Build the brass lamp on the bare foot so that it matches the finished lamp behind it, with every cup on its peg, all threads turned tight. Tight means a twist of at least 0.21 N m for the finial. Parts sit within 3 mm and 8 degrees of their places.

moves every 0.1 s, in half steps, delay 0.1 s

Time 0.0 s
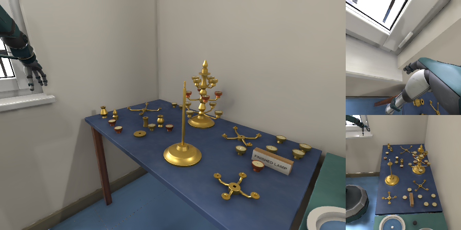C522 R335545457499600500475500597096t515488623i521606624m504606625e366448357

hold
Rm500498500
Ri498500500m500481499
Ri496500500m500456485
Ri495500500m501445462
Rm502459456
Ri498500500m502482469
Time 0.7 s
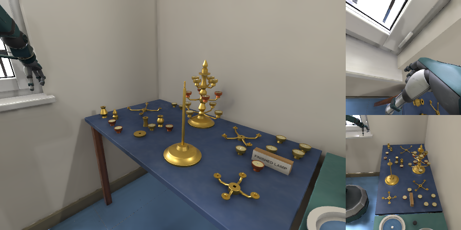C522 R335545457499600500475500597076t515488623i517605624m505553599e366448357

Rm501496487
Rm500499494
Rt500501500i499499500m500500495
R516500500502504501500t500511501i499489501
R541500500502512504500t500514501
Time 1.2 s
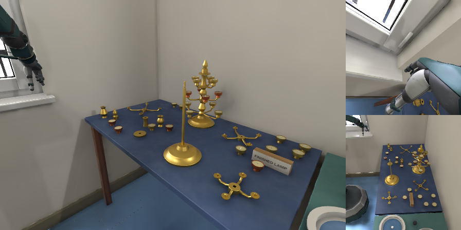C522 R336545457499600500475500597070t515489623i515604624m506544575e366448357

R568500498502520507500t500515501i500486501
R591500499502528510500t500513500i501487500
R604498499504532511500t500513500i501487500
R608500497504532511500t500512500i500488500
R609500496504534511500t500506500i500496500
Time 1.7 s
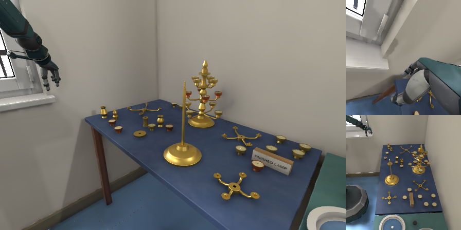C522 R357545457491600504499496600037t515511624i516582625m506544574e373445354

R611500497504534511500t501513499i501488499m500500497
R612500498502534510500t500502500i500498500m500500501
R612500498502534510500t500506499i500491499m500500499
R612500498502534510500t499496500i499504500m500500502
R611500497502532510500
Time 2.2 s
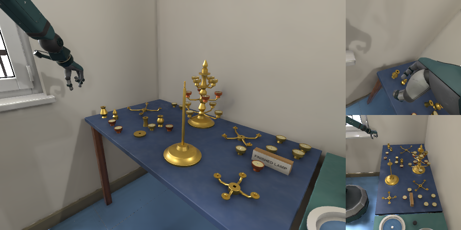C522 R385545457483598511531494595022t516521624i516571625m506544573e382444352

R606502496504530508500m500500501
R598502497505528507500
R581500496503522505500
R563500495502516504500
R541500497502510501500
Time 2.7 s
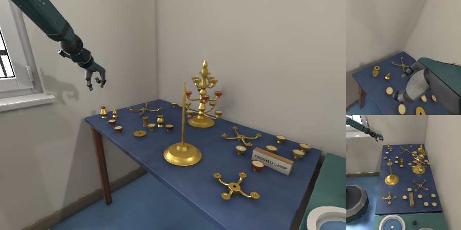C522 R409545456480596519554495584028t515517624i515577625m506544574e390444351

R520500498
hold
R503500500500500500500
hold
R500500500 B503500504
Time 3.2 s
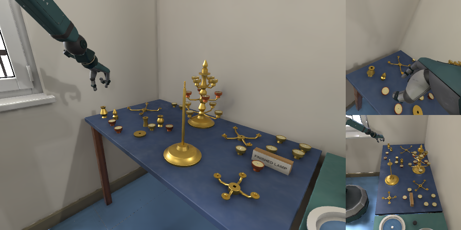C522 R413545456480596520557495582028t515517624i515577625m506544574e392445352

B511500516
B521501532
R500502503 B531501546
B538502556
R499500501 B543503565
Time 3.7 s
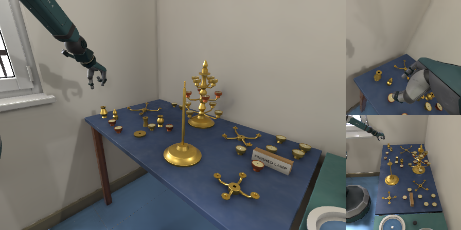C522 R404545466478596518548495588028t515517624i515577625m506544574e394445359

B546503570
B547503568
B545503566
B540502559
B532502547
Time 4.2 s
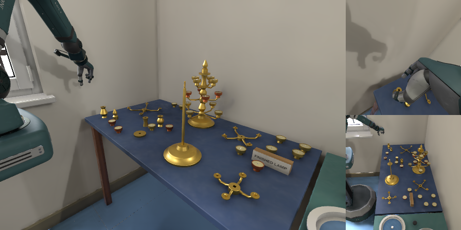C522 R378545487474596511523495597028t515517624i515577625m506544574e396445380

B523501535
R501498497 B513501519
hold
R502498499
hold
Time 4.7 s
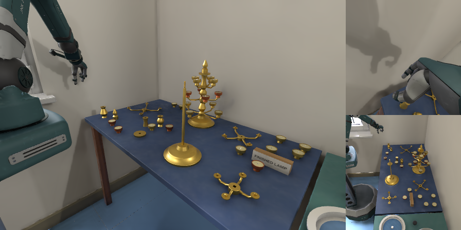C522 R368545492473596509515495599028t515517624i515577625m506544574e395444389

hold
R522512510501506502500
R546522518503514505500
R567534526503520507500
R582542530504524509500
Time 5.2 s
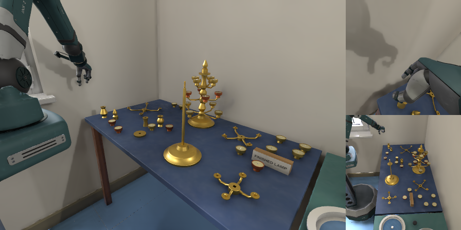C522 R375548495471595512522494597028t515517624i515577625m506544574e396446391

R592548532504526509500
R596550530506526508500
R598550529506526508500
R596550530506526508500
R595550533504524509500
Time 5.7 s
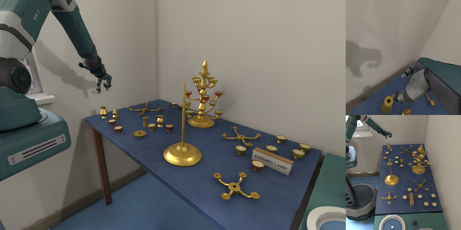C522 R399561504468592524545493589028t515517624i515577625m506544574e403453401

R597548534503524507500
R598544536504524509500
R598542536504524509500
R598540536504524509500
R598538536504524509500
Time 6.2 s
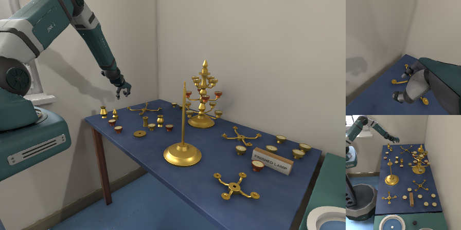C522 R424574514467588534565495576028t515517624i515577625m506544574e414465412

R599540533504524509500
R598540530504522509500
R590542527503520507500
R577542524505518506500
R557542518504512505500
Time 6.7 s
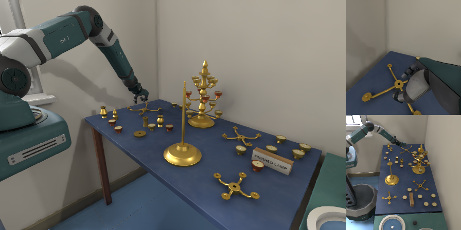C522 R448585523467584543579499561028t515517624i515577625m506544574e425480419

R534536511501506502500
R515522504
hold
hold
hold
hold
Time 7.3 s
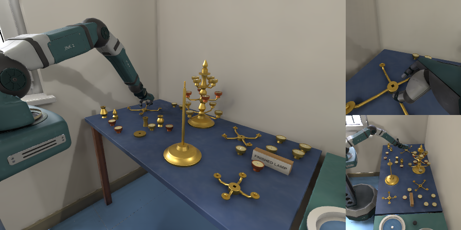C522 R454591525468583545582500558028t515517624i515577625m506544574e429489421

hold
R497512508503502501500
R494526516504502503500
R490534520504500503500
R489532518
R492526515503500501500
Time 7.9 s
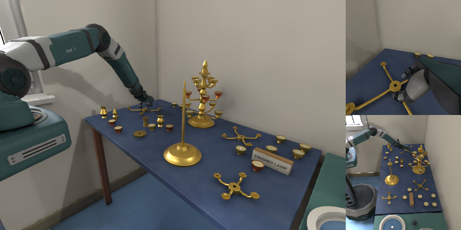C522 R453596528467582547582500557028t515517624i515577625m506544574e428494423

R496520511503500501500
R498512505
hold
hold
R497498499
hold
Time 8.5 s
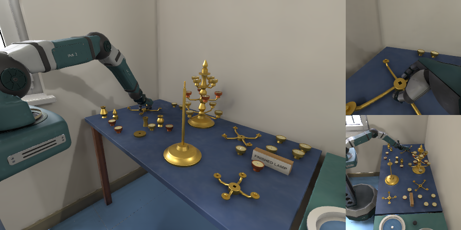C522 R451600530466581548582500557028t515517624i515577625m506544574e428500425

R500500500t500505500i500496500
hold
Rt500505500i500496500
Rt500504500i500496500
Rt500503500
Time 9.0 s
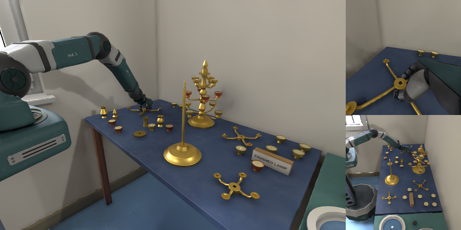C522 R451600530466581548582500557022t515521624i515573625m506543574e428500425

R502500499t500503500i500497500
Rt500499500i500500501
Rt501507499i501493499m500500499
Rt501514497i502486497m500500497
Rt501519495i502482495
R503486496m500500497
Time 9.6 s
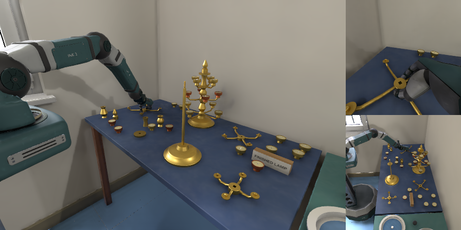C522 R451600530466581548582500557017t515524624i516570625m506543573e428500424

R506460493501502502500t502519495i502481495m500500497
R517440475501504502500m500500497
R535434446500508500500m500500497
R546436428500510500500m500500497
R548442418500510500500
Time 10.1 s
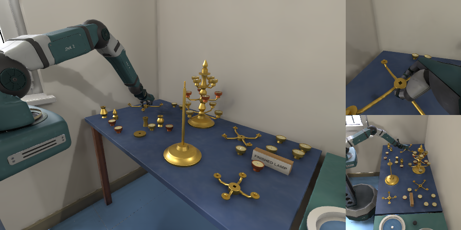C522 R456590524468581550584500554016t514525624i515569625m506544568e429488420

R545448413500512500500m500500497
R544450411500512500500
R544450409498512501500
R543450407498512501500m500501498
R540452406500514500500
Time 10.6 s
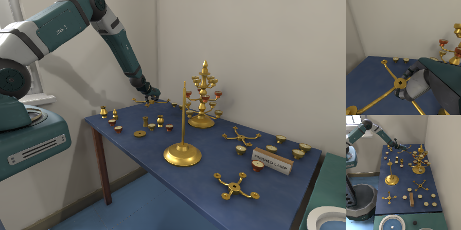C522 R468576501474580553590500544016t514525624i515569625m506544564e433467407

R540452406500514500500
R539452404498514501500
R537452403498514501500
R537450405498516501500
R538448407498516501500
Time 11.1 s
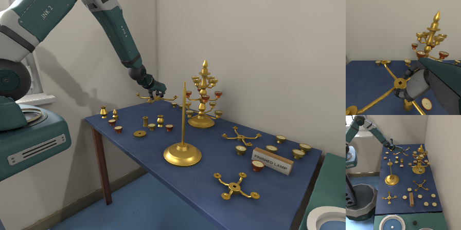C522 R479563475481580556595500532016t514525624i515569625m506545563e433451390

R541448408499516498500
R544448409499518498500
R547446412500520500500
R550444413498520501500
R550444413498520501500
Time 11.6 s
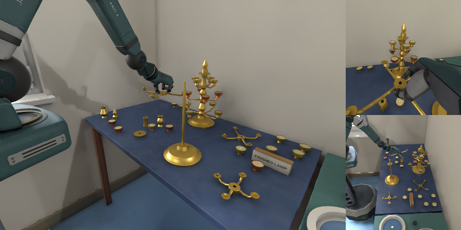C522 R490549451491580559599500516016t514525624i515569625m506545563e429440372

R549444411500520500500
R545444408499520498500t504519495
R541442408498520501500
R538442407498522501500
R537444405500522500500
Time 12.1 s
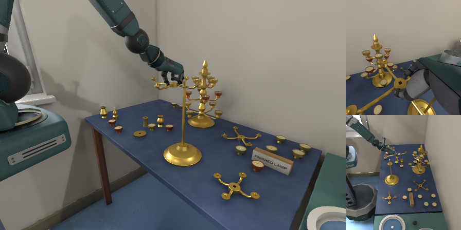C522 R501534427502581559600500497016t515525624i515569625m506545563e419434356

R533446405499522498500
R527452410499520498500
R519466423498518501500
R516484440498514501500
R512496459500510500500
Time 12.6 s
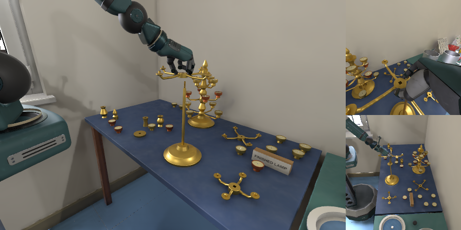C522 R508522406513580558598500479016t515525624i515569625m506545563e407432346

hold
hold
R501498497
hold
hold
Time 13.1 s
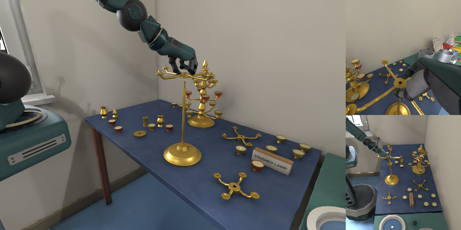C522 R510521399516581557596500473016t515525624i515569625m506545563e406432345

R500514500497498499500
R500530500496496497500
R500538500495496498500
R498538501496496500500
R498534501496496500500
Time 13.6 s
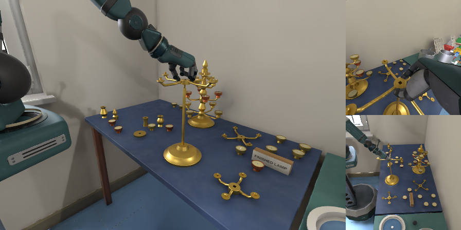C522 R510527399515582555597498476016t515525624i515569625m506545563e409432347

R501528502496496500500
R500516500
hold
hold
hold
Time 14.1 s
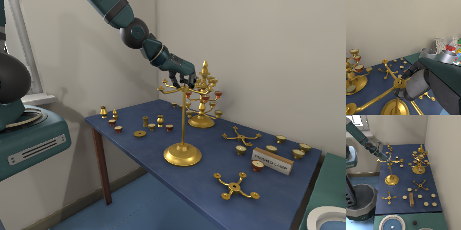C522 R510532399514583553598498478016t516525624i515569625m506545563e414432349

R500522500
R500550500
R502570499
R500578500
R499584498
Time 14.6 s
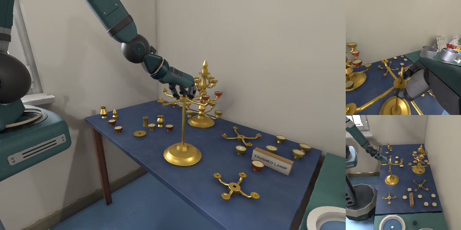C522 R510544399514583553598498478016t516525624i515569625m506545563e421434352

R501586497
R502584499
R500584500
R499584498
R499582498
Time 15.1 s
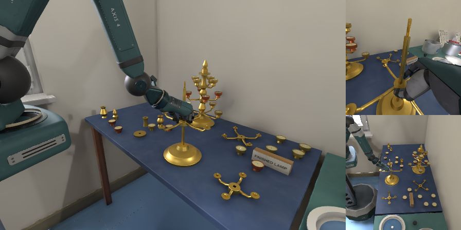C522 R510568399514583553598498478016t516525624i515569625m506545563e443443361

R499578498
R500570500
R500552500
R500536500498500501500
R500516500490492502500
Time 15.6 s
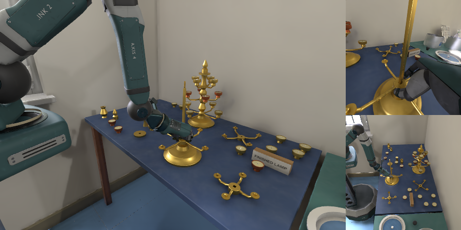C522 R510586399514583553598498478016t515525624i515569625m506545563e460457368

R501502502483486501500
R501496502487490501500
R500498500
hold
hold
R500500500t500510498i501491498
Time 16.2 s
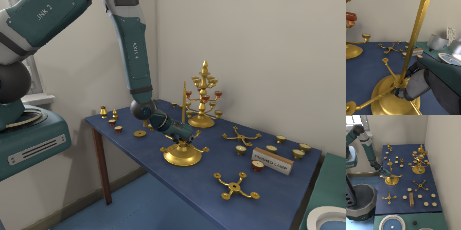C522 R510588399509588547599498485016t516525624i515569625m506545563e460457369

Rt499500500i500499500
Rt500498500i500502500
Rt500496500i500504500
Rt500490500i500510500m500499503
Rt500489500i500511500m500500506
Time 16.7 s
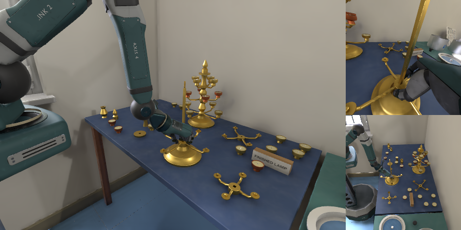C522 R510588399509588547599498485022t515522624i515573626m506545563e460457369

Rt500492500i500507500m500500506
Rm500500506
Rm500500505
Rm500500504
R499488494m500500503
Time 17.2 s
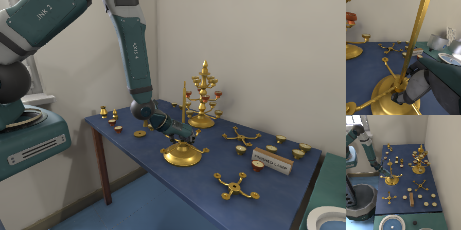C522 R510588399509588547599498485035t515512624i515581626m506544572e460457369

R498468486500502500500
R498440481500504500500
R500416485
R501400493497500499500
R504394498
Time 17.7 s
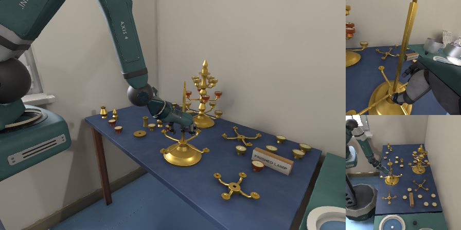C522 R510573396510588546599497483035t515512624i515581626m506544574e450448363

R505394502499498498500
R504394505
R502394508498498501500
R499396512497496499500
R494398516499494498500
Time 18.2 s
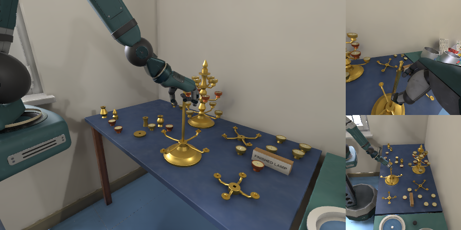C522 R511543397510588546599496485035t515512624i515581626m506544574e424435353

R488398521500494500500
R473414532500492500500
R454444548503486501500
R448492553503484501500
R453548551501486502500
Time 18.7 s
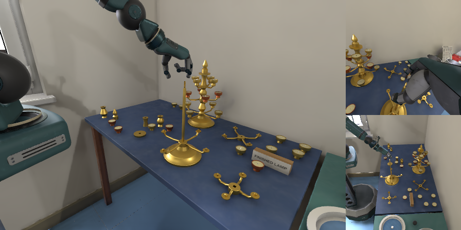C522 R503522405507588547600495494035t515512624i515581626m506544574e406432346

R464582546501488502500
R472594539501490502500
R473596532501492502500
R476598529501492502500
R480600529500492500500
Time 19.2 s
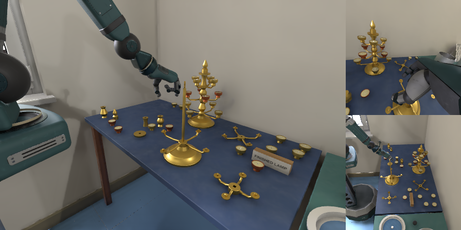C522 R494545415501588547600497504035t515512624i515581626m506544574e417433353

R482602528500492500500
R485600525500494500500
R487592524501494502500
R489578518
R493560514502496499500
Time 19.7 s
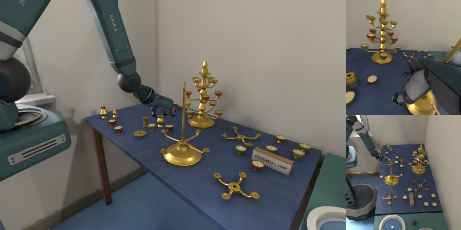C522 R490572422497588547599498511035t515512624i515581626m506544574e438444371

R495538509
R497518504
hold
hold
hold
R502498499
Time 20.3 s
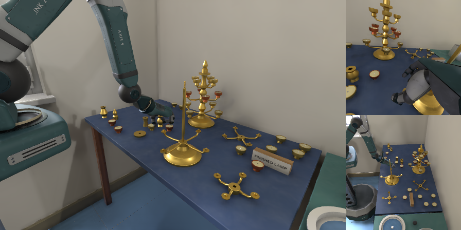C522 R490579424497588548599497512035t515512624i515581626m506544574e445450378

B503500501
R500500500 B512500506
B524500512
B535500515
B545500519
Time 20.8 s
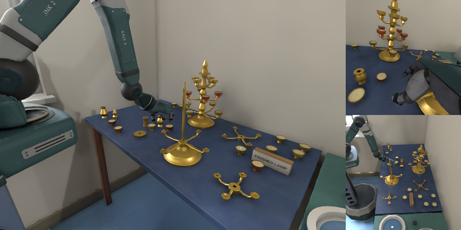C522 R489579434495588548599497516035t515512624i515581626m506544574e446450384

B554500526
R499500503 B560501530
B563501534
B564501535
B562501535
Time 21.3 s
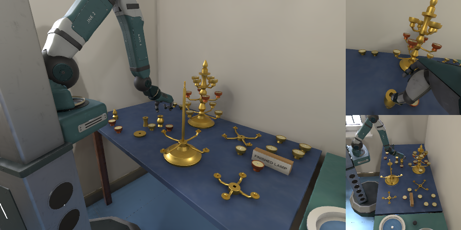C522 R488579473489588546596497528035t515512624i515581626m506544574e451450416

B558500534
B551500530
B542500527
B532500521
B520499514
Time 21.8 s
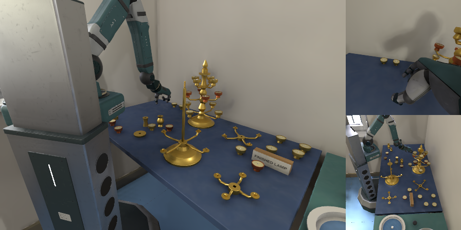C522 R483579508483588545592497539035t515512624i515581626m506544574e453450449

R502500498 B508499506
hold
R500498498
hold
hold
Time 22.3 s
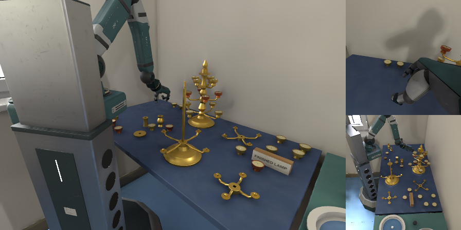C522 R482579512483588544591497540035t515512624i515581626m506544574e453450455

hold
hold
hold
R509500523493488493500 B500500500
R519502550486476484500
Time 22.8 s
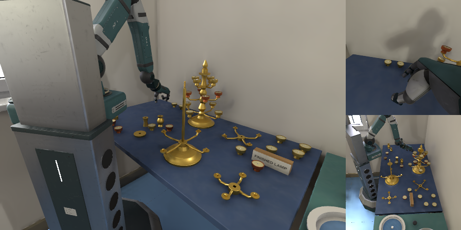C522 R482579513483588544591497542035t515512624i515581626m506544574e453450455

R526508571481466476500
R530516587478458473500
R531520595476454469500
R531520595474452469500
R531510593472450470500
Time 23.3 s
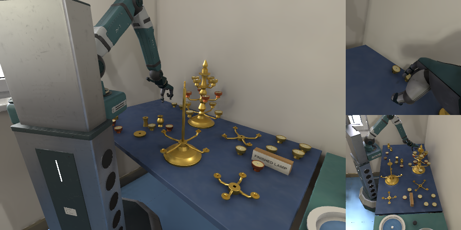C522 R491583534494598519568489573035t515512624i515581626m506544574e455457463

R528500589471448468500
R525496581474450469500
R521502568478458475500
R516516546485470482500
R512526527490482489500
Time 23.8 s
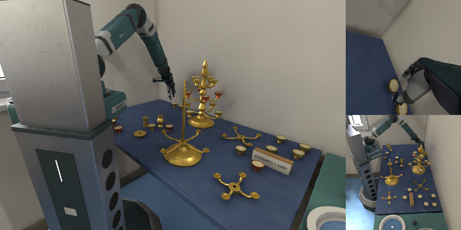C522 R499584554517599497528498596035t515512624i515581626m506544574e456468473

R506518513497492494500
R501506504500498498500
hold
hold
R504522499
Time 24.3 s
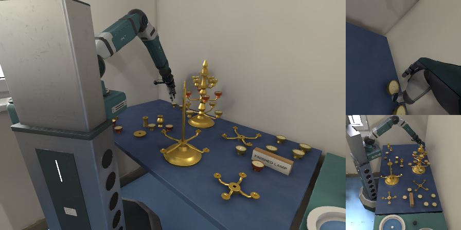C522 R500587556520598495522500598035t515512624i515581626m506544574e457472476

R508544499500502500500
R510548499
R508536497502502500500
R504518497
hold
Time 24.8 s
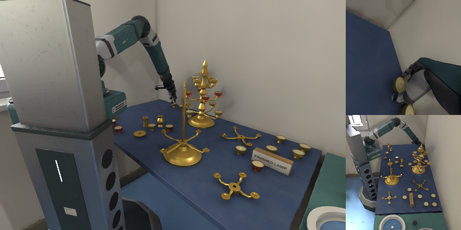C522 R502597556520598495523500597035t515512624i515581626m506544574e460478478

hold
R500500500
Rt500505500i500495500
hold
Rt500505500i500495500
Rt500504500i500494500
Rt500504500i500494500
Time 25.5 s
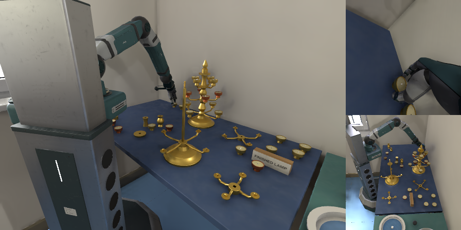C522 R502597556520598496523500597029t515517624i515577626m506544574e460479478

Rt500504500i500494500
Rt500499500i500498500
Rt500507499i501491498m500500499
Rt501514497i502484496m500500497
Rt501521495i502480494
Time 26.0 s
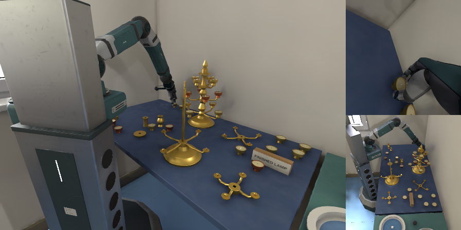C522 R502597556520598496523500597024t515519624i515571625m506544574e460479478

R502496500m500500497
R501476496m500500497
R502452488t501520496i503480495m500500497
R507438463500504500500m500500497
R512436438500508500500
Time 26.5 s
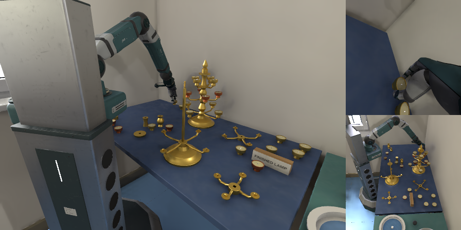C522 R502590554521598496524499597022t515520624i514570625m507544569e459475476

R513440419498510500500m500500497
R512446410498510500500
R509452406498512500500m500500497
R507454402498512500500
R503454403498512500500
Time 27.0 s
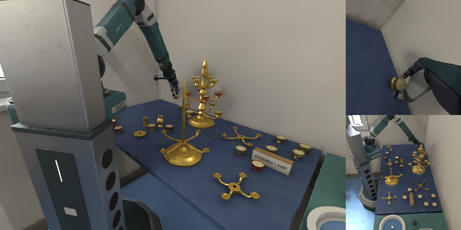C522 R505575531520598494533499594022t515520624i514570625m507544565e457457462

R499454403498512500500m500501498
R496454402498512500500
R492456400498512500500
R494458400498514500500
R496460400498516502500
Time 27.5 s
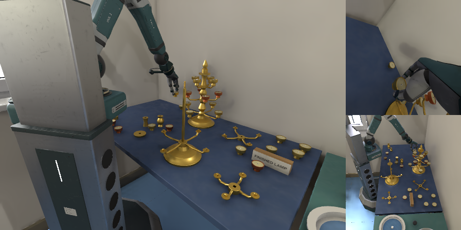C522 R503563505519598492543499590023t515520624i514570625m507545562e450442443

R502466397498518502500
R508470394498520500500
R518478395498522500500
R526488393498524500500
R536498394498528500500
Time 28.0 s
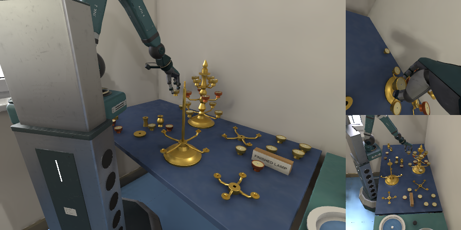C522 R504555478517598489559499581023t515520624i514570625m507545562e439434425

R544506397498530500500
R551514398498530500500
R553520400498530500500
R553526400498530500500
R551530400500530498500
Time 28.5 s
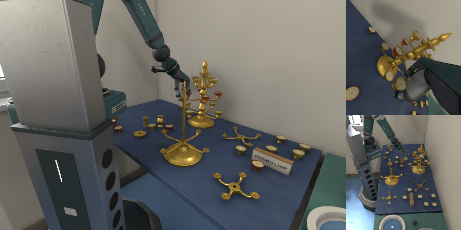C522 R515558452513598484578500562023t515520624i514570625m507545562e440434419

R549534400500530498500
R545536401498528500500
R539538406498526500500
R533538417498522498500
R523536436498516498500
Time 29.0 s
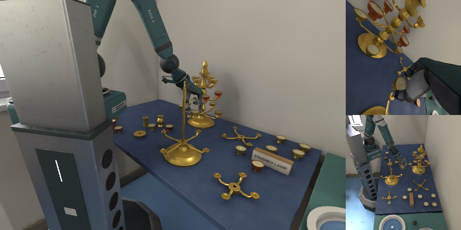C522 R526567428508598482592500540023t515520624i514570625m507545562e453437417

R514532456500510498500t500520495
R507520475500506500500
hold
hold
hold
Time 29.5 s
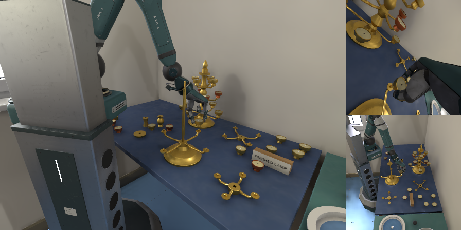C522 R528573421507598481594500534023t514520624i514570625m507545562e462441415

R502500498
hold
R502506500
R502518502
R502528502
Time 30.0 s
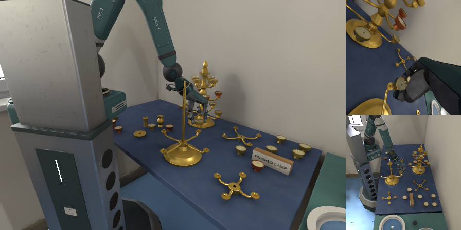C522 R528574420507598481594500534023t514520624i514570625m507545562e462441415

R502528502
R502520500
R504508497500500498500
R503500495
hold
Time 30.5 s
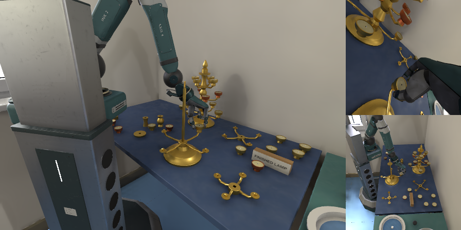C522 R529579420508598481594499534022t514520624i514570625m507545562e468445415

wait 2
R500500500t501510498i502490498
Rt500499500i500499500
Rt500498500i500502500
Rt500496500i500504500
Rt500492500i500511500m500499503
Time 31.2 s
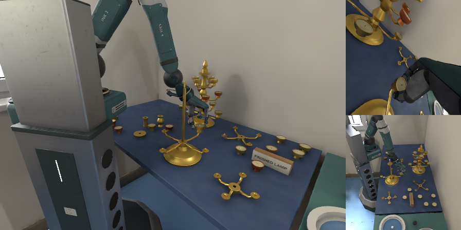C522 R529579420508598480594499534026t514518624i514572626m507545562e468445415

Rm500498507
Rt501497500i501506500m500499509
Ri501501500
R498490502m500500505
R497472508500498502500
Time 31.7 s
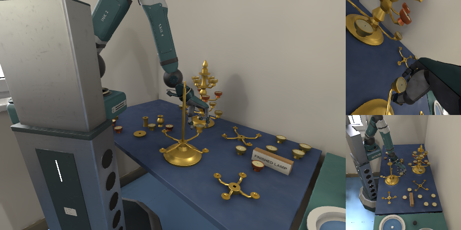C522 R529579420508598481594499534036t515512624i515582626m507543572e468445415

R487458526500492502500
R475454550501486504500
R463460568499482508500
R452468579499478510500
R445474586499476510500
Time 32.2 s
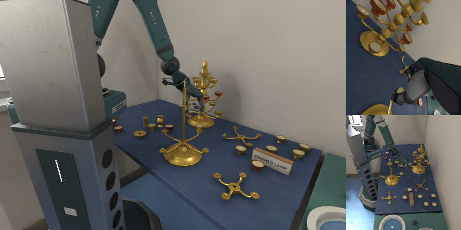C522 R523568432506598481590503544035t515512624i515582626m507543574e456438417

R442478591499474510500
R440482593499474510500
R440484593499472508500
R445486598501472506500
R450490604501470504500
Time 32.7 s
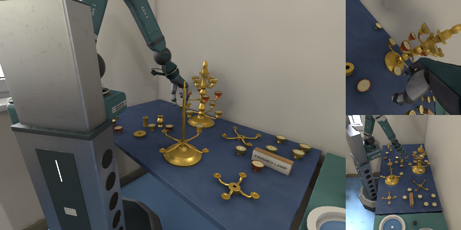C522 R508563455503598480575511565035t515512624i515582626m507543574e444435421

R460496606502470502500
R473502611504472497500
R487508613505476495500
R497514611505478495500
R505518610507480493500
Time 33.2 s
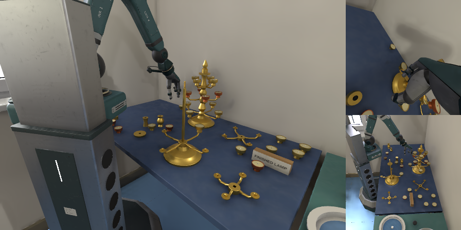C522 R502563482509598483557508582035t515512624i515582626m507543574e445436430

R509522610507482493500
R513524607505484495500
R515526605505486495500
R517530605505488495500
R516532603505488495500
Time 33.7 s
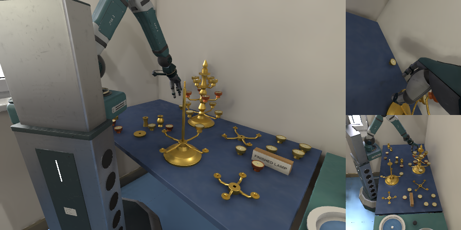C522 R507569510516598489544503590035t515512624i515582626m507543574e453445446

R516536601504488497500
R518540599504490497500
R517544593502492498500
R513548581502492498500
R511548563
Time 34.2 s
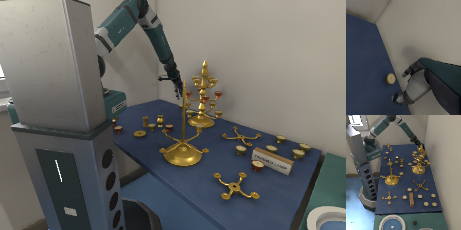C522 R512579536519598492535501594035t515512624i515582626m507543574e460459462

R507546539502498500500
R503534520
hold
R498504502
hold
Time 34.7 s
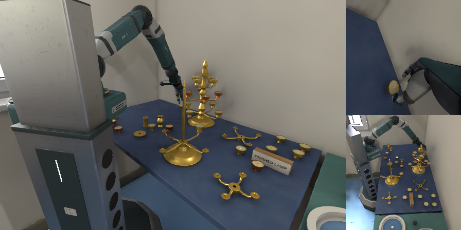C522 R513587543519598493533500594035t515512624i515582626m507543574e463470470

hold
R506522499
R510544497
R510548497
R508536499
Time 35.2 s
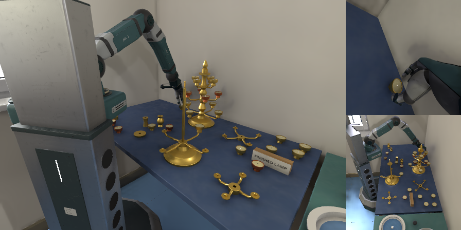C522 R515593543519598493534500594035t515512624i515582626m507543574e465473471

R504520499502500500500
R502508500
R502500500500500500500
hold
hold
Rt500505500i500495500
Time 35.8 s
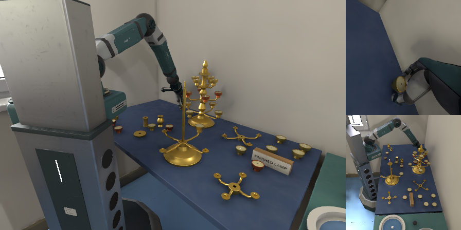C522 R516597543520598493534500594035t515512624i515582626m507543574e467477473

hold
Ri500495500
Rt500504500i500494500
Rt500504500i500494500
Ri500494500
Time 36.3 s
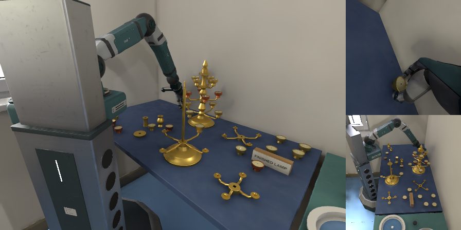C522 R516597543520598493534500594026t515518624i515574626m507543574e467477473

Rt500504500i500499500
Rt500506499i500493498
Rt501513498i502485497m500500497
Rt501519496i502479495
R500496498m500500497
R497476496t501521495i502480494m500500497
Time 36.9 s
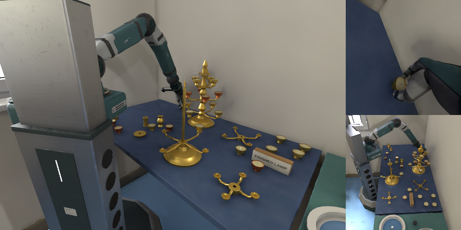C522 R516597543520598493534500594022t515520624i515570625m507543571e467477473

R496454488500502500500m500500497
R490448457500504500500m500500497
R482452428500506500500
R477462408500506500500m500500497
R474470401500508500500
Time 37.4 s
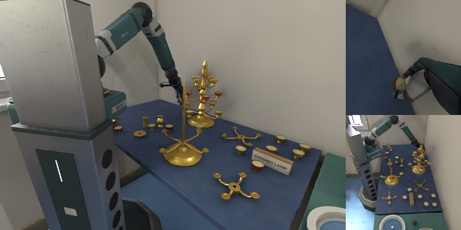C522 R513587534520598493536499593022t515520624i514570625m507543567e464465466

R476466400498508500500
R478460402498508500500m500501498
R479462410498508500500
R481468418498508502500
R485476433498508502500m500501499
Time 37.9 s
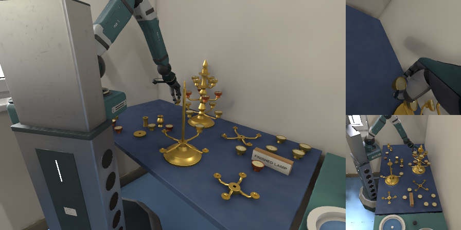C522 R506577509520598492543499590022t515520624i514570625m507544564e457450451

R489482451
R494492475498502500500
R501498490
hold
hold
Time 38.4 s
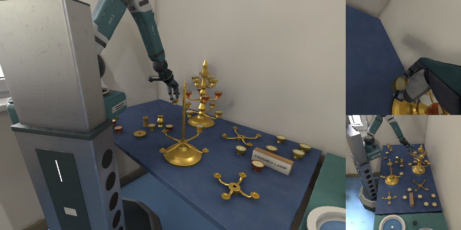C522 R503573498519598490546500589023t515520624i514570625m507545563e454444444

hold
hold
R500500500 B498500500
B492500500
B482500500
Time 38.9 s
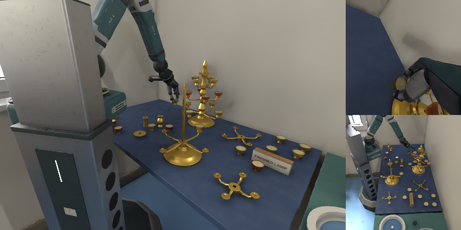C522 R503573497519598490546500589023t515520624i514570625m507545563e454444444

B472500500
Rt500520495 B464500499
B456500499
B449500500
B443500500
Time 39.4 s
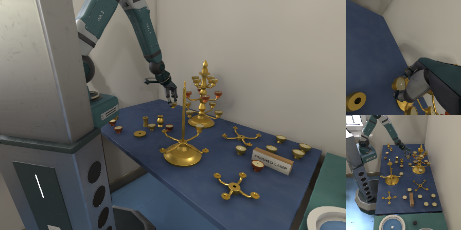C522 R500573479519598490546500589023t515520624i514570625m507545563e450444428

B439500500
B435500499
B432500499
B431500500
B431500500
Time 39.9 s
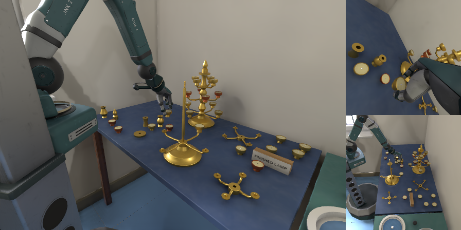C522 R493573444519598490547500588023t514520624i514570625m507545563e444444395

B433500500
B437500500
B441500500
B447500499
B453500499
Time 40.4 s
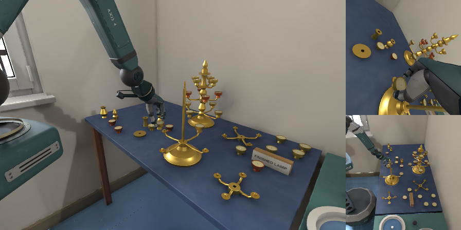C522 R486573410519598490547500588023t514520624i514570625m507545563e436444360

B460500500
B469500500
B478500500
B488500500
hold
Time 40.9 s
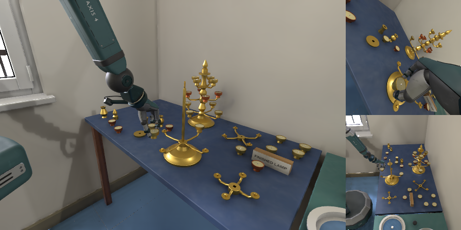C522 R482573393519598490547500588023t514520624i514570625m507545563e432444340

hold
R514498486500504500500
R527492466500510500500
R536486456500514500500
R538488454500514500500
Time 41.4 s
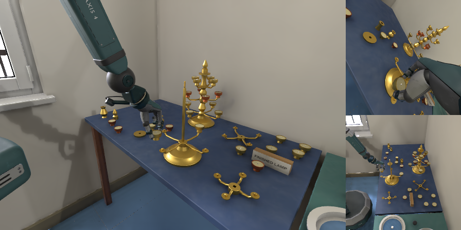C522 R486572388518598489551500586023t514520624i514570625m507545563e433444338

R529502462498512500500
R519514475
R510514488500504500500
hold
hold
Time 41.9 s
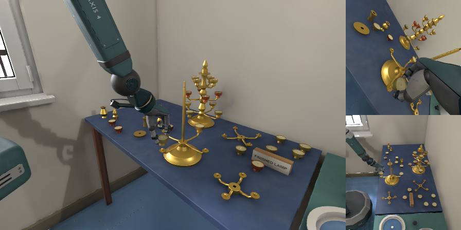C522 R491573382517598488558500582023t514520624i514570625m507545563e436444335

hold
hold
hold
R500498498
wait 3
R502514500
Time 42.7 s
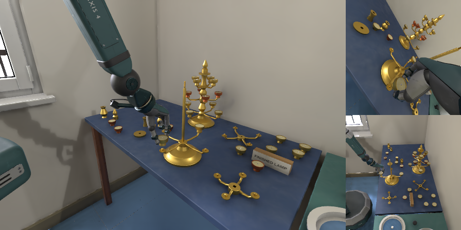C522 R491573381517598488558500582023t514520624i514570625m507545563e436444335

R502526502500502502500
R500528502
R500524500
R500514498
hold
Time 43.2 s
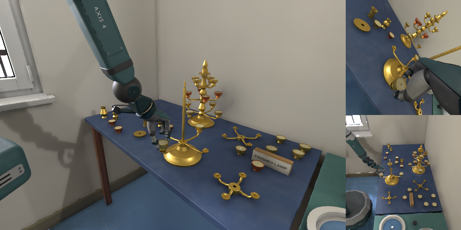C522 R491579382516598488558501581023t514520624i514570625m507545563e439447338

R502500498
hold
R500500500
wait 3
Rt500511498i502490498
Rt499500500i500499500
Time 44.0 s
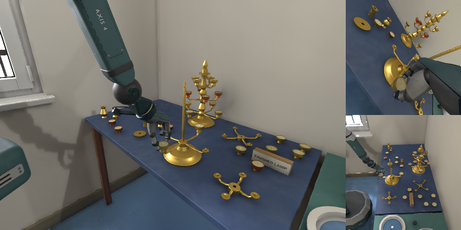C522 R492579381516598488558500581023t514520624i514570625m507545563e440447338

Rt500498500i500502500
Rt500496500i500504500
Rt501492500i500511500m500499503
Rt501492500m500499507
Rt501497500i501506500m500498507
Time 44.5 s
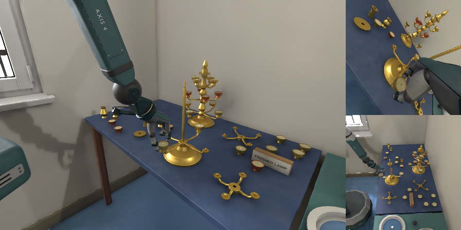C522 R492579381516598488558500581030t514515624i514576625m507545564e440447338

Rm499500506
R498490502m499500505
R495470507t500501500
R489464524500494500500m500500502
R481474551500488500500
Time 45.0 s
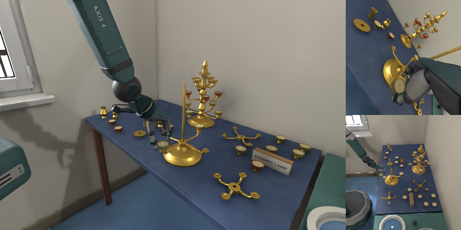C522 R491576382516598488558500581036t515512624i515582625m506543573e438446337

R477494578500482500500
R472512591502480498500
R467522596502480498500
R460526601502480500500
R460524605502480500500
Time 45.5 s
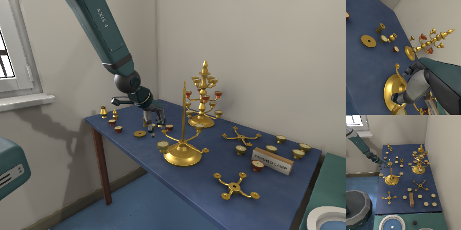C522 R485576402519598491545500590035t515512624i515582625m506543574e435448345

R465518606502480500500
R469510607500482500500
R471506609500484500500
R473506609500484500500
R471506609500486500500
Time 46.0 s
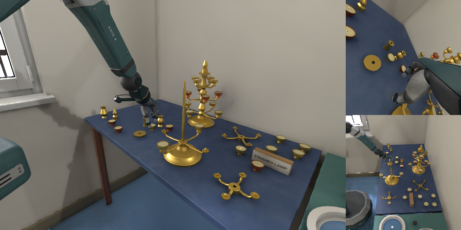C522 R477580430520598494528500596035t515512624i515582625m506543574e434458359

R470510603502486500500
R471518593502488500500
R476526574502490500500
R483532549
R491528525502498500500
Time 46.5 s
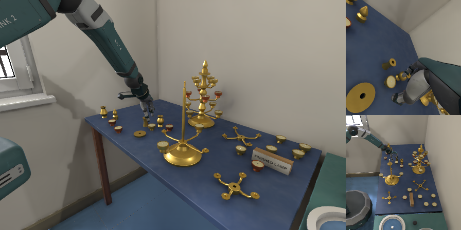C522 R471584456521598496517501599035t515512624i515582625m506543574e432470372

R495514509
hold
R498498500500500500500
hold
R500500500
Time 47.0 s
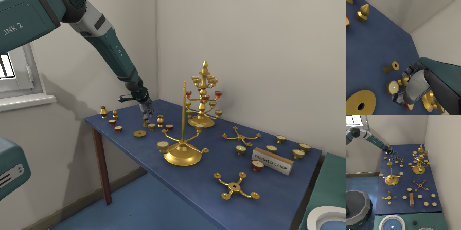C522 R470587459521598497516500599035t515512624i515582625m506543574e432474374

R502512498
R508534497
R510546499500502500500
R510542499
R506528499
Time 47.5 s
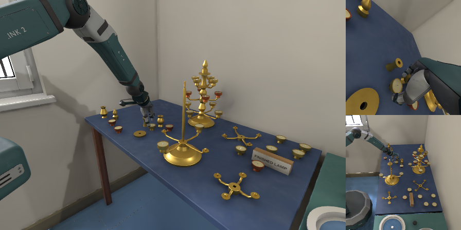C522 R471593459520598496516500599035t515512624i515582625m506543574e433478376

R504512499
hold
hold
hold
Rt500505500i500495500
hold
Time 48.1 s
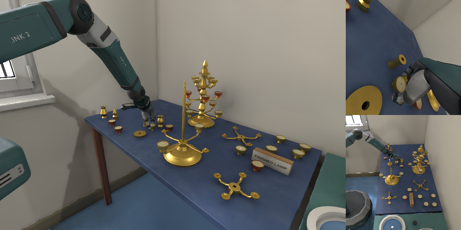C522 R472597459521598496517500599035t515512624i515581625m506543574e434481377

Rt500505500i500495500
Rt500504500i500495500
Rt500504500i500495500
Ri500495500
Rt500504500i500495500
Rt500503499i500496499
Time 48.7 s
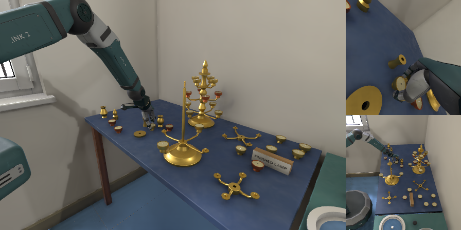C522 R472597459521598496517500599024t515519624i515573626m506543574e434481377

Rt501510498i501489497m500500498
Rt501518496i502482495m500500497
R502486498t501520496i502482495m500500497
R505460495500502500500i502482496m500500497
R520440485500504500500m500500497
R544434468500510500500m500500497
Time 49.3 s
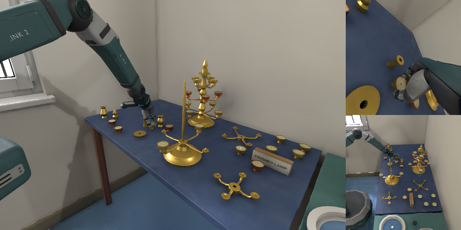C522 R472593458521598496517500599022t515521624i515571625m506544570e434478376

R564434455500514500500i502481495m500500497
R573438447500516500500
R577444443498516500500m500500497
R579444442498516500500
R581444442500516500500m500500497
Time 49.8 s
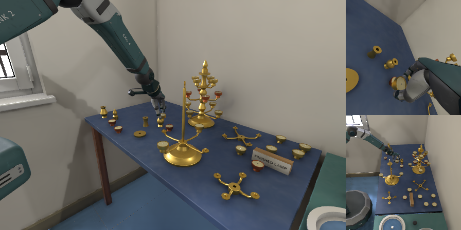C522 R488576446520598494529500596022t515521624i515571625m506544566e438466365

R583442444500516500500
R583440446500516500500
R583440446500516500500m500502499
R583444444498516500500
R582448440498516500500
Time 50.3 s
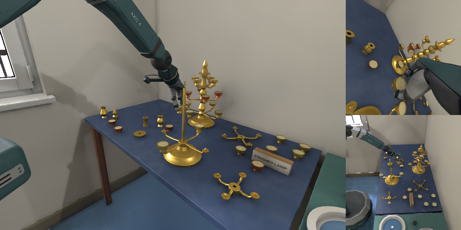C522 R510560431519598491544500590022t515521624i515571625m506544563e443459354

R579456430500518500500
R571470419500518500500
R560492409500518500500
R543516401500518500500
R524536400500516500500
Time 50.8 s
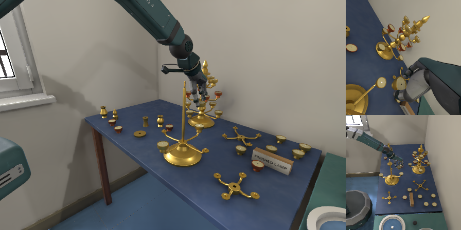C522 R529551412517598488558500581023t515521624i515571625m506546563e447455344

R510550402500514500500
R499560409500512500500
R493564422498510500500
R492560441498508500500
R492552461
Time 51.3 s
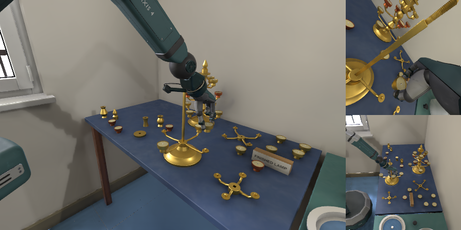C522 R531565387515598486568500573023t515521624i515571625m506546563e450454337

R495536478
R499516490
hold
hold
hold
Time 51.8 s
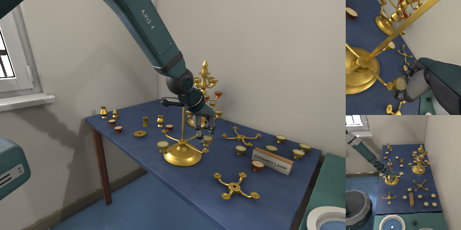C522 R529573382515598485570501572023t515521624i515571625m506546563e453456337

R502512500502502500500
R502524500502504502500
R502528500
R500524502
R500514500
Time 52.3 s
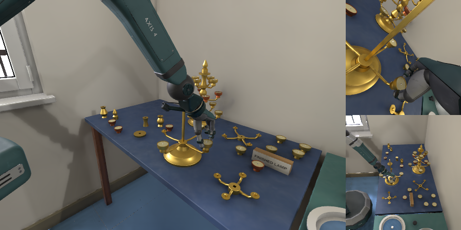C522 R530578382514598485571501570023t515521624i515571625m506546563e455458338

hold
R500500500
hold
Rt501515497i502486497
Rt501505499i501495499
Rt500499500i500501500
Rt500497500i500503500
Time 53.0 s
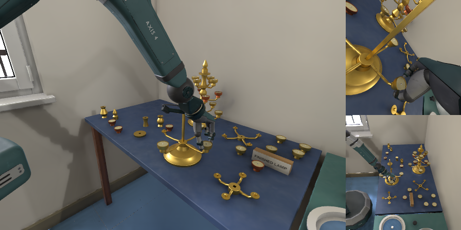C522 R530579382514598485571500570024t515520624i515572625m506546563e456459338

Rt500495500i500505500
Rt500492500i500509500m500499505
Rt500494500i500507500m500499506
Rt500497500m500500506
Rm500500506
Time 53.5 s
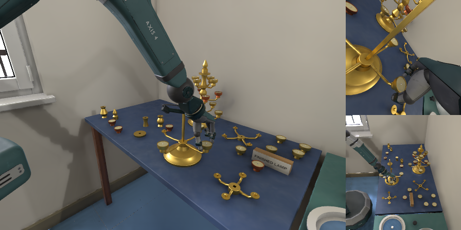C522 R530579382514598485571500570036t515512624i515581625m506544567e456459338

Rm500499505
R498496500m500499504
R496480503
R501464508500498498500
R525464519495490495500
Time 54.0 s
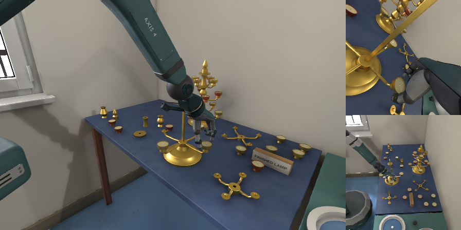C522 R530576382514598486571500571036t515512624i515581625m506544574e455458338

R550474527492484489500
R562498527488480488500
R566514525486478486500
R571526532486478486500
R575532542488480488500
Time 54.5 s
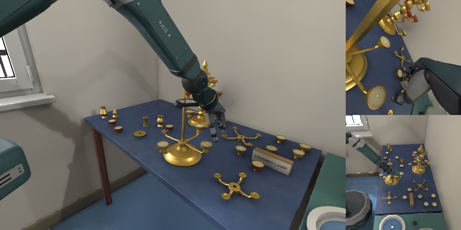C522 R545574389527594479558501582036t515512624i515581625m506544574e459463340

R572530554492484489500
R567528561497490490500
R557530559501494494500
R545536550503498495500
R529538532503498495500
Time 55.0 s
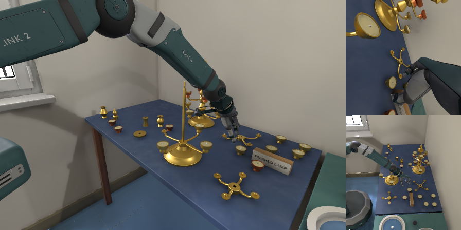C522 R563582403535591478549502587036t515512624i515581625m506544574e469484348

R517536518
R507522509502500498500
hold
hold
hold
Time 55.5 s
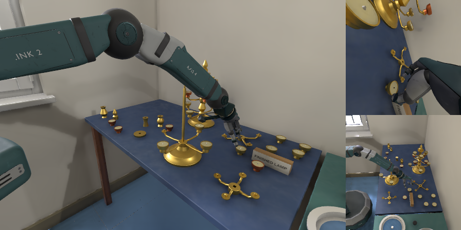C522 R567588406537591479548500587036t515512624i515581625m506544574e472494350

R507522495500502500500
R517540490
R517544490500502500500
R513534492
R507518495502502500500
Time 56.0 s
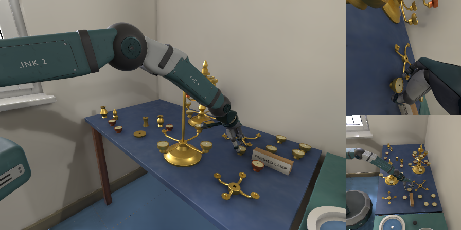C522 R570596404536591479550500587036t515512624i515581625m506544574e473501350

hold
hold
hold
R500502500t500505500i500495500
hold
Rt500505500i500495500
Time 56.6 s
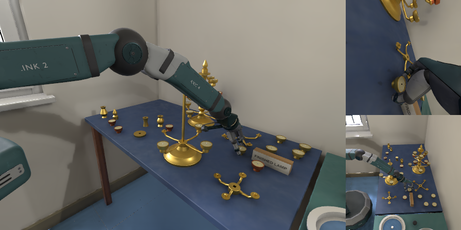C522 R570597404536591479551500586032t515514624i515579625m506544574e474503350

Rt500504500i500495500
Rt500504500i500495500
Ri500495500
Rt500504500i500498500
Ri500496499
Rt501511498i501489498m500500498
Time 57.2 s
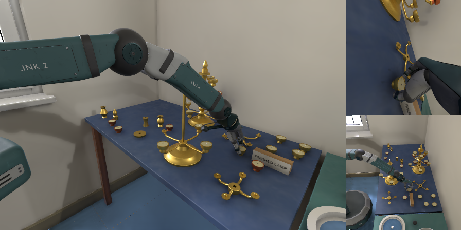C522 R570597404536591479551500586025t515519624i515573626m506544574e474503350

Rt501517496i502482495m500500497
R500494500t502519495i503481495m500500497
R498474502t501519496i502480495m500500497
R495450507500498500500i502480495m500500497
R483430523500494500500m500500497
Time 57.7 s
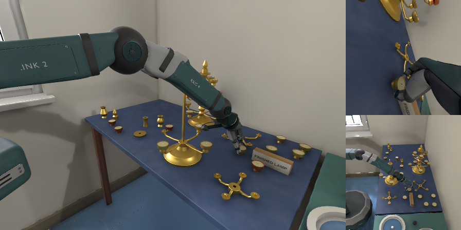C522 R570596404536591479551500586022t515521624i516572625m506544571e474502350

R471420540500492500500m500500497
R461420554500490500500
R452426559500488500500t501520495m500500497
R444434560500488502500
R439438557500488502500
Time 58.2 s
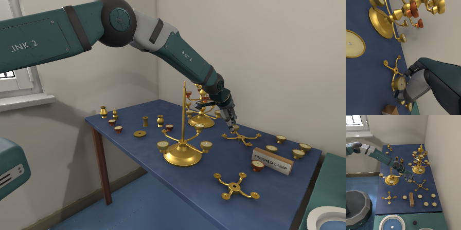C522 R562575415539590482544499590022t515520624i515571625m506544566e467487353

R431444552500488500500m500501498
R420450548500488500500
R408462537500486502500
R399474527498486502500
R394488511500488502500
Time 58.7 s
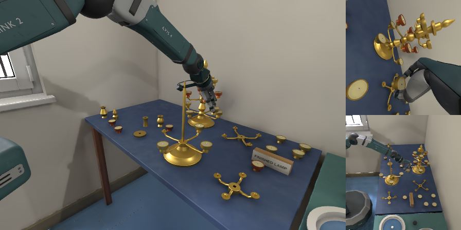C522 R542561429540590487533499595022t515521624i514571625m506545563e456472355

R395498499500490500500
R395510489500490500500
R396518480498490502500
R399524472498490502500
R400530468500490502500
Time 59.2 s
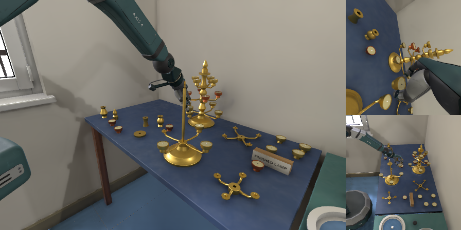C522 R514561428542591491522499597022t515521624i514571625m506545563e443457352

R410534466500492502500
R425536468498494502500
R446536477498494500500
R467532484
R485520492
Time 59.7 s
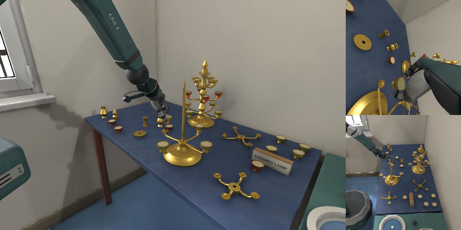C522 R492570420542591494515500599022t515521624i514571625m506545563e436452351

R494508499500500502500
hold
hold
R500512502498498500500t500520495
R501526504
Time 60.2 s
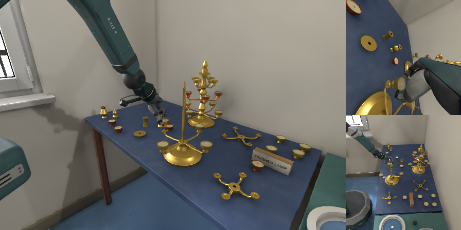C522 R490573419542591494515500599022t515521624i514571625m506545563e436453352

R501530504
R500524500
R500514498
hold
hold
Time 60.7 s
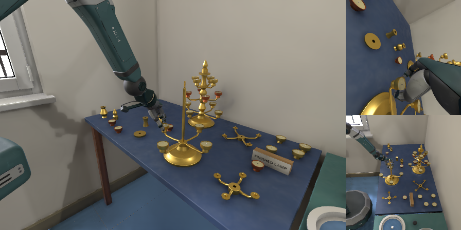C522 R490579419542591494514501599022t514521624i514571625m506545563e438456355

hold
Rt500510498i502490498
Rt500501500i500499500
Rt500498500i500502500
Rt500496500i499504500
Rt500492500i500508500m500499503
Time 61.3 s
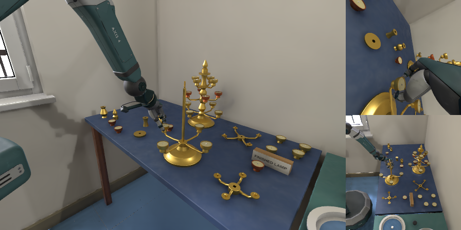C522 R490579419542591494514501599026t514519624i514574625m506545563e438456355

Rt501493500i501508500m500500506
Rt501496500i501505500m500500506
Rm500500506
Rm500499505
Rm500499504
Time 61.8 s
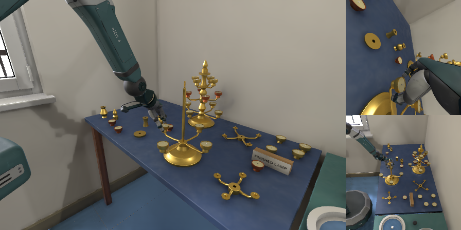C522 R490579419542591494514501599036t515512624i515581625m506544571e438456355

R494490503
R485472506500498500500
R466464519503498506500m500500501
R447470542506504515500
R434484562509508521500
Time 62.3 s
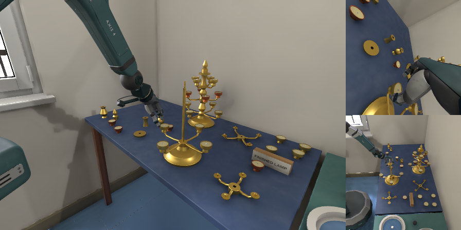C522 R485574422539592495514499599035t515512624i515581625m506543574e435453353

R427500571510512525500
R421508572510514527500
R415510571508514527500
R413510569508512525500
R413510567510512525500
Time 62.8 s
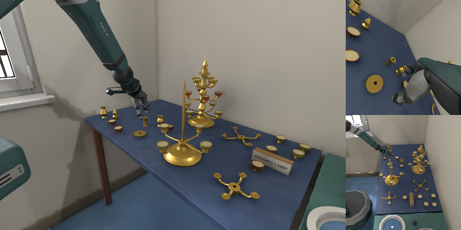C522 R464574441516599500525496597035t515512624i515581625m506543574e428455360

R413510567507512523500
R411506569507510521500
R413502571509508521500
R418498574509508519500
R420496576509510519500
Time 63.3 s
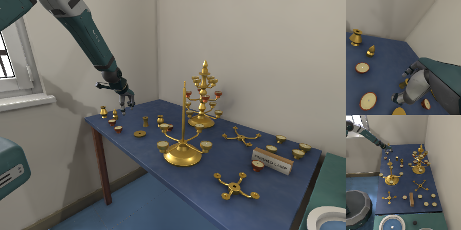C522 R440576460495600507536496593035t515512624i515581625m506543574e420461369

R420494576509510521500
R420494576509510519500
R420494576509510519500
R420496574509510519500
R419498572509510521500
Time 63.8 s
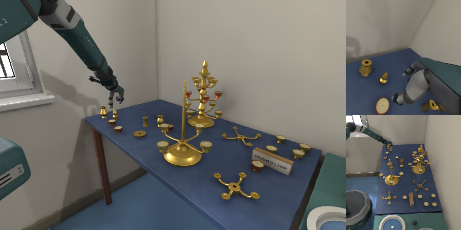C522 R419575482478596515545497589035t515512624i515581625m506543574e412470377

R420502566509510519500
R424508559506508517500
R436516547506506513500
R456526532503504510500
R476522518503502506500
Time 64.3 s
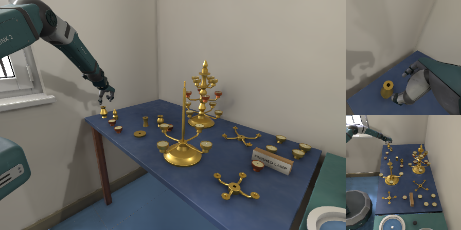C522 R399577498464591522551500586035t515512624i515581625m506543574e404482385

R489510506
R496502501
hold
hold
R493520505t500505500i500495500
R485540510500498500500
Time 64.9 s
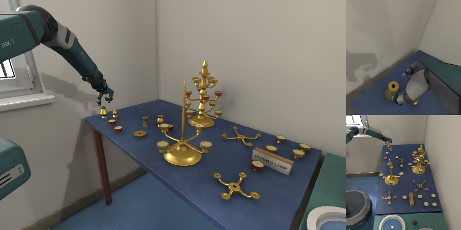C522 R397579499463590523552500586035t515512624i515581625m506543574e403486387

R483544510t500505500i500495500
R487534508500498500500t500502500
R492518503t501508499i501492499m500500498
Rt500502500i500497500m500501500
Rt500508499i500492499m500500498
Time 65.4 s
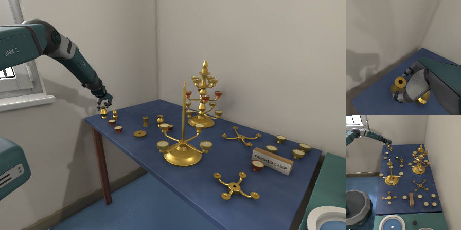C522 R393588501462590522550500586025t515518624i515574625m506543574e401495389

Rt499497501i499504501m500500501
Rt500503500i500497500
Rt500503501i500497501
Rt500505500i500495500
Rt500504500i500495500
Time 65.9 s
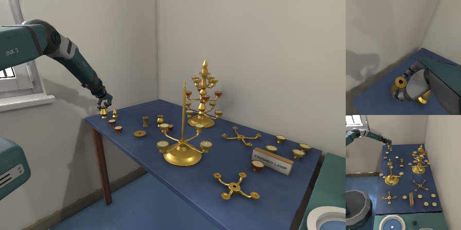C522 R393588501462590522550500586019t515523624i515570625m506543574e401494389

Rt500505500i500494500
Ri500494500
Rt499504500i500494500
Rt499501499i500497499
Rt500508498i501491497m500500499
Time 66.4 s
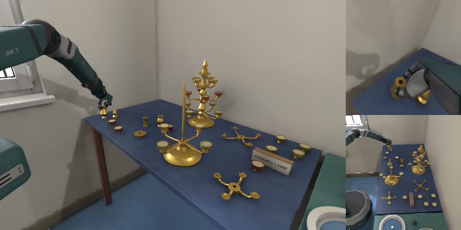C522 R393588501462590522550500586010t515528625i515564626m506543574e401494389

Rt502516495i503484494m500500497
R500496500t502520494i503481493
R504472497m500500497
R511448490502502500500m500500497
R532434469500504500500t503518494m500500497
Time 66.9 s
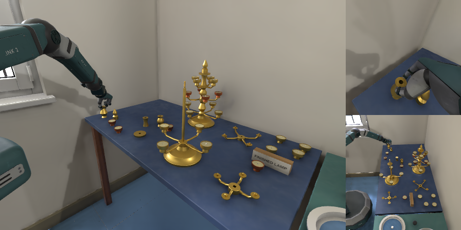C522 R393586501462590522550500586007t514530624i515562625m506544571e401493389

R551432448500508500500m500500497
R560436437500510500500
R561442431498510500500i503481493m500500497
R565448428498510500500
R568448426498512500500m500500497
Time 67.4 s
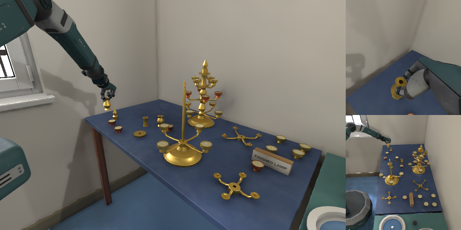C522 R406569488464590525556500583007t514531624i515562625m507544567e406471379

R568448426498512500500
R568450426498512500500
R572452425498514500500m500501498
R574452427500514500500
R577452430500516500500
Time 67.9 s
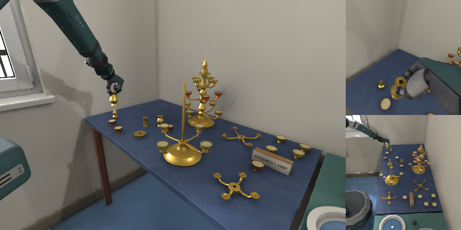C522 R424556468467590529566500575007t514531624i515562625m507544564e412453363

R580454434498516500500
R582454438498518500500
R584454440498518500500
R587452441498518500500
R589452443498518498500t504517494
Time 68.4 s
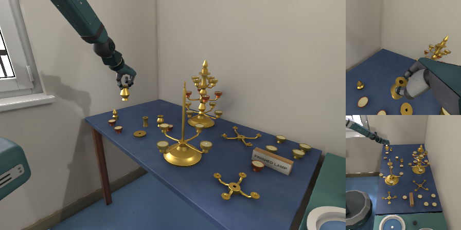C522 R445543450472590534577500563007t515531624i515562625m507545563e416443347

R591452443498520498500
R591452443500520500500
R589452443500520500500
R589452443500520500500
R589450441500520500500
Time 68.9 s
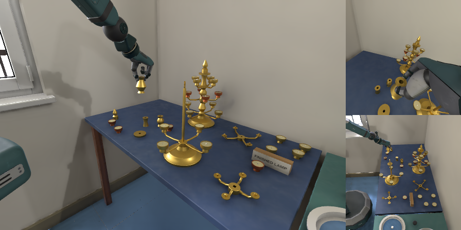C522 R468531435479590539588500548008t516531623i515561625m507545563e418438334

R586450439500520500500
R584450436500520500500
R583450434498520500500
R583452430498520500500
R579454428500520498500
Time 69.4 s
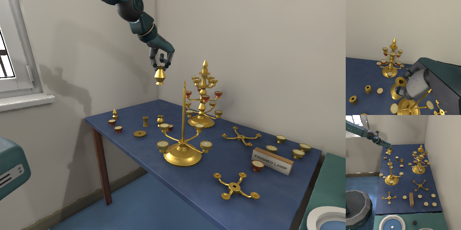C522 R488519421485590542595500532008t516531623i515561625m507545563e418435325

R573460429500520498500
R565466432500518500500
R553480446500514500500
R538494458500510500500
R521500477
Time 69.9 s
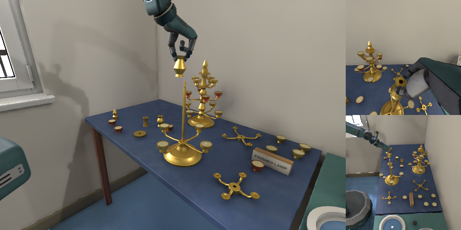C522 R508508402493590544599500514008t516531623i515561625m507545563e418434320

R509500491
R503500495500500498500
hold
R500498498500500500500
R500498500
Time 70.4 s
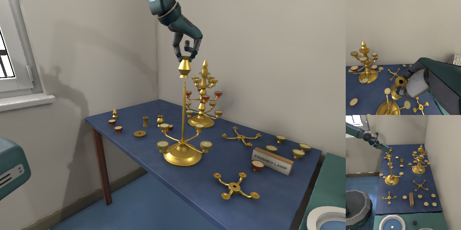C522 R510509399495590544599500512008t516531623i515561625m507545563e418434319

R500500500
R500514500499498496500
R500530500501496492500
R498538500501496494500
R498538500
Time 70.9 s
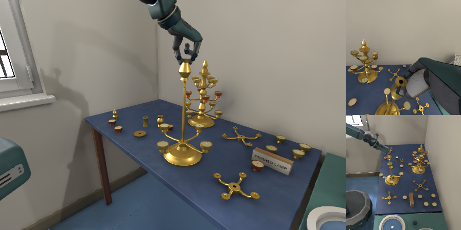C522 R511512399497590544599497513008t516531623i515561625m507545563e419434320

R500534500
R500530500
R500518500
hold
hold
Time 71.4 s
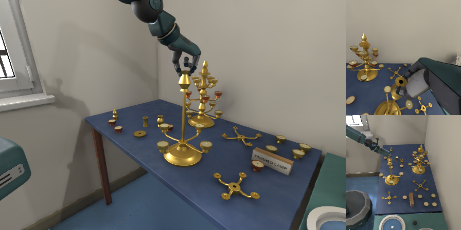C522 R511521400497590544599496514007t516531623i515561625m507545563e421435322

hold
R500520498
R500544498
R500566500
R500576500
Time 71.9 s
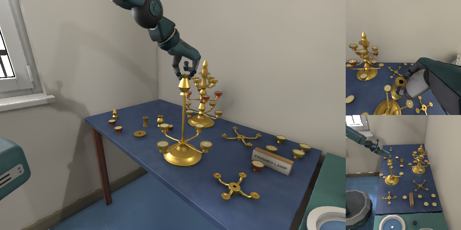C522 R510525399498590544599496514007t516531623i515561625m507545563e423436323

R500578500
R500578500
R498580498
R500580498
R500578500
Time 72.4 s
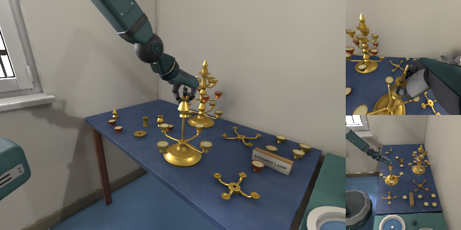C522 R510547400497590544599496514007t516531623i515561625m507545563e433441331

R500578500
R500572498
R500564498
R500548498
R500532500
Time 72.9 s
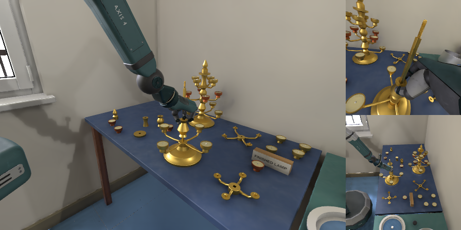C522 R511567400497590544599496514007t516531623i515561625m507545563e444450339

R500516500
hold
hold
hold
Rt501509498i501490497
Rt499500500i500499500
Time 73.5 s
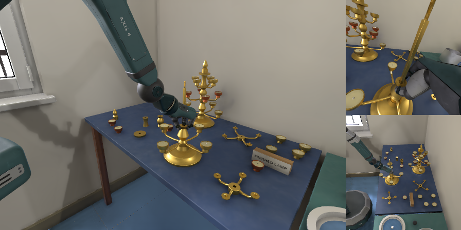C522 R511572400497590544599496514007t516531623i515561625m507545563e446453341

Rt500498500i500502500
Rt500496500i500504500
Rt501490500i500511500m500500502
Rt500487500i500514500m500497504
Rt500492500i500510500m500499509
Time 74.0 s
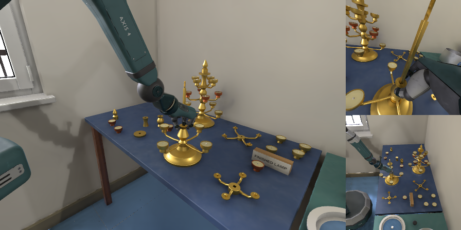C522 R511572400498590544599496514016t516525624i515567625m507545563e446453341

Ri500504500m500499507
Rm500501506
Rm500501504
R501492494
R502474484500502500500
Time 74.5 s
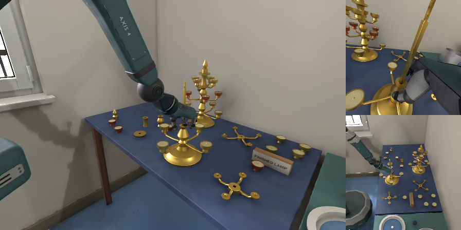C522 R511572400497590544599496514028t515517624i515577626m507543573e446453341

R511468466500508500500
R527480448500512500500
R543498433500516500500
R554514422500520500500
R559524415500522500500
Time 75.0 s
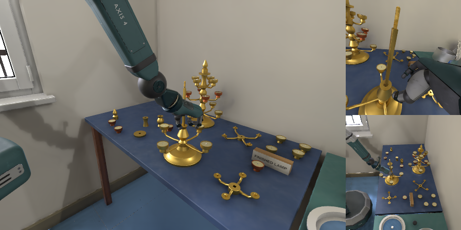C522 R516567389501590544600496506028t515517624i515577626m507544574e445449335

R558528411500522500500
R558528409500522498500
R557526407500522498500
R557524405500522500500
R555522405500522502500
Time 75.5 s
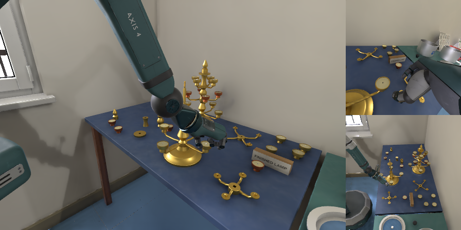C522 R532574366510589544599496485028t515517624i515577626m507544574e455454328

R557520405500522502500
R559516407500522500500
R559516407502522500500
R559516405502522502500
R558514409502522502500
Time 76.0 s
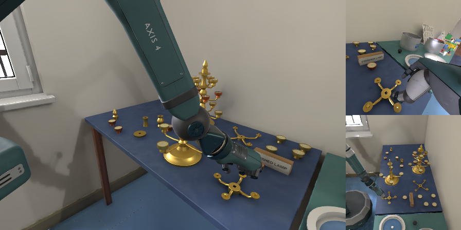C522 R547579341518589542594498465028t515517624i515577626m507544574e464460318

R553514416504520499500
R542514427504518499500
R532510443502514500500
R519506461500508500500
R507502481
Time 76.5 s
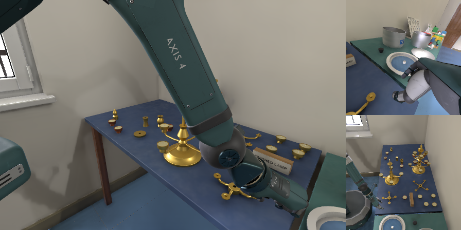C522 R560583321524588541586500450028t515517624i515577626m507544574e470466310

hold
R500500498
hold
B501500500
B508500500
B517500500
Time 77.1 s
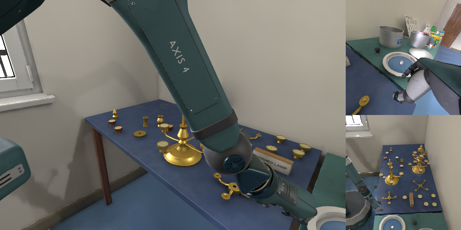C522 R561583319524588541586500449028t515517624i515577626m507544574e471467309

B527500500
B536500500
B544500500
B551500501
B557500501
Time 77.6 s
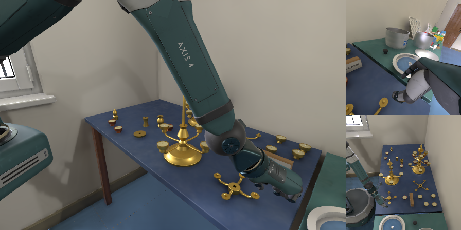C522 R564583335524588541586500449028t515517624i515577626m507544574e474467324

B562500501
B565500500
B567500500
B569500500
B569500501
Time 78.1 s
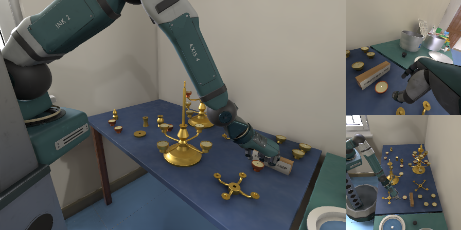C522 R571583368524588541586500449028t515517624i515577626m507544574e481467358

B567500501
B564500500
B560500500
B554500500
B548500501
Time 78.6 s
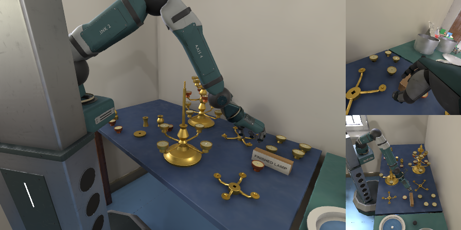C522 R578583404524588541586500449028t515517624i515577626m507544574e488467393

B540500501
B532500500
B524500500
B515500500
hold
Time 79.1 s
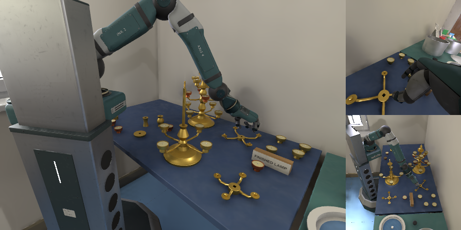C522 R582583424524588541586500449028t515517624i515577626m507544574e492467413

hold
R502500498 B500500500
R518504502
R536508501
R554508499
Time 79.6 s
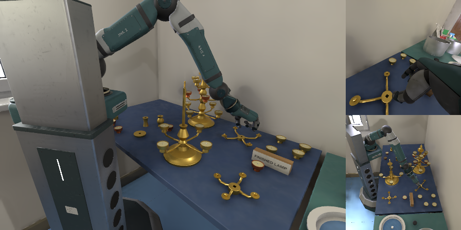C522 R584584426524588541586500449028t515517624i515577626m507544574e493468415

R566508499
R565512501
R555518501
R535524501
R516526502
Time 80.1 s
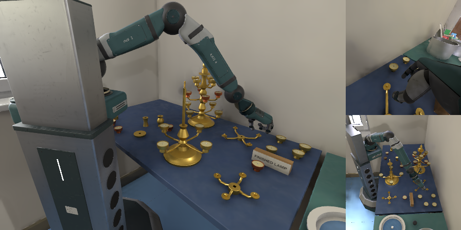C522 R600587426524588541586500449028t515517624i515577626m507544574e500479415

R506518501
hold
hold
hold
hold
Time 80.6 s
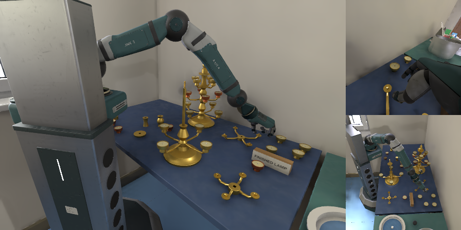C522 R603591426524588541586500449028t515517624i515577626m507544574e502483415

hold
hold
R498500502
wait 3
R502518500
R502536502
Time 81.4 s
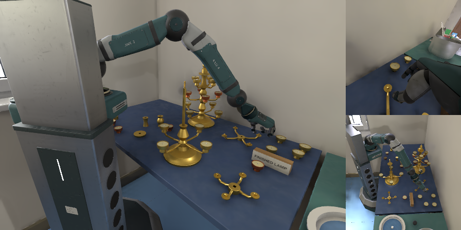C522 R602591426524588541586500449028t515517624i515577626m507544574e502483415

R502540502
R500534502498498500500
R499524504
R501512510500498500500
R500504516
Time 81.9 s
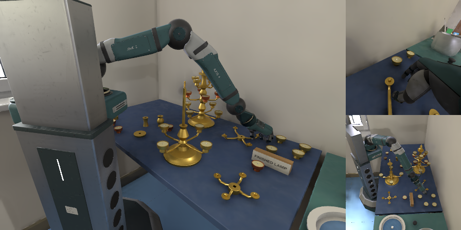C522 R603600427523588541587500450028t515517624i515577626m507544574e504490415

R500502518500498500500
R500500512t500500501
R501496504
R498476502
R492458501
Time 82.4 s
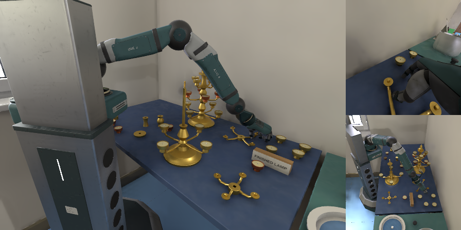C522 R603600430523588541587500451028t515517625i515577626m507544574e504491417

R461462497
R431476495500500500500
R421484497
R423486498
R437490501
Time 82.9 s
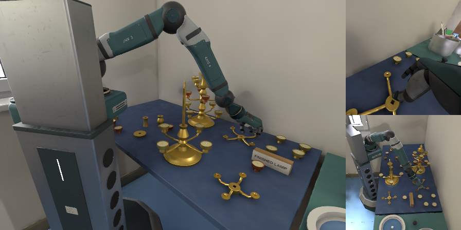C522 R589592429523588541587500451028t515517625i515577626m507544574e499477416

R454494500
R474500502
hold
hold
R500500502
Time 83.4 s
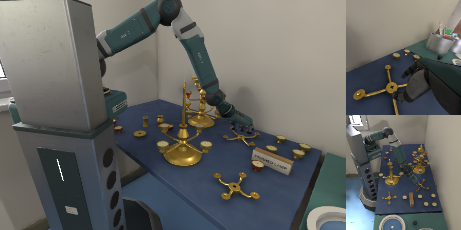C522 R580591429523588541587500451028t515517625i515577626m507544574e495471416

hold
hold
R503514508500498500500
R506528513
R508534517500496500500
R508532517
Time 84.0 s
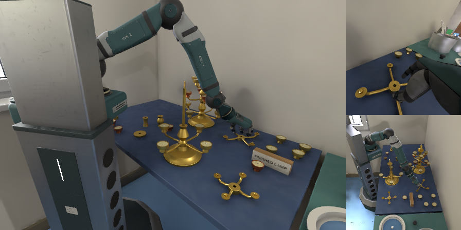C522 R581595431522588542588500452028t515517625i515577626m507544574e497474417

R508528515500498500500
R506520511500498500500
R503512506
hold
hold
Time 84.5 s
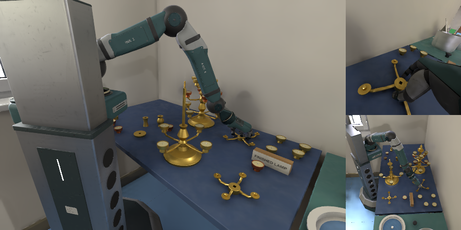C522 R583600434521588542589500454028t515517625i515577626m507544574e500480419

hold
Rt500506500i500495500
hold
Rt500506500i500495500
Rt500506500i500495500
Rt500505500i500494500
Rt500504499i500496499
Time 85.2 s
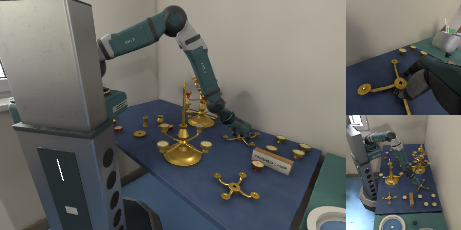C522 R583600434521588542589500454019t515524625i515571626m507544574e500480419

Rt500511497i501489497m500500498
Rt501518495i502482495m500500497
R498484500498498500500t502520494i503481494m500500497
R496460499496496501500t502521494i503480494m500500497
R489438493487486506500m500500497
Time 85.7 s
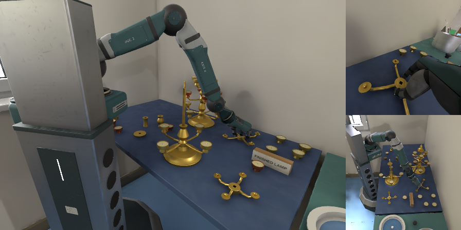C522 R582598434521589541589500455016t515526624i515569625m507544571e499479419

R474424487470470516500m500500497
R461424483459456526500m500500497
R457430482457448528500
R455436482460444530500m500500497
R455438484464442529500
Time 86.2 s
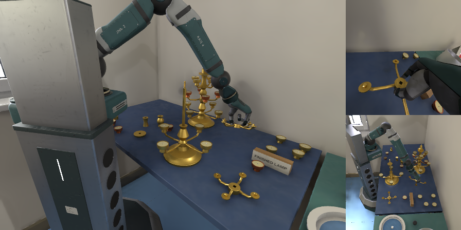C522 R573580429494599514599508487016t516526624i515569625m507544567e489462417

R453438484468440531500m500500497
R451434484470438532500
R449430483474436532500
R447426483478436533500t501520494m500501499
R445422483483436535500
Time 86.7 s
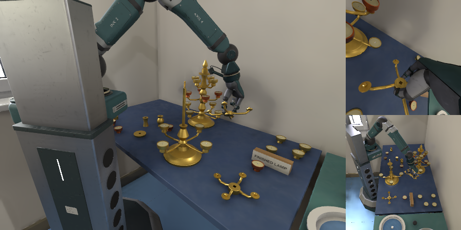C522 R558562423470592475585538536016t516526624i515569625m507544564e480453417

R445418483487434534500
R443418482491434536500
R442418478495434537500
R444424475499434538500
R444430475503434538500
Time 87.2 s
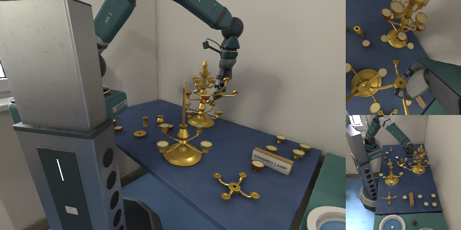C522 R543541416468578447535562570016t516526624i515569625m507545563e472447416

R442436476507436539500
R442444474513438539500
R444452473517440538500
R446456473522440539500
R446460473528442541500
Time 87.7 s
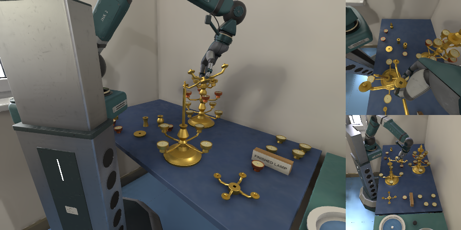C522 R528525409477576439468554578016t516526624i515569625m507545563e468444415

R446466473532446540500
R448474473535452538500
R452484476537458533500
R461494481532466528500
R470506486525476521500
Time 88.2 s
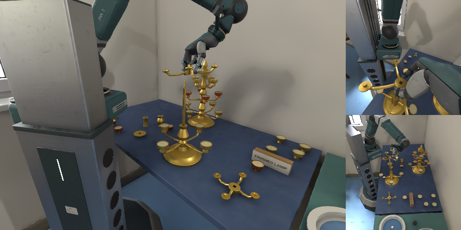C522 R514519402477586454423513563016t516526624i515569625m507545563e466443412

R481512493516486514500
R494506497507494507500
hold
hold
hold
R500516500
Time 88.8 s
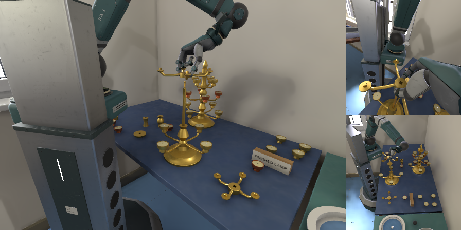C522 R511520401474588461417500556016t516526624i515569625m507545563e467443411

R500532500502498500500
R500538500
R500538500
R500534500
R500530500
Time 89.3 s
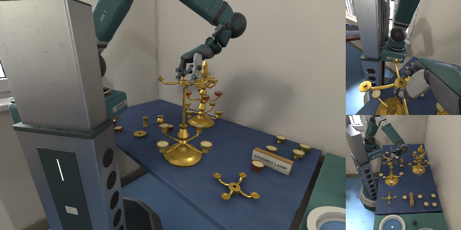C522 R511528401474589462417499556016t516526624i515569625m507545563e470445411

R500516500
hold
hold
R500522500
R500546500
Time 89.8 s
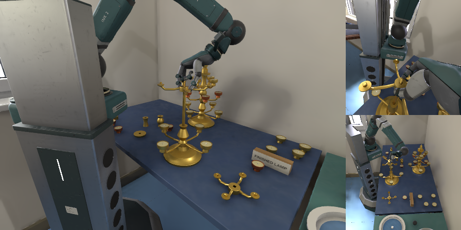C522 R511533401474589462417500556016t516526624i515569625m507545563e471446411

R500564500t500520494
R498574500
R500578500
R500578500
R500572500
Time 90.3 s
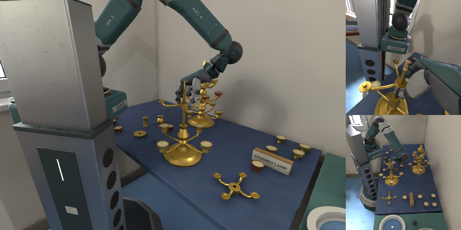C522 R511550401474589462417499556017t515525624i515569625m507545563e479452410

R500562500
R500548500
R500532500
R500516500
hold
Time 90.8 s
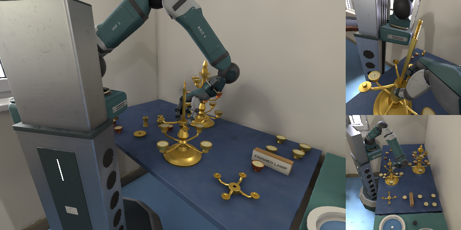C522 R511566401474589462417499556017t515525624i515569625m507545563e486459410

hold
Rt500515496i502485496
Rt500505499i501495499
Rt500499500i500501500
R500500500t500497500i500503500
Rt500495500i500505500
Rt500487500i500512500m500499505
Rt500489500i500509500m500499506
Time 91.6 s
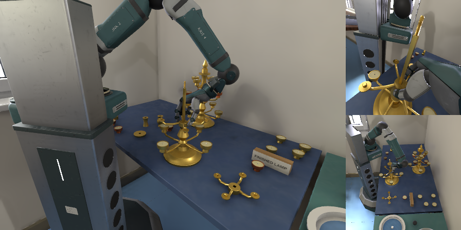C522 R511566401474589462417500556023t516521624i515574625m507545563e486460410

Rt500493500m499500506
Rm499500506
Rm500499505
R500496502
R503482510500498500500m500500502
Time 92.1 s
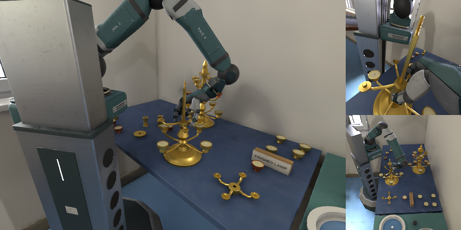C522 R511566401474589462417500556036t515512625i515581625m506543573e486460410

R505466520500494498500t500501500
R497462539494494489500
R486468556489494479500
R474480564486496474500
R467492567488498469500
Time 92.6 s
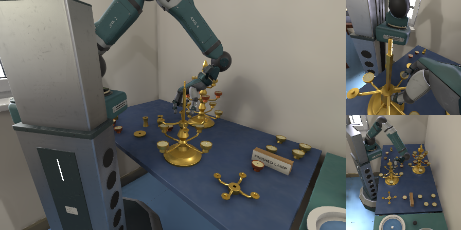C522 R510558411486588455415512551035t515512625i515581625m506544574e479452416

R465498569489498467500
R463498572491498467500
R462498578495498466500
R463498584499496466500
R465500586502496467500
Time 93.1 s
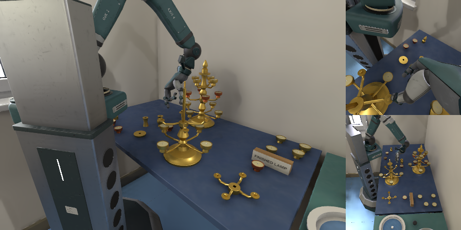C522 R500558433514584447423542547035t515512625i515581625m506544574e461441426

R468500587504498471500
R472500587508500473500
R471500585511500474500
R470500577511502478500
R475500568512502482500
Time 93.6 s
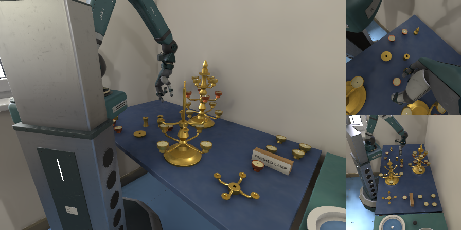C522 R491557459536580452435558549035t515512625i515581625m506544574e446437431

R479502555510502486500
R483502541509502491500
R493500521
hold
hold
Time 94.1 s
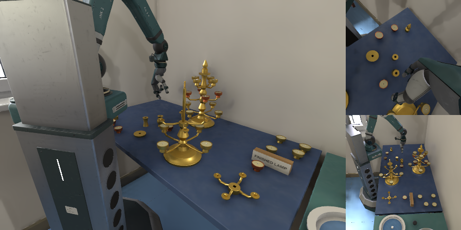C522 R487558470542580457442560554035t515512625i515581625m506544574e442436433

R500500500
hold
B493500506
B481500516
B468499527
B458499537
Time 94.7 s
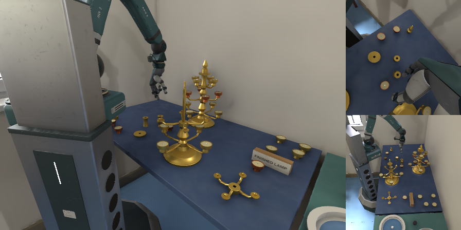C522 R484558467544580458440560552035t515512625i515581625m506544574e440436430

B449498544
R500500500 B442497550
B438497553
B437497553
B439497552
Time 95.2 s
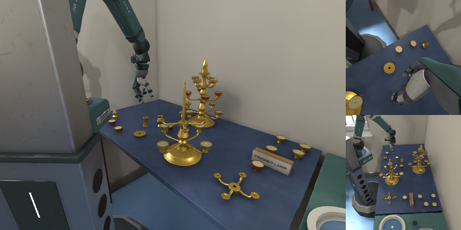C522 R467558447551580467431560541035t515512625i515581625m506544574e431436405

R500500500 B444497547
B452498540
B463499530
B475499521
R502502502500500500500 B487500511
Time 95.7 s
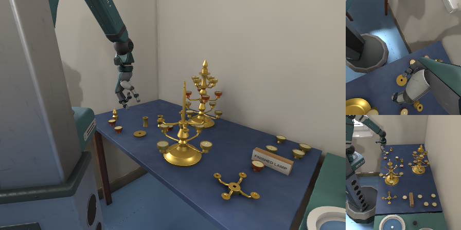C522 R455557428555580476426560530035t515512625i515581625m506544574e427436379

B493500499
B487500487
B474500477
B460501467
R503498496 B451502458
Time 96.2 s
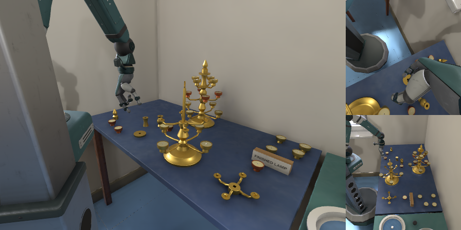C522 R460558417554580474427560532035t515512625i515581625m506544574e429436370

B444502451
B439503449
B437503447
B439503449
R500500500 B443502452
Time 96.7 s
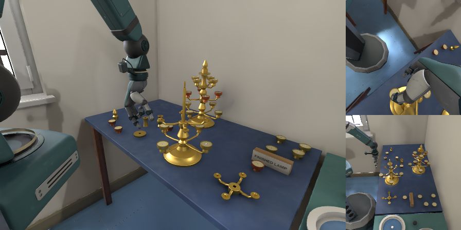C522 R478558376548580464434560546035t515512625i515581625m506544574e438436337

B449502458
B458501465
R498500502 B470501475
B483500485
B494500495
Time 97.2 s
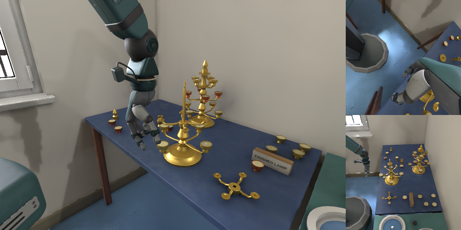C522 R485558345543580458441560554035t515512625i515581625m506544574e440436309

hold
hold
hold
hold
hold
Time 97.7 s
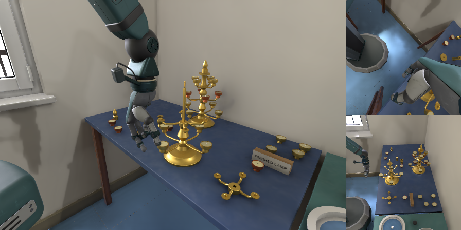C522 R485558345543580458441560554035t515512625i515581625m506544574e440436307

R489506522504500497500
R474512544507502493500
R460518564511502492500
R454524577513504492500
R449528585515504492500
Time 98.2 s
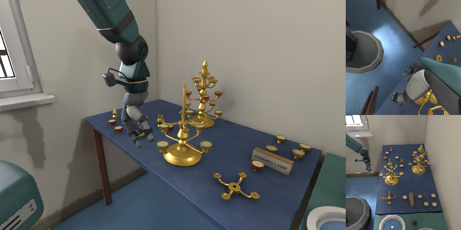C522 R479561355546580462445559558035t515512625i515581625m506544574e439437311

R447530588517504494500
R443532586518504496500
R443532586518502498500
R443530588518502498500
R443530588518504500500
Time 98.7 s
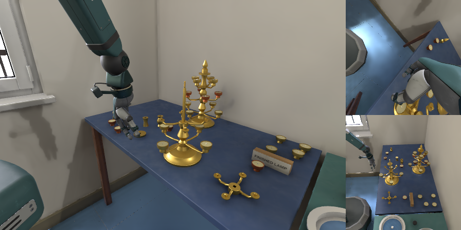C522 R466569379548583472449552569035t515512625i515581625m506544574e437441323

R443528588518504502500
R441524588520502501500
R441522588522502501500
R443520590523502503500
R443518590523502503500
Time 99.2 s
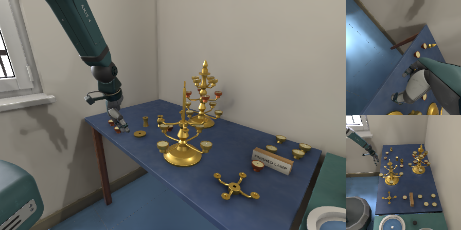C522 R452576403547587486451539578035t515512625i515581625m506544574e433448336

R443516590523502505500
R443514590525502505500
R443514588525502507500
R443514588525502507500
R443516586525500507500
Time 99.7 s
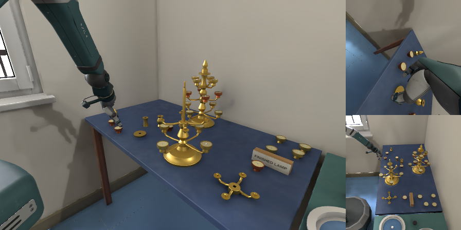C522 R437580428542591503452520585035t515512625i515581625m506544574e428457347

R448520579525500507500
R455524569521502507500
R468528551515500506500
R482530533510500503500
R490520515
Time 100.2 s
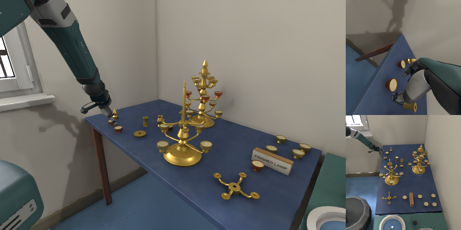C522 R426587447538591518452502588035t515512625i515581625m506544574e423468357

R495506505504500501500
hold
R500500500
hold
hold
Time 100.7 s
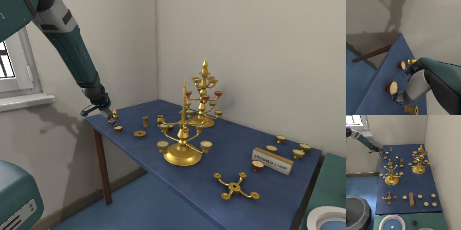C522 R426588448537591521452500588035t515512625i515581625m506544574e422470358

hold
R502500500
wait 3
R509520505500502500500
R517540510
R517544510498502500500
R513534506500502500500
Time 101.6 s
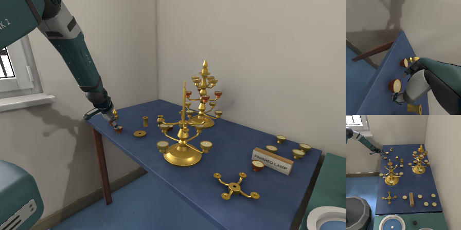C522 R428594449537591520453500588035t515512625i515581625m506544574e423474361

R508518503
hold
hold
hold
Rt500505500i500495500
hold
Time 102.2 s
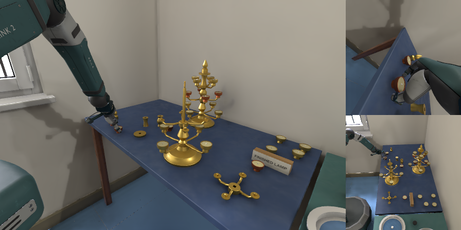C522 R429597450538591520454500589035t515512625i515581625m506544574e424478363

Ri500495500
Rt499504500i500495500
Rt499504500i500495500
Rt500504500i500496500
Rt500501500i500501500
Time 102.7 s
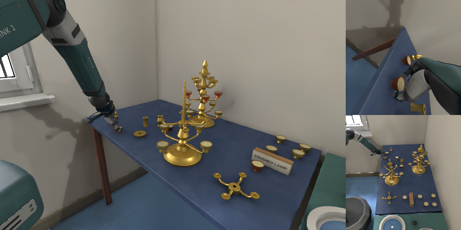C522 R429597450538591520454500589025t515519625i515574625m506544574e424478363

Rt501507499i501494499m500500499
Rt501514497i501486497m500500497
Rt501519495i502480495
R502488500m500500497
R506464499500502500500t502519495i503480495m500500497
R526446495500506500500m500500497
R555440487500510500500t501513498i502486498m500500497
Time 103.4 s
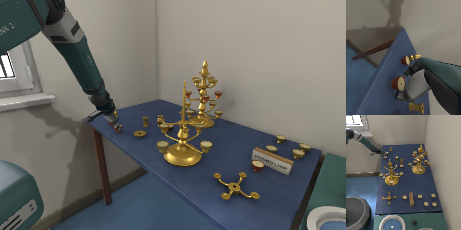C522 R430594450538591519454500589022t515521624i515572625m506544570e425475361

R576444480500514500500t500507499i500491499m500500497
R588452476500516500500t500509499i500490499m500500497
R593458474498516500500t501511498i501489498m500500497
R597462467498518500500t501512498i502488498m500500497
R596462465500518500500t501513497i502487497m500501498
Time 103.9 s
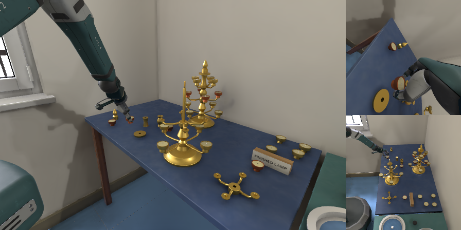C522 R449580444540591514466500594023t515520624i515572626m506544565e433464353

R596462463500518500500t501514497i502486497m500501498
R596460465500518498500t501516497i501484496
R593454470500516498500t501517496
R591448474500516500500t501519496i502482495
R591446474498518500500t502520495i503481495
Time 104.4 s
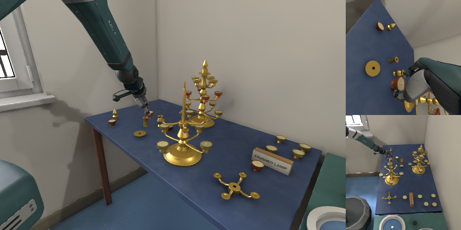C522 R474569435542591508481500598023t515521624i515572625m506545563e441457344

R593446470498516500500t501517496i502484496
R593448468500516498500t501515497i502486497
R586452466500516500500t501517496i502484496
R580460465500516500500t501515497i502486497
R569472469500512500500t501513498i502488498
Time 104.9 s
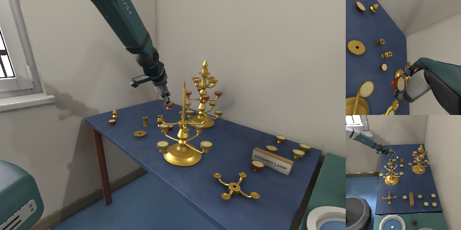C522 R498555427542591501497500600023t515521624i515572625m506545562e447452336

R551490475500510500500t500509499i501492499
R534500485
R517502492500502498500
Ri501491498
hold
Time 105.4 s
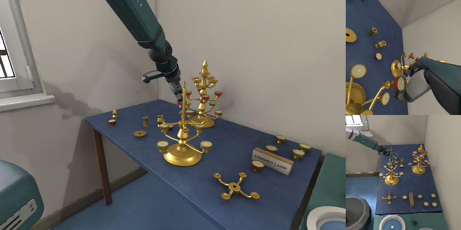C522 R509551422542591498505500600023t515520624i515573626m506545562e451451333

R500500500
R500508500
R500520500502502502500
R500526500504504501500
R500526500
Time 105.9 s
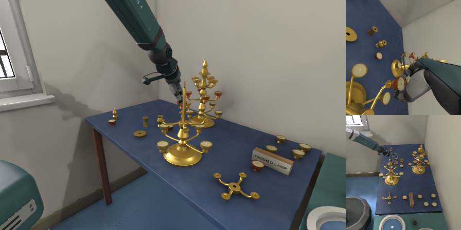C522 R509553421542591498506499600023t515520625i516572625m506545562e451452334

R500518500
hold
hold
hold
R500500500t501505499i500496499
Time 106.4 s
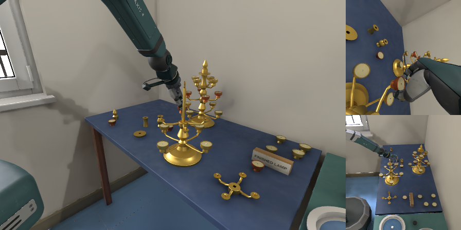C522 R509557421542591499507498600023t515520625i516572625m506545562e452453335

Rt499500500i500499500
Rt500498500i500502500
Rt500496500i500504500
Rt500492500i500508500m500499503
Rt501493500m500499507
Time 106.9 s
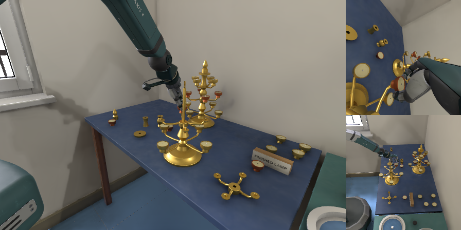C522 R509557421542591499507498600028t514517625i515576625m506545563e452453335

Rt501496500m500498507
Rm500499507
R494490501m500500505
R482474502500496500500
R463472511500492500500m500501502
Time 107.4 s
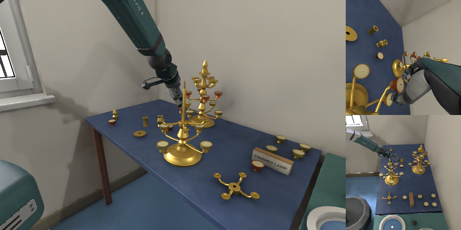C522 R508556422542591499506498600035t515512625i515581625m506543573e452453335

R443486526502490500500
R426506538502486500500m500500501
R417524543502484500500
R413534546502482500500
R411538544502482500500
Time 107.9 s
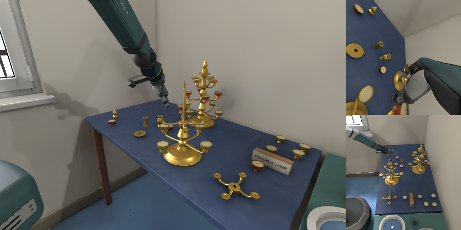C522 R491556430542590505494497600036t515512625i515581625m506543574e446451336

R409538542502482500500
R406540539502482500500
R406540537500482500500
R406538537498482500500
R404534539498482500500
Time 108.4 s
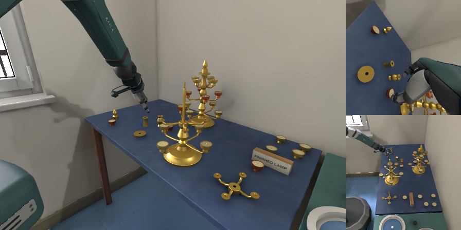C522 R467567441541590513477497597036t515512625i515581625m506543574e439457345

R405528545498482500500
R406526549498482500500
R408524550498482500500
R406522551498482500500
R406520549500484500500
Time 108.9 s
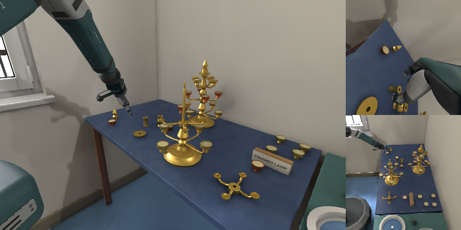C522 R443575454539591517461499592036t515512625i515581625m506543574e430465354

R405524545500484500500
R405526543500484500500
R408528540500486500500
R418532535500488500500
R437536524500490500500
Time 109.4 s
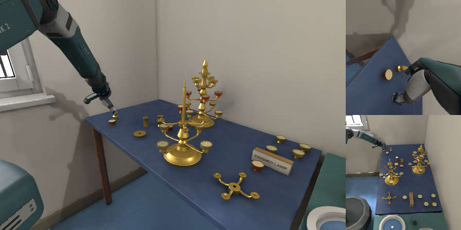C522 R418582467536591522448500586036t515512625i515581625m506543574e420477362

R460536515
R477526509
R490512503502498500500
hold
R498500500500500500500
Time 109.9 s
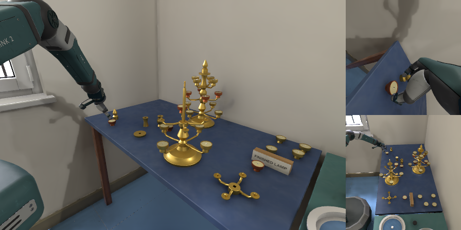C522 R411588470535591523445500583036t515512625i515581625m506543574e416485366

hold
hold
R509520505500502500500
R517540510
R517544510500504500500
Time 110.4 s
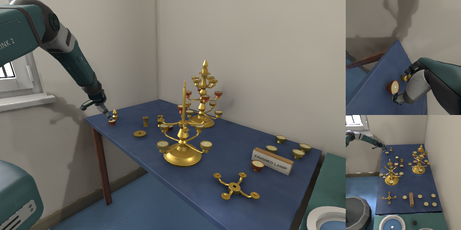C522 R412591471535591523445500584036t515512625i515581625m506543574e416487367

R513534508
R508518503
R502506502
hold
R500500500
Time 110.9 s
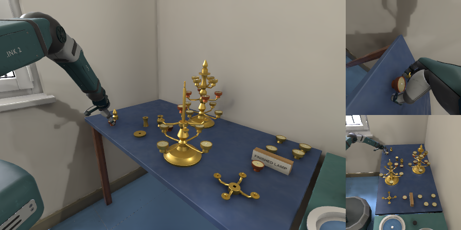C522 R414597472536591522446500584036t515512625i515581625m506543574e417493369

Rt500505500i500495500
hold
Ri500495500
Rt500504500i500495500
Rt500504500i500495500
Rt500504500i500495500
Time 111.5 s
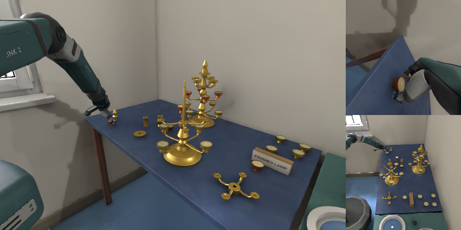C522 R414597472536591522446500584028t515517625i515575625m506543574e417493369

Rt500504500i500495500
Rt500503499i500497499
Rt500511498i501490498m500500498
Rt501518496i502483496m500500497
R500496500t501520495i502481495m500500497
R503476496i502480495m500500497
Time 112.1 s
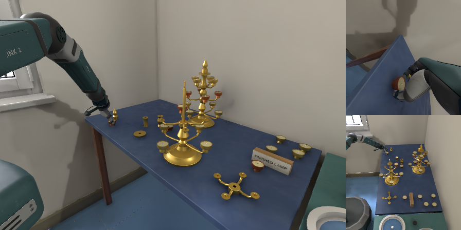C522 R414597472536591522446500584022t515521624i515571625m506544572e417493369

R513452490500502500500t501520496m500500497
R535440473500506500500m500500497
R554444453500508500500m500500497
R567450441500510500500
R572454434500512500500m500500497
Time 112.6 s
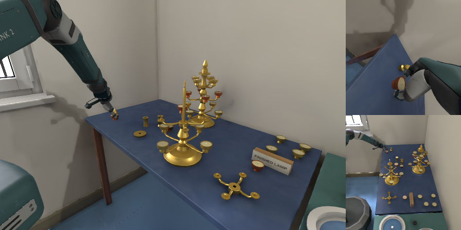C522 R422585465537591521450500587021t515521624i515571625m506544567e420480364

R574458432498512500500
R573460430498512500500m500500497
R573462428498514500500
R573462426498514500500
R571464424498514500500m500501499
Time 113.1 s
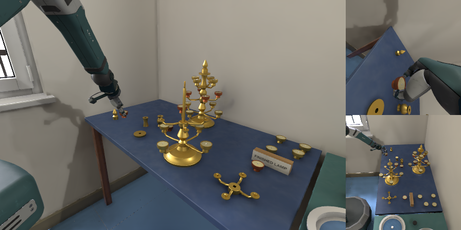C522 R441574445539591517461499592021t515521624i515571625m506544564e428462352

R569464424498514500500
R568464422498514500500
R570462422500516500500
R573462424500516500500
R573464424498518500500
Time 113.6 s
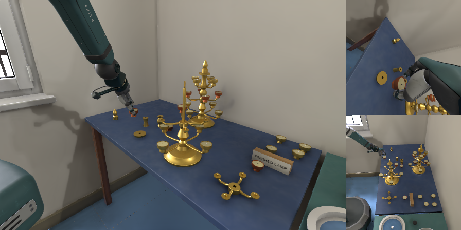C522 R458564424541591512474499597022t515521624i515571625m506545563e433449337

R575464426498518500500
R577466427498520500500
R581468429498520500500
R584470430498522498500
R586474434498522500500
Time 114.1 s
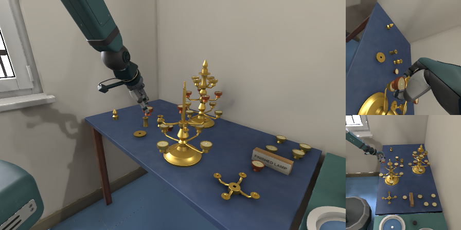C522 R477554405542591504492500600022t515521624i515571625m506545563e437440322

R586476436500522500500
R591480438500524498500
R592484435498524500500
R587492438498522500500
R578498445500520498500
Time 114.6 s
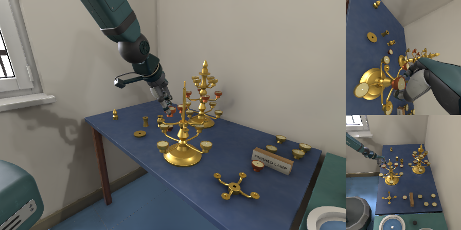C522 R499549388541591494513500599022t515521624i515571625m506545563e440437312

R559510456500516498500
R540518470500510500500
R524514483
R511504492500502500500
hold
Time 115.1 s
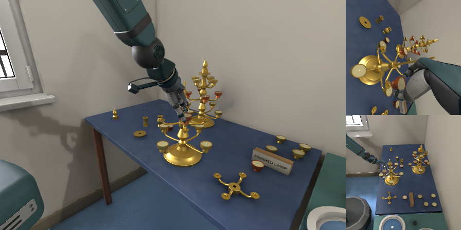C522 R510552380541591490523500597022t515521624i515571625m506545563e444438311

hold
hold
hold
R500514500
R500526500498500500500
R500530500
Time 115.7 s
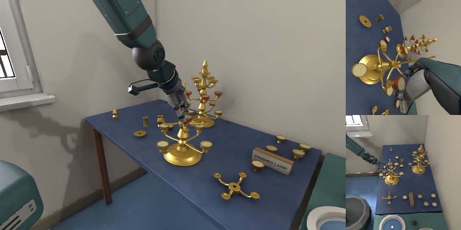C522 R510554379541591490523500597022t515521624i515571625m506545563e445439312

R500524500
R500514500
hold
hold
Rt500515497i502485497
R500500500500500500500t500505499i501495499
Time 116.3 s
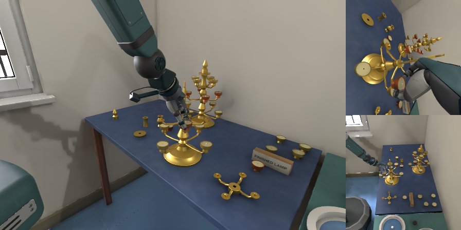C522 R510558379540591490523501597022t515521624i515571625m506545563e448440315

Rt500499500i500501500
Rt500497500i500503500
Rt500495500i500505500
Rt500491500i500509500m500499505
Rt500494500i500507500m500500506
Rm500500506
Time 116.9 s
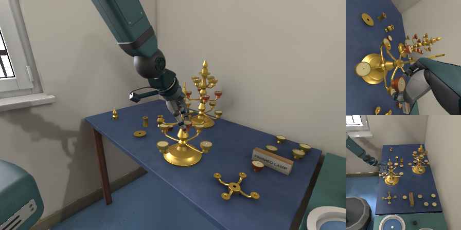C522 R510558379540591490523501597033t515513625i515579625m506544566e448440315

Rm500500506
Rm500499505
R498498500
R490482503500498500500t500501500m500500502
R479466511500496500500
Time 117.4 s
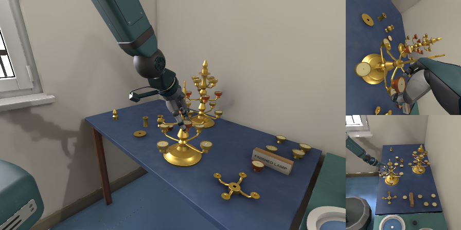C522 R510557380540591490523501597036t515512624i515582625m506543573e447440315

R468466530503494504500
R458478552503494508500
R455496570503494510500
R454508583506496511500
R462516592509496509500
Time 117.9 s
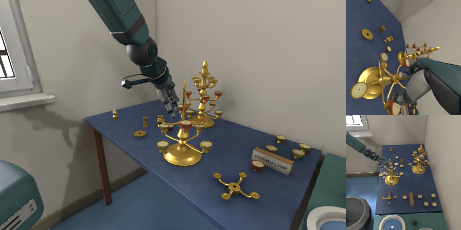C522 R500552392536593494518500598035t515512624i515582625m506544574e443439315

R473522598511496505500
R489530600510496503500
R499536599508498503500
R501542599505498505500
R499548597501498506500
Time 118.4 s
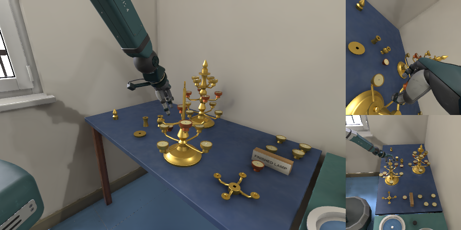C522 R497560418531595501516494599035t515512624i515582625m506544574e447448331

R497550597499498506500
R494552596499498506500
R490554592499498506500
R487558588497498506500
R486558580497498506500
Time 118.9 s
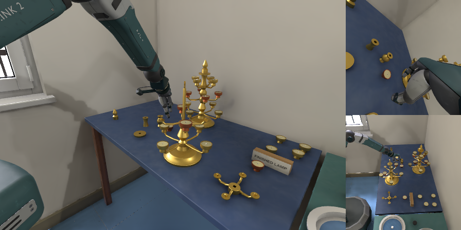C522 R495574444524597499514497599035t515512624i515582625m506544574e452467350

R489558566499498504500
R492552545500500502500
R495542527500500502500
R498524512
hold
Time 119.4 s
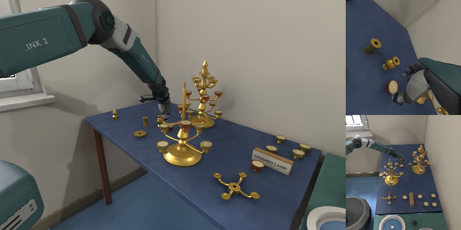C522 R493587457520598497513501599035t515512624i515582625m506544574e453487360

R500500500
hold
R502504500
R506522499
R510542499500502500500
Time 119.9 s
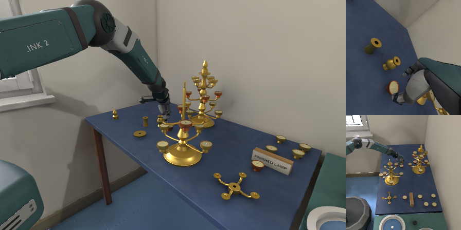C522 R493588457521598497513500599035t515512624i515582625m506544574e453488361

R510544501
R508536499
R506520499
hold
hold
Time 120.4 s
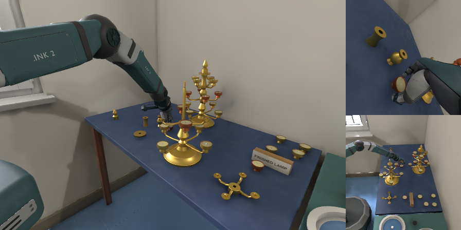C522 R496597457521598497514500599035t515512624i515582625m506544574e455495363

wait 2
Rt500505500i500495500
hold
Ri500495500
Rt500504500i500495500
Rt500504500i500495500
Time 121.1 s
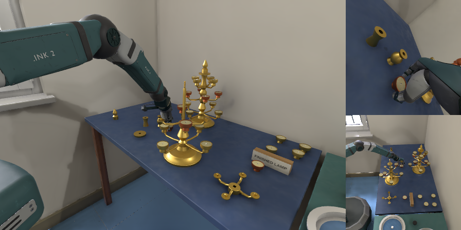C522 R496597457521598497514500599028t515517624i515577625m506544574e455495363

Rt500504500i500494500
Rt500501500i500494500
Rt500506499i501493499m500500499
Rt501514497i502487497m500500497
Rt502521495i503482495
R500496500m500500497
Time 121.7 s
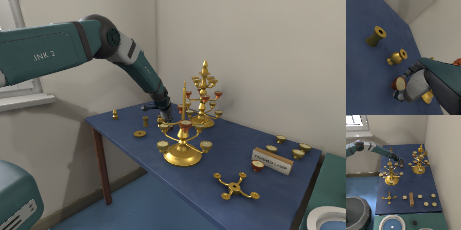C522 R495597457521598497514500599022t515520624i515571625m506544572e455495363

R500474498t502521495i503480495m500500497
R499450490m500500497
R498434468500502500500m500500497
R497428444500504500500
R494430426500504500500m500500497
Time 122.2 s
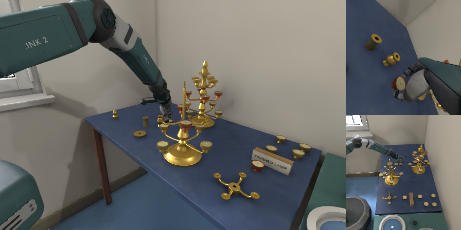C522 R495586452521598497515500599022t515521624i517571626m506544568e454486360

R493434418498504500500
R497438414498506500500m500500497
R499438413498506502500
R499438413498506502500
R499438413498506500500t503520495i501480494m500501499
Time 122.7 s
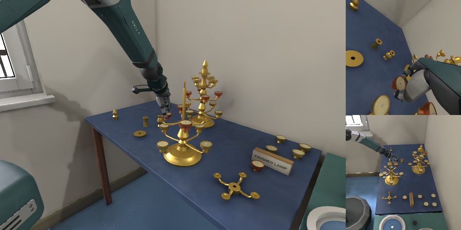C522 R493569430521598497520499598022t515521624i517571626m506544564e451461345

R497438414498506500500
R491438414498506500500
R489446419498506502500
R488456427498506502500
R490478443498504500500
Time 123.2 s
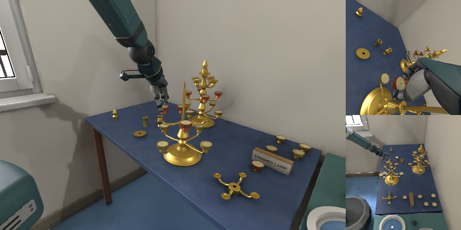C522 R491553407521598496525499597022t516521624i515571625m506545563e444444325

R495494458498502500500
R499502478
hold
hold
R500500500
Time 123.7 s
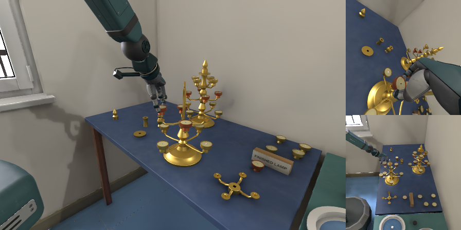C522 R489551400520598495527500596022t516521624i515571625m506545563e441440318

R500502498
R500512498498498500500
R502524500498498498500
R502528502t501520495
R500526500
R498514500
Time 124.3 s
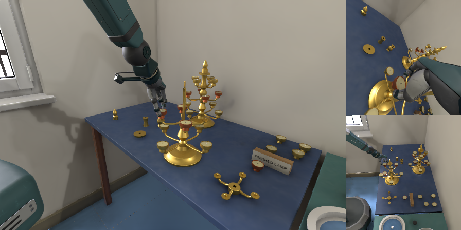C522 R490556400521598494526501597022t516521624i515571625m506545563e442441321

hold
R500500500
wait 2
Rt500511498i501490498
Rt500501500i500500501
Rt500498500i500502500
Rt500496500i500503500
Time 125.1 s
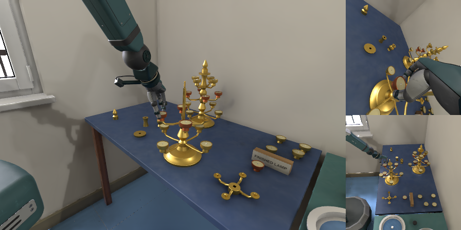C522 R489557400521598494526501597023t516520624i514572625m506545563e443442322

Rt500492500i500508499m500499503
Rt500492500i501509500m500500506
Rt500496500i501506500m500499507
Rt499499500m500500506
R498488502500500500500m500500505
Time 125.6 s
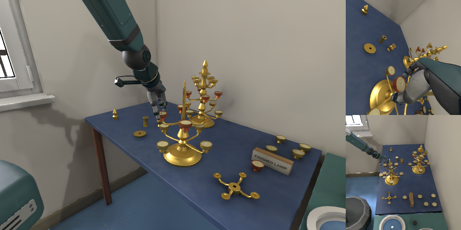C522 R489558400521598494526501597036t516511624i515582625m506544569e443442322

R496466503
R506442503502506502500
R525422503507514505500m500500501
R544414500511524507500
R560418498513530508500
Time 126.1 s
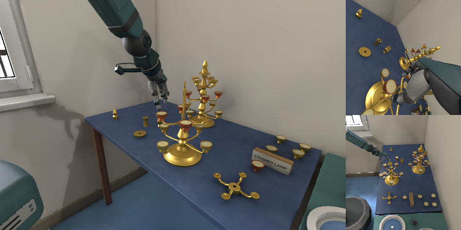C522 R491546401519598495530499595036t515512624i515582625m506544574e440439316

R568428497515532510500
R570442495515532510500
R569458491515532510500
R569472487515532510500
R571490485517532510500
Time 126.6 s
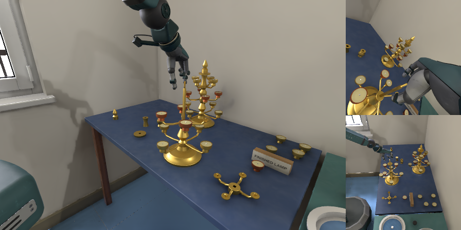C522 R508528400510599505557490581036t515512624i515582625m506544574e441437311

R570510481517532508500
R572530478517532510500
R574544476515532510500
R573558474515532510500
R573568472517532510500
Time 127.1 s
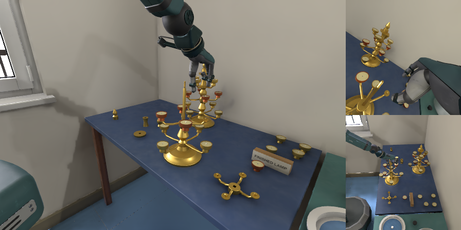C522 R526532396503598518580486558036t515512624i515582625m506544574e449441314

R575574470515532510500
R576576466515532510500
R576578464515530508500
R576576462515530508500
R575576460515530508500
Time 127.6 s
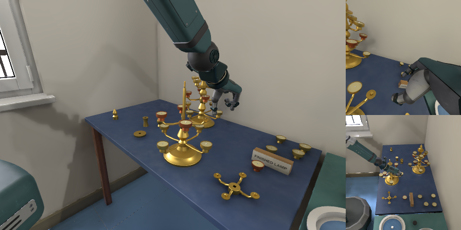C522 R546552389501595532595489529036t515512624i515582625m506544574e465451319

R575576458513530508500
R573576456513528508500
R571578454513528508500
R565576457513526506500
R558574462511522507500
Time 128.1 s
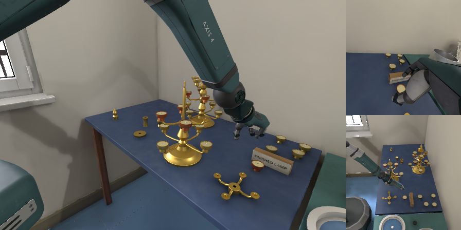C522 R566572379503590544600496501036t515512624i515582625m506544574e481466321

R544566470509518505500
R528556482506510501500
R515538490502506500500
R507516495
hold
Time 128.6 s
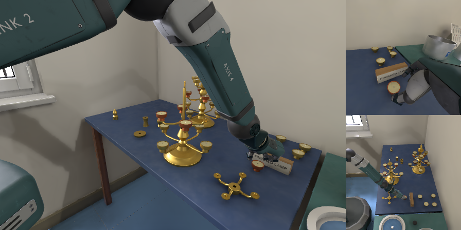C522 R576588373506587549599501487036t515512624i515582625m506544574e491479321

hold
hold
R500500500500500500500
R500502502
R499520510500498500500
R501538520
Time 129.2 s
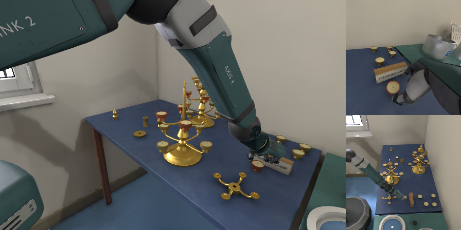C522 R576589373506587550599500487036t515512624i515582625m506544574e491480321

R503540524500496500500
R503532520
R501518510
hold
hold
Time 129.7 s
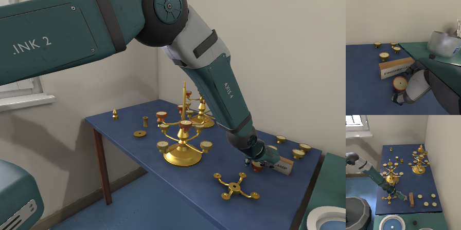C522 R577597378505587550599501490036t515512624i515582625m506544574e493488324

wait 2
Rt500505500i500495500
hold
Ri500495500
Rt500504500i500495500
Rt500504500i500495500
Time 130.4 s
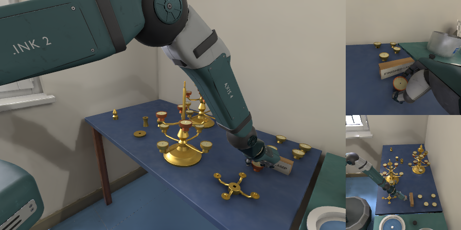C522 R577597377505587550599500489029t515516624i515577625m506544574e493488324

Rt500504500i500495500
Rt500504500i500495500
Ri500496499
Rt501511498i501489498m500500498
Rt501518496i502483496m500500497
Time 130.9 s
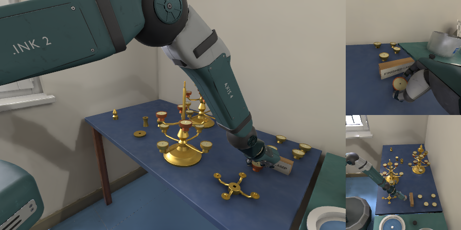C522 R577597377505587550599500489024t515519625i515572625m506544574e493488324

R498496500t501520495i502482495m500500497
R498476500t501521495i502480495m500500497
R494454503500498498500m500500497
R478438513500496498500m500500497
R457432524500494500500m500500497
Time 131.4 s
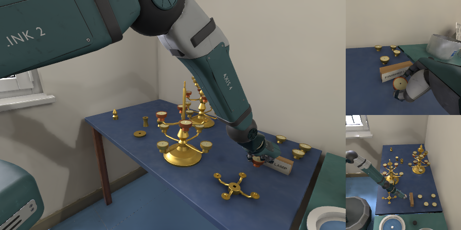C522 R576591378505587550600500490022t515521624i515571625m507544569e492484324

R440432532500492502500
R432438537500490502500m500500497
R428442538500488500500
R428440538498488500500m500500497
R430436537498488502500
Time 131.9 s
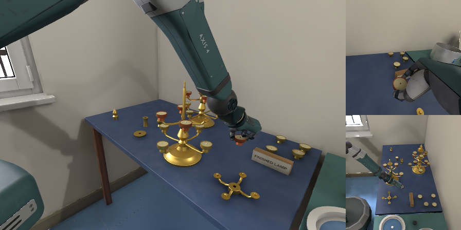C522 R559573386501586550600499499022t515521624i514571625m507544565e480467324

R430434537500488502500
R432436537500488500500m500501499
R432436537500488500500
R436442533500488502500
R441454528500490502500
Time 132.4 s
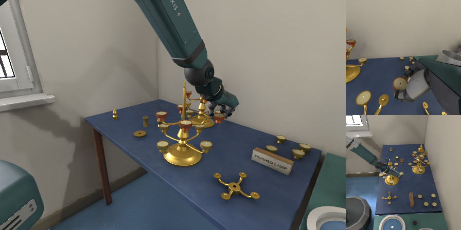C522 R541556396495587550599500510022t515521624i514571625m507545563e466453323

R453476522500492502500
R466494519500494500500
R481502511500496500500
hold
hold
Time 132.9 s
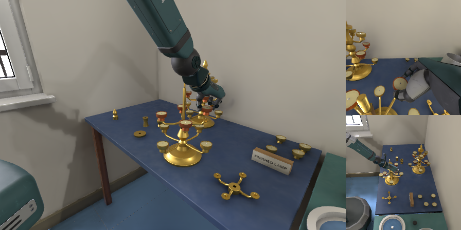C522 R532552400492587549599500516022t515521624i514571625m507545563e460449322

hold
R501512504
R501526504500498500500
R501530504
R500524500t500520496
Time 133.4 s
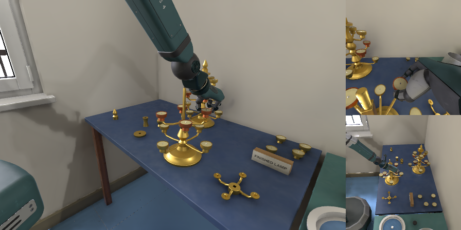C522 R531555400492587549599500516022t515521624i514571625m507545563e461450323

R500514498
R500506498500500500500
R500500500
hold
hold
Rt501515497i503484497
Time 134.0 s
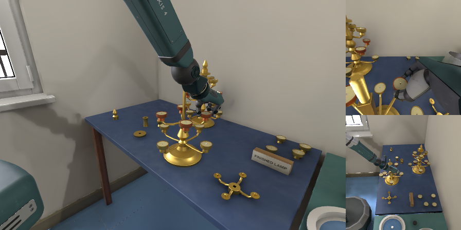C522 R531558400492587549599500516022t514521625i514571625m507545563e462452324

Rt500505499i501495499
Rt500499500i500501500
Rt500497500i499503500
Rt500495500i499505500
Rt500491500i500509500m500499505
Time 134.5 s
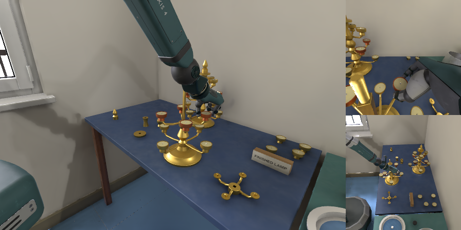C522 R531558400492587549599500516026t514518625i514574625m507545563e462452324

Rt501494500i501507500m500499506
Ri501504500m500500506
Rm500500506
Rm500500505
R500496498
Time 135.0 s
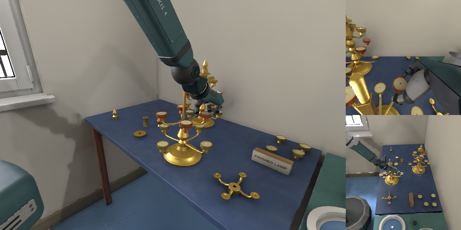C522 R531558400492587549599500516036t515512625i515582626m507544571e462452324

R501480492t500501500m500500502
R501460492
R495448523500498502500
R488448562500492502500
R480460589500488502500
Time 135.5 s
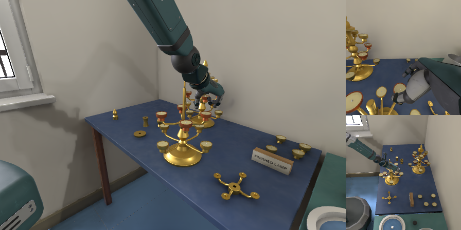C522 R531549403491587549598500518036t515512625i515582626m507544574e459449322

R469472601501486504500
R459486604498484502500
R451498599496482501500
R441520590496482501500
R436540583498482498500
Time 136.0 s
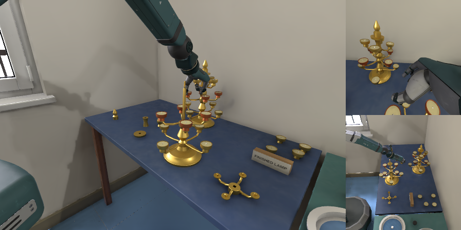C522 R521544429482587545595503532035t515512625i515582626m507544574e458454332

R436554577500482498500
R437560573500484498500
R436562569502486500500
R434562569504486499500
R434562567504486499500
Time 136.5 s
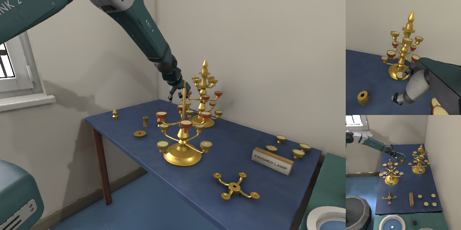C522 R503560450476588541589503546035t515512625i515582626m507544574e456465346

R436564563504488499500
R441566556506490499500
R448564549504492499500
R464554535504494499500
R477542521502496500500
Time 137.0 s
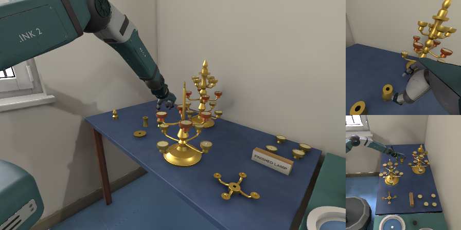C522 R488577465472587541583501555035t515512625i515582626m507544574e452481358

R489524509502498500500
hold
hold
hold
hold
R493520509t500505500i500495500
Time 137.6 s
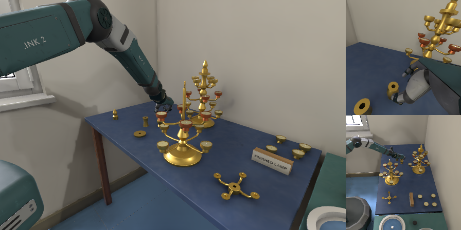C522 R486582467472587541583500556035t515512625i515582626m507544574e452486361

R488538518500498500500
R486540520500496500500i500495500
R490532515
R495518507t501508499i501491499m500500498
R498506502t500502500i500496500m499500500
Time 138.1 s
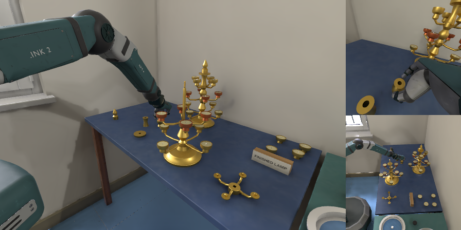C522 R483589471471587541581500558028t515517625i515576626m507544574e451494364

Ri500501500m500500501
Rt499497500
Rt500504500i500495500
Rt500505500i500495500
Ri500495500
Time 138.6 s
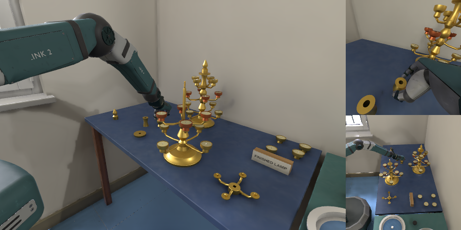C522 R483590471471587541581500558024t515520624i515573625m507544574e451494364

Rt500504500i500495500
Rt500504500i500495500
Rt500504500i500495500
Rt500504500i500495500
Rt500504500i500499500
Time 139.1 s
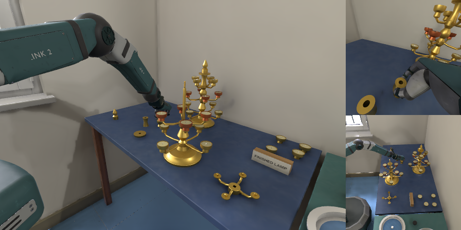C522 R483590471471587541581500558013t516527624i516565626m507544574e451494364

Ri500496499
Rt500510497i501489496m500500498
Rt501516495i503482494m500500497
Rt501519493i503481493m500500497
R500494500i503481494m500500497
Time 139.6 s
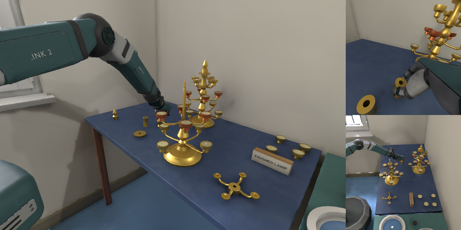C522 R483590471471587541581500558009t516529624i515563625m507544573e451494364

R501474496t501512496i502487496m500500497
R505448489t500509498i501490497m500500497
R512428472500502500500t501510498i502489497m500500497
R520418453500506500500t501512497i502488496m500500497
R524418436500508500500t501515496i502487496m500500497
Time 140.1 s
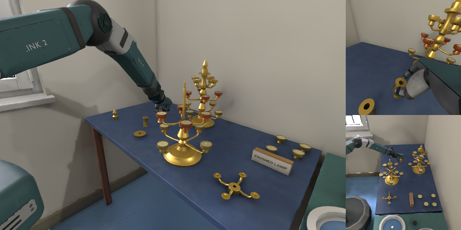C522 R484581468472587541582500557009t515529624i515562625m507544568e451486361

R525420430498508500500t501516495i502485495m500500497
R525422428498508500500t501518494i503483494m500500497
R525424428498508500500t501519494i503482494
R523424426498508500500m500501498
R523422428498508500500
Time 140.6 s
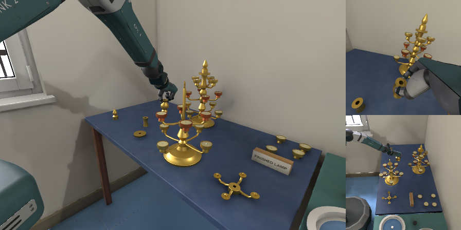C522 R491559450475586543586500551008t516530624i515562625m507544564e451463346

R523420430500508500500
R523418432500510500500
R523418432498510500500
R526418434498510500500
R530418434498510500500
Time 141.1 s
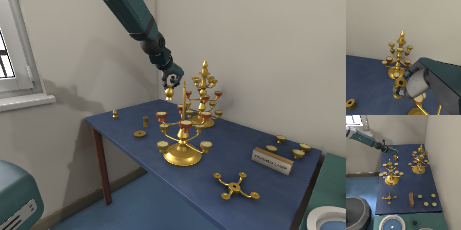C522 R497537431478586546590500543009t515530624i515562625m507545563e446446328

R529420432498512500500
R533422429498512500500
R533428427498512500500
R533436427500512500500
R529448432500512500500
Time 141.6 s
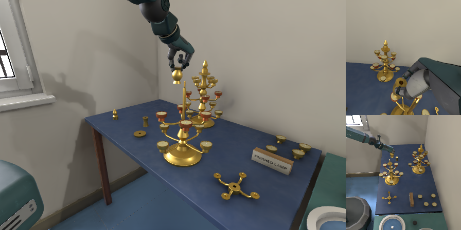C522 R505517412483587547594500534009t515530624i515562625m507545563e440437311

R523472445498510500500
R517494459498508500500
R511502478
hold
hold
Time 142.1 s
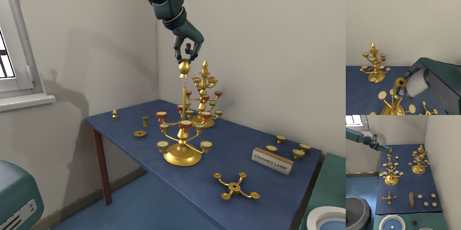C522 R510510400487587548597500526009t515530624i515562625m507545563e436434302

hold
R500516500500498498500
R500532502499496496500
R502540502
R500538500
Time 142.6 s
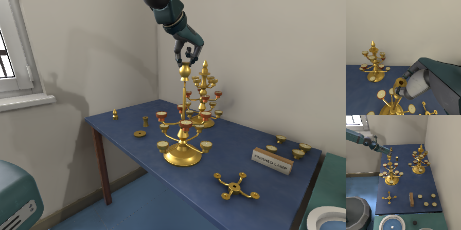C522 R510514400488587548596499527009t515530624i515562625m507545563e437434303

R500534498
R500530500
R500518500
hold
hold
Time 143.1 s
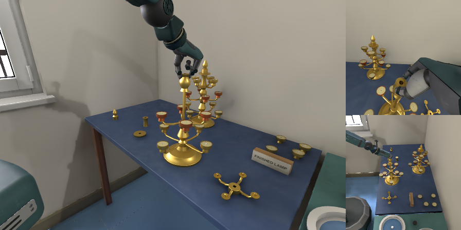C522 R511523400488587548596498527009t515530624i515562625m507545563e439436306

hold
R502520500
R500540500
R500558500
R500566498
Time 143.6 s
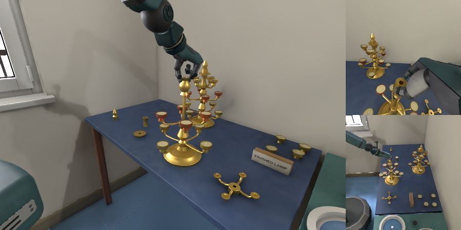C522 R511527400488587548596498527009t515530624i515562625m507545563e441436308

R500572498
R500572500
R500564500
R500554498
R500540498
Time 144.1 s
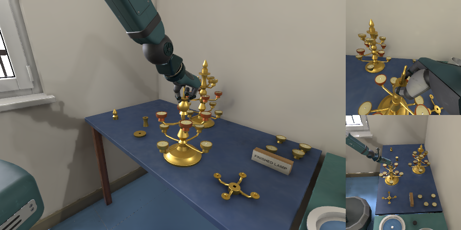C522 R511546400488587548596498527009t515530624i515562625m507545563e448441316

R500528498
R500514498
hold
hold
R500500500t502514496i502486496
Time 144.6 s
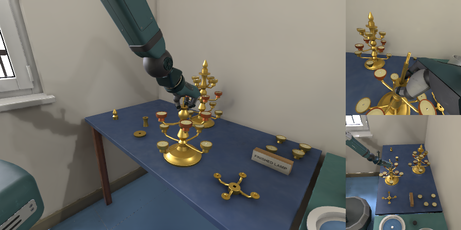C522 R510552400488587548596498527009t515530624i515562625m507545563e451443319

Rt501505499i501495499
Rt500499500i500501500
Rt500497500i500503500
Rt500495500i500505500
Rt500489500i500513500m500499505
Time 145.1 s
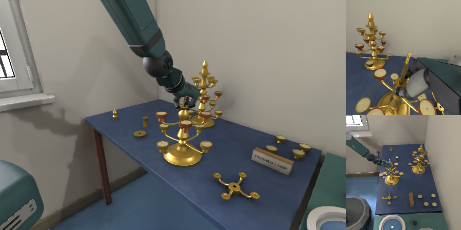C522 R510552400488587548596498527013t515527624i515564625m507545563e451443319

Rt500491500i500511500m500499506
Rt500495500i500507500m499500506
Ri500501500m499500506
Rm500499505
R502498498m500499504
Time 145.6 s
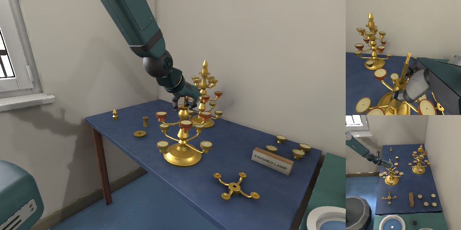C522 R510552400488587548596498527027t515518624i515575626m506544571e451443320

R505484491500502500500
R510472483500504500500
R525472473500506498500
R544484464497506496500
R561510460496508497500
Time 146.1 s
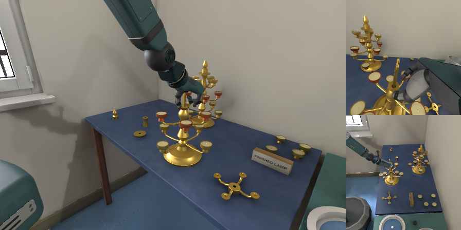C522 R515547395490587548597498524026t515518624i515575626m506543574e449441316

R571532456494510497500
R570552448494510497500
R561564442496512497500
R546572433498514498500
R531578429498514500500
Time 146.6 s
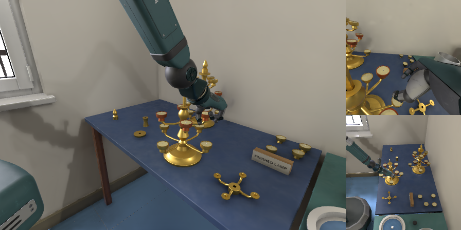C522 R531560382497590544599496515026t515518624i515575626m506543574e459446317

R521582429500516502500
R517584431503516504500
R513582442503516504500
R508580453501512504500
R506566471500508502500
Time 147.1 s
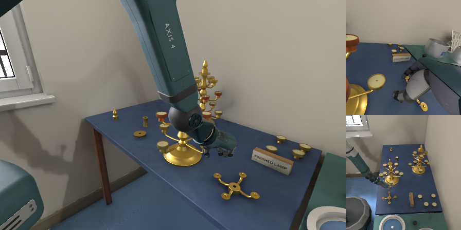C522 R536582365501589545600499500026t515518624i515575626m506543574e473456318

R504550487
R501528496
hold
R502498500500500500500
R500498500
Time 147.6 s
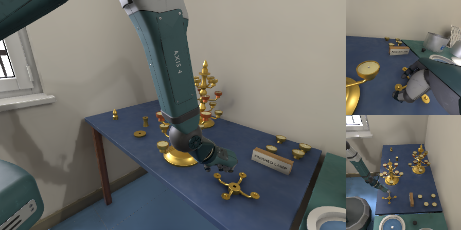C522 R536591362501589545600500498026t515518624i515575626m506543574e480464320

hold
hold
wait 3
R500520500
R502542500
R502546500
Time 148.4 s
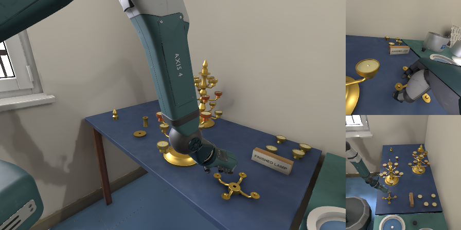C522 R537594362501589545600500498026t515518624i515575626m506543574e480465321

R500536498
R493520491
R486508486500502500500
R489500489
R496496497
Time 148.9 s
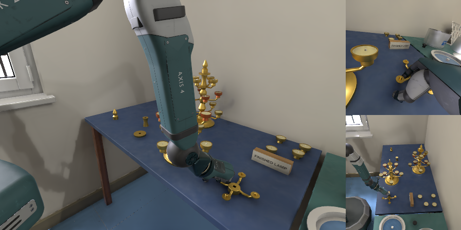C522 R535600361501589546600500497026t515518624i515575626m506543574e484471322

R500480500
R506464497
R520460481500506500500
R538468465500510500500
R545480458500512500500
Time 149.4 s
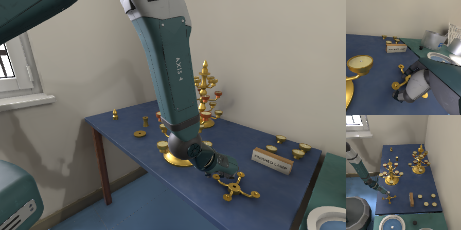C522 R537594359502589546600500496026t515518624i515575626m506543574e482466320

R543488456500512500500
R535492461500510500500
R526494468500508500500
R515496480
hold
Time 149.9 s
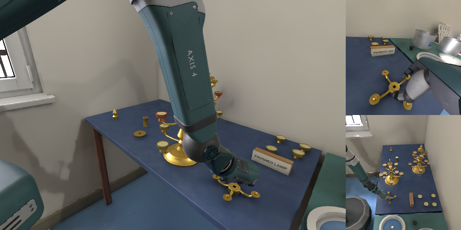C522 R547591348507589545599500485026t515518624i515575626m506543574e484464313

R502500498500500500500
hold
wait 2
R499514506
R500528514500498500500
R502536518500496500500
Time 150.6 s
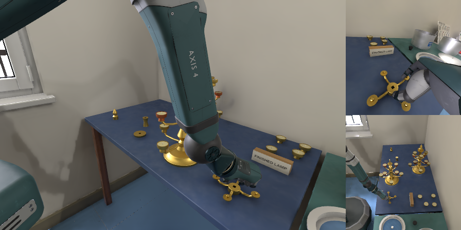C522 R547592348507589545599500485026t515518624i515575626m506543574e484465313

R502534518
R502528514500498500500
R499522510500498500500
hold
hold
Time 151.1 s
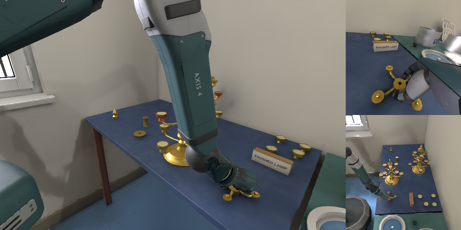C522 R548600352505589545599500488026t515518624i515575626m506543574e488472317

R500500500
hold
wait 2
Rt500505500i500494500
hold
Ri500494500
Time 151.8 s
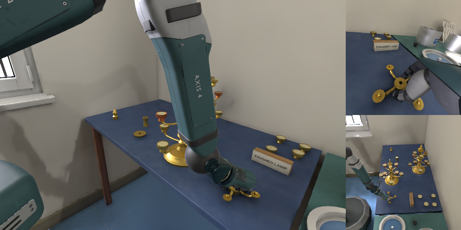C522 R548600353505589545599500488024t516519624i515574626m506543574e488472317

Rt500504500i500499500
Rt500504500
Rt500501500
Rt500505499i501490498
Rt501512497i502483496m500500497
Rt501519495i502478494
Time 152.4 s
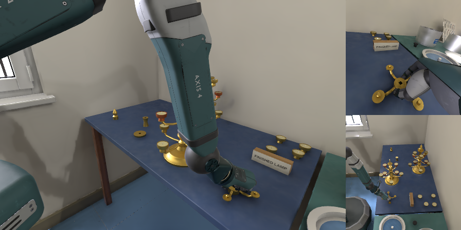C522 R548600353505589545599500488017t516524624i516569626m506543574e488472317

Ri502481494m500500497
R500486500t501520495i502480494m500500497
R500462500498498500500m500500497
R499438496486488502500i503481494m500500497
R498418488469474506500
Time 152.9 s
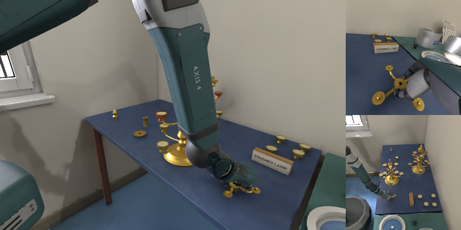C522 R548595352504590543599500490016t515524624i515567625m506543568e487469316

R498410484457460512500m500500497
R496410482453452514500
R495412480456448516500
R495408478458446516500m500501498
R493404477462444517500
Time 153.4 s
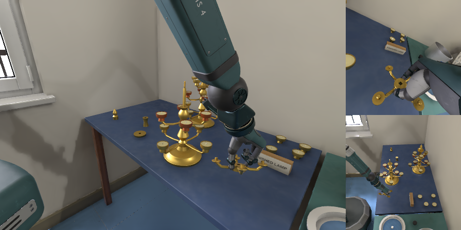C522 R546572346484599504595514527016t515525624i515567625m506543565e474453309

R491402477466448519500
R493400475470450518500
R494400473474452518500
R494402471478452519500
R494404467479452521500
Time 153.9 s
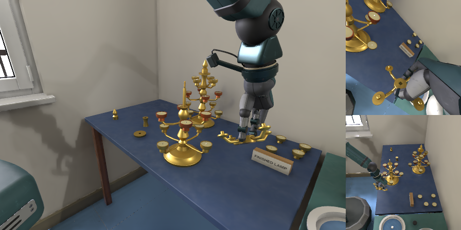C522 R543545337477591467569540560016t515525624i515567625m506544564e466446305

R495410464483454520500
R495418464485458522500
R496432468488464520500
R499448476492472515500
R500466484495482511500
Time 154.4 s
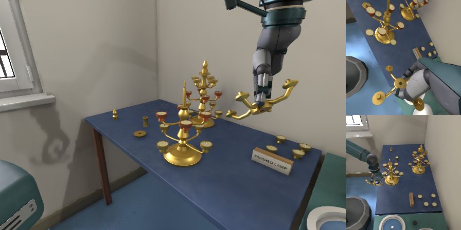C522 R542524328479582446534558574016t515525624i515567625m506544564e465445303

R501486492
R500496498
hold
hold
B502500500
B508500500
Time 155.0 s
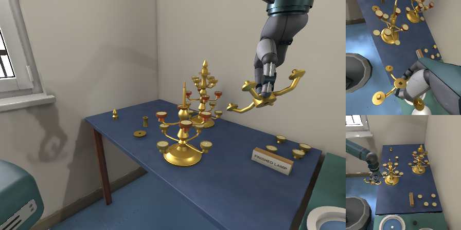C522 R542520326479580444528560575016t515525624i515567625m506544564e466445303

B518500500
B528500500
B537500500
R500500502 B544500501
B551500501
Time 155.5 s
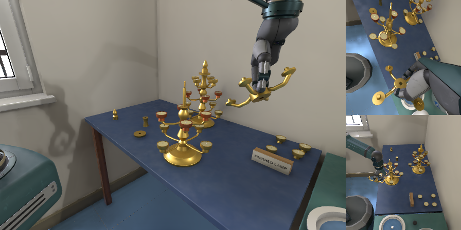C522 R544520337479580444528560575016t515525624i515567625m506544564e468445314

B558500500
B563500500
B565500500
B568500500
B569500500
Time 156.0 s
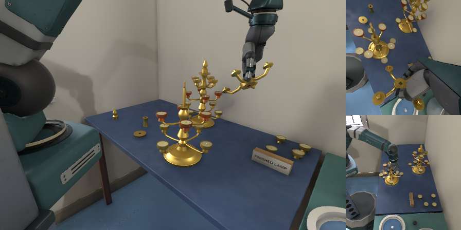C522 R550521369479580444528560575016t515525624i515567625m506544564e474445345

B568500500
B566500500
B563500500
B558500500
B552500500
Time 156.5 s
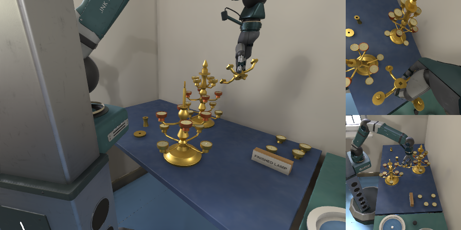C522 R557521404479580444528560575016t515525624i515567625m506544564e481445381

B545500500
B537500500
B529500500
B520500500
B510500500
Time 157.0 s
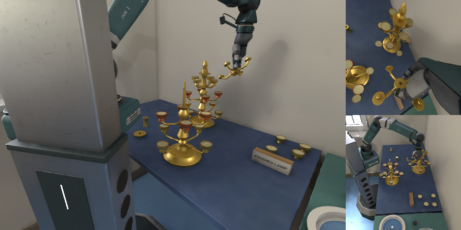C522 R562521427479580444528560575016t515525624i515567625m506544564e486445404

hold
hold
hold
Rt503520494m500501499
hold
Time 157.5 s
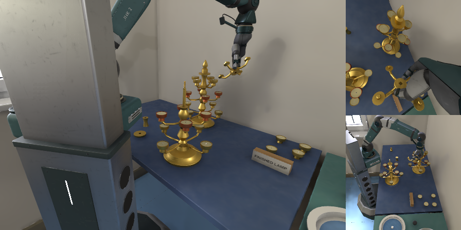C522 R562521429479580444528560575016t515525624i515567625m506544564e486445406

hold
R482494488497486506500
R463490477496470515500
R443488463495458523500
R429488453496448529500
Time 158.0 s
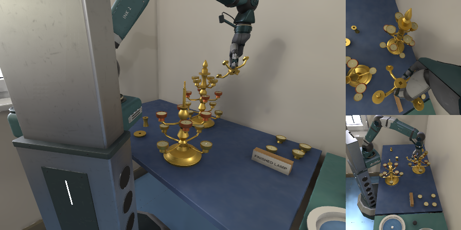C522 R559520427481578440517562576016t516525624i515568625m506545563e485444405

R422490446498444533500
R418494442502444534500
R416498445507444535500
R416502447509444537500
R421502454513446539500
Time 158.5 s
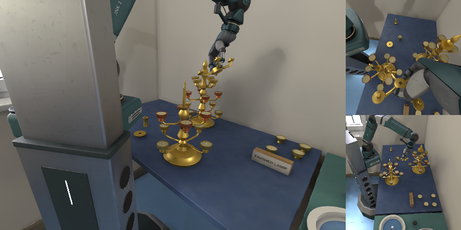C522 R538518412493575434460558571016t516525624i515568625m506545563e475439401

R426498461515446540500
R433496469520448542500
R438494476522450542500
R447494483523456537500
R456498486521464534500
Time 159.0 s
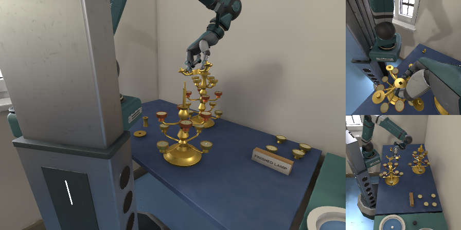C522 R519518403495584446414525546016t516525624i515568625m506545563e468436398

R466510490516474526500t501519494
R479518495513482519500
R490512499
R496504501501498504500
hold
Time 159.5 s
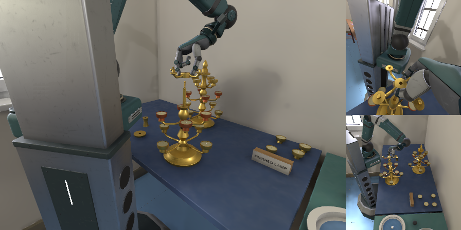C522 R511520401488589456404501527017t515525624i515568625m506545563e468436398

hold
hold
hold
R500514498
R500530498500500502500
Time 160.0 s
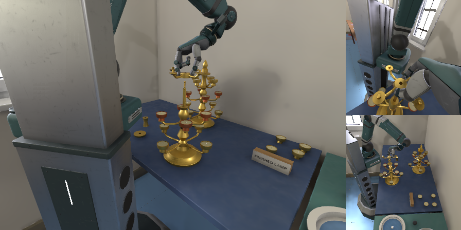C522 R510521401488589456404500527017t515525624i515568625m506545563e469436398

R500538500
R500538500
R498534500
R500528500
R500516500
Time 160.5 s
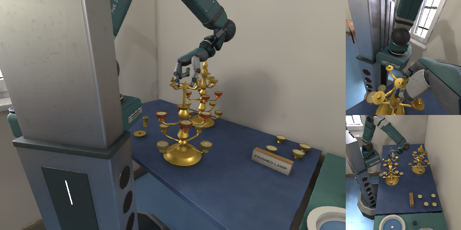C522 R510531401487589456404499527017t515525624i515568625m506545563e473438399

hold
hold
hold
R500520500
R500542500
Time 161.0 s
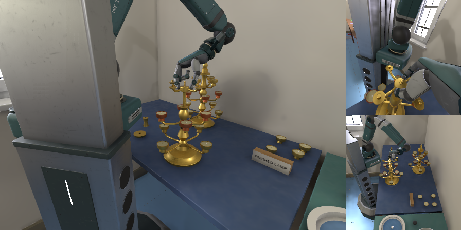C522 R510533401487589456404499527017t515525624i515568625m506545563e474438399

R502554500
R500552500
R500542500
R500530500
R500514500
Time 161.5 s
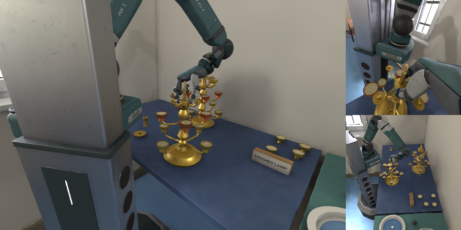C522 R510546401487589456404499527016t515525624i515568625m506545563e482442401

hold
hold
R500500500t501515496i503485496
Rt500505499i501495499
Rt500499500i500501500
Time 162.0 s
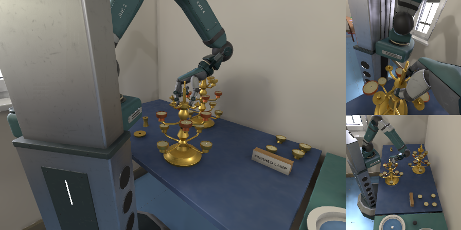C522 R510547401487589456404499527017t515525624i515568625m506545563e483442402

Rt500497500i499503500
Rt500495500i499505500
Rt500487500i500513500m500499505
Rt501490500i501511500m500498507
Ri501506500m500498507
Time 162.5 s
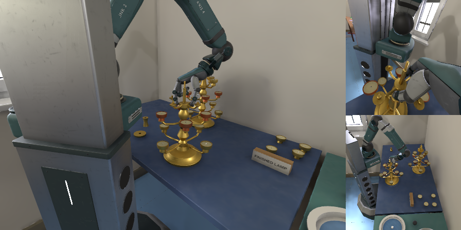C522 R510547401487589456404499527031t515515624i514578626m506544565e483442402

Rt500499500m500500506
Rm500500505
R500498500
R503482508500496500500
R510466517500496498500
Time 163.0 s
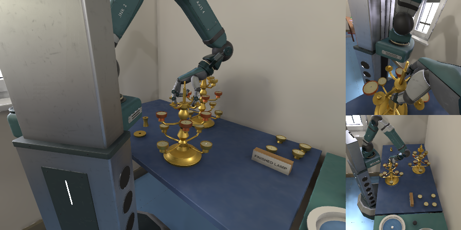C522 R510547401487589456404499526035t515512624i515581626m506543574e483442402

R527460519499500490500
R547458518496508482500
R565460516493518475500
R578466514492524471500
R590476510492530467500
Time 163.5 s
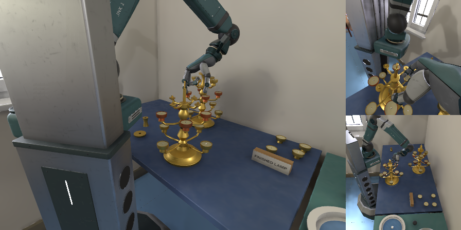C522 R523536405497588453407515533035t515512624i515581626m506543574e479441402

R596484509493534463500
R600494509495534460500
R600506509495536462500
R600518509497538462500
R598530509499536464500
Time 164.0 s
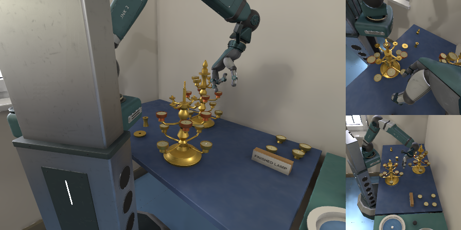C522 R550534407509584446433545558035t515512624i515581626m506543574e486444401

R594540510499536466500
R592550508501534466500
R590556508503534465500
R586558507506534467500
R584560509508532467500
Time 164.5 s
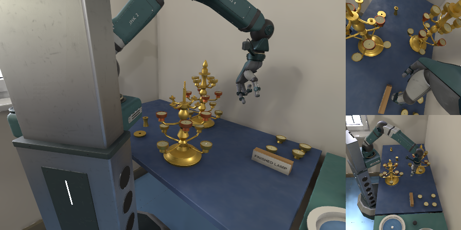C522 R576546409515580442472560575035t515512624i515581626m506543574e497453402

R586562509508532467500
R584562509510532466500
R584560509514534466500
R586558509515534464500
R586558509517534463500
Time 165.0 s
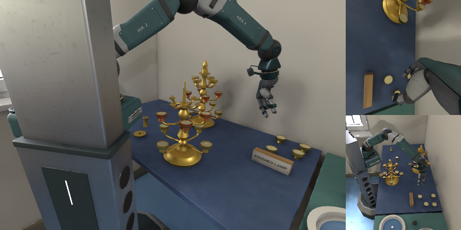C522 R599562411520580444516554583035t515512624i515581626m506543574e508464403

R586556511521534461500
R586554511523534461500
R586554509525532460500
R584556507527530460500
R575556506526526464500
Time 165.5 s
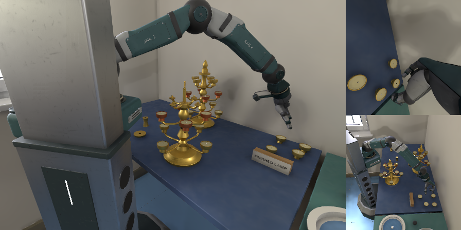C522 R623576413531582452556525579035t515512624i515581626m506543574e518478402

R563554506522520471500
R545548502515514478500
R528542500510508487500
R512524500505504493500
hold
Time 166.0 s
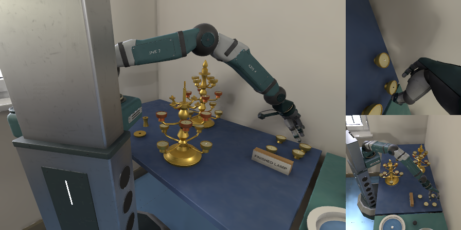C522 R637589414540582460570501571035t515512624i515581626m506543574e524495402

hold
hold
hold
hold
R500502502
hold
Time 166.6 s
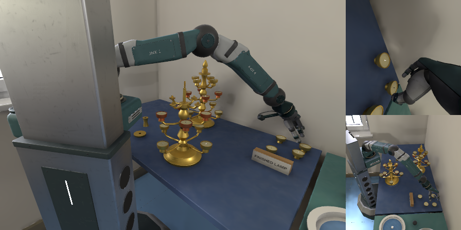C522 R637589414541582460570500571035t515512624i515581626m506543574e524496402

hold
hold
R507518491
R516536482500502498500
R520538481500504498500
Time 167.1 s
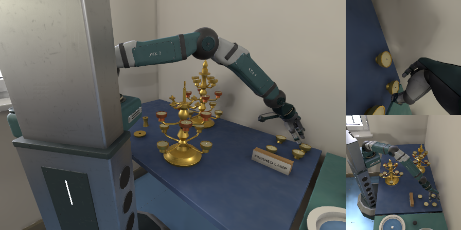C522 R638592413540582459571500571035t515512624i515581626m506543574e525498402

R516528484
R509516491
hold
R500500500500500500500
hold
Rt500505500i500495500
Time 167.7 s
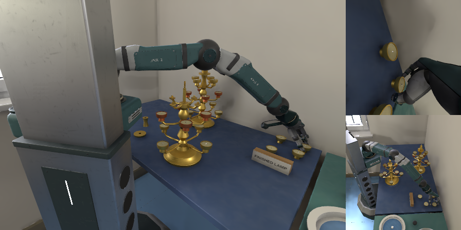C522 R641597410540582459572500570035t515512624i515581626m506543574e527506400

hold
Rt500505500i500495500
Rt500504500i500494500
Rt500503500i500494500
Rt500503500i500494500
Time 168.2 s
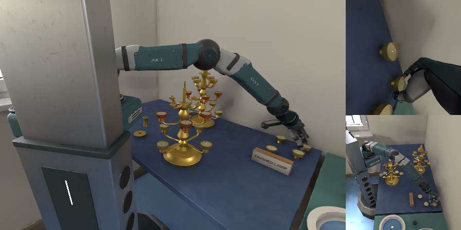C522 R641597410540582459572500570026t515518624i515575626m506543574e527506400

Ri500496499
Rt501510499i501490498m500500498
Rt501518497i502483496m500500497
Rt502521495i503481495m500500497
R498496500t502522495i503480495m500500497
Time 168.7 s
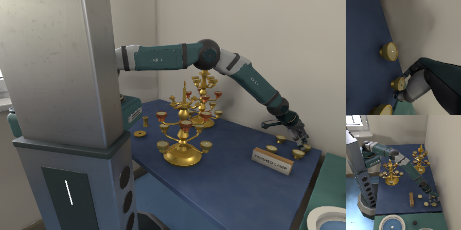C522 R641597410540582459572500570023t515519624i515571625m506543572e527506400

R496474499502502502500m500500497
R490450497507506505500m500500497
R466438488518520516500m500500497
R443436481530536528500
R430440477537548533500m500500497
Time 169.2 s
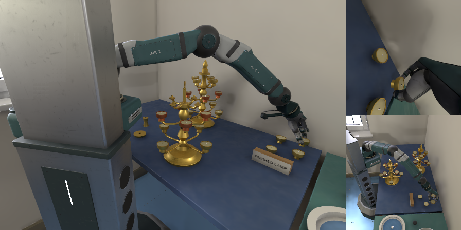C522 R635587409529588463579500561022t515520624i516571626m507543567e525496400

R424450476537552535500
R424454476533554538500
R424456476531556538500m500501498
R424456476527560537500
R424456476525560537500
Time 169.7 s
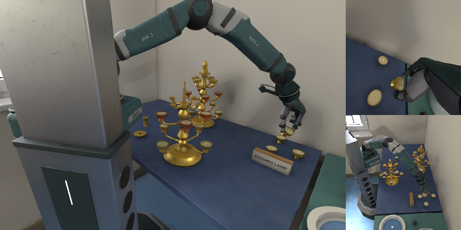C522 R613574404486599490597515518022t515520624i516571626m507544564e517476396

R424454476521562538500
R424452476517562538500
R424450476513562537500
R424450476511564537500
R422448478507564539500
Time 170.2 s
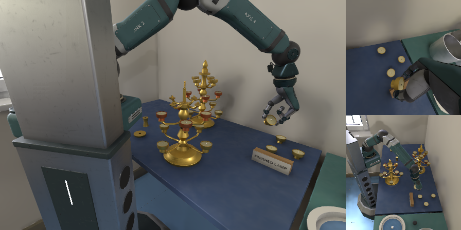C522 R591561399460588524583546469022t515520624i516571626m507544563e509463392

R420448478503564540500
R416448479499562538500
R413450479497562539500
R409452482493562537500
R405456482489562538500t503521495i501480494m500501499
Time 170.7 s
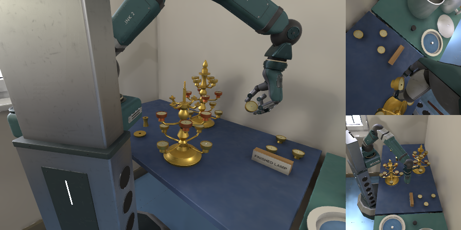C522 R568547395455573551532567433022t515520624i516571626m507544563e499453388

R401458485485562538500
R399462487483560537500
R398466489480556535500
R396470492478554533500
R396472494474552534500
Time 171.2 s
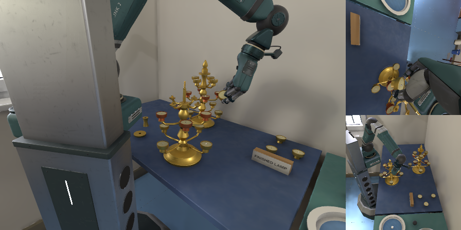C522 R542537391466570563470555422023t516520624i514570625m506545562e486444387

R396474494472550534500
R395478496470546534500
R395482498468542532500
R401488499468538531500
R413494499471532528500
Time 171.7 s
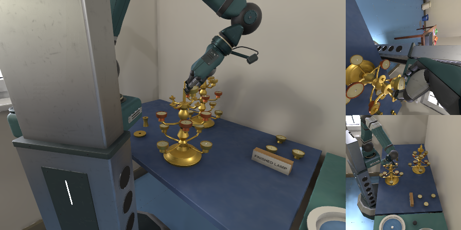C522 R513531389473578557426521436023t516520624i514570625m506545562e472437387

R436504500477524523500
R456512502484514516500
R478510503491506509500t500521495
R492504501496502503500
hold
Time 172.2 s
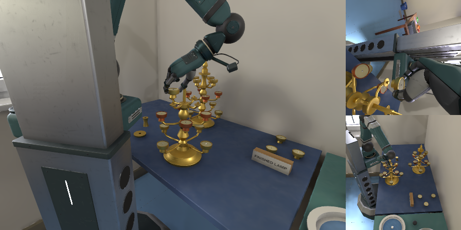C522 R500533388470582549415500448023t516520624i514570625m506545562e467435388

hold
R502512498502500498500
R502524498503498496500
R500528498
R498524500
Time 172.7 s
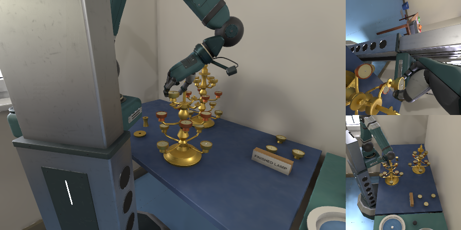C522 R500536388471582550415502447023t515520624i514570625m506545562e468435387

R498514500
hold
hold
R500500502
hold
hold
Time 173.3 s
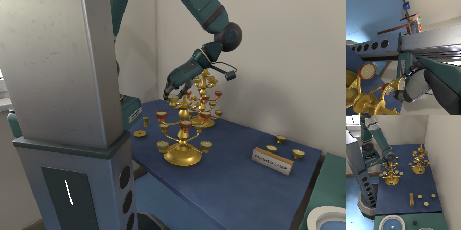C522 R500539388471582550415502447023t515520624i514570625m506545562e470436387

Rt500516497i503485497
Rt500505499i501495499
Rt500499500i500501500
Rt500497500i499503500
Rt500495500i499504500
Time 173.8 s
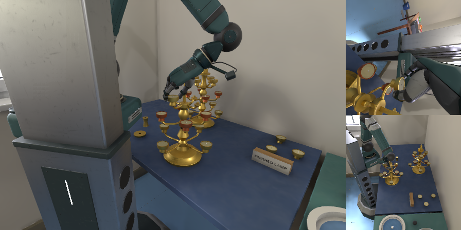C522 R500539388471582550415502447025t515518624i514572625m506545562e470436387

Rt500491500i500510500m500499505
Rt500494500i501508500m500499506
Rt500498500i501505500m500500506
Rm500500506
Rm500499505
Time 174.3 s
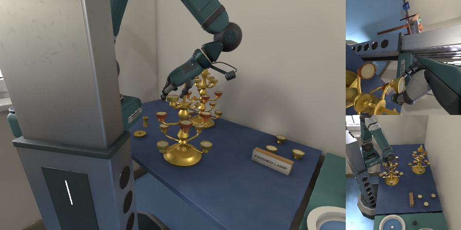C522 R500539388471582550415502447037t515512624i515582626m506545569e470436387

R502496498m500499504
R509482489502504498500
R521470479503506496500
R542476480507500489500m500500501
R563494488512490480500
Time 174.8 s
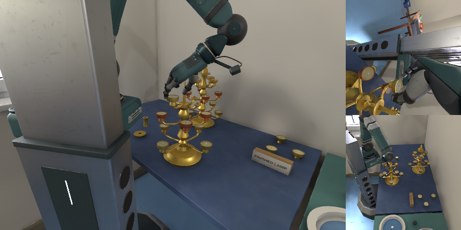C522 R504534385475582552414506449036t515512624i515582626m506544574e469436387

R580512495516478472500
R591522500518470465500
R598530505517466463500
R602534511517462461500
R603536517515458460500
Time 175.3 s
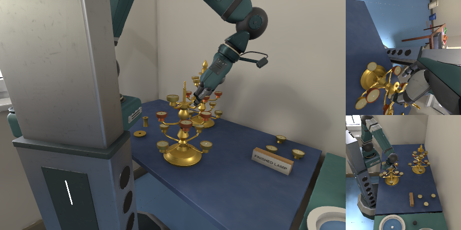C522 R528539385483579559435536433035t515512624i515582626m506544574e476438386

R601538519513456460500
R600540523511456462500
R600542527509456462500
R597542532507456463500
R596542536505456463500
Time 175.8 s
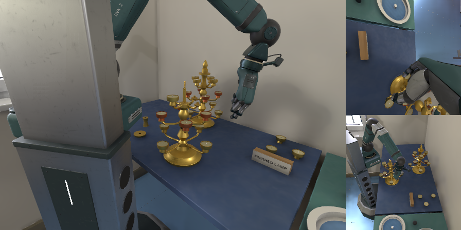C522 R555550392484577561483559421035t515512624i515582626m506544574e488444387

R594542540503456463500
R594544542501456464500
R593544544499456462500
R591542546499458462500
R591542548497458460500
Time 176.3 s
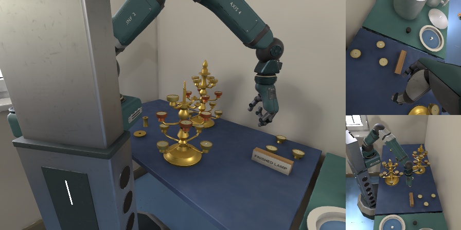C522 R581561402485582556536557426035t515512624i515582626m506544574e500453391

R591542548494456458500
R591542546492458459500
R589542547491460459500
R587544547489460459500
R585546547487462459500
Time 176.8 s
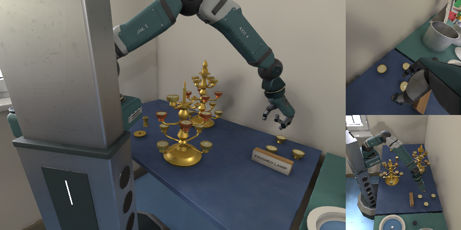C522 R606573414495589545579531447035t515512624i515582626m506544574e511466396

R578550544487468461500
R568552539489472465500
R546548528491480475500
R527542519496490484500
R511524509499496492500
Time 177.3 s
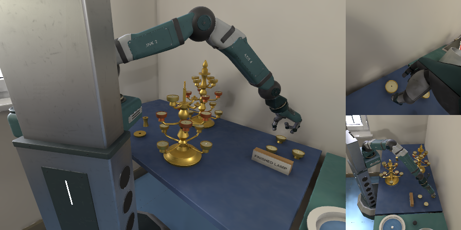C522 R624586423510593536595503468035t515512624i515582626m506544574e520484401

R503508504
hold
hold
R503522508
R504542516500498500500
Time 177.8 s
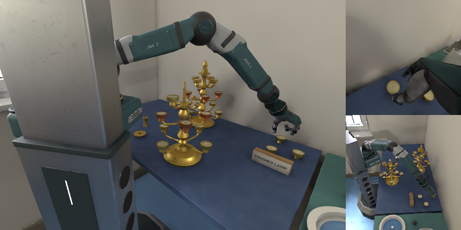C522 R625588424512593536595500469035t515512624i515582626m506544574e522487402

R504546518
R504536514500498498500
R503518508
hold
R500500500
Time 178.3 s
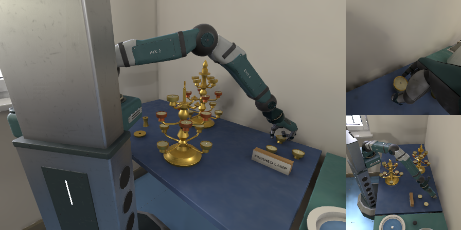C522 R627597428511593536596500470035t515512624i515582626m506544574e524495403

hold
Rt500505500i500495500
hold
Ri500495500
Rt500504500i500494500
Rt500504500i500494500
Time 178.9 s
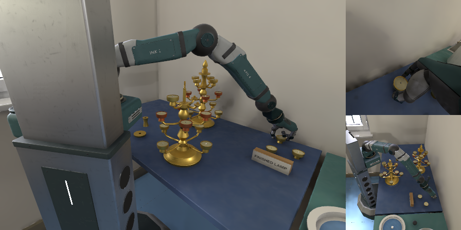C522 R626597428511593536595500470028t515517624i515576626m506544574e524495403

Rt500504500i500494500
Rt500500499i500498500
Rt500507499i501492499m500500499
Rt501515497i502485496m500500497
Rt502520496i503480495
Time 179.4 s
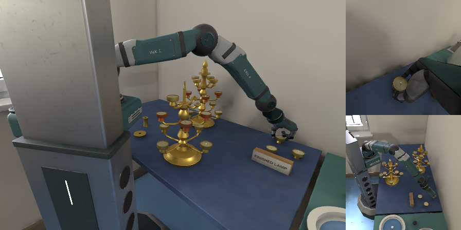C522 R626597428511593536595500470024t515519624i515572626m507544574e524495403

R500496500m500500497
R498474500498498502500t501521496i502481495m500500497
R492452499493492505500m500500497
R474446499477474511500m500500497
R458452500464458519500
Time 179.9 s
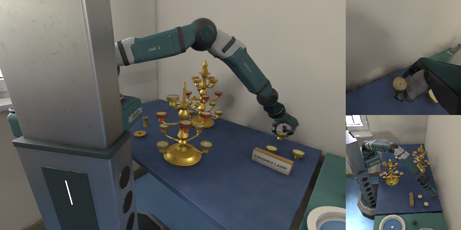C522 R625591427507595532597501475022t515520624i515571625m507544569e523491403

R449460499460448521500t502521495m500500497
R445470497461444523500
R445476499463440525500m500500497
R445478499467438525500
R441478498469438526500
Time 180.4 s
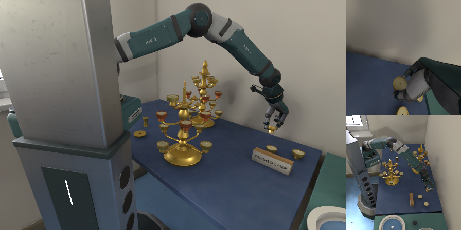C522 R610582425481598493596520522022t515520624i515571625m507544565e518481404

R439476496473438526500m500501498
R439474494475436527500
R437474494478434529500
R434470493482434529500
R432468489486434528500
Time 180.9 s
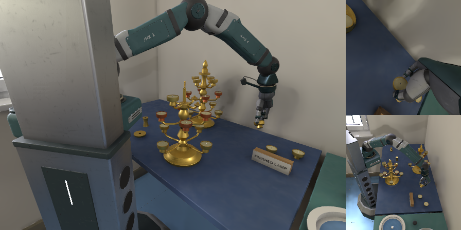C522 R593575422474587457561549563023t516520624i515571625m507545562e515475406

R430464487488434530500
R428460487492434531500
R424456488494434531500
R420452488498434533500
R418448489501434534500
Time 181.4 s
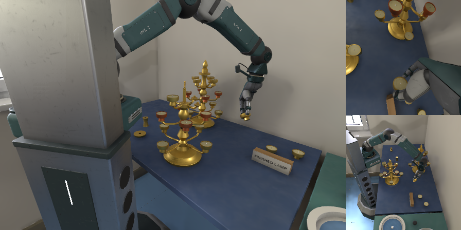C522 R574564418487577438500563578023t516520624i515571625m507545562e509466408

R418446489502436534500
R414444489507436535500
R412442490509436535500
R412442488511438537500
R412440488513440539500
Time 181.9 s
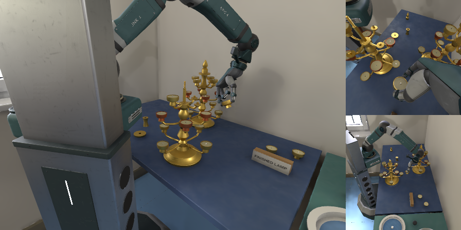C522 R551549415502579439438549562023t516520624i515571625m507545562e498454407

R411440486517440538500
R411442486519442540500
R418450487519448538500
R428460487519456536500
R444476489516466528500
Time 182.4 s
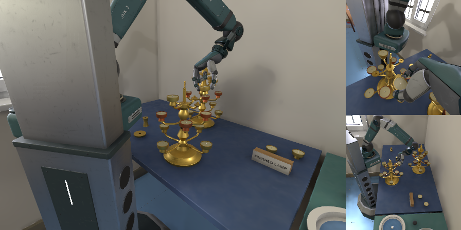C522 R528534413502590456404514524023t516520624i515571625m507545562e483443405

R460492491511478521500
R479500495506488511500
hold
R500500500500500502500
hold
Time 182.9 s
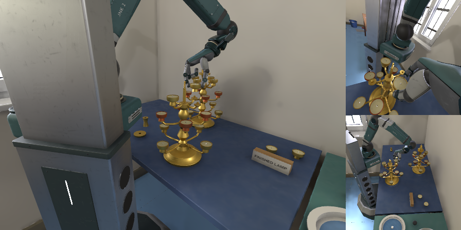C522 R521532412497593463400500510023t516520624i515571625m507545562e479441404

R500504500t500520495
R498514498502498502500
R498524498504496503500
R500528500
R500526500
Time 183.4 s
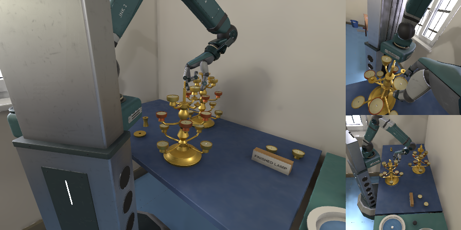C522 R521536411496593464400498508023t515520624i515571625m507545562e481442405

R498514500
hold
hold
hold
R500502500t501515497i502485497
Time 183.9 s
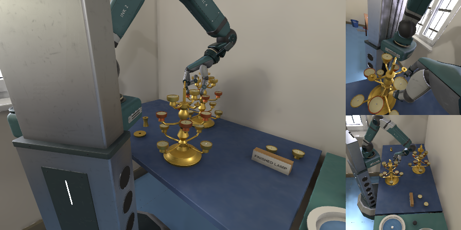C522 R520539411496593464400498508023t515520624i515571625m507545562e482443405

Rt500505499i500495499
Rt500499500i500501500
R500500500t500497500i500503500
Rt500495500i500505500
Rt500492500i500510500m500499505
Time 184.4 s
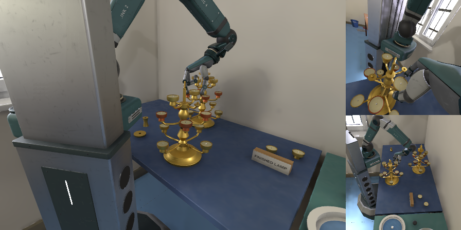C522 R520539411496593464400498508027t515517624i515574626m507545562e482443405

Rt500495500i500508500m500499506
Ri501504500m500500506
Rm500500506
Rm500500506
R500496502500498500500
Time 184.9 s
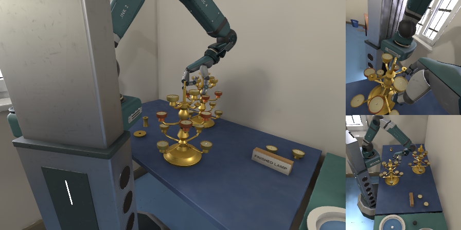C522 R520539411496593464400498508036t515512624i515582626m507544571e482443405

R503480508500498498500t501501500
R512462513497502494500
R532462512490518485500
R551472505483534476500
R563484500480542470500
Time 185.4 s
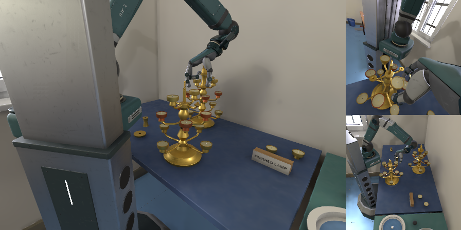C522 R525532413500591460402507516035t515512624i515581626m507544574e480442405

R566492495482548468500
R571500489481554466500
R579504486481560466500
R584510483481562466500
R586518482483564466500
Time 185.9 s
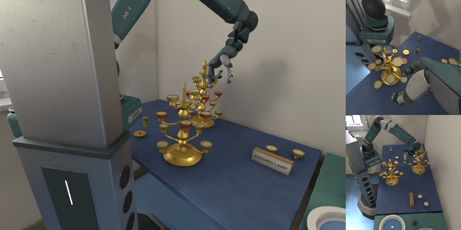C522 R545531410501582442428540556035t515512624i515581626m507544574e487445403

R590528480486566468500
R594538479488566469500
R595552483492560471500
R591562490494556471500
R588568492496554470500
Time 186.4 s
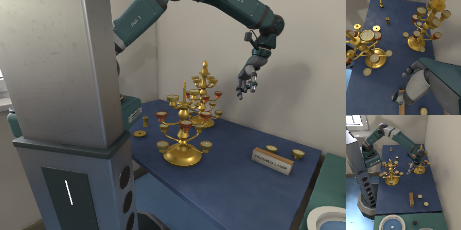C522 R570541404485576437484561578035t515512624i515581626m507544574e501455401

R588570494498556470500
R588568494501560466500
R586564493503562463500
R584558491507564463500
R581556489511564462500
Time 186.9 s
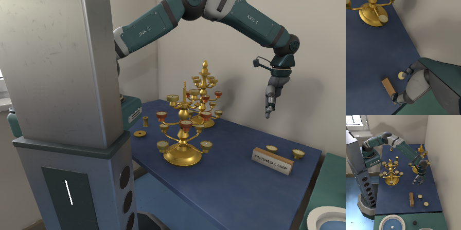C522 R593559403474582449545557569035t515512624i515581626m507544574e513469398

R577554488515564462500
R575550486519564461500
R573552486521562461500
R571554485525560460500
R565556485528554464500
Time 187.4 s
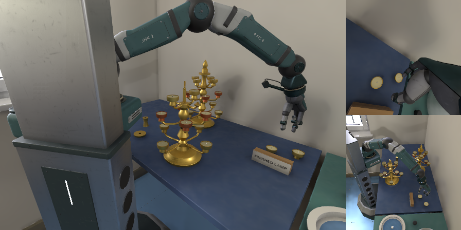C522 R614573400482596479592525532035t515512624i515581626m507544574e518477395

R557558486526546468500
R541554489521534475500
R523546493512520484500
R510528497505508491500
R504508499501502496500
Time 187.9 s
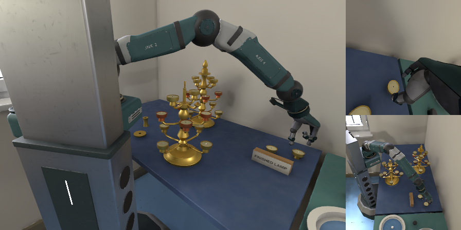C522 R626587398499600500600501502035t515512624i515581626m507544574e523487392

hold
R498500500
R498504500
R500524500
R500544500
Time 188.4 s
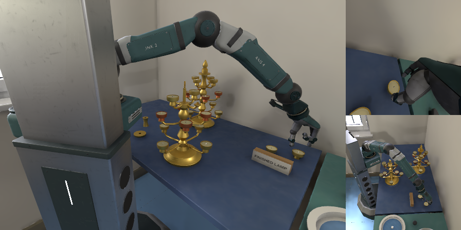C522 R626588398500600500600500502035t515512624i515581626m507544574e523488392

R500546502
R498536500
R498520500
hold
hold
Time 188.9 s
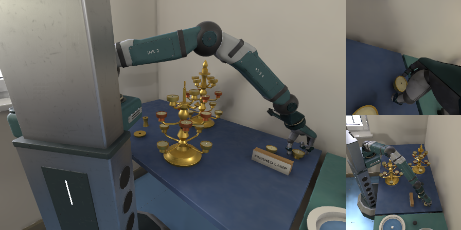C522 R626597398500600500600500502035t515512624i515581626m507544574e525495392

hold
Rt500505500i500495500
hold
Ri500495500
Rt500504500i500495500
Rt500504500i500495500
Ri500495500
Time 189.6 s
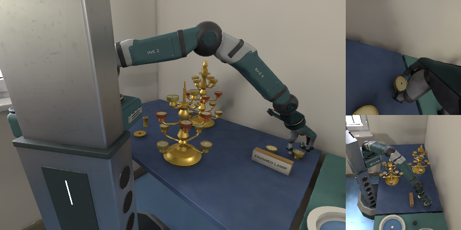C522 R626597398500600500600500502027t516517624i515575626m507544574e525495392

Rt500504500i500498500
Rt500506499i500493499
Rt500513498i501486497m500500497
Rt501519496i502480495
R500488500m500500497
R496466503t502521495i503480494m500500497
R482452517500498500500m500500497
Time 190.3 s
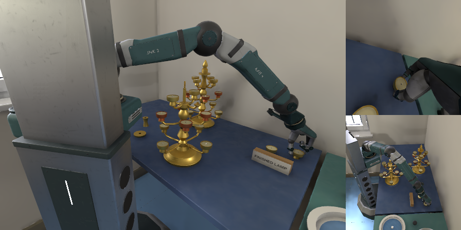C522 R626596398500600500600500502022t515520624i515571625m507544571e525494392

R460452536500494500500m500500497
R442458550500490500500
R431466558500490500500i502480495m500500497
R426474562500490502500
R426476562500488502500
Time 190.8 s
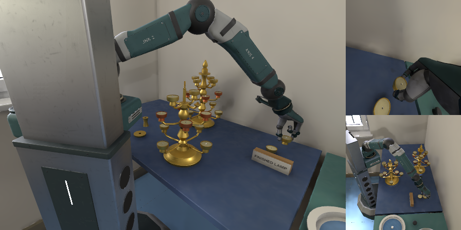C522 R615585408501600500600499508022t515520624i516571625m507544567e518477396

R428474564500488502500m500500497
R430468566500486502500
R430466566500486502500
R430466566500486502500
R433468561500486502500
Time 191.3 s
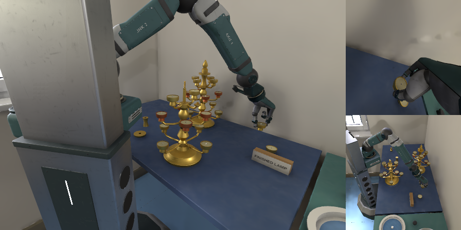C522 R595577424501600500598499520022t515521624i515571625m507544563e507462403

R437472555500488502500
R445478544500490502500
R456484534500492500500
R471490522
R487496512500498502500
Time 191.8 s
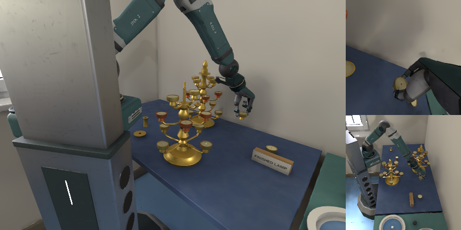C522 R580570437501600500595499530022t515521624i515571625m507544563e496453407

hold
hold
hold
B497500498
B489500493
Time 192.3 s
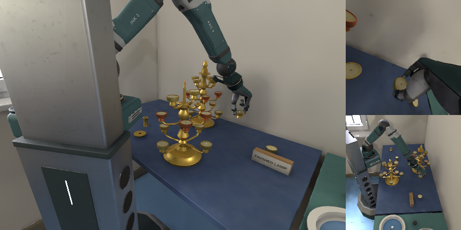C522 R578570438500600500595500531022t515521624i515571625m507544563e495452407

B477500485
B465501478
R499498496 B454501471
B446502466
R500498498 B440502462
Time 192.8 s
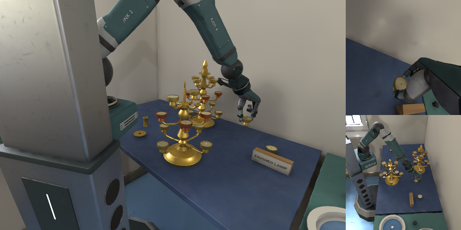C522 R579570415500600500597500525022t515521624i515571625m507544563e494452390

B437502461
B436502460
B438502460
B442502463
B448502468
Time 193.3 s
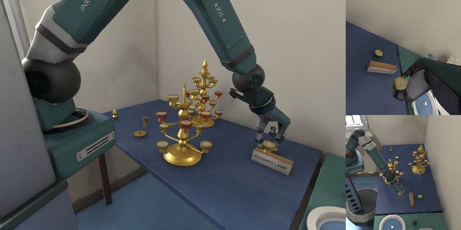C522 R574570361500600500600500510022t515521624i515571625m507544563e487452349

B457501474
B468501481
B480501487
R501500502
hold
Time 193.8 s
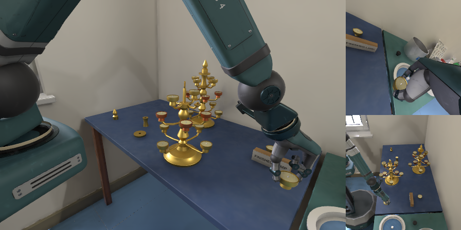C522 R567569328500600500600500501022t515521624i515571625m507544563e479452324

hold
R499500498
hold
hold
hold
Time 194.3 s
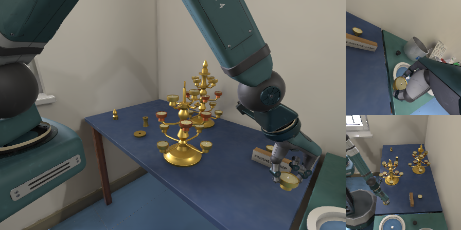C522 R567570329500600500600500501022t515521624i515571625m507544563e479452324

hold
R490488520500496500500 B500500500
R477476546500490500500
R465464567500486500500
R458456579500484500500
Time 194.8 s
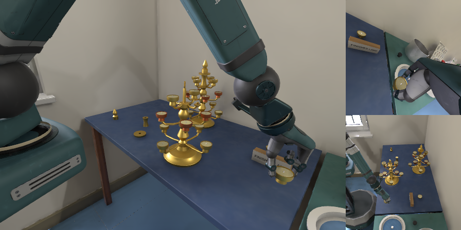C522 R565567333500600500600500504022t515521624i515571625m507544563e476450326

R454452586500482500500
R450450587500480500500
R448450586501480502500
R447448584501482502500
R447444584501480502500
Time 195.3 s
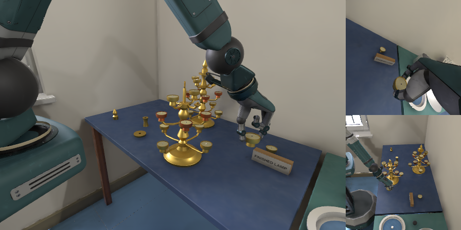C522 R552554355501600500598500521022t515521624i515571625m507544563e462441332

R444444584501480502500
R443442582501480502500
R445440581501480502500
R445440581501480502500
R445440581500480500500
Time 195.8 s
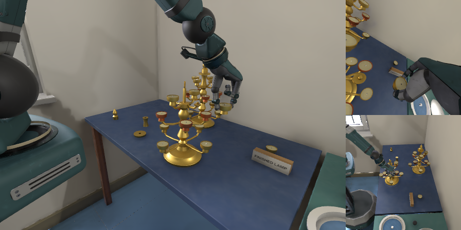C522 R538539376500600500592500539022t515521624i515571625m507544563e446435333

R443440582500478500500
R442442584501478502500
R440448583501478502500
R432458582501478502500
R422480574501478502500
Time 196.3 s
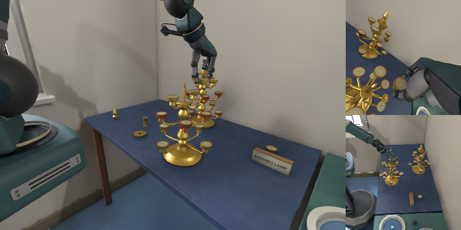C522 R523523396500600499582500557022t515521624i515571625m507544563e436433332

R414504562502478499500
R417530543500480500500
R427546528501484502500
R448552516501490502500
R468546508
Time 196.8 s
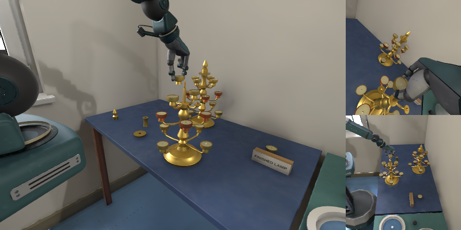C522 R504526409500600500570500571022t515521624i515571625m507544563e431432331

R485526505
hold
hold
hold
R501512502500498500500
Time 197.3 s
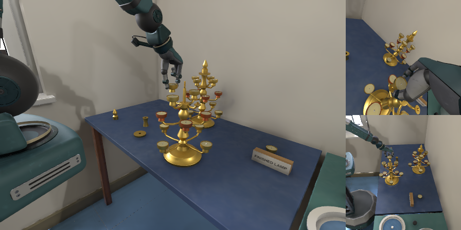C522 R499533410500600500569500573022t515521624i515571625m507544563e432432333

R502524504501498497500
R502528504
R500524500
R499514498
hold
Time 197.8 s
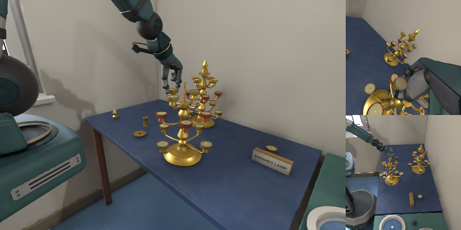C522 R500538411501600500568499573022t515521624i515571625m507544563e434433335

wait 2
Rt501511498i501490498m500501500
Rt500501500i500499500m500501500
Rt500498500i500502500m500499500
Rt500496500i500504500m500499500
Rt500491500i500509500m500499503
Ri500509500m500500506
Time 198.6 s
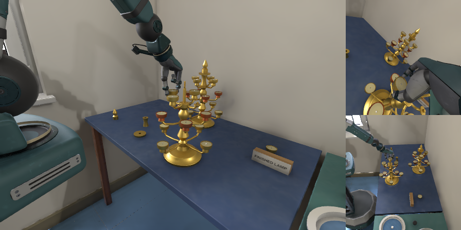C522 R500538411501600500568499573027t515518624i515575626m507544563e434433335

Rt500496500i500505500m500499507
Rm500500506
R501490502m499500505
R503470501m499501504
R522458505501506502500
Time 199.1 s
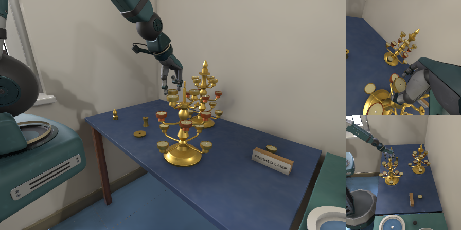C522 R500537411501600500568499573035t515512624i515582626m506543572e434433335

R553458510502514504500
R583470512503522507500
R600484511505526506500
R605498506507528506500
R606508501510530507500
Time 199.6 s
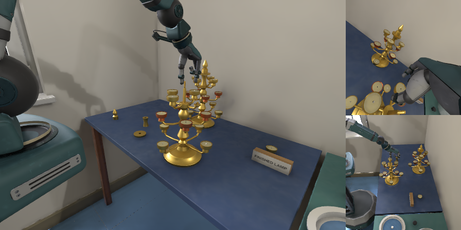C522 R518529414496600504580501561036t515512624i515582626m506544574e440434339

R606518495510530507500
R601526488511532506500
R594538483513532505500
R587552479513532505500
R583562479513532505500
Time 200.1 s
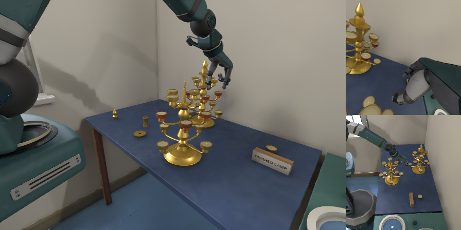C522 R544536413492598516594502535036t515512624i515582626m506544574e457442347

R582568482514530502500
R582570482512526501500
R582570482511522499500
R582568482510520498500
R581566480508518498500
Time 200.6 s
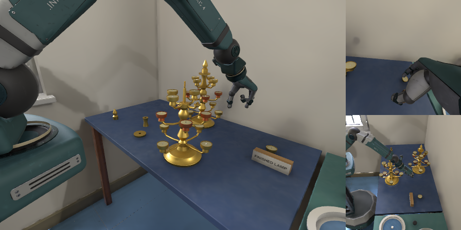C522 R566554409494596528599503511036t515512624i515582626m506544574e474454352

R583566479508516498500
R583568479507514497500
R583568479507514497500
R580568478505512497500
R576566478505512496500
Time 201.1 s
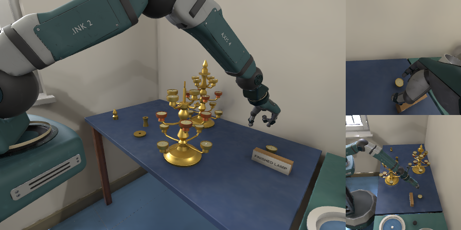C522 R589572404499594535600502497036t515512624i515582626m506544574e490474354

R566564480505510496500
R550558483505508496500
R532550489
R518534496
R507516497
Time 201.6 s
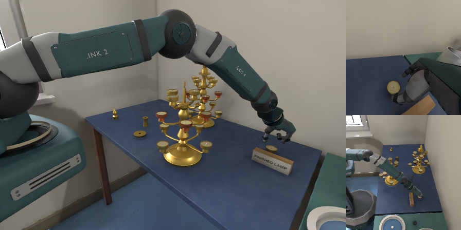C522 R602587401503593537600501491036t515512624i515582626m506544574e500494353

R501504497
hold
hold
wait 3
R502498499500500500500
hold
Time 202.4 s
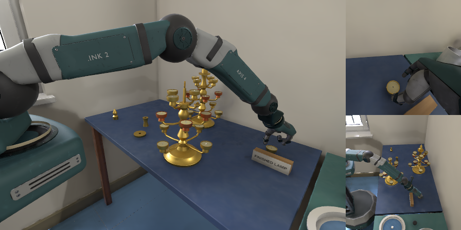C522 R603588400504593537600500490036t515512624i515582626m506544574e501496353

hold
hold
R500522509
R500544518500498500500
R500548520
R500536515500498500500
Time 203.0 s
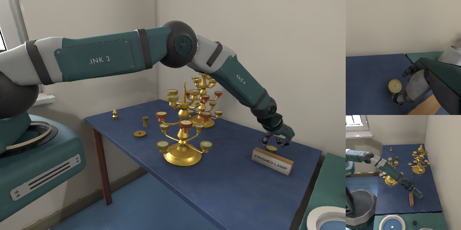C522 R603592402503593537600500491036t515512624i515582626m506544574e501501354

R499518507
R499506503
hold
hold
Rt500505500i500495500
hold
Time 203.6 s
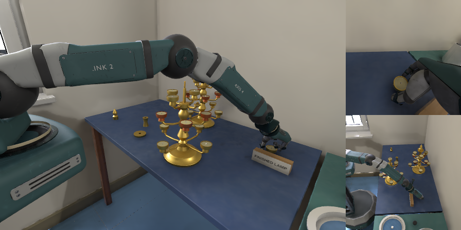C522 R603597404503593537600500492036t515512624i515581626m506544574e502506355

Ri500495500
Rt500504500i500494500
Rt500504500i500494500
Rt500504500i500494500
Rt500504500i500493500
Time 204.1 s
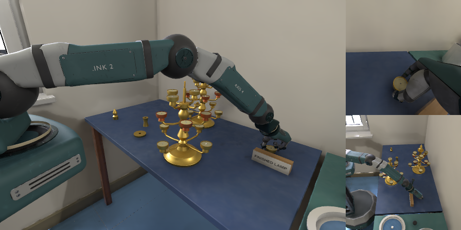C522 R603597404503593537600500492025t515519625i515573626m506544574e502506355

Ri500494499
Rt500511498i501488497m500500498
Rt501519496i502481495m501500497
R500496500t502521495i503481495
R497476499t502522495i503479494m500500497
R490452498m500500497
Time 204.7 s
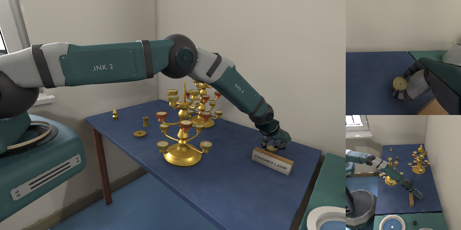C522 R603597404503593537600500492022t515520624i515570626m507544571e502505355

R473436495m500500497
R453432493500498500500m500500497
R436434490
R425438486500498500500m500500497
R420440484498496501500
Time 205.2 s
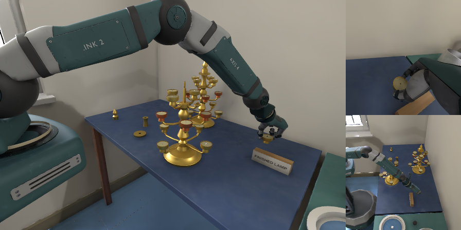C522 R594581403503593538600499493022t515520624i515570626m506544567e496484354

R416440486m500500497
R414440487499496503500
R412440486499496503500
R413440488499496503500m500501499
R413440490499496503500
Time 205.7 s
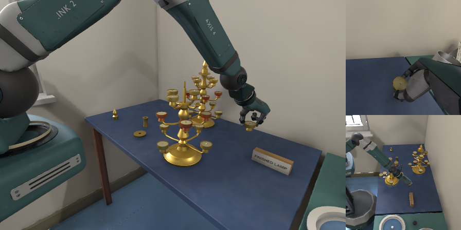C522 R571565398502593538600499496022t515520624i515570626m506544563e481459349

R413440490499494503500
R413440490
R413438490499494503500
R416438491498494501500
R415438489500494500500
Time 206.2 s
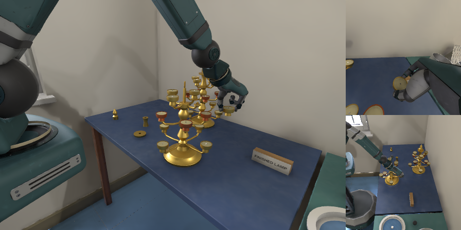C522 R548549394500593538600500500023t515520624i515570626m506545563e460442342

R416440486499494503500
R421444486499494503500
R430454487
R442474490499496503500
R457492493
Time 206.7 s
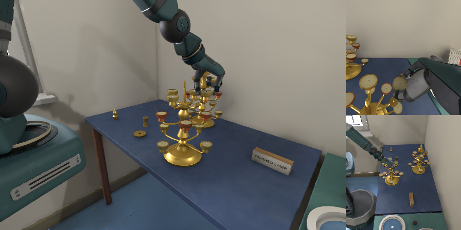C522 R527534390499593538600499505023t515520624i515570626m506545563e437433332

R479500497
hold
hold
hold
hold
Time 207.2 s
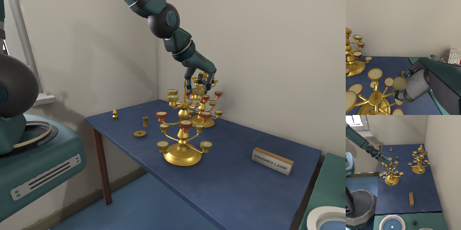C522 R521533389497593537600501506023t515520624i515570626m506545563e433432329

R501514502497496499500
R501526502
R501528502497498499500
R500524500
R500514500
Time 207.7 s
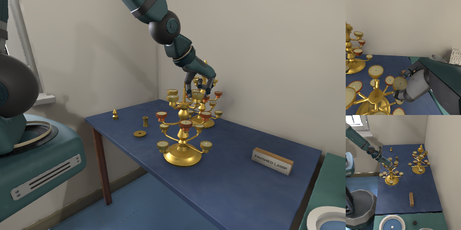C522 R521537389497593536600500508022t515520624i515570626m506545563e436433331

hold
hold
Rt502516496i502484496
Rt501506499i501495499
Rt500499500i500501500
Rt500497500i500503500
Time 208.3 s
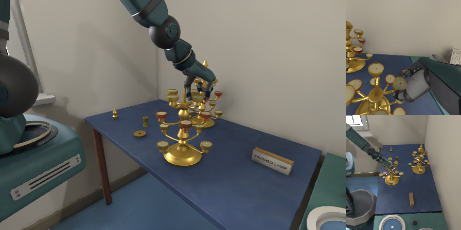C522 R521539389497593535600500508023t515520624i516571626m506545563e437433331

Rt500495500i500504500
Rt500491500i500510500m500499505
Rt500494500i500508500m500499506
Rt500497500m500500507
Ri500501500m500500506
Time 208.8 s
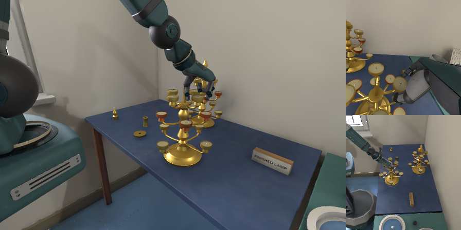C522 R521539389497593535600500508035t515512624i516581626m506544567e437433332

Rt500501500m500500505
R500498500
R500480496m500500502
R495460494
R475452516500492500500
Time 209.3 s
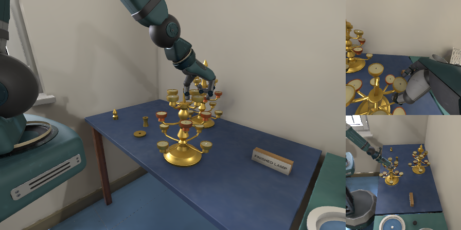C522 R521537389497594535600500508036t515512624i516582626m506544574e436433331

R456456547500484500500
R442472569498478501500
R433488580498474501500
R432504587501474502500
R434518590504478503500
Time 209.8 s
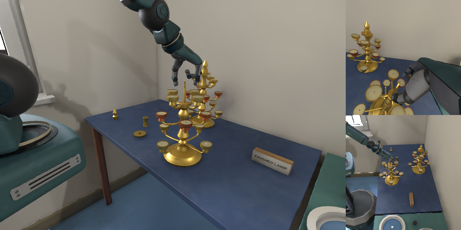C522 R510528401492594534597500523035t515512624i516582626m506544574e428432328

R439534591506482504500
R445546590506484504500
R451558589506486504500
R456566585508488503500
R457568582508488503500
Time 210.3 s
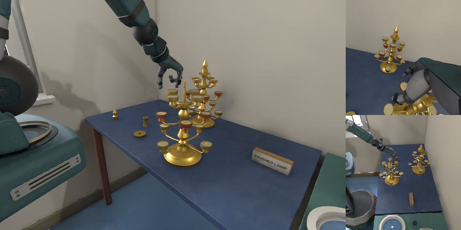C522 R495538424484592535592501540035t515512624i516582626m506544574e436434339

R456570580505488502500
R455570578505486502500
R452570577504486500500
R451570574503486501500
R449572570503486501500
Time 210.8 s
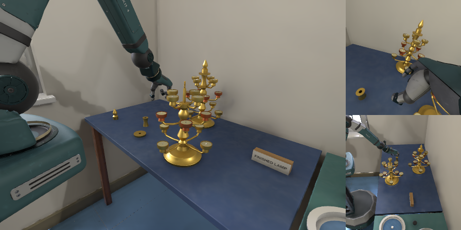C522 R484556445478591536586501551035t515512624i516582626m506544574e444442359

R445572567503486501500
R445572566503486501500
R449572557502486499500
R456568547502488499500
R467558533503492501500
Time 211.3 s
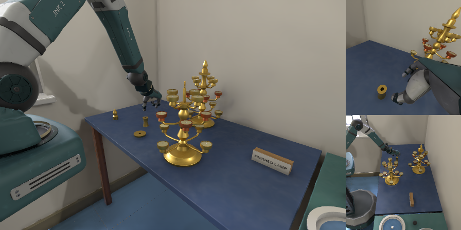C522 R470575463473590533579501562035t515512624i516582626m506544574e445456379

R479546521503496501500
R489526510
hold
hold
hold
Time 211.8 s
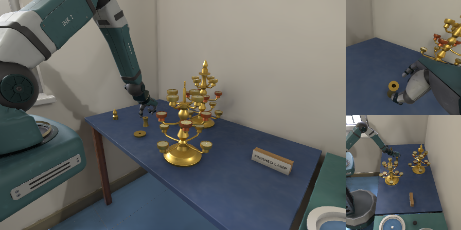C522 R465585468471590533576500565035t515512624i516582626m506544574e445463387

R494522507500498500500t500505500i500495500
R487542515500496500500
R487544515500496500500i500495500
R490534511
R494518505t500508499i500491499m500500498
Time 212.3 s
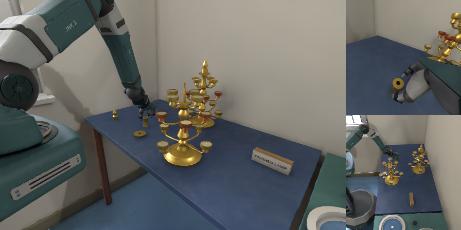C522 R463592470471590533575500566029t515517624i516577626m506544574e445469391

Rt500502499i500496499m499500500
R500500500t500499500i500501500m500500501
Rt500497500m500500501
Rt500503500i500496500
Rt500504500i500495500
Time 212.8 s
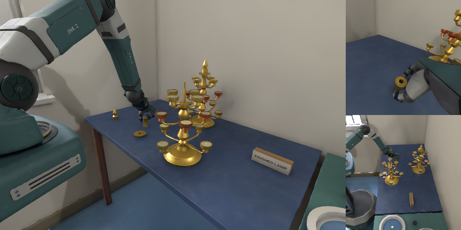C522 R462594471471590533575500566025t515519624i516574625m506544574e445471392

Rt500504501i500495500
Rt500503501i500495500
Rt500504500i500495500
Rt500505500i500495500
Rt500505500i500495500
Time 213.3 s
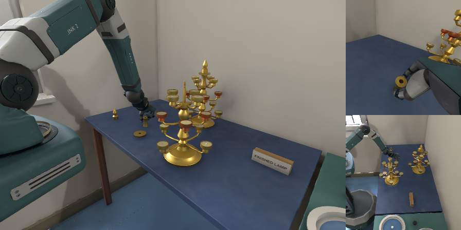C522 R462594471471590533575500566016t515524625i516567626m506544574e445471392

Rt500505500i500495500
Rt500501500i500498500
Rt500508498i501492497m500500499
Rt501515495i502485494m500500497
Rt502520494i503480493
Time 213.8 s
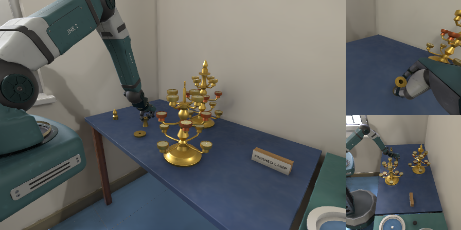C522 R462594471471590533575500566012t515527625i516564626m506544574e445471392

R500496500t502519494i503482494m500500497
R501474497t502519494i503482494m500500497
R506450493m500500497
R518432478500504500500m500500497
R530422460500508500500
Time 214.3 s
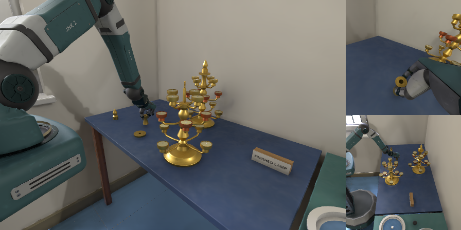C522 R463589470471590533575500566009t514529624i516562625m506544569e445467389

R539422446500510500500t503518494m500500497
R543424440500512500500
R544426438500512500500m500500497
R542426438498512501500
R541426437498512501500
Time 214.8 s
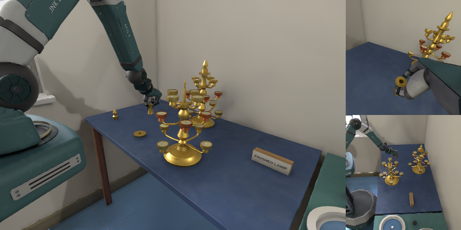C522 R473568456475590536581499559009t514530624i516562625m506544565e445450372

R541426437500514500500t504518495m500501498
R539424438500514500500
R540422439498514501500
R541420441498514501500
R544420442500514500500
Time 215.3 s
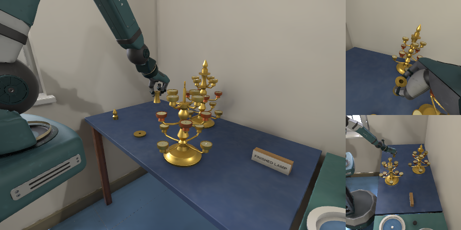C522 R483548440479590539588500548009t515529624i516562625m506545563e440438351

R547424440499516498500
R551428439498516501500
R552434436498518501500
R551438434500518500500
R550440428499520498500
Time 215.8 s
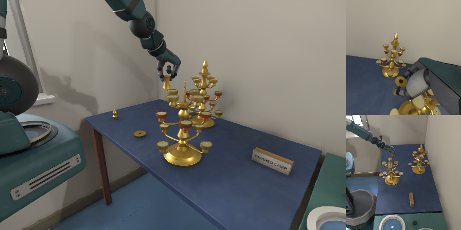C522 R495528424485590542594500534009t515529624i516562625m506545563e431432333

R550442423499520498500
R549450424500520500500
R543462431498518501500
R534482445498514501500
R524498458500510500500
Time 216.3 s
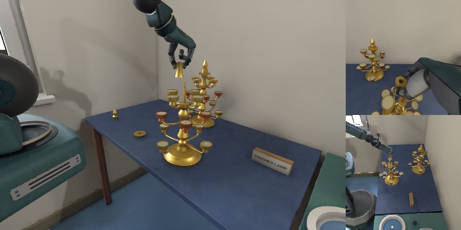C522 R507514405493590544599500517009t515529624i516562625m506545563e422432323

R515502475499506498500
hold
R503500496
hold
hold
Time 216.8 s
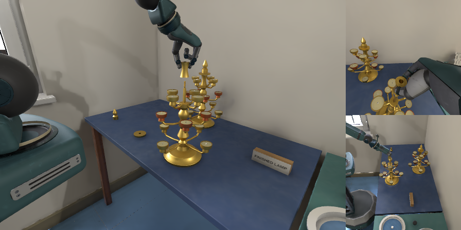C522 R510514400495590544599500512009t515529624i516562625m506545563e421432322

hold
R502516499
R504534498
R502540499
R500538500
R500536500
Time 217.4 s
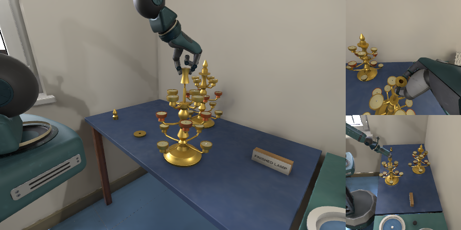C522 R511519399495590543599500512009t515529624i516562625m506545563e423431324

R500530500
R500518500
hold
hold
hold
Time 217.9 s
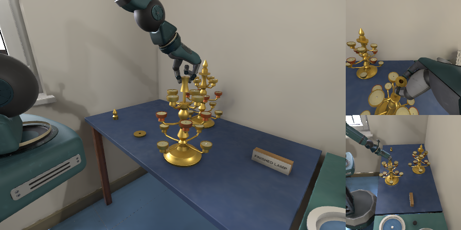C522 R511526399495590544599499512009t515529624i516562625m506545563e426432326

R500514500
R500532500
R502540499
R499538498
R499530498
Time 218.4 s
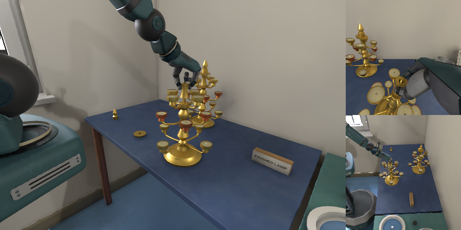C522 R511533399495590544599500512009t515529624i516562625m506545563e430432328

R500522500
R500512500
Rt504518494
hold
hold
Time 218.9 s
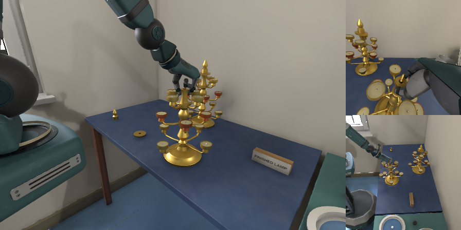C522 R511537399495590544599499512009t516529624i516562625m506545563e433432331

Rt502514496i501486495
R500500500t500505499i500495499
Rt499499500i500501500
Rt500497500i501503500
Rt500495500i501505500
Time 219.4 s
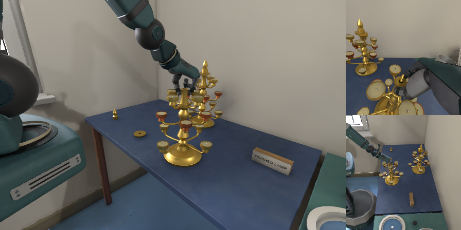C522 R511537399495590544599499512012t516528624i516564626m507545563e433432331

Rt499483500i500518500m500499505
Rt499475500i500526500m500499506
Rt499480500i499521500m500500506
Rm500500506
Rt500497500m500500505
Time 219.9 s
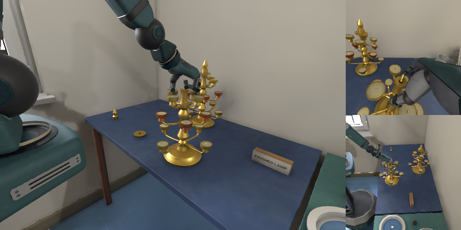C522 R511537399495590544599499512048t515504625i516590626m507544569e433432331

R499496498m500499504
R498476492
R496458491497500499500
R481460511494488496500
R469476537490476493500
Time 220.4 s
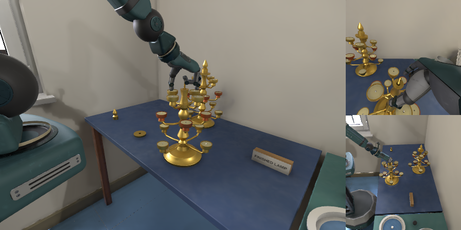C522 R510531398495590543599499513050t515502625i515591626m507543574e429432328

R463492548489472492500
R459502550489470492500
R456512552489468492500
R454520552489468492500
R453530551490466489500
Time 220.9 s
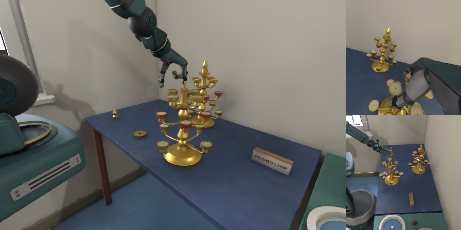C522 R499531410492595531591494540050t515502625i515591626m507543574e428432328

R452540549490466487500
R453550546488466488500
R456558543488466488500
R456564538490466487500
R455566536490466487500
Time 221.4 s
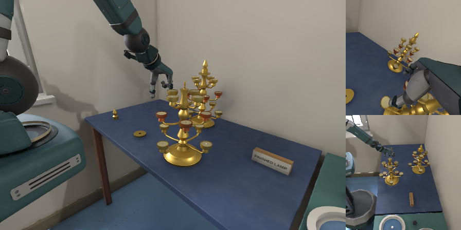C522 R488544422496598518573491568050t515502625i515591626m507543574e434433338

R453564537490466487500
R453564537490466487500
R451562536490466487500
R450560534490466487500
R448558535490466487500
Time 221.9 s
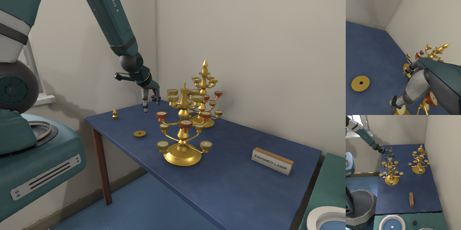C522 R477562431505600507546492588050t515502625i515591626m507543574e440439354

R445558534490466489500
R445560533490466489500
R444562531492466488500
R445566528492468488500
R449564524493472490500
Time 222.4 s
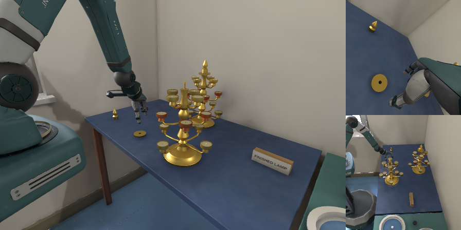C522 R463579439516599500515497599050t515502625i515591626m507543574e441448370

R464558517497480493500
R478546510498488496500
R488526503499494498500
hold
hold
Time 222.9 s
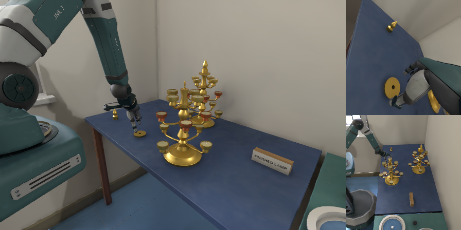C522 R457591442521598499501500600050t515502625i515591626m507543574e440457382

hold
R505524502500502500500
R510544502
R510546502500502500500
R507536501
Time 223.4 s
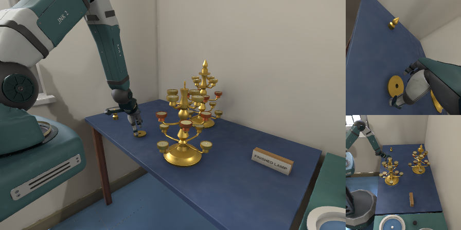C522 R458597442521598499502501600050t515502625i515591626m507543574e441460385

R504520498
R502506499
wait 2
Rt500504500i500497500
hold
Rt500504500i500497500
Rt500504500i500497500
Rt500504500i500496500
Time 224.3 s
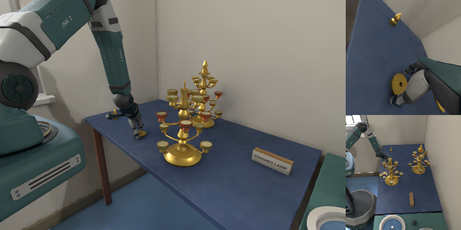C522 R459600442521598499502500600043t515507625i515587626m507543574e443464388

hold
Rt500503500i500496500
Rt500503500i500496500
Rt500503500i500496500
Rt500503500i500496500
Rt500499500i500495500
Rt500502500i500497500
Rt501511499i501490499m500500498
Rt501519497i502484497m500500497
R502488499501502502500t501520497i502482497m500500497
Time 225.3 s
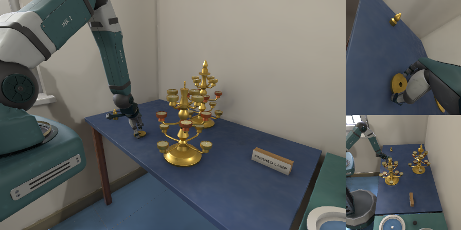C522 R459600442521598499502500600034t515512624i515579626m507543573e443464388

R504464498t501521497i502479496m500500497
R509436491500502500500m500500497
R520416482500506500500t501521497m500500497
R530406475500508500500m500500497
R536406468500510500500
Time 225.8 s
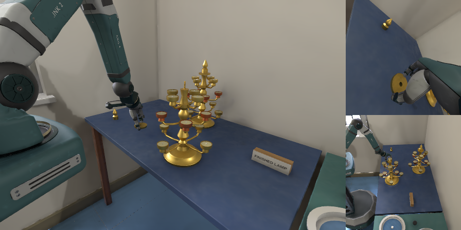C522 R462585440521598499506500600033t515513624i516579625m507543568e441455379

R539408464500512500500m500500497
R540408463498512501500
R540406463498512501500
R539406462500512500500m500501498
R539408462499512498500
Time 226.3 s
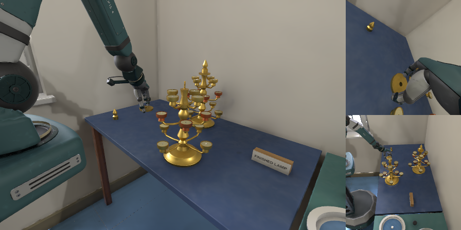C522 R471560430520598497517499599033t515513624i516579625m507543564e438439356

R541408461497512499500
R544408462498514501500
R548410462498514501500
R557418460498516501500
R568428457500518500500
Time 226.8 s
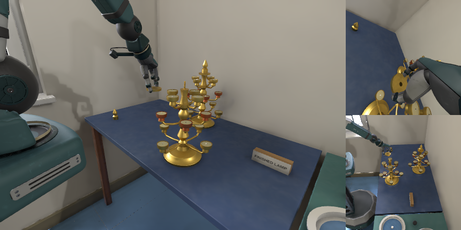C522 R482536420519598494529500596033t515513624i516579625m507544563e430432335

R575436454499522498500
R583444450500522500500
R584456448498522501500
R579468448498522501500
R567482453499518498500
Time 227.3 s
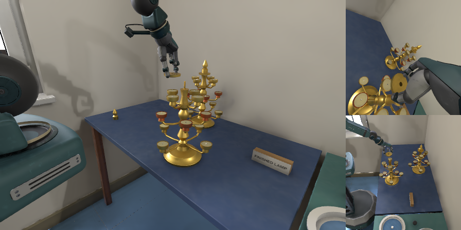C522 R501521407518598490547501588033t515513624i516579625m507544563e426432327

R551500463499514498500
R532508474
R516506488500504500500
hold
hold
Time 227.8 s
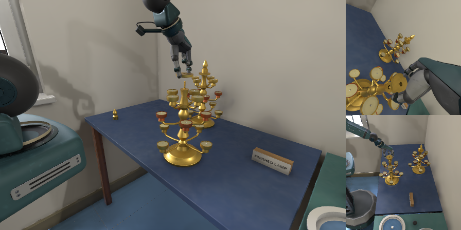C522 R510521401517598488555500583033t515513624i516579625m507544563e428432328

hold
hold
R501514497499498498500
R501528497498496496500
R501534497
R499534498
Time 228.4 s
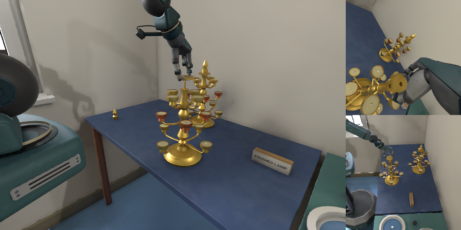C522 R510524400518598488554500584033t515513624i516579625m507544563e429432329

R500532500
R500526500
R500514500
hold
R500500500
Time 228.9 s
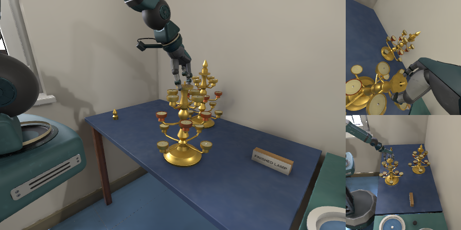C522 R510531400519598488554500584033t515513624i516579625m507544563e432432331

hold
Rt502516498i501484498m500501500
Rt500505500i500495500m500501500
Rt500499500i500501500m500499500
Rt500497500i500503500m500499500
Rt500495500i500505500
Rt500489500i500512500m500499505
Rt500491500i500509500m500500506
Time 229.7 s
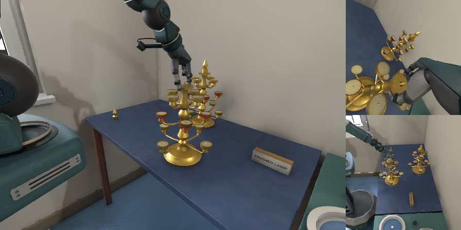C522 R510531400519598488554500584037t515511624i516582626m507544563e432432331

Rt500495500m500501507
R498496501m500500506
R496480502500498500500m500500505
R495460503
R493444503
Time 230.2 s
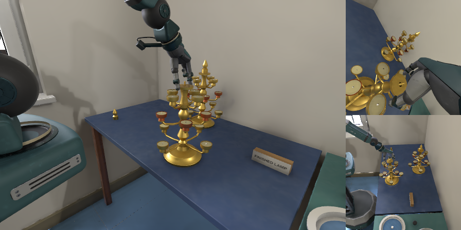C522 R510529401519597488553500585051t515502625i516591626m507543573e431432330

R494436505500498500500
R496442502
R500456500
R502478499
R501494502
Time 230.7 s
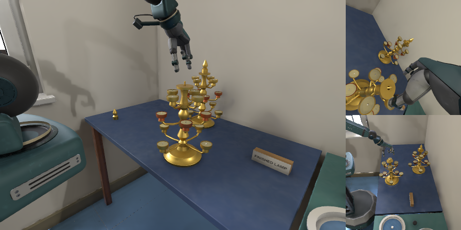C522 R509515401519597488552500585051t515502625i516591626m507544574e425432325

R500500500
hold
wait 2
Ri500501500m500500501
Rt500497500i502504500m499501512
Rt500492500i505508500m498509532
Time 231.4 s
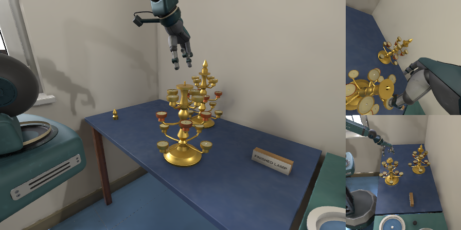C522 R509514401519597488552500585051t515502625i516592626m507544575e425432325

Rt500488499i506509500m499537547
Rt500490498i506509499m501559537
Ri504506499m502552518
Rm502526501
Rm500510499
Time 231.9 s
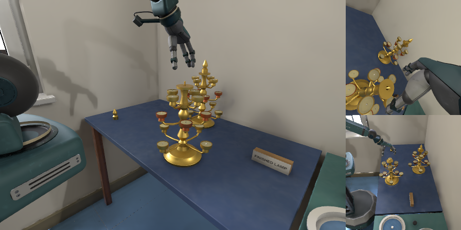C522 R509514401519597488552500585096t515489623i524604625m506601626e425432325

Rt500499500
hold
Rm500501500
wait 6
R484510518501496502500t500506502i500497501m500496500
R467522538500492504500t500517502i500488501m500488500
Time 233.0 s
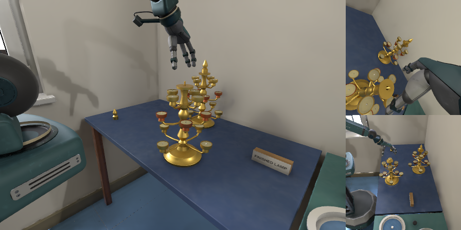C522 R509514401519597488552500585096t515488623i524604625m506606625e425432325

R450534554500488504500t500516501i500489500m500488500
R439540564503484505500i500491499m500488500
R430546568503484505500t500507499i500492499m500488500
R427548570503484505500t500512500i500489500m500488500
R425548570503484505500t500507500i500488500m500488500
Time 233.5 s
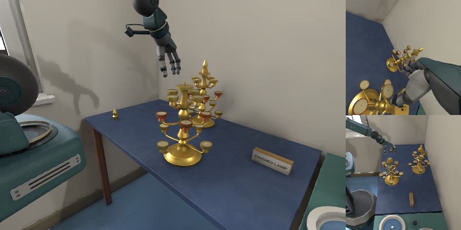C522 R496523415516598491542502591069t515505624i524589625m506590625e429432330

R422548570501484506500t500505500i500495500m500495500
R422550570501484506500t500503500i500496500m500496500
R422550570503486505500t500503500
R424550569503486505500t500501500
R422550570503486505500t500508499i500495499m500495499
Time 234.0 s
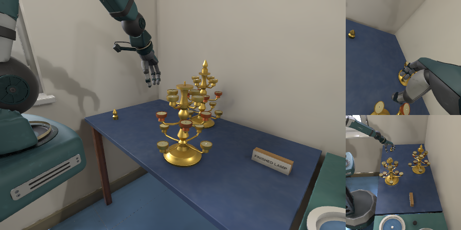C522 R477537433512599493528503596049t515515624i524578625m506579625e433434342

R423548571503488505500t500503500i500498500m500498500
R423548571503488505500t500499500i500501500m501500500
R423546571503488505500t500497500m500502500
R425546570504488505500t500498500
R426544572504488505500
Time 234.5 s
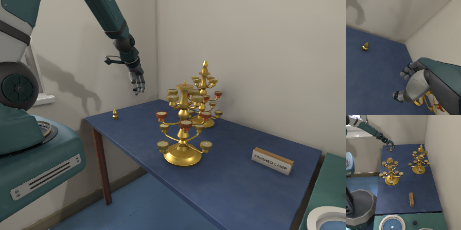C522 R457550452508600496516503599045t515517624i524577625m506577625e434440360

R424542573503490505500
R424542573503490505500
R424542573503490505500
R423542571502490504500
R425540570504490503500
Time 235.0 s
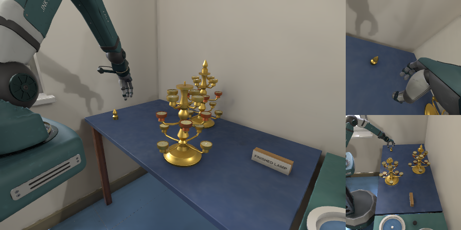C522 R438562471504600497506502600046t515516624i524577625m506577625e430451377

R424542569504492505500
R423544567504492505500
R429546562504492503500
R439544553502494504500
R455542536502496504500
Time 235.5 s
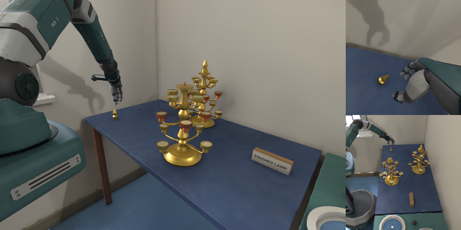C522 R419574490501600499498501600046t515516624i524577625m506577625e423466392

R473536522
R487522510
hold
hold
hold
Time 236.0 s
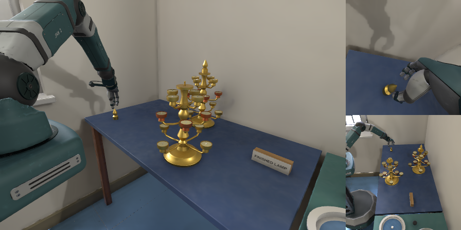C522 R412581495500600499496501600046t515516624i524577625m506577625e420474397

R500520500
R500540500
R500552500
R500552500
R499546498
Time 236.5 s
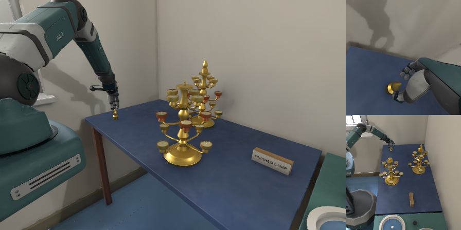C522 R412588495500600500496500600046t515516624i524577625m506577625e420478400

R500534500
R500516500
R500504500
hold
hold
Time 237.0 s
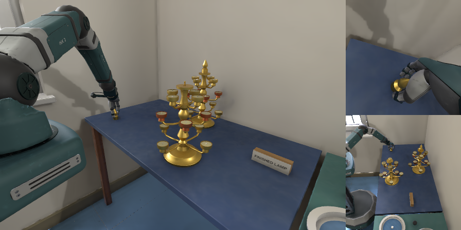C522 R412596495500600500496500600046t515516624i524577625m506577625e420483402

Rt500505500i500495500m500496500
hold
Rt500505500i500495500m500496500
Rt500504500i500495500m500496500
Rt500504500i500495500m500496500
Rt500504500i500495500m500496500
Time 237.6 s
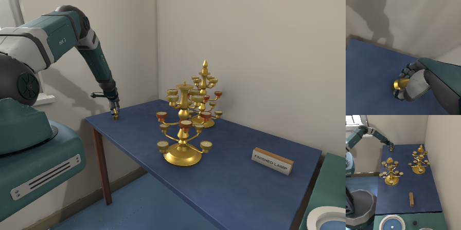C522 R412596495500600500496500600034t515522624i524570625m506572625e420483402

Rt500504500i500495500m500496500
Rt500504500i500495500m500496500
Rt500504500i500495500m500496500
Rt500504500i500495500m500496500
Rt500504500i500495500m500496500
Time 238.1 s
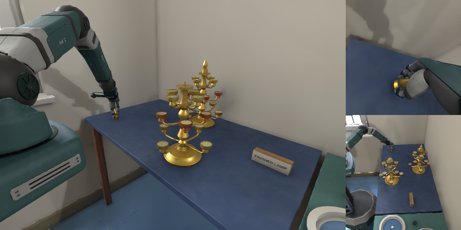C522 R412596495500600500496500600021t515528624i524563625m506565625e420483402

Rt500504500i500495500m500496500
Rt500505499i500498499m500498499
Rt501514496i499495498m500495498
Rt502522492i498491496m500491496
Rt502522492i498490496m500489495
R503488496t502521492i498488496m500487495
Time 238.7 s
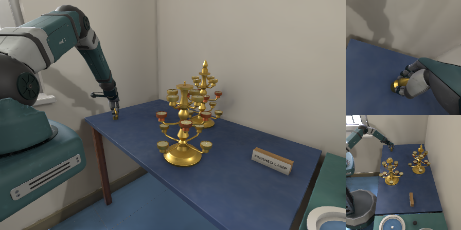C522 R412596495500600500496500600016t515531624i524560625m506564625e420483402

R506466495t502520493i498487496
R521444484502502499500
R544434466500506500500m499489495
R561434452500510500500
R569438444500512500500
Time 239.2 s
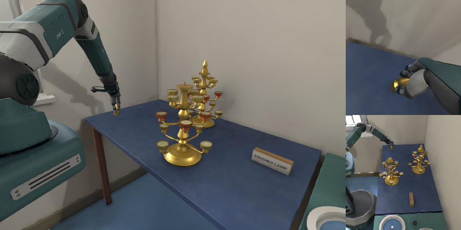C522 R417586491500600500498500600013t515533624i525559625m507563625e422474397

R571444438498514501500
R571446436498514501500
R572446431498514501500
R571448429497514499500
R569448430497514499500t504521492
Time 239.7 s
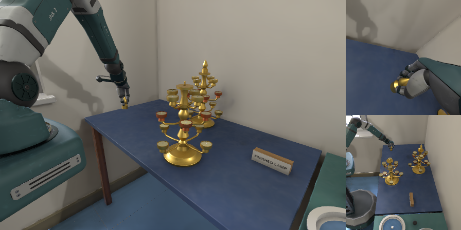C522 R435570474500600501511499599013t515533624i525559625m506563625e429456383

R568448428500514500500
R567448427500516500500
R567448427498516501500
R568448428497518499500
R570448428497518499500
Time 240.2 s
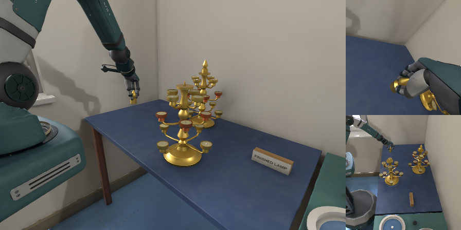C522 R452556455500600501525499597013t516533624i525559626m506562625e433443364

R573448430498520501500
R576448431498520501500
R578448435497520499500
R579448437500522500500
R579448439500522500500
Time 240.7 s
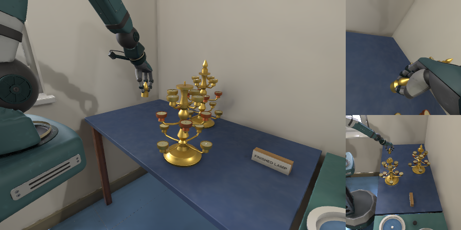C522 R471542436500600500542500591013t516533624i525559626m506562625e433435346

R581446438497522499500
R579444439498522501500
R578444439500522500500
R577446438500522500500
R575446434500524500500
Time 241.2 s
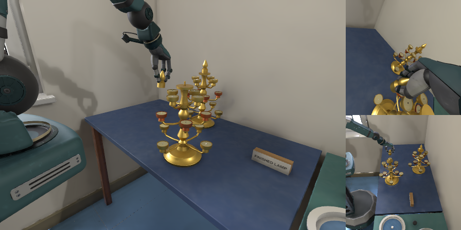C522 R490528421499600500560500580013t516533624i525559626m506562625e430432333

R572448433500522500500
R566454434499520498500
R554468441497518499500
R542486454498514501500
R529498469500510500500
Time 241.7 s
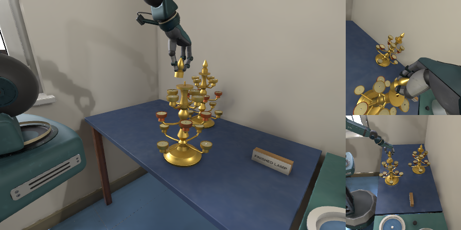C522 R507516404500600500575500566013t516533624i525559626m506562625e427432327

hold
R506500493
hold
Rt503520493i497487495
hold
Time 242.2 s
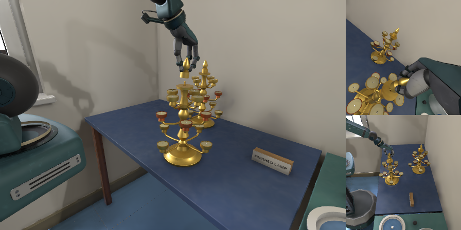C522 R510516400500600500578500563013t516533624i525559626m506562625e427432327

R500500500499498498500
R497504499500492491500
R496508497503488483500
R496510497503490483500
R497514499502494490500
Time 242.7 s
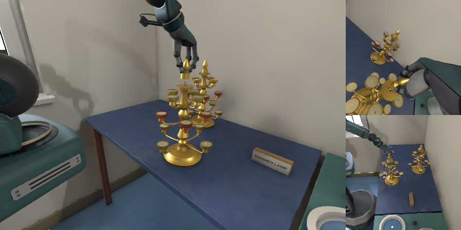C522 R510517400506600501574495567013t516533624i525559625m506562625e425432326

R498516501500496496500
R498514501
R500508500
hold
hold
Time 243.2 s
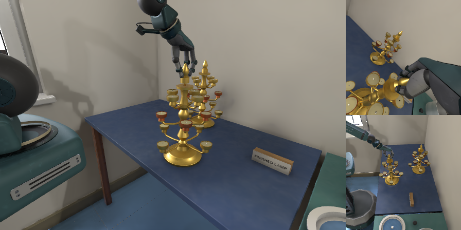C522 R510521400511599502571491569013t516533624i525559625m506562625e426432326

hold
R500506500
R500512500
hold
hold
R500502500t503516495i497490496m500492497
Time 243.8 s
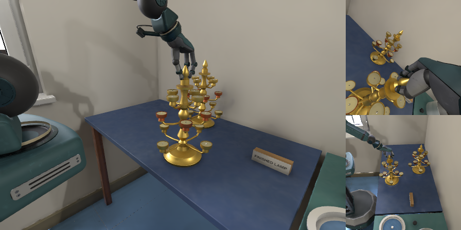C522 R510522400511599502571491569013t516532624i524559625m506562625e426432326

Rt501505499i499497499m500497499
Rt500499500i500501500m500501500
Rt500497500i500503500m500503500
Rt500495500i500505500m500505500
Rt500485500i501517499m500514500
Rt500484500i500516499m500512500
Rt499490500i499510500m500507500
Rt499498500i499502500
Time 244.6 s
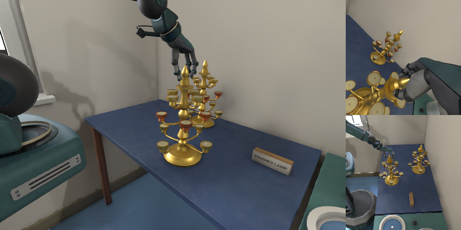C522 R510523400511599502571491569040t516519624i525574625m506575625e426432326

hold
R500498500496498502500t500502500
R502496504478482506500
R502496510457464511500
R504496514440448523500
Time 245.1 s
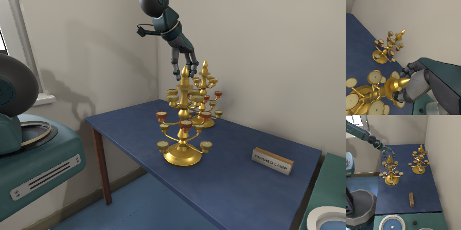C522 R510522400509599496568497574044t515517624i524576625m506576625e428432327

R504494514435440535500
R503494512436432539500
R500494509446422536500
R494496505464410523500
R489498501482402513500
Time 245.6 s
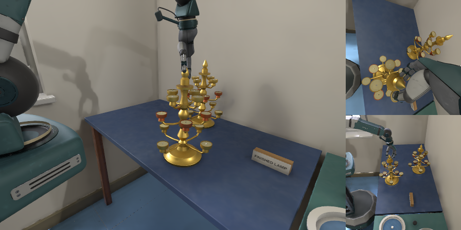C522 R510520401502584446509554584043t515518624i524576625m506576625e447438346

R489498494494400505500
R490500493498400501500
R492500493500398500500
R494500492500398500500
R495500489498398501500
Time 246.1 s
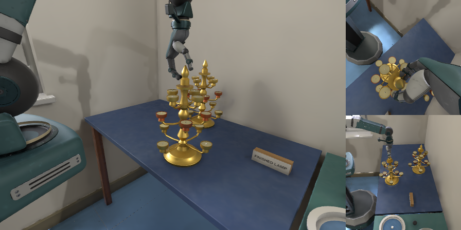C522 R510520401547580462438560551043t515518624i524576625m506576625e446438347

R497500488498398501500
R499500489500398500500
R502500490500402500500
R503500492500416500500
R504500494500436500500
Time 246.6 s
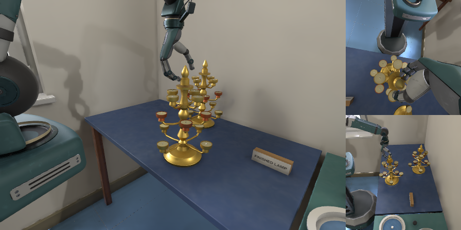C522 R509520400558580516423560478043t515518624i524576625m506576625e440435341

R503500496500464500500
hold
hold
Rt500505500i500496500m500496500
hold
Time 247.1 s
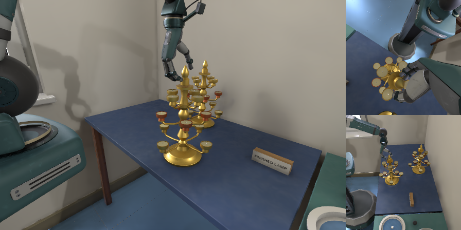C522 R510520400551580533433560456043t515518624i524576625m506576625e439434339

Ri500496500m500496500
Rt500503500i500496500m500499500
Rt500503500i500496500m500501500
Rt500503500i500496500
Rt500504500i500496500
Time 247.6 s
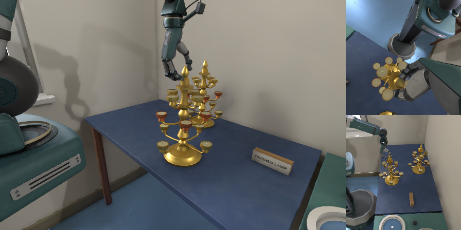C522 R510520400551580533433560457033t515524624i524570625m506573625e439434339

Rt500504500i500501500
Rt500504500
R500500500t500502500i499498500m500498500
Rt500507498i499494499m500496499
hold
R500500500500504500500t500506498i499496499
R500500504500532500500t501508498i499495499
R497500508500564500500t501509498m500496499
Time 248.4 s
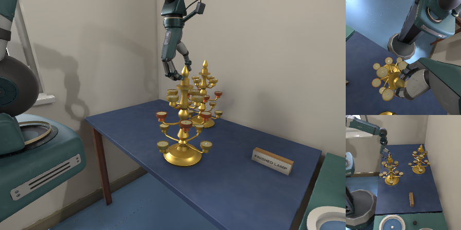C522 R509520400551580532433560457029t515527624i524569625m506572625e439434339

R496500511500588500500t501511498i499493499m500495499
R500500513500602500500t501509498i499494499m500496499
R501500513500608500500
R504502514502610499500t501509498
R506502513501610497500
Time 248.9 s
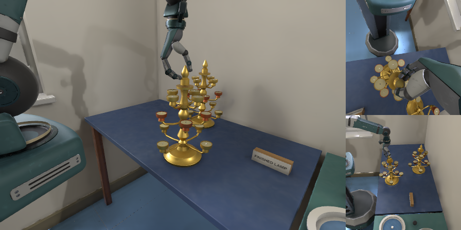C522 R509520400558580484422560520028t514527624i524569626m506573625e443437345

R509502509502610499500t502510497i499494498m500495498
R511502508502610499500t502512496i499493498
R513500505502608499500t502514496i499492498m500494498
R514500502500608500500t502512497i499494499m500495499
R513500500500610500500t502513497i499493499
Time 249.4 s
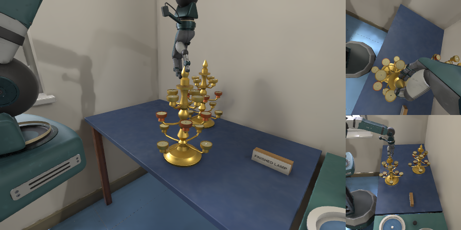C522 R510520401516580442478560577028t515527624i524569625m507572625e450440350

R512500497502610499500i498492498m499494498
R511500495502610499500t502514496
R509502491500610500500
R508502489500608500500
R507500488500608500500
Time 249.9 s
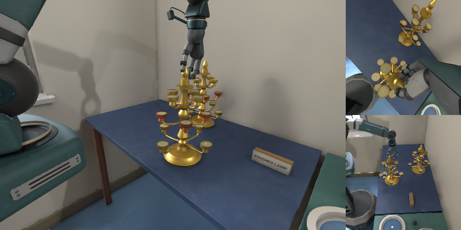C522 R511520401458580457556560558028t514527624i524568625m506572625e453441349

R505500487500608500500
R502500486499610503500
R498500486499610503500
R496502486500608500500
R492500488500608500500
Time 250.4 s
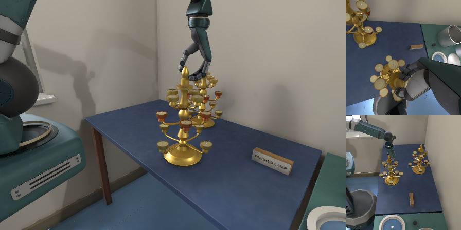C522 R511520400442580514578560482028t514527624i524569625m506572625e449438343

R490500489499610503500
R489502492499610503500
R487502495499610503500
R486500498499608503500
R487500500499608503500
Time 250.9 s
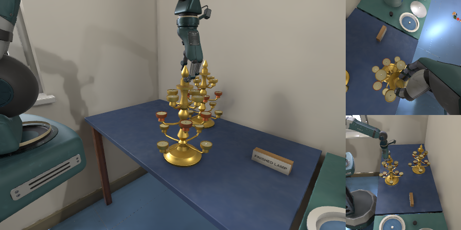C522 R511520399483580558524560424028t515527624i524569625m506572625e442435338

R486500502498604501500
R488500503500590500500
R491500504500570500500
R495500504500540500500
R498500501500514500500
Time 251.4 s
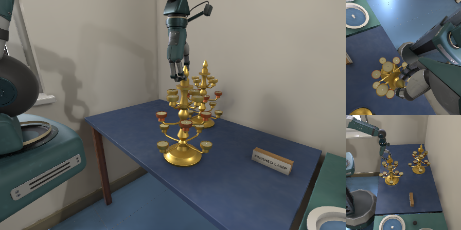C522 R510520399533580550456560433028t515527624i524569625m506572625e439434338

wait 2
Ri499493498
Rt501508498i499496499m500496499
Rt501498500i500502500m500501500
Rt500492500i500507500m501503500
Rt500491500i500508500m501504500
R500500500t500492500i500505500
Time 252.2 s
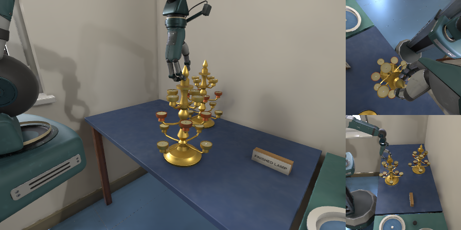C522 R510520399536580548452560436033t515524624i524571625m506573625e439434338

Rt500496500
Rt500499500
R500500500500494500500
R504500498500466500500
R507500497500436500500
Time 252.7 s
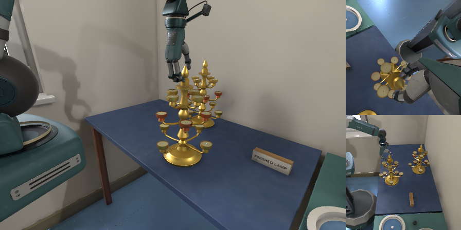C522 R510520399535580549453560435044t515517624i524576625m507576625e439434338

R512500497500412500500
R513500499500396500500
R512500501500392500500
R511498504500390500500
R511498506500390500500
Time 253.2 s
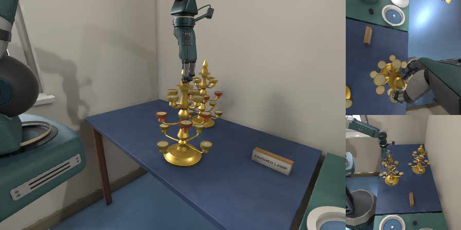C522 R511520399488580559516560422044t515517624i524576625m507576625e442435338

R510500507502390499500
R507502510502392499500
R505500511500392500500
R503500512500390500500
R501500511500390500500
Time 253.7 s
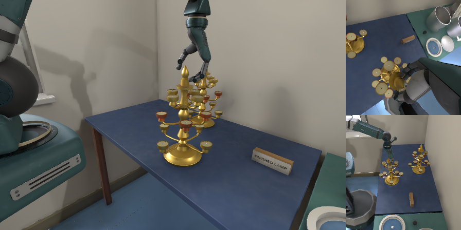C522 R511520400443580520575560474044t515517624i524576625m507576625e449438343

R499500512502392499500
R494500511502392499500
R492500511500390500500
R491498509500390500500
R490500507500392500500
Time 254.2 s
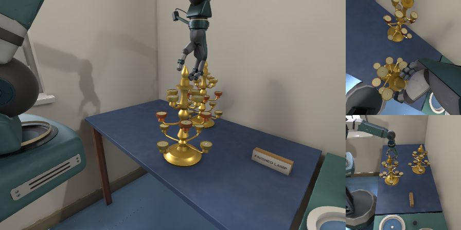C522 R511520401454580461561560552044t515517624i524576625m507576625e453441348

R490500502500392500500
R489500501500390500500
R488500499500390500500
R488500499500390500500
R489500494498392501500
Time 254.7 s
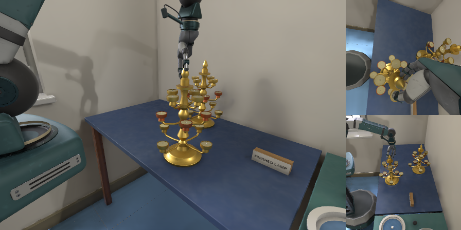C522 R510520401511580441487560579044t515517624i524576625m507576625e450440350

R490500493498392501500
R491498491500390500500
R495500489500390500500
R497500488500390500500
R499500489500392500500
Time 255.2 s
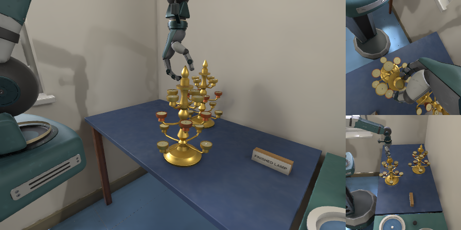C522 R509520400556580479426560529044t515517624i524576625m507576625e444437345

R501498488498396501500
R502500490498410501500
R503500492500430500500
R503500496500460500500
hold
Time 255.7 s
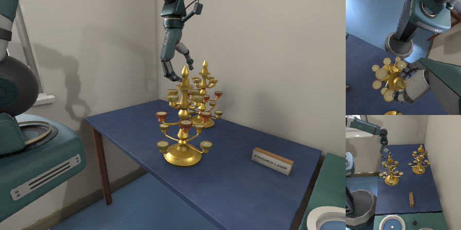C522 R509520400552580530431560460044t515517624i524576625m507576625e439435339

hold
hold
Rt500505500i500495500m500496500
hold
Rm500496500
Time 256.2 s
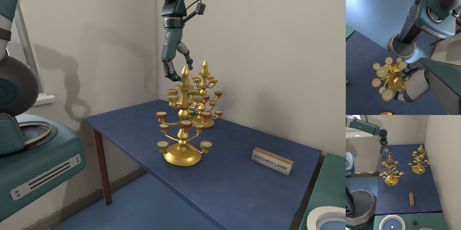C522 R510520400550580533433560456039t515520624i524573625m507574625e439434339

Rt500503500i500496500m500501500
Rt500503500i500496500
Ri500496500
R500500500t500503500i500501500
Rt500503501i500501500
hold
Rt500501500i500498500m499499500
Rt501506498i499495499m499496499
Rt501512496i499492498m500494498
R500500500500504500500t501514496i499492498m500494499
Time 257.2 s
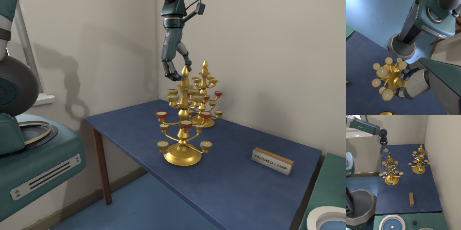C522 R509520400550580533433560456031t515526624i524570626m506573625e439434339

R499500503500532500500t501514496i499491498m500494499
R497500508500564500500
R497502512500588500500m500493498
R500502513501604497500
R501500513501608497500
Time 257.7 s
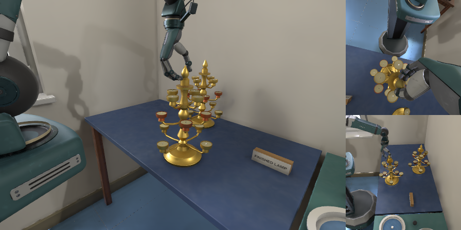C522 R509520400559580508421559488029t514527624i524568625m507573625e441435342

R506500513501610497500
R508502512501610497500
R511502508501610497500
R511500506502608499500
R512500503502610499500
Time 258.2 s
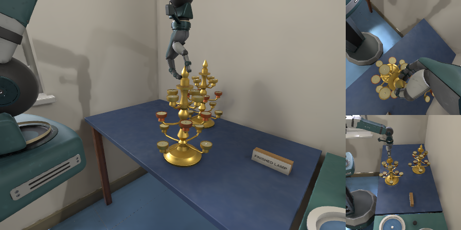C522 R509520401538580453449560561029t514526624i524568625m507573624e447439348

R513502500502610499500
R514502498500610500500
R514500496500608500500
R512502492500610500500
R510502489500610500500
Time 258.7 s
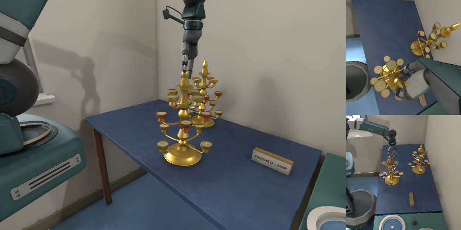C522 R511520401480580443527560575029t514526624i524568625m507573624e452441350

R507502488500610500500
R505502487500610500500
R502502486499610503500
R500502485499608503500
R498502486499608503500
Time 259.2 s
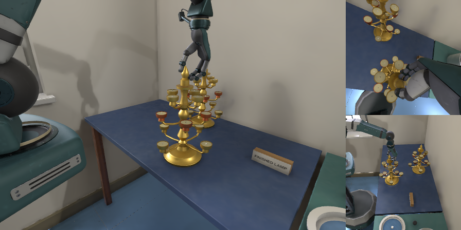C522 R511520400441580489579560515029t514526624i524568625m507573624e452439345

R493502486499610503500
R491502486499610503500
R489502490499610503500
R488502493499610503500
R487502495499608503500
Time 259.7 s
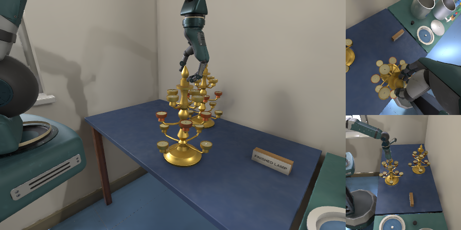C522 R511520399461580546553560440029t514526624i524568625m507573624e445436340

R486502498498608501500
R485502500500608500500
R486502502500606500500
R489502505498590501500
R492502506498570501500
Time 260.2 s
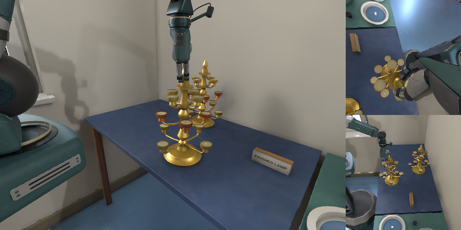C522 R510520399518580558477561424029t514526624i524568625m507573624e439434337

R495500504500540500500
hold
hold
hold
Rt502512497i499494499m499495499
Rt501504499i499499500m499498500
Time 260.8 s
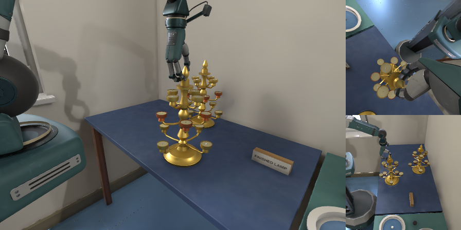C522 R510520399535580548452560435029t514526624i524568625m507572624e439434338

Rt501495500i499506500m500502500
Rt501492501i500508500m500503501
Rt501491501m500504501
Rt500495500m500502500
hold
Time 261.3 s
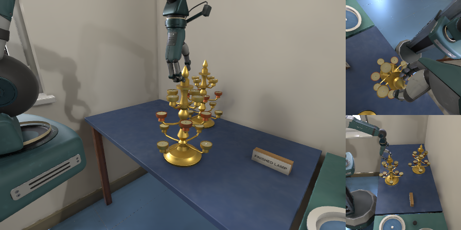C522 R510520399535580548453560435041t515519625i524575625m506575625e439434338

hold
R502500499500484500500
R505500497500452500500
R509500496500422500500
R510500498500402500500
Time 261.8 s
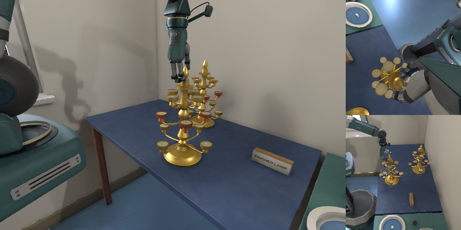C522 R510520399523580556470560426043t515518624i524576625m506576625e439434338

R511500499500394500500
R512500501500392500500
R512500503502392499500
R511500508502390499500
R509500509500390500500
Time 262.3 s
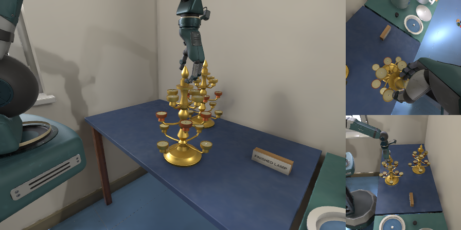C522 R511520399465580549546560435043t515517624i524576625m506576625e444435339

R507500510500392500500
R505500511502390499500
R501500511502390499500
R499500512500390500500
R497500512500390500500
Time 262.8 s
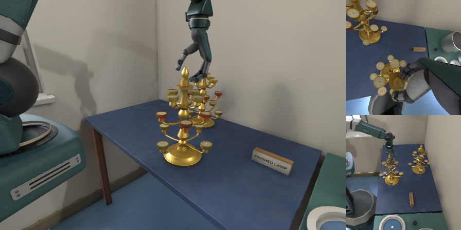C522 R511520400440580495580560507043t515517624i524576625m506576625e451439344

R494500511500392500500
R491500509500392500500
R490500507500392500500
R489500505500390500500
R488500503500390500500
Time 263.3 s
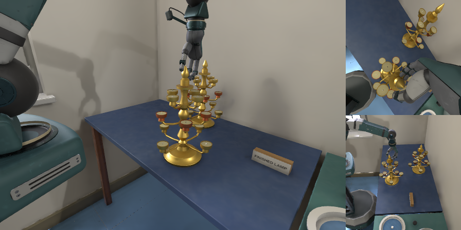C522 R511520401474580446535560572043t515517624i524576625m506576625e453441349

R487500501500390500500
R488500499500392500500
R489500494500392500500
R490498493500390500500
R491500491498390501500
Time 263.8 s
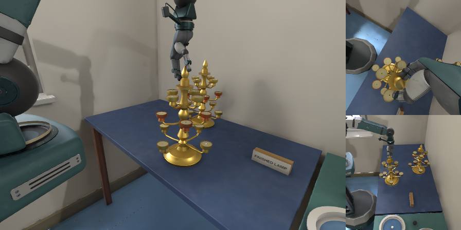C522 R510521401534580450456560567043t515517624i524576625m506576625e448439349

R493500490498392501500
R495500489500392500500
R497500488500392500500
R501500488500392500500
R504500489498402501500
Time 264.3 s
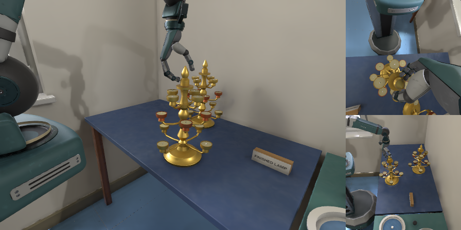C522 R509521400560580503420560496043t515517624i524576625m506576625e442436343

R502500490498418501500
R502500495500444500500
R501500497500476500500
R500498500500494500500
hold
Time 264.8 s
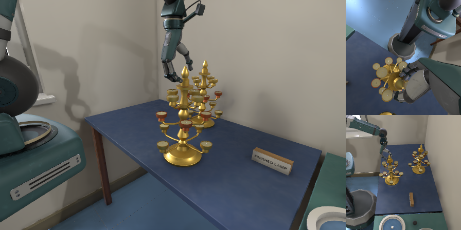C522 R509521399550580533433560456043t515517624i524576625m506576625e439434339

hold
Rt500506500i500495500m500496500
hold
Ri500495500m500496500
Rt500504500i500495500m500496500
Rt500503500i500495500m500496500
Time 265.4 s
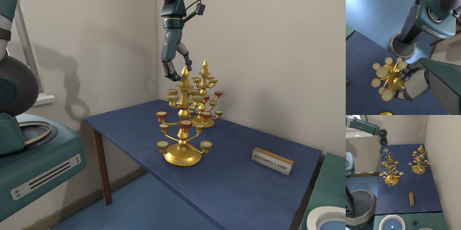C522 R509520400550580533433560456034t515523624i524571625m506572625e439434339

Rt500503500i500495500m500501500
Rt500499500i500495500m500501500
Rt500503499i499498499m500498499
Rt500509498i499495498m500495499
Rt500507499i499496499
R501500502500518500500t501507499
R499500507500550500500t501508499i499495499m500495499
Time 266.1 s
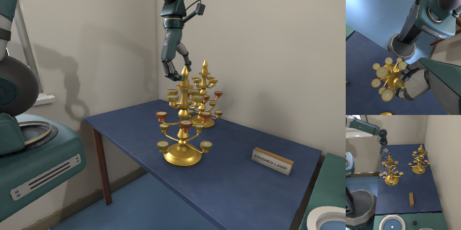C522 R509520399551580532432560457029t515525624i524567626m506571625e439434339

R498502510500578500500t501509498
R499502512500596500500t501510498i499494498m500494498
R501502513500608500500t501511497m500493498
R504502514502610499500t502512497i499493498
R508502512501610497500t502513497m500492498
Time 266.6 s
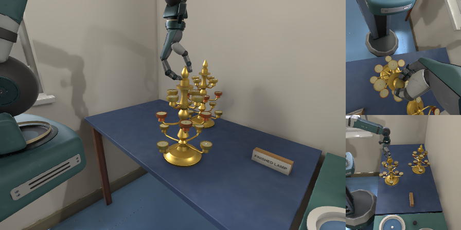C522 R509520400558580484423560520028t514526624i524567625m507572625e443436344

R509502509502610499500t502514497i499492498
R511502508500610500500
R513502505500610500500
R513502500502610499500
R513502499502610499500
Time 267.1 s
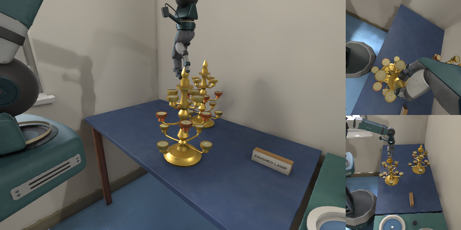C522 R510520401516580442478560577028t514526624i525567626m507571625e449440350

R514502496500610500500
R512502492500610500500
R511502490500610500500
R507502488500610500500
R505502487498610501500
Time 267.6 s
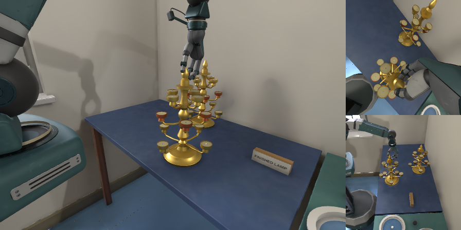C522 R511521401459580457555560558028t514526624i525567626m507572625e453441349

R502502486499610503500
R500502485500610500500
R498502486500610500500
R495502485499608503500
R491502486499608503500
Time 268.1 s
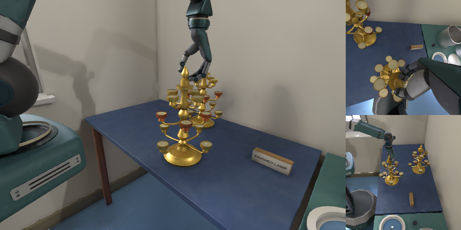C522 R511521400442580514578560482028t514527624i525567626m507572625e450438344

R490502489499610503500
R487502491498610501500
R486502493500610500500
R485502496500610500500
R484502499499610503500
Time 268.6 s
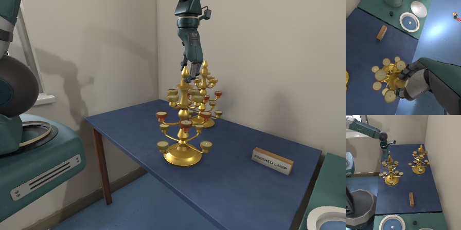C522 R511521399482580558525560424028t515526624i525567626m507572625e443435338

R486502502499608503500
R486502504498598501500
R489502505500582500500
R494502505500556500500
R497502504500524500500
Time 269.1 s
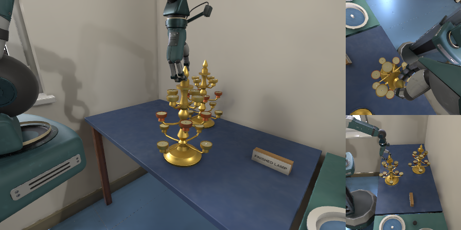C522 R510521399533580550456560433028t515526624i525567626m507571625e439434338

hold
hold
Rm499492498
Rt501508498i498496499m499495499
Rt500499499i499503499m499500499
Rt500492500i500508500m500504500
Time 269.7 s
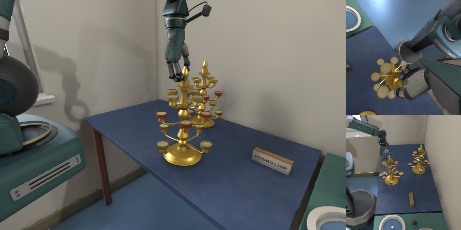C522 R510521399536580548452560436028t515526624i524567626m507571625e439434338

Rt500492500i500509500m500505500
Rt500493500i500506500
Rt500497500
hold
R502500499500494500500
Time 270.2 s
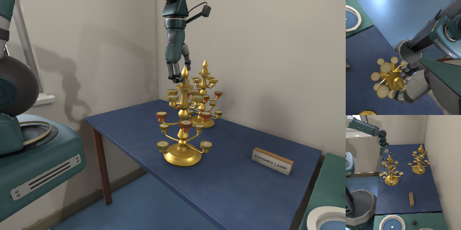C522 R510521399536580548453560436043t515518624i524576625m506576625e439434338

R504500498500468500500
R507500497500436500500
R509500496500412500500
R512500497500398500500
R513500500500392500500
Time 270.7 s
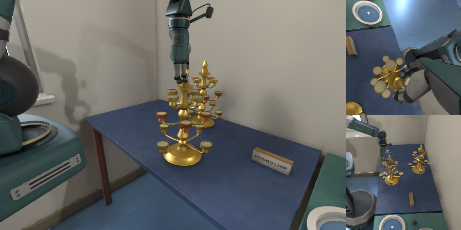C522 R510521399512580559483560422044t515517624i524576625m506576625e440434338

R512498503500390500500
R510500507500390500500
R508500507502390499500
R509500509502390499500
R507500510502390499500
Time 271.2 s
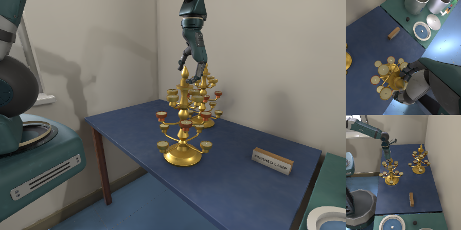C522 R511521399456580541558560446044t515517624i524576625m506576625e446436340

R503500512500392500500
R499500512500392500500
R497500512500390500500
R496500511500390500500
R493500510500390500500
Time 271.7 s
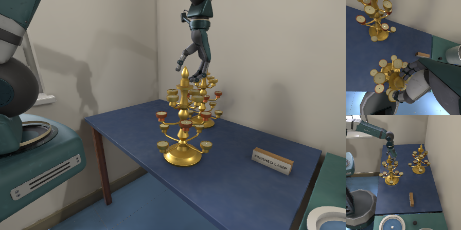C522 R511521400442580483576560523044t515517624i524576625m506576625e452440346

R491500509500392500500
R488500508500392500500
R489500505500390500500
R487500501500390500500
R488500499500392500500
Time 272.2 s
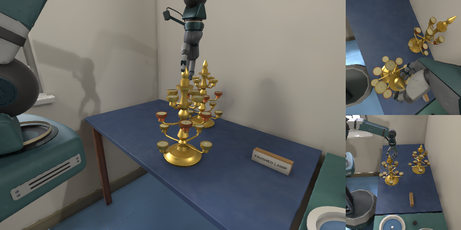C522 R510521401486580442519560578044t515517624i524576625m506576625e452441350

R489498496500392500500
R490498493500390500500
R490500493500390500500
R491500491500390500500
R495500489498392501500
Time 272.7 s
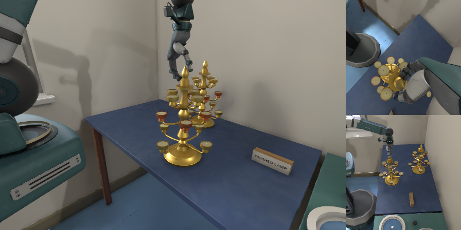C522 R509521401543580458443560556044t515517624i524576625m506576625e446438347

R497500488498392501500
R499500489500390500500
R501500488500394500500
R502498490500410500500
R504500494500430500500
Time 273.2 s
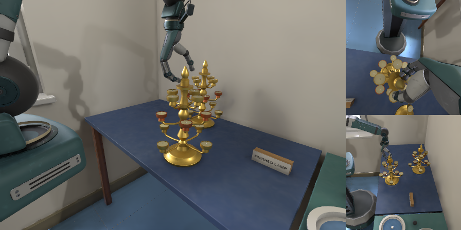C522 R509521400559580515423560481044t515517624i524576625m506576625e440435341

R503500496498460501500
hold
R500500500
hold
hold
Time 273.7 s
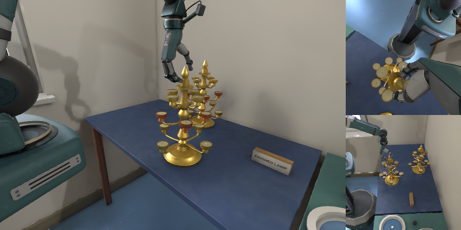C522 R509521399550580533433560456044t515517624i524576625m506576625e439435339

hold
Rt500505500i500496500m500495500
hold
Rt500505500i500496500m500495500
Rt500504500i500496500m500498500
Rt500503500i500496500m500501500
Rt500503500i500496500m500501500
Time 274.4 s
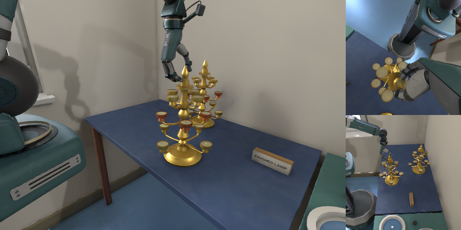C522 R509521399550580533433560456034t515523624i524571625m506572625e439435339

Rt500504500i500496500
Rt500499500i500501500m500499500
Rt500505499i499498500m500497499
Rt501511497i499495499m500494498
Rt501515496i499493498m500492497
hold
R499500503502518499500t501515496i499492498m500492498
R498500505502548499500
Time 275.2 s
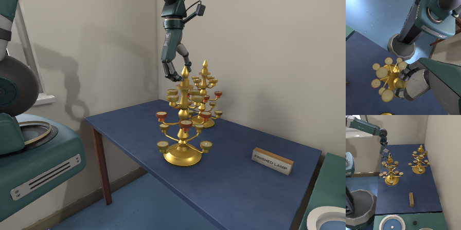C522 R509521399551580532432560457029t515526624i524568625m507572625e440435339

R498500510500578500500
R499502512500598500500
R501502513502606499500
R503502512501608497500
R508502512501610497500
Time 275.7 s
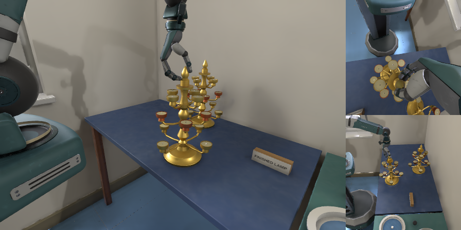C522 R509521400558580484423560520029t514526624i524568625m507572625e443436344

R509502509502610499500
R511502506502610499500
R513502505502610499500
R513502500502610499500
R514502498500610500500
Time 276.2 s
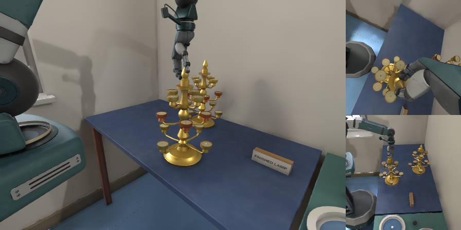C522 R510521401516580442479560577029t514526624i524568625m507572625e449440350

R514502496500610500500
R512502492500608500500
R510502489500608500500
R509502487500610500500
R507502486499610503500
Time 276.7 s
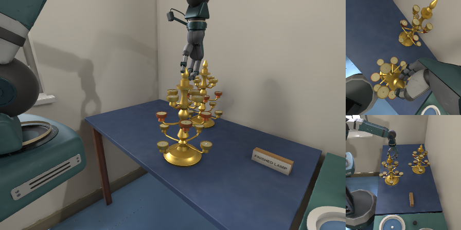C522 R511521401459580457555559558029t514526624i524568625m507572625e453441349

R504502485499610503500
R501502484499610503500
R497502484498610501500
R495502485499608503500
R491502486499608503500
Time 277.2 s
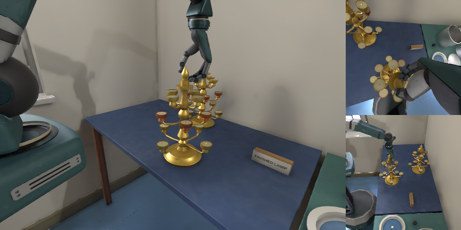C522 R512521400442580514578560482029t514526624i524568625m507572625e450438344

R488502488499610503500
R486502489499610503500
R486502493499608503500
R485502496499610503500
R484502499498610501500
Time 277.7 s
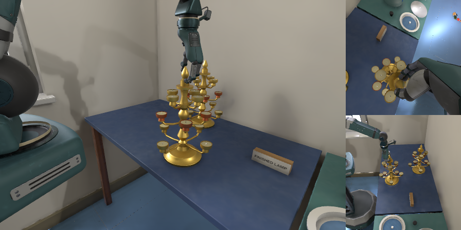C522 R511521399482580558524560424029t514526624i524568625m507572625e443435338

R485502500498608501500
R486502504500598500500
R489502505500582500500
R494502505500556500500
R497502504500524500500
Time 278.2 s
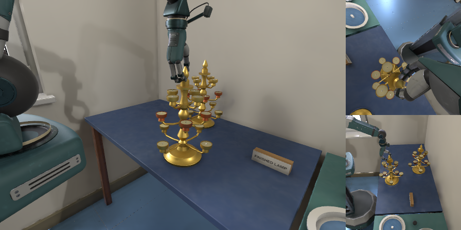C522 R510521399533580550456560433029t514526624i524568625m507572625e439434338

hold
hold
Rt501511498i499495499m499494499
Rt500504500i500498500m500498500
Rt500499500i500501500m500501500
Rt500497500i500504500m500504500
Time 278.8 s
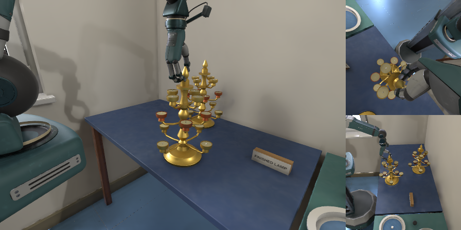C522 R510521399536580548452560436030t514525624i524567625m507572625e439434338

Rt500495500i500506500m500506500
Rt500494500i500507500m500504500
Rt501495500i500507500m499500500
Ri500503500
R500500500500496500500
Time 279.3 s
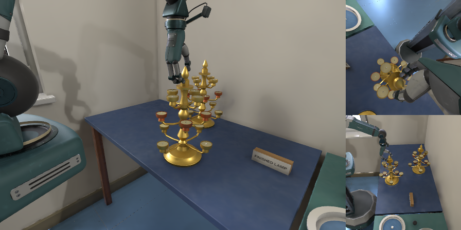C522 R510521399536580548452560436043t515518624i524576625m507576625e439434338

R504500498500468500500
R507500497500438500500
R509498496500416500500
R510498498500402500500
R511500499500396500500
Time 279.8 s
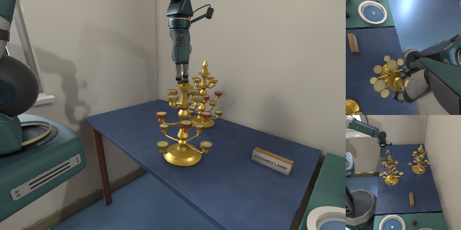C522 R510521399508580560490560421043t515518624i524576625m506576625e440434338

R512500503500394500500
R511500506502394499500
R510500507502394499500
R508500507500394500500
R507500510500394500500
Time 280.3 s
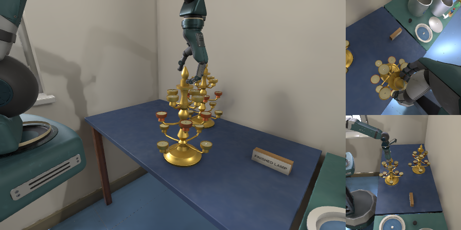C522 R511521399454580539561560448043t515518624i524576625m506576625e446436340

R503500512500394500500
R501500511500394500500
R499500512502394499500
R497500512502396499500
R494500511500394500500
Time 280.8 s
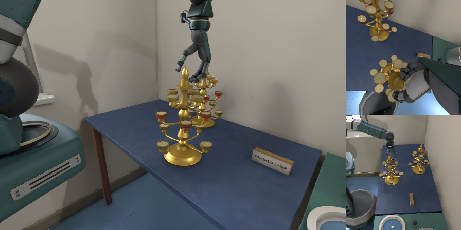C522 R511521400443580482576560524043t515518624i524576625m506576625e452440346

R493500508500394500500
R490500507500396500500
R489500505500396500500
R488500503500394500500
R489500501500394500500
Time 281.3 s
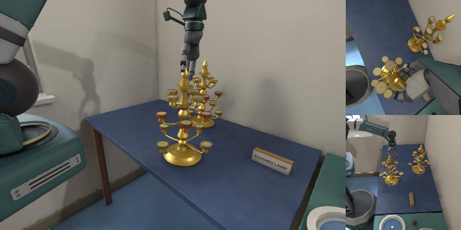C522 R510521401484580442521560577043t515518624i524576625m506576625e452441350

R488500499500396500500
R489500496500394500500
R490500493500394500500
R489500492498396501500
R491498491498396501500
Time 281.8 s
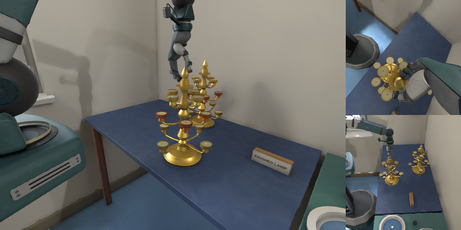C522 R509521400540580455447560560043t515518624i524576625m506576625e447439348

R496500491500398500500
R498500492500414500500
R499500494498434501500
R500500496498462501500
hold
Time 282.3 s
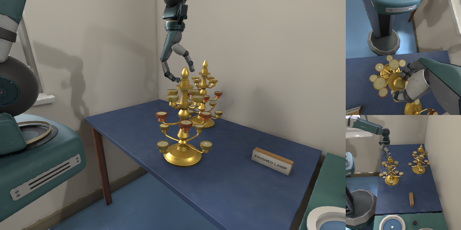C522 R509521400560580497420560504043t515518624i524576625m506576625e442436343

R500500500500498500500
hold
R500500500
Rt500505500i500496500m500495500
hold
Rt500505500i500496500m500495500
Rt500504500i500496500m500499500
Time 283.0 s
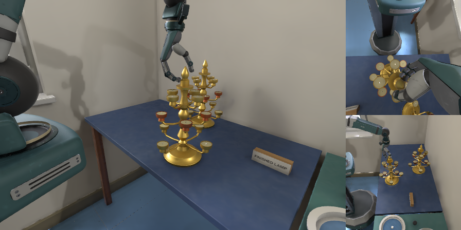C522 R509521400560580498420560502037t515521624i524573625m506573626e442436343

Rt500504500i500496500
Rt500504500i500496500
Rt500499500i500496500
Ri500496500
Rt500505499i500499500m500497499
Rt500508498i499498499m500496498
R502500499500504500500m500496499
R501500502500516500500t500508498i499497499
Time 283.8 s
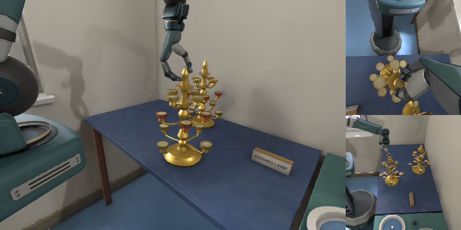C522 R509521400560580498420560502030t515525624i524568625m506572625e442436343

R502500504500532500500t501509499m500495499
R503500505500548500500t501510498i500496499
R503500507502560499500t502511498m500494498
R503502507502568499500t502512497i499495499m500493498
R505502506500572500500t502513497i499494499
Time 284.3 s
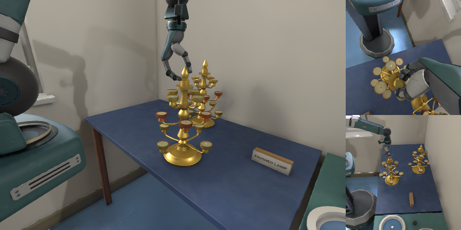C522 R509521400556580477426560530029t514526624i524568625m506573625e444437345

R507502506500572500500t502514497m500492498
R507502506502572499500t502515496
R508502503502574499500t502516496i499493499m500491498
R510502502500574500500
R510502502500572500500t503518495i499492498m500490497
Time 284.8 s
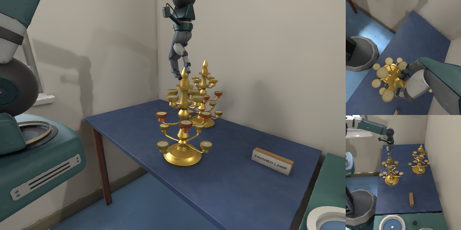C522 R509521401529580447462560570029t513526624i524567625m506573625e448439349

R511502499500572500500
R510502498500572500500t503520494i498491497m499489496
R509502496500572500500
R508500494500574500500t504522493i498490497m499488496
R510500493500574500500
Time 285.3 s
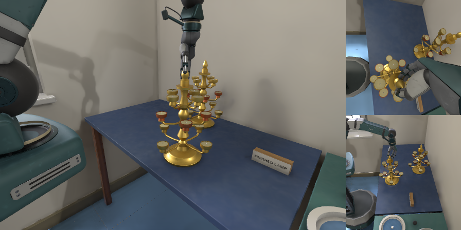C522 R510521401489580441515560578028t513527624i524567625m506572625e452441350

R509502491500572500500t504523492i498489497m500487496
R507502492500572500500t504524492
R507502490500572500500
R506502489499572503500t504526491i497488496m500486496
R504502489499574503500
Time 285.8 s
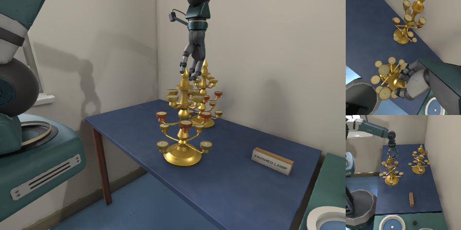C522 R511521401455581462562559552027t513527624i525567625m506572625e453441348

R503502488499574503500
R500500487499572503500
R500502487499572503500
R499502487499574503500
R496500486499574503500
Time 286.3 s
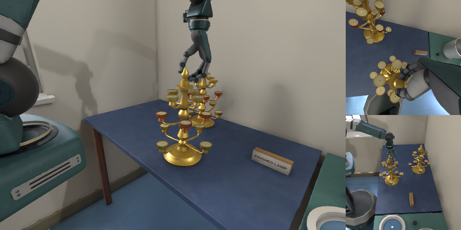C522 R511521400441580500580559501027t512527624i525567625m507573625e451439344

R496500486499570503500
R495500489499564503500
R493500490499556503500
R493500490499546503500
R494500492499536503500
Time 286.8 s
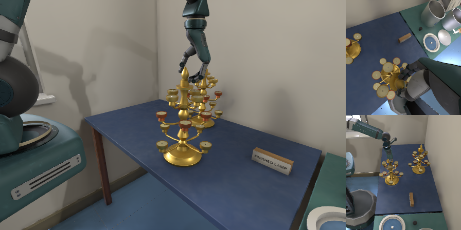C522 R511521400452580535566560455027t509528624i524567625m508573625e447437341

R495500494499526503500
R495500494499514503500
hold
hold
Rt507519494i498491497m498489497
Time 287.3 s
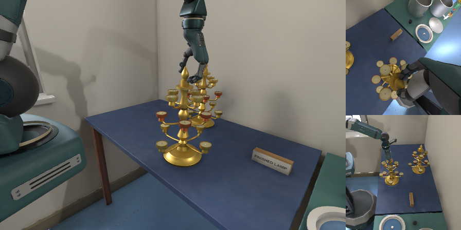C522 R511521400459580544556560443027t508528623i524567625m508573625e445436340

Rt502507498i499497499m499496499
Rt500499500i500501500m500501500
Rt500497500i500503500m500503500
Rt500495500i500505500m501506500
Rt503486500i500512500m500509500
R498500501t505489501i499510500m499504501
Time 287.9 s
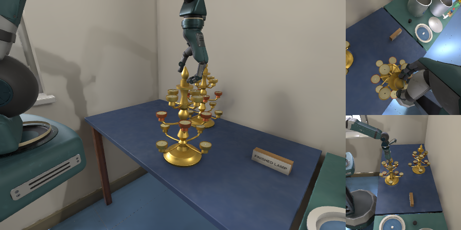C522 R511521399459580544556560443034t508525623i525570625m508576625e445436340

Rt505493501i499506500
hold
Rt502500500m499499500
hold
hold
Rt501500500
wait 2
R502480499502500499500
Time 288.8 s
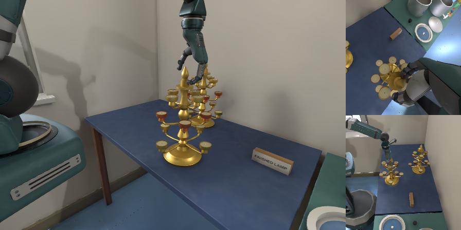C522 R511521399459580544555560443050t515514624i524580625m506580625e445436340

R505462497503502496500
R508456483506506493500
R510464464508512489500
R512496446511516486500
R516532435512518483500
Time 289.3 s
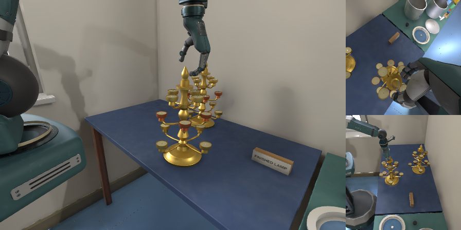C522 R513513396465580548556559442050t515514624i524580625m506580625e440434336

R521548442513520481500
R526550452514520478500
R533542467516516473500
R536534479517514470500
R540530486519514469500
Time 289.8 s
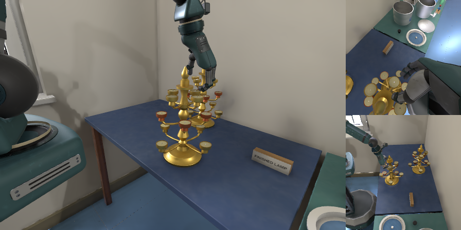C522 R518523384487578561556556440050t515514624i524580625m506580625e433432329

R541528489519512469500
R540526492517510470500
R539528493515510471500
R539534493516508473500
R537538489514508474500
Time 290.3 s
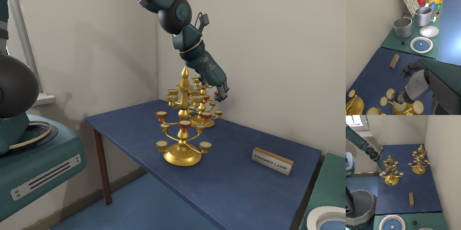C522 R531531382517565574566548442050t515514624i524580625m506580625e435433329

R534544484512508474500
R533552480509506476500
R532562474506506480500
R529570469504508480500
R527578463504508480500
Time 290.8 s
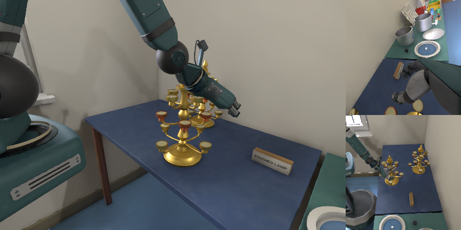C522 R540543378535552578572538442050t515514624i524580625m506580625e450437334

R523586460502508481500
R518594458500506482500
R513598456499506483500
R505600458501508484500
R494600463502506486500
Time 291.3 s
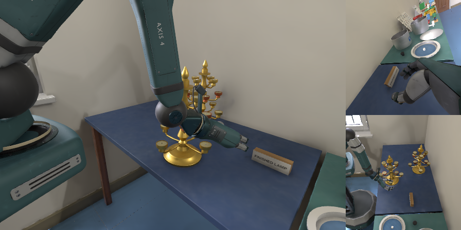C522 R546567368548544576574526438050t515514624i524580625m506580625e478453339

R479594474506504484500
R467582491509502482500
R452566511514498482500
R440550528521496484500
R437532540524492485500
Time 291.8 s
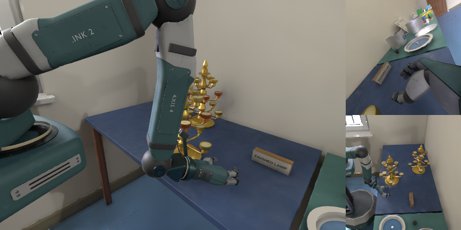C522 R540590364555531577576519438050t515514624i524580625m506580625e499483344

R439516548525488486500
R455500545522488490500
R473490537514492493500
R488492521507494497500
R497496508504498498500
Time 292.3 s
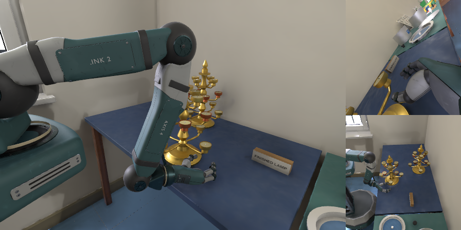C522 R526593375551510586583522448050t515514624i524580625m506580625e500500356

R499498503
hold
hold
hold
R506500504
R511500508
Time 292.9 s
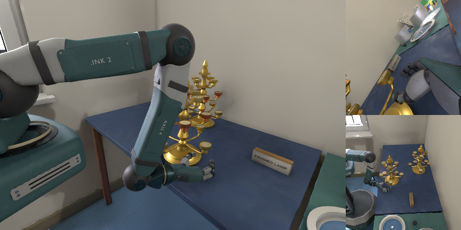C522 R526592376550508586584522450050t515514624i524580625m506580625e500500357

R511500510500498500500
R509500509
R507500506
R504500505
R504500503
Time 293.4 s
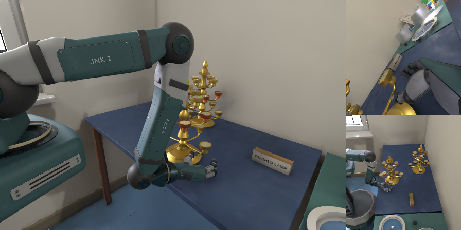C522 R528592378549508587584522450050t515514624i524580625m506580625e500499357

R504500503
hold
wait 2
R504500500
hold
R504500500
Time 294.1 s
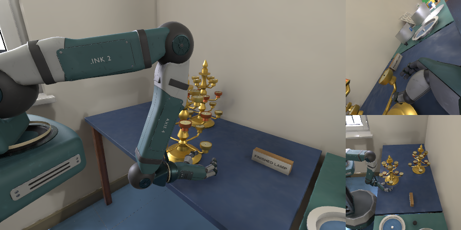C522 R528592379549508587584522451050t515514624i524580625m506580625e500499358

R506500499
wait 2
R504500500
R507500501
hold
R506500499
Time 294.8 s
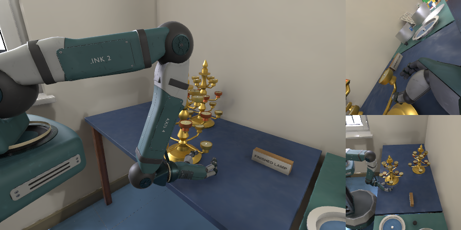C522 R529592379549508587584522451050t515514624i524580625m506580625e499499358

hold
hold
R496500486497502499500
R487500473494504501500t500500501
R493500461491506504500
R505500458487508506500
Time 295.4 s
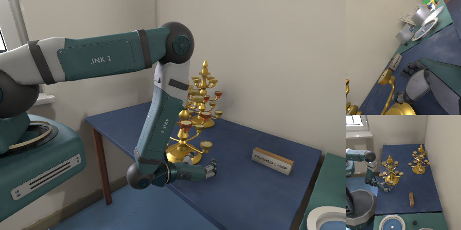C522 R527592377549510586584521450050t515514624i524580625m506580625e500499357

R519498460486508509500t500500499
R530494464489510510500t500500499
R535488466487508510500
R538484467485508511500
R539478464484506512500
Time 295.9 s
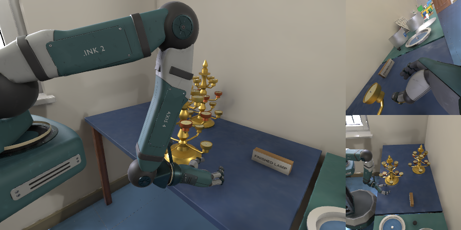C522 R533591367555524580578521441050t515514624i524580625m506580625e500490348

R541472461479506512500
R539468462478504510500
R534468464478502510500
R529472471480500509500
R520478477486500507500
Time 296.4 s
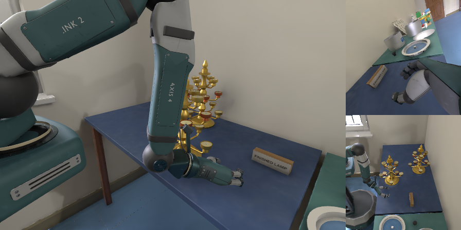C522 R543585357555543572573517434050t515514624i524580625m506580625e494472338

R510488489493500503500
hold
R501500497
hold
hold
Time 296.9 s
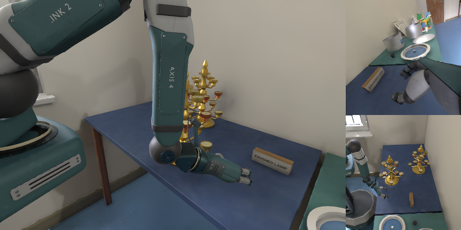C522 R546582354553550569573515433050t515514624i524580625m506580625e491466335

hold
hold
hold
hold
hold
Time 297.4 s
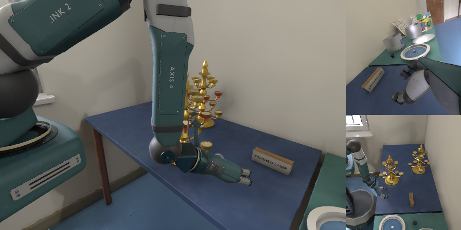C522 R546582354553550569573515433050t515514624i524580625m506580625e491467335

hold
hold
hold
hold
hold
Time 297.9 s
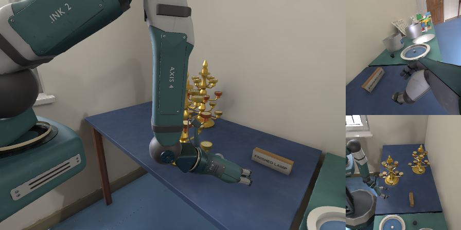C522 R546582354553550569573515433050t515514624i524580625m506580625e491467335

done
